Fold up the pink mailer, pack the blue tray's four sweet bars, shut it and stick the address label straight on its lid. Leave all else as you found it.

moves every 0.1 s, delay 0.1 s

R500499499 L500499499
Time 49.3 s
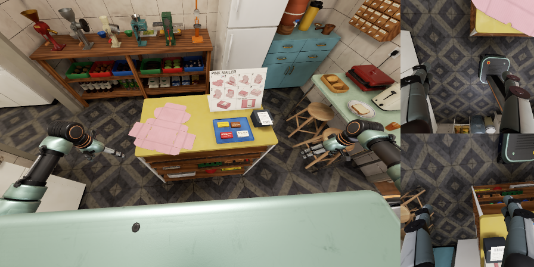C558 R658666321500600500400500495126t500425646i512574647m488574647e634584249 L386657315500600500600500506126t500575645i512426647m488426647e380601236

B499504500
B498515502
R498498498 B496530503
B494544505
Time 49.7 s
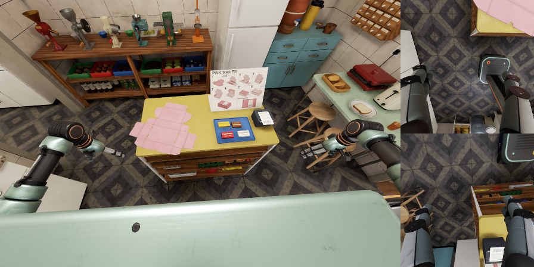C558 R656667321499600500400499495126t500425646i512574647m488574647e630584248 L385656315499600500600501506126t500575645i512426647m488426647e376601236

L490503497 B492553506
B492559507
B492560507
B492558506
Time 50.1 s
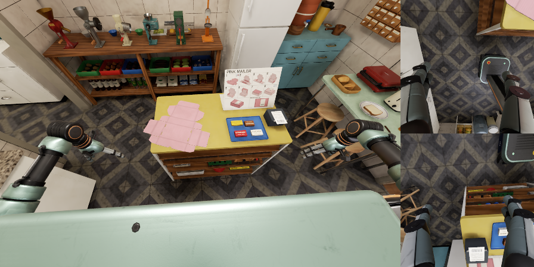C558 R658665321500600500400500494126t500425646i512574647m488574647e635583249 L386657315500600500600500506126t500575645i512426647m488426647e381601236

B492550505
B494541504
B496527503
B499512502
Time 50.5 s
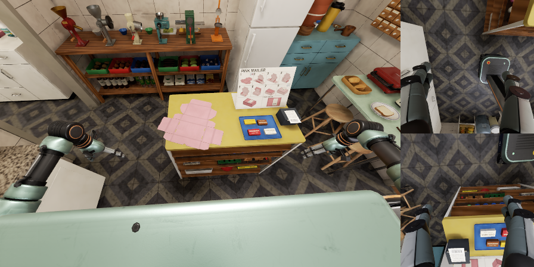C558 R659665321500600500400500495126t500425646i512574647m488574647e636584250 L387657316501600500600499506126t500575645i512426647m488426647e382602237

hold
hold
hold
hold
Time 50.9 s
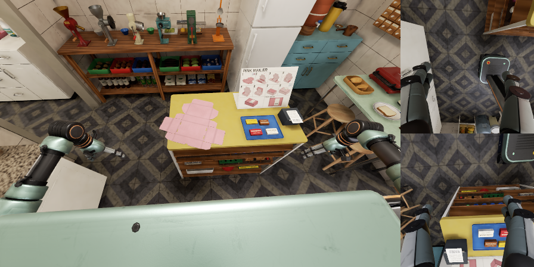C558 R657666321500600500400500495126t500425646i512574647m488574647e632584249 L386657315500600500600500506126t500575645i512426647m488426647e379602236

hold
hold
hold
hold
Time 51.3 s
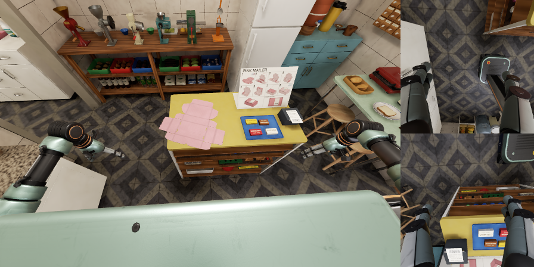C558 R658665321500600500400500494126t500425646i512574647m488574647e634584249 L387657315500600500600500506126t500575645i512426647m488426647e381601236

hold
hold
R491497504500502502500t500507500i500493500m500493500 L505497508502504500500t500492500i500508500m500508500
R478493511500504505500t500512500i500488500m500488500 L509495518505509501500t500488500i500512500m500512500
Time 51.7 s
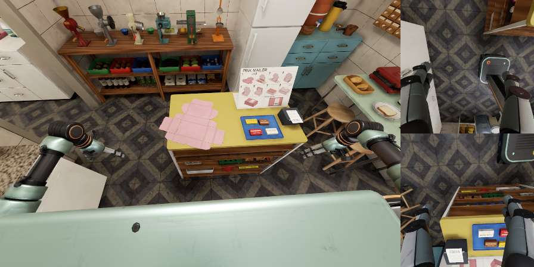C558 R656666322499600500400499496126t500427646i512572647m488572647e633584249 L387657317500600501600500504126t500573646i512428647m488428647e380603237

R464488521500506508500t500511500i500489500m500489500 L516491532508515502500t500489500i500511500m500511500
R452484528500508511500t500509499i500490499m500490499 L523486545510519503500t500491500i500511500m500511500
R444480534500509513500t500507500i500489500m500489500 L529480556512523504500t500493500i500511500m500511500
R441476537500509513500t500506500i500489500m500489500 L533476561513524504500t500494500i500511500m500511500
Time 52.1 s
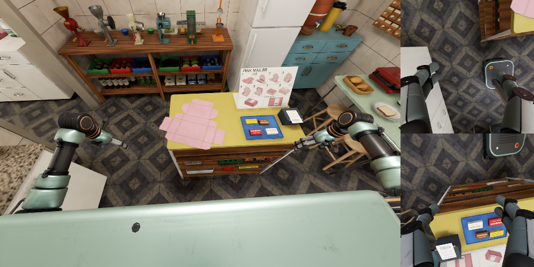C558 R638660333485599501401485506099t500440646i512557647m488557647e629592256 L396651335498599514597505478099t500559646i512443647m488443647e394614250

R440473538500508513500t500506500i500488500m500488500 L534473563513525505500t500494500i500511500m500511500
R440471537501507512500t500507500i500489500m500489500 L533474562512524506500t500494500i500511500m500511500
R439471537501507511500t500507500i500489500m500489500 L532474562513525506500t500493500i500511500m500511500
R438471538502508510500t500508500i500488500m500488500 L532476563513525507500t500492500i500511500m500511500
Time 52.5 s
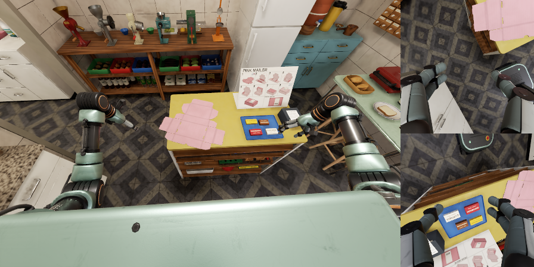C558 R612648349468595504407468517078t500448646i512543647m488543647e618600268 L411641362500595532583518447078t500552646i512457647m488457647e414617270

R439475538503508509500t500509500i500490500m500490500 L531479563513525508500t500491500i500510500m500510500
R439478538504509509500t500509500i500495500m500495500 L531482564513525509500t500491500i500505500m500505500
R439481538504510510500t500509500i500497500m500497500 L532485564514526511500t500491500i500504500m500504500
R438484538505510510500t500510500 L533488564515527513500t500491500
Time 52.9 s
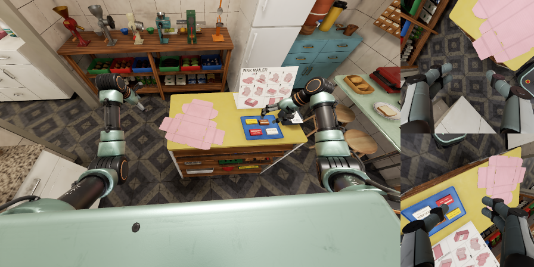C558 R587639366457589513415455527059t500459646i512535647m488535647e604605281 L424633389503588548556539426059t500541646i512465647m488465647e429611287

R435486538506511510500t500506499i500493499m500493499 L537491565516528515500t500497499i500505499m500505499
R435489536506512509500t500502500i500499500m500499500 L537493561516527516500t500488498i500511498m500511498
R434489535506512510500t500502500 L536495552515525516500t500497499i500502499m500502499
R433489534506513511500 L533495543514522516500t500499500i500497500m500497500
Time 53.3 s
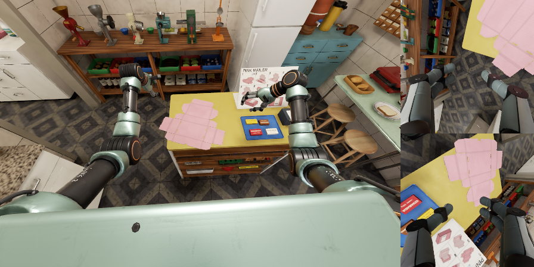C558 R559634383448581527427442536050t500464646i512532647m488532647e586609290 L441630415507577564514563423042t500532645i512473646m488473646e440599299

R437489530506512511500 L524497530511516512500
R444489525505510510500 L515498518508511508500
R458490518504508507500 L506499507505506504500
R471492511503506505500 L502499500
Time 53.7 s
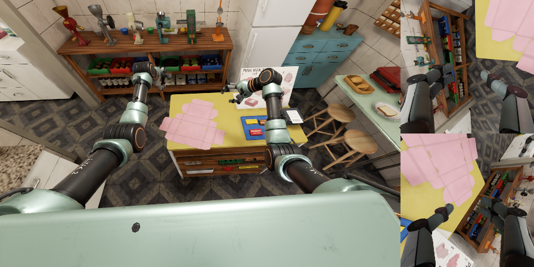C558 R536630395443571541442430542050t500466646i512533647m488533647e570610294 L449629425509570571491572431049t500534645i512468646m488468646e444592303

R486496504
R496498500
hold
hold
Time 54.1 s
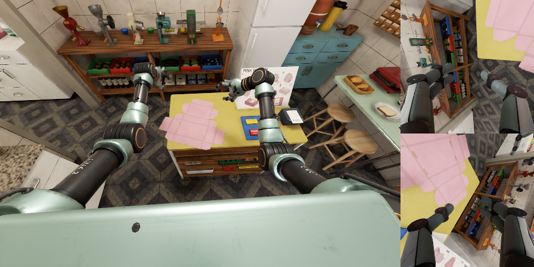C558 R533629397443570543444428542050t500466646i512533647m488533647e567611294 L449629425509569572491572431049t500534645i512467646m488467646e444593303

hold
hold
L498498497
R500498497 L498498496
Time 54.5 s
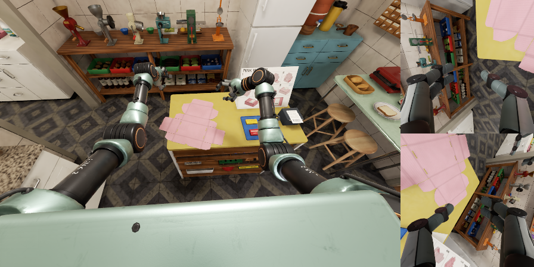C558 R533629396443570543444428542050t500466646i512533647m488533647e568611294 L449629425509569572491572431049t500534645i512467646m488467646e444593303

R500498497
hold
hold
hold
R499501499 L499501498
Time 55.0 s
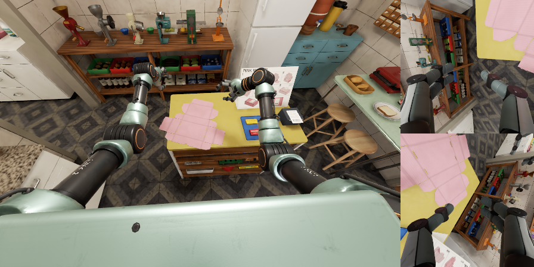C558 R533629396443570543444428542050t500466646i512533647m488533647e568611294 L449629425509569572491572431049t500534645i512467646m488467646e444593303

R499506498e499506502 L499506498e500503503
R500512498e500513502 L499512498e500510503
R500517499e500518502 L500516498e500516503
R500521499e500520502 L500520499e500517502
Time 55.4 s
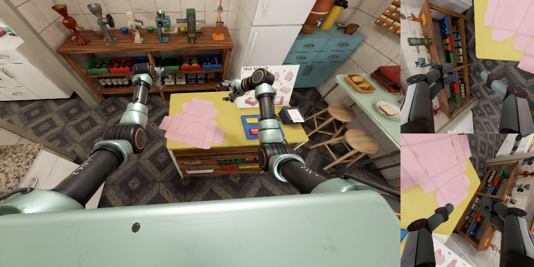C558 R533629396443570543444428542050t500466646i512533647m488533647e568611294 L448629425509569572491572431049t500534645i512467646m488467646e444593303

R500525499e499521501 L500525498e500518502
R500524499e499520501 L500524498e500518502
R500520498e499520502 L500521497e500517502
R499519498e499519502 L500519498e500517503
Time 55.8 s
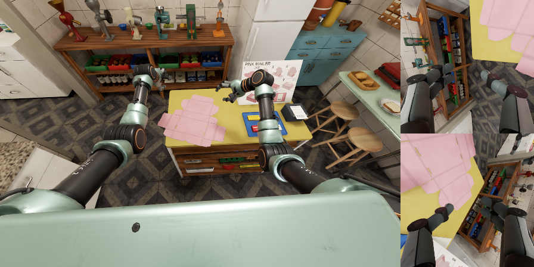C558 R533631396443570543444428542050t500466646i512533647m488533647e568611294 L448630425509569572491572431049t500534645i512467646m488467646e444593303

R500520498e499520502 L500520498e500517503
R500521499e499520502 L500520498e500517503
R500519499e500520502 L500519498e500517502
R500520499e499520502 L500520498e500517502
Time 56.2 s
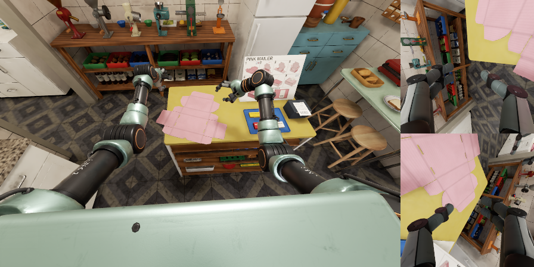C558 R533631396443570543444428542050t500466646i512533647m488533647e568611294 L448630425509569572491572431049t500534645i512467646m488467646e444593303

R500519498e499520502 L500519498e500517502
R500520498e499520502 L500520498e500517502
R500519499e499520502 L500519498e500517503
R500521499e499520502 L500520498e500518502
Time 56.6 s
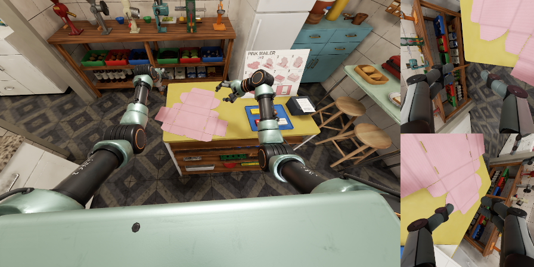C558 R533631396443570543444428542050t500466646i512533647m488533647e568611294 L449631425509569571491572431049t500534645i512467646m488467646e444593303

R499521499e499520502 L499520498e500518502
R499518499e499519502 L499518498e500517502
R500518498e500519502 L499519498e500517503
R500519498e500519502 L500519498e500516503
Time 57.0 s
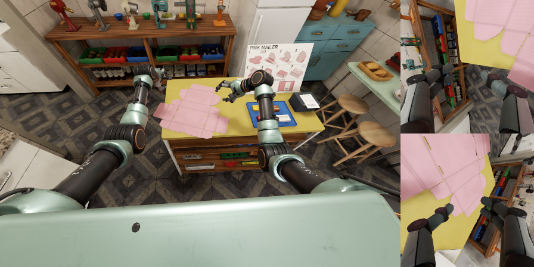C558 R533630396443570543444428542050t500466646i512533647m488533647e568611294 L448630425509569572491572431049t500534645i512467646m488467646e444593303

R500519499e500519502 L500519498e500516503
R500518499e499519502 L500518498e500517503
R500519499e500520502 L500519498e500517502
R500519499e500520502 L500519499e500517502
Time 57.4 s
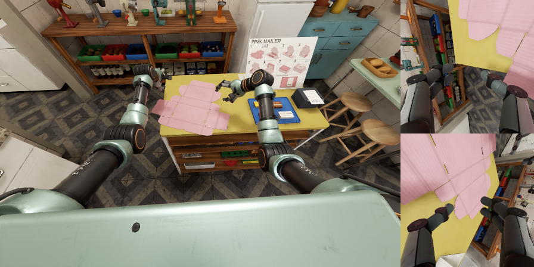C558 R533631396443570543444428542050t500466646i512533647m488533647e568611294 L448630425509569572491572431049t500534645i512467646m488467646e444593303

R500518499e500520502 L500517498e500518503
R500512499e500518503 L500512498e500516503
R500507499e500511503 L500507498e500510502
L500502498
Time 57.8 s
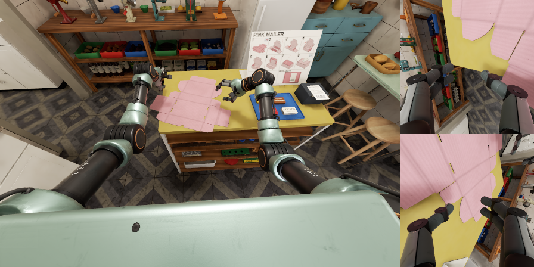C558 R533629396443570543444428542050t500466646i512533647m488533647e568611294 L448629425509569571491572431049t500534645i512467646m488467646e444593303

hold
hold
hold
hold
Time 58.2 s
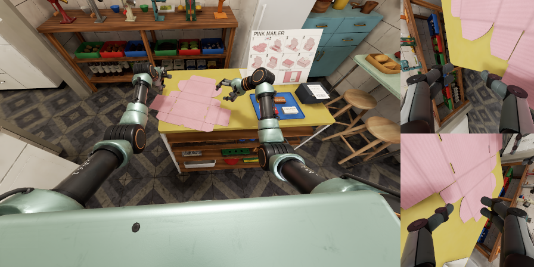C558 R533629396443570543444428542050t500466646i512533647m488533647e568611295 L448629425509569572491572431049t500534645i512467646m488467646e444593303

R500510498 L500510499
R500521498 L501520498500499500500
R500527498 L501527498
R501526498 L502526498
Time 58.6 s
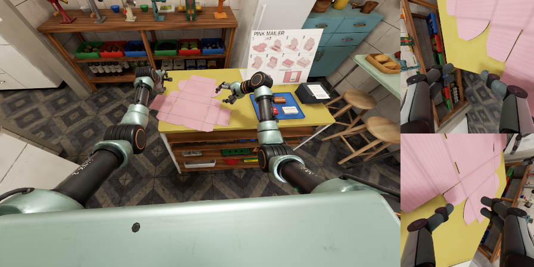C558 R533636396443570543444428542050t500466646i512533647m488533647e567612293 L449636425508569572492572431049t500534645i512467646m488467646e444593303

R501523498 L501522498
R499516498 L501516496
R495508495 L502508492500500500500
R492504492 L503504487
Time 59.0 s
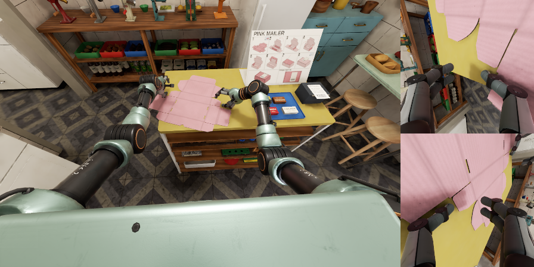C558 R532643396443569543444428542047t500468645i512533647m488533647e567614291 L449643424508569572492572431048t500533645i512467646m488467646e444595302

R493502492t500497500 L503501487499501500500
R497501494 L501501488499503500500
R501501495t500495501 L500501485500506500500t500503501
R504501493t500494501 L500501479500510500500t500504501
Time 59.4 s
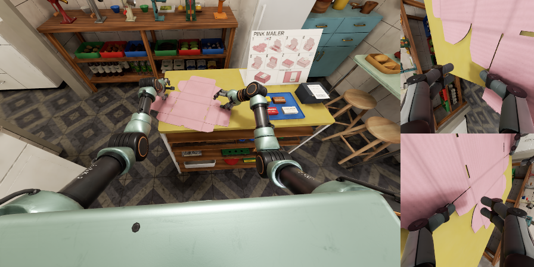C558 R531643394443569543444428542046t500469645i512533647m488533647e566615289 L450643419511570571489572431047t500531645i512467646m488467646e444601298

R505501490 L501500472500513500500
R506501489t500493501 L502500467500515500500t500505501
R506501488t500492501 L503501463500517500500t500506501
R506501487t500492501 L503501460500519500500
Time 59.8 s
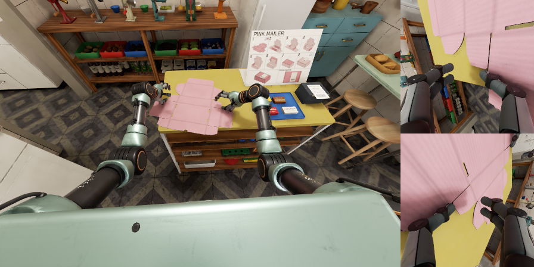C558 R533643390443569544444428542047t500469645i512533647m488533647e568617286 L451643407525569567475572435047t500532645i512467646m488467646e440611288

R505501487t500491502 L504501459500519500500t500506501
R505502487 L504501458499519500500t500507501
R505502487t500491501 L504501460499518500500
R505503488 L504502463499517500500
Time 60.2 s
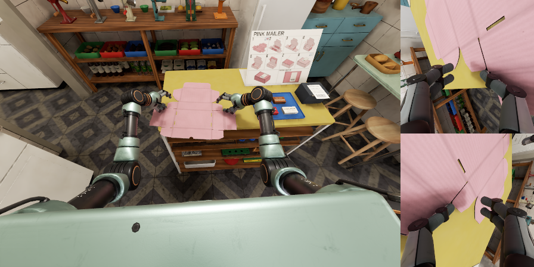C558 R535643386443569544445428541048t500468646i512533647m488533647e570619283 L453643391542570559459572444048t500533646i512467646m488467646e435618278

R504503489t500491501 L504502468500515500500t500507501
R503503491t500490501 L503502473499512499500
R502503493 L502502480499508499500
R501503495 L501502487499506500500t500508501
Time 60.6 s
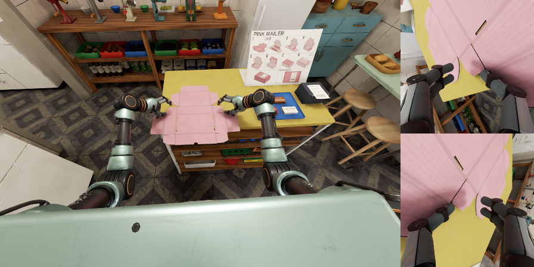C558 R536643383443569544445428541048t500468645i512533647m488533647e572621280 L455643380551569551451572451048t500533646i512467646m488467646e431621273

R501503496t500489501 L501502494t500508500
hold
hold
R501492500t500488501 L500490500t500509501
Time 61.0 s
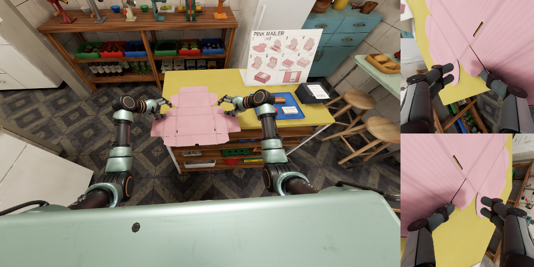C558 R536643383442569544445428541048t500467645i512533647m488533647e572621280 L455643378552570549449572453048t500533645i512467646m488467646e430621272

R501480502 L500479503
R500472505 L500471506t500504501
R500474505t500504500 L500474505t500496500
R500483502t500508500 L499483502t500494500
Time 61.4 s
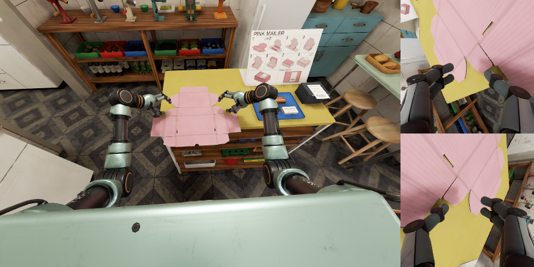C558 R536634384443570543444428542059t500457646i512533647m488533647e572618283 L455634380552570549449572452055t500540646i512467646m488467646e430618276

R500493500t500508499 L499493500
R500498499t500505499 Lt500497500
hold
hold
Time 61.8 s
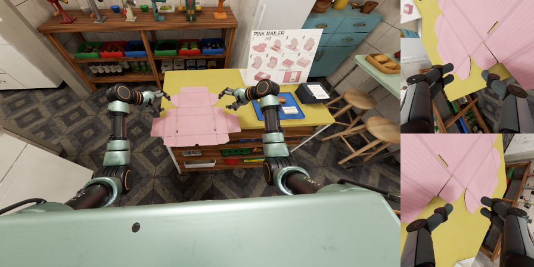C558 R536632384443570543444428542050t500465645i512533647m488533647e572618284 L455632380552570549449572452050t500535646i512467646m488467646e429618277

hold
L501499499
R500499500 L502499500
hold
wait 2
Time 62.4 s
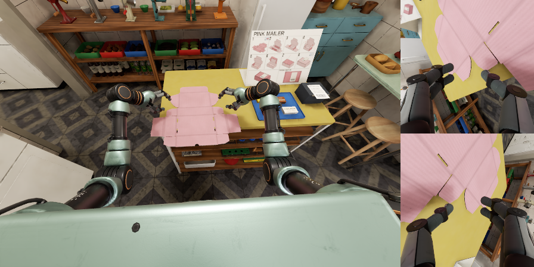C558 R536633385443570543444428542050t500465645i512533647m488533647e572618284 L455632381552570549449572452050t500535646i512467646m488467646e430618277

B499500500
B492497501
B482493502
B476491502
B481493501
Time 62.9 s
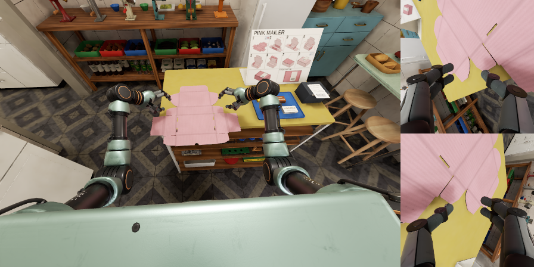C559 R536633384443570543444429542050t500465645i512533647m488533647e574618281 L456633380553570548449571452050t500535646i512467646m488467646e431618274

hold
R499502503500500500500
hold
hold
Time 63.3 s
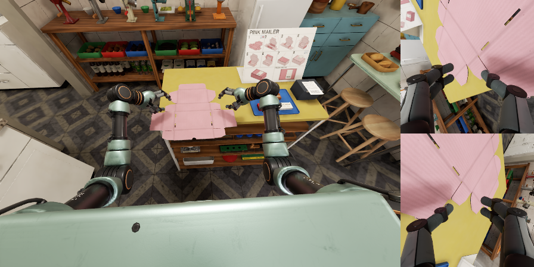C558 R536633385442569543445428542050t500465645i512533647m488533647e572618285 L455632381552570549449572452050t500535646i512467646m488467646e430618278

hold
hold
R501498497
hold
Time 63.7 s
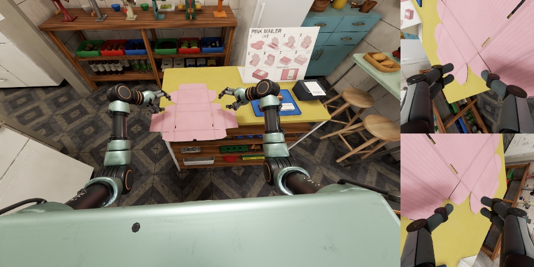C558 R536632385442569544445428541050t500465645i512533647m488533647e572618284 L455632381552570549449572452050t500535646i512467646m488467646e430618277

hold
hold
R499500508504499501500 L506500490502504500500t500495500i500503501m500503501
R497503520508497503500 L513502480504510501500t500487500i500511501m500511501
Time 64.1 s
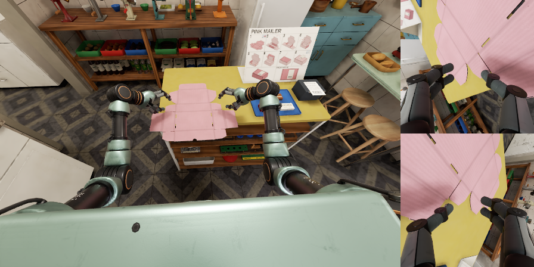C558 R536633385442569544445428541050t500465645i512533647m488533647e572618284 L455632380553570549449572452050t500534646i512467646m488467646e430618276

R494506535513494506500 L521506469506517502500t500487499i500512500m500512500
R492509545517493507500 L527508462508522502500t500495499i500508500m500508500
R492510545517494506500 L531510457509524502500t500491497i500506498m500506498
R492510538514495505500 L531509456509525502500t500497500i500503500m500503500
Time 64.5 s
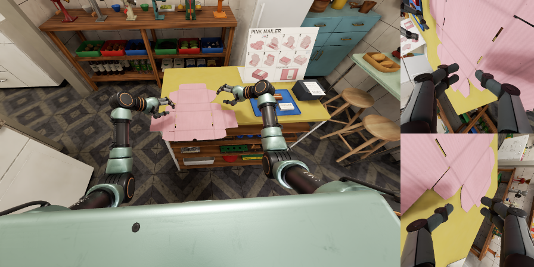C558 R533636401433555550448417522050t500465645i512533647m488533647e571611294 L465635367562567541437574474027t500523645i512478647m488478647e433624267

R490511527508497503500 L530508457509524502500t500492498i500506498m500506498
R489513518504499501500 L529508457509524502500t500501501i500500501m500500501
R492509508 L524509465507519502500t500496499i500503499m500503499
R496503502 L517510476505514501500t500488495i500510497m500510497
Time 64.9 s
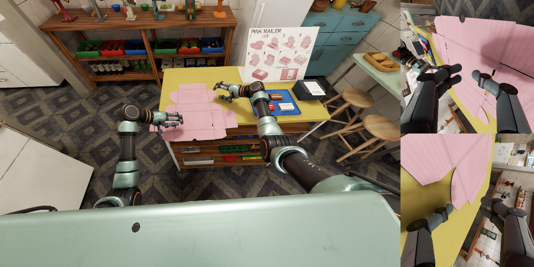C558 R529641412429547553451414511050t500465645i512533647m488533647e567604302 L477639349572565526432573507018t500517644i512482646m488482646e440628257

R499499499 L509513487502508501500t500499500i500501500m500501500
R499499499 L503514495t500506503i500497502m500497502
R492499498 L500515499
R483498498 L499514499t500505502
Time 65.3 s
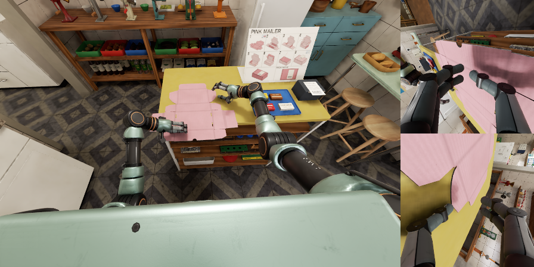C558 R528642412430547553450414511050t500466645i512533647m488533647e566604302 L481645345573565521432572515016t500516645i512483646m488483646e442628255

R478499497 L499502499i500499500m500499500
R478499497 L500488500
R485499497 L501481504503500500500
R494498498 L502485509506500501500
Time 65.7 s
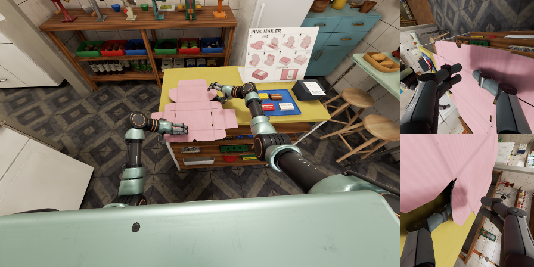C558 R520641412430547553450414511050t500465645i512533647m488533647e562605301 L481644345573565522432572516020t500519646i512482647m488482647e443628256

L505490520513500501500
L508495532519500502500
L508499537522499502500
L507500534521499502500
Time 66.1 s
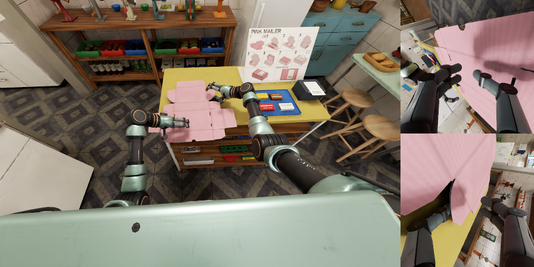C558 R519641412430547553450414511050t500465645i512533647m488533647e562605301 L483641356572560534431566530020t500519646i512482647m488482647e446627259

R500499499 L505504525516499502500
L502509512508500501500
L501512504503500500500
L500513500
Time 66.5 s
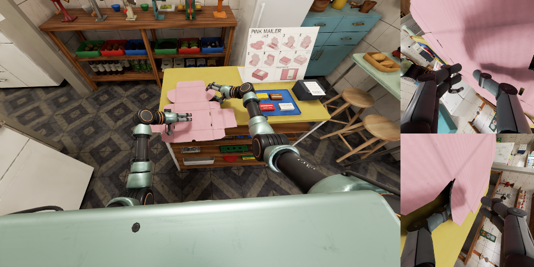C558 R519642412430547553450414511050t500466645i512533647m488533647e562605301 L485644365571554545430558541020t500519646i512482647m488482647e448627260

L500513499
L500514498
Rt500501501 L500512497499500500500t500504501
Lt500507502
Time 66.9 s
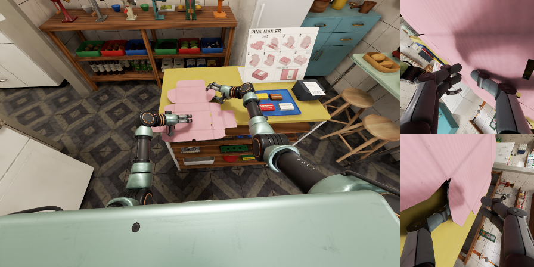C558 R519642412430547553450414511051t500465645i512533647m488533647e562605302 L485647366571553547429557542014t500513643i512482647m488482647e447627260

Rt500502500 Lt500509503
Lt500511504
Lt500512504
R496495497502496499500 Lt500513505
R491490493504490498500t500502500 Lt500515505
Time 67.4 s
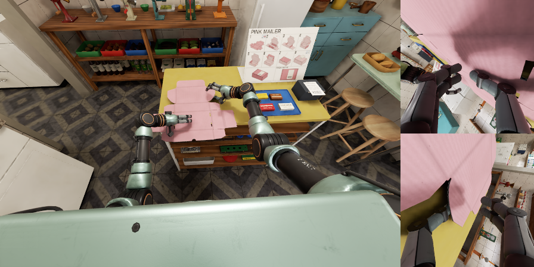C558 R519642412429547553450414510050t500465646i512533647m488533647e562604302 L485647366571553547429557542014t500513643i512482647m488482647e447627260

R491481487509483495500 Lt500516505
R495473483513477493500 Lt500517505
R500470478516473492500 Lt500518505
R502470473517472492500t500504499 Lt500519505
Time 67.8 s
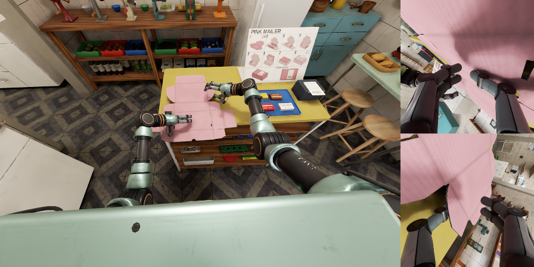C558 R516633406421547540444419484052t500464646i512533647m488533647e564603304 L485647366571553547429557542015t500514644i512482647m488482647e447627260

R504474468519472493500t500505499 Lt500520505
R505479464520473494500 Lt500520505
R506485461521474495500t500505499 L501511497t500521505
R507490457522474496500t500506499 Lt500522505
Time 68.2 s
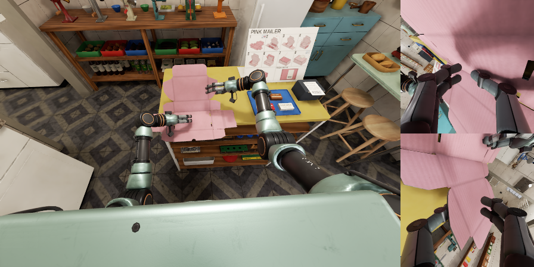C558 R518623392414547520451435442051t500464646i512533647m488533647e568606301 L485646366571553547429557542016t500515644i512482647m488482647e447627260

R507497455524476496500
R508504454525478497500 Lt500523505
R508513454526480498500t500505499 Lt500524505
R507519457526483498500 Lt500524505
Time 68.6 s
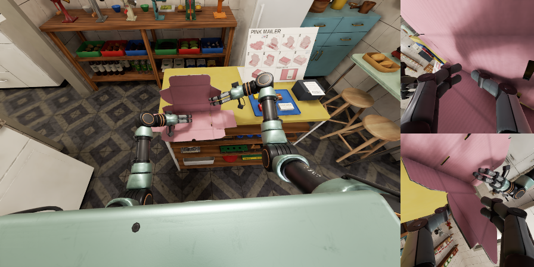C558 R521623373412547508474465410050t500466646i512533647m488533647e573615290 L485646366571553547429557542017t500516644i512482647m488482647e447627260

R505520466522487498500 Lt500525505
R504517477516490499500
R501506495505497500500t500503499
R498495509494503501500
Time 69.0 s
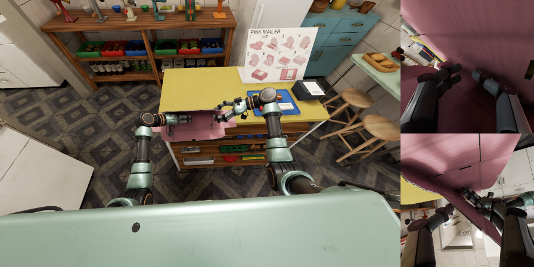C558 R523630361412547506489493401048t500467645i512533647m488533647e576620281 L485646367571553547429557543018t500517645i512482647m488482647e447627261

R495485524484508501500
R493480535477512501500t500501500
R492482542474516502500t500499501
R492488544474518502500t500498501
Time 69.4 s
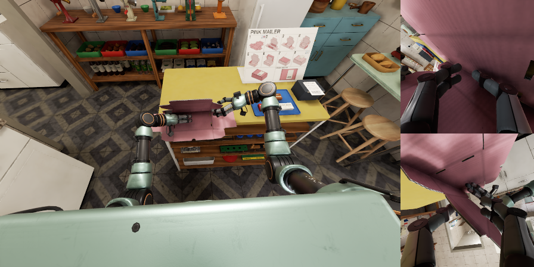C558 R521624371412547506477469408046t500469644i512533647m488533647e572613292 L485646367571553547429557542018t500517645i512482647m488482647e447627261

R492495544475521503500t500498501 Lt500525505
R493501542477523503500
R495510537479523504500t500498500
R498516533481523504500
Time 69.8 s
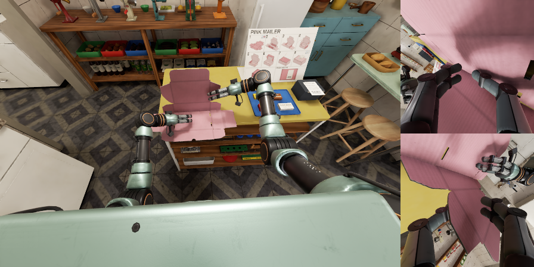C558 R518623389413546516455439435049t500467646i512533647m488533647e568605302 L485646366571553547429557542018t500517645i512482647m488482647e447627261

R501521525484519504500
R505522514488513504500
R511523502493504504500
R516524490497495504500
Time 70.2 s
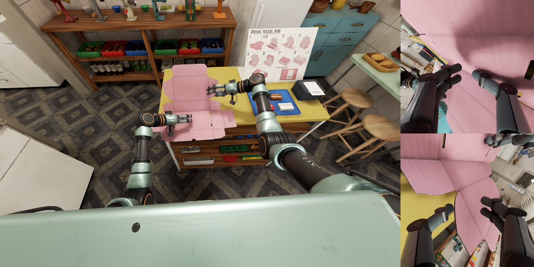C558 R520631398415545526448424461050t500466645i512533647m488533647e568603304 L485646366571553547429557542018t500517645i512482647m488482647e447627261

R517523486499492504500
R514518487500492503500 Lt500524504
R508511492501495502500
hold
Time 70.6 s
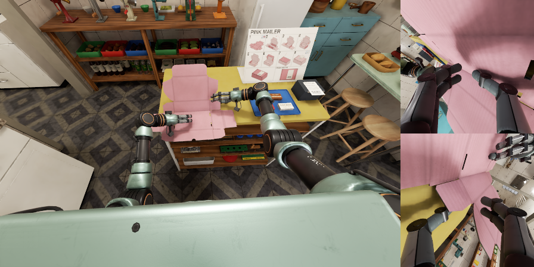C558 R526640392410541516456421457050t500466645i512533647m488533647e571601305 L485646366571553547429557542018t500517645i512482647m488482647e447627261

hold
R499500500
hold
hold
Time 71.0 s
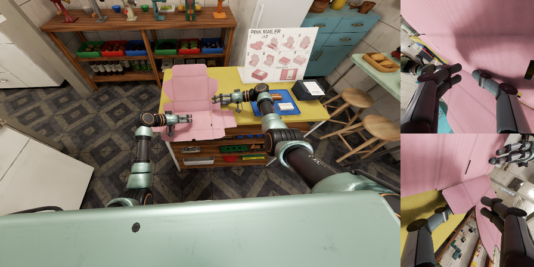C558 R526640392410540516457421457050t500466645i512533647m488533647e571601305 L485646367571553547429557542018t500517645i512482647m488482647e447627261

R499496495498501499500
R499490486497502498500
R496486478495504497500
R491485474493506495500
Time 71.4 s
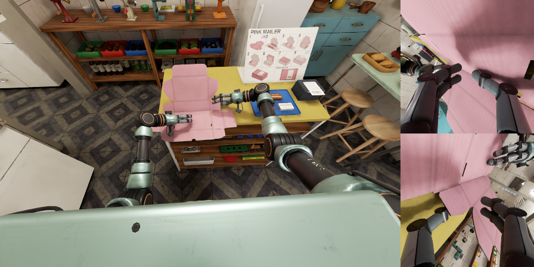C558 R526637388411543517454421460050t500465645i512533647m488533647e572609297 L485646366571553547429557542018t500517644i512482647m488482647e447627261

R482486476492507495500
R474488480491508495500t500501500
R468493488491508495500
R465498496491507494500t500502500
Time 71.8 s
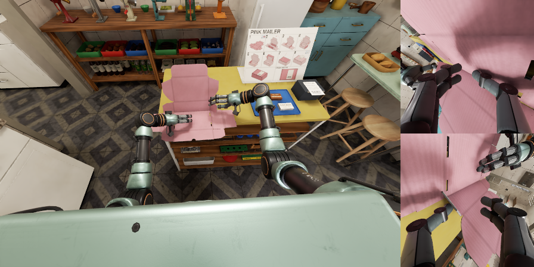C558 R518632379417552521444421475051t500464646i512533647m488533647e566617288 L485646367571553547429557542018t500518644i512482647m488482647e447627261

R464503503492506494500
R467507511492506495500t500502500
R473512515494505497500t500502500
R480513517497503498500
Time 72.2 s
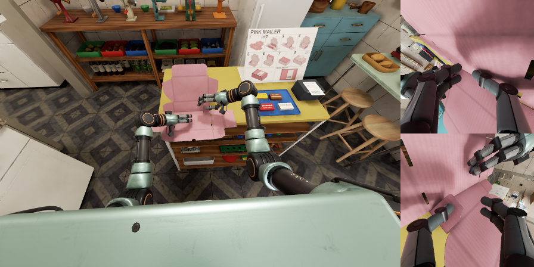C558 R505634381423560522437423490050t500466646i512533647m488533647e554615291 L485646367571553547429557542018t500518644i512482647m488482647e448627261

R494506510500500500500
R509495500503498502500
R526489489506496503500 L503507501
R536489479508493505500 L509498504
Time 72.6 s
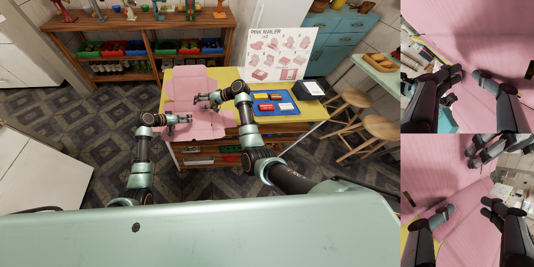C558 R504635383423559522437423488048t500467646i512533647m488533647e557615291 L485646366571553547430557542018t500517644i512482647m488482647e448627261

R538494474509491507500t500499500 L510491506
R536500471509492508500 L507488504t500518503
R525502469503498508500 L504490502494500500500t500510501
R513502467496506508500t500499500 L505493503487500499500t500502500
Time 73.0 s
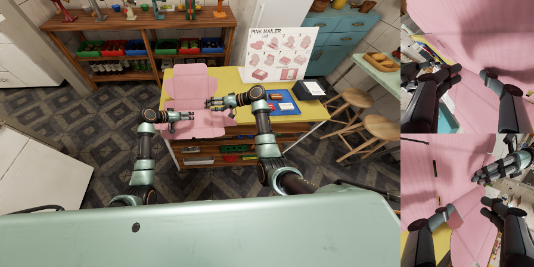C558 R519633371416550521446420473049t500467646i512533647m488533647e571621279 L488642367570554546429558541037t500536648i512482647m488482647e450625263

R503502465488514508500 L508496506478500498500t500491499
R496502465482519509500 L510498509472499498500t500484498
R493503464478522509500 L512498512468499498500t500484498
R492502465478523509500 L512499512467500498500
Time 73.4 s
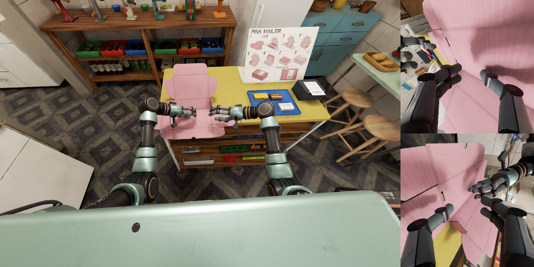C558 R520634357416544530454411500050t500466645i512533647m488533647e575628260 L492641370572565526431569519028t500527647i512482647m488482647e451617279

R489504464479521508500 L511499510470500498500t500495499
R485507465483517507500 L508501507477500499500t500498499
R480513466488512505500 L505506504485500499500
R475517468 L502512501
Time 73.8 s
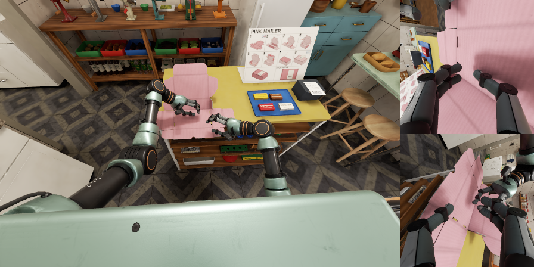C558 R515637343421545542469412536050t500466645i512533647m488533647e566631239 L496642374573568499432573491020t500520646i512482647m488482647e450603295

R475518475 L500517499498499500500
R479518484500500500500 L499517499
R486517497 L500514499
R493516510 Lt500507503
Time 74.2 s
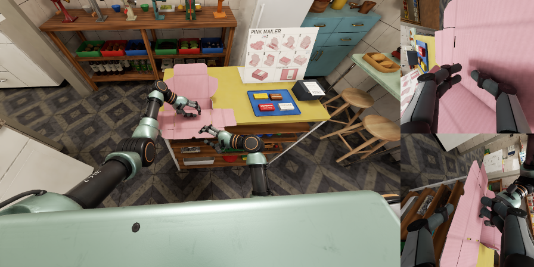C558 R506644335422545543471413539050t500466645i512533647m488533647e553630231 L497647375574568498433573488012t500511642i512482647m488482647e450602298

R498511513 L502508499t500511505
R501505508 Lt500514506
Lt500517506
Lt500519506
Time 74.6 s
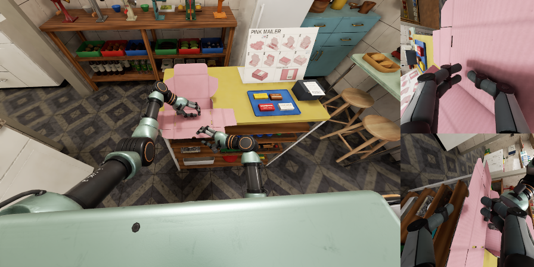C558 R505648338422545542471413539050t500466645i512533647m488533647e552630235 L496647375573568498432573488010t500509642i512482647m488482647e450602297

Lt500521507
Lt500523507
Lt500524507
Lt500526506
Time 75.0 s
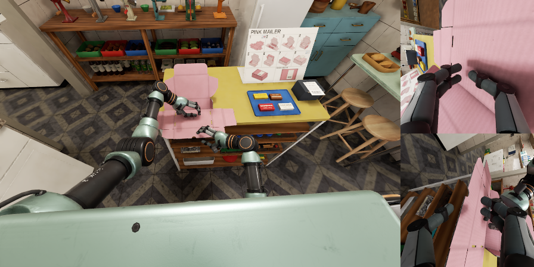C558 R505648338422545543471413539050t500466645i512533647m488533647e553630235 L497647376573568498433573488012t500511643i512482647m488482647e450602298

R501501501 Lt500527506
Lt500528506
Lt500528506
Lt500529506
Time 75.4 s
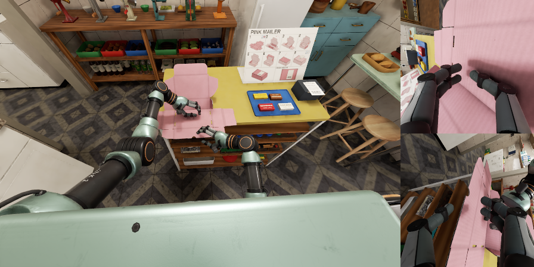C558 R505648339422545543471413539050t500466645i512533647m488533647e553630235 L497646376574568498433573488014t500514643i512482647m488482647e450602298

R500499502 Lt500530506
R500495510 Lt500531506
R501491517501499499500 Lt500532506
R501486518502498499500
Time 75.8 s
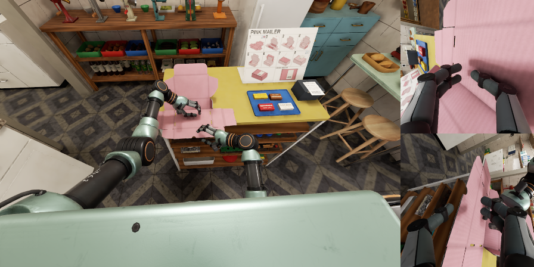C558 R505646342422545542470413539050t500466645i512533647m488533647e553630239 L497646376574568498433573488016t500515644i512482647m488482647e450602298

R500481515503496499500 Lt500532505
R498474515505494498500
R497469518507491496500t500503500
R497472525510487495500t500505500 Lt500532505
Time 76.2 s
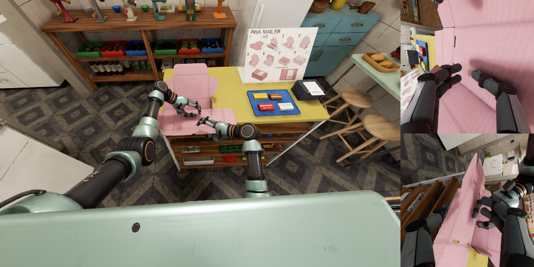C558 R505637348420546538465412531055t500461646i512533647m488533647e554630249 L497646376574568499433573489017t500516644i512482647m488482647e450602298

R496480532512485495500
R496493536513485496500t500508499
R496503535512486496500t500508499
R497509530510490497500t500508499 Lt500531504
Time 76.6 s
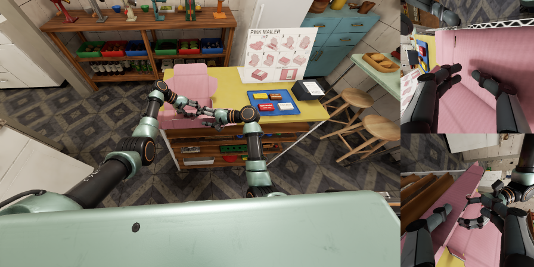C558 R503633360416546528455411508049t500467645i512533647m488533647e557627267 L497645376574568499433573489018t500517645i512482647m488482647e450602298

R499511520506494498500
R507505506502499500500
R516497496499504501500t500495502 Lt500531504
R526494487495507501500t500492502
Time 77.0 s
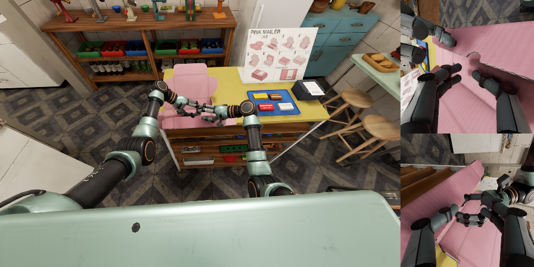C558 R506634363415545528454411504041t500474644i512533647m488533647e560626270 L497646376574568499433573489017t500517644i512482647m488482647e450602298

R533493481493508502500t500491502
R535498479493508503500t500491501
R532504480494506503500t500493501
R528508484498499501500t500495500
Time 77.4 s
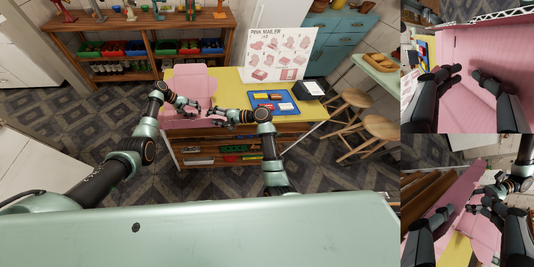C558 R520633354417545532458411517051t500465646i512533647m488533647e575628260 L497645376574568499433573489018t500517644i512482647m488482647e450602298

R523508488503490499500t500498500
R518508492507480498500t500501500
R513506494510475497500t500503500
R509505496510477497500
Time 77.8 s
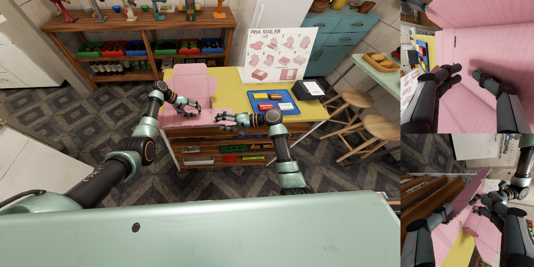C558 R528636350412545516454411498052t500464646i512533647m488533647e584625263 L497645376574568499433573489018t500517644i512482647m488482647e450602298

R505503497507483497500
R502502499503490498500
hold
R499500501500500500500
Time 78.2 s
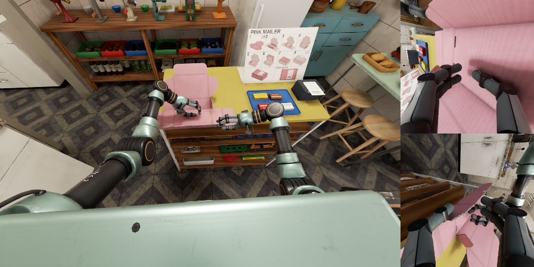C558 R530637349412547504453413485050t500466646i512533647m488533647e584623268 L497645376574568499433573489018t500517644i512482647m488482647e450602298

hold
R500500500
R499499503
R498497512499499498500
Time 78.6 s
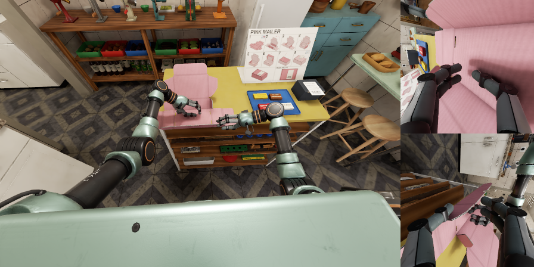C558 R530637349412547505453413485050t500466646i512533647m488533647e584623268 L497645376574568499433573489018t500517644i512482647m488482647e450602298

R496494522498497497500
R491492529497497496500
R485492531496497495500
R477493527496497494500
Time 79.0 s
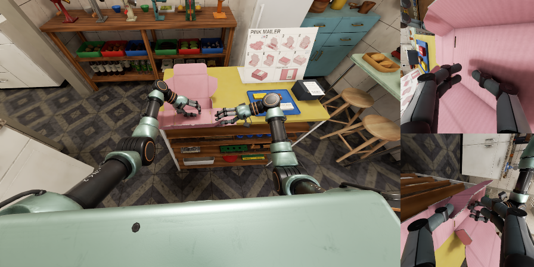C558 R526635359414551499449415487050t500466646i512533647m488533647e577619282 L497645376573568499433573489018t500517644i512482647m488482647e450602298

R470495520496497494500
R465498511496497494500t500500499 Lt500530504
R464502503496497494500
R466505493496498494500
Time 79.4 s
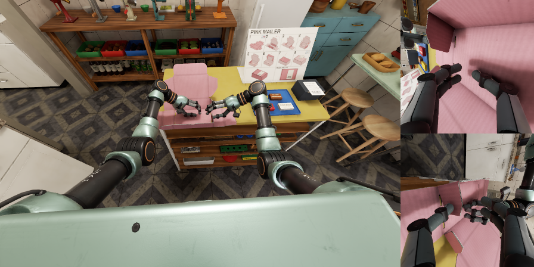C558 R513634364419558492443419489050t500465645i512533647m488533647e563615291 L497646376574568498433573488018t500517644i512482647m488482647e450602298

R471508486497498495500
R478509481498499497500
R485509483500499498500t500501500
R492504496505497495500 Lt500531505
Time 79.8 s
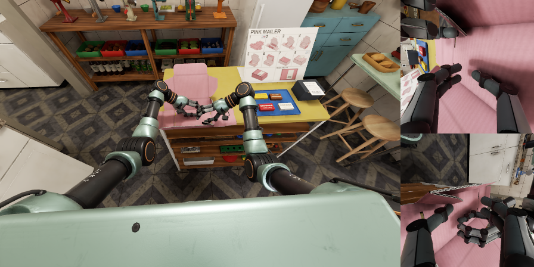C558 R504637357422562489439422490050t500466645i512533647m488533647e555618287 L497646376574568499433573489018t500517644i512482647m488482647e450602298

R494500509510495491500
R494499518513494488500
R492502521513494488500t500500501
R490508522509496492500
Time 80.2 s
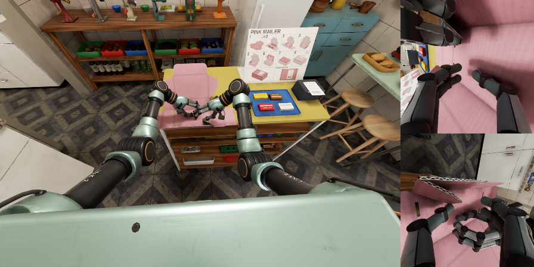C558 R502638363433574494429435473049t500466645i512533647m488533647e548614290 L497646376574568499433573489018t500517644i512482647m488482647e450602298

R490513518
R493515511501500499500
R497514505
R499513502
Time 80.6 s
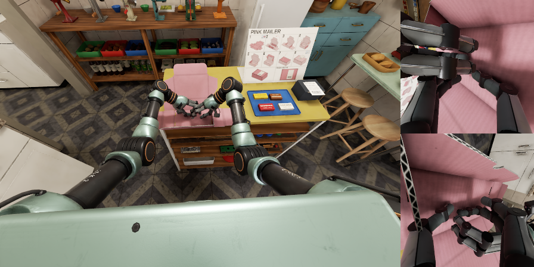C558 R499643368436576496428438469047t500469645i512533647m488533647e546612293 L497646376574568499433573489018t500517644i512482647m488482647e450602298

R500514500t500497500
Rt500493501
R497510499t500490502 Lt500530505
Rt500487503
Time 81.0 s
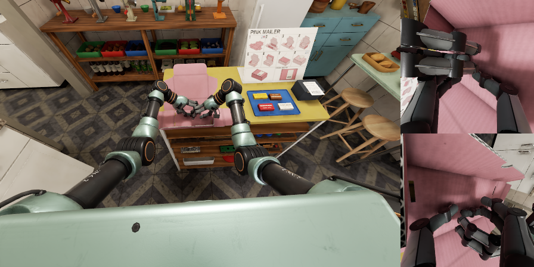C558 R499644369436577497427439469041t500475643i512533647m488533647e546612294 L497646376573568499433573489018t500517644i512482647m488482647e450602298

Rt500485504
Rt500483504 L497512497t500536504i500495500m500495500
Rt500481504 L494506498t500546500i500486500m500486500
Rt500480504 L489499498500500500500t500550499i500486500m500486500
Rt500478504 L477495498504501499500t500546498
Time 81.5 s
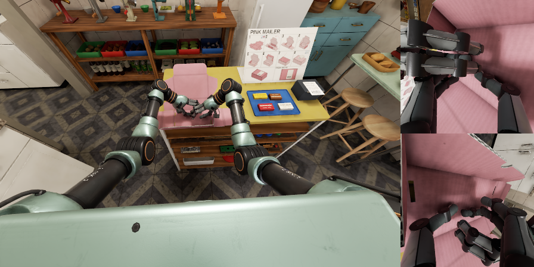C558 R499644369436577497428439469042t500474643i512533647m488533647e545612294 L496643376574567499433573489040t500529645i512472647m488472647e449602298

Rt500476504 L464494498508501497500
Rt500475503 L452492498514501494500
Rt500474503 L443490499519501492500t500523498
Rt500473503 L439489500521501492500t500514498
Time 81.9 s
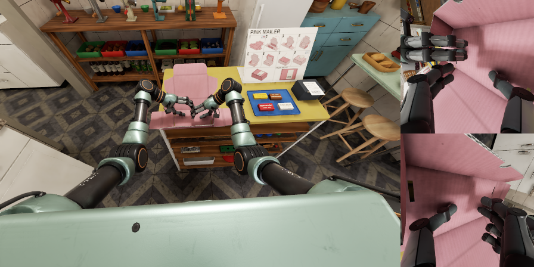C558 R499644369436577497428439469044t500472644i512533647m488533647e545612294 L480637376579561510439579505070t500555645i512467647m488467647e438609292

R498511499t500472503 L439491502521501492500t500504499
Rt500471502 L441497504521502492500t500492501
L444504507519502492500t500478502
Rt500471502 L456508512514501494500t500477501
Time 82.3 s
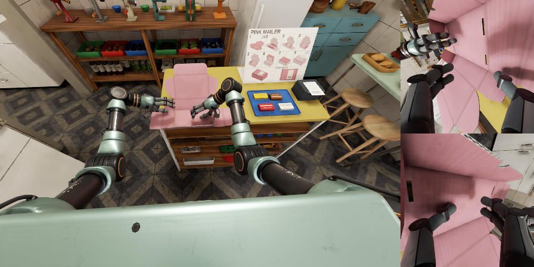C558 R499643369437577497427439469045t500471644i512533647m488533647e546611294 L456635378585546524448580529067t500552645i512467647m488467647e421610286

Rt500471502 L470509519510499497500t500483500
Rt500471501 L486509524506499499500t500491500
L496509526t500496500
Rt500470501 L507508523
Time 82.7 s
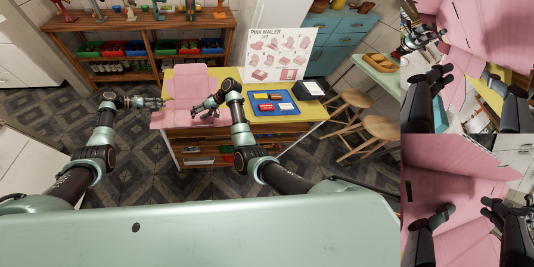C558 R499643369437577496427439469046t500470644i512533647m488533647e546611294 L448639387587541529451579537050t500535646i512467647m488467647e418601295

L517506516
L522502507
L519496497498499501500
Rt500470501 L515491488496497502500
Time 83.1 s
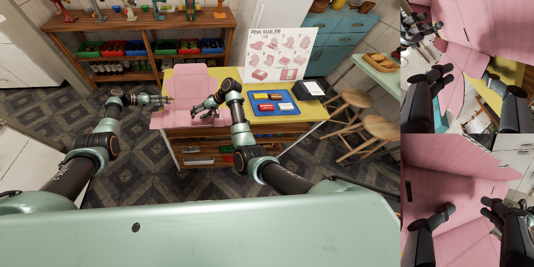C558 R499643369436577496427439469046t500470644i512533647m488533647e546611293 L455639390586542529450579536050t500534646i512467647m488467647e422600297

L513488482494496502500
L514486479492495503500
Rt500470501 L521486482491493503500
L529488486490492504500
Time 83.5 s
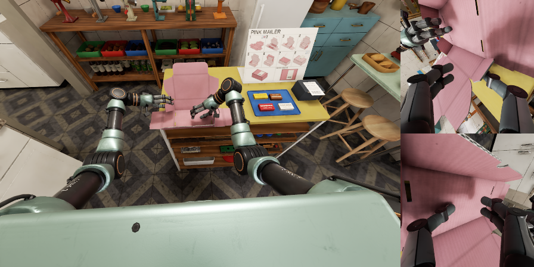C558 R499643369437577496427439469047t500469644i512533647m488533647e546611294 L461634382582549531444579524051t500535646i512467647m488467647e425612286

Rt500470501 L534493494490493504500
L536499502491493504500t500498499
L535505511491493504500
L531510517491494504500t500498500
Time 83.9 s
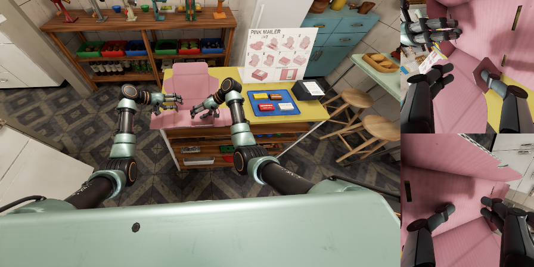C558 R499643369436577496427439469047t500469644i512533647m488533647e546611294 L475633381575558532437578507050t500534645i512467647m488467647e437614286

L523513520494496503500
L515514518t500499500
L501505507501500500500
L486494495503502498500
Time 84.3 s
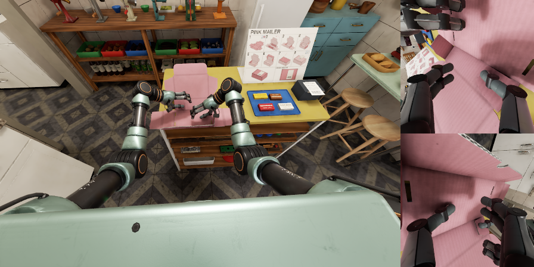C558 R499643369436577496427438469046t500469644i512533647m488533647e546611294 L481637387573561532435576501048t500533645i512467647m488467647e442611290

L472489483507506496500
L464489475512510494500t500501500
L461496470515512492500
L463503470514513492500
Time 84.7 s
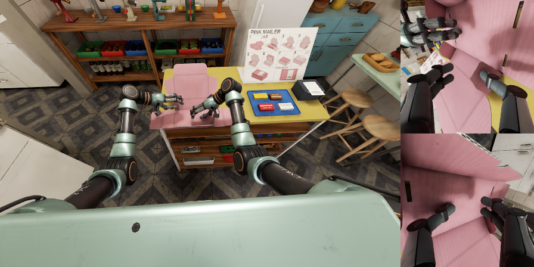C558 R499643369436577496427439469047t500469644i512533647m488533647e546611294 L468632377581550531443579520049t500533645i512467647m488467647e429616282

L465506471506510493500t500501500
L467506472495506495500
L470507470485503497500
L473508467481501498500
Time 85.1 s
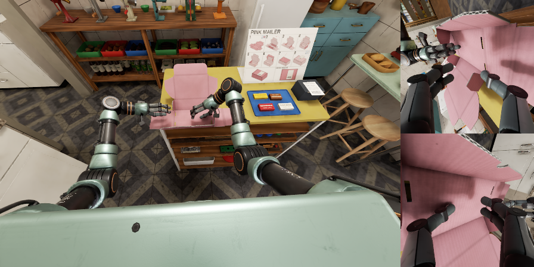C558 R499643369436577496427439469047t500469644i512533647m488533647e546611294 L454634365587545522451584523049t500534645i512467647m488467647e416617275

L483509463485500499500
L495509461491500500500
L504508464
L509506471
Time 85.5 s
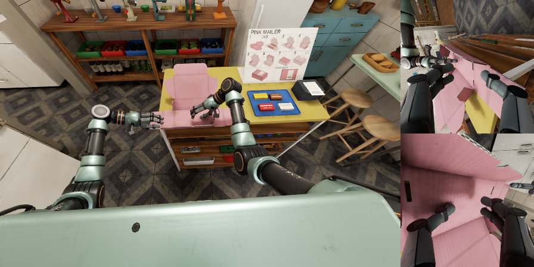C558 R499643369436577497427439469047t500469644i512533647m488533647e546611294 L450638348587547515451587510049t500534645i512467647m488467647e409619262

L517503484
L524500498
L522495511499500501500
L514492519498501502500
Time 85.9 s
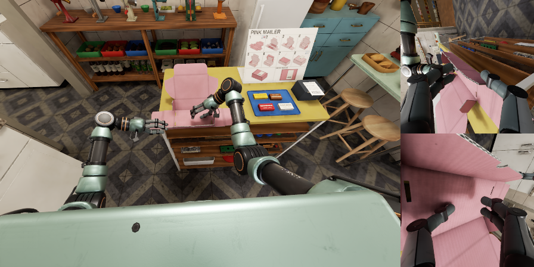C558 R499643369436577497427439469047t500469644i512533647m488533647e546611294 L458638345587547515451587509049t500534645i512467647m488467647e413622259

Rt500470502 L509489528497502503500
L509489533495502504500
Rt500471502 L516491531495503505500t500500501
L525493527495503505500
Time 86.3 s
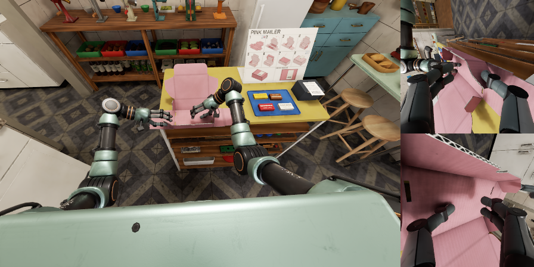C558 R499643369437577497427439469047t500469644i512533647m488533647e546611294 L463633356585553509447584506051t500535645i512467647m488467647e422619274

L531497520495503505500
L534501511495503506500
L535505501495503505500t500498500
L533508493496502505500
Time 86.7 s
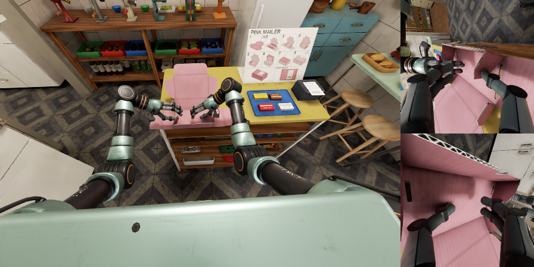C558 R499643369436577497427439469046t500469644i512533647m488533647e546611294 L476633361581559501441581503050t500535646i512467647m488467647e435616283

L525511487497501503500
L517511485t500499499
Rt500470501 L501503493500500499500
L485493504502499498500
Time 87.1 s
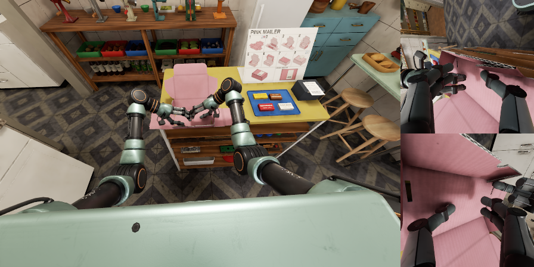C558 R499643369436577497427439469046t500469644i512533647m488533647e546611294 L483636355579561499439579502048t500533645i512467647m488467647e440619279

L468488511504498496500t500501500
L456487511506496494500
L450491506507495491500
L449496500509493488500
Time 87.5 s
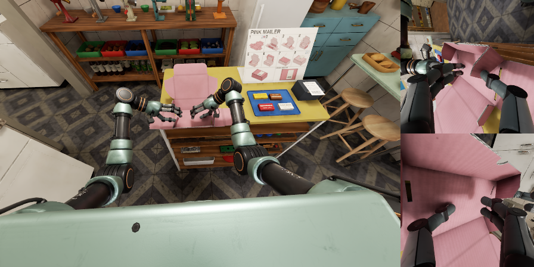C558 R499643369436577496427439469046t500469644i512533647m488533647e546611294 L467631359584554508445584505049t500533645i512467647m488467647e425618278

L453505490506491485500
L459512479503488482500
L463518469500486479500
L463522463498485476500
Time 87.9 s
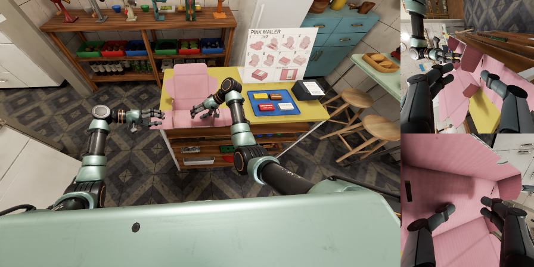C558 R499643369436577496427439469046t500469644i512533647m488533647e546611294 L449634351592531525467594503049t500534645i512467647m488467647e407619259

Rt500470501 L467524466498486478500
L476525474499489483500
L487531484499493488500
L497537495499497494500
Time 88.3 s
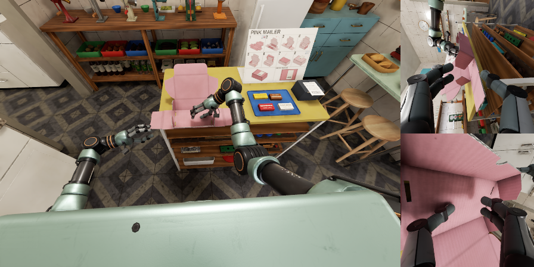C558 R499643369436577497427439469047t500468644i512533647m488533647e546611294 L438645340591509539492600498049t500534645i512467647m488467647e401619243

L503543502
L505541505500500500500
Rt500471501 L505535508
L503527510
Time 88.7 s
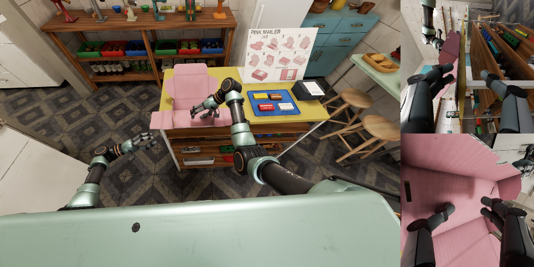C558 R499643369436577497427439469047t500469644i512533647m488533647e546611294 L439661341591506540494600498049t500534645i512467647m488467647e408622251

L501515509
hold
Rt500471501
hold
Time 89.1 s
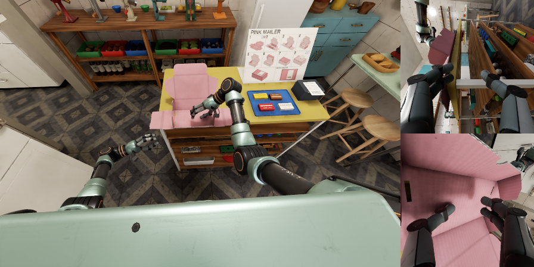C558 R499643369436577497427439469047t500469644i512533647m488533647e546611294 L439665343591507540494600498049t500534645i512467647m488467647e410622255

hold
Rt500472501
L501501502
L501502503
hold
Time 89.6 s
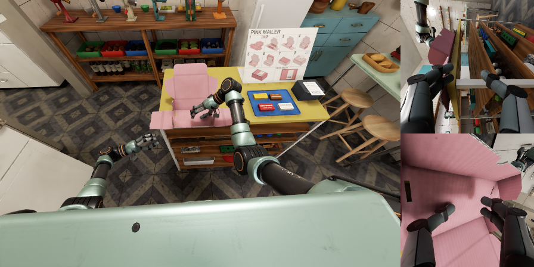C558 R499643369436577497427439469047t500469644i512533647m488533647e546611294 L439665343591507540494600498049t500534645i512467647m488467647e410622256

hold
L500500503
L499500512
L497499521
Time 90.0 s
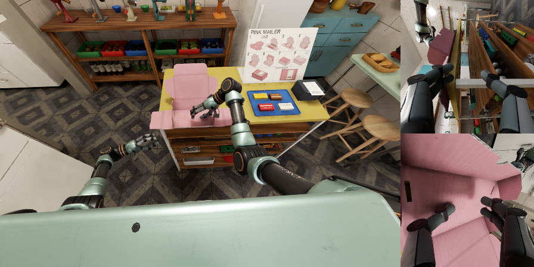C558 R499643369436577497427439469047t500469644i512533647m488533647e546611294 L439665345591507540494600498049t500534645i512467647m488467647e411621258

L497491522499502501500
L499482516499503502500
L501472509498505504500
L503466504498506505500
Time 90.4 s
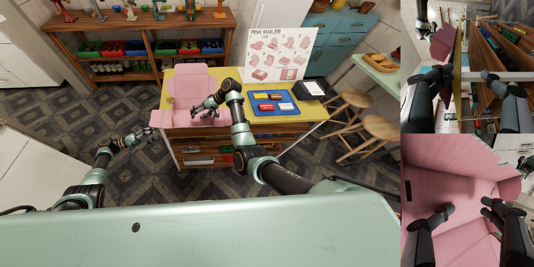C558 R499643369436577497427439469047t500469644i512533647m488533647e546611294 L438658351593510536491600497049t500534645i512467647m488467646e409619263

L507463503498508506500
L512463503497510507500
Rt500472502 L518465504497509508500m500498500
R501513498 L523467505498508508500m500497500
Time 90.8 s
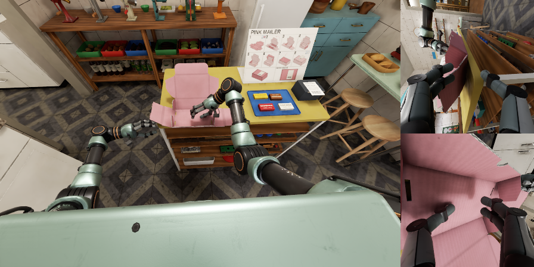C558 R499643369436577497427439468047t500469644i512533647m488533647e546611294 L442643351595521524480598495048t500534645i512467647m488469646e407618262

L529473505498507508500
L532478505498506509500m500496501
Rt500473502 L536483504498505509500
L537488504498504508500
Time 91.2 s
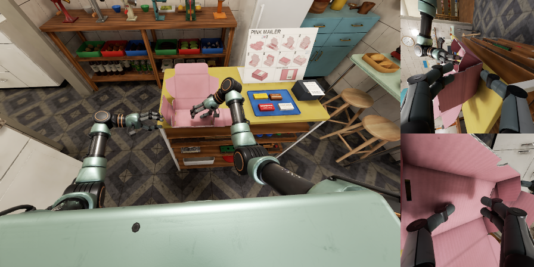C558 R499643369436577497427439469047t500469644i512533647m488533647e546611294 L455634353593533515468594495049t500534645i512467647m488467647e413619266

L534493503499502507500
L525496503499501506500
L506497503m500498500
L486495503
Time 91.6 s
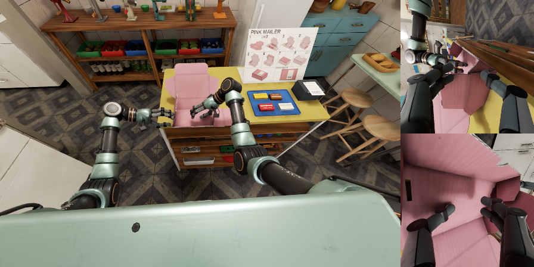C558 R499643369436577497428439468047t500469644i512533647m488533647e546611294 L464632353591541512460591495050t500534645i512467647m488467647e419621269

L468493503500499500500
L458490504
L452488504500499500500
Rt500473502 L452487505500499500500
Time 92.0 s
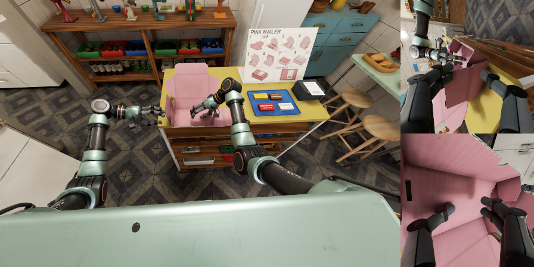C558 R499643369436577497427439469047t500469644i512533647m488533647e546611294 L448628355590541514460591494050t500534645i512467647m488466647e408615270

L458488505m500501500
L467487506500499501500
L482483509499499502500
L498478513499500504500m500501500
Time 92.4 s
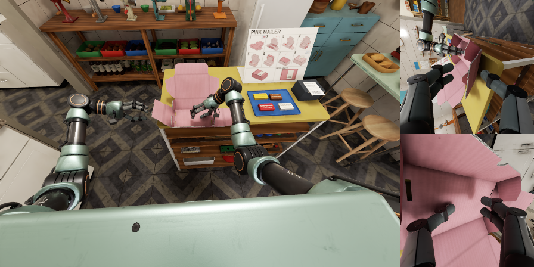C558 R499643369436577497427439469047t500469644i512533647m488533647e546611294 L434622357590542515459591493050t500534645i512467647m488466647e400609273

L513472518499501505500
L521467520499502506500
L521472517499502505500
L515481512500501504500
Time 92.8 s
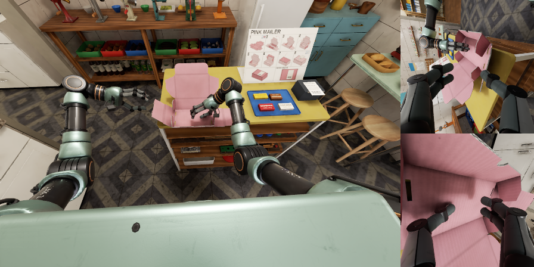C558 R499643369436577497427439469047t500469644i512533647m488533647e546611293 L440610364587548512452588493049t500534645i512467647m488467647e405605283

L508490507
L503497503500500501500
hold
hold
hold
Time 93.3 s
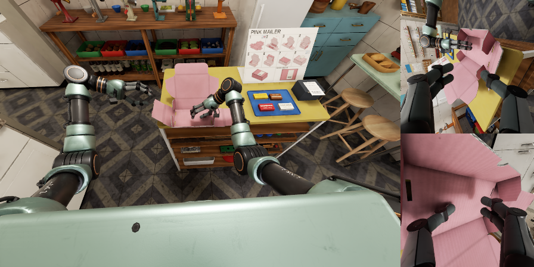C558 R499643369436577497427439469047t500469644i512533647m488533647e546611293 L442607366586550512450587494049t500534645i512467647m488467647e407604286

hold
R492503497
R485494497
R487489497
R495488499t500485501 L501500500
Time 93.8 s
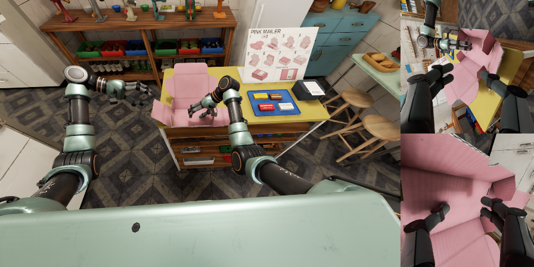C558 R495640368437577496427439469063t500453647i512533647m488533647e543610293 L442607365586550512450587493049t500534645i512467647m488467647e407604285

R504484501497502503500t500493500 L512500501500501501500
R513478503495506505500t500504500 L527501502501502502500
R521470506492510507500t500517500 L544504504503503504500
R527464508488512508500t500518499 L554507505503504505500
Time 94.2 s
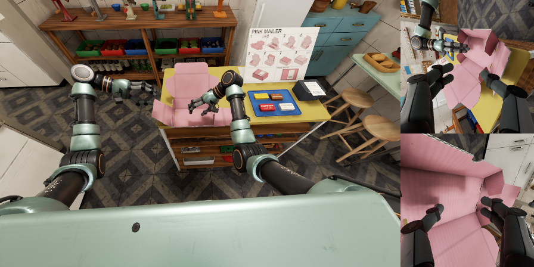C558 R499631369432573496429433480064t500452647i512533647m488533647e548609295 L452609366585552510448585496049t500534645i512467647m488467647e415606286

R531467509485514509500t500514499 L559508507503504505500
R533476507482516509500 L558511508503503505500
R539489504477518510500t500503499 L554521507503502507500
R543499502473520510500 L547531506502501509500
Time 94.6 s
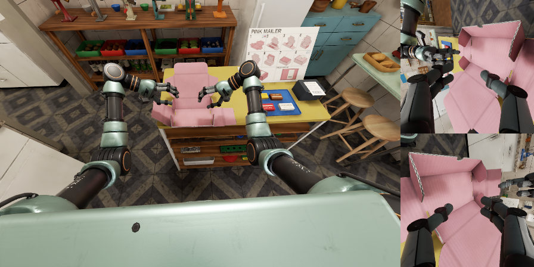C558 R513621372422563495437423515050t500465646i512533647m488533647e561607299 L475615369581559509441581502049t500534645i512467647m488467647e434609290

R543506502471520510500 L542539506501500509500
R538510502470520510500 L539543506501499509500
R527516502468519508500 L531544504500499507500
R516523502466518507500 L523542502500499505500
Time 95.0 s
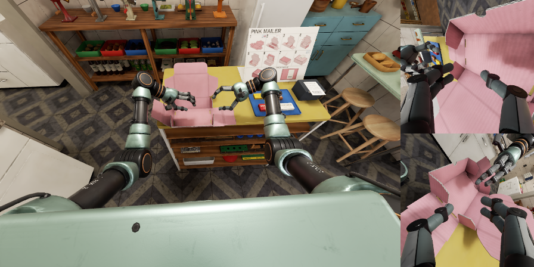C558 R528625374413549494459434563050t500466645i512533647m488533647e574607298 L491633372573568509432573503049t500534645i512467647m488467647e449610289

R508526502466516506500 L512532500
R504528502466515505500 L503521499
R504528502466515505500 L500514499
R504527502468515505500 L499512499
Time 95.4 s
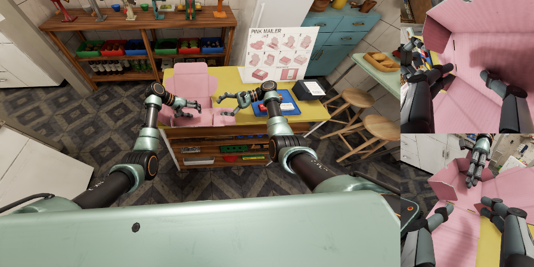C558 R531636375407537493481471594050t500466645i512533647m488533647e576603300 L495643373571569510430572503046t500530644i512467647m488467647e452611288

R504523501473512504500 L500510498t500505501
R503515501482508502500 Lt500509503
R501508501490505501500 Lt500512503
Lt500514504
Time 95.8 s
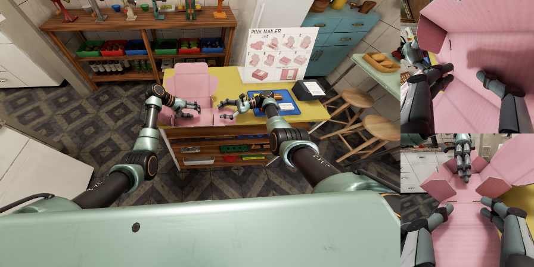C558 R532643376405531496495500600050t500466645i512533647m488533647e576600304 L494644373571570510430571503041t500525643i512467647m488467647e451611288

Lt500516504
Lt500518504
Lt500519504
Lt500520503
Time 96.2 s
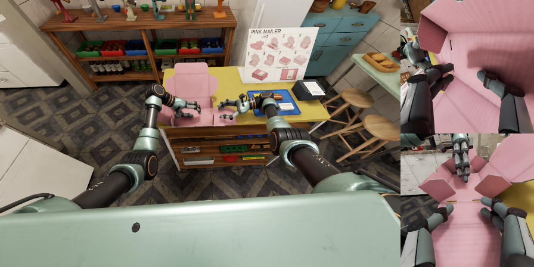C558 R532643376405531496496500600050t500466645i512533647m488533647e576600304 L494644373571570510430571503043t500527644i512467647m488467647e451611288

Rt500496501i500504501m500504501 Lt500522503
Rt500479501i500522501m500522501 Lt500523503
Rt500454495i500543496m500543496 Lt500524503
Rt500445485i500559484m500559484 Lt500525502
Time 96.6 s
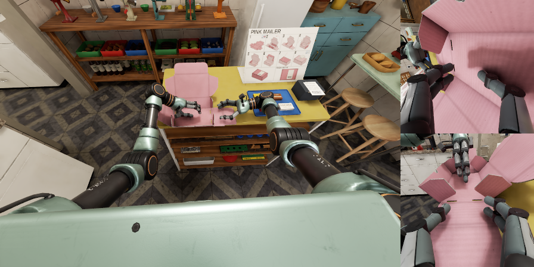C558 R532643376405531496496500600092t500445647i512553648m488553648e576600305 L495643373571570510430571503044t500528644i512467647m488467647e451611289

Rt500456481i500546483m500546483 Lt500526502
Rt500474484i500529484m500529484 Lt500526502
Rt500488490i500512491m500512491 Lt500526502
Rt500491493 Lt500527501
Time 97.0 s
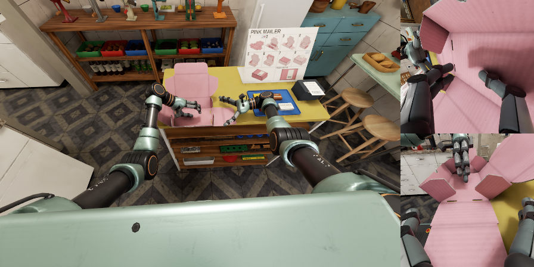C558 R532643377405531496496500600126t500404631i512600630m488600630e575600305 L495643374571570510430571503045t500530645i512467647m488467647e451611289

Rt500494494
R499500500 Lt500527501
R492504500501500500500
R481508501
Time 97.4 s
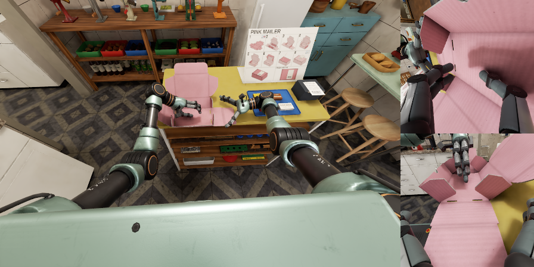C558 R531644377405531496496499600126t500398626i512602629m488602629e575600305 L495643374571569510430571503047t500531644i512467647m488467647e451611289

R473511501502500499500
R470511501503500499500 Lt500527501
R473508500
R476504498500499500500
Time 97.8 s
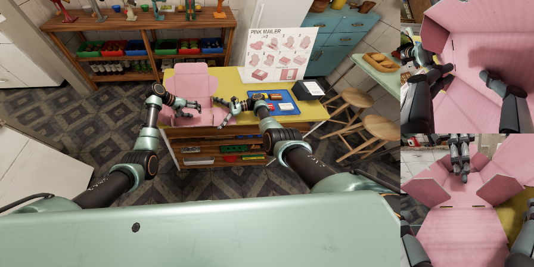C558 R520648377405532497496496600126t500398626i512602629m488602629e569601305 L495643374571569510430571503047t500531644i512467647m488467647e452611289

R482501495
R486500492500499501500
R492500492
hold
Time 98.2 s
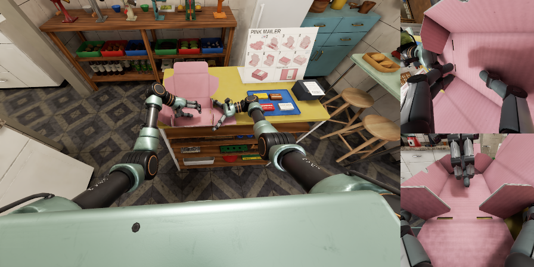C558 R514648374405531496495496600126t500398626i512603628m488602629e566605302 L495643374571569510430571503047t500531644i512467647m488467647e451611289

hold
hold
R499499500t500507506m500492505
R499498500499499500500t500512510m500487508
R500497499t500512510m500487508
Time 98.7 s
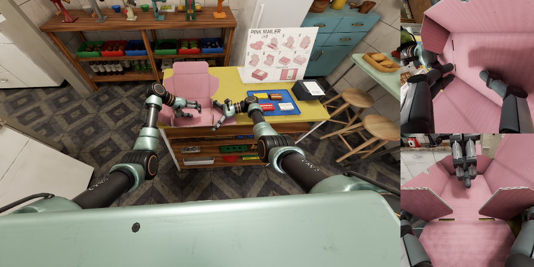C558 R514648374405531496495497600126t500404631i512603628m488595633e566605301 L495643374571569510430571503047t500532644i512467647m488467647e451611289

R500496500499499501500t500511509m500488508
R500496500t500504503m500494504
R500496500499500501500t500497497m500495503
R499496500t500502501m500499500
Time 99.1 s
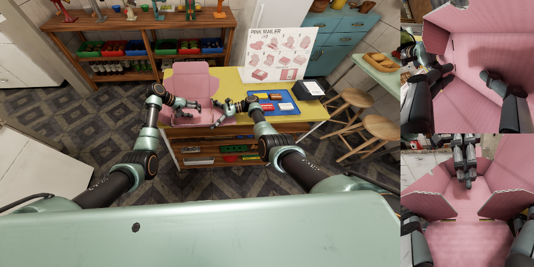C558 R514647374404529495494498600126t500410636i512602628m488586639e567605301 L495643374571569510430571503047t500531644i512467647m488467647e451611289

R500496500t500507504i500496503m500496502
R500497500500500500500t500514508i500493506m500492504
R500497500t500516508i500491507m500488506
R500498500499500501500t500512506m500488506
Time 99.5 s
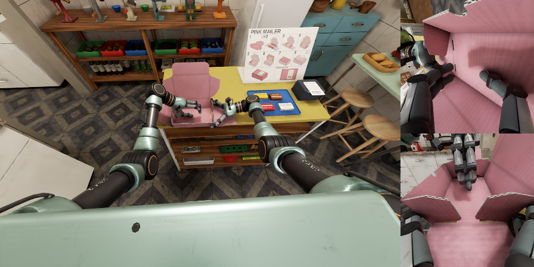C558 R515646374404529495494499600126t500419641i512597633m488583641e567606301 L495643374571569510430571503047t500532644i512467647m488467647e451611289

R500499500m500488505
Ri500495503m500488505
R500500500500501500500t500504502
Rt500504502i500496502m500489504
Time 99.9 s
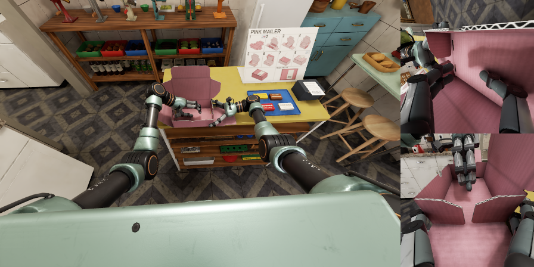C558 R515645374404528495494499600126t500423643i512591637m488578643e567605301 L495643373571569510430571503047t500531644i512467647m488467647e451611289

Rt500508504i500492503m500486506
Rt500510505i500491504m500487506
Rt500506503i500496501m500490505
Rt500502501i500501499m500492504 Lt500526502
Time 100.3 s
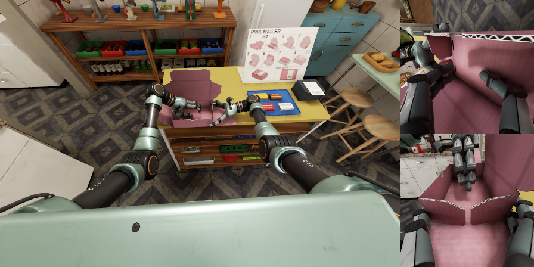C558 R516645374404528495494499600126t500425645i512583640m488576645e567606301 L495643374571569510430571503047t500532644i512467647m488467647e451611289

Rt500501501i500504498
Rt500500501i500505497m500494502 L499509499
Rt500500501m500495502 L497502498
Rt500501500i500503498m500496501 L493491498
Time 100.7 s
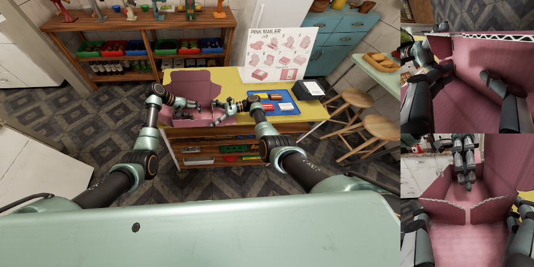C558 R515645374404528495495499600126t500422644i512587638m488576645e567606301 L495642373571569510430571503050t500534645i512467647m488467647e451611289

Rt500501500i500502499m500497501 L483478497499500497500t500523500
Ri500502499m500498501 L473465495500501495500t500517499
Rm500497502 L467454493500501492500t500500499
Rt500505502i500498501m500494503 L465450493500500492500t500484500
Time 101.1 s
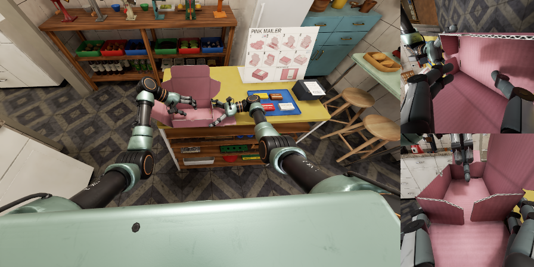C558 R515645373404528495495500600126t500421643i512589636m488578644e568606299 L486629371575565509435576503070t500554646i512467647m488467647e444611288

Rm500491504 L464454493500500492500t500481500
L462460492499500492500t500486500
Ri500498501 L456474490498500493500t500493499
L450487488498499495500
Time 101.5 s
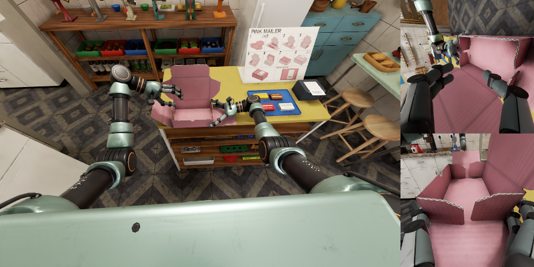C558 R515646373404528495495500600126t500422643i512587638m488578645e568606299 L470613368582557509443582501052t500536646i512467647m488467647e429609289

Rm500491503 L445495487498498496500
L441497486498497496500t500499500
L440499486497497496500
Rt500505502 L444499486497498496500
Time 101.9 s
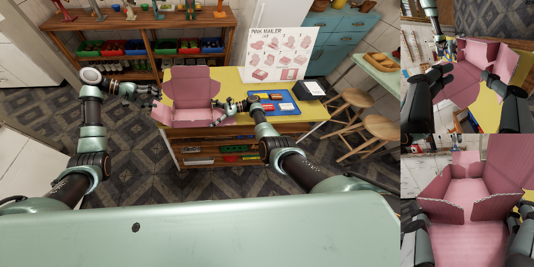C558 R516646373404528495495500600126t500422643i512586638m488577645e568606299 L446611363584552510448585496050t500534645i512467647m488467647e410606283

Rt500506503i500498501m500490504 L455499489498498497500
Rm500489504 L470499492
Rt500506503 L485499495
Rm500490504 L496499498500500500500
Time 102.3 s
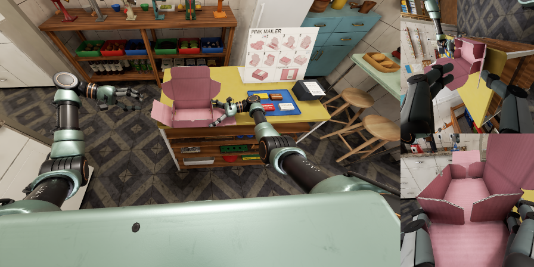C558 R516646373404528495495500600126t500422644i512585639m488576645e568606300 L431611360586550511450586494050t500534645i512467647m488467647e400603279

Rt500505502i500501500m500491504
Rt500504502m500493503 L501499499
Rt500503501i500503499m500495502 L500501499499500499500
Rm500496502 L499509499495498497500
Rt500502501i500503498m500497501 L498519499489495494500
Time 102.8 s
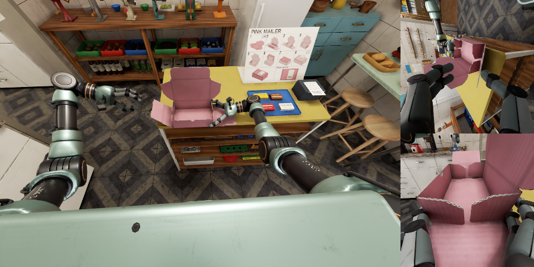C558 R516646373404528495495500600126t500422644i512587638m488576645e568606300 L431612360586549511451587493050t500534645i512467647m488467647e400603279

L497532499482492489500
Rm500497501 L496541499478489486500
Rt500502501 L495547499475488484500
Rt500503501m500495502 L495546499475488485500
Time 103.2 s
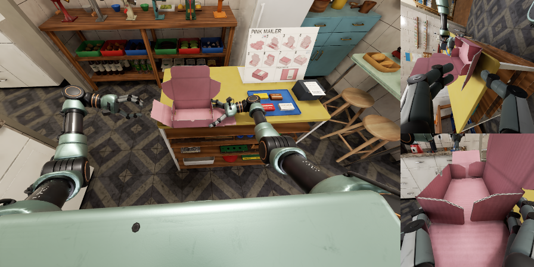C558 R516646373404528495495500600126t500421643i512589637m488578645e568606299 L430626360592537510469588464050t500534645i512467647m488467647e402605279

Rt500505502i500498501m500493503 L499540499477489487500
Rt500506503i500497502m500491504 L506530499483492490500
Rt500507503i500495502m500490504 L517518499491495494500
Rt500508503i500496502m500489504 L527507500
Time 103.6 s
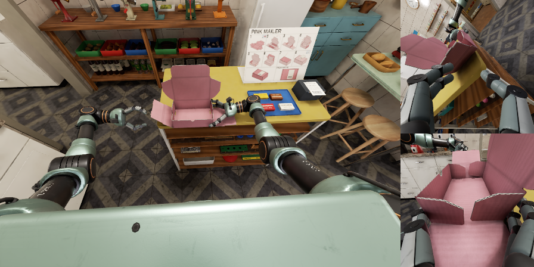C558 R516646373404528495495500600126t500422644i512587638m488577645e568606299 L430641360596523514491576436050t500534645i512467647m488467647e407605282

Rt500507503i500498501m500491504 L530495502504502502500
Rt500505502 L531486504511505505500
Rm500491504 L530482506519508507500
Rt500504502i500501500m500491503 L529483507524510509500
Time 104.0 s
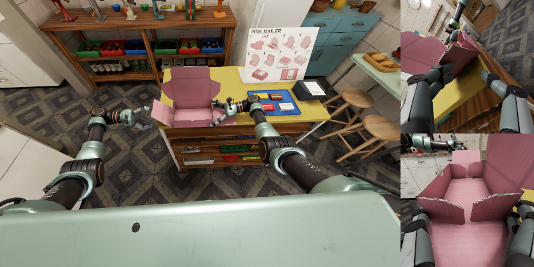C558 R516646373404528495495500600126t500423644i512585639m488577645e568606300 L442639362596526513486581444050t500534645i512467647m488467647e411610280

Rt500503502i500502499m500493503 L529483509527512510500
Rt500502501i500503498m500495502 L531485510527513511500
Ri500503498 L532489509525513512500
Rm500496501 L531492507521511514500
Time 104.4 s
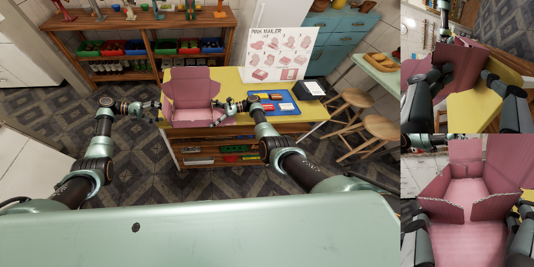C558 R516646373404528495495500600126t500421644i512587638m488577645e568606299 L455633366593536508466592481050t500534645i512467646m488467647e419610284

Rt500502501i500502499m500497501 L528496505516507520500
L524501503511502527500
Rt500504502i500499501m500494503 L520505501508499532500i500498501
Rt500506502i500497501m500492503 L516508500505497533500
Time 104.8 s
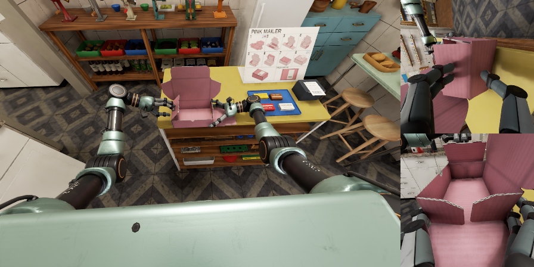C558 R516646373404528495495500600126t500421643i512589637m488577645e568606300 L465633368578562510438578505049t500534645i512469646m488467647e430613284

Ri500497502 L510510499502496528500
Rt500504502m500493503 L506511498501496521500
Rt500505502i500499501m500491503 L502508498500497512500
Rt500506503i500498501m500490504 L500504498500499505500
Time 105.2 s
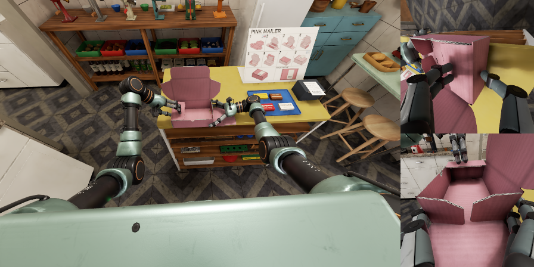C558 R515646373404528495495500600126t500422644i512586638m488577645e567606300 L468637368551584516414551504050t500534645i512466647m488467647e442615284

Rt500505502i500499500m500491503
Rm500492503
Rm500491504 L500500499500500501500t500496500i500501500m500504500
Rt500509504i500497502m500487505 L502500499499500503500t500495500m500505500
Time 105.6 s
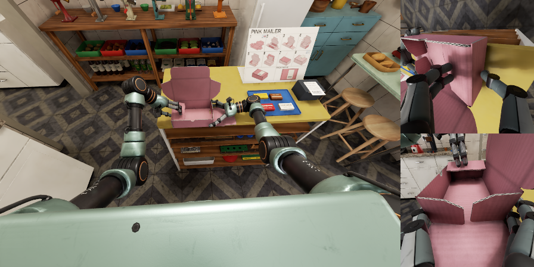C558 R516646373404528495495500600126t500422644i512585639m488576645e568606300 L468638368550585516413550504051t500534645i512465647m488467647e443615284

Rt500512505i500494503m500484506 L503501499499499505500t500495500m500505500
L503504499500499506500t500495500m500505500
Rt500512504m500484505 L502508498500499506500t500495499i500505499m500504499
Ri500498501 L500510498500500505500t500495499
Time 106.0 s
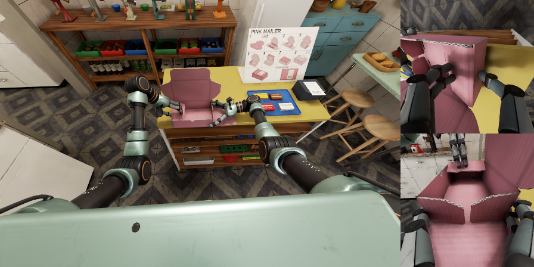C558 R516646373404528495495499600126t500424644i512580641m488575646e568606300 L469638368543589516410543503043t500529646i512466647m488471647e447614284

Rt500511504m500484505 L500511498499500504500t500495499i500505499m500505499
L499511498499499504500
Rt500510504i500501500m500487504 L498510498t500496499i500503500m500504500
Rt500507503i500503499m500489504 L497510499
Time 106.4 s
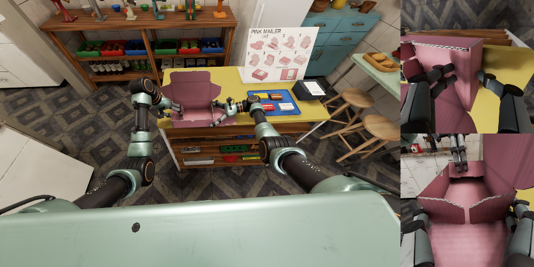C558 R516646373404528495495499600126t500424644i512579642m488574646e568606300 L468642368537591516407538502036t500525645i512470646m488474646e448615283

Rt500505502i500505497m500491503 L497508499t500496500i500502500m500504500
Rt500508503i500501499m500487504 L496507499t500496500i500503500m500505500
Rt500511504i500497501m500485505 L496505498i500505499m500506499
R499499499t500514505i500494503m500483505 L496504498t500495499i500506499m500508499
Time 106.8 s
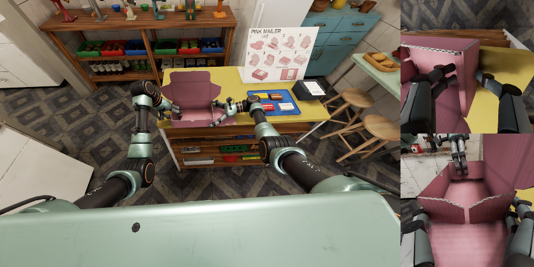C558 R516646373404528495495499600126t500423644i512582640m488574646e568606300 L467645368537591516407537502030t500522644i512472646m488476646e447615282

L496502498t500495499i500506499m500509498
Rm500483506 L496500499500501494500t500494498i500506499m500509498
Rt500509504i500502500m500486505 L496499499501502487500t500494498i500506499m500508498
Rt500507503i500505498m500488504 L496498499501503484500t500493498i500506499m500508498
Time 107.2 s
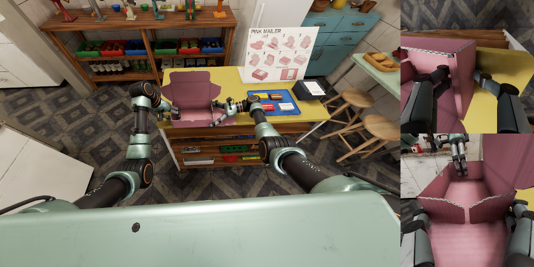C558 R515646373404528495495499600126t500424644i512577643m488574646e567606300 L466645368542589516409542503020t500517643i512478645m488481645e443616282

Rt500506503i500506498m500490504 L496498498501503484500t500493498i500505499m500508498
Rt500508503i500503498 L497497499501502486500t500492498i500505499m500508498
Rt500512505i500497501m500485505 L498497499500501488500t500492498i500505499m500508498
Rt500515505i500494502m500483505 L500497499500501493500t500492498i500506499m500509498
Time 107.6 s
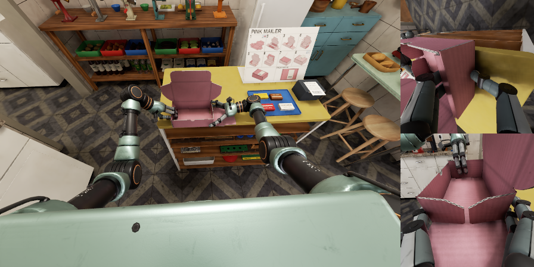C558 R516646373404528495495499600126t500423644i512582641m488575646e568606300 L465645367560578515420560506012t500513642i512483644m488485645e435616281

Rm500482505 L501499499500500499500t500491497i500506498m500510497
L503499499500499508500t500489497i500507498m500511496
Rt500510504i500501500m500485505 L505500499500498516500t500488496
Rt500508503i500503499m500486504 L505501499499497520500t500487495i500507498m500510496
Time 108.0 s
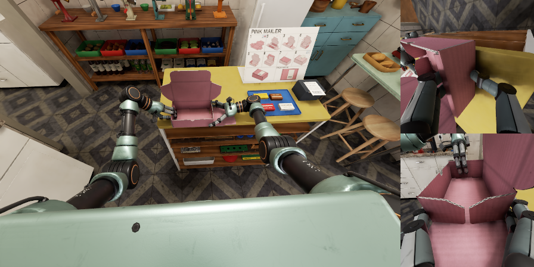C558 R516646373404528495494500600126t500424645i512576643m488575646e568606300 L465645367556581515417556506009t500513643i512486644m488488645e439616281

Rt500507503i500504498m500487504 L505502499499497519500t500485494i500507498m500511496
Rt500507503i500504498m500489504 L503501499500498512500i500507498
Rt500508503i500502499m500488504 Lt500484493i500507498m500511496
Rt500512505i500497502m500484506 Lt500483492i500508497m500512496
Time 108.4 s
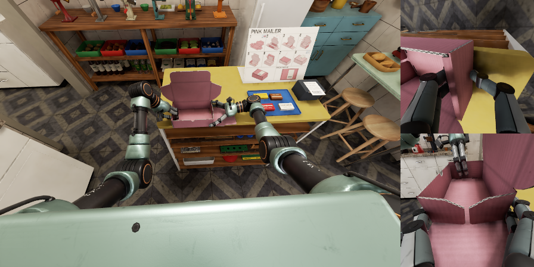C558 R516646373404528495495499600126t500423644i512581641m488575646e567606300 L465646368537592516407537503006t500512644i512488644m488489644e447616282

Rt500514505i500495503m500482506 Lt500482492i500509497m500513496
R499499499500500500500 L501500499t500481491i500510496m500514495
R499499499 Lt500480490i500511496m500515494
Rm500481505 Lt500479489i500512495m500516493
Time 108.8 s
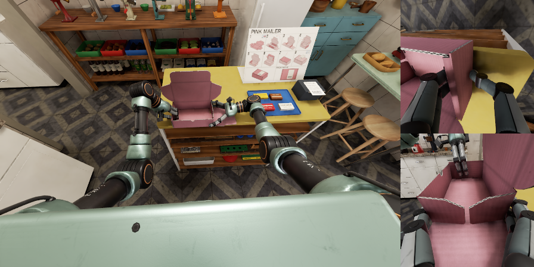C558 R516646373404528495494499600126t500424645i512577644m488575646e568606300 L466646368537592516407537503005t500511644i512488644m488490645e447616282

hold
Rt500511504m500484505
Rt500504502m500494503 Lt500481491i500511496m500515494
Rt500499500i500501500m500501500 Lt500484492i500509497m500513495
Rt500498499i500502500m500502499 Lt500485493i500507497m500511495
Rt500498499i500503500m500502499 Lt500486494i500506498m500510496
Rt500497498i500504499m500503498 Lt500487495
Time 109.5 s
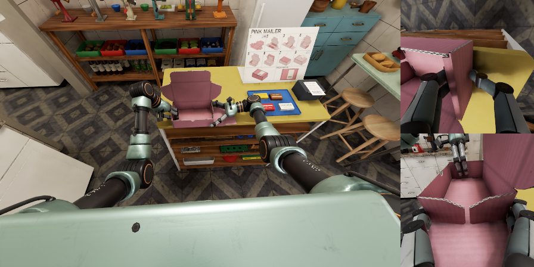C558 R516646373404528495494500600126t500421643i512579643m488578645e568606300 L466646368537592516407537503005t500511644i512488644m488489645e447616282

Rt500495497i500507497m500504497 Lt500488495i500506498m500509497
Rt500495497i500504498 Li500505498
Rt500499499i500501499m500502499
Ri500498500 Lt500489495
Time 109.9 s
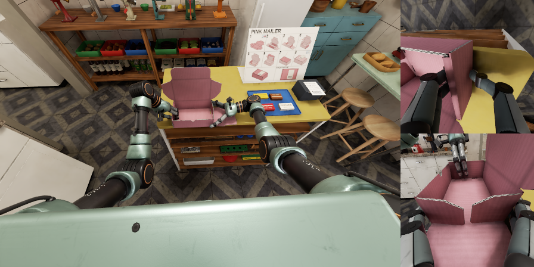C558 R516646373404528495495500600126t500416641i512585641m488581642e568606300 L466646368537592516407537503006t500511644i512488644m488489646e447616282

R501498498i500497501
R508498499i500497501m500499500
R516498500500501500500
R522496498i500498501
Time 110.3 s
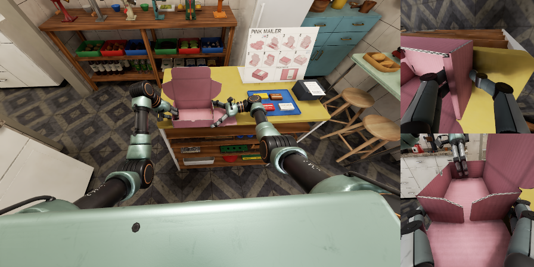C558 R519645373404528495495500600126t500418641i512582642m488581642e569605300 L466646368537592516407537503006t500511644i512488644m488489646e447616282

R524494494499499501500i500499501
R521488485499496502500
R516482476500494502500
R508477473500492502500
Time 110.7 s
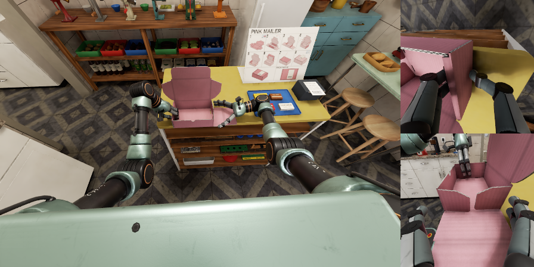C558 R528641368404526491491500600126t500418641i512581642m488581642e575609295 L466646367537592516407537503006t500511644i512488644m488489646e447616282

R500472477500492503500
R489469484500493504500
R478468488499494503500
R464474493499495503500
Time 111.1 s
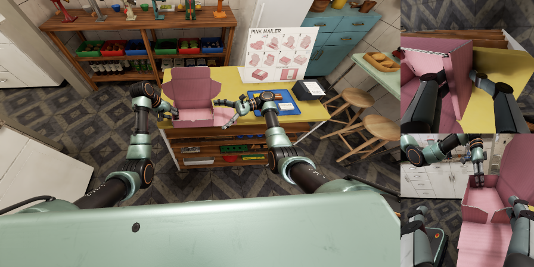C558 R524629361404522481481500598126t500418641i512581643m488581642e574612292 L466646368537592516407537503006t500511644i512487644m488489646e447616282

R454486495
R445495497500499502500
R441499497500499502500
R438500497
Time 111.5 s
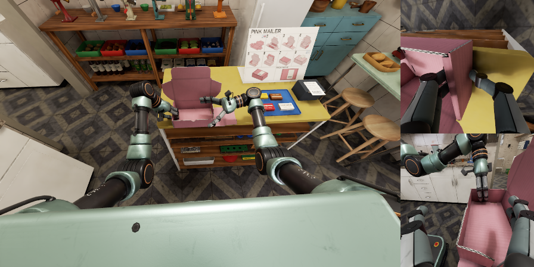C558 R502626359404519478478500598126t500418641i512581643m488581642e561613292 L466646368537592516407537503006t500511644i512487644m488489646e447616282

R439501497
R442501497500500501500
R445501497 Lt500490496m500509497
R459503497
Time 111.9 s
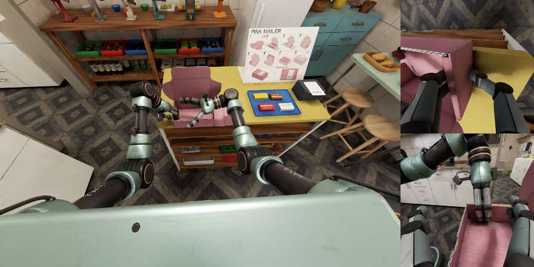C558 R478626359404518477477500597126t500418641i512581643m488581642e546611293 L466646368537592516407537503006t500511644i512487644m488489646e447616282

R474507498500500500500
R488511499
R496513499
R501514499 Li500507498m500511496
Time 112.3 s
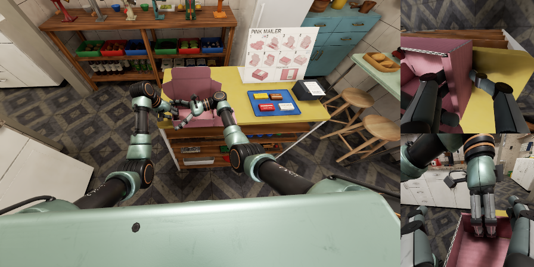C558 R470631358404517477477500597126t500418641i512581643m488581642e542609294 L466646368537592516407537503006t500511644i512487645m488488646e447616282

R502513499
R502516499 Lt500493497i500505498m500508497
R502519499
R502518499 Lt500491496i500506497m500509496
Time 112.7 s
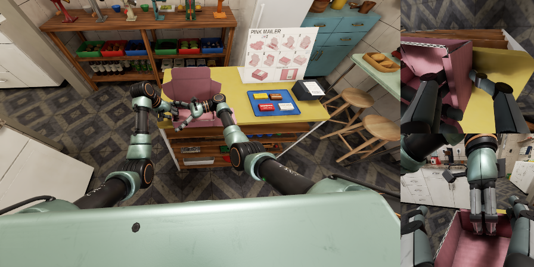C558 R470633359404516478477494597126t500418641i512581643m488580642e542608296 L466646368537592517407537503006t500511644i512487645m488488646e447616283

Rm500501500 Lt500490496i500507497m500511496
hold
R502515498
Rm500502500
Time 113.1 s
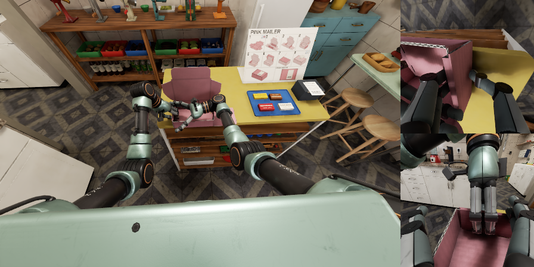C558 R470633360404517479477491597126t500418641i512581643m488580643e542608297 L466646369536592517407537503006t500511644i512487645m488489647e447616283

hold
Lt500489495i500508497m500512495
R502510499 Lt500485494i500511496m500514494
R502503499 Lt500485493m500514493
R502497499 Lt500485493i500512495m500515493
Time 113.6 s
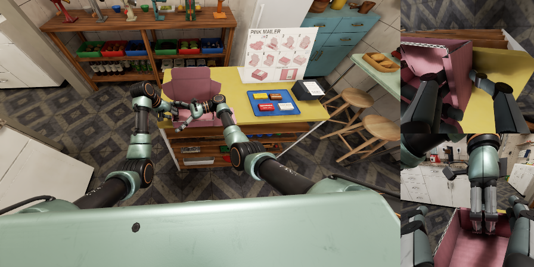C558 R470633360404517479477492597126t500418641i512581643m488580643e542608296 L466646369536592516407537503005t500510644i512487645m488489646e447616283

R501491498m500502499
R501487498
R501485498 L500500499500500499500
R501489498m500500499 L499498499500500494500
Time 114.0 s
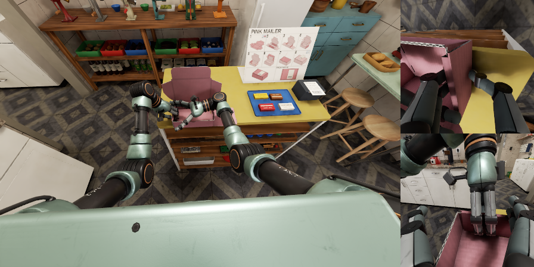C558 R470629358404518478477499597126t500418641i512581643m488582643e542609293 L466646368537592516407537503005t500510644i512487645m488489646e447616282

Rm500499500 L498496499500502488500
R500498499 L497495499501502485500t500490496i500509497m500512495
L497495499501502484500t500491497i500508497m500511495
L498496498501502485500
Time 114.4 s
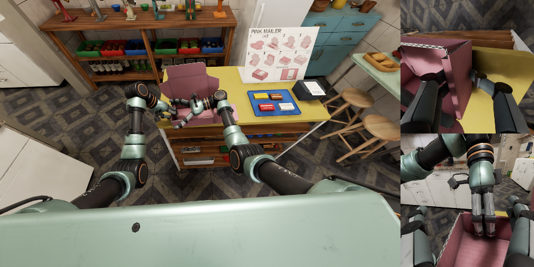C558 R470627358404518477477500597126t500418641i512581643m488581643e542609293 L466645367551584515414551504005t500510645i512487645m488489646e439616281

L498497498501502488500
L499498499501501492500
L500498499501501497500
L503501499500499507500
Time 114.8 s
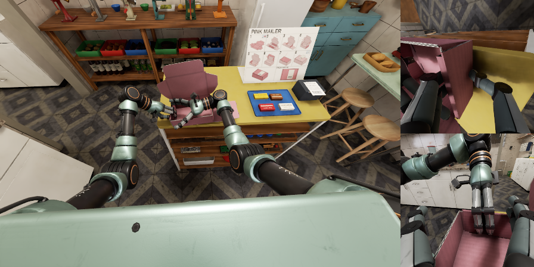C558 R470627358404518477477500597126t500418641i512581643m488581643e542609293 L465644367563576515423563507006t500511645i512486646m488488647e434616281

L505503499499498516500
R501503498 L505503499499497520500
R501507498 L504502499499496520500
R501510499 L502501499500497514500
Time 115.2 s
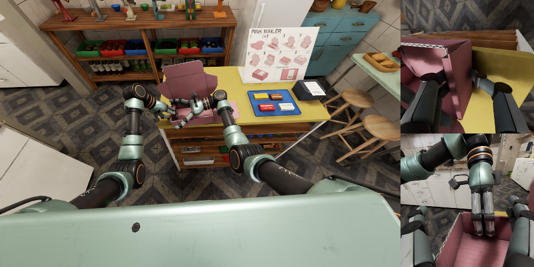C558 R470628358404518477477500597126t500418641i512581643m488581643e542609293 L466646367545588516411545504006t500511645i512487645m488489646e445616282

R501510499
R500511499 Lt500490495i500509496m500512495
R499512499 Lt500488494i500511495m500514494
R500515499 Lt500486494i500512495m500515494
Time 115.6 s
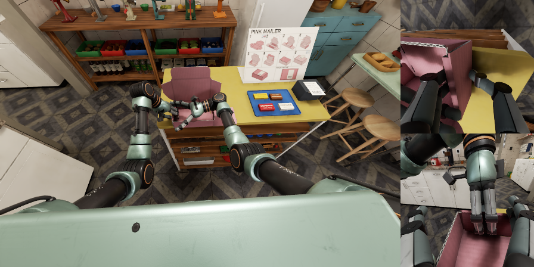C558 R470632359404517477477498597126t500418641i512581643m488581643e542608295 L466646368536592516407537502005t500510645i512487645m488488646e447616282

R501518499 Lt500486493i500513494m500516493
R502521499
R502524498
R502524498
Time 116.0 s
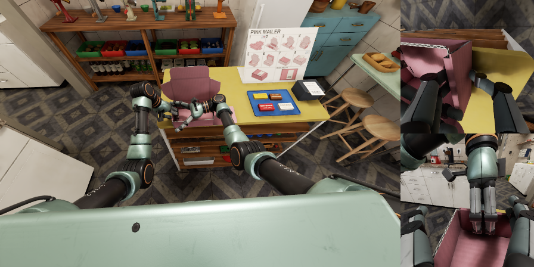C558 R470633360404516478477491597126t500418641i512581643m488580643e542607297 L466646369536592517407536502005t500510645i512488645m488489646e447616283

Rm500501499
hold
L500500500
Rm500502500
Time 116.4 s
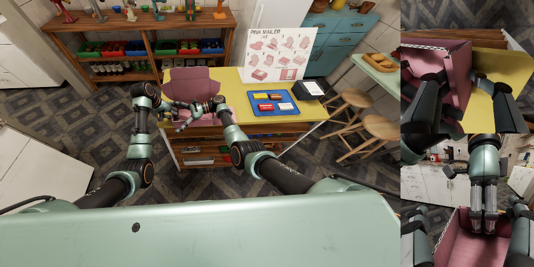C558 R470634360404516479477488597126t500418641i512581643m488580642e542607298 L466646369536592517407536502005t500510645i512488645m488489646e447616284

hold
R502519498t500502501i500498501m500501500
R503511499t500510504i500490504m500492504
R505500499t500511504i500489504m500488504
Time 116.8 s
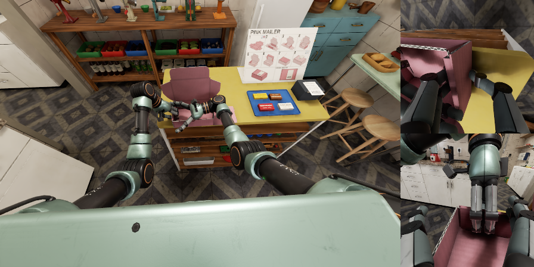C558 R470634360404517479477489597126t500421642i512578644m488580643e542608297 L466646369536592517407536502005t500510644i512488645m488489646e447616284

R509487499488500496500t500509503i500491503
R513477497491500497500i500488501m500489503
R523474497498501499500t500503500i500487500m500490501
R534479496504501500500t500503500i500488500m500487500
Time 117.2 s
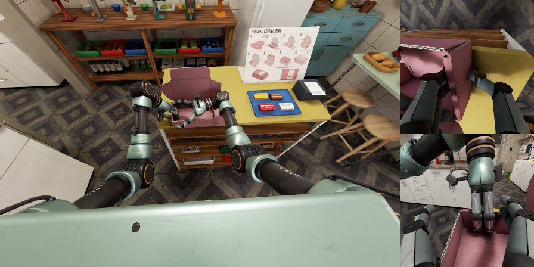C558 R476626358404518479477496597118t500430645i512562647m488567647e545611292 L466646368537592516407537502004t500510644i512487645m488488646e448616282

R547486496508501500500t500509500i500489500m500488500 L501499496t500488495m500515493
R554489497510501501500t500510500i500488500m500488500 L502498495t500493498i500509496m500512495
R557490497512501501500t500510500i500488500m500488500 L503498492
R557490497512502501500t500508500i500488500m500488500 L504499489t500492497
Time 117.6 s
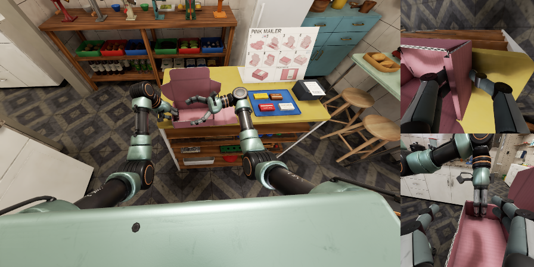C558 R497621358404521483480482596093t500441646i512548647m488552646e558616288 L467646366537592516407537502005t500511645i512487645m488489646e448617280

R556491496512502501500t500508500i500488500m500488500 L503499489t500491496m500511495
R556491496512501501500t500509500i500488500m500488500 L502499492500501500500
R545492497510501500500t500509500i500495500m500488500 L502499495
R532494499507501500500t500510500i500495500m500495500
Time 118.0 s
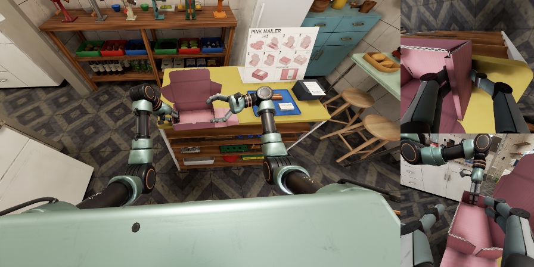C558 R520618357403523490482466592069t500451646i512536647m488538646e575617284 L467646363536592516407536503005t500511645i512488645m488489646e449618278

R516497499504500500500t500510500m500495500
R505499499t500510500
Rt500501500i500498500m500498500
Rt500506499i500494499m500493499
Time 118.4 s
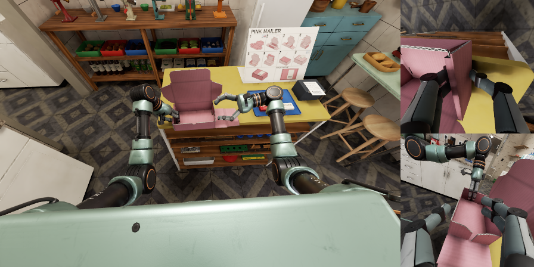C558 R524617357403523490482463591055t500461646i512533647m488534647e579617284 L468646363536592516407536503005t500511645i512488645m488489646e449618278

Rt500505500i500500499m500499500
Rt500508499i500496499m500495499
R499499498t500502500i500503500m500502500 L499499499
L499498497
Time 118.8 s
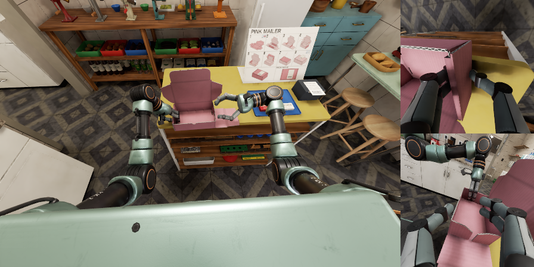C558 R524617357403523490482463591046t500467645i512530646m488530646e579617284 L468646363536592516407536503005t500511645i512488645m488489646e449618278

R498499498i500503501m500503501 L499498497
hold
hold
hold
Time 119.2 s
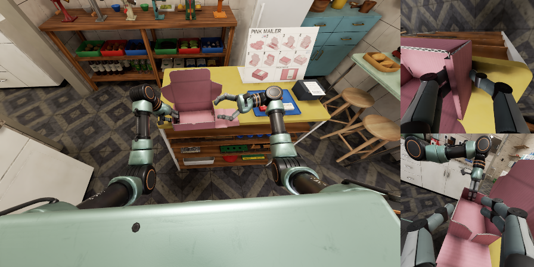C558 R524617357403523490482463591050t500466645i512533647m488533647e579617283 L467645362536592516407536503005t500511645i512488645m488489646e449618278

R506504494505501501500 Lt500495498i500505498m500506497
R513510489510501501500 L499498499t500499500i500501500m500501500
R521517484514502500500 L500497499t500501500i500499500m500499500
R524519481517503500500 Lt500503500i500497500m500498500
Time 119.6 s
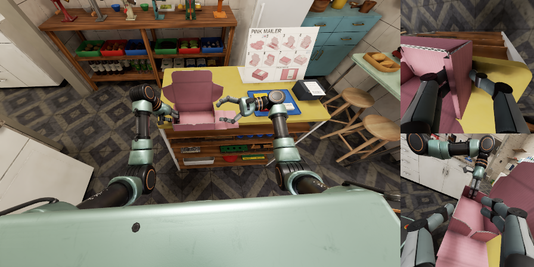C558 R529621353403524495484452586050t500466645i512533647m488533647e584619277 L467645362536592516407536503008t500512645i512486645m488487647e449618278

R526523480518503501500 L500497499t500504500i500497500m500497500
R526523480519503501500 L499496498500500499500t500509500i500492500m500492499
R525522480518502500500 L498488498501500497500t500513500i500488501m500488499
R525522480518502500500 L497478498502500495500i500491501m500490500
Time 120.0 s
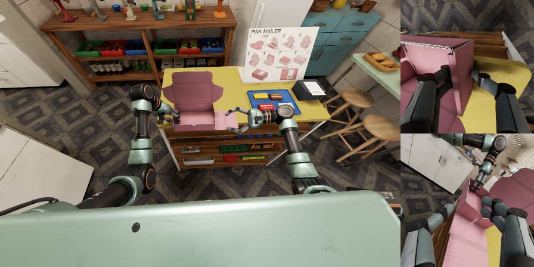C558 R539631345403523505487431571050t500466645i512533647m488533647e595620263 L467643362538591516408538503024t500521645i512479646m488480646e448618278

R525522480519503501500 L496469498503501493500
R525523481519503501500 L496466498502501492500
R521525485520503500500 L498466498502501492500
R516527491521503500500 L501467499502501491500
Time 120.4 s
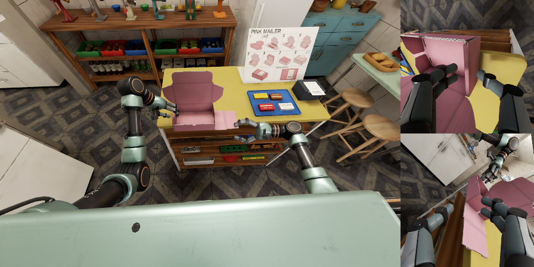C558 R550641339403520515491414550050t500466645i512533647m488533647e604618251 L466629362548586519412547505035t500527645i512474646m488474647e442617281

R508527499522503500500 L511476502500501490500
R502528505522503501500 L523486506497502489500
R499528509523503501500 L535496509495502488500
R499528509522503500500 L542505511494502489500
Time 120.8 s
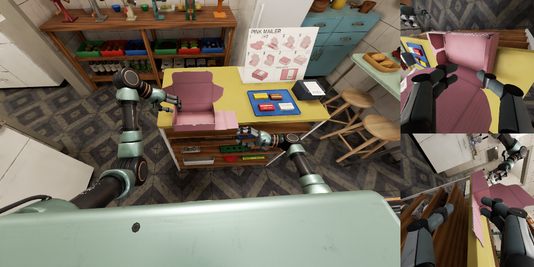C558 R552653340404512525494402521050t500466645i512533647m488533647e599620251 L476623364560578515421560505035t500527645i512474646m488474647e444614285

R499525509517502499500 L544518510494500495500
R499522510512502499500 L542529508494500500500
R499518510507501500500 L531534504495500502500
R499515509 L519535502
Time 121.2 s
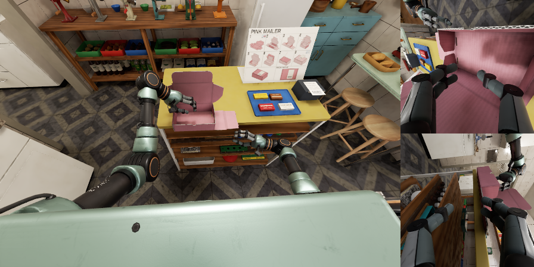C558 R552663345405507529494400503050t500466645i512533647m488533647e592622258 L492633368563577508423563500035t500527645i512474646m488474647e454611287

R498507506 L508530500
R498501502 L501523499
L499516499
L499513498
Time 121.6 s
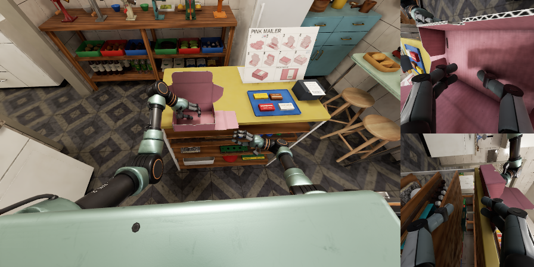C558 R552665346405507529494400502050t500466645i512533647m488533647e591622262 L495644368563577507422563500034t500525645i512474646m488474647e456612285

R500499499 Lt500502501
L500506499499500500500t500505502
Lt500507503
Lt500509503
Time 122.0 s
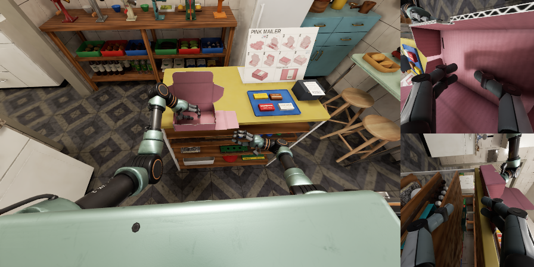C558 R552665347405507529494400502050t500466645i512533647m488533647e591622262 L494645369562578507422563500029t500521643i512474646m488474647e456612286

L501504498t500511504
Lt500512504
Lt500513504
R500499501 Lt500514504
Lt500515504
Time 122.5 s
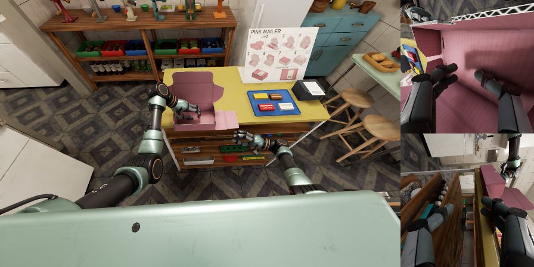C558 R552665347405507529494400502050t500466645i512533647m488533647e591622263 L494645369562578508422563500030t500522644i512474646m488474647e456612286

Lt500516503
Lt500516503
Lt500517503
R500499505 L500508498t500517503
R501499515 L500510499t500518503
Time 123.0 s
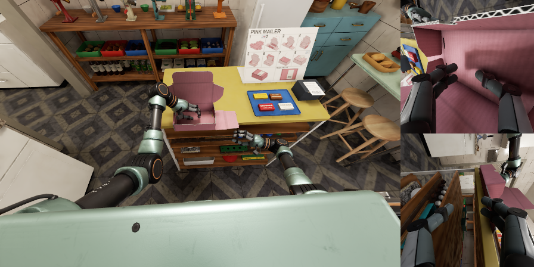C558 R552665348405507529494400502050t500466645i512533647m488533647e591622264 L494644369563578508422563500032t500523644i512474646m488474647e455612286

R501494520500500499500 L500511499t500519503
R501486518500499498500
R500477511499497497500 Lt500521504
R498467506499494496500 Lt500523504
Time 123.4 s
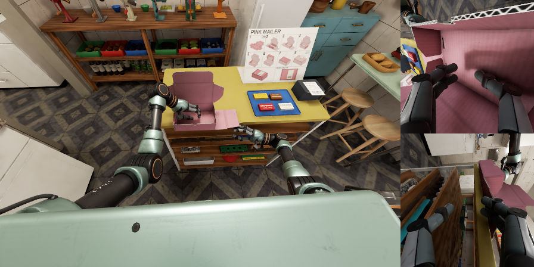C558 R552660355404509527491400502050t500466645i512533647m488533647e591620270 L494645369562578508422563500031t500522644i512474646m488474647e456612287

R494463502499492494500
R490462501498491493500 Lt500524504
R485464500498491492500m500502500 L500510498
R480467501499491492500 Lt500524504
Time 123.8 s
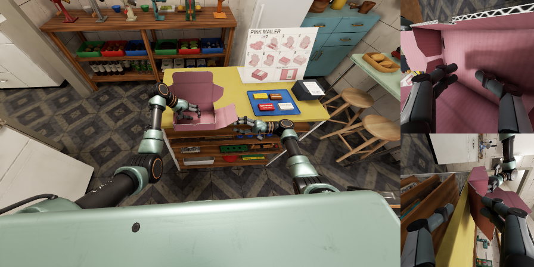C558 R548645355403519515481402503049t500466645i512532647m488532647e594619269 L494645369562578508422563500031t500523644i512474646m488474647e455612287

R475470500499492492500 Lt500525504
R470474500499493492500
R465480499499495491500i500502500m500499500
R462486500500496491500 Lt500525504
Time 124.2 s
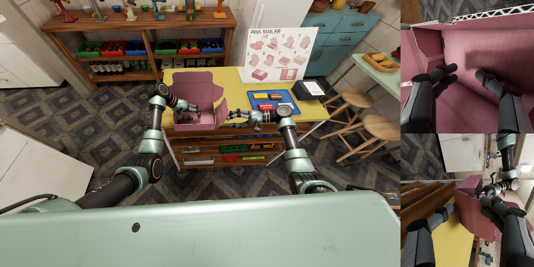C558 R537634355405532505469405502049t500466645i512532647m488533647e589620273 L494645369562578508422563500032t500523644i512474646m488474647e455612287

R465492499500497492500i500503500 Lt500526504
R470495499500498494500
R484498500i500502500
R506502501500500500500i500499500m500502500 Lt500526504
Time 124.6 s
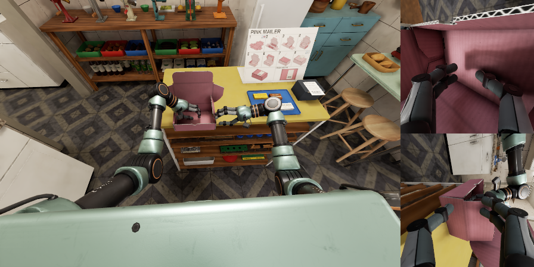C558 R525632354408540502460408501049t500466645i512534646m488530646e580622275 L495645369563578508422563500032t500524644i512474646m488474647e456612287

R526506502500501503500i500499500
R539509502500502506500m500502500 Lt500527504
R542515502500503508500
R539522502500504509500
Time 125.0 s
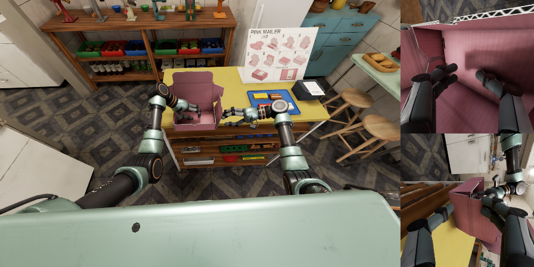C558 R539636355406533505467405502050t500466645i512533646m488533646e590619273 L495644369563578508422563500033t500524644i512474646m488474647e455612287

R530522502498504507500
R522518503495504505500
R513510505488504504500
R506504507479505503500m500499500
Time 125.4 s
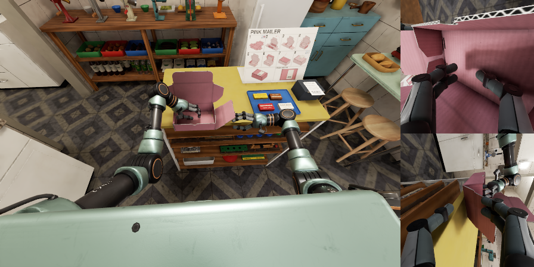C558 R549643356403524508476403511050t500466645i512533647m488534646e594617274 L495644369563578508422563500033t500524644i512474646m488474647e455612287

R503500509472506502500
R502499509470506502500
R502499509471505502500
R501499507476504502500 Lt500526503
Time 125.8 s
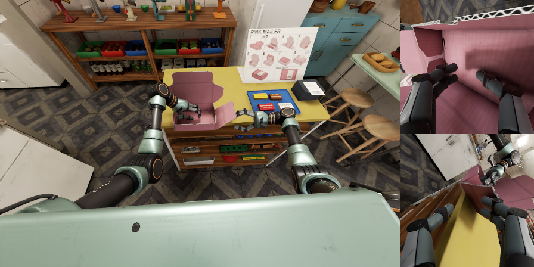C558 R551643359403524506482416551050t500466645i512533647m488533646e592615279 L495644369563578508422563500033t500524644i512474646m488474647e455612287

R501499505485503501500
R500499502493502500500
hold
hold
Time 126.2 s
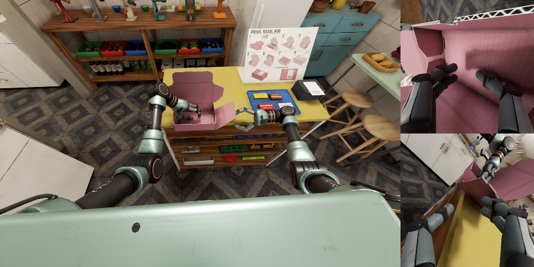C558 R551642360403524506485424563050t500466645i512533647m488533646e592614281 L495644369563578508422563500033t500524644i512474646m488474647e455612287

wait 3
R499501501
hold
hold
R499500501
hold
hold
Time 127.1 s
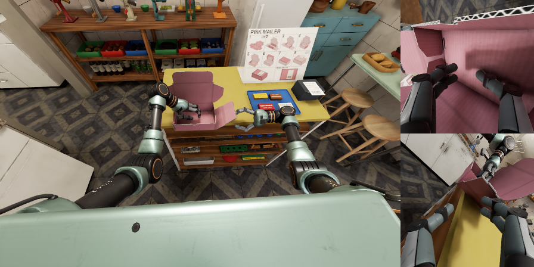C558 R551643360403524506485423563050t500466645i512533647m488533646e592614281 L495644369563578508422563500033t500524644i512474646m488474647e455612287

R496498500
R491494500502499499500
R484489501508497498500
R478484503515494496500
R473483506522491495500
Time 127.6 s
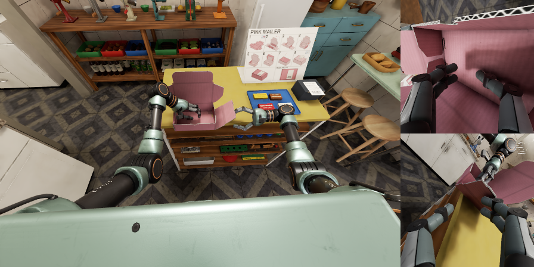C558 R546640360403525505482419556050t500466645i512533646m488533646e590615280 L495644369563578508422563500033t500525644i512474646m488474647e455612287

R471484508526489493500
R470487508526488493500
R469489507525488492500
R469492506523489490500
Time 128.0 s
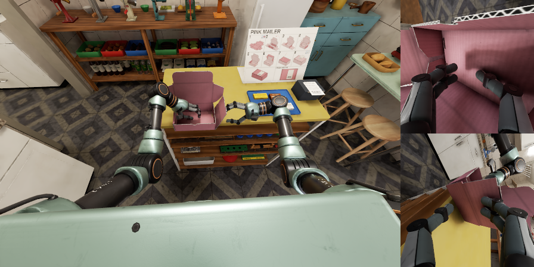C558 R535634363406534500467408520050t500466645i512533646m488533646e582616285 L495644369563578508422563500033t500525644i512474646m488474647e455612287

R471495505519491486500
R474499503514495480500 Lt500526502
R477503501512498474500
R482507500509502470500i500501501
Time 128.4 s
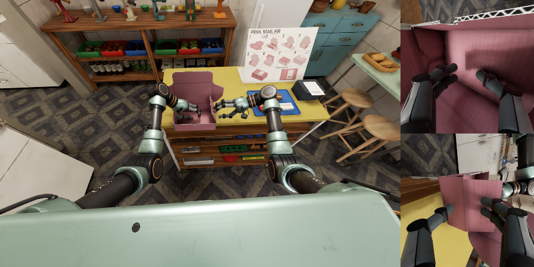C558 R524632365417555501445417492050t500466645i512532646m488533646e571617287 L495644369563578508422563500033t500525644i512474646m488474647e455612287

R486510499507504470500
R490511499505504474500 Lt500525504
R494511499503503480500
R498508500501502488500
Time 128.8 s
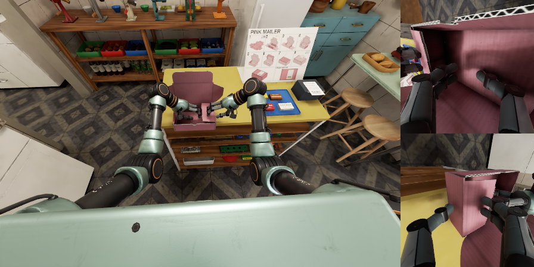C558 R520636365444582511418445488050t500466645i512534647m488533646e556619285 L495645369563577508422563500033t500525643i512474646m488474647e456612287

hold
hold
hold
R497500501500501497500t500504500m500496500
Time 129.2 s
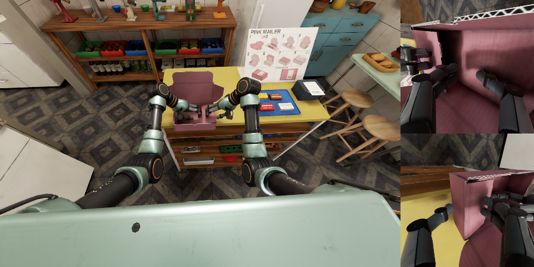C558 R520638365449585512414451488051t500466645i512535647m488533646e554619285 L495645369563577508422563500033t500525643i512474646m488474647e456612287

R495501501500501494500t500505500m500495500
R495504501500501494500 Lt500525505
R498509500500501494500t500505500m500495500
R500510500500501495500t500505500m500501500
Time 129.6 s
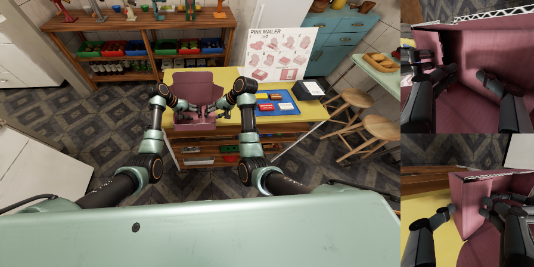C558 R519639365455589512411456490044t500470645i512534647m488529646e549618285 L495645369563577508422563500033t500524644i512474646m488474647e456612287

R501510500500501495500t500505500m500501500
R502510500500501496500t500504499i500494499m500495499
R502510500500500497500m500493499
R503509501t500503499i500493499m500492499
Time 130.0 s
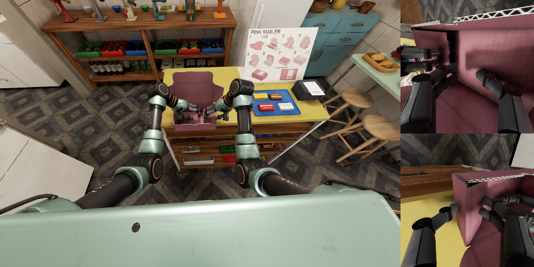C558 R519642365461591513408462491038t500475645i512532647m488528646e547619284 L495644369563577508422563500033t500524645i512474646m488474647e456612287

R504509501 Lt500526503
R504508500t500504500
R504506500t500504499i500496499m500495499
R504504500t500505499i500495499m500494499
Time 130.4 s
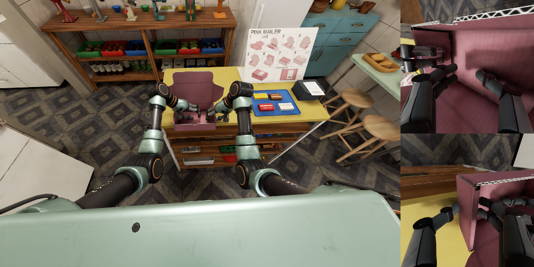C558 R520645365462591513408463490030t500479644i512527646m488524646e548619283 L495644369563577508422563500032t500524645i512474646m488474647e456612287

R504503500t500505498i500495499m500493499
Rt500505499i500495499m500492499
Rt500505499i500494499m500492499
R500500501t500505499i500494499m500491499 L500500501500500500500t500527503
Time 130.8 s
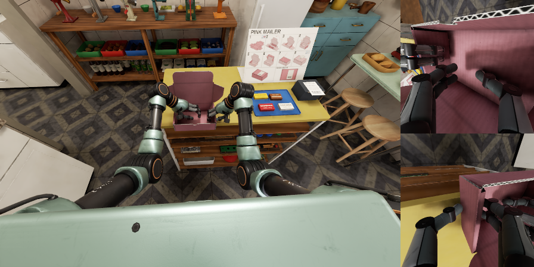C558 R521645365462591513408463490022t500484643i512524645m488522646e549619283 L495644369563577508422563500032t500524645i512474646m488474647e456612287

Rt500506499i500493499m500490498
Rt500507498i500492499m500489498 Lt500524502
Rt500508497i500491498m500488497 Lt500519501
Rt500509497i500490498m500487497 Lt500518501
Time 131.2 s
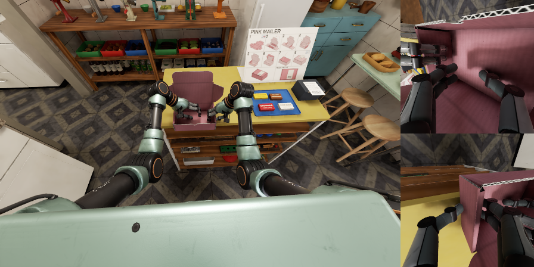C558 R521645365462591513408463490020t500485643i512523646m488521646e548619283 L495643369563577508422563500039t500531646i512474646m488474647e456611287

R501502500t500510496i500490497m500486496 Lt500516501
Rt500511496i500489497 Lt500515501
R501503499t500512495m500486496 Lt500514501
R502503499i500488496m500485495 Lt500513501
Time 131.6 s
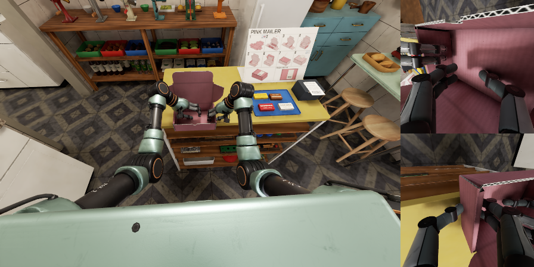C558 R521645364462591513408463490018t500486643i512522646m488520646e548619282 L495643369563577508423563500039t500530645i512474646m488474647e456612287

R503503499499500502500t500513494m500484495 Lt500513502
R504501499499499509500 Lt500512502
R505499499499498516500t500514494i500486496m500483495 Lt500512502
R505497499499497518500t500514493m500482493 Lt500511502
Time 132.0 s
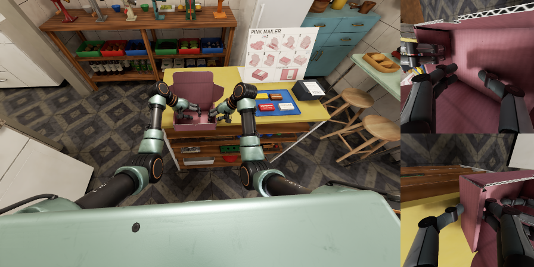C558 R522645364451586512413452489018t500487643i512522646m488521647e555620282 L495643369563577508423563500037t500529645i512474646m488474647e456612286

R505495499499497518500t500515493i500484494m500480492
R505494499499497516500 Lt500511502
R504493500500498513500t500515493i500482493m500478491 Lt500511502
R502493500501499508500 L498504498t500511502
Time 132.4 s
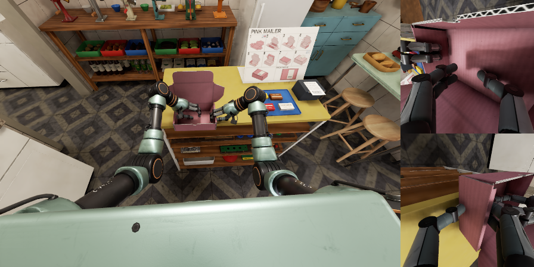C558 R523644364434575509425435487014t500488642i512520646m488519647e565620281 L495643369563577508423563500035t500527645i512474646m488474647e456612286

R500496499501500501500t500516493i500484494
R497500499501502489500
R495503499501503480500t500518491i500485493m500481491
R494503500501504477500t500520490i500483493m500478491 Lt500511502
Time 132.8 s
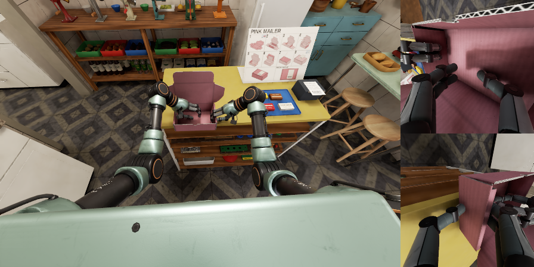C558 R522645364445583511416446488012t500488643i512517645m488516645e558621281 L495644369563577508422563500036t500527645i512474646m488474647e456612286

R495504500501503480500t500521489 Lt500510502
R496504500500502488500t500522489
R498505500
Lt500509502
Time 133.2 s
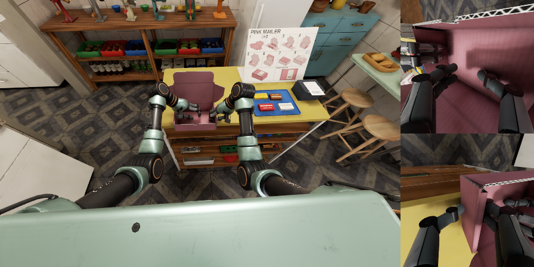C558 R522645364462592514408463491010t500488643i512515644m488514645e549619282 L495644369563577508422563501036t500527645i512474646m488474647e456612286

hold
R499504500499499502500t500523487 L498504499
R500501500499498510500 L498507499
R501499500499497516500 L499510499t500509502
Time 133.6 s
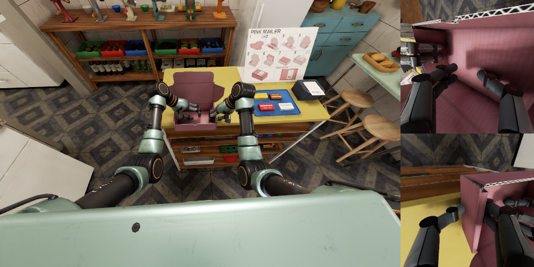C558 R522645364457590513410458490010t500488643i512516644m488515645e552620283 L495644369563577508422563500034t500526645i512474646m488474647e456612286

R502497500499497519500
R502495500499497518500t500520490i500488496m500483493
R501493500500498517500t500522488i500489496m500484493
R501493499500498513500i500488495m500483492 Lt500514504
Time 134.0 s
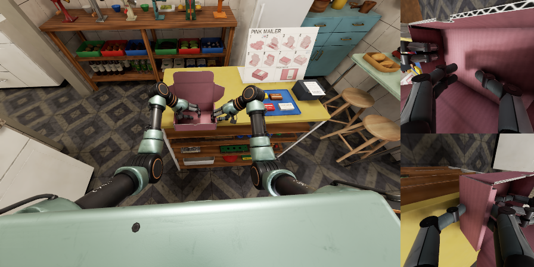C558 R523645364437577510422438487008t500489643i512514645m488513646e564620282 L495645369563578508422563500031t500523644i512474646m488474647e456612286

R500493499500499508500t500521488
R498494499501500502500 Lt500516504
R495498499501501492500 Lt500517504
R493502499501502483500 L499506497t500518504
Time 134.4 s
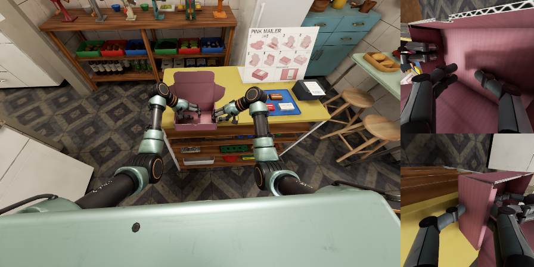C558 R523645364440579510420441488007t500489642i512513645m488512645e562621281 L495645369563578508422563500031t500523644i512474646m488474647e455612286

R492503499501503479500t500522488
R493503499501503481500 Lt500517503
R494503499500502489500i500490496 Lt500517503
hold
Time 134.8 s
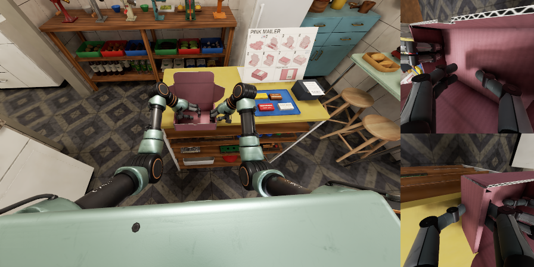C558 R522646364462591514408463491005t500490642i512512644m488511644e549620282 L495644370563578509422563501032t500524645i512474646m488474647e456612286

Ri500491497m500485493 Lt500518503
hold
L499506497
L499501497
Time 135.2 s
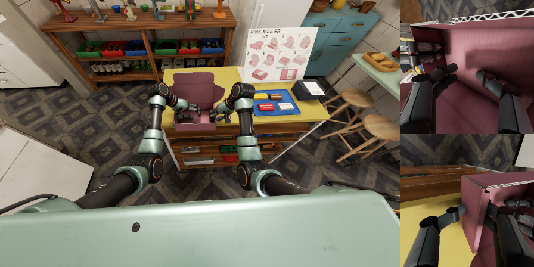C558 R522646364462592513408463491005t500490642i512512644m488511644e549620282 L494644370563578509422563501033t500525645i512474646m488474647e455612286

L499496497t500518502
L499493498
R499503500t500521489i500489496m500482493 L499491499t500512501
R503501503 L500489502500500498500t500507501
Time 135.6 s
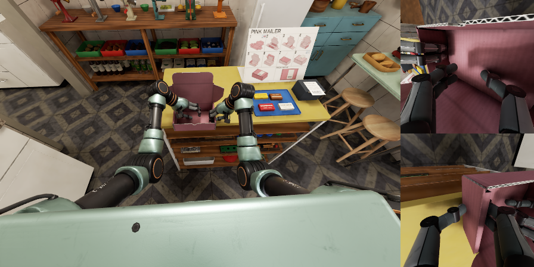C558 R522646364462591513408463490004t500491642i512513644m488512645e549619282 L495641369563578508422563500046t500538647i512474646m488474647e456611286

R507500509 L502486507502501496500t500501500
R512500517t500521489i500486495m500480491 L504480513503501494500t500490499
R516500524 L506474518504501492500t500488499
R520500529500499500500t500521488i500485494m500478490 L507467523505501490500t500490499
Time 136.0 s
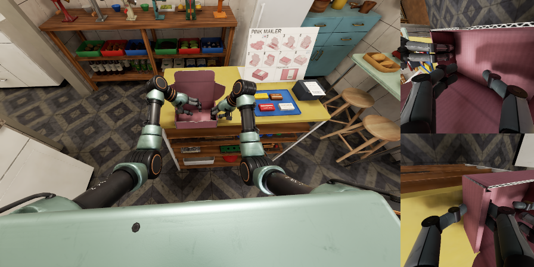C558 R526645371462592513408463491004t500492642i512514645m488513645e554616288 L497634374569572510428569503041t500533646i512474646m488474647e455608290

R522500532 L508464525506502488500
R523500534t500518490i500487495m500481492 L509462526507502488500t500497499
R522500533t500517491i500488495m500482492 L510466526506502489500
R520501529501499500500t500519489i500486494m500479491 L512478525504501493500
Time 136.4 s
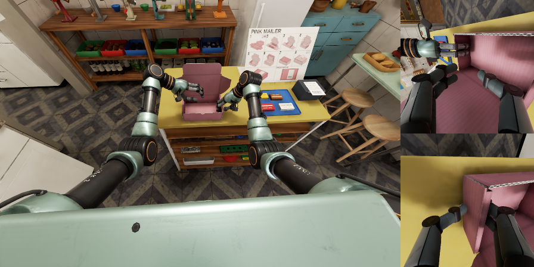C558 R535646385461591512408463490004t500492642i512514645m488513645e561607299 L501619385580559513440579511036t500527645i512474646m488474647e451599299

R516501524t500517491i500487496m500481492 L513491522
R513501517t500519489i500486494m500479491 L512497516501499499500
R507501510t500521488i500484494m500478490 L507499509
R503501503i500484493
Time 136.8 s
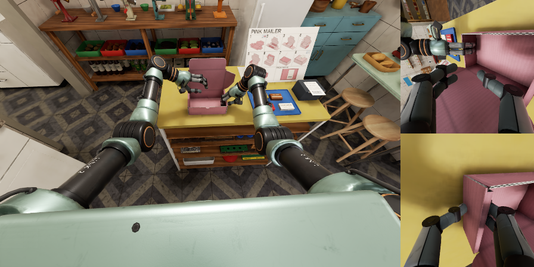C558 R540646392461591512408462488004t500492642i512514645m488513645e563599306 L505617392581556514442581512035t500527645i512474646m488474647e452590305

L500499499
R500501498
hold
Rt500514493i500489496m500485494
Rt500503498i500497499m500496499
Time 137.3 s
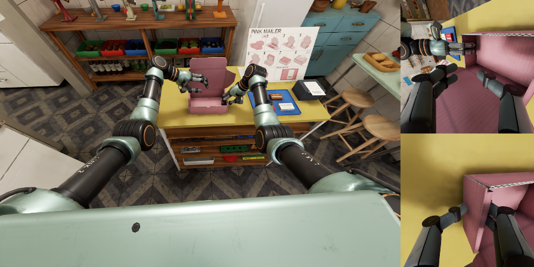C558 R541645393461591513408463488005t500492643i512515645m488514646e564599306 L506616393581556514442581512035t500527645i512474646m488474647e452590305

Rt500499500i500501500m500501500
Rt500498500i500502500m500502500
Rt500497500i500503500m500503500
Rt500492501i500505500m500505500
Rt500488502i500507500m500507500
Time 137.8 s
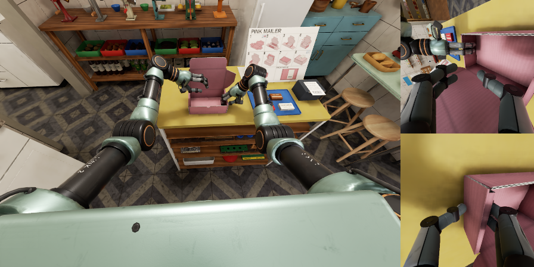C558 R541646393461591512408463489013t500488643i512518646m488517646e564599305 L506617393581556514442581512035t500527645i512474646m488474647e452590304

Ri500505501m500505500
Rt500493502i500502501
Rt500496501
Rt500497501
Rt500496501
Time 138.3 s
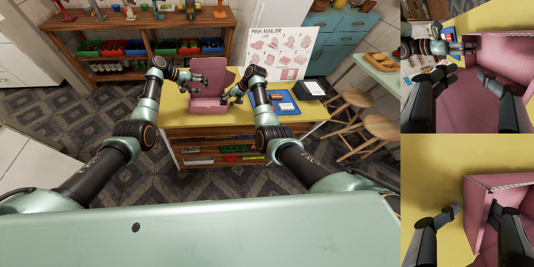C558 R541646393461591513408463488028t500478645i512523647m488522646e564599305 L506617393581556514442581512035t500527645i512474646m488474647e452590304

hold
Rt500496501
Rt500496501
R500499499t500495501
R500495499e499492503 L500495499e499491503
R500489499e499486502 L500488499e499484503
R500481499t500498501e499478502 L500480498500500500500e499477502
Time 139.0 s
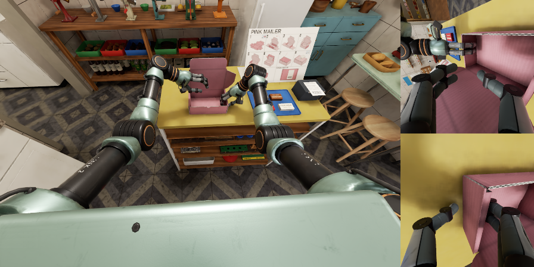C559 R541646393461591512408463489032t500474646i512523647m488522646e563599305 L506617393581556514442581512035t500527645i512474646m488474647e452590304

R499475498t500502500e499475502 L499475497e499474502
R499470498e499474503 L499471497e499473503
R499471498e499474503 L499471498e499473503
R500474498e499474503 L500474498e499474503
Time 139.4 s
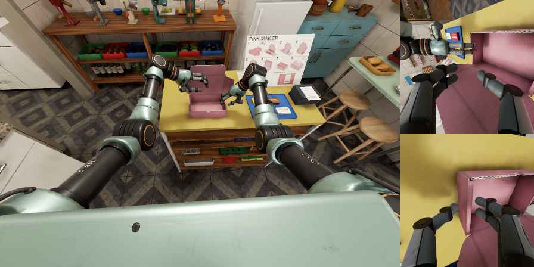C558 R540644393461591513408463489030t500475646i512523647m488522646e563599306 L505615393581556514442581512035t500527645i512474646m488474647e452590305

R500477499e499474503 L500477499e499474502
R500477499e499475503 L500477498e499474502
R500476498e499475503 L499477498e499475502
R500477498e499475502 L499477498e499475502
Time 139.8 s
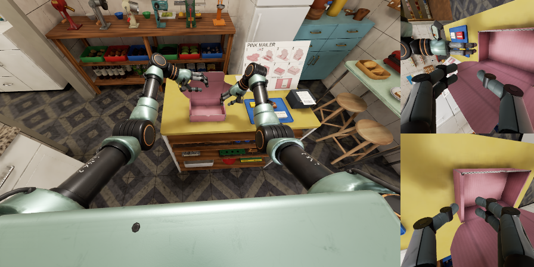C558 R541644393461591512408463489030t500475646i512523647m488522646e563599305 L506615392581556514442581512035t500527645i512474646m488474647e452590304

R500478498e499475503 L499478498e499475502
R499478498e499475503 L500478498e499475502
R499477499e499474503 L500477498e499474502
R500479498e499475502 L500479498e499475502
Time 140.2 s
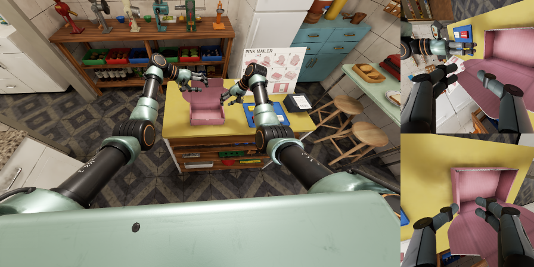C558 R540645393461591512408463489030t500475646i512523647m488522646e563599305 L506615393581556514442581512035t500527645i512474646m488474647e452590304

R500483498e499476502 L500483498e499476502
R500490498e499483502 L500490498e499483502
hold
L499499498
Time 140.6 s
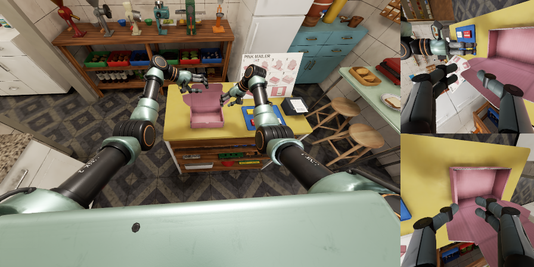C558 R541647393461591512408463488030t500475646i512523647m488522646e563599305 L506617393581556514442581512035t500527645i512474646m488474647e452590305

hold
hold
hold
R500491498t500492500i500509500m500509501 L498491497t500507500i500493500m500493500
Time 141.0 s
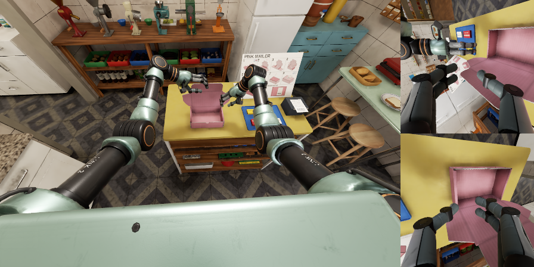C558 R541646392461591512408463489030t500475646i512523647m488522646e563599305 L506617392581556514442581512035t500527645i512474646m488474647e452590304

R503485497499502499500t500487500i500514500m500514501 L495485495500499500500
R512487494498509499500m500513500 L484487486499498500500m500494500
R523495490497516498500 L472494476498496499500
R534502485495523497500 L460499466497494499500
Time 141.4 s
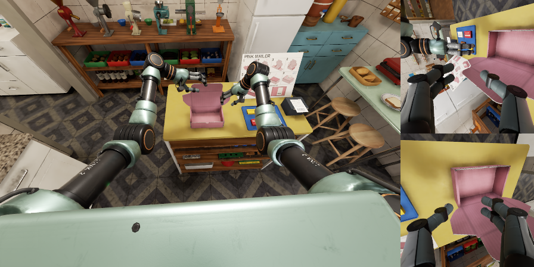C559 R546643390465592514407464501055t500463646i512535647m488536647e566602303 L499613388581556516442581509049t500534645i512468646m488468647e449597299

R539505483495527497500m500501500 L454502461496493499500
R544508481494531496500 L448505457496492499500
R548510481493533496500 L445506455496491498500
R549510482493534496500 L443506454496491498500
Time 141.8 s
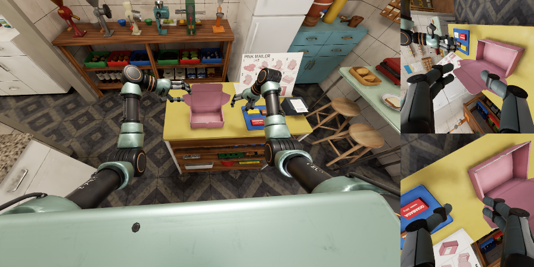C558 R564646384477595519414471543057t500463646i512536647m488537647e575609295 L478615372579556523442582498049t500534645i512467646m488467647e436613285

R549510482493534496500 L443506454496492498500
R549509481493534495500 L443506455496492499500
R550509481493534495500 L443506455496491499500
R547509482494532496500 L447505457496492499500
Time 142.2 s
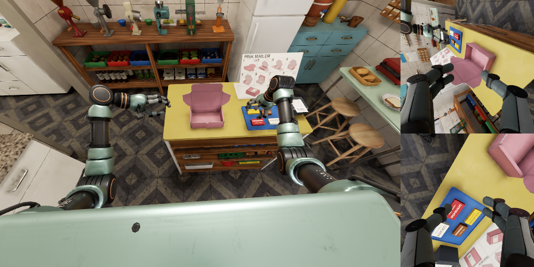C558 R586651377492598517444482581057t500463646i512536647m488537647e586611289 L454618353576557530445582486049t500534645i512467646m488467647e409618263

R544508484494530496500 L453504461496493498500
R545510484493531496500 L460504467497494498500
R547510483493532496500 L470503475498496499500
R549510483494533496500 L481502484498497500500
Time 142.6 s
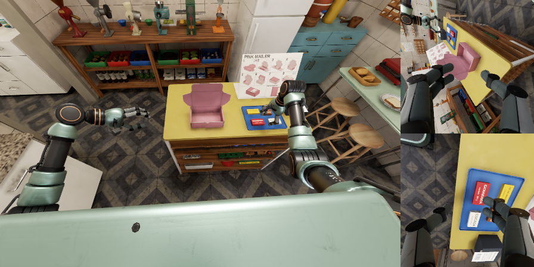C558 R605655370503600508485492599057t500463646i512536647m488537647e594609287 L438620340575557534448582477049t500534645i512467646m488467647e384605243

R547509484494531496500 L493500493
R541508486495527497500
R530506490496520497500
R517503494498512498500
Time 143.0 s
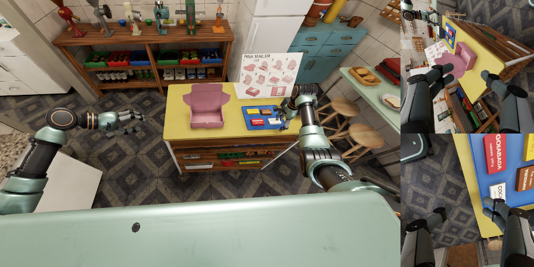C558 R622659364509600498523500597057t500463646i512536647m488537647e599605287 L436620339574557535448582475049t500534645i512467646m488467647e380601241

R506500496
hold
hold
hold
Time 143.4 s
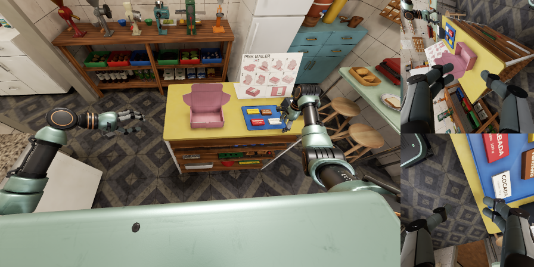C558 R624659363510599497527500596057t500463646i512536647m488537647e600604287 L436620339574557535448582475049t500534645i512467646m488467647e380601241

L500499499
hold
R500498499
R500497498
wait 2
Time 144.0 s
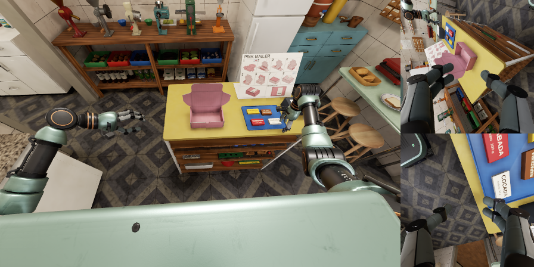C558 R623659363510599497527500596057t500463646i512536647m488537647e600604287 L436620339574557535448582475049t500534645i512467646m488467647e380601241

hold
B500499501
B502494510
B506484525
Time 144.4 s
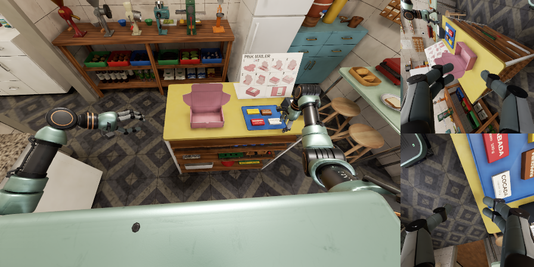C558 R624659363510599497527500596057t500463646i512536647m488537647e600604287 L436620339574557535448582476049t500534645i512467646m488467647e381602241

B511472543
B514463556
R505503501 B516458565
B517457566
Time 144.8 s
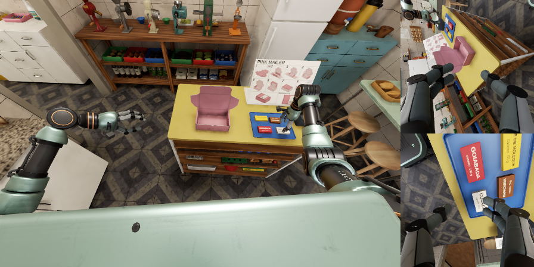C558 R624659364510599497527500596057t500463646i512536647m488537647e600604288 L436620339574557535448582475049t500534645i512467646m488467647e381602242

B516460562
B514466554
B509477538
B505488521
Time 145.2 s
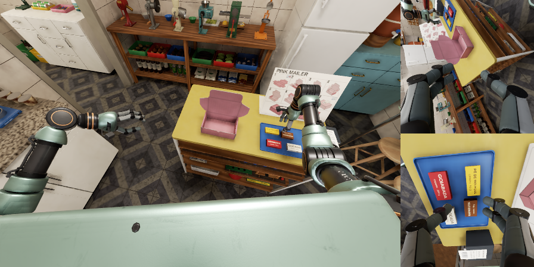C558 R623660363509600497527500596057t500463646i512536647m488537647e598604287 L435620338574558535448582475049t500534645i512467646m488467647e379601240

hold
hold
hold
hold
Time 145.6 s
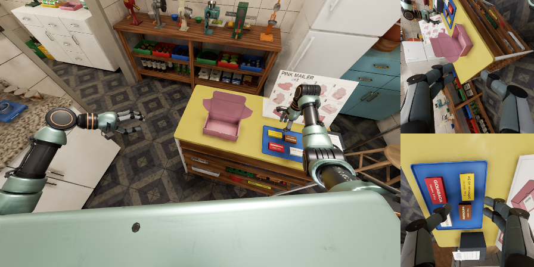C558 R624659363510599497527500596057t500463646i512536647m488537647e601604287 L436620339574557535448582476049t500534645i512467646m488467647e381601241

hold
hold
hold
hold
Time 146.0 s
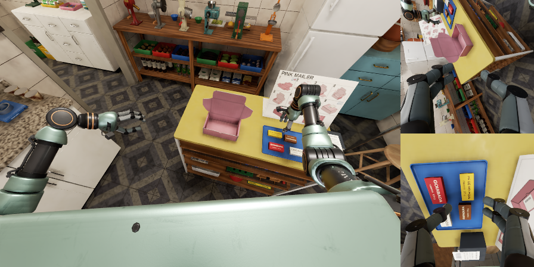C558 R623659363510599497527500596057t500463646i512536647m488537647e599604287 L435620339574558535448582475049t500534645i512467646m488467647e380602241

hold
R499506499t500499500i500501500
R499516499
R498528500
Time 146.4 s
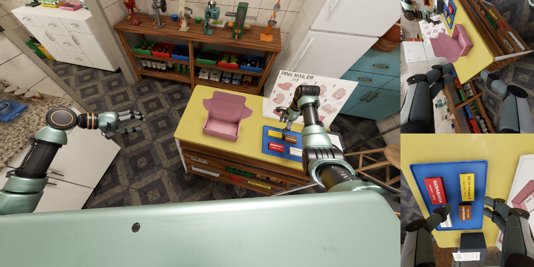C558 R624662363510599497527500596058t500462646i512537647m488537647e599605288 L436620339574557535448582475049t500534645i512467646m488467647e380601241

R497535500
R497536499
R498532499501501499500
R500525499
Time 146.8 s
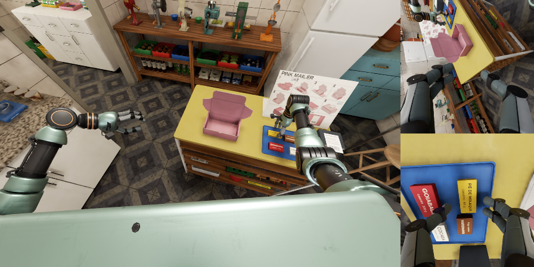C558 R622677363510599497527500596058t500462646i512537647m488537647e595606289 L436620339574557535448582475049t500534645i512467646m488467647e380601241

R500519499
R500509499
hold
R500498498500500500500
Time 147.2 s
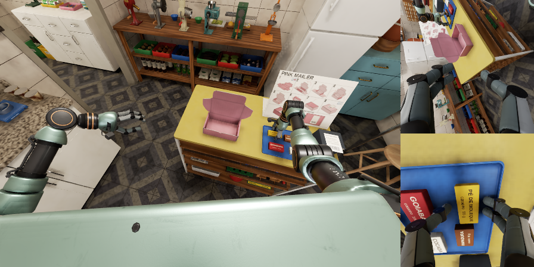C558 R622682364510599497528500596058t500462646i512537647m488537647e593605291 L436620339574558535448582475049t500534645i512467646m488467647e380601241

R500498498
Rt500504500i500496500m500496500
R500500499t500505500i500495500m500495500
Rt500505500i500495500m500495500
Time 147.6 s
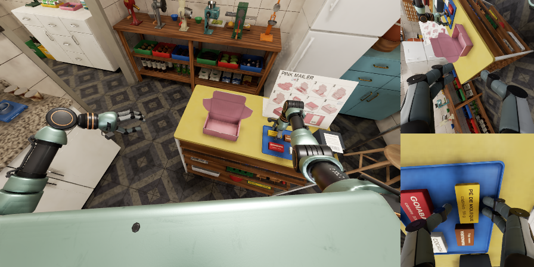C558 R622682363510599497528500596053t500464646i512535647m488534647e593605291 L436620339574557535448582475049t500534645i512467646m488467647e380601241

R500500499t500505500i500495500m500495500
R500500499t500505500i500495500m500495500
R500501499t500506500i500495500m500495500
Rt500506500i500495500m500495500
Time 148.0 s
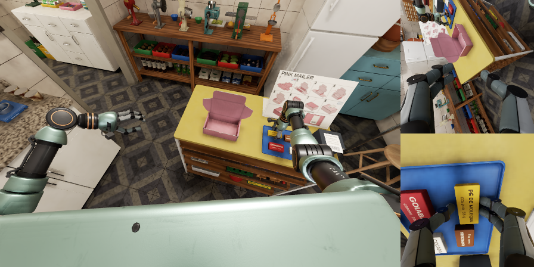C558 R622683364510599497528500596042t500470646i512529647m488529647e593605291 L436620339574557535448582475049t500534645i512467646m488467647e380601241

R500501498t500506500i500495500m500495500
Rt500501500i500495500m500499500
Rt500503499i500499500m500498500
R500500498t500507498i500496499m500495499
Rt500511497i500494498m500492498
R500499498t500511497i500492498m500491498
R500498498t500511497i500492498
R500497498
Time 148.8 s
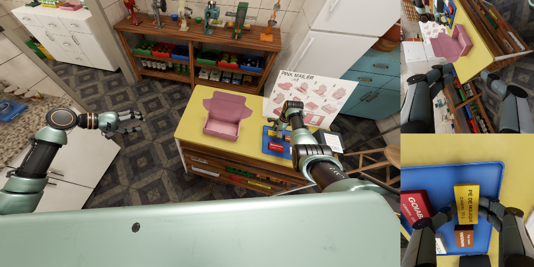C558 R622683363510599497528500596036t500474646i512527646m488527647e593605291 L436620339574557535448582475049t500534645i512467646m488467647e380602241

R500491499
R500484499
R501472499
R500463499
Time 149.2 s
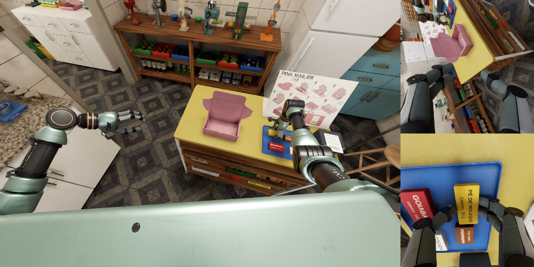C558 R622679363510599497528500596035t500474646i512527646m488527647e595606289 L436620339574557535448582475049t500534645i512467646m488467647e380601241

R500465499
R500474498
R500485499
R500494499
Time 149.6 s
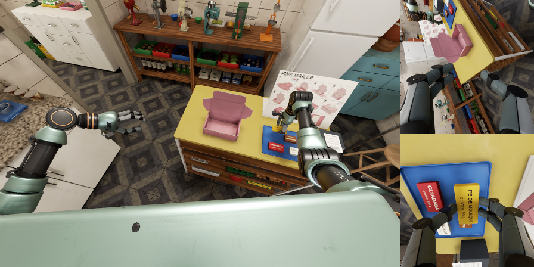C558 R622666363510599498528500596035t500474646i512527646m488527647e598606287 L436620339574557535448582475049t500534645i512467646m488467647e380601241

R500498499
hold
R499499499500498500500
R493498498500492500500
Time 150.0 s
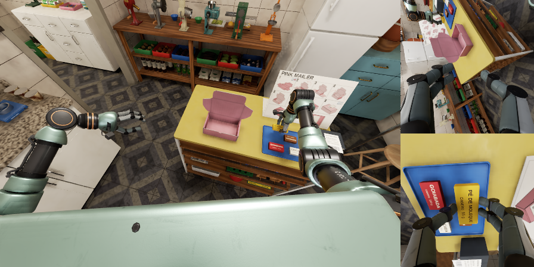C558 R622666363510599497528500596035t500474646i512527646m488527647e598606287 L436620339574557535448582475049t500534645i512467646m488467647e380601241

R486497498500485500500
R479496497500476500500
R473495497500469500500
R471495497500467500500
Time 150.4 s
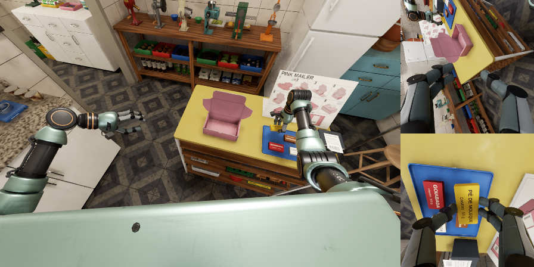C558 R616665363511599500501500600035t500474646i512527646m488527647e596610284 L436620339574558535448582475049t500534645i512467646m488467647e380601241

R470495496500466500500
R470496496500465500500
R471495497500466500500
R471495497500466501500
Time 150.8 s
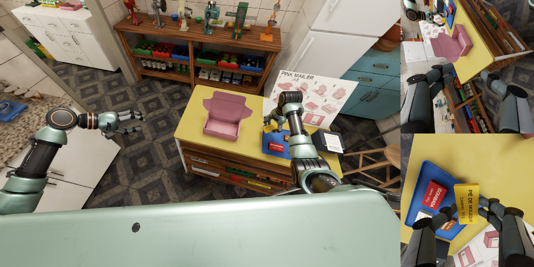C558 R603663362510599506453500588035t500474646i512527646m488527647e591615280 L436620339574557535448582475049t500534645i512467646m488467647e380601241

R471495497499466500500
R468495498500466500500
R464495499500467500500
R457496503500471500500
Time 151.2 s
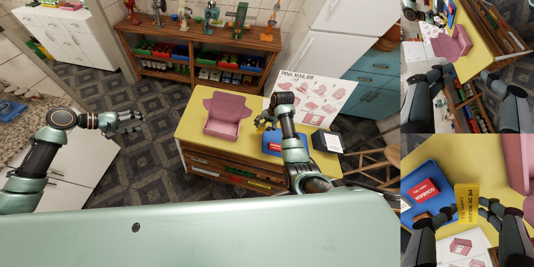C558 R590661362506599509417500556035t500474646i512527646m488527647e585618278 L436620339574558535448582475049t500534645i512467646m488467647e380602241

R448497509500475500500
R443499514500485500500
R440500518
R437500521
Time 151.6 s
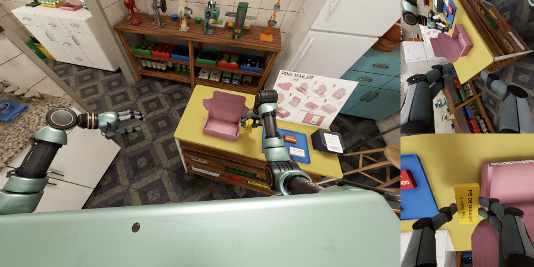C558 R568661367503599510404500529035t500474646i512527646m488527647e566619284 L436620339574558535448582475049t500534645i512467646m488467647e380602241

R437500522500500500500
R442503520
R446507518
R459518513
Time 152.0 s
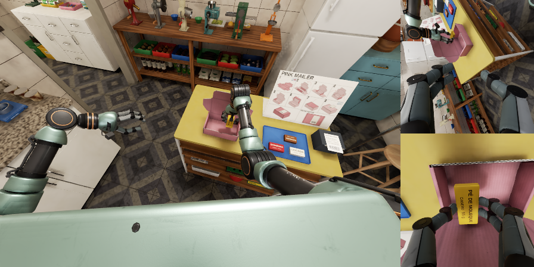C558 R543662376503599510404501528035t500474646i512527646m488527647e548612292 L436620339574557535448582475049t500534645i512467646m488467647e381601241

R469529509
R482537504
R491538501
R498531500
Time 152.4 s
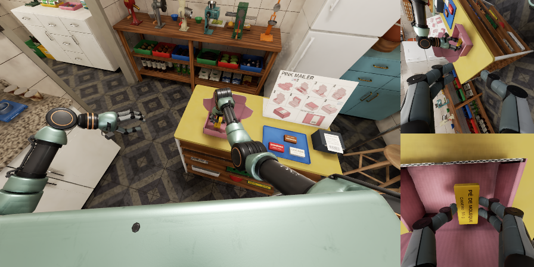C558 R531675380504599510404501528035t500474646i512527646m488527647e544607296 L436620339574557535448582475049t500534645i512467646m488467647e381601241

R501521499
R502509499
R501502498
hold
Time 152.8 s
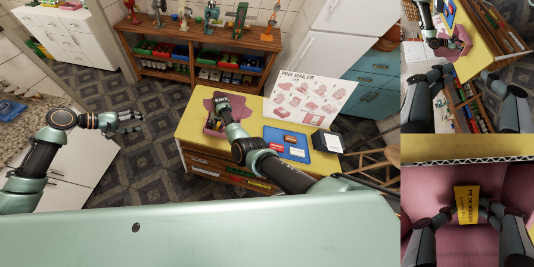C558 R530683380503599510404500529035t500474646i512527646m488527647e544606298 L436620339574557535448582475049t500534645i512467646m488467647e381601241

hold
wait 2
R502499499
R503498498t500510497m500490497
hold
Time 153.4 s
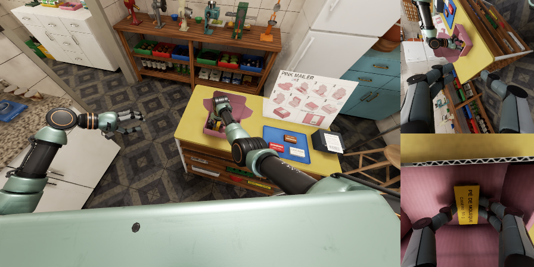C558 R530683380503599510404500529035t500474646i512527646m488527647e544606298 L436620339574557535448582475049t500534645i512467646m488467647e381601241

hold
R501499499
hold
Rt500505499i500496500m500495499
R501499499t500501500i500500501m500500501
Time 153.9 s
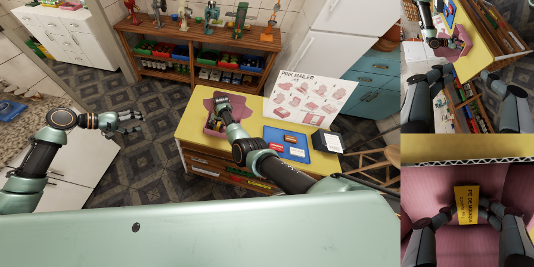C558 R530683380503599510404500529036t500474646i512527646m488526647e544606298 L436620339574557535448582475049t500534645i512467646m488467647e381601241

Rt500499500i500502500m500502500
Rt500497500i500503500m500503500
R501493498t500496499i500504499m500504499
R501482498t500491500i500509500m500507500
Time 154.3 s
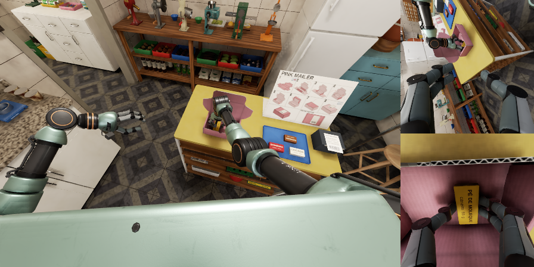C558 R530682380503599510404500529042t500471646i512529646m488529647e544606297 L436620339574557535448582475049t500534645i512467646m488467647e381601241

R502470498t500491500i500508500m500508500
R505459498
R513458495
R524465492
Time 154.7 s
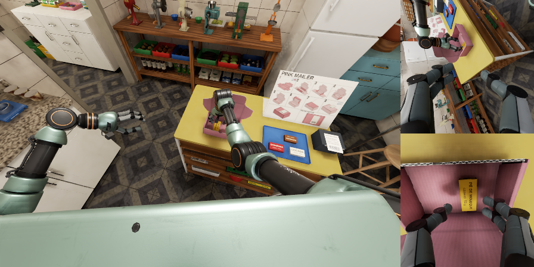C558 R533667379503599511404500529057t500462646i512537646m488537647e544609294 L436620339574557535448582475049t500534645i512467646m488467647e381601241

R539478487
R554488482
R563495477
R568497475
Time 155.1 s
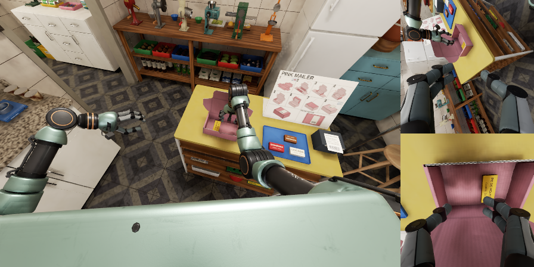C558 R553661372503599510404500529058t500462646i512537646m488537647e557617287 L436620339574557535448582475049t500534645i512467646m488467647e381601241

R565497476
R562498477500502500500
R558498477500509500500
R551498477500519500500
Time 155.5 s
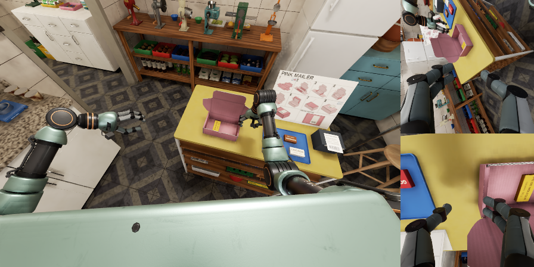C558 R578660363503599510406500533058t500462646i512537646m488537647e578620279 L436620339574557535448582475049t500534645i512467646m488467647e380601241

R544498478500527500500
R536498481500531500500
R529498483499533500500
R526498484500534500500
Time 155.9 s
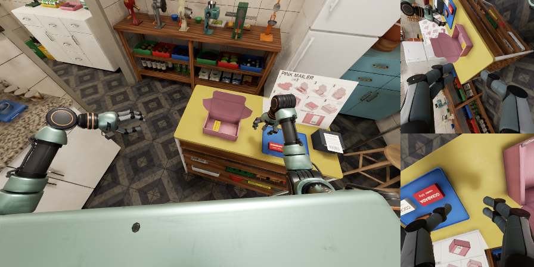C558 R594660354507599508428500570058t500462646i512537646m488537647e592618272 L436620339574557535448582475049t500534645i512467646m488467647e380602241

R525499484500533500500
R525499483500533500500
R525499483500534500500
R525499484500534500500
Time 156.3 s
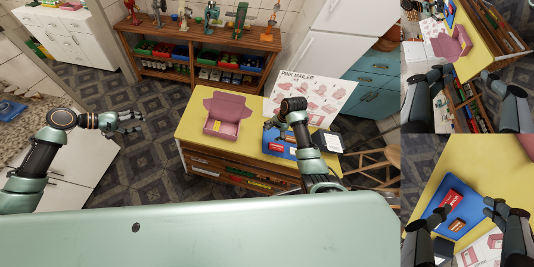C558 R605660348510599503469500595058t500462646i512537646m488537647e601615267 L436620339574557535448582475049t500534645i512467646m488467647e380602241

R525498484500533500500
R525498484500532500500
R522498486500529500500
R517499489500523500500
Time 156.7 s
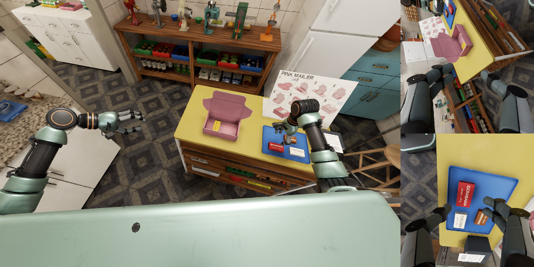C558 R615659341511599498515500599058t500462646i512537646m488537647e610611263 L436620339574557535448582475049t500534645i512467646m488467647e380602241

R510499493500514500500
R505499496500507500500
R501499498
hold
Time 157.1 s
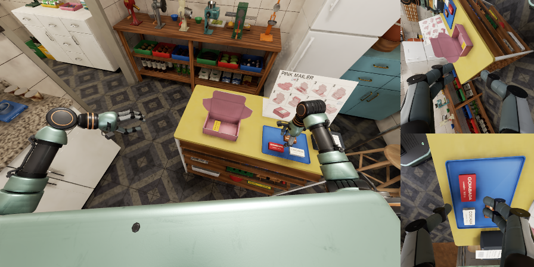C558 R618659340510599497528500596058t500462646i512537646m488537647e612609262 L436620339574557535448582475049t500534645i512467646m488467647e380602241

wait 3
R499500499
hold
R499499499
hold
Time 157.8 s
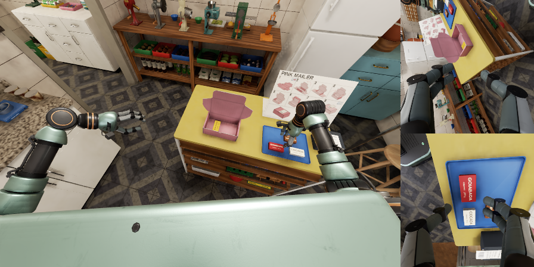C558 R617659340510599497528500596058t500462646i512537646m488537647e612609262 L436620339574557535448582475049t500534645i512467646m488467647e380602241

hold
R500507499t500499500i500501500m500501500
R501516499
R501527499
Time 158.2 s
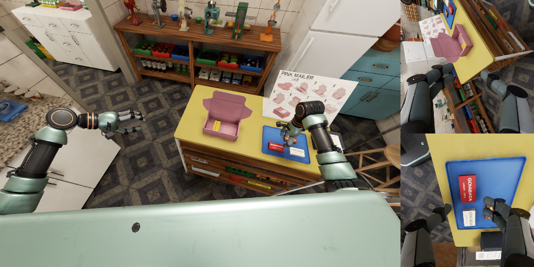C558 R617663340510599497528500596059t500461646i512537646m488537647e611610262 L436620339574557535448582475049t500534645i512467646m488467647e380602241

R500534499t500499500i500501500m500501500
R500535499
R500532499
R500526500501500500500
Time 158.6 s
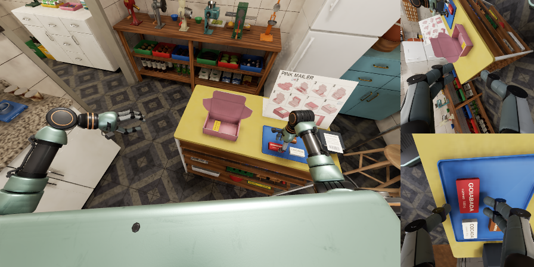C558 R617677340510599497528501596060t500461646i512538646m488538647e605614262 L436620339574558535448582475049t500534645i512467646m488467647e380602241

R500518500
R500509499
hold
hold
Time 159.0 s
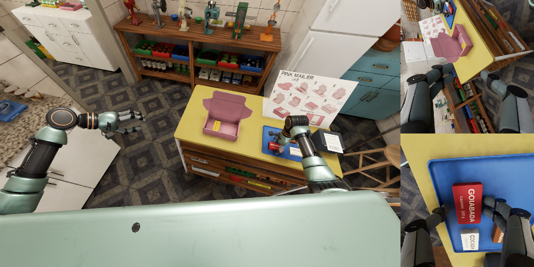C558 R617682340510599497528500596060t500461646i512538646m488538647e603616263 L436620339574557535448582475049t500534645i512467646m488467647e380602241

R500499499
Rt500504500i500496500m500496500
R500500499t500505500i500495500m500495500
R500500499t500505500i500495500m500495500
R500501499t500505500i500495500m500495500
Rt500505500i500495500m500495500
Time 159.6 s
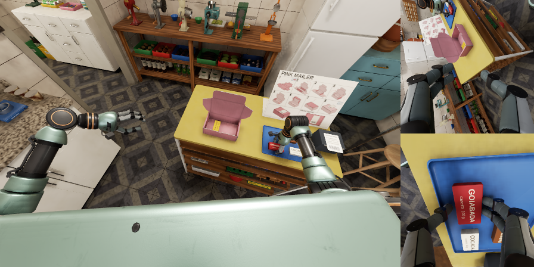C558 R617682340510599497528500596051t500465646i512534646m488534647e603616263 L436620339574558535448582475049t500534645i512467646m488467647e380602241

R500501499t500505500i500495500m500495500
Rt500506500i500495500m500495500
R500501499t500503499i500499500m500498499
Rt500507498i500496499m500495499
Rt500510497i500493498m500492498
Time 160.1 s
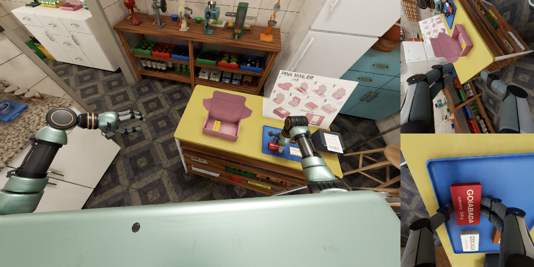C558 R618683340510599498528499596044t500469645i512530646m488530647e603616263 L436620339574557535448582475049t500534645i512467646m488467647e381602241

R500500499t500511497
R500499499i500492499
R500497499
R500492498
R500485498
R500473499
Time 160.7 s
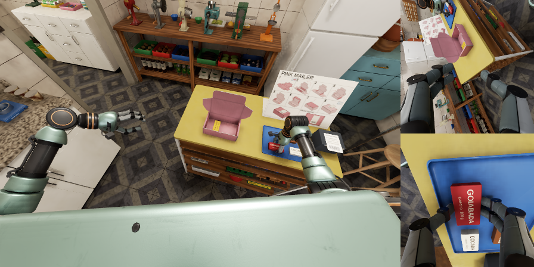C558 R617681340510599497528500596043t500470645i512530646m488530647e604615262 L436620339574557535448582475049t500534645i512467646m488467647e380602241

R500463500
R501464500
R501471499
R500483499
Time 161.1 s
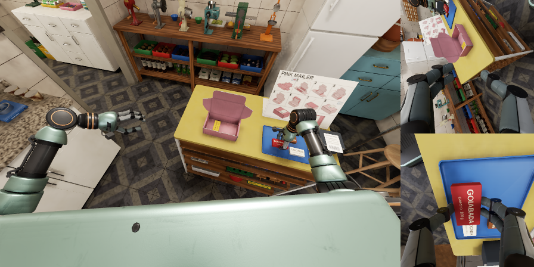C558 R618668340510599497528500596043t500470645i512530647m488530647e609612262 L436620339574557535448582475049t500534645i512467646m488467647e380602241

hold
hold
hold
R494498502500493500500
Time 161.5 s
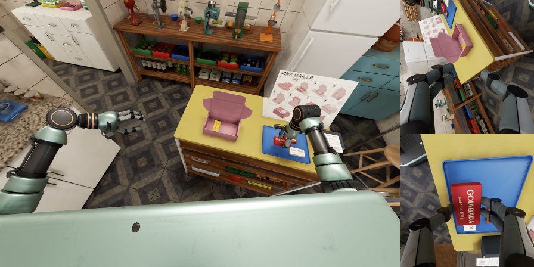C558 R617666340510599497528500596043t500470645i512530647m488530647e610611262 L436620339574558535448582475049t500534645i512467646m488467647e380602241

R488497506500484500500
R480496510500475500500
R476495513500469500500
R473495514500466500500
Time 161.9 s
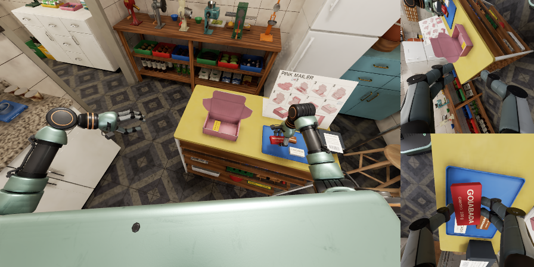C558 R610664344510599501495500600043t500470645i512530647m488530647e604614265 L436620339574558535448582475049t500534645i512467646m488467647e380602241

R474495514500466500500
R473495514500465500500
R474494514500466500500
R474495514500466500500
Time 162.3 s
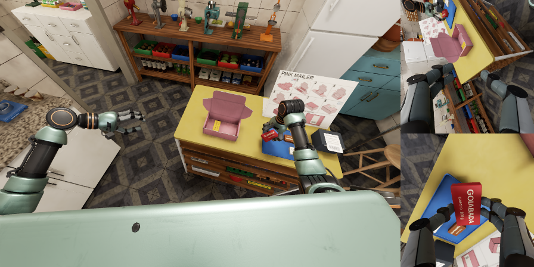C558 R599663351509599505448500585043t500470645i512530647m488530647e595618269 L436620339574557535448582475049t500534645i512467646m488467647e380602241

R474495515500466500500
R471495516500465500500
R467495517501466500500
R458496520501470500500
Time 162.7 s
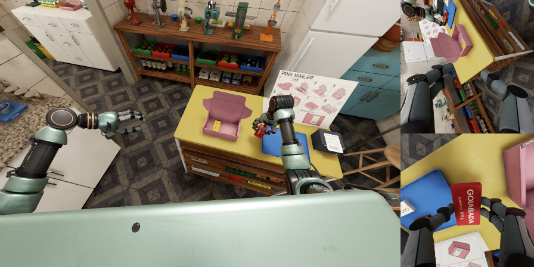C558 R587661358505599509413500550043t500470645i512530647m488530647e585620275 L436620339574558535448582475049t500534645i512467646m488467647e380602241

R450497522500477500500
R443498523500487500500
R439501523500494500500
R443504521
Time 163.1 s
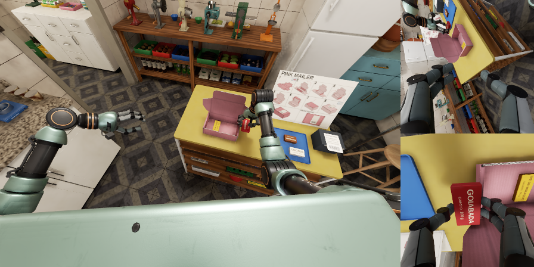C558 R564661368503599510404500529043t500470645i512530647m488530647e565619284 L436620339574558535448582475049t500534645i512467646m488467647e381602241

R451507518
R467517511
R479528507
R491537502
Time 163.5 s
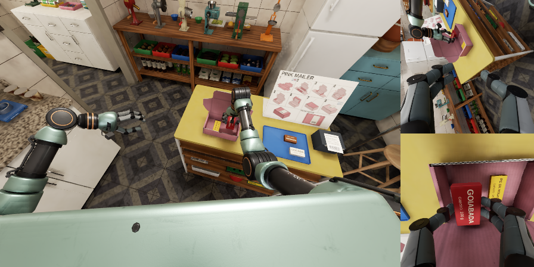C558 R548669374504599510404501529043t500470645i512530647m488530647e554615289 L436620339574557535448582475049t500534645i512467646m488467647e381601241

R496538500
R500531499
R501521499
R501509499
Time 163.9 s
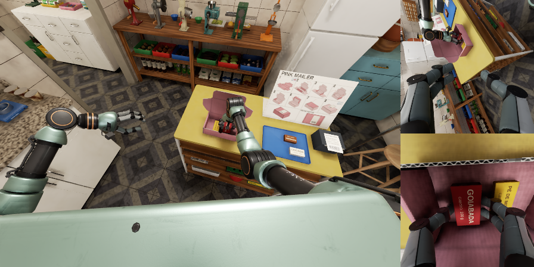C558 R547682374503599510404500529043t500470645i512530647m488530647e553615290 L436620339574557535448582475049t500534645i512467646m488467647e380601241

hold
hold
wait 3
R502499499
hold
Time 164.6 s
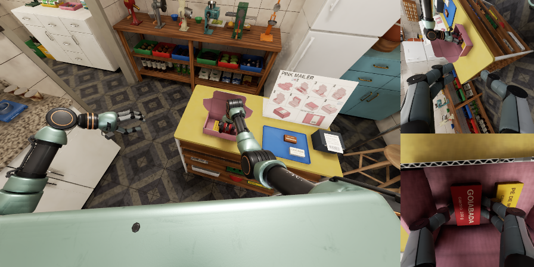C558 R547683374503599510404500529043t500470645i512530647m488530647e553615290 L436620339574557535448582475049t500534645i512467646m488467647e381601241

hold
hold
R501499499t500505499i500496499m500496499
R501500499t500501500i500499500m500499500
R501499499t500499500i500502500m500502500
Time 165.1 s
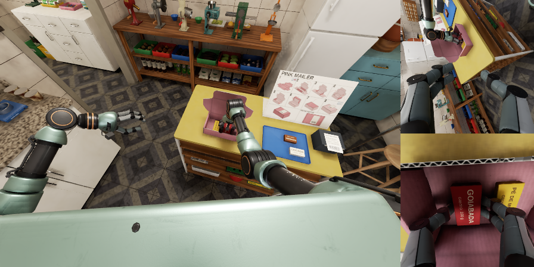C558 R547683375503599510404500529044t500469645i512530646m488531647e553615290 L436620339574557535448582475049t500534645i512467646m488467647e381601241

R501497499t500498500i500503500m500503500
R501487499t500497500i500504500m500504500
R501474499t500492500i500507500m500507500
R502462498
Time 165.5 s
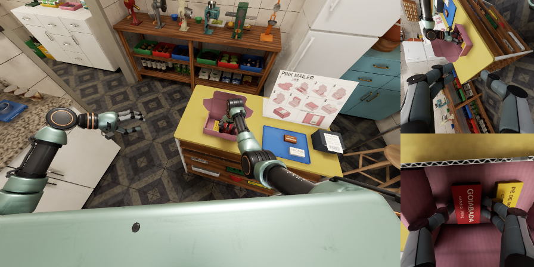C558 R547680375503599510404500529050t500466646i512534647m488534647e553615289 L436620339574557535448582475049t500534645i512467646m488467647e381601241

R505456497
R512462495
R521473492
R538484486
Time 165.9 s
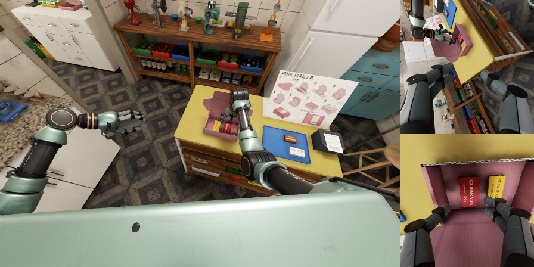C558 R550664374503599510404500529061t500460646i512539647m488539647e556616288 L436620339574557535448582475049t500534645i512467646m488467647e381601241

R554491480
R564496474500502500500
R569497472500505500500
R569498471500513500500
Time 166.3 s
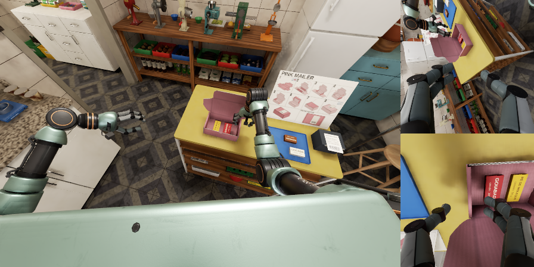C558 R572661365503599510405500531062t500460646i512539647m488539647e576620279 L436620339574557535448582475049t500534645i512467646m488467647e381601241

R564498472500522501500
R558498474500530500500
R552498476499533500500
R549498477499535500500
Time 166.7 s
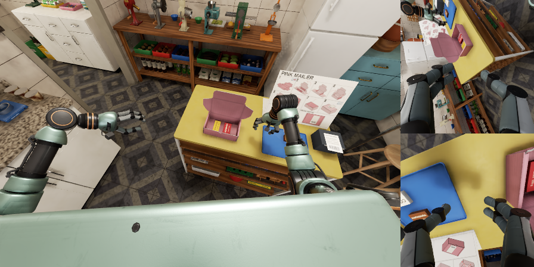C558 R598660354506599509421500561062t500460646i512539647m488539647e598616270 L436620339574557535448582475049t500534645i512467646m488467647e380602241

R548498478500535500500
R548499478500534500500
R549499477500534500500
R549499477500535500500
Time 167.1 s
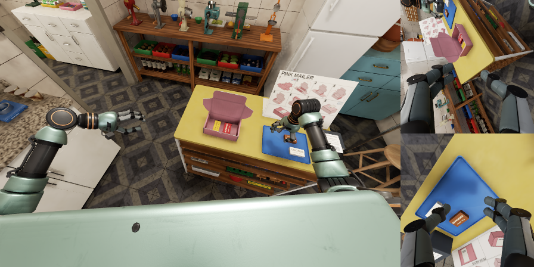C558 R618660345509599504459500591062t500460646i512539647m488539647e614607262 L436620339574557535448582475049t500534645i512467646m488467647e380602241

R548498477500535500500
R546498478500533500500
R543498480500531500500
R533498484500524500500
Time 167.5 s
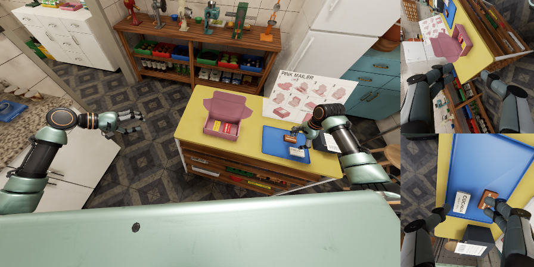C558 R638659335510599499508500600062t500460646i512539647m488539647e625596256 L436620339574557535448582475049t500534645i512467646m488467647e380602241

R522499489500516499500
R511499494500508499500
hold
hold
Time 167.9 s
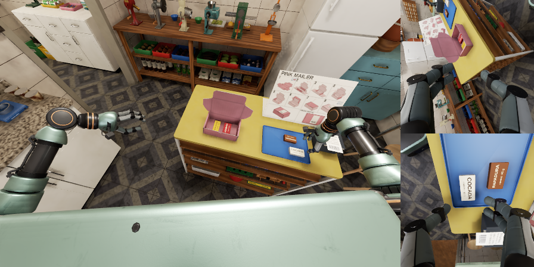C558 R646659332510599497528500596062t500460646i512539647m488539647e628593255 L435620339574558535448582475049t500534645i512467646m488467647e380602241

hold
hold
hold
R499499498
R498499498
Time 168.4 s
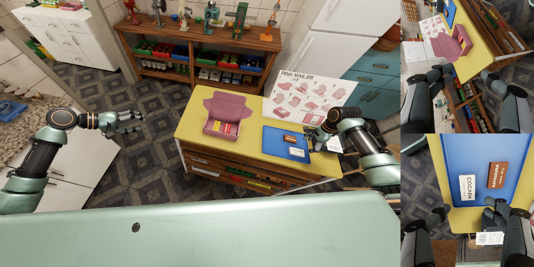C558 R646659332510599497527500596062t500460646i512539647m488539647e628593255 L436620339574558535448582475049t500534645i512467646m488467647e380602241

hold
hold
hold
R499507499t500501500i500499500m500499500
R499516499
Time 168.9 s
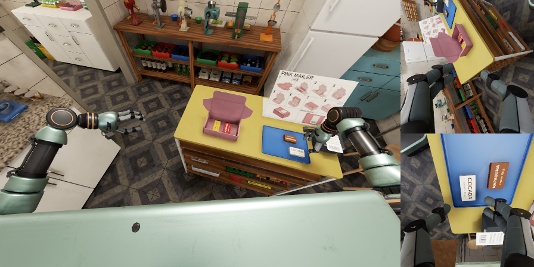C558 R646659332511599497527500596062t500460646i512539647m488539647e627594255 L436620339574558535448582475049t500534645i512467646m488467647e380602241

R499527499
R500533500
R500535500
R499533499
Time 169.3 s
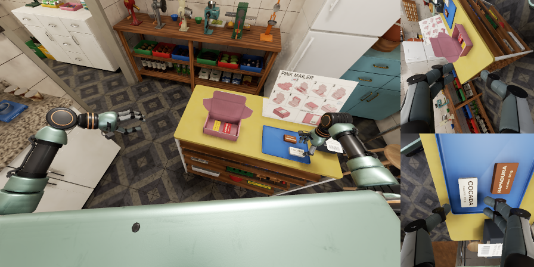C558 R646672332510599497527500596060t500461646i512538647m488538647e621602258 L436620339574558535448582475049t500534645i512467646m488467647e380602241

R499526499501500500500
R500518498
R500509498
hold
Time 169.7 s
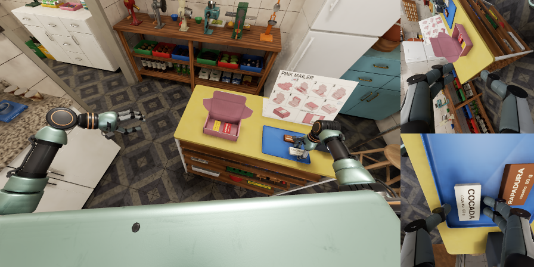C558 R646682332510599497528500596060t500461646i512538647m488538647e617605259 L436620339574558535448582475049t500534645i512467646m488467647e380602241

hold
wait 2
R500499499t500504500i500496500m500496500
R500500499t500505500i500495500m500495500
Rt500505500i500495500m500495500
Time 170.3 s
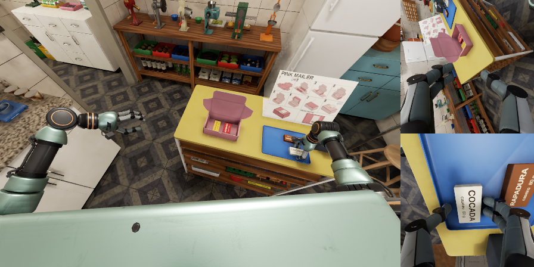C558 R646682332510599497527500596055t500464646i512535647m488536647e617605259 L436620339574558535448582475049t500534645i512467646m488467647e380602241

R500500500t500505500i500495500m500495500
R500500500t500505500i500495500m500495500
R499501499t500505500i500495500m500495500
Rt500505500i500495500m500495500
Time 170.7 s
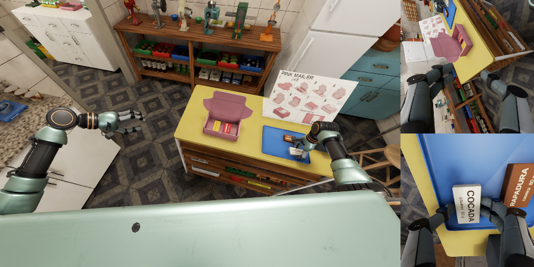C558 R646683332510599498527500596044t500469646i512530647m488530647e617606259 L436620339574558535448582475049t500534645i512467646m488467647e380602241

R499501498t500505500i500495500m500495500
Rt500501500i500499500m500499500
R500500498t500505498i500497499m500496499
Rt500509497i500494498m500493498
R500498499t500511497i500492498m500491498
R500492499m500492498
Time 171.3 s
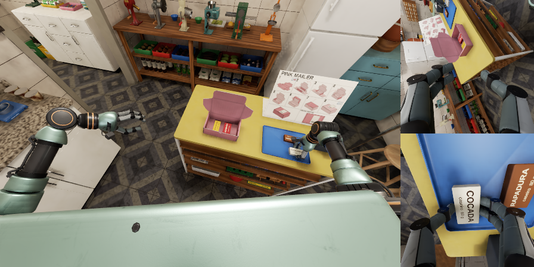C558 R646683332510599497527500596041t500471645i512529646m488529647e617606259 L436620339574558535448582475049t500534645i512467646m488467647e380602241

R500485499
R500473499
R500463499
R500463498
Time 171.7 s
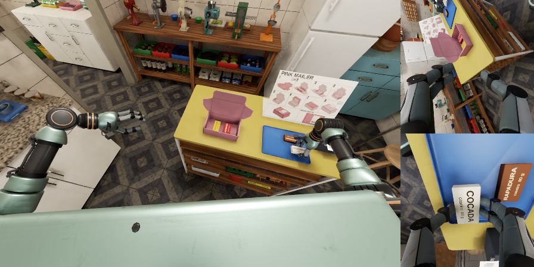C558 R646673332510599498527499596041t500471645i512529646m488529647e621601257 L436620339574557535448582475049t500534645i512467646m488467647e380602241

R500472498
R499485499
hold
hold
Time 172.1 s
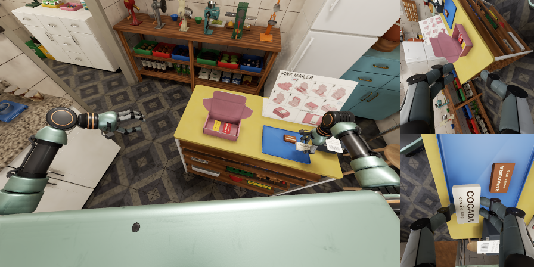C558 R645666332510599497527500596041t500471645i512529646m488529647e625597256 L436620339574558535448582475049t500534645i512467646m488467647e380602241

R500499499
hold
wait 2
R501498499
hold
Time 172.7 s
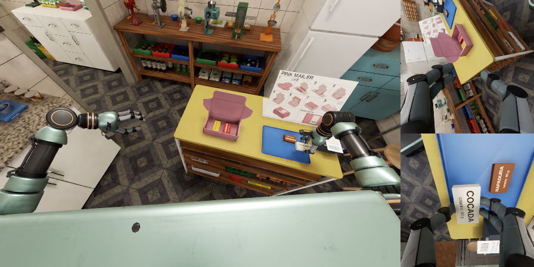C558 R646666332510599497527500596041t500471645i512529646m488529647e625597256 L436620339574558535448582475049t500534645i512467646m488467647e380602241

hold
hold
R491498502500494500500
R482497507500487500500
R469496512500479500500
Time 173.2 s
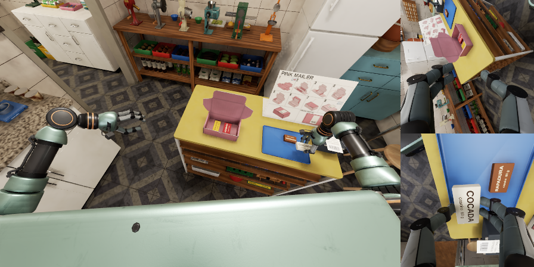C558 R644665333510599498522500598041t500471645i512529646m488529647e624598256 L435620339574558535448582475049t500534645i512467646m488467647e380602241

R460495516500473500500
R454495519500468500500
R453495520500467500500
R453495520500466500500
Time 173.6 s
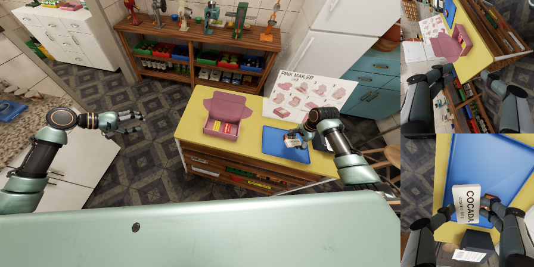C558 R627664340510599502482500598041t500471645i512529646m488529647e615607260 L436620339574558535448582475049t500534645i512467646m488467647e380602241

R452495520500466500500
R452495520500466500500
R453495520500466500500
R453495520500466500500
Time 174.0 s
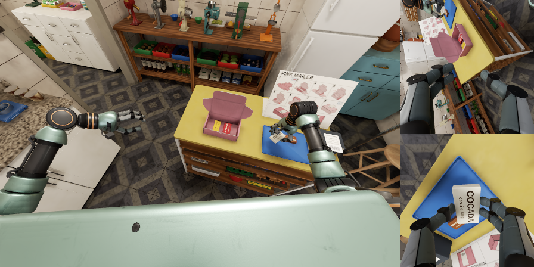C558 R607662349508599506438500578041t500471645i512529646m488529647e601615268 L436620339574558535448582475049t500534645i512467646m488467647e380602241

R451495521500466500500
R447496522500469500500
R442496524501473500500
R437498524501482500500
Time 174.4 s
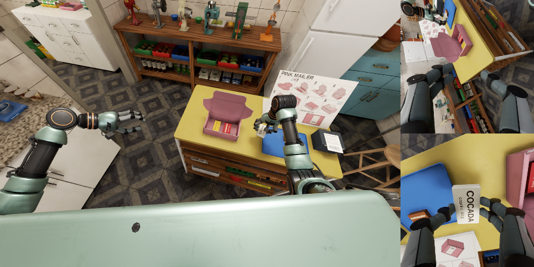C558 R586661359504599509409500542041t500471645i512529646m488529647e582620277 L436620339574558535448582475049t500534645i512467646m488467647e380602241

R435499524500490500500
R435500523
R436500523
R437501522
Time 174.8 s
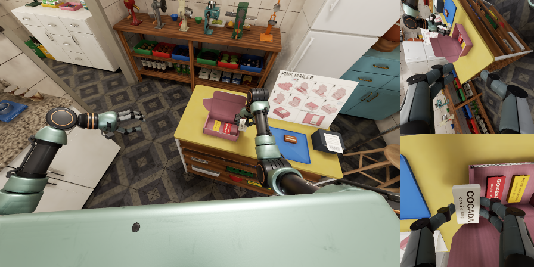C558 R559661369503599509404500529041t500471645i512529646m488529647e559617287 L436620339574557535448582475049t500534645i512467646m488467647e381601241

R441503520
R448510517
R461519512
R476529507501500501500
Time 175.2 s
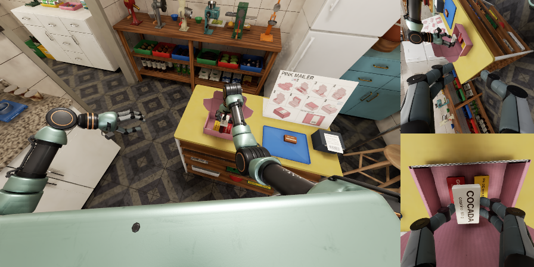C558 R536664378504599509404501529041t500471645i512529646m488529647e545609294 L436620339574557535448582475049t500534645i512467646m488467647e381601241

R489533503
R497529500
R500520499
R501510498
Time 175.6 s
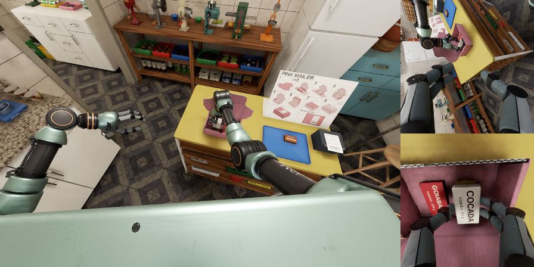C558 R530677379503599510404500529041t500471645i512529646m488529647e544607296 L436620339574557535448582475049t500534645i512467646m488467647e381601241

hold
hold
hold
hold
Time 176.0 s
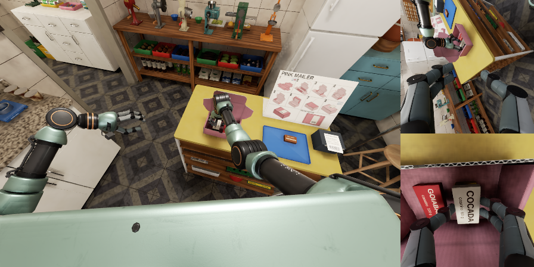C558 R530679379503599510404500529041t500471645i512529646m488529647e544607296 L436620339574557535448582475049t500534645i512467646m488467647e381601241

hold
R502499499
R503499499
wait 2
R501498499
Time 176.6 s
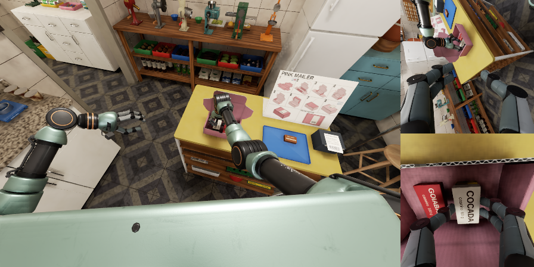C558 R531678380503599510404500529041t500471645i512529646m488529647e544607296 L436620339574557535448582475049t500534645i512467646m488467647e381601241

hold
R501499499t500505499i500496500m500496499
R501500499t500499500i500499500m500499500
Rt500498500i500501500m500501500
R501498499t500497500i500503500m500503500
R501491499t500497500i500504500m500504500
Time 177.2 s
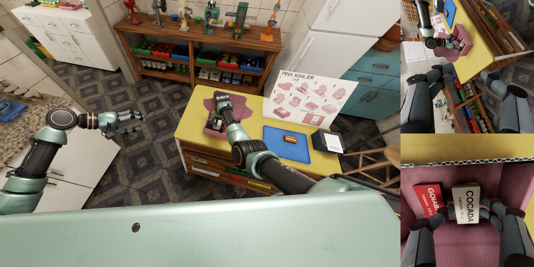C558 R531679380503599510404500529045t500469645i512530646m488530647e544607296 L436620339574557535448582475049t500534645i512467646m488467647e381601241

R501480498t500492500i500508500m500508500
R506469497t500492500i500508500m500508500
R514463494
R529466490
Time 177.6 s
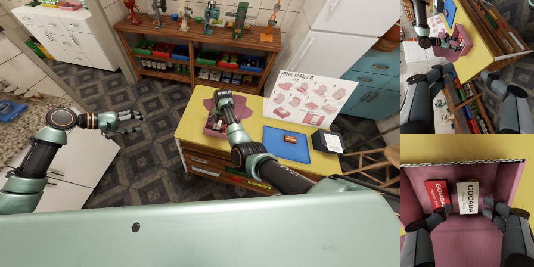C558 R533668379503599511404500529060t500461645i512538646m488538647e545610294 L436620339574557535448582475049t500534645i512467646m488467647e381601241

R544477484
R558488479
R567494476
R572497474
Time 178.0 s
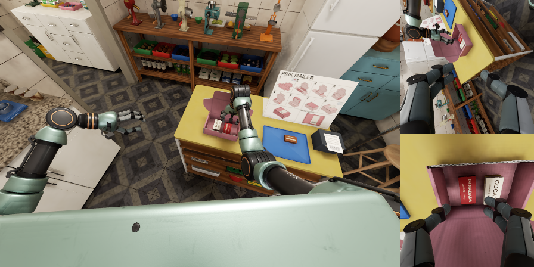C558 R555661371503599511404499529062t500460645i512539646m488539647e558617287 L436620339574557535448582475049t500534645i512467646m488467647e381601241

R572498473499501500500
R570498476499507500500
R569497480500516500500
R564498485500525500500
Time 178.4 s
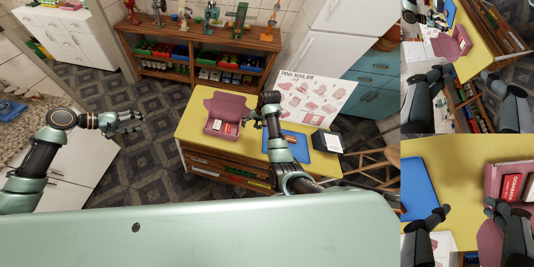C558 R584660361504599510408499539062t500460645i512539646m488539647e583619278 L436620339574557535448582475049t500534645i512467646m488467647e380601241

R556498490500531500500
R551499493500535500500
R548498495500536500500
R547498495500535500500
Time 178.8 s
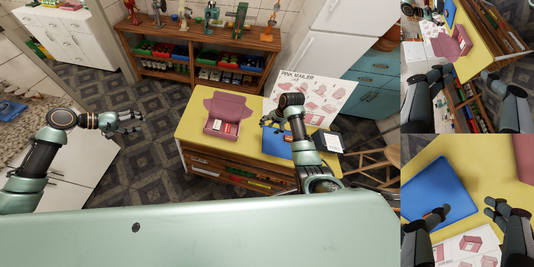C558 R606660358507599507437499577062t500460645i512539646m488539647e598614275 L436620339574557535448582475049t500534645i512467646m488467647e380602241

R547498495500535499500
R546499495500535499500
R546498495500535500500
R545498495500535500500
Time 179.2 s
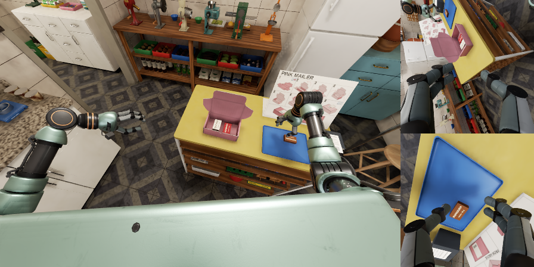C558 R626660356510599502483500599062t500460645i512539646m488539647e606607277 L436620339574557535448582475049t500534645i512467646m488467647e380602241

R545498495500535500500
R539498495500530500500
R530498496501522499500
R517499497501513499500
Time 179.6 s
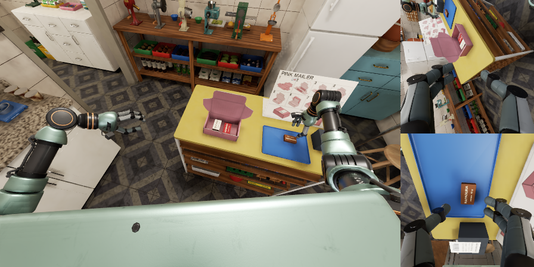C558 R642659354510599497525500597062t500460645i512539646m488539647e611600280 L436620339574558535448582475049t500534645i512467646m488467647e380602241

R508498498500506499500
hold
hold
hold
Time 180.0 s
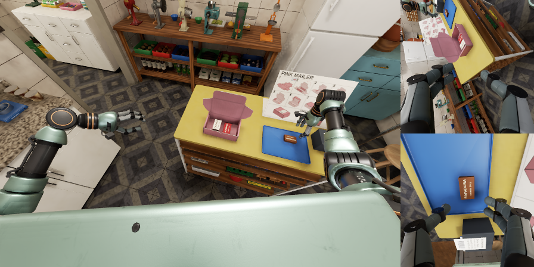C558 R644659354510599497531500595062t500460645i512539646m488539647e611599281 L436620339574558535448582475049t500534645i512467646m488467647e380602241

hold
hold
R498499499
hold
hold
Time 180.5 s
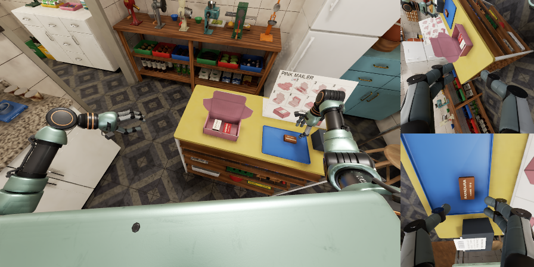C558 R644659354510599497530500595062t500460645i512539646m488539647e611600281 L436620339574558535448582475049t500534645i512467646m488467647e380602241

hold
R500507498
R500516498
R499527498
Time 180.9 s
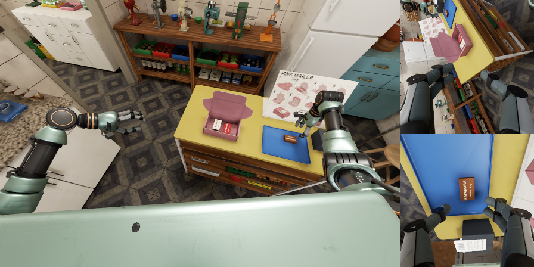C558 R644663354510599497530500595062t500460645i512539646m488539647e610600281 L436620339574557535448582475049t500534645i512467646m488467647e380602241

R499534498
R499536498
R500532499
R500525499
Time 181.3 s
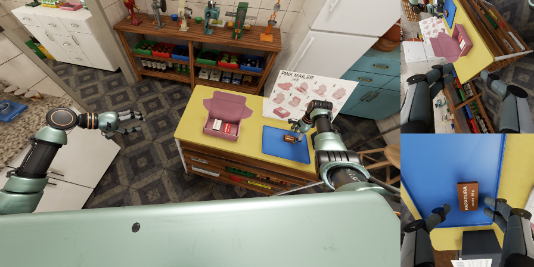C558 R644677354510599496531500595062t500460645i512539646m488539647e605602285 L436620339574558535448582475049t500534645i512467646m488467647e380602241

R500518499
R500509499
hold
hold
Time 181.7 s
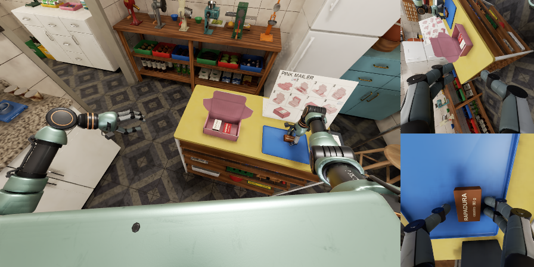C558 R644682354510599497530500595062t500460645i512539646m488539647e604601287 L436620339574557535448582475049t500534645i512467646m488467647e380601241

hold
Rt500504500i500496500m500496500
R500500499t500505500i500495500m500495500
Rt500505500i500495500m500495500
R499500499t500505500i500495500m500495500
R499500498t500505500i500495500m500495500
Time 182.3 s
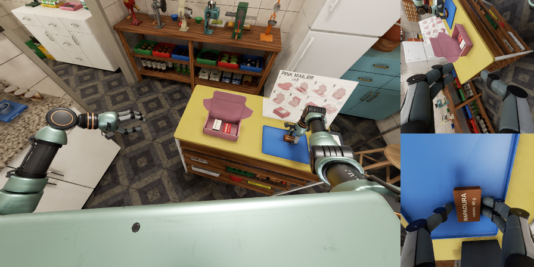C558 R644683354510599497530500595053t500465646i512535646m488535647e603601288 L436620339574558535448582475049t500534645i512467646m488467647e380602241

Rt500505500i500495500m500495500
R500501498t500505500i500495500m500495500
Rt500505500i500495500m500495500
Rt500501500i500495500m500498500
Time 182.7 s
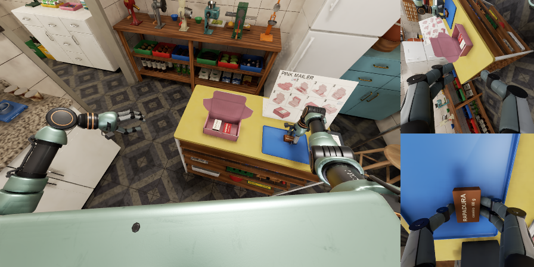C558 R644683354510599497530500595043t500470646i512530646m488530647e604601288 L436620339574557535448582475049t500534645i512467646m488467647e380602241

R500500498t500503499i500498500m500498499
R500499498t500507498i500496499m500495498
Rt500511497i500494499m500492498
R499498498i500493498
R499496498m500492499
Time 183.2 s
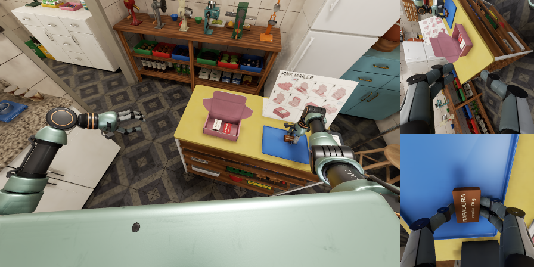C558 R644683354510599497530500595041t500471645i512529646m488529646e604601287 L436620339574557535448582475049t500534645i512467646m488467647e380602241

R500491499i500493499
R500484499
R500472499m500492498
R500463498
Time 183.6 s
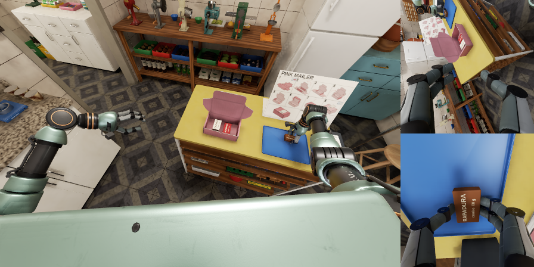C558 R644679354510599497530500595041t500471645i512529646m488529647e606602284 L436620339574558535448582475049t500534645i512467646m488467647e380601241

R500464499
R499474498
R499485499
hold
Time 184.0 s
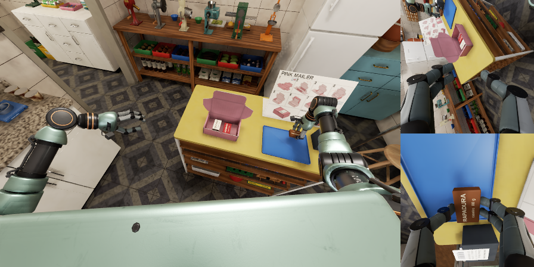C558 R644666354511599497530500595041t500471645i512529647m488528647e609601281 L436620339574558535448582475049t500534645i512467646m488467647e380602241

hold
hold
R491498499500494500500
R482497500500487500500
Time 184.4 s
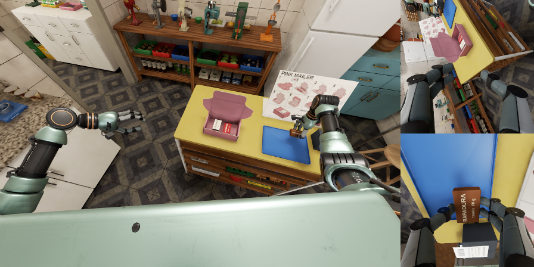C558 R643665354510599497530500595041t500471645i512529647m488529647e609602281 L436620339574558535448582475049t500534645i512467646m488467647e380602241

R470496502500478500500
R461495503500471500500
R455495503500466501500
R455495503500466501500
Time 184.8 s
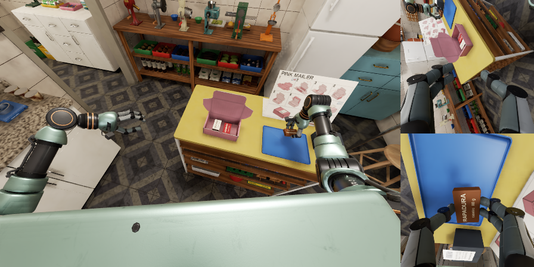C558 R630664355511599500495500600041t500471645i512529647m488528647e606607277 L436620339574558535448582475049t500534645i512467646m488467647e380602241

R454495503500466500500
R456495503500467500500
R456495503500466501500
R455495503500465500500
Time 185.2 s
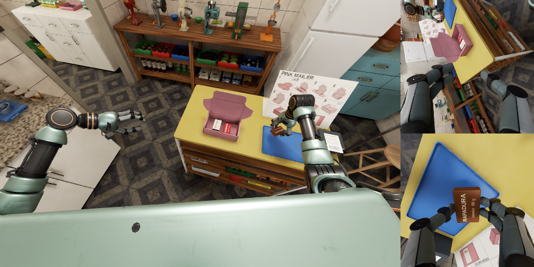C558 R611663357509599505448500586041t500471645i512529647m488528647e598613275 L436620339574558535448582475049t500534645i512467646m488467647e380602241

R454495504500465500500
R453495505500466500500
R448496508500469500500
R440497511500472501500
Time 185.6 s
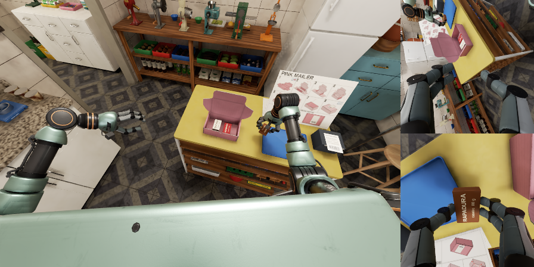C558 R592661360506599509414500551041t500471645i512529647m488528647e586619277 L436620339574558535448582475049t500534645i512467646m488467647e380602241

R436498517500481501500
R436499521500491500500
R436501523
R442503521
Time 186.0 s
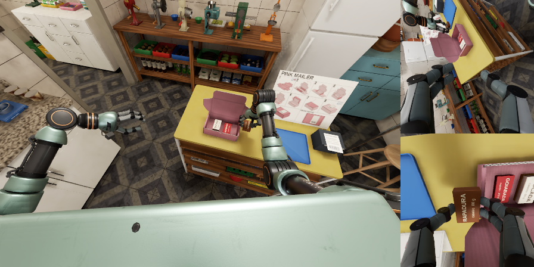C558 R565661368503599510404500529041t500471645i512529647m488528647e563618285 L436620339574558535448582475049t500534645i512467646m488467647e381602241

R456509516
R472516509
R486526504
R495533501
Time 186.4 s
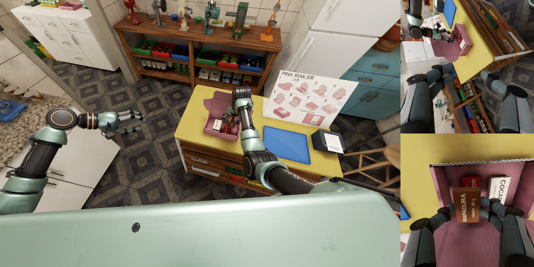C558 R548666374503599510404500529041t500471645i512529647m488529647e554615289 L436620339574557535448582475049t500534645i512467646m488467647e381601241

R499530499
R500520499
R501510499
hold
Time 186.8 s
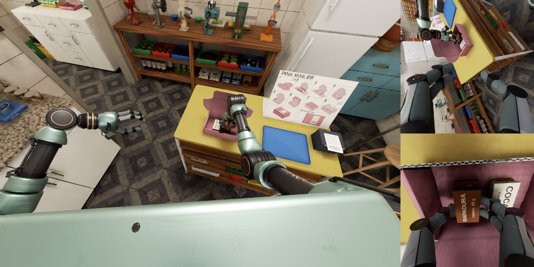C558 R547678374503599510404500530041t500471645i512529647m488529647e553615289 L436620339574557535448582475049t500534645i512467646m488467647e380601241

hold
hold
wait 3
R502498499
hold
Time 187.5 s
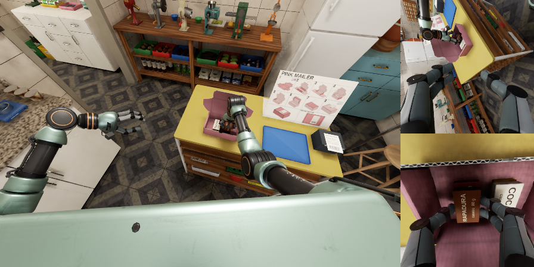C558 R547678374503599510404500530041t500471645i512529647m488529647e553615289 L436620339574557535448582475049t500534645i512467646m488467647e381601241

hold
hold
R500500499t500505499i500496499m500496499
Rt500501500i500499500m500499500
Rt500498500i500502500m500501500
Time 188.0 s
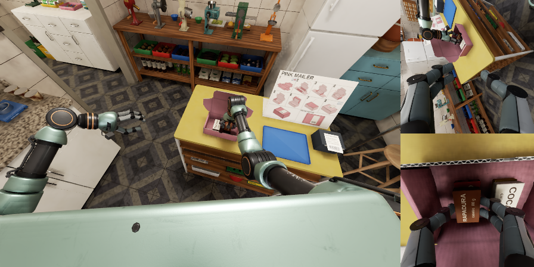C558 R547678374503599510404500530041t500471645i512529647m488529647e553615289 L436620339574557535448582475049t500534645i512467646m488467647e381601241

R501496499t500497500i500503500m500503500
R501486498t500497500i500504500m500504500
R501476498t500494500i500506500m500507500
R501472498
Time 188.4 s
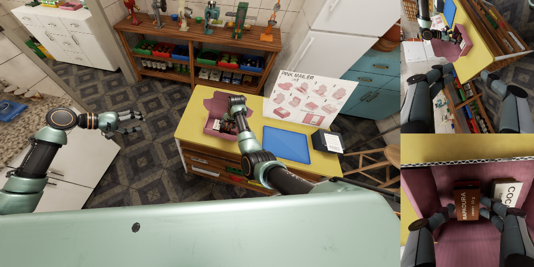C558 R548674374503599510404500530048t500467645i512532647m488532647e553615289 L436620339574557535448582475049t500534645i512467646m488467647e381601241

R501474499t500496500
R501483500
hold
hold
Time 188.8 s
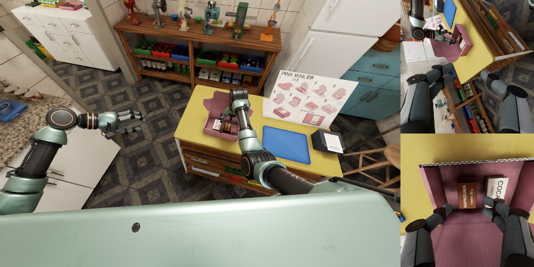C558 R548666375503599510404500530057t500463645i512536647m488537647e553615289 L436620339574557535448582475049t500534645i512467646m488467647e381601241

hold
R501499498
R497494496t500502500i500498500m500498500
R491485492t500511498i500492499m500492499
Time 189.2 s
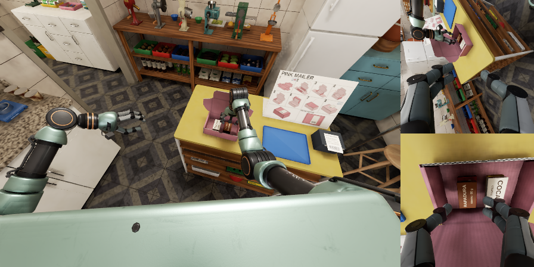C558 R547666374503599510404500530056t500463645i512536647m488537647e553615289 L436620339574557535448582475049t500534645i512467646m488467647e381601241

R490474487501499503500t500503500i500498500m500498500
R494466481502499509500t500512498i500490499m500490499
R502462477503500516500t500497501i500501500m500501500
R511464476504500521500
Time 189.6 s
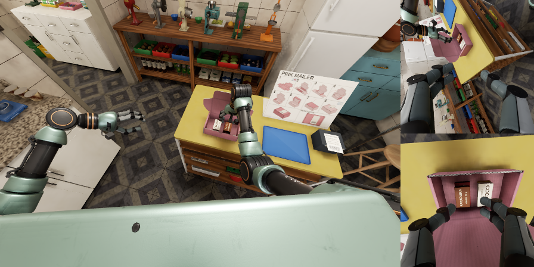C558 R544653367491599513405488529040t500472644i512529646m488529646e555619284 L436620339574557535448582475049t500534645i512467646m488467647e381601241

R517465475505499525500
R518466475505499526500
R517465475505499526500
R516465476505499526500
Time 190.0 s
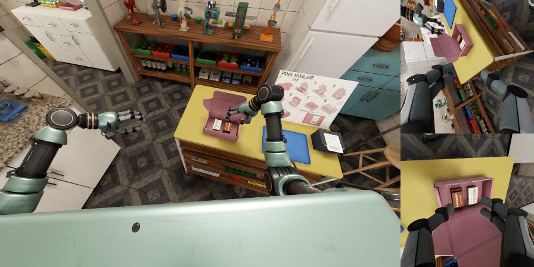C558 R549639358458588520415454525049t500466646i512533646m488533646e581621274 L436620339574557535448582475049t500534645i512467646m488467647e380602241

R516465475505499527500
R516465474504499527500
R515468477504499525500
R512474482503500520500
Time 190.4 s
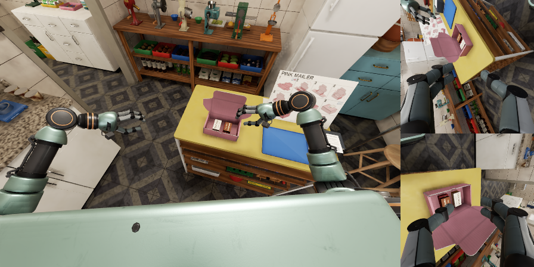C558 R554624348429566525437425520049t500466646i512533646m488533646e613609259 L436620339574557535448582476049t500534645i512467646m488467647e380602241

R508483489502500513500
R503492496501500506500
hold
hold
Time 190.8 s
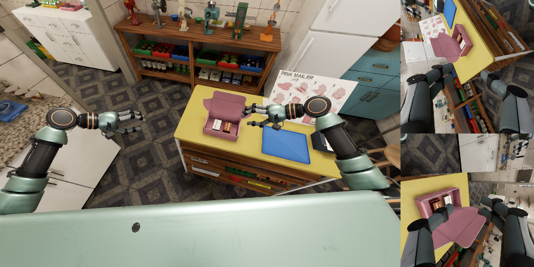C558 R556620345422557526446418518049t500466646i512533646m488533646e622602255 L436620339574557535448582475049t500534645i512467646m488467647e380602241

hold
B502501496
B508503484
B517507466
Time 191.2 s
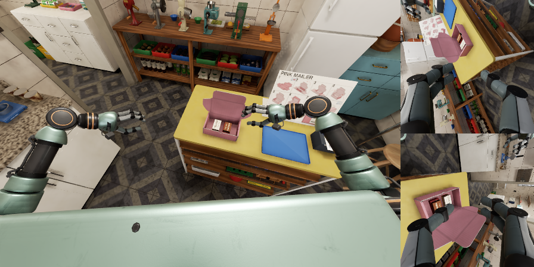C558 R556620346422557526446418518049t500466646i512533646m488533646e621602256 L435620339574557535448582476049t500534645i512467646m488467647e380602242

B526510450
B532512438
B535513433
B536513431
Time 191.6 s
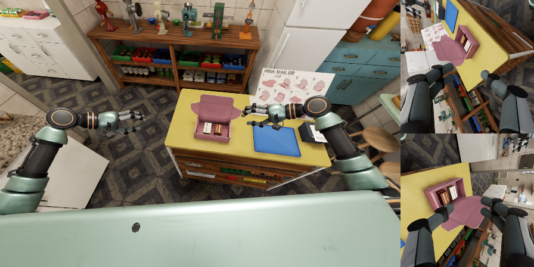C558 R556620346422557526446418519049t500466646i512533646m488533646e622602255 L436620339574557535448582475049t500534645i512467646m488467647e381602241

B533512436
B527509445
B520507459
R502498496 B511504478
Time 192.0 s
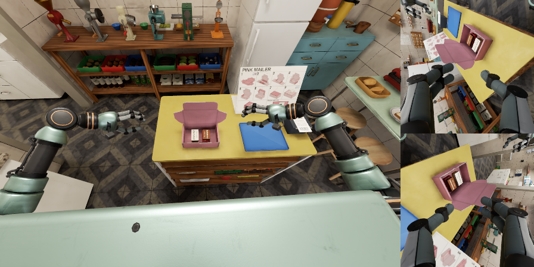C559 R556620345422557526446418519049t500466646i512533646m488533646e622601253 L436620338574558535448582475049t500534645i512467646m488467647e381601240

hold
hold
hold
hold
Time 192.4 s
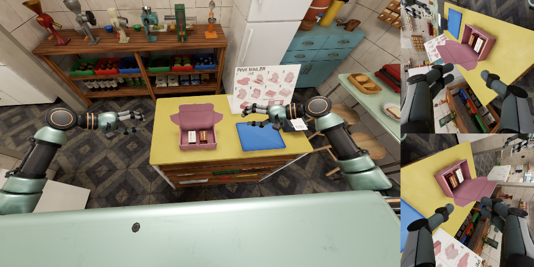C558 R556620345422557526446418518049t500466646i512533646m488533646e622601255 L436620339574557535448582476049t500534645i512467646m488467647e380601241

hold
L500500502
hold
hold
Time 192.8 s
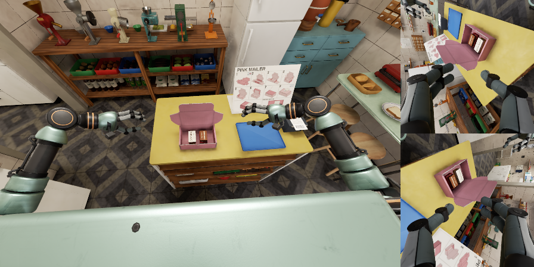C558 R556620345422557526446418519049t500466646i512533646m488533646e622602254 L436620339574557535448582475049t500534645i512467646m488467647e381602241

hold
hold
hold
R500504500e499506501 L500504500e501506501
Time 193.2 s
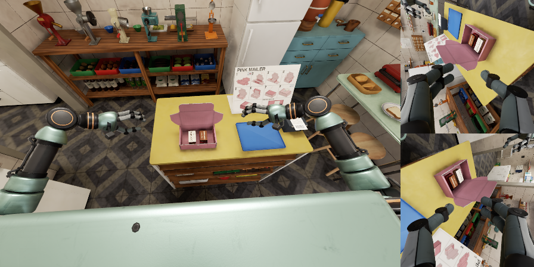C558 R556620345422557526446418518049t500466646i512533646m488533646e622601255 L436620339574557535448582475049t500534645i512467646m488467647e380602241

R500511500e499513501 L500511500e501513501
R500518499e499520501 L500518499e501520501
R500523498e498524500 L500524498e502524500
R500527498e497526499 L500527498e503526500
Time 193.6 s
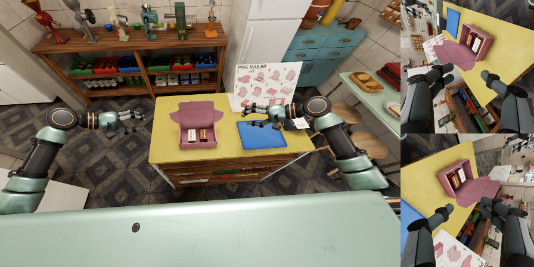C558 R556621345422557526446418518049t500466646i512533646m488533646e621602255 L436621339574558535448582475049t500534645i512467646m488467647e381602241

R500524499e498524500 L500523499e502524500
R500521499e499523501 L500520499e501523501
R500521499e499523501 L500521499e501523501
R500519499e500521501 L500520499e501522501
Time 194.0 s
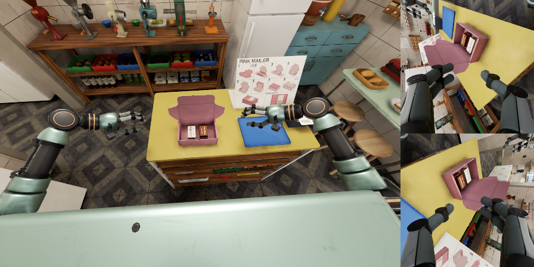C558 R556622345422557526446418518049t500466646i512533646m488533646e621603254 L436622339574557535448582475049t500534645i512467646m488467647e381603241

R500519499e500521501 L500520499e501522501
R500515499e501519502 L500516499e499520501
R500509499e502514502 L500509499e498514502
hold
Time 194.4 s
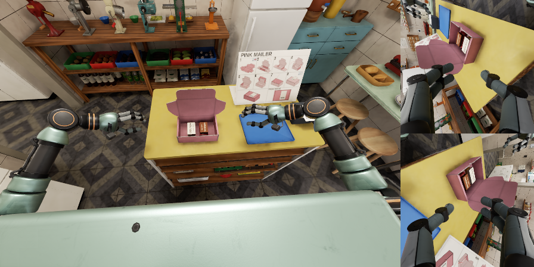C558 R556620346422557526446418518049t500466646i512533646m488533646e621602255 L436620339574557535448582475049t500534645i512467646m488467647e381602241

L500499498
L500499498
hold
hold
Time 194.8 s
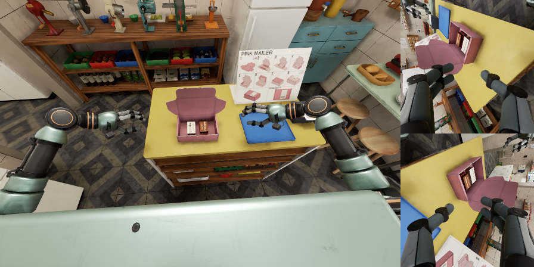C558 R556620346422557526446418518049t500466646i512533646m488533646e622602255 L436620339574557535448582475049t500534645i512467646m488467647e381602241

R498498504504497497500 L504497505505504504500
R494495510509493493500 L509495512510509509500
R490493517515489489500 L514493520515513514500
R487491521518486486500 L516492524518516518500
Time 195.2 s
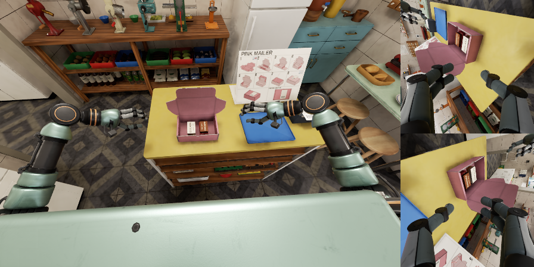C558 R554618350425561526438422504049t500466646i512533646m488533646e615607261 L439618344571561534437577492049t500534645i512467646m488467647e388608249

R486490523520485484500 L518491526520518520500
R486489523521485483500 L518490526521518520500
R486490522520485484500 L517490524521518520500
R486489521520485484500 L518490524521518520500
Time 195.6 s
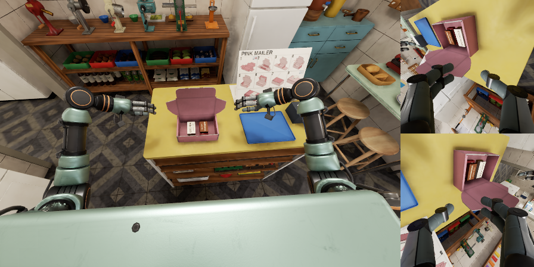C558 R548615360434569529425442468049t500466646i512533646m488533646e599613274 L446615355562570536421553531049t500534645i512467646m488467647e406616265

R486490521520485484500 L518490524520518519500
R486490521520486485500 L518491524520517519500
R489493517516489488500 L514493519516514516500
R491495512511492491500 L511495514512510512500
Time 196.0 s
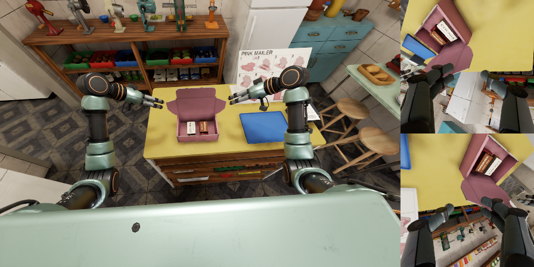C558 R543611369443574536425471441049t500466646i512533646m488533646e585615283 L453612365552574542423520561049t500534645i512467646m488467647e423617276

R490501506505495494500 L511501508506505507500
R486507502501498496500 L514508504501502504500
R481515501498500497500 L518515504498500503500
R477520502497501497500 L522519505496499502500
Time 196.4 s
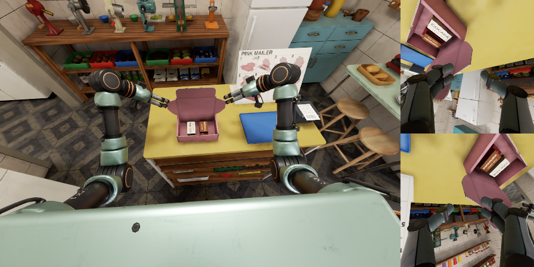C558 R537614371446576536426478437049t500466646i512533646m488533646e575616286 L459615368549576542425512565049t500534645i512467646m488467647e433617279

R478521502497502498500 L522521505496499501500
R482520502497503499500 L518520504497498500500
R485517501498503500500 L513518502498497500500
R489513500497504502500 L510513501498495498500
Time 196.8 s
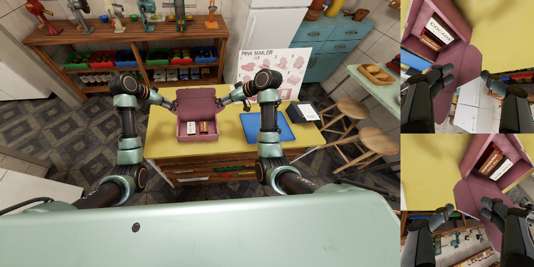C558 R529623372449579535423477440049t500466646i512533646m488533646e563619284 L467624370547579540423514562049t500534645i512467646m488467647e443618278

R494506500493511505500 L505505500493488494500
R498499501488519508500 L502498499488479489500
R498495499485524509500 L501494497485473487500
R497494495484526509500 L501493494483470486500
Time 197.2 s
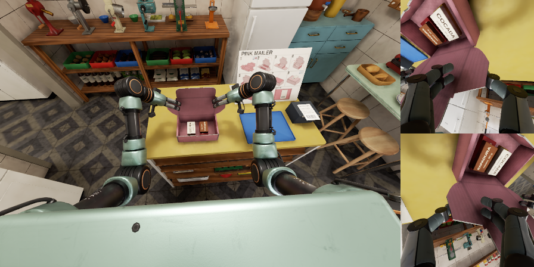C558 R527625372449579534415461464050t500466646i512533646m488533646e561619284 L468625370547579540413533537049t500534645i512467646m488467647e445619277

R496493492484526509500 L503493492482470486500
R494494491485524509500 L506494491483471487500
R493495491488520509500 L508494491486475488500
R492496491490516509500m500500501 L510495491489479489500
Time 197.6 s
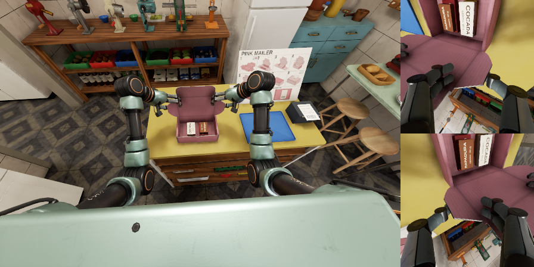C558 R525623370451580535416447503052t500464646i512533646m488533646e558620283 L470623367545580540415552491051t500536645i512467646m488468647e449619277

R491497492492512508500 L510496492492485491500t500498500
R490497493494508508500t500503499 L511497494494490491500
R490497493497504509500 L510497495497495490500
R491497494499501510500t500504499 L510497495500498489500t500496500
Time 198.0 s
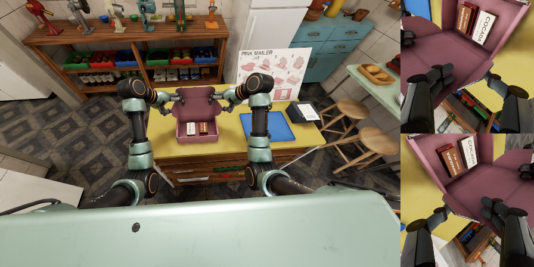C558 R522622367446577534424438519053t500463646i512533646m488533647e557621281 L474622365549577540426561473052t500537646i512467646m488467647e451620275

R494497495500499508500t500505499 L507497495501501491500t500495500
R496497496502498505500 L505497496502502494500
R501500497504496497500t500505500 L500500497503504503500t500495500
R506502499506493488500 L494503498504507512500t500495499
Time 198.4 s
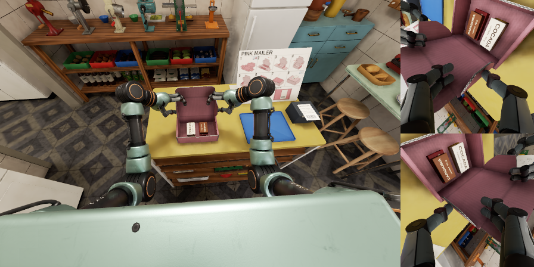C558 R520622366441573534427434515051t500465645i512533646m488533647e558622279 L476621363555573541429567476050t500535646i512467646m488467647e450621273

R512503501509488484500t500504500 L488503499508512518500
R515502502511484484500 L484502500510516518500
R519496501509487488500 L481495499509513512500
R521488500505493493500t500501500 L479488497506507505500t500501500
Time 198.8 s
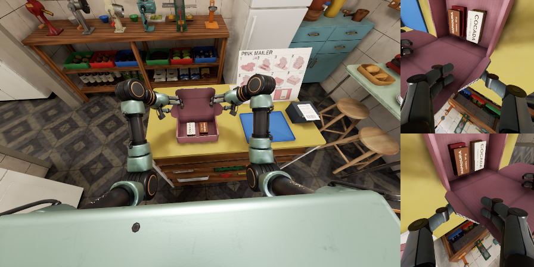C558 R526622367451580535414450493047t500469645i512533646m488533647e559621281 L470622364545579541414551498047t500531645i512467646m488467647e449620274

R524482498t500498500 L475482495504503500500t500502500
R526480499498500501500t500497500 L474481495501500496500t500503500
R523486502492504506500 L476487499494496491500
R519495506485508510500 L481496504486492487500
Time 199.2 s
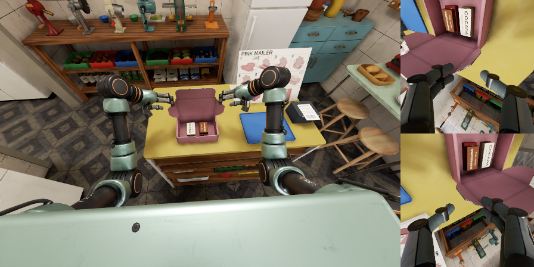C558 R536615367450580532414449494049t500467645i512533646m488533647e572617286 L460615363549577541416555498049t500534645i512467646m488467647e433619276

R514504510479511514500 L486503508480490484500
R510509511476512516500 L490508510477489482500
R508511511475512517500 L491510510476489481500
R507510510475512517500 L491511509476488481500
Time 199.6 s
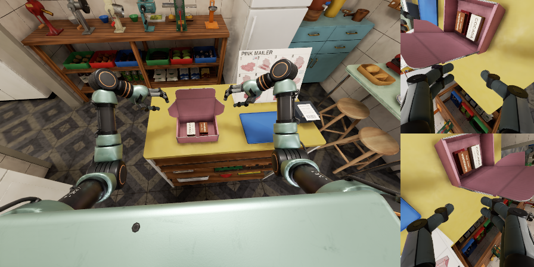C558 R541619371436575515429435527050t500466645i512533646m488533647e580611291 L455618366563573525435568466049t500534645i512467646m488467647e423613281

R507510510475513517500 L491511509476488482500
R507510509476513516500 L491511509477489482500
R507509508480511513500 L492508507481491485500
R505507506485508510500 L495506505485493488500
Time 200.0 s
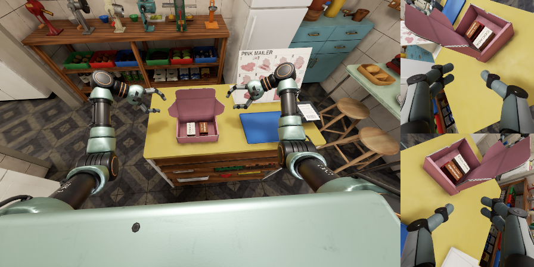C558 R544623375422562504452436560050t500466645i512533646m488533647e583606295 L452623370578562513460565435049t500534645i512467646m488467647e418608286

R502503502492504506500 L497503502491495494500
R501500499 L499501500497498498500
hold
hold
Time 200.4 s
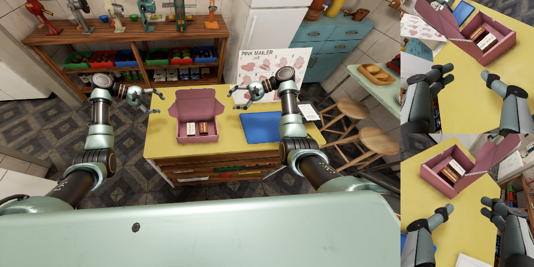C558 R544624376419558502458438567050t500466645i512533646m488533647e584605296 L451624371581558512466561428049t500534645i512467646m488467647e418607287

hold
L500499499
R499499499
R498499499
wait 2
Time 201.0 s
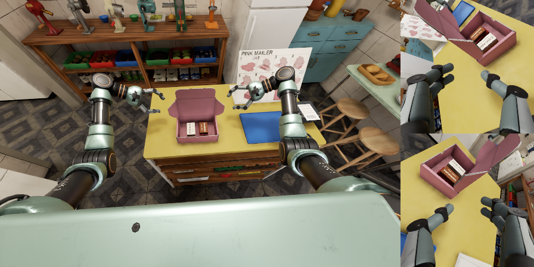C558 R544624376419558502458438566050t500466645i512533646m488533647e583605297 L451624371581558512466561429049t500534645i512467646m488467647e418607287

hold
R492499498501498499500 L509499499500502501500
R483498497502495498500 L518498499500504502500
R473497496502493497500 L527498499499505503500
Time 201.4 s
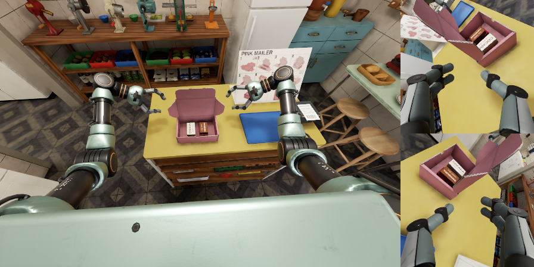C558 R540624376419559500455438564050t500466645i512533646m488533647e581605298 L455624371580559510463561430049t500534645i512467646m488467647e420607289

R469497496502492497500 L530498498498505503500
R471498495502494498500 L529498497499504502500
R479499493 L522498496
R486499491496503500500 L515498494498498500500
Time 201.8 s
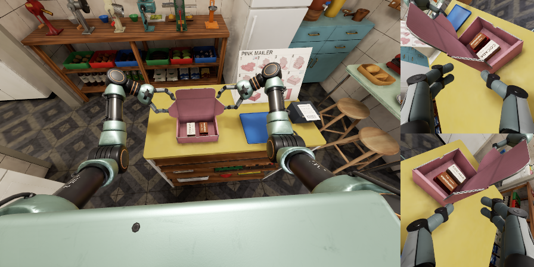C558 R529623374421562496448438559050t500466645i512533646m488533647e573606299 L466624370579562504458558431049t500534645i512467646m488467647e429607290

R490499490492506500500 L511498492495495499500
R490499491489508499500 L511499493492494499500
R489499493489509499500 L511499495491494499500t500500501
R488499493493508500500 L512498496494494500500
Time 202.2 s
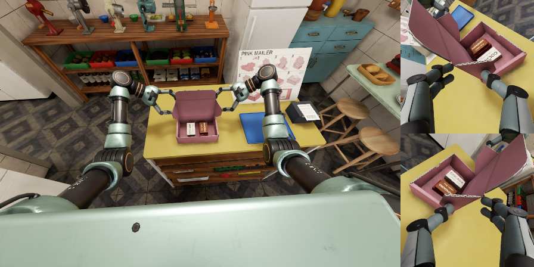C558 R525623371422562495455448572051t500465645i512533646m488533647e570608297 L471623368579562504464551422050t500535645i512467646m488467647e432609289

R489499491499505501500 L511498493500496500500
R493499486507502501500 L508499488509498500500t500498500
R498500482516501501500 L504500482517500500500
R500503476526499502500 L503503475526501501500
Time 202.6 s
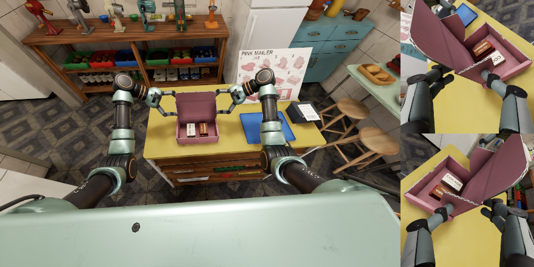C559 R522624366421561505458441569051t500465645i512533646m488533647e571615288 L474623364578561514466559427050t500535646i512467646m488467647e433616281

R501506471533497502500t500501501 L503506471533502502500
R501511467537497501500 L503511468537503503500t500499500
R501514466539497501500 L503514467538504504500
R500516467538495499500i500500501 L504516468538505506500
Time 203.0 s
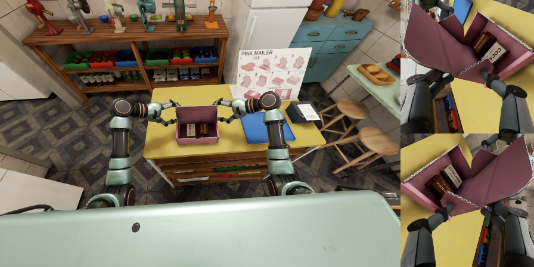C558 R523628355420551531457415530051t500465646i512533646m488533647e577626263 L475627353577551539461585465050t500534646i512467646m488467647e432627256

R499518470538492497500 L504518470537507508500t500499499
R498517475533489493500t500502499m500500499 L504517475532510511500
R498517479528488490500i500498500 L504517479526512514500
R499515485523489489500 L503515485521512514500t500497500i500501501
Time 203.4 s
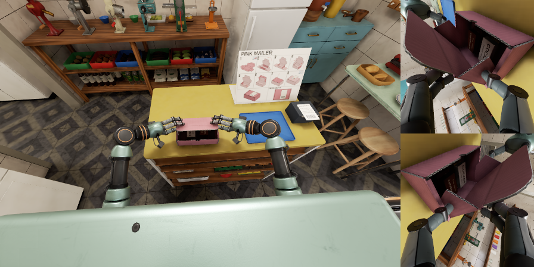C558 R522634345419541542448416481052t500465646i512534647m488533646e580628244 L476634343576541551446584512051t500536645i512466646m488467647e433630236

R500512490516491491500 L502512490515509510500
R501504497504497497500i500498500 L499503498504503502500t500496500
R503497503491504504500 L496496504491496494500i500501500
R505490509482509509500 L494488510481490488500
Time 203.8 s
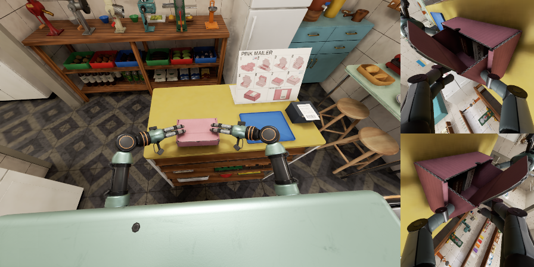C558 R523636343419541541446421472049t500467645i512533647m488533646e581628242 L476636341576541550444580521048t500533645i512467647m488467647e432630234

R507485513477511511500i500498499 L492485513476488486500t500500499
R507484516473511510500t500499500 L490483516472489487500t500501500
R507485517471510507500 L490485517470491490500
R507485518470508504500i500501500 L489485519468492492500t500501501
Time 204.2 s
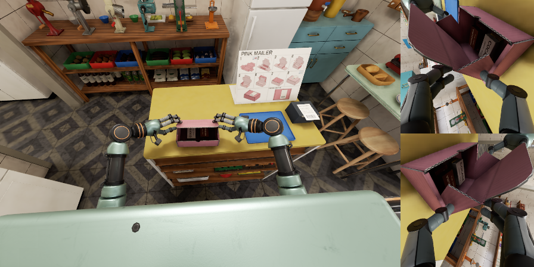C558 R525631350419545538456411512049t500467645i512532646m488533646e584627252 L472630347576546545459589480048t500533645i512467647m488467647e427629246

R508487518470506503500 L487487518470493494500
R512489516475505502500 L482489512478496495500t500501500
R517491511482503501500 L476494506487498497500
R524494505490502501500 L471498501495500499500
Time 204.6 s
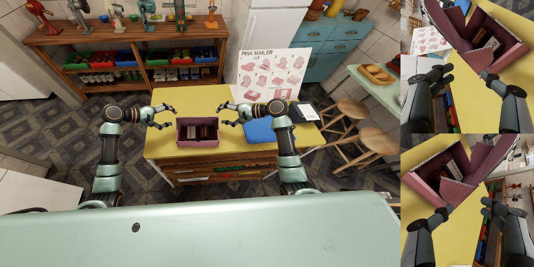C558 R531627356420554526461420545050t500466645i512533646m488533646e586623266 L465626352577554534467579449049t500534646i512467647m488467647e420624258

R530496500495501501500 L471501500501503499500
R527495497494499503500 L482506505508509498500
R518491494490497505500 L495512513514515497500
R504487490482496508500 L507518520518520497500
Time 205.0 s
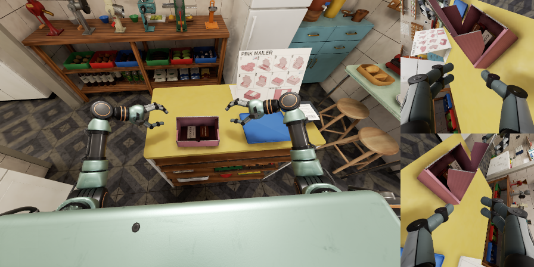C558 R541624356417553519464424554050t500466645i512533646m488533646e596617269 L457629356582549529464585461050t500534645i512467647m488467647e413621262

R495482486477495510500 L513521523520523496500
R491481485475495511500 L515519522520522496500
R490482484477495510500 L514517520519520497500
R490484485480496509500 L513515517517518498500
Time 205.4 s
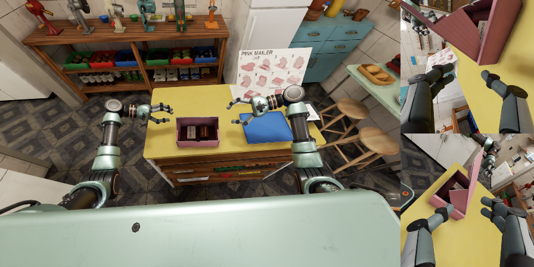C558 R538617349410543497469441575050t500466645i512533646m488533646e594616274 L463637364592537513462593498050t500534645i512467647m488467647e422616277

R492487488484497508500 L511512513513515498500
R495491491488498506500 L507508508509510499500
R498495495 L503504503504505500500
R499497497499499500500
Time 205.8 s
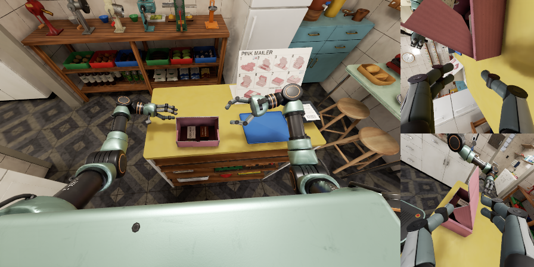C558 R535613345407533487471452583050t500466645i512533646m488533646e592616276 L466641368594534503466593516050t500534645i512467647m488467647e425608288

hold
hold
hold
R491499495501499500500t500504500i500496500m500496500 L507500496503501500500t500504500i500496500m500496500
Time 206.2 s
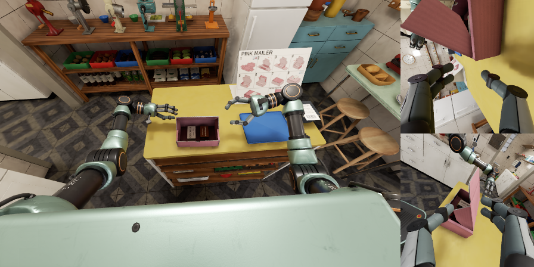C558 R535613345407534487471452583050t500466645i512533646m488533646e592616277 L466641368594534503466593516050t500534645i512467647m488467647e425608289

R482499490502498500500t500511500i500488500m500489500 L516500493505504500500t500507500i500492500m500492500
R475499490502498500500t500512500m500489500 L525500492506505500500
R474499493t500503500i500498500m500498500 L530501493507505500500
R475499496t500512497i500491498m500491498 L532501495
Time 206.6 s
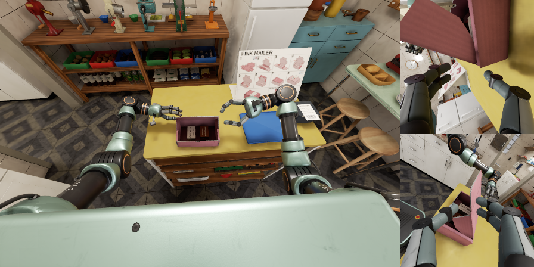C558 R526613342407534485469451581030t500476645i512523646m488524646e585619276 L476642366594534500467591526063t500541645i512460647m488460647e431611287

R480499498t500502500i500499500m500499500 L529501498502501500500
R488499499t500512497i500490498m500491498 L524500499
Rt500498501i500500501m500499501 L519500499
Rt500505499i500496499m500496499 L511499499
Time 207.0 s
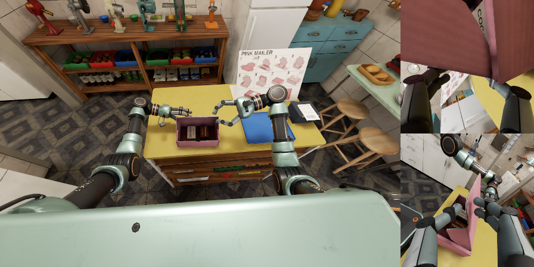C558 R521613342407534485469451581016t500484643i512517645m488518645e580621276 L486642366594534500467590528064t500541645i512460647m488460647e437612287

Rt500495502i500503501m500502501 L505499499
hold
hold
Rm500501501
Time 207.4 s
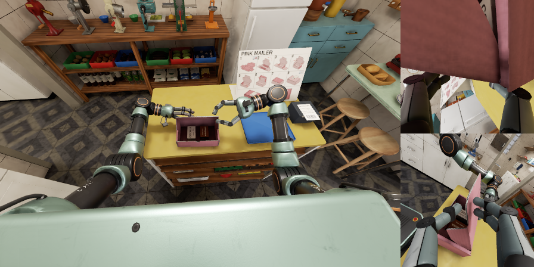C558 R521613342407534485469451581023t500480645i512519646m488520646e580621276 L487642366594534500467590528064t500541645i512460647m488460647e438612287

Rt500499500
Rt500505500i500496500m500496500
Rt500505500m500495500
Rt500505500i500496500m500495500
Rt500505500i500496500m500495500
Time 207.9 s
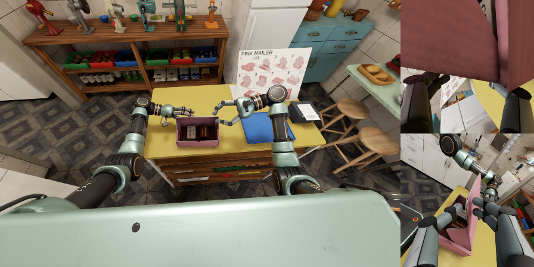C558 R521613342407534485469451581015t500484645i512516646m488516647e580621276 L487642366594534500467590528064t500541645i512460647m488460647e438612287

Rt500505500i500496500m500495500
Rt500505500i500496500m500495500
Rt500505500i500496500m500495500
Rt500505500i500496500m500495500
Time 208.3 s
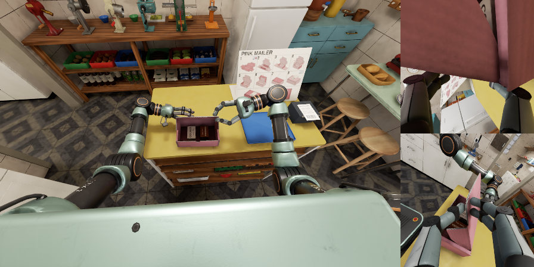C558 R521613342407534485469451581004t500490645i512512646m488511647e580621276 L487642366594534500467590528064t500541645i512460647m488460647e438612287

Rt500505500i500495500m500499500
Rt500501500i500499500m500498499
Rt500510495i500492497m500490496
Rt500520487i500484492m500482491
Rt500527482i500478488m500477488
Ri500480489
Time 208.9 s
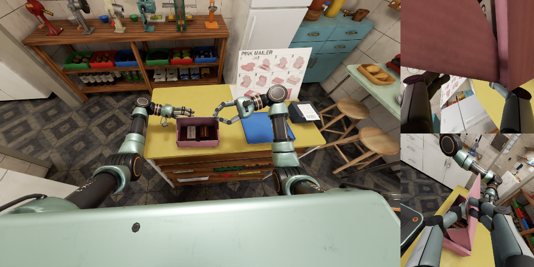C558 R521613342407534485469451581000t500493645i512509646m488508646e580621276 L487642366594534500467590528064t500541645i512460647m488460647e438612287

R500501496503500500500i500480490 L500499498
R500504491509499500500
R500507488516499500500
R500508488522500501500
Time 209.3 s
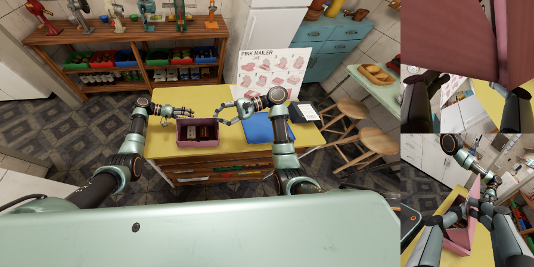C558 R521614340407535488469444577000t500494645i512509646m488508646e581622271 L487642365594534500467590528064t500541645i512460647m488460647e438612286

R500508490525500501500
R500508491527500500500
R500507492527500500500
R500507491527499500500
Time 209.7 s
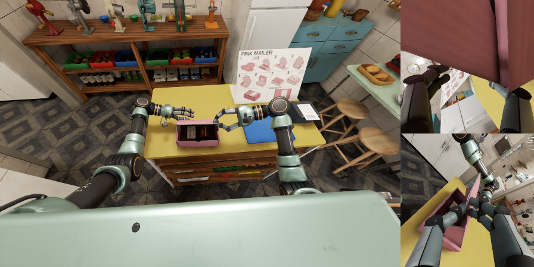C558 R521618337407536502470420551000t500494645i512510646m488507646e586625260 L487642366594534500467590528064t500541645i512460647m488460647e437612287

R500507491527499500500i500478489m500482490
R499508491528500500500
R499508491529500500500
R500509493529500500500i500476488m500484492
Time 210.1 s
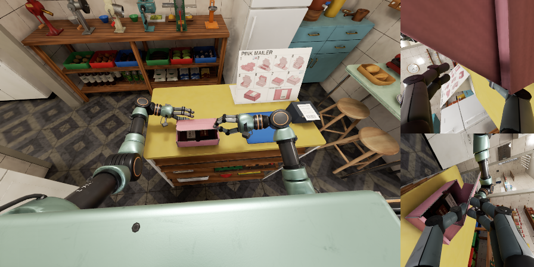C558 R521622334407532515470406518000t500493645i512511646m488505645e589625248 L487642366594534500467590528064t500541645i512460647m488460647e437612287

R500510495528500500500
R500511497528500500500
R499511497529500499500
R499511497529500499500
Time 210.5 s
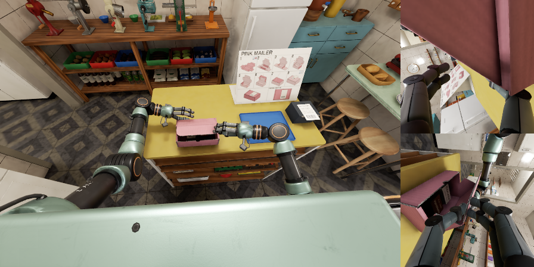C558 R521626333406523526471406480000t500493645i512511646m488505645e589625239 L487642366594534500467590528064t500541645i512460647m488460647e437612287

R499511497528500500500
R500512497528500500500
R500511498529501499500
R499510500529501499500
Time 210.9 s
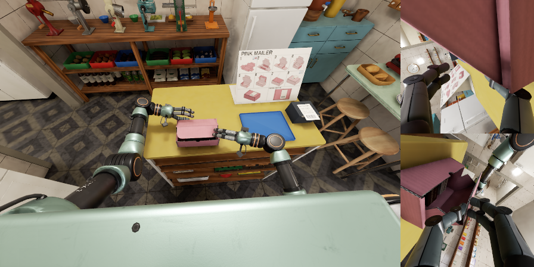C558 R521631332406511533472421446000t500493645i512511646m488505645e586626233 L487642366594534500467590528064t500541645i512460647m488460647e437612287

R499509502527500499500
R500508502524500499500
R500505502517501499500
R500502501509501499500t500527483i500475488m500485493
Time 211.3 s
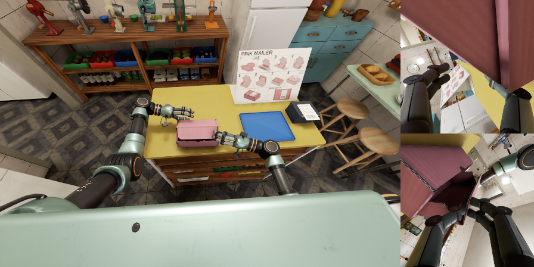C558 R521634333406499535472444422000t500493645i512511646m488505645e583627233 L487642366594534500467590528064t500541645i512460647m488460647e438612287

hold
hold
Rt500521488i500481491m500489495
Rt500507497i500493498m500496499
Rt500499500i500501500m500501500
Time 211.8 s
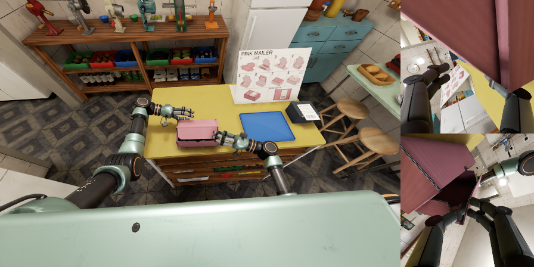C558 R521634333407497535471448420000t500493645i512511646m488505646e582627234 L487642366594534500467590528064t500541645i512460647m488460647e438612287

Rt500498500i500502500m500502500
Rt500497500i500503500m500503500
R499500499t500496500i500503500m500504500
Rt500490500i500508500m500512500
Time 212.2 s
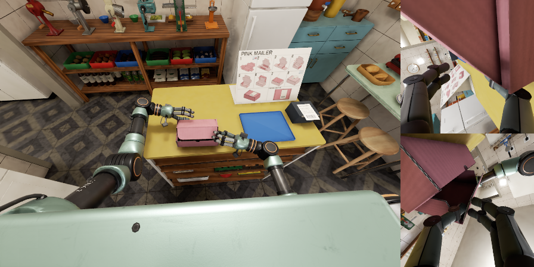C558 R521634333407498536471448420006t500489645i512516647m488509646e583627234 L487642366594534500467590528064t500541645i512460647m488460647e437612287

Ri500508500
Rt500493500i500507500m500508501
Rt500494501
R500499500499500500500t500494501
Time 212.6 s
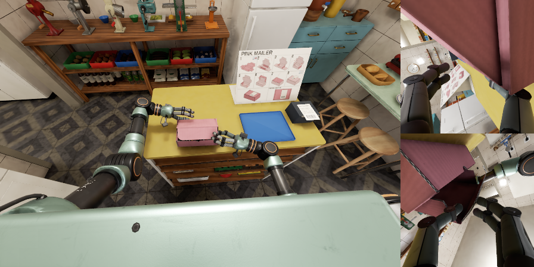C558 R521634333407498536471448420023t500483645i512526647m488519646e583627234 L487642366594534500467590528064t500541645i512460647m488460647e438612287

R502496499493500500500i500500499
R504493499485500500500t500501499i500498499m500498499
R509489498477500500500t500507498i500494499m500495499
R514486498473500499500t500514496i500489498m500491497
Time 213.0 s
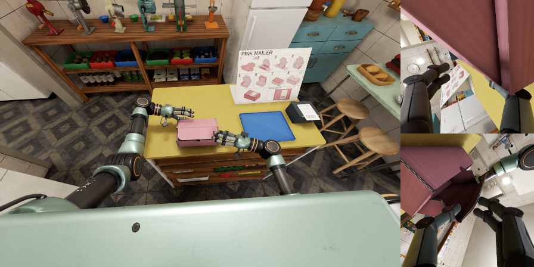C558 R523632333407505536471433431022t500482644i512526646m488517646e587626233 L487642366594534500467590528064t500541645i512460647m488460647e438612287

R521485499472500499500t500517493i500485496m500487495
R525485500473500501500t500493502i500497501m500504501
R522483498472502502500t500488504
R514481496471504503500
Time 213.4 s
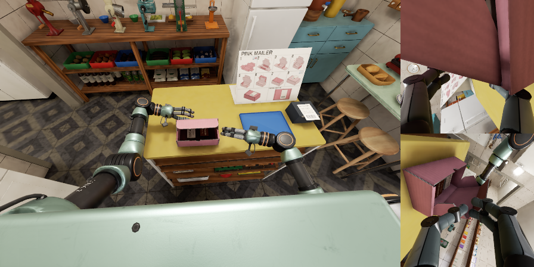C558 R532626333407518531471412464014t500485644i512517646m488515645e603618236 L487642366594534500467590528064t500541645i512460647m488460647e437612287

R507481494470505503500
R503480493470505504500
R501480493470505504500
R499480493471506504500
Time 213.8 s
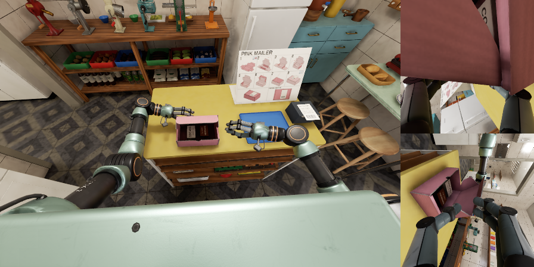C558 R534619330408527528474404507021t500480645i512519647m488518646e614610239 L487642366594534500467590528064t500541645i512460647m488460647e437612287

R493483495475505503500
R485487497481504503500
R473491500488502502500
R466496502495501501500
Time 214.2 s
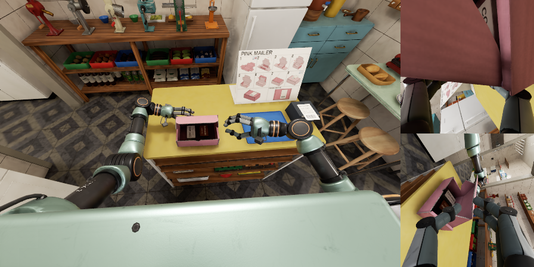C558 R528613329408531525479409535021t500480645i512519647m488518646e609614242 L487642366594534500467590528064t500541645i512460647m488460647e437612287

R467498503 Li500500499
R473499502
R485499500
hold
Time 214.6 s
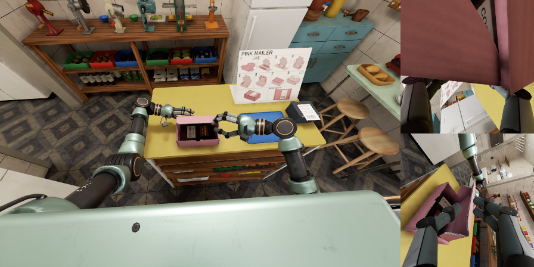C558 R518613331408531525480409536021t500480645i512519647m488518646e590625244 L487642366594534500467590528064t500541645i512460646m488460647e438612287

hold
hold
hold
hold
R490500501 L498498499496497500500i500500501
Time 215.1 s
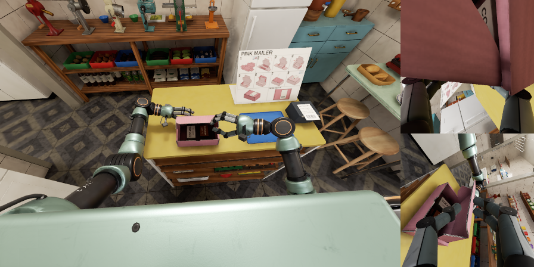C558 R518613331408531525480409536021t500480645i512519647m488518646e589625245 L487642366594534500467590528064t500541645i512460646m488460647e438612287

R479502503500499500500 L496498498493494500500
R466503505500498500500 L496499498494495500500
R459504506500498499500
R459504506500498499500
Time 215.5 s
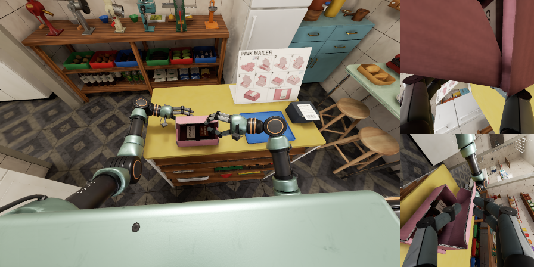C558 R507614333408530524479409536021t500480645i512519647m488518646e565630248 L486642366594534503466592519064t500541645i512460647m488460647e437614285

R466504505500498500500 L500499499
R479508501
R492512497 L501498498501500500500
R499516490 L501499497504501500500
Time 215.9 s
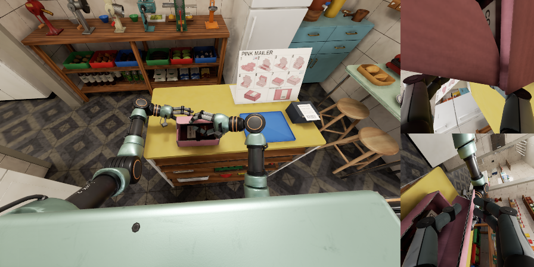C558 R496618334407531522478409535021t500480645i512519647m488519646e550630247 L486642366594534503466592519064t500541645i512460647m488460647e438614284

R501519484 L501500496508502500500
R501523482 L500500496510503500500
R501523485 L500499496510504500500
R501520490 L500500496507503501500
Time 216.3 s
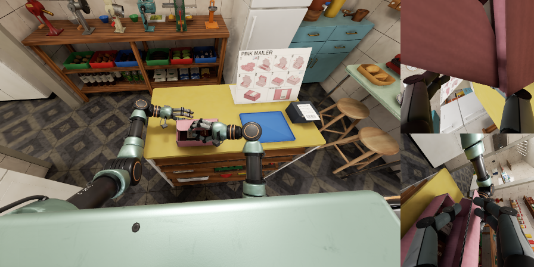C558 R495626329407530522478409535022t500480645i512519647m488520647e550630239 L486642365594534504467589530064t500541645i512460647m488460647e437615284

R501517495m500498500 L500500497505502501500
R500514498 L500500498504502500500
R500513500 L500500498504502500500
R500513501m500497500 L500500498504501500500
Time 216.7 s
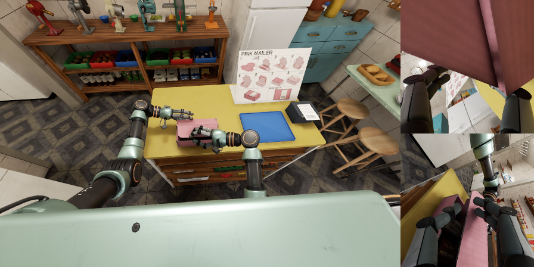C558 R496633327407530522478409535022t500480645i512519647m488521647e551630236 L486643364594534503468586539064t500541645i512460647m488460647e437615283

R500512503m500496499 L500500497504501500500
R499511504 L500500497504502500500
R499511505 L500500497505502500500
R500514506m500496499 L500501497507503500500
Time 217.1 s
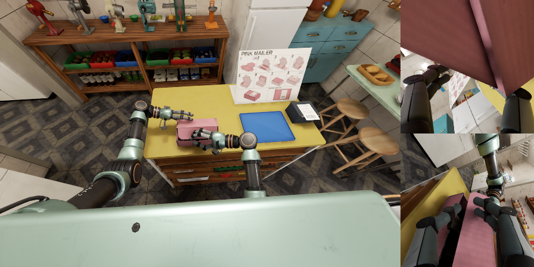C558 R496638328407530522478409535022t500480645i512519647m488520647e552630237 L486643363594534503468584545065t500542645i512460647m488460647e437616283

R500518506 L499502496510504501500
R500518503 L499502495511504501500
R501516500 L499502495511504500500
R501514499 L500502495511504500500
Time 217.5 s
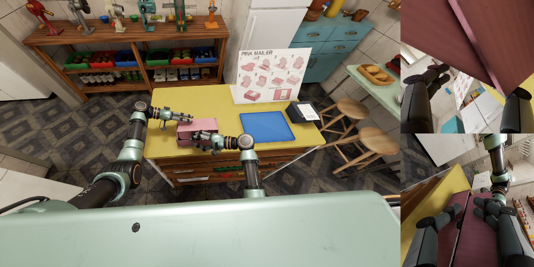C558 R495645329407530521478409535021t500480645i512519647m488518646e553630237 L486644362594534503470576558065t500542645i512460647m488460647e437617281

R500511499m500498500 L500503495511504501500
R500506500 L500503495511504501500
R500502499m500499500 L499503495511504500500
R500499496 L498505494511505500500i500500499
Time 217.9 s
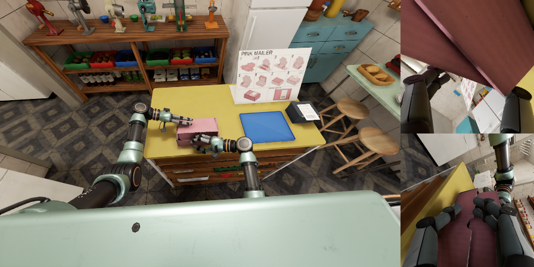C558 R496649328407530522478409535021t500480645i512519647m488518646e553630236 L486644361594534504474565571065t500542645i512460647m488460647e437618280

R500499492m500499500 L498506494511505501500
R500499486 L498506495511504501500
R500498482 L498504495509503501500i500502500
R501495481m500501500 L498503495508503501500i500503500
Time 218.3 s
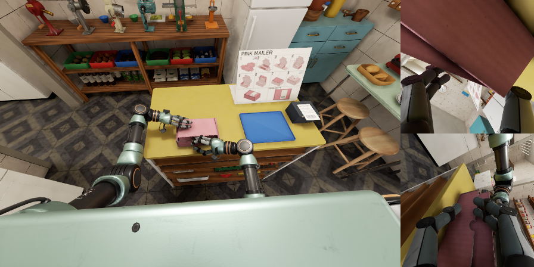C558 R496649324407531522478409535021t500480645i512519647m488517647e553629230 L485646360594534503478554581066t500542645i512457646m488460647e436618278

R501494482 L498503496507503501500
R500496489 L499504498i500503500
R500498496m500501500 L499505499
L499506499i500503500
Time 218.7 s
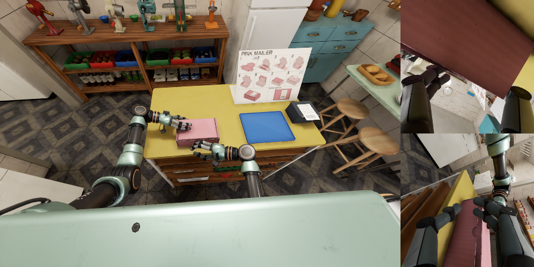C558 R496648319407531522478409535021t500480645i512519647m488518647e552629226 L485647359594534503480547586065t500542645i512458646m488460647e436618279

L499507499
Li500504500
hold
Li500505500
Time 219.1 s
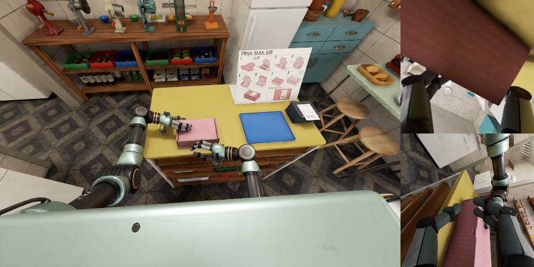C558 R496648319407531522478409535022t500480645i512519647m488519647e552629226 L485649359594534503480548586066t500542645i512458647m488460647e436618279

hold
Li500506500
hold
R501499498t500498500i500502500m500502500 L499500499i500502500m500504500
R508497492 L496493503i500501500m500512500
R516494486t500498500 L491484507i500500499m500512500
R524492487501501500500 L485475507501500500500m500512500
R529492493502502500500 L479471503i500499500m500512500
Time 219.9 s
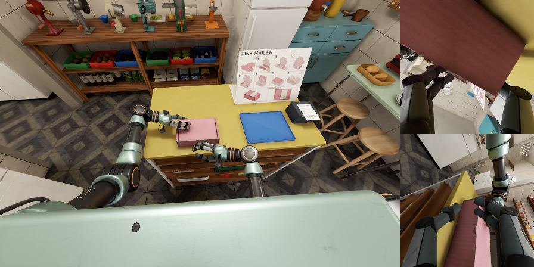C558 R501646315407531522478409535025t500478645i512521647m488521647e560628222 L483645361594534503480548586060t500542645i512459646m488470647e434617280

R535491508504505501500 L473469497498498500500t500494499i500505500m500503499
R539491524505508502500 L469472491494494500500t500481497i500515499m500510497
R544491535507509502500 L468478485487488500500t500494500i500507500m500505500
R548490540508510502500 L468483481481483500500t500491501i500511501m500503501
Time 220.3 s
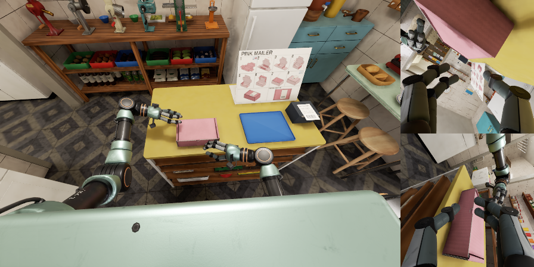C558 R516643321409528531482407532026t500478645i512521647m488521647e582626225 L471633360593535507475552581040t500531644i512466646m488480645e424618275

R549490540508511502500 L470487479477481499500t500491501i500511501m500501501
R549490540508512502500 L471488478477480499500t500489500i500511500
R550490541508512501500 L470488479476480499500t500496499i500503499m500504499
R549490541508511501500 L470488479476480499500t500486495i500511497m500513496
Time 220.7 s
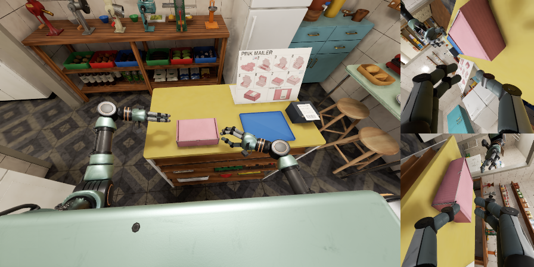C558 R537639339415521547489403523026t500478645i512521647m488521647e601619234 L457628352589540521455574551025t500522645i512477647m488482646e410620260

R549490541508511502500 L471488480476479500500t500499500i500501500m500501500
R549490541508512502500 L471489480476479500500t500490497i500509498m500506498
R549490540507512502500 L472489480477480499500t500504503i500500502m500493502
R548491539507511502500 L472489481478481499500t500498500i500503500m500499500
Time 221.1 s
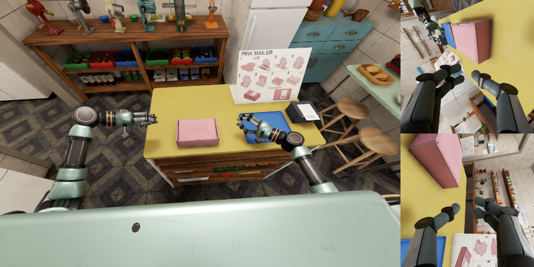C558 R558634357423514562494401514026t500478645i512521647m488521647e609614243 L445623344581549531446584508011t500514643i512483645m488488645e392612247

R547491538508511501500 L477490484482484500500t500505503i500498502m500494502
R543491536507510501500 L484493489487488500500
R532493527505508501500 L492496494493494500500
R522495518504506501500
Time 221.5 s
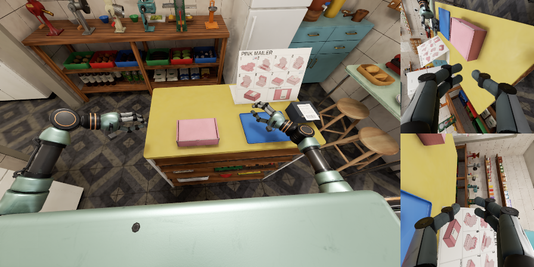C558 R577631373432506573497400505026t500478645i512521647m488521647e611613253 L436620339574557535448582477018t500518646i512482647m488483646e380602241

R511498508 Lt500501500
R503499502
hold
hold
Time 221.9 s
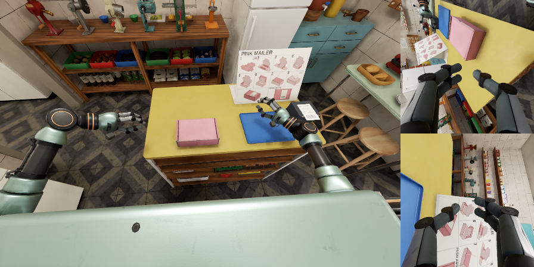C558 R581630376435503576498400502026t500478645i512521647m488521647e610613254 L436620338574558535448582476020t500519646i512482647m488482647e380601241

B500499499
B499492492
B496478478
L503499498500500500500 B493462462
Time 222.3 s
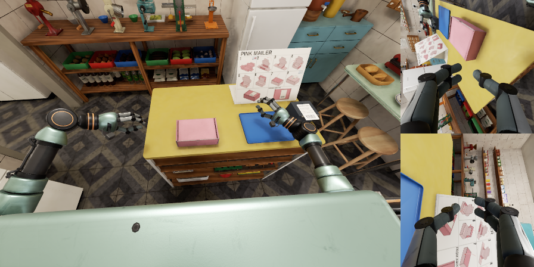C558 R582630376435504576497400503026t500478645i512521647m488521647e614613253 L437621338574557535448582476020t500519646i512482647m488482647e384601242

B490450450
L509496498 B488443444
B488442443
B489447447
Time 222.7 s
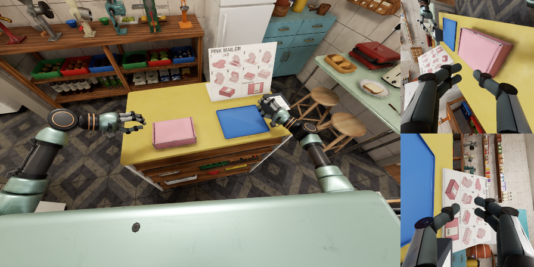C558 R582631376435503576498400503026t500478645i512521647m488521647e614613251 L436620338574557535448582476020t500519646i512482647m488482647e383601242

B491458457
B494472470
B498488487
hold
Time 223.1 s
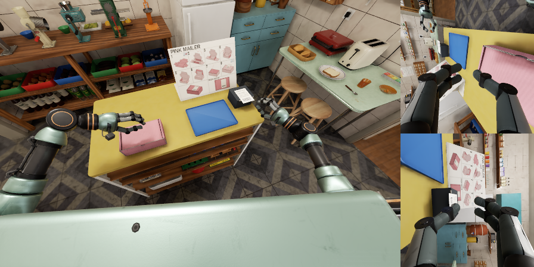C558 R580630376435503576498400502026t500478645i512521647m488521647e608613255 L435620338574558535448582476020t500519646i512482647m488482647e378601241

hold
hold
hold
hold
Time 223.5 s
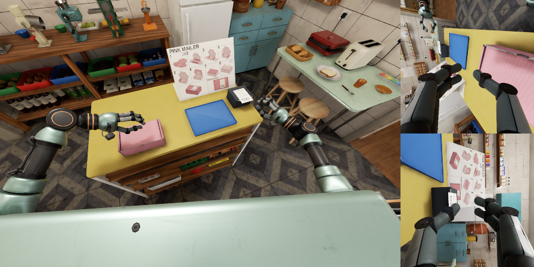C558 R582630376435504576497400503026t500478645i512521647m488521647e611613254 L436621338574557535448582476020t500519646i512482647m488482647e382601240

hold
hold
hold
hold
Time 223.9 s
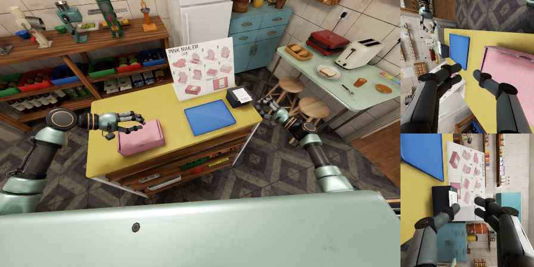C558 R581630376435503576498400503026t500478645i512521647m488521647e610613254 L436620338574557535448582476020t500519646i512482647m488482647e380601241

hold
R499507504
R498517510
R495525516
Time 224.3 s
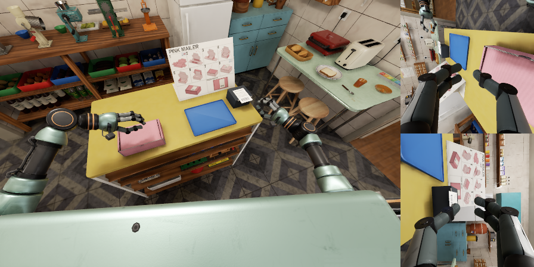C558 R581632378435503576498400502026t500478645i512521647m488521647e607615258 L436620338574557535448582476020t500519646i512482647m488482647e380601241

R493528519
R491524522
R491517525
R491508525
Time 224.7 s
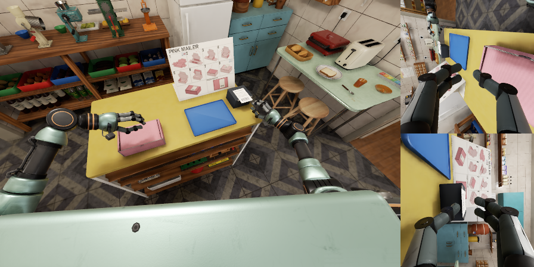C558 R578643387435503576498400502026t500478645i512521647m488521647e597616270 L436620338574557535448582476020t500519646i512482647m488482647e380601240

R490503523
R491500519
R494499515
R497499508
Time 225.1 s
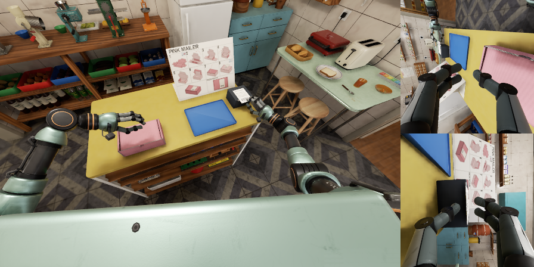C558 R574645396435503576498400502026t500478645i512521647m488521647e592614281 L436620338574557535448582476020t500519646i512482647m488482647e380601240

R500499502
hold
hold
hold
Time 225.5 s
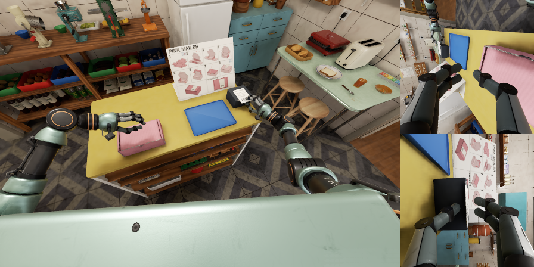C558 R574645398435503576498400502026t500478645i512521647m488521647e591613282 L436620338574557535448582476020t500519646i512482647m488482647e380601240

R500499499
Rt500505500i500494500m500495500
hold
Rt500505500i500494500m500495500
Rt500505500i500494500m500495500
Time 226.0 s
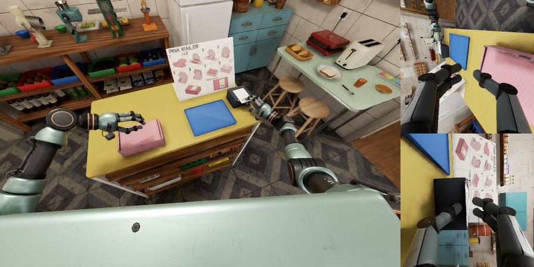C558 R574645398435503576498400503016t500483645i512516647m488516647e591613282 L436620338574557535448582476020t500519646i512482647m488482647e380601240

Rt500505500i500494500m500495500
Rt500505500i500494500m500495500
Rt500505500i500494500m500495500
Rt500505500i500494500m500495500
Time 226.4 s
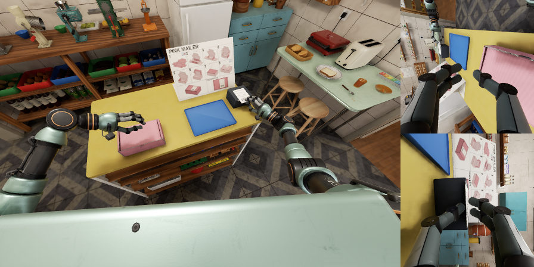C558 R574645398435503576498400503004t500489645i512509647m488511647e591613282 L436620338574557535448582476020t500519646i512482647m488482647e380601240

Rt500505500m500494500
Rt500505500i500497499m500495500
R500495501498500498500t500509495i500491495m500493496
R498489504494500495500t500519489i500483491m500486492
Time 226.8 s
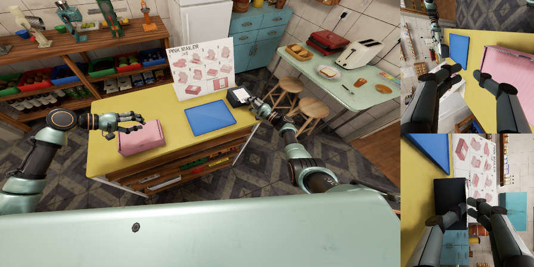C558 R574645398435505576497400504000t500492646i512506647m488506647e591613282 L436620338574557535448582476020t500519646i512482647m488482647e380601240

R497480507492500493500t500526482i500477487m500480488
R496474510491500492500t500525484m500482490
R495471512492500493500t500525484m500481490
R495469514493500493500
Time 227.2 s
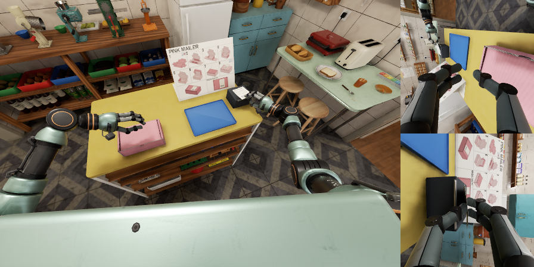C558 R572636402436521574486402516000t500494644i512505646m488505646e594613281 L436620338574557535448582476020t500519646i512482647m488482647e380601240

R495469513494500494500
R495467512494500495500
R497468506498500499500
R499466498503500503500
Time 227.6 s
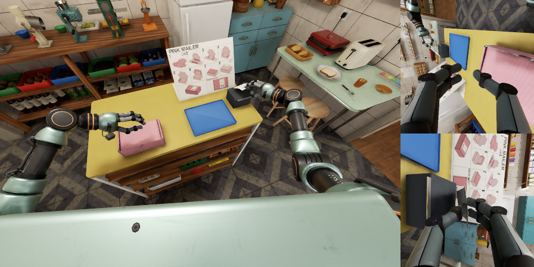C558 R570623407438530573481405522000t500494644i512505646m488505646e594609286 L436620338574557535448582476020t500519646i512482647m488482647e380601240

R495475491506499506500
R485483489506498506500
R471494490505497504500
R456501491503495503500
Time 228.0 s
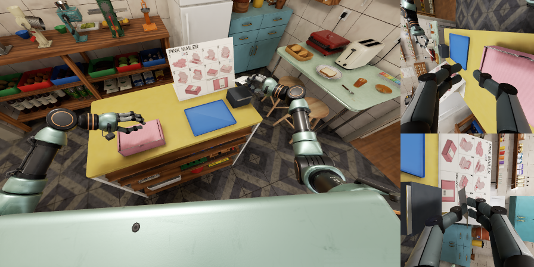C558 R564616404434520573487402515000t500494644i512505646m488505646e594612282 L436620338574557535448582476020t500519646i512482647m488482647e380601240

R446504491503494503500
R445505490503494503500
R445506490502495503500
R446505490502495503500
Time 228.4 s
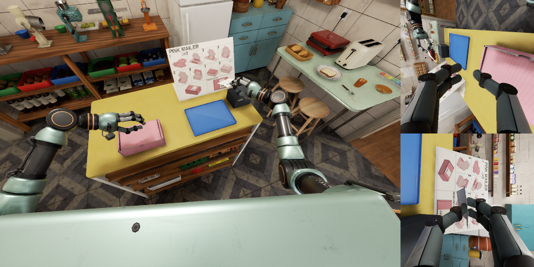C558 R541618400428514568490401510000t500494644i512505646m488505646e581618281 L436620338574557535448582476020t500519646i512482647m488482647e380601240

R446505490502494503500
R445505490502494502500
R445505491502494502500
R446505490503494503500
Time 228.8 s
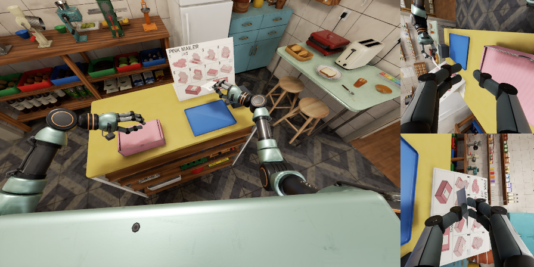C558 R518620397422510562493401507000t500494644i512505646m488505646e566621281 L436620338574557535448582476020t500519646i512482647m488482647e380601240

R445505490503494503500
R446506490502494502500
R453504492502495502500
R464503493501496502500
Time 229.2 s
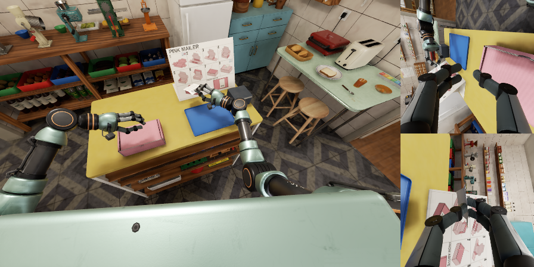C558 R496623393417505556496400503000t500494644i512505646m488505646e552620281 L436620338574557535448582476020t500519646i512482647m488482647e381601240

R478502495
R491500497
hold
hold
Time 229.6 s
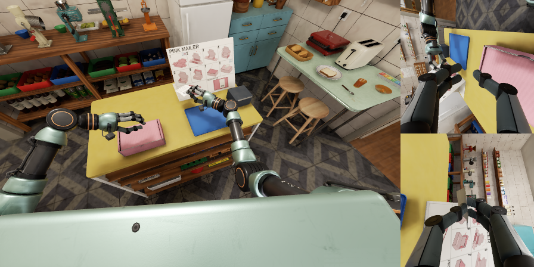C558 R489623392416504555497400502000t500494644i512505646m488505646e548620281 L436620338574557535448582476020t500519646i512482647m488482647e381601240

hold
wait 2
R503498499
hold
hold
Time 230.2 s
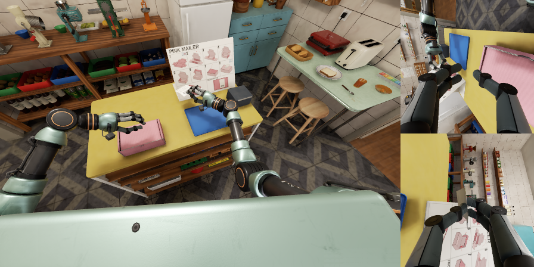C558 R490623392416504555497400502000t500494644i512505646m488505646e548620281 L436620338574557535448582476020t500519646i512482647m488482647e381601240

hold
hold
B498504498
B494510495
B489518492
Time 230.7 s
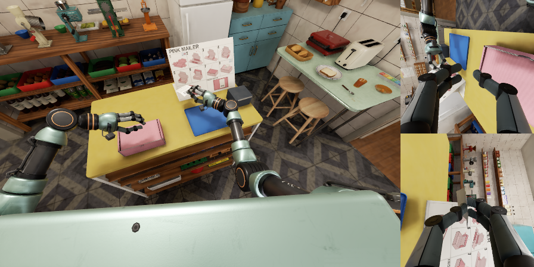C558 R489623392416504555497400503000t500494644i512505646m488505646e547620280 L436620338574557535448582476020t500519646i512482647m488482647e379601240

R499498497501500500500 B484526489
B480534485
B477540482
B473546480
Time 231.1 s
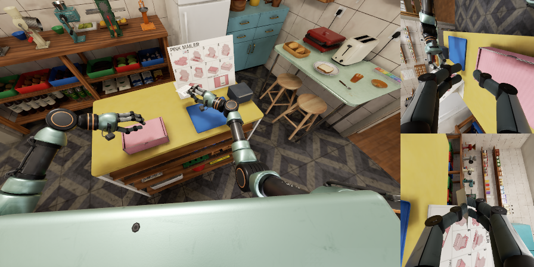C558 R490623392416503555497400502000t500494644i512505646m488505646e546620279 L436620338574557535448582476020t500519646i512482647m488482647e377601239

B470551478
B468556475
B467559474
B465560474
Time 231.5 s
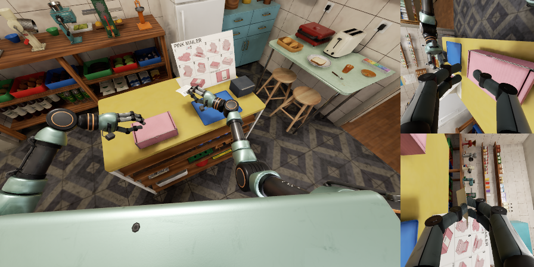C558 R490623392416503555497400502000t500494644i512505646m488505646e545620278 L436620338574557535448582476020t500519646i512482647m488482647e377601239

B463563472
B464563472
B464563472
B464563473
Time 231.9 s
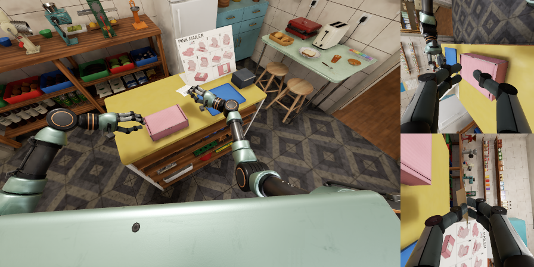C558 R490623392416503555497400502000t500494644i512505646m488505646e545620278 L436620338574557535448582476020t500519646i512482647m488482647e377601240

B466560474
B468557475
B470552476
B473546479
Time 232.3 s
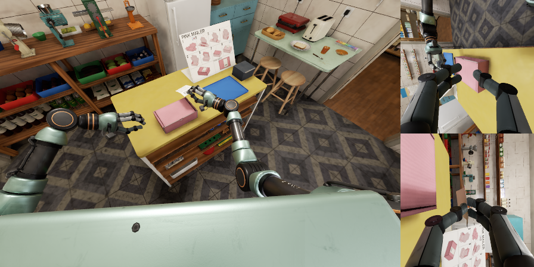C558 R490623392416504555497400502000t500494644i512505646m488505646e547620279 L436620338574557535448582476020t500519646i512482647m488482647e379602240

B477540482
B480534485
B484527488
B488520491
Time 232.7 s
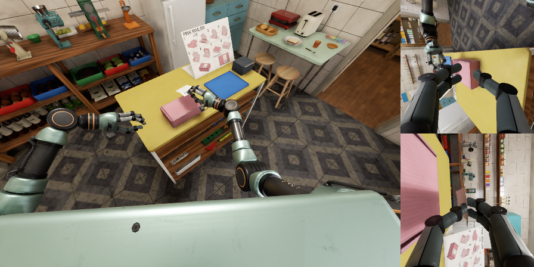C558 R490623392416504555497400502000t500494644i512505646m488505646e548620280 L437620338574557535448582476020t500519646i512482647m488482647e380602241

B492513494
hold
hold
hold
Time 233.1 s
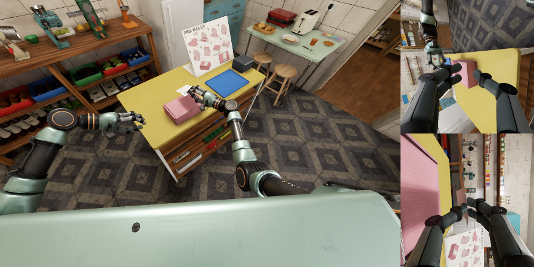C558 R490623392416504555497400502000t500494644i512505646m488505646e549620282 L437620338574557535448582476020t500519646i512482647m488482647e382602241

R500508498499500500500 L506501510500499501500 B500501500
R497516496497499500500 L509503521500497501500
R496522496496499500500 L515506536499495502500
R498522497495499500500 L520508548498494503500
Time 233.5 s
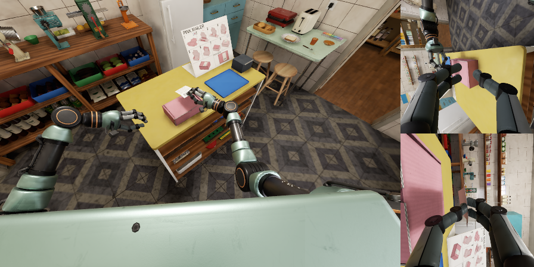C558 R489628392416505554497400505000t500494644i512505646m488505646e548620281 L439621344573558537448582474020t500519646i512482647m488482647e392611249

R500521498494499498500 L527509557498493503500
R502515498492499496500 L529509558498493504500
R501509497491500494500 L527509556498493504500
R500506497491500493500 L524509555498493504500
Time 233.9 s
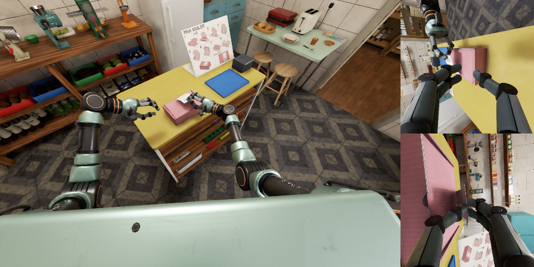C558 R488636390416513552493401514000t500494644i512505646m488505646e547619281 L449626367567562541447578467020t500519646i512482647m488482647e417617271

R500505497490500492500 L524510556499493503500
R501504498490500492500 L525510555499493503500
R502504498491500492500 L527510549499494503500
R502503498492500493500 L529509542500495503500
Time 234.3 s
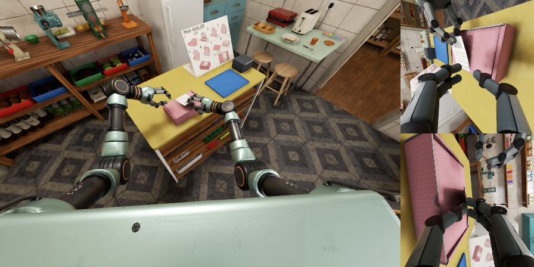C558 R489639390418530549483406528000t500494644i512505646m488505646e547619282 L460631391561566544448575460020t500519646i512482647m488482647e433609289

R501501498495500496500 L530509533
L529509527
L526510522
R500499499500500500500 L521511517
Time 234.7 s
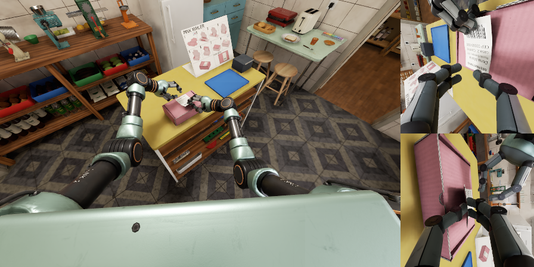C558 R489640390420537547478408534000t500494644i512505646m488505646e546618282 L472635405558567546447574458020t500519646i512482647m488482647e442599299

L512514509
L503515502
L500514498
L499511498
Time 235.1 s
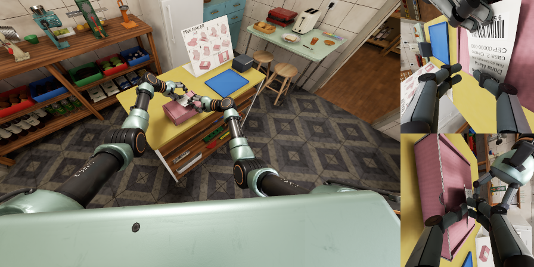C558 R489641390420537547478409534000t500494644i512505646m488505646e546618282 L477641408558567546447574458018t500518645i512482647m488482647e443596301

L499509498
Lt500506502
Lt500509503
Lt500511504
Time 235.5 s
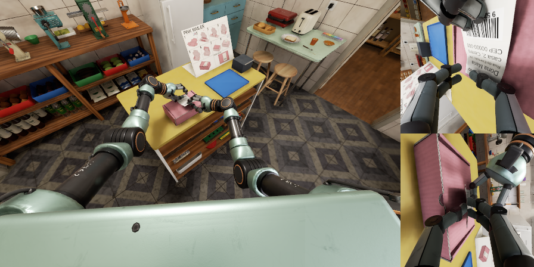C558 R489640390420537547478409534000t500494644i512505646m488505645e546618283 L477643409558567547448574459013t500512643i512482647m488482647e443595302

Rt500519489i500483491m500486493 L500505498t500512504
R501498499t500507497i500494498m500495498 L500508498t500514504
Rt500499500i500501500m500501500 L500511498t500515505
R500498499t500498500i500502500m500502500 L500511498t500517505
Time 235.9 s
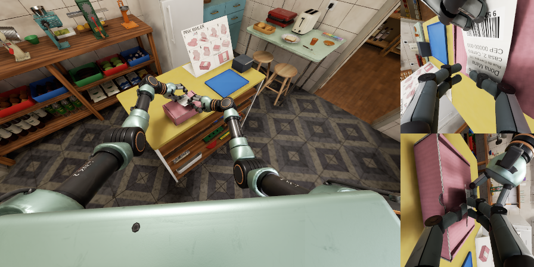C558 R489640390420537548478408534000t500493645i512505647m488506646e546618284 L477643409558567547448575459013t500512643i512482647m488482647e443595303

R500498500t500497500i500503500m500503500 Lt500519506
R500498500t500497499i500504500m500504500 Lt500521506
R500498500t500492500i500509500m500508501 Lt500522506
Rt500492500 Lt500524506
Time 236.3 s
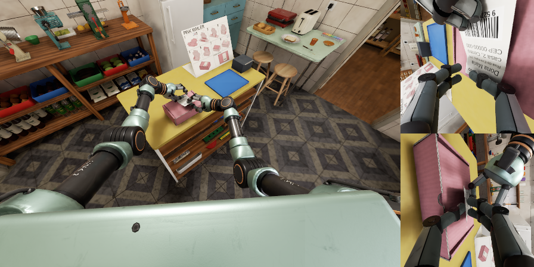C558 R489640391420537548478408534004t500488645i512509647m488509646e546618284 L477643410558567547447575459012t500512642i512482647m488482647e443595304

Rt500493500 Lt500525507
Rt500495500m500503500 Lt500526507
Lt500527506
Lt500528506
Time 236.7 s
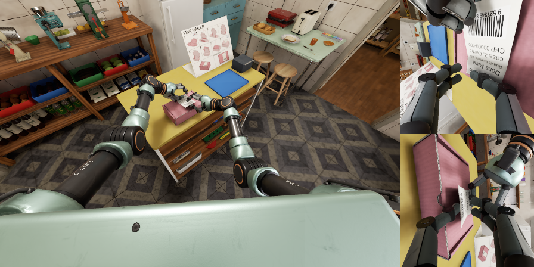C558 R489639391420537548478408533019t500479646i512516646m488515647e546618284 L477642410558566547448575459015t500514644i512482647m488482647e443595304

Rt500501499 Lt500528506
R500500500499500499500 Lt500529506
R499500501494499495500t500503500 Lt500529505
R498499502488499491500t500503500 Lt500530505
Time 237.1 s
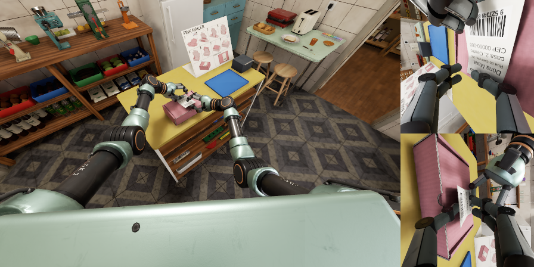C558 R489639391420538547477409534020t500479645i512516647m488516647e545617285 L477642410558566547448575459016t500515644i512482647m488482647e443594304

R498499503485500488500t500503500
R498500503484501487500
R498500503484501488500
R498500503485500488500t500501500 Lt500529505
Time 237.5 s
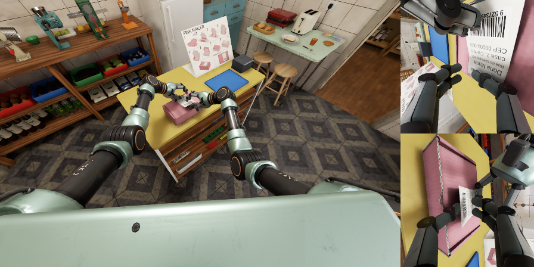C558 R488640391429560537463423552017t500482645i512516647m488516647e542611293 L477642410558566547448575459017t500516644i512482647m488482647e443594304

R499501502487500489500
R500500501488500490500 Lt500530505
R501500500491500493500
R502500499494500496500
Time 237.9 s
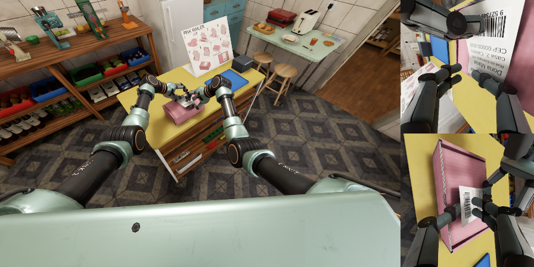C558 R488640391438575524453440565015t500483645i512516647m488516647e539603300 L477642410558566547448575459017t500517644i512482647m488482647e443594304

R503501497497500498500t500499500
R504500497
R503500497 Lt500530504
R502501498
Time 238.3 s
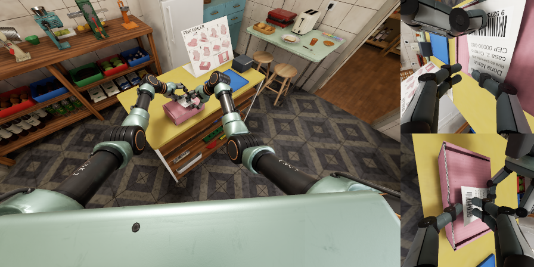C558 R489640390440577522451444567016t500483645i512516647m488516647e539603300 L477642411558566548448575459018t500517645i512482647m488482647e443594304

R502501498
R503501498
R503500497501500501500
R503500497
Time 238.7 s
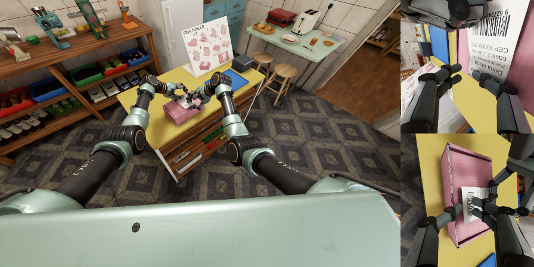C558 R490640389440577522452444567016t500482645i512516647m488516647e540605298 L477642411558566548448575460018t500518644i512482647m488482647e443594304

R502500498501500501500
hold
hold
hold
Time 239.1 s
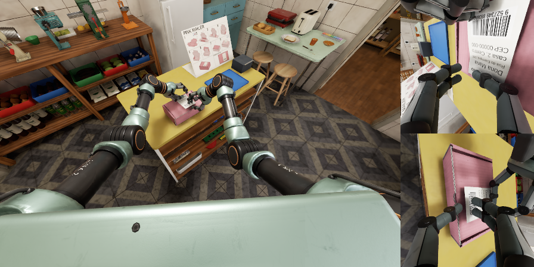C558 R491640388439576523452442566016t500482645i512516647m488516647e540607297 L477642411558566548448575460018t500518644i512482647m488482647e443594304

hold
Lt500528505
R498502502
R498502503
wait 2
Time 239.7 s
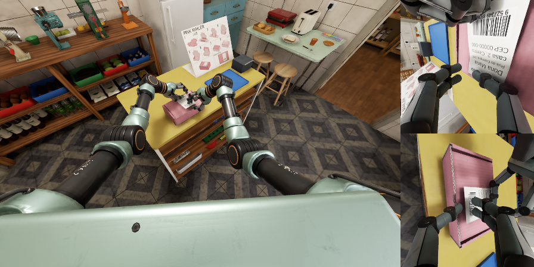C558 R491640388439576523452442566016t500482645i512516647m488516647e540606298 L477642411558566548448575460018t500518644i512482647m488482647e443594304

R500501501
hold
R503501496501500500500
R509501490502500501500
R512504486504499503500
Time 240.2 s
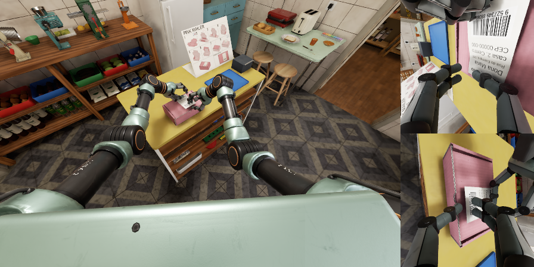C558 R492640386439575524453441565016t500482645i512516647m488516647e541609295 L477642410558566548448575459018t500517644i512482647m488482647e443594304

R513510485505499504500
R512518487507499505500 Lt500527505
R511526490508498505500
R508527493508497505500
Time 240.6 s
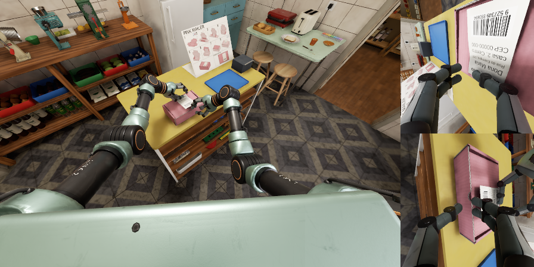C558 R497647381434569530455432558016t500482645i512516647m488516647e545617285 L477642411558566548448575460018t500517644i512482647m488482647e443594304

R506525496507498505500
R501517501505499503500
R496509506
R494502508
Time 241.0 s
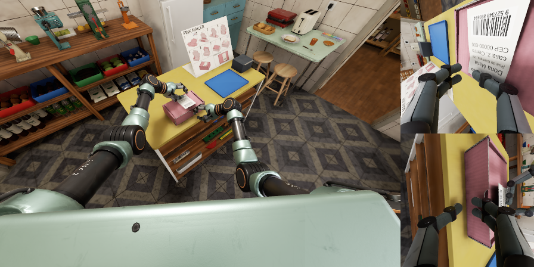C558 R498654380430563533458426552016t500482645i512516647m488516647e547620282 L477642411558566548448575460018t500517644i512482647m488482647e443594304

R496500505500500500500
hold
R500501500
hold
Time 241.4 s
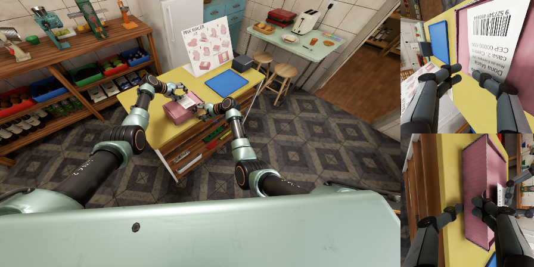C558 R497654381430563534458425551016t500482645i512516647m488516646e547619283 L477642411558566548448575460018t500517644i512482647m488482647e443594304

hold
L503513491
L507511486498501500500
L511510481t500526505
L513509479t500525505
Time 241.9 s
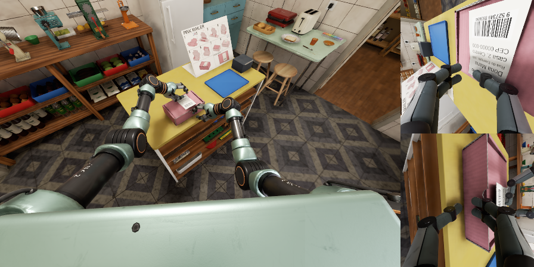C558 R497654381430563533458426552016t500482645i512516647m488515646e547619282 L478641408558566547447575460020t500519645i512482647m488482647e445599300

L514510478t500523504
L515511478t500521503
Rm500502501 L515511478t500519503
L515512478t500518502
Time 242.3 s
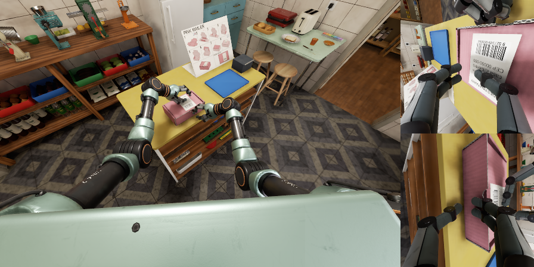C558 R497654381430563534458426552016t500482645i512516647m488515646e547619282 L484640401558566547447575460023t500522647i512482647m488482647e449606293

L515511478t500517502
L515511479t500516502
L514510480t500516502
L512510482t500515502
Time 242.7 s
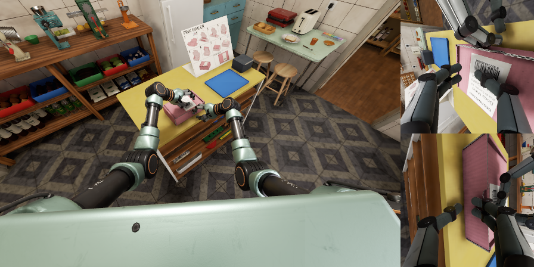C558 R497654381430563533458426552016t500482645i512516647m488515647e547619282 L489641394558567547447575460022t500522646i512482647m488482647e454612287

Rm500502500 L507509487t500514503
Lt500513503
hold
Rm500503501 Lt500512503
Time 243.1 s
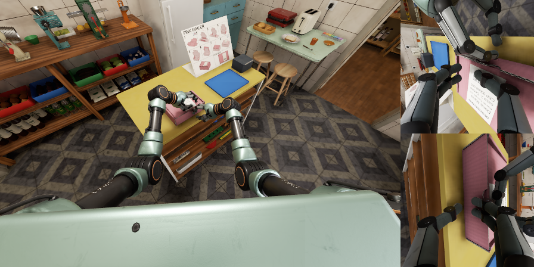C558 R497654381430563533458426552016t500482645i512516647m488515646e547619282 L491641391558567547447575460022t500521645i512482647m488482647e455613285

R501499499t500496500i500505500m500508501 L501507497t500517502i500496499m500495500
R506496493t500487500i500513500m500519500 L501499497t500526501i500487500m500487500
R512492487t500480500i500521500m500529499 L500490496t500536499i500481500m500481500
R520487484t500483500m500521499 L495482493t500535498
R526480485i500511500m500508500 L489478488t500529497
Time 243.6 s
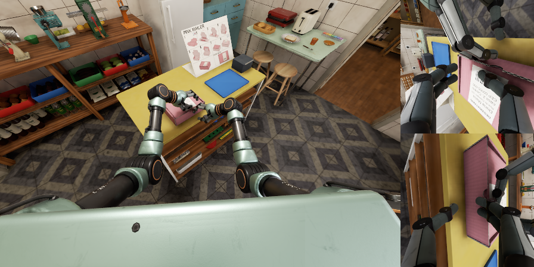C558 R501652377430563534458426552049t500468646i512531647m488536647e550622277 L492638390558567546447574459053t500538646i512468647m488468647e456613284

R534474493m500499500 L480477481
R540470500 L472476474t500498500
R544468504 L467475469t500483502
R542469504 L466475468t500481502
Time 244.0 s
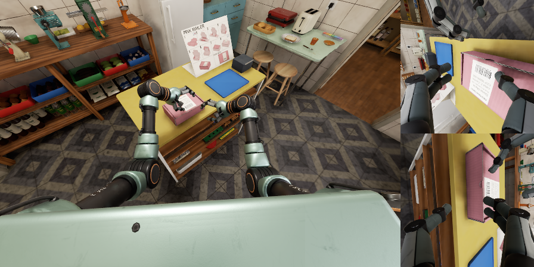C558 R516641375430563534458426552060t500461645i512537647m488539646e563622278 L483629382558567546447574459077t500557644i512463647m488463647e450617279

R534474504 L465474467t500486501
R522483502 L468477469
R511491501 L474481475
L481486482
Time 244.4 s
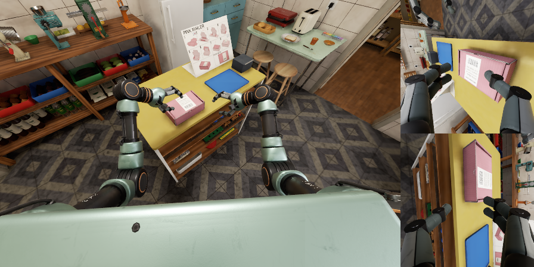C558 R529632377430563533458426552060t500461645i512538647m488539646e573619281 L469619369558567546447574459060t500540645i512463647m488463647e437621274

R500500499 L491493491
hold
hold
hold
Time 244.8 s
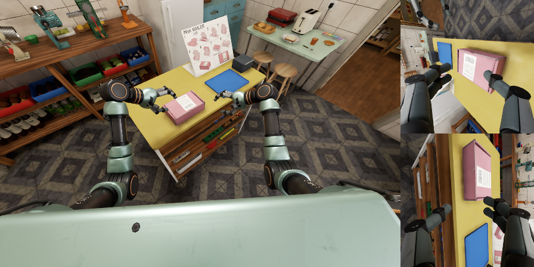C558 R529632377430563533458426552060t500461645i512538647m488539646e573619281 L466616366558567546447574459060t500540645i512463647m488463647e434621273

hold
R500498498 L499499499
R500498497
R500498497
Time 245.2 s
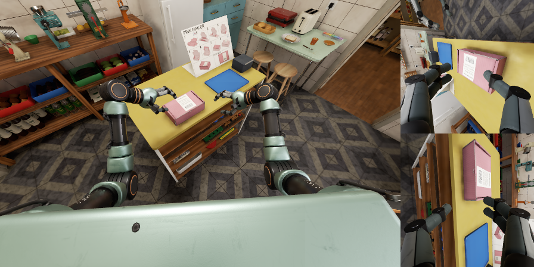C558 R529632376430563533458426552060t500461645i512538647m488539646e573620281 L466616366558567546447574459060t500540645i512463647m488463647e434621273

hold
hold
hold
hold
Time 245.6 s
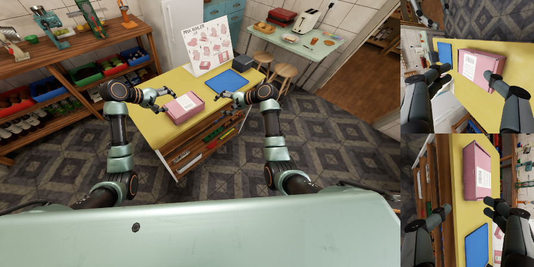C558 R529631376430563533458426552060t500461645i512538647m488539646e573620281 L466616366558567546447574459060t500540645i512463647m488463647e434621273

hold
hold
hold
hold
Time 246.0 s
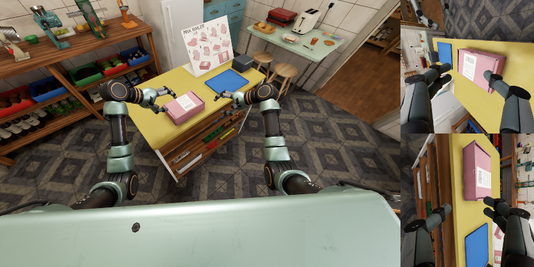C558 R529631376430563533458426552060t500461645i512538647m488539646e573620281 L466616366558567546447574459060t500540645i512463647m488463647e434621273

done
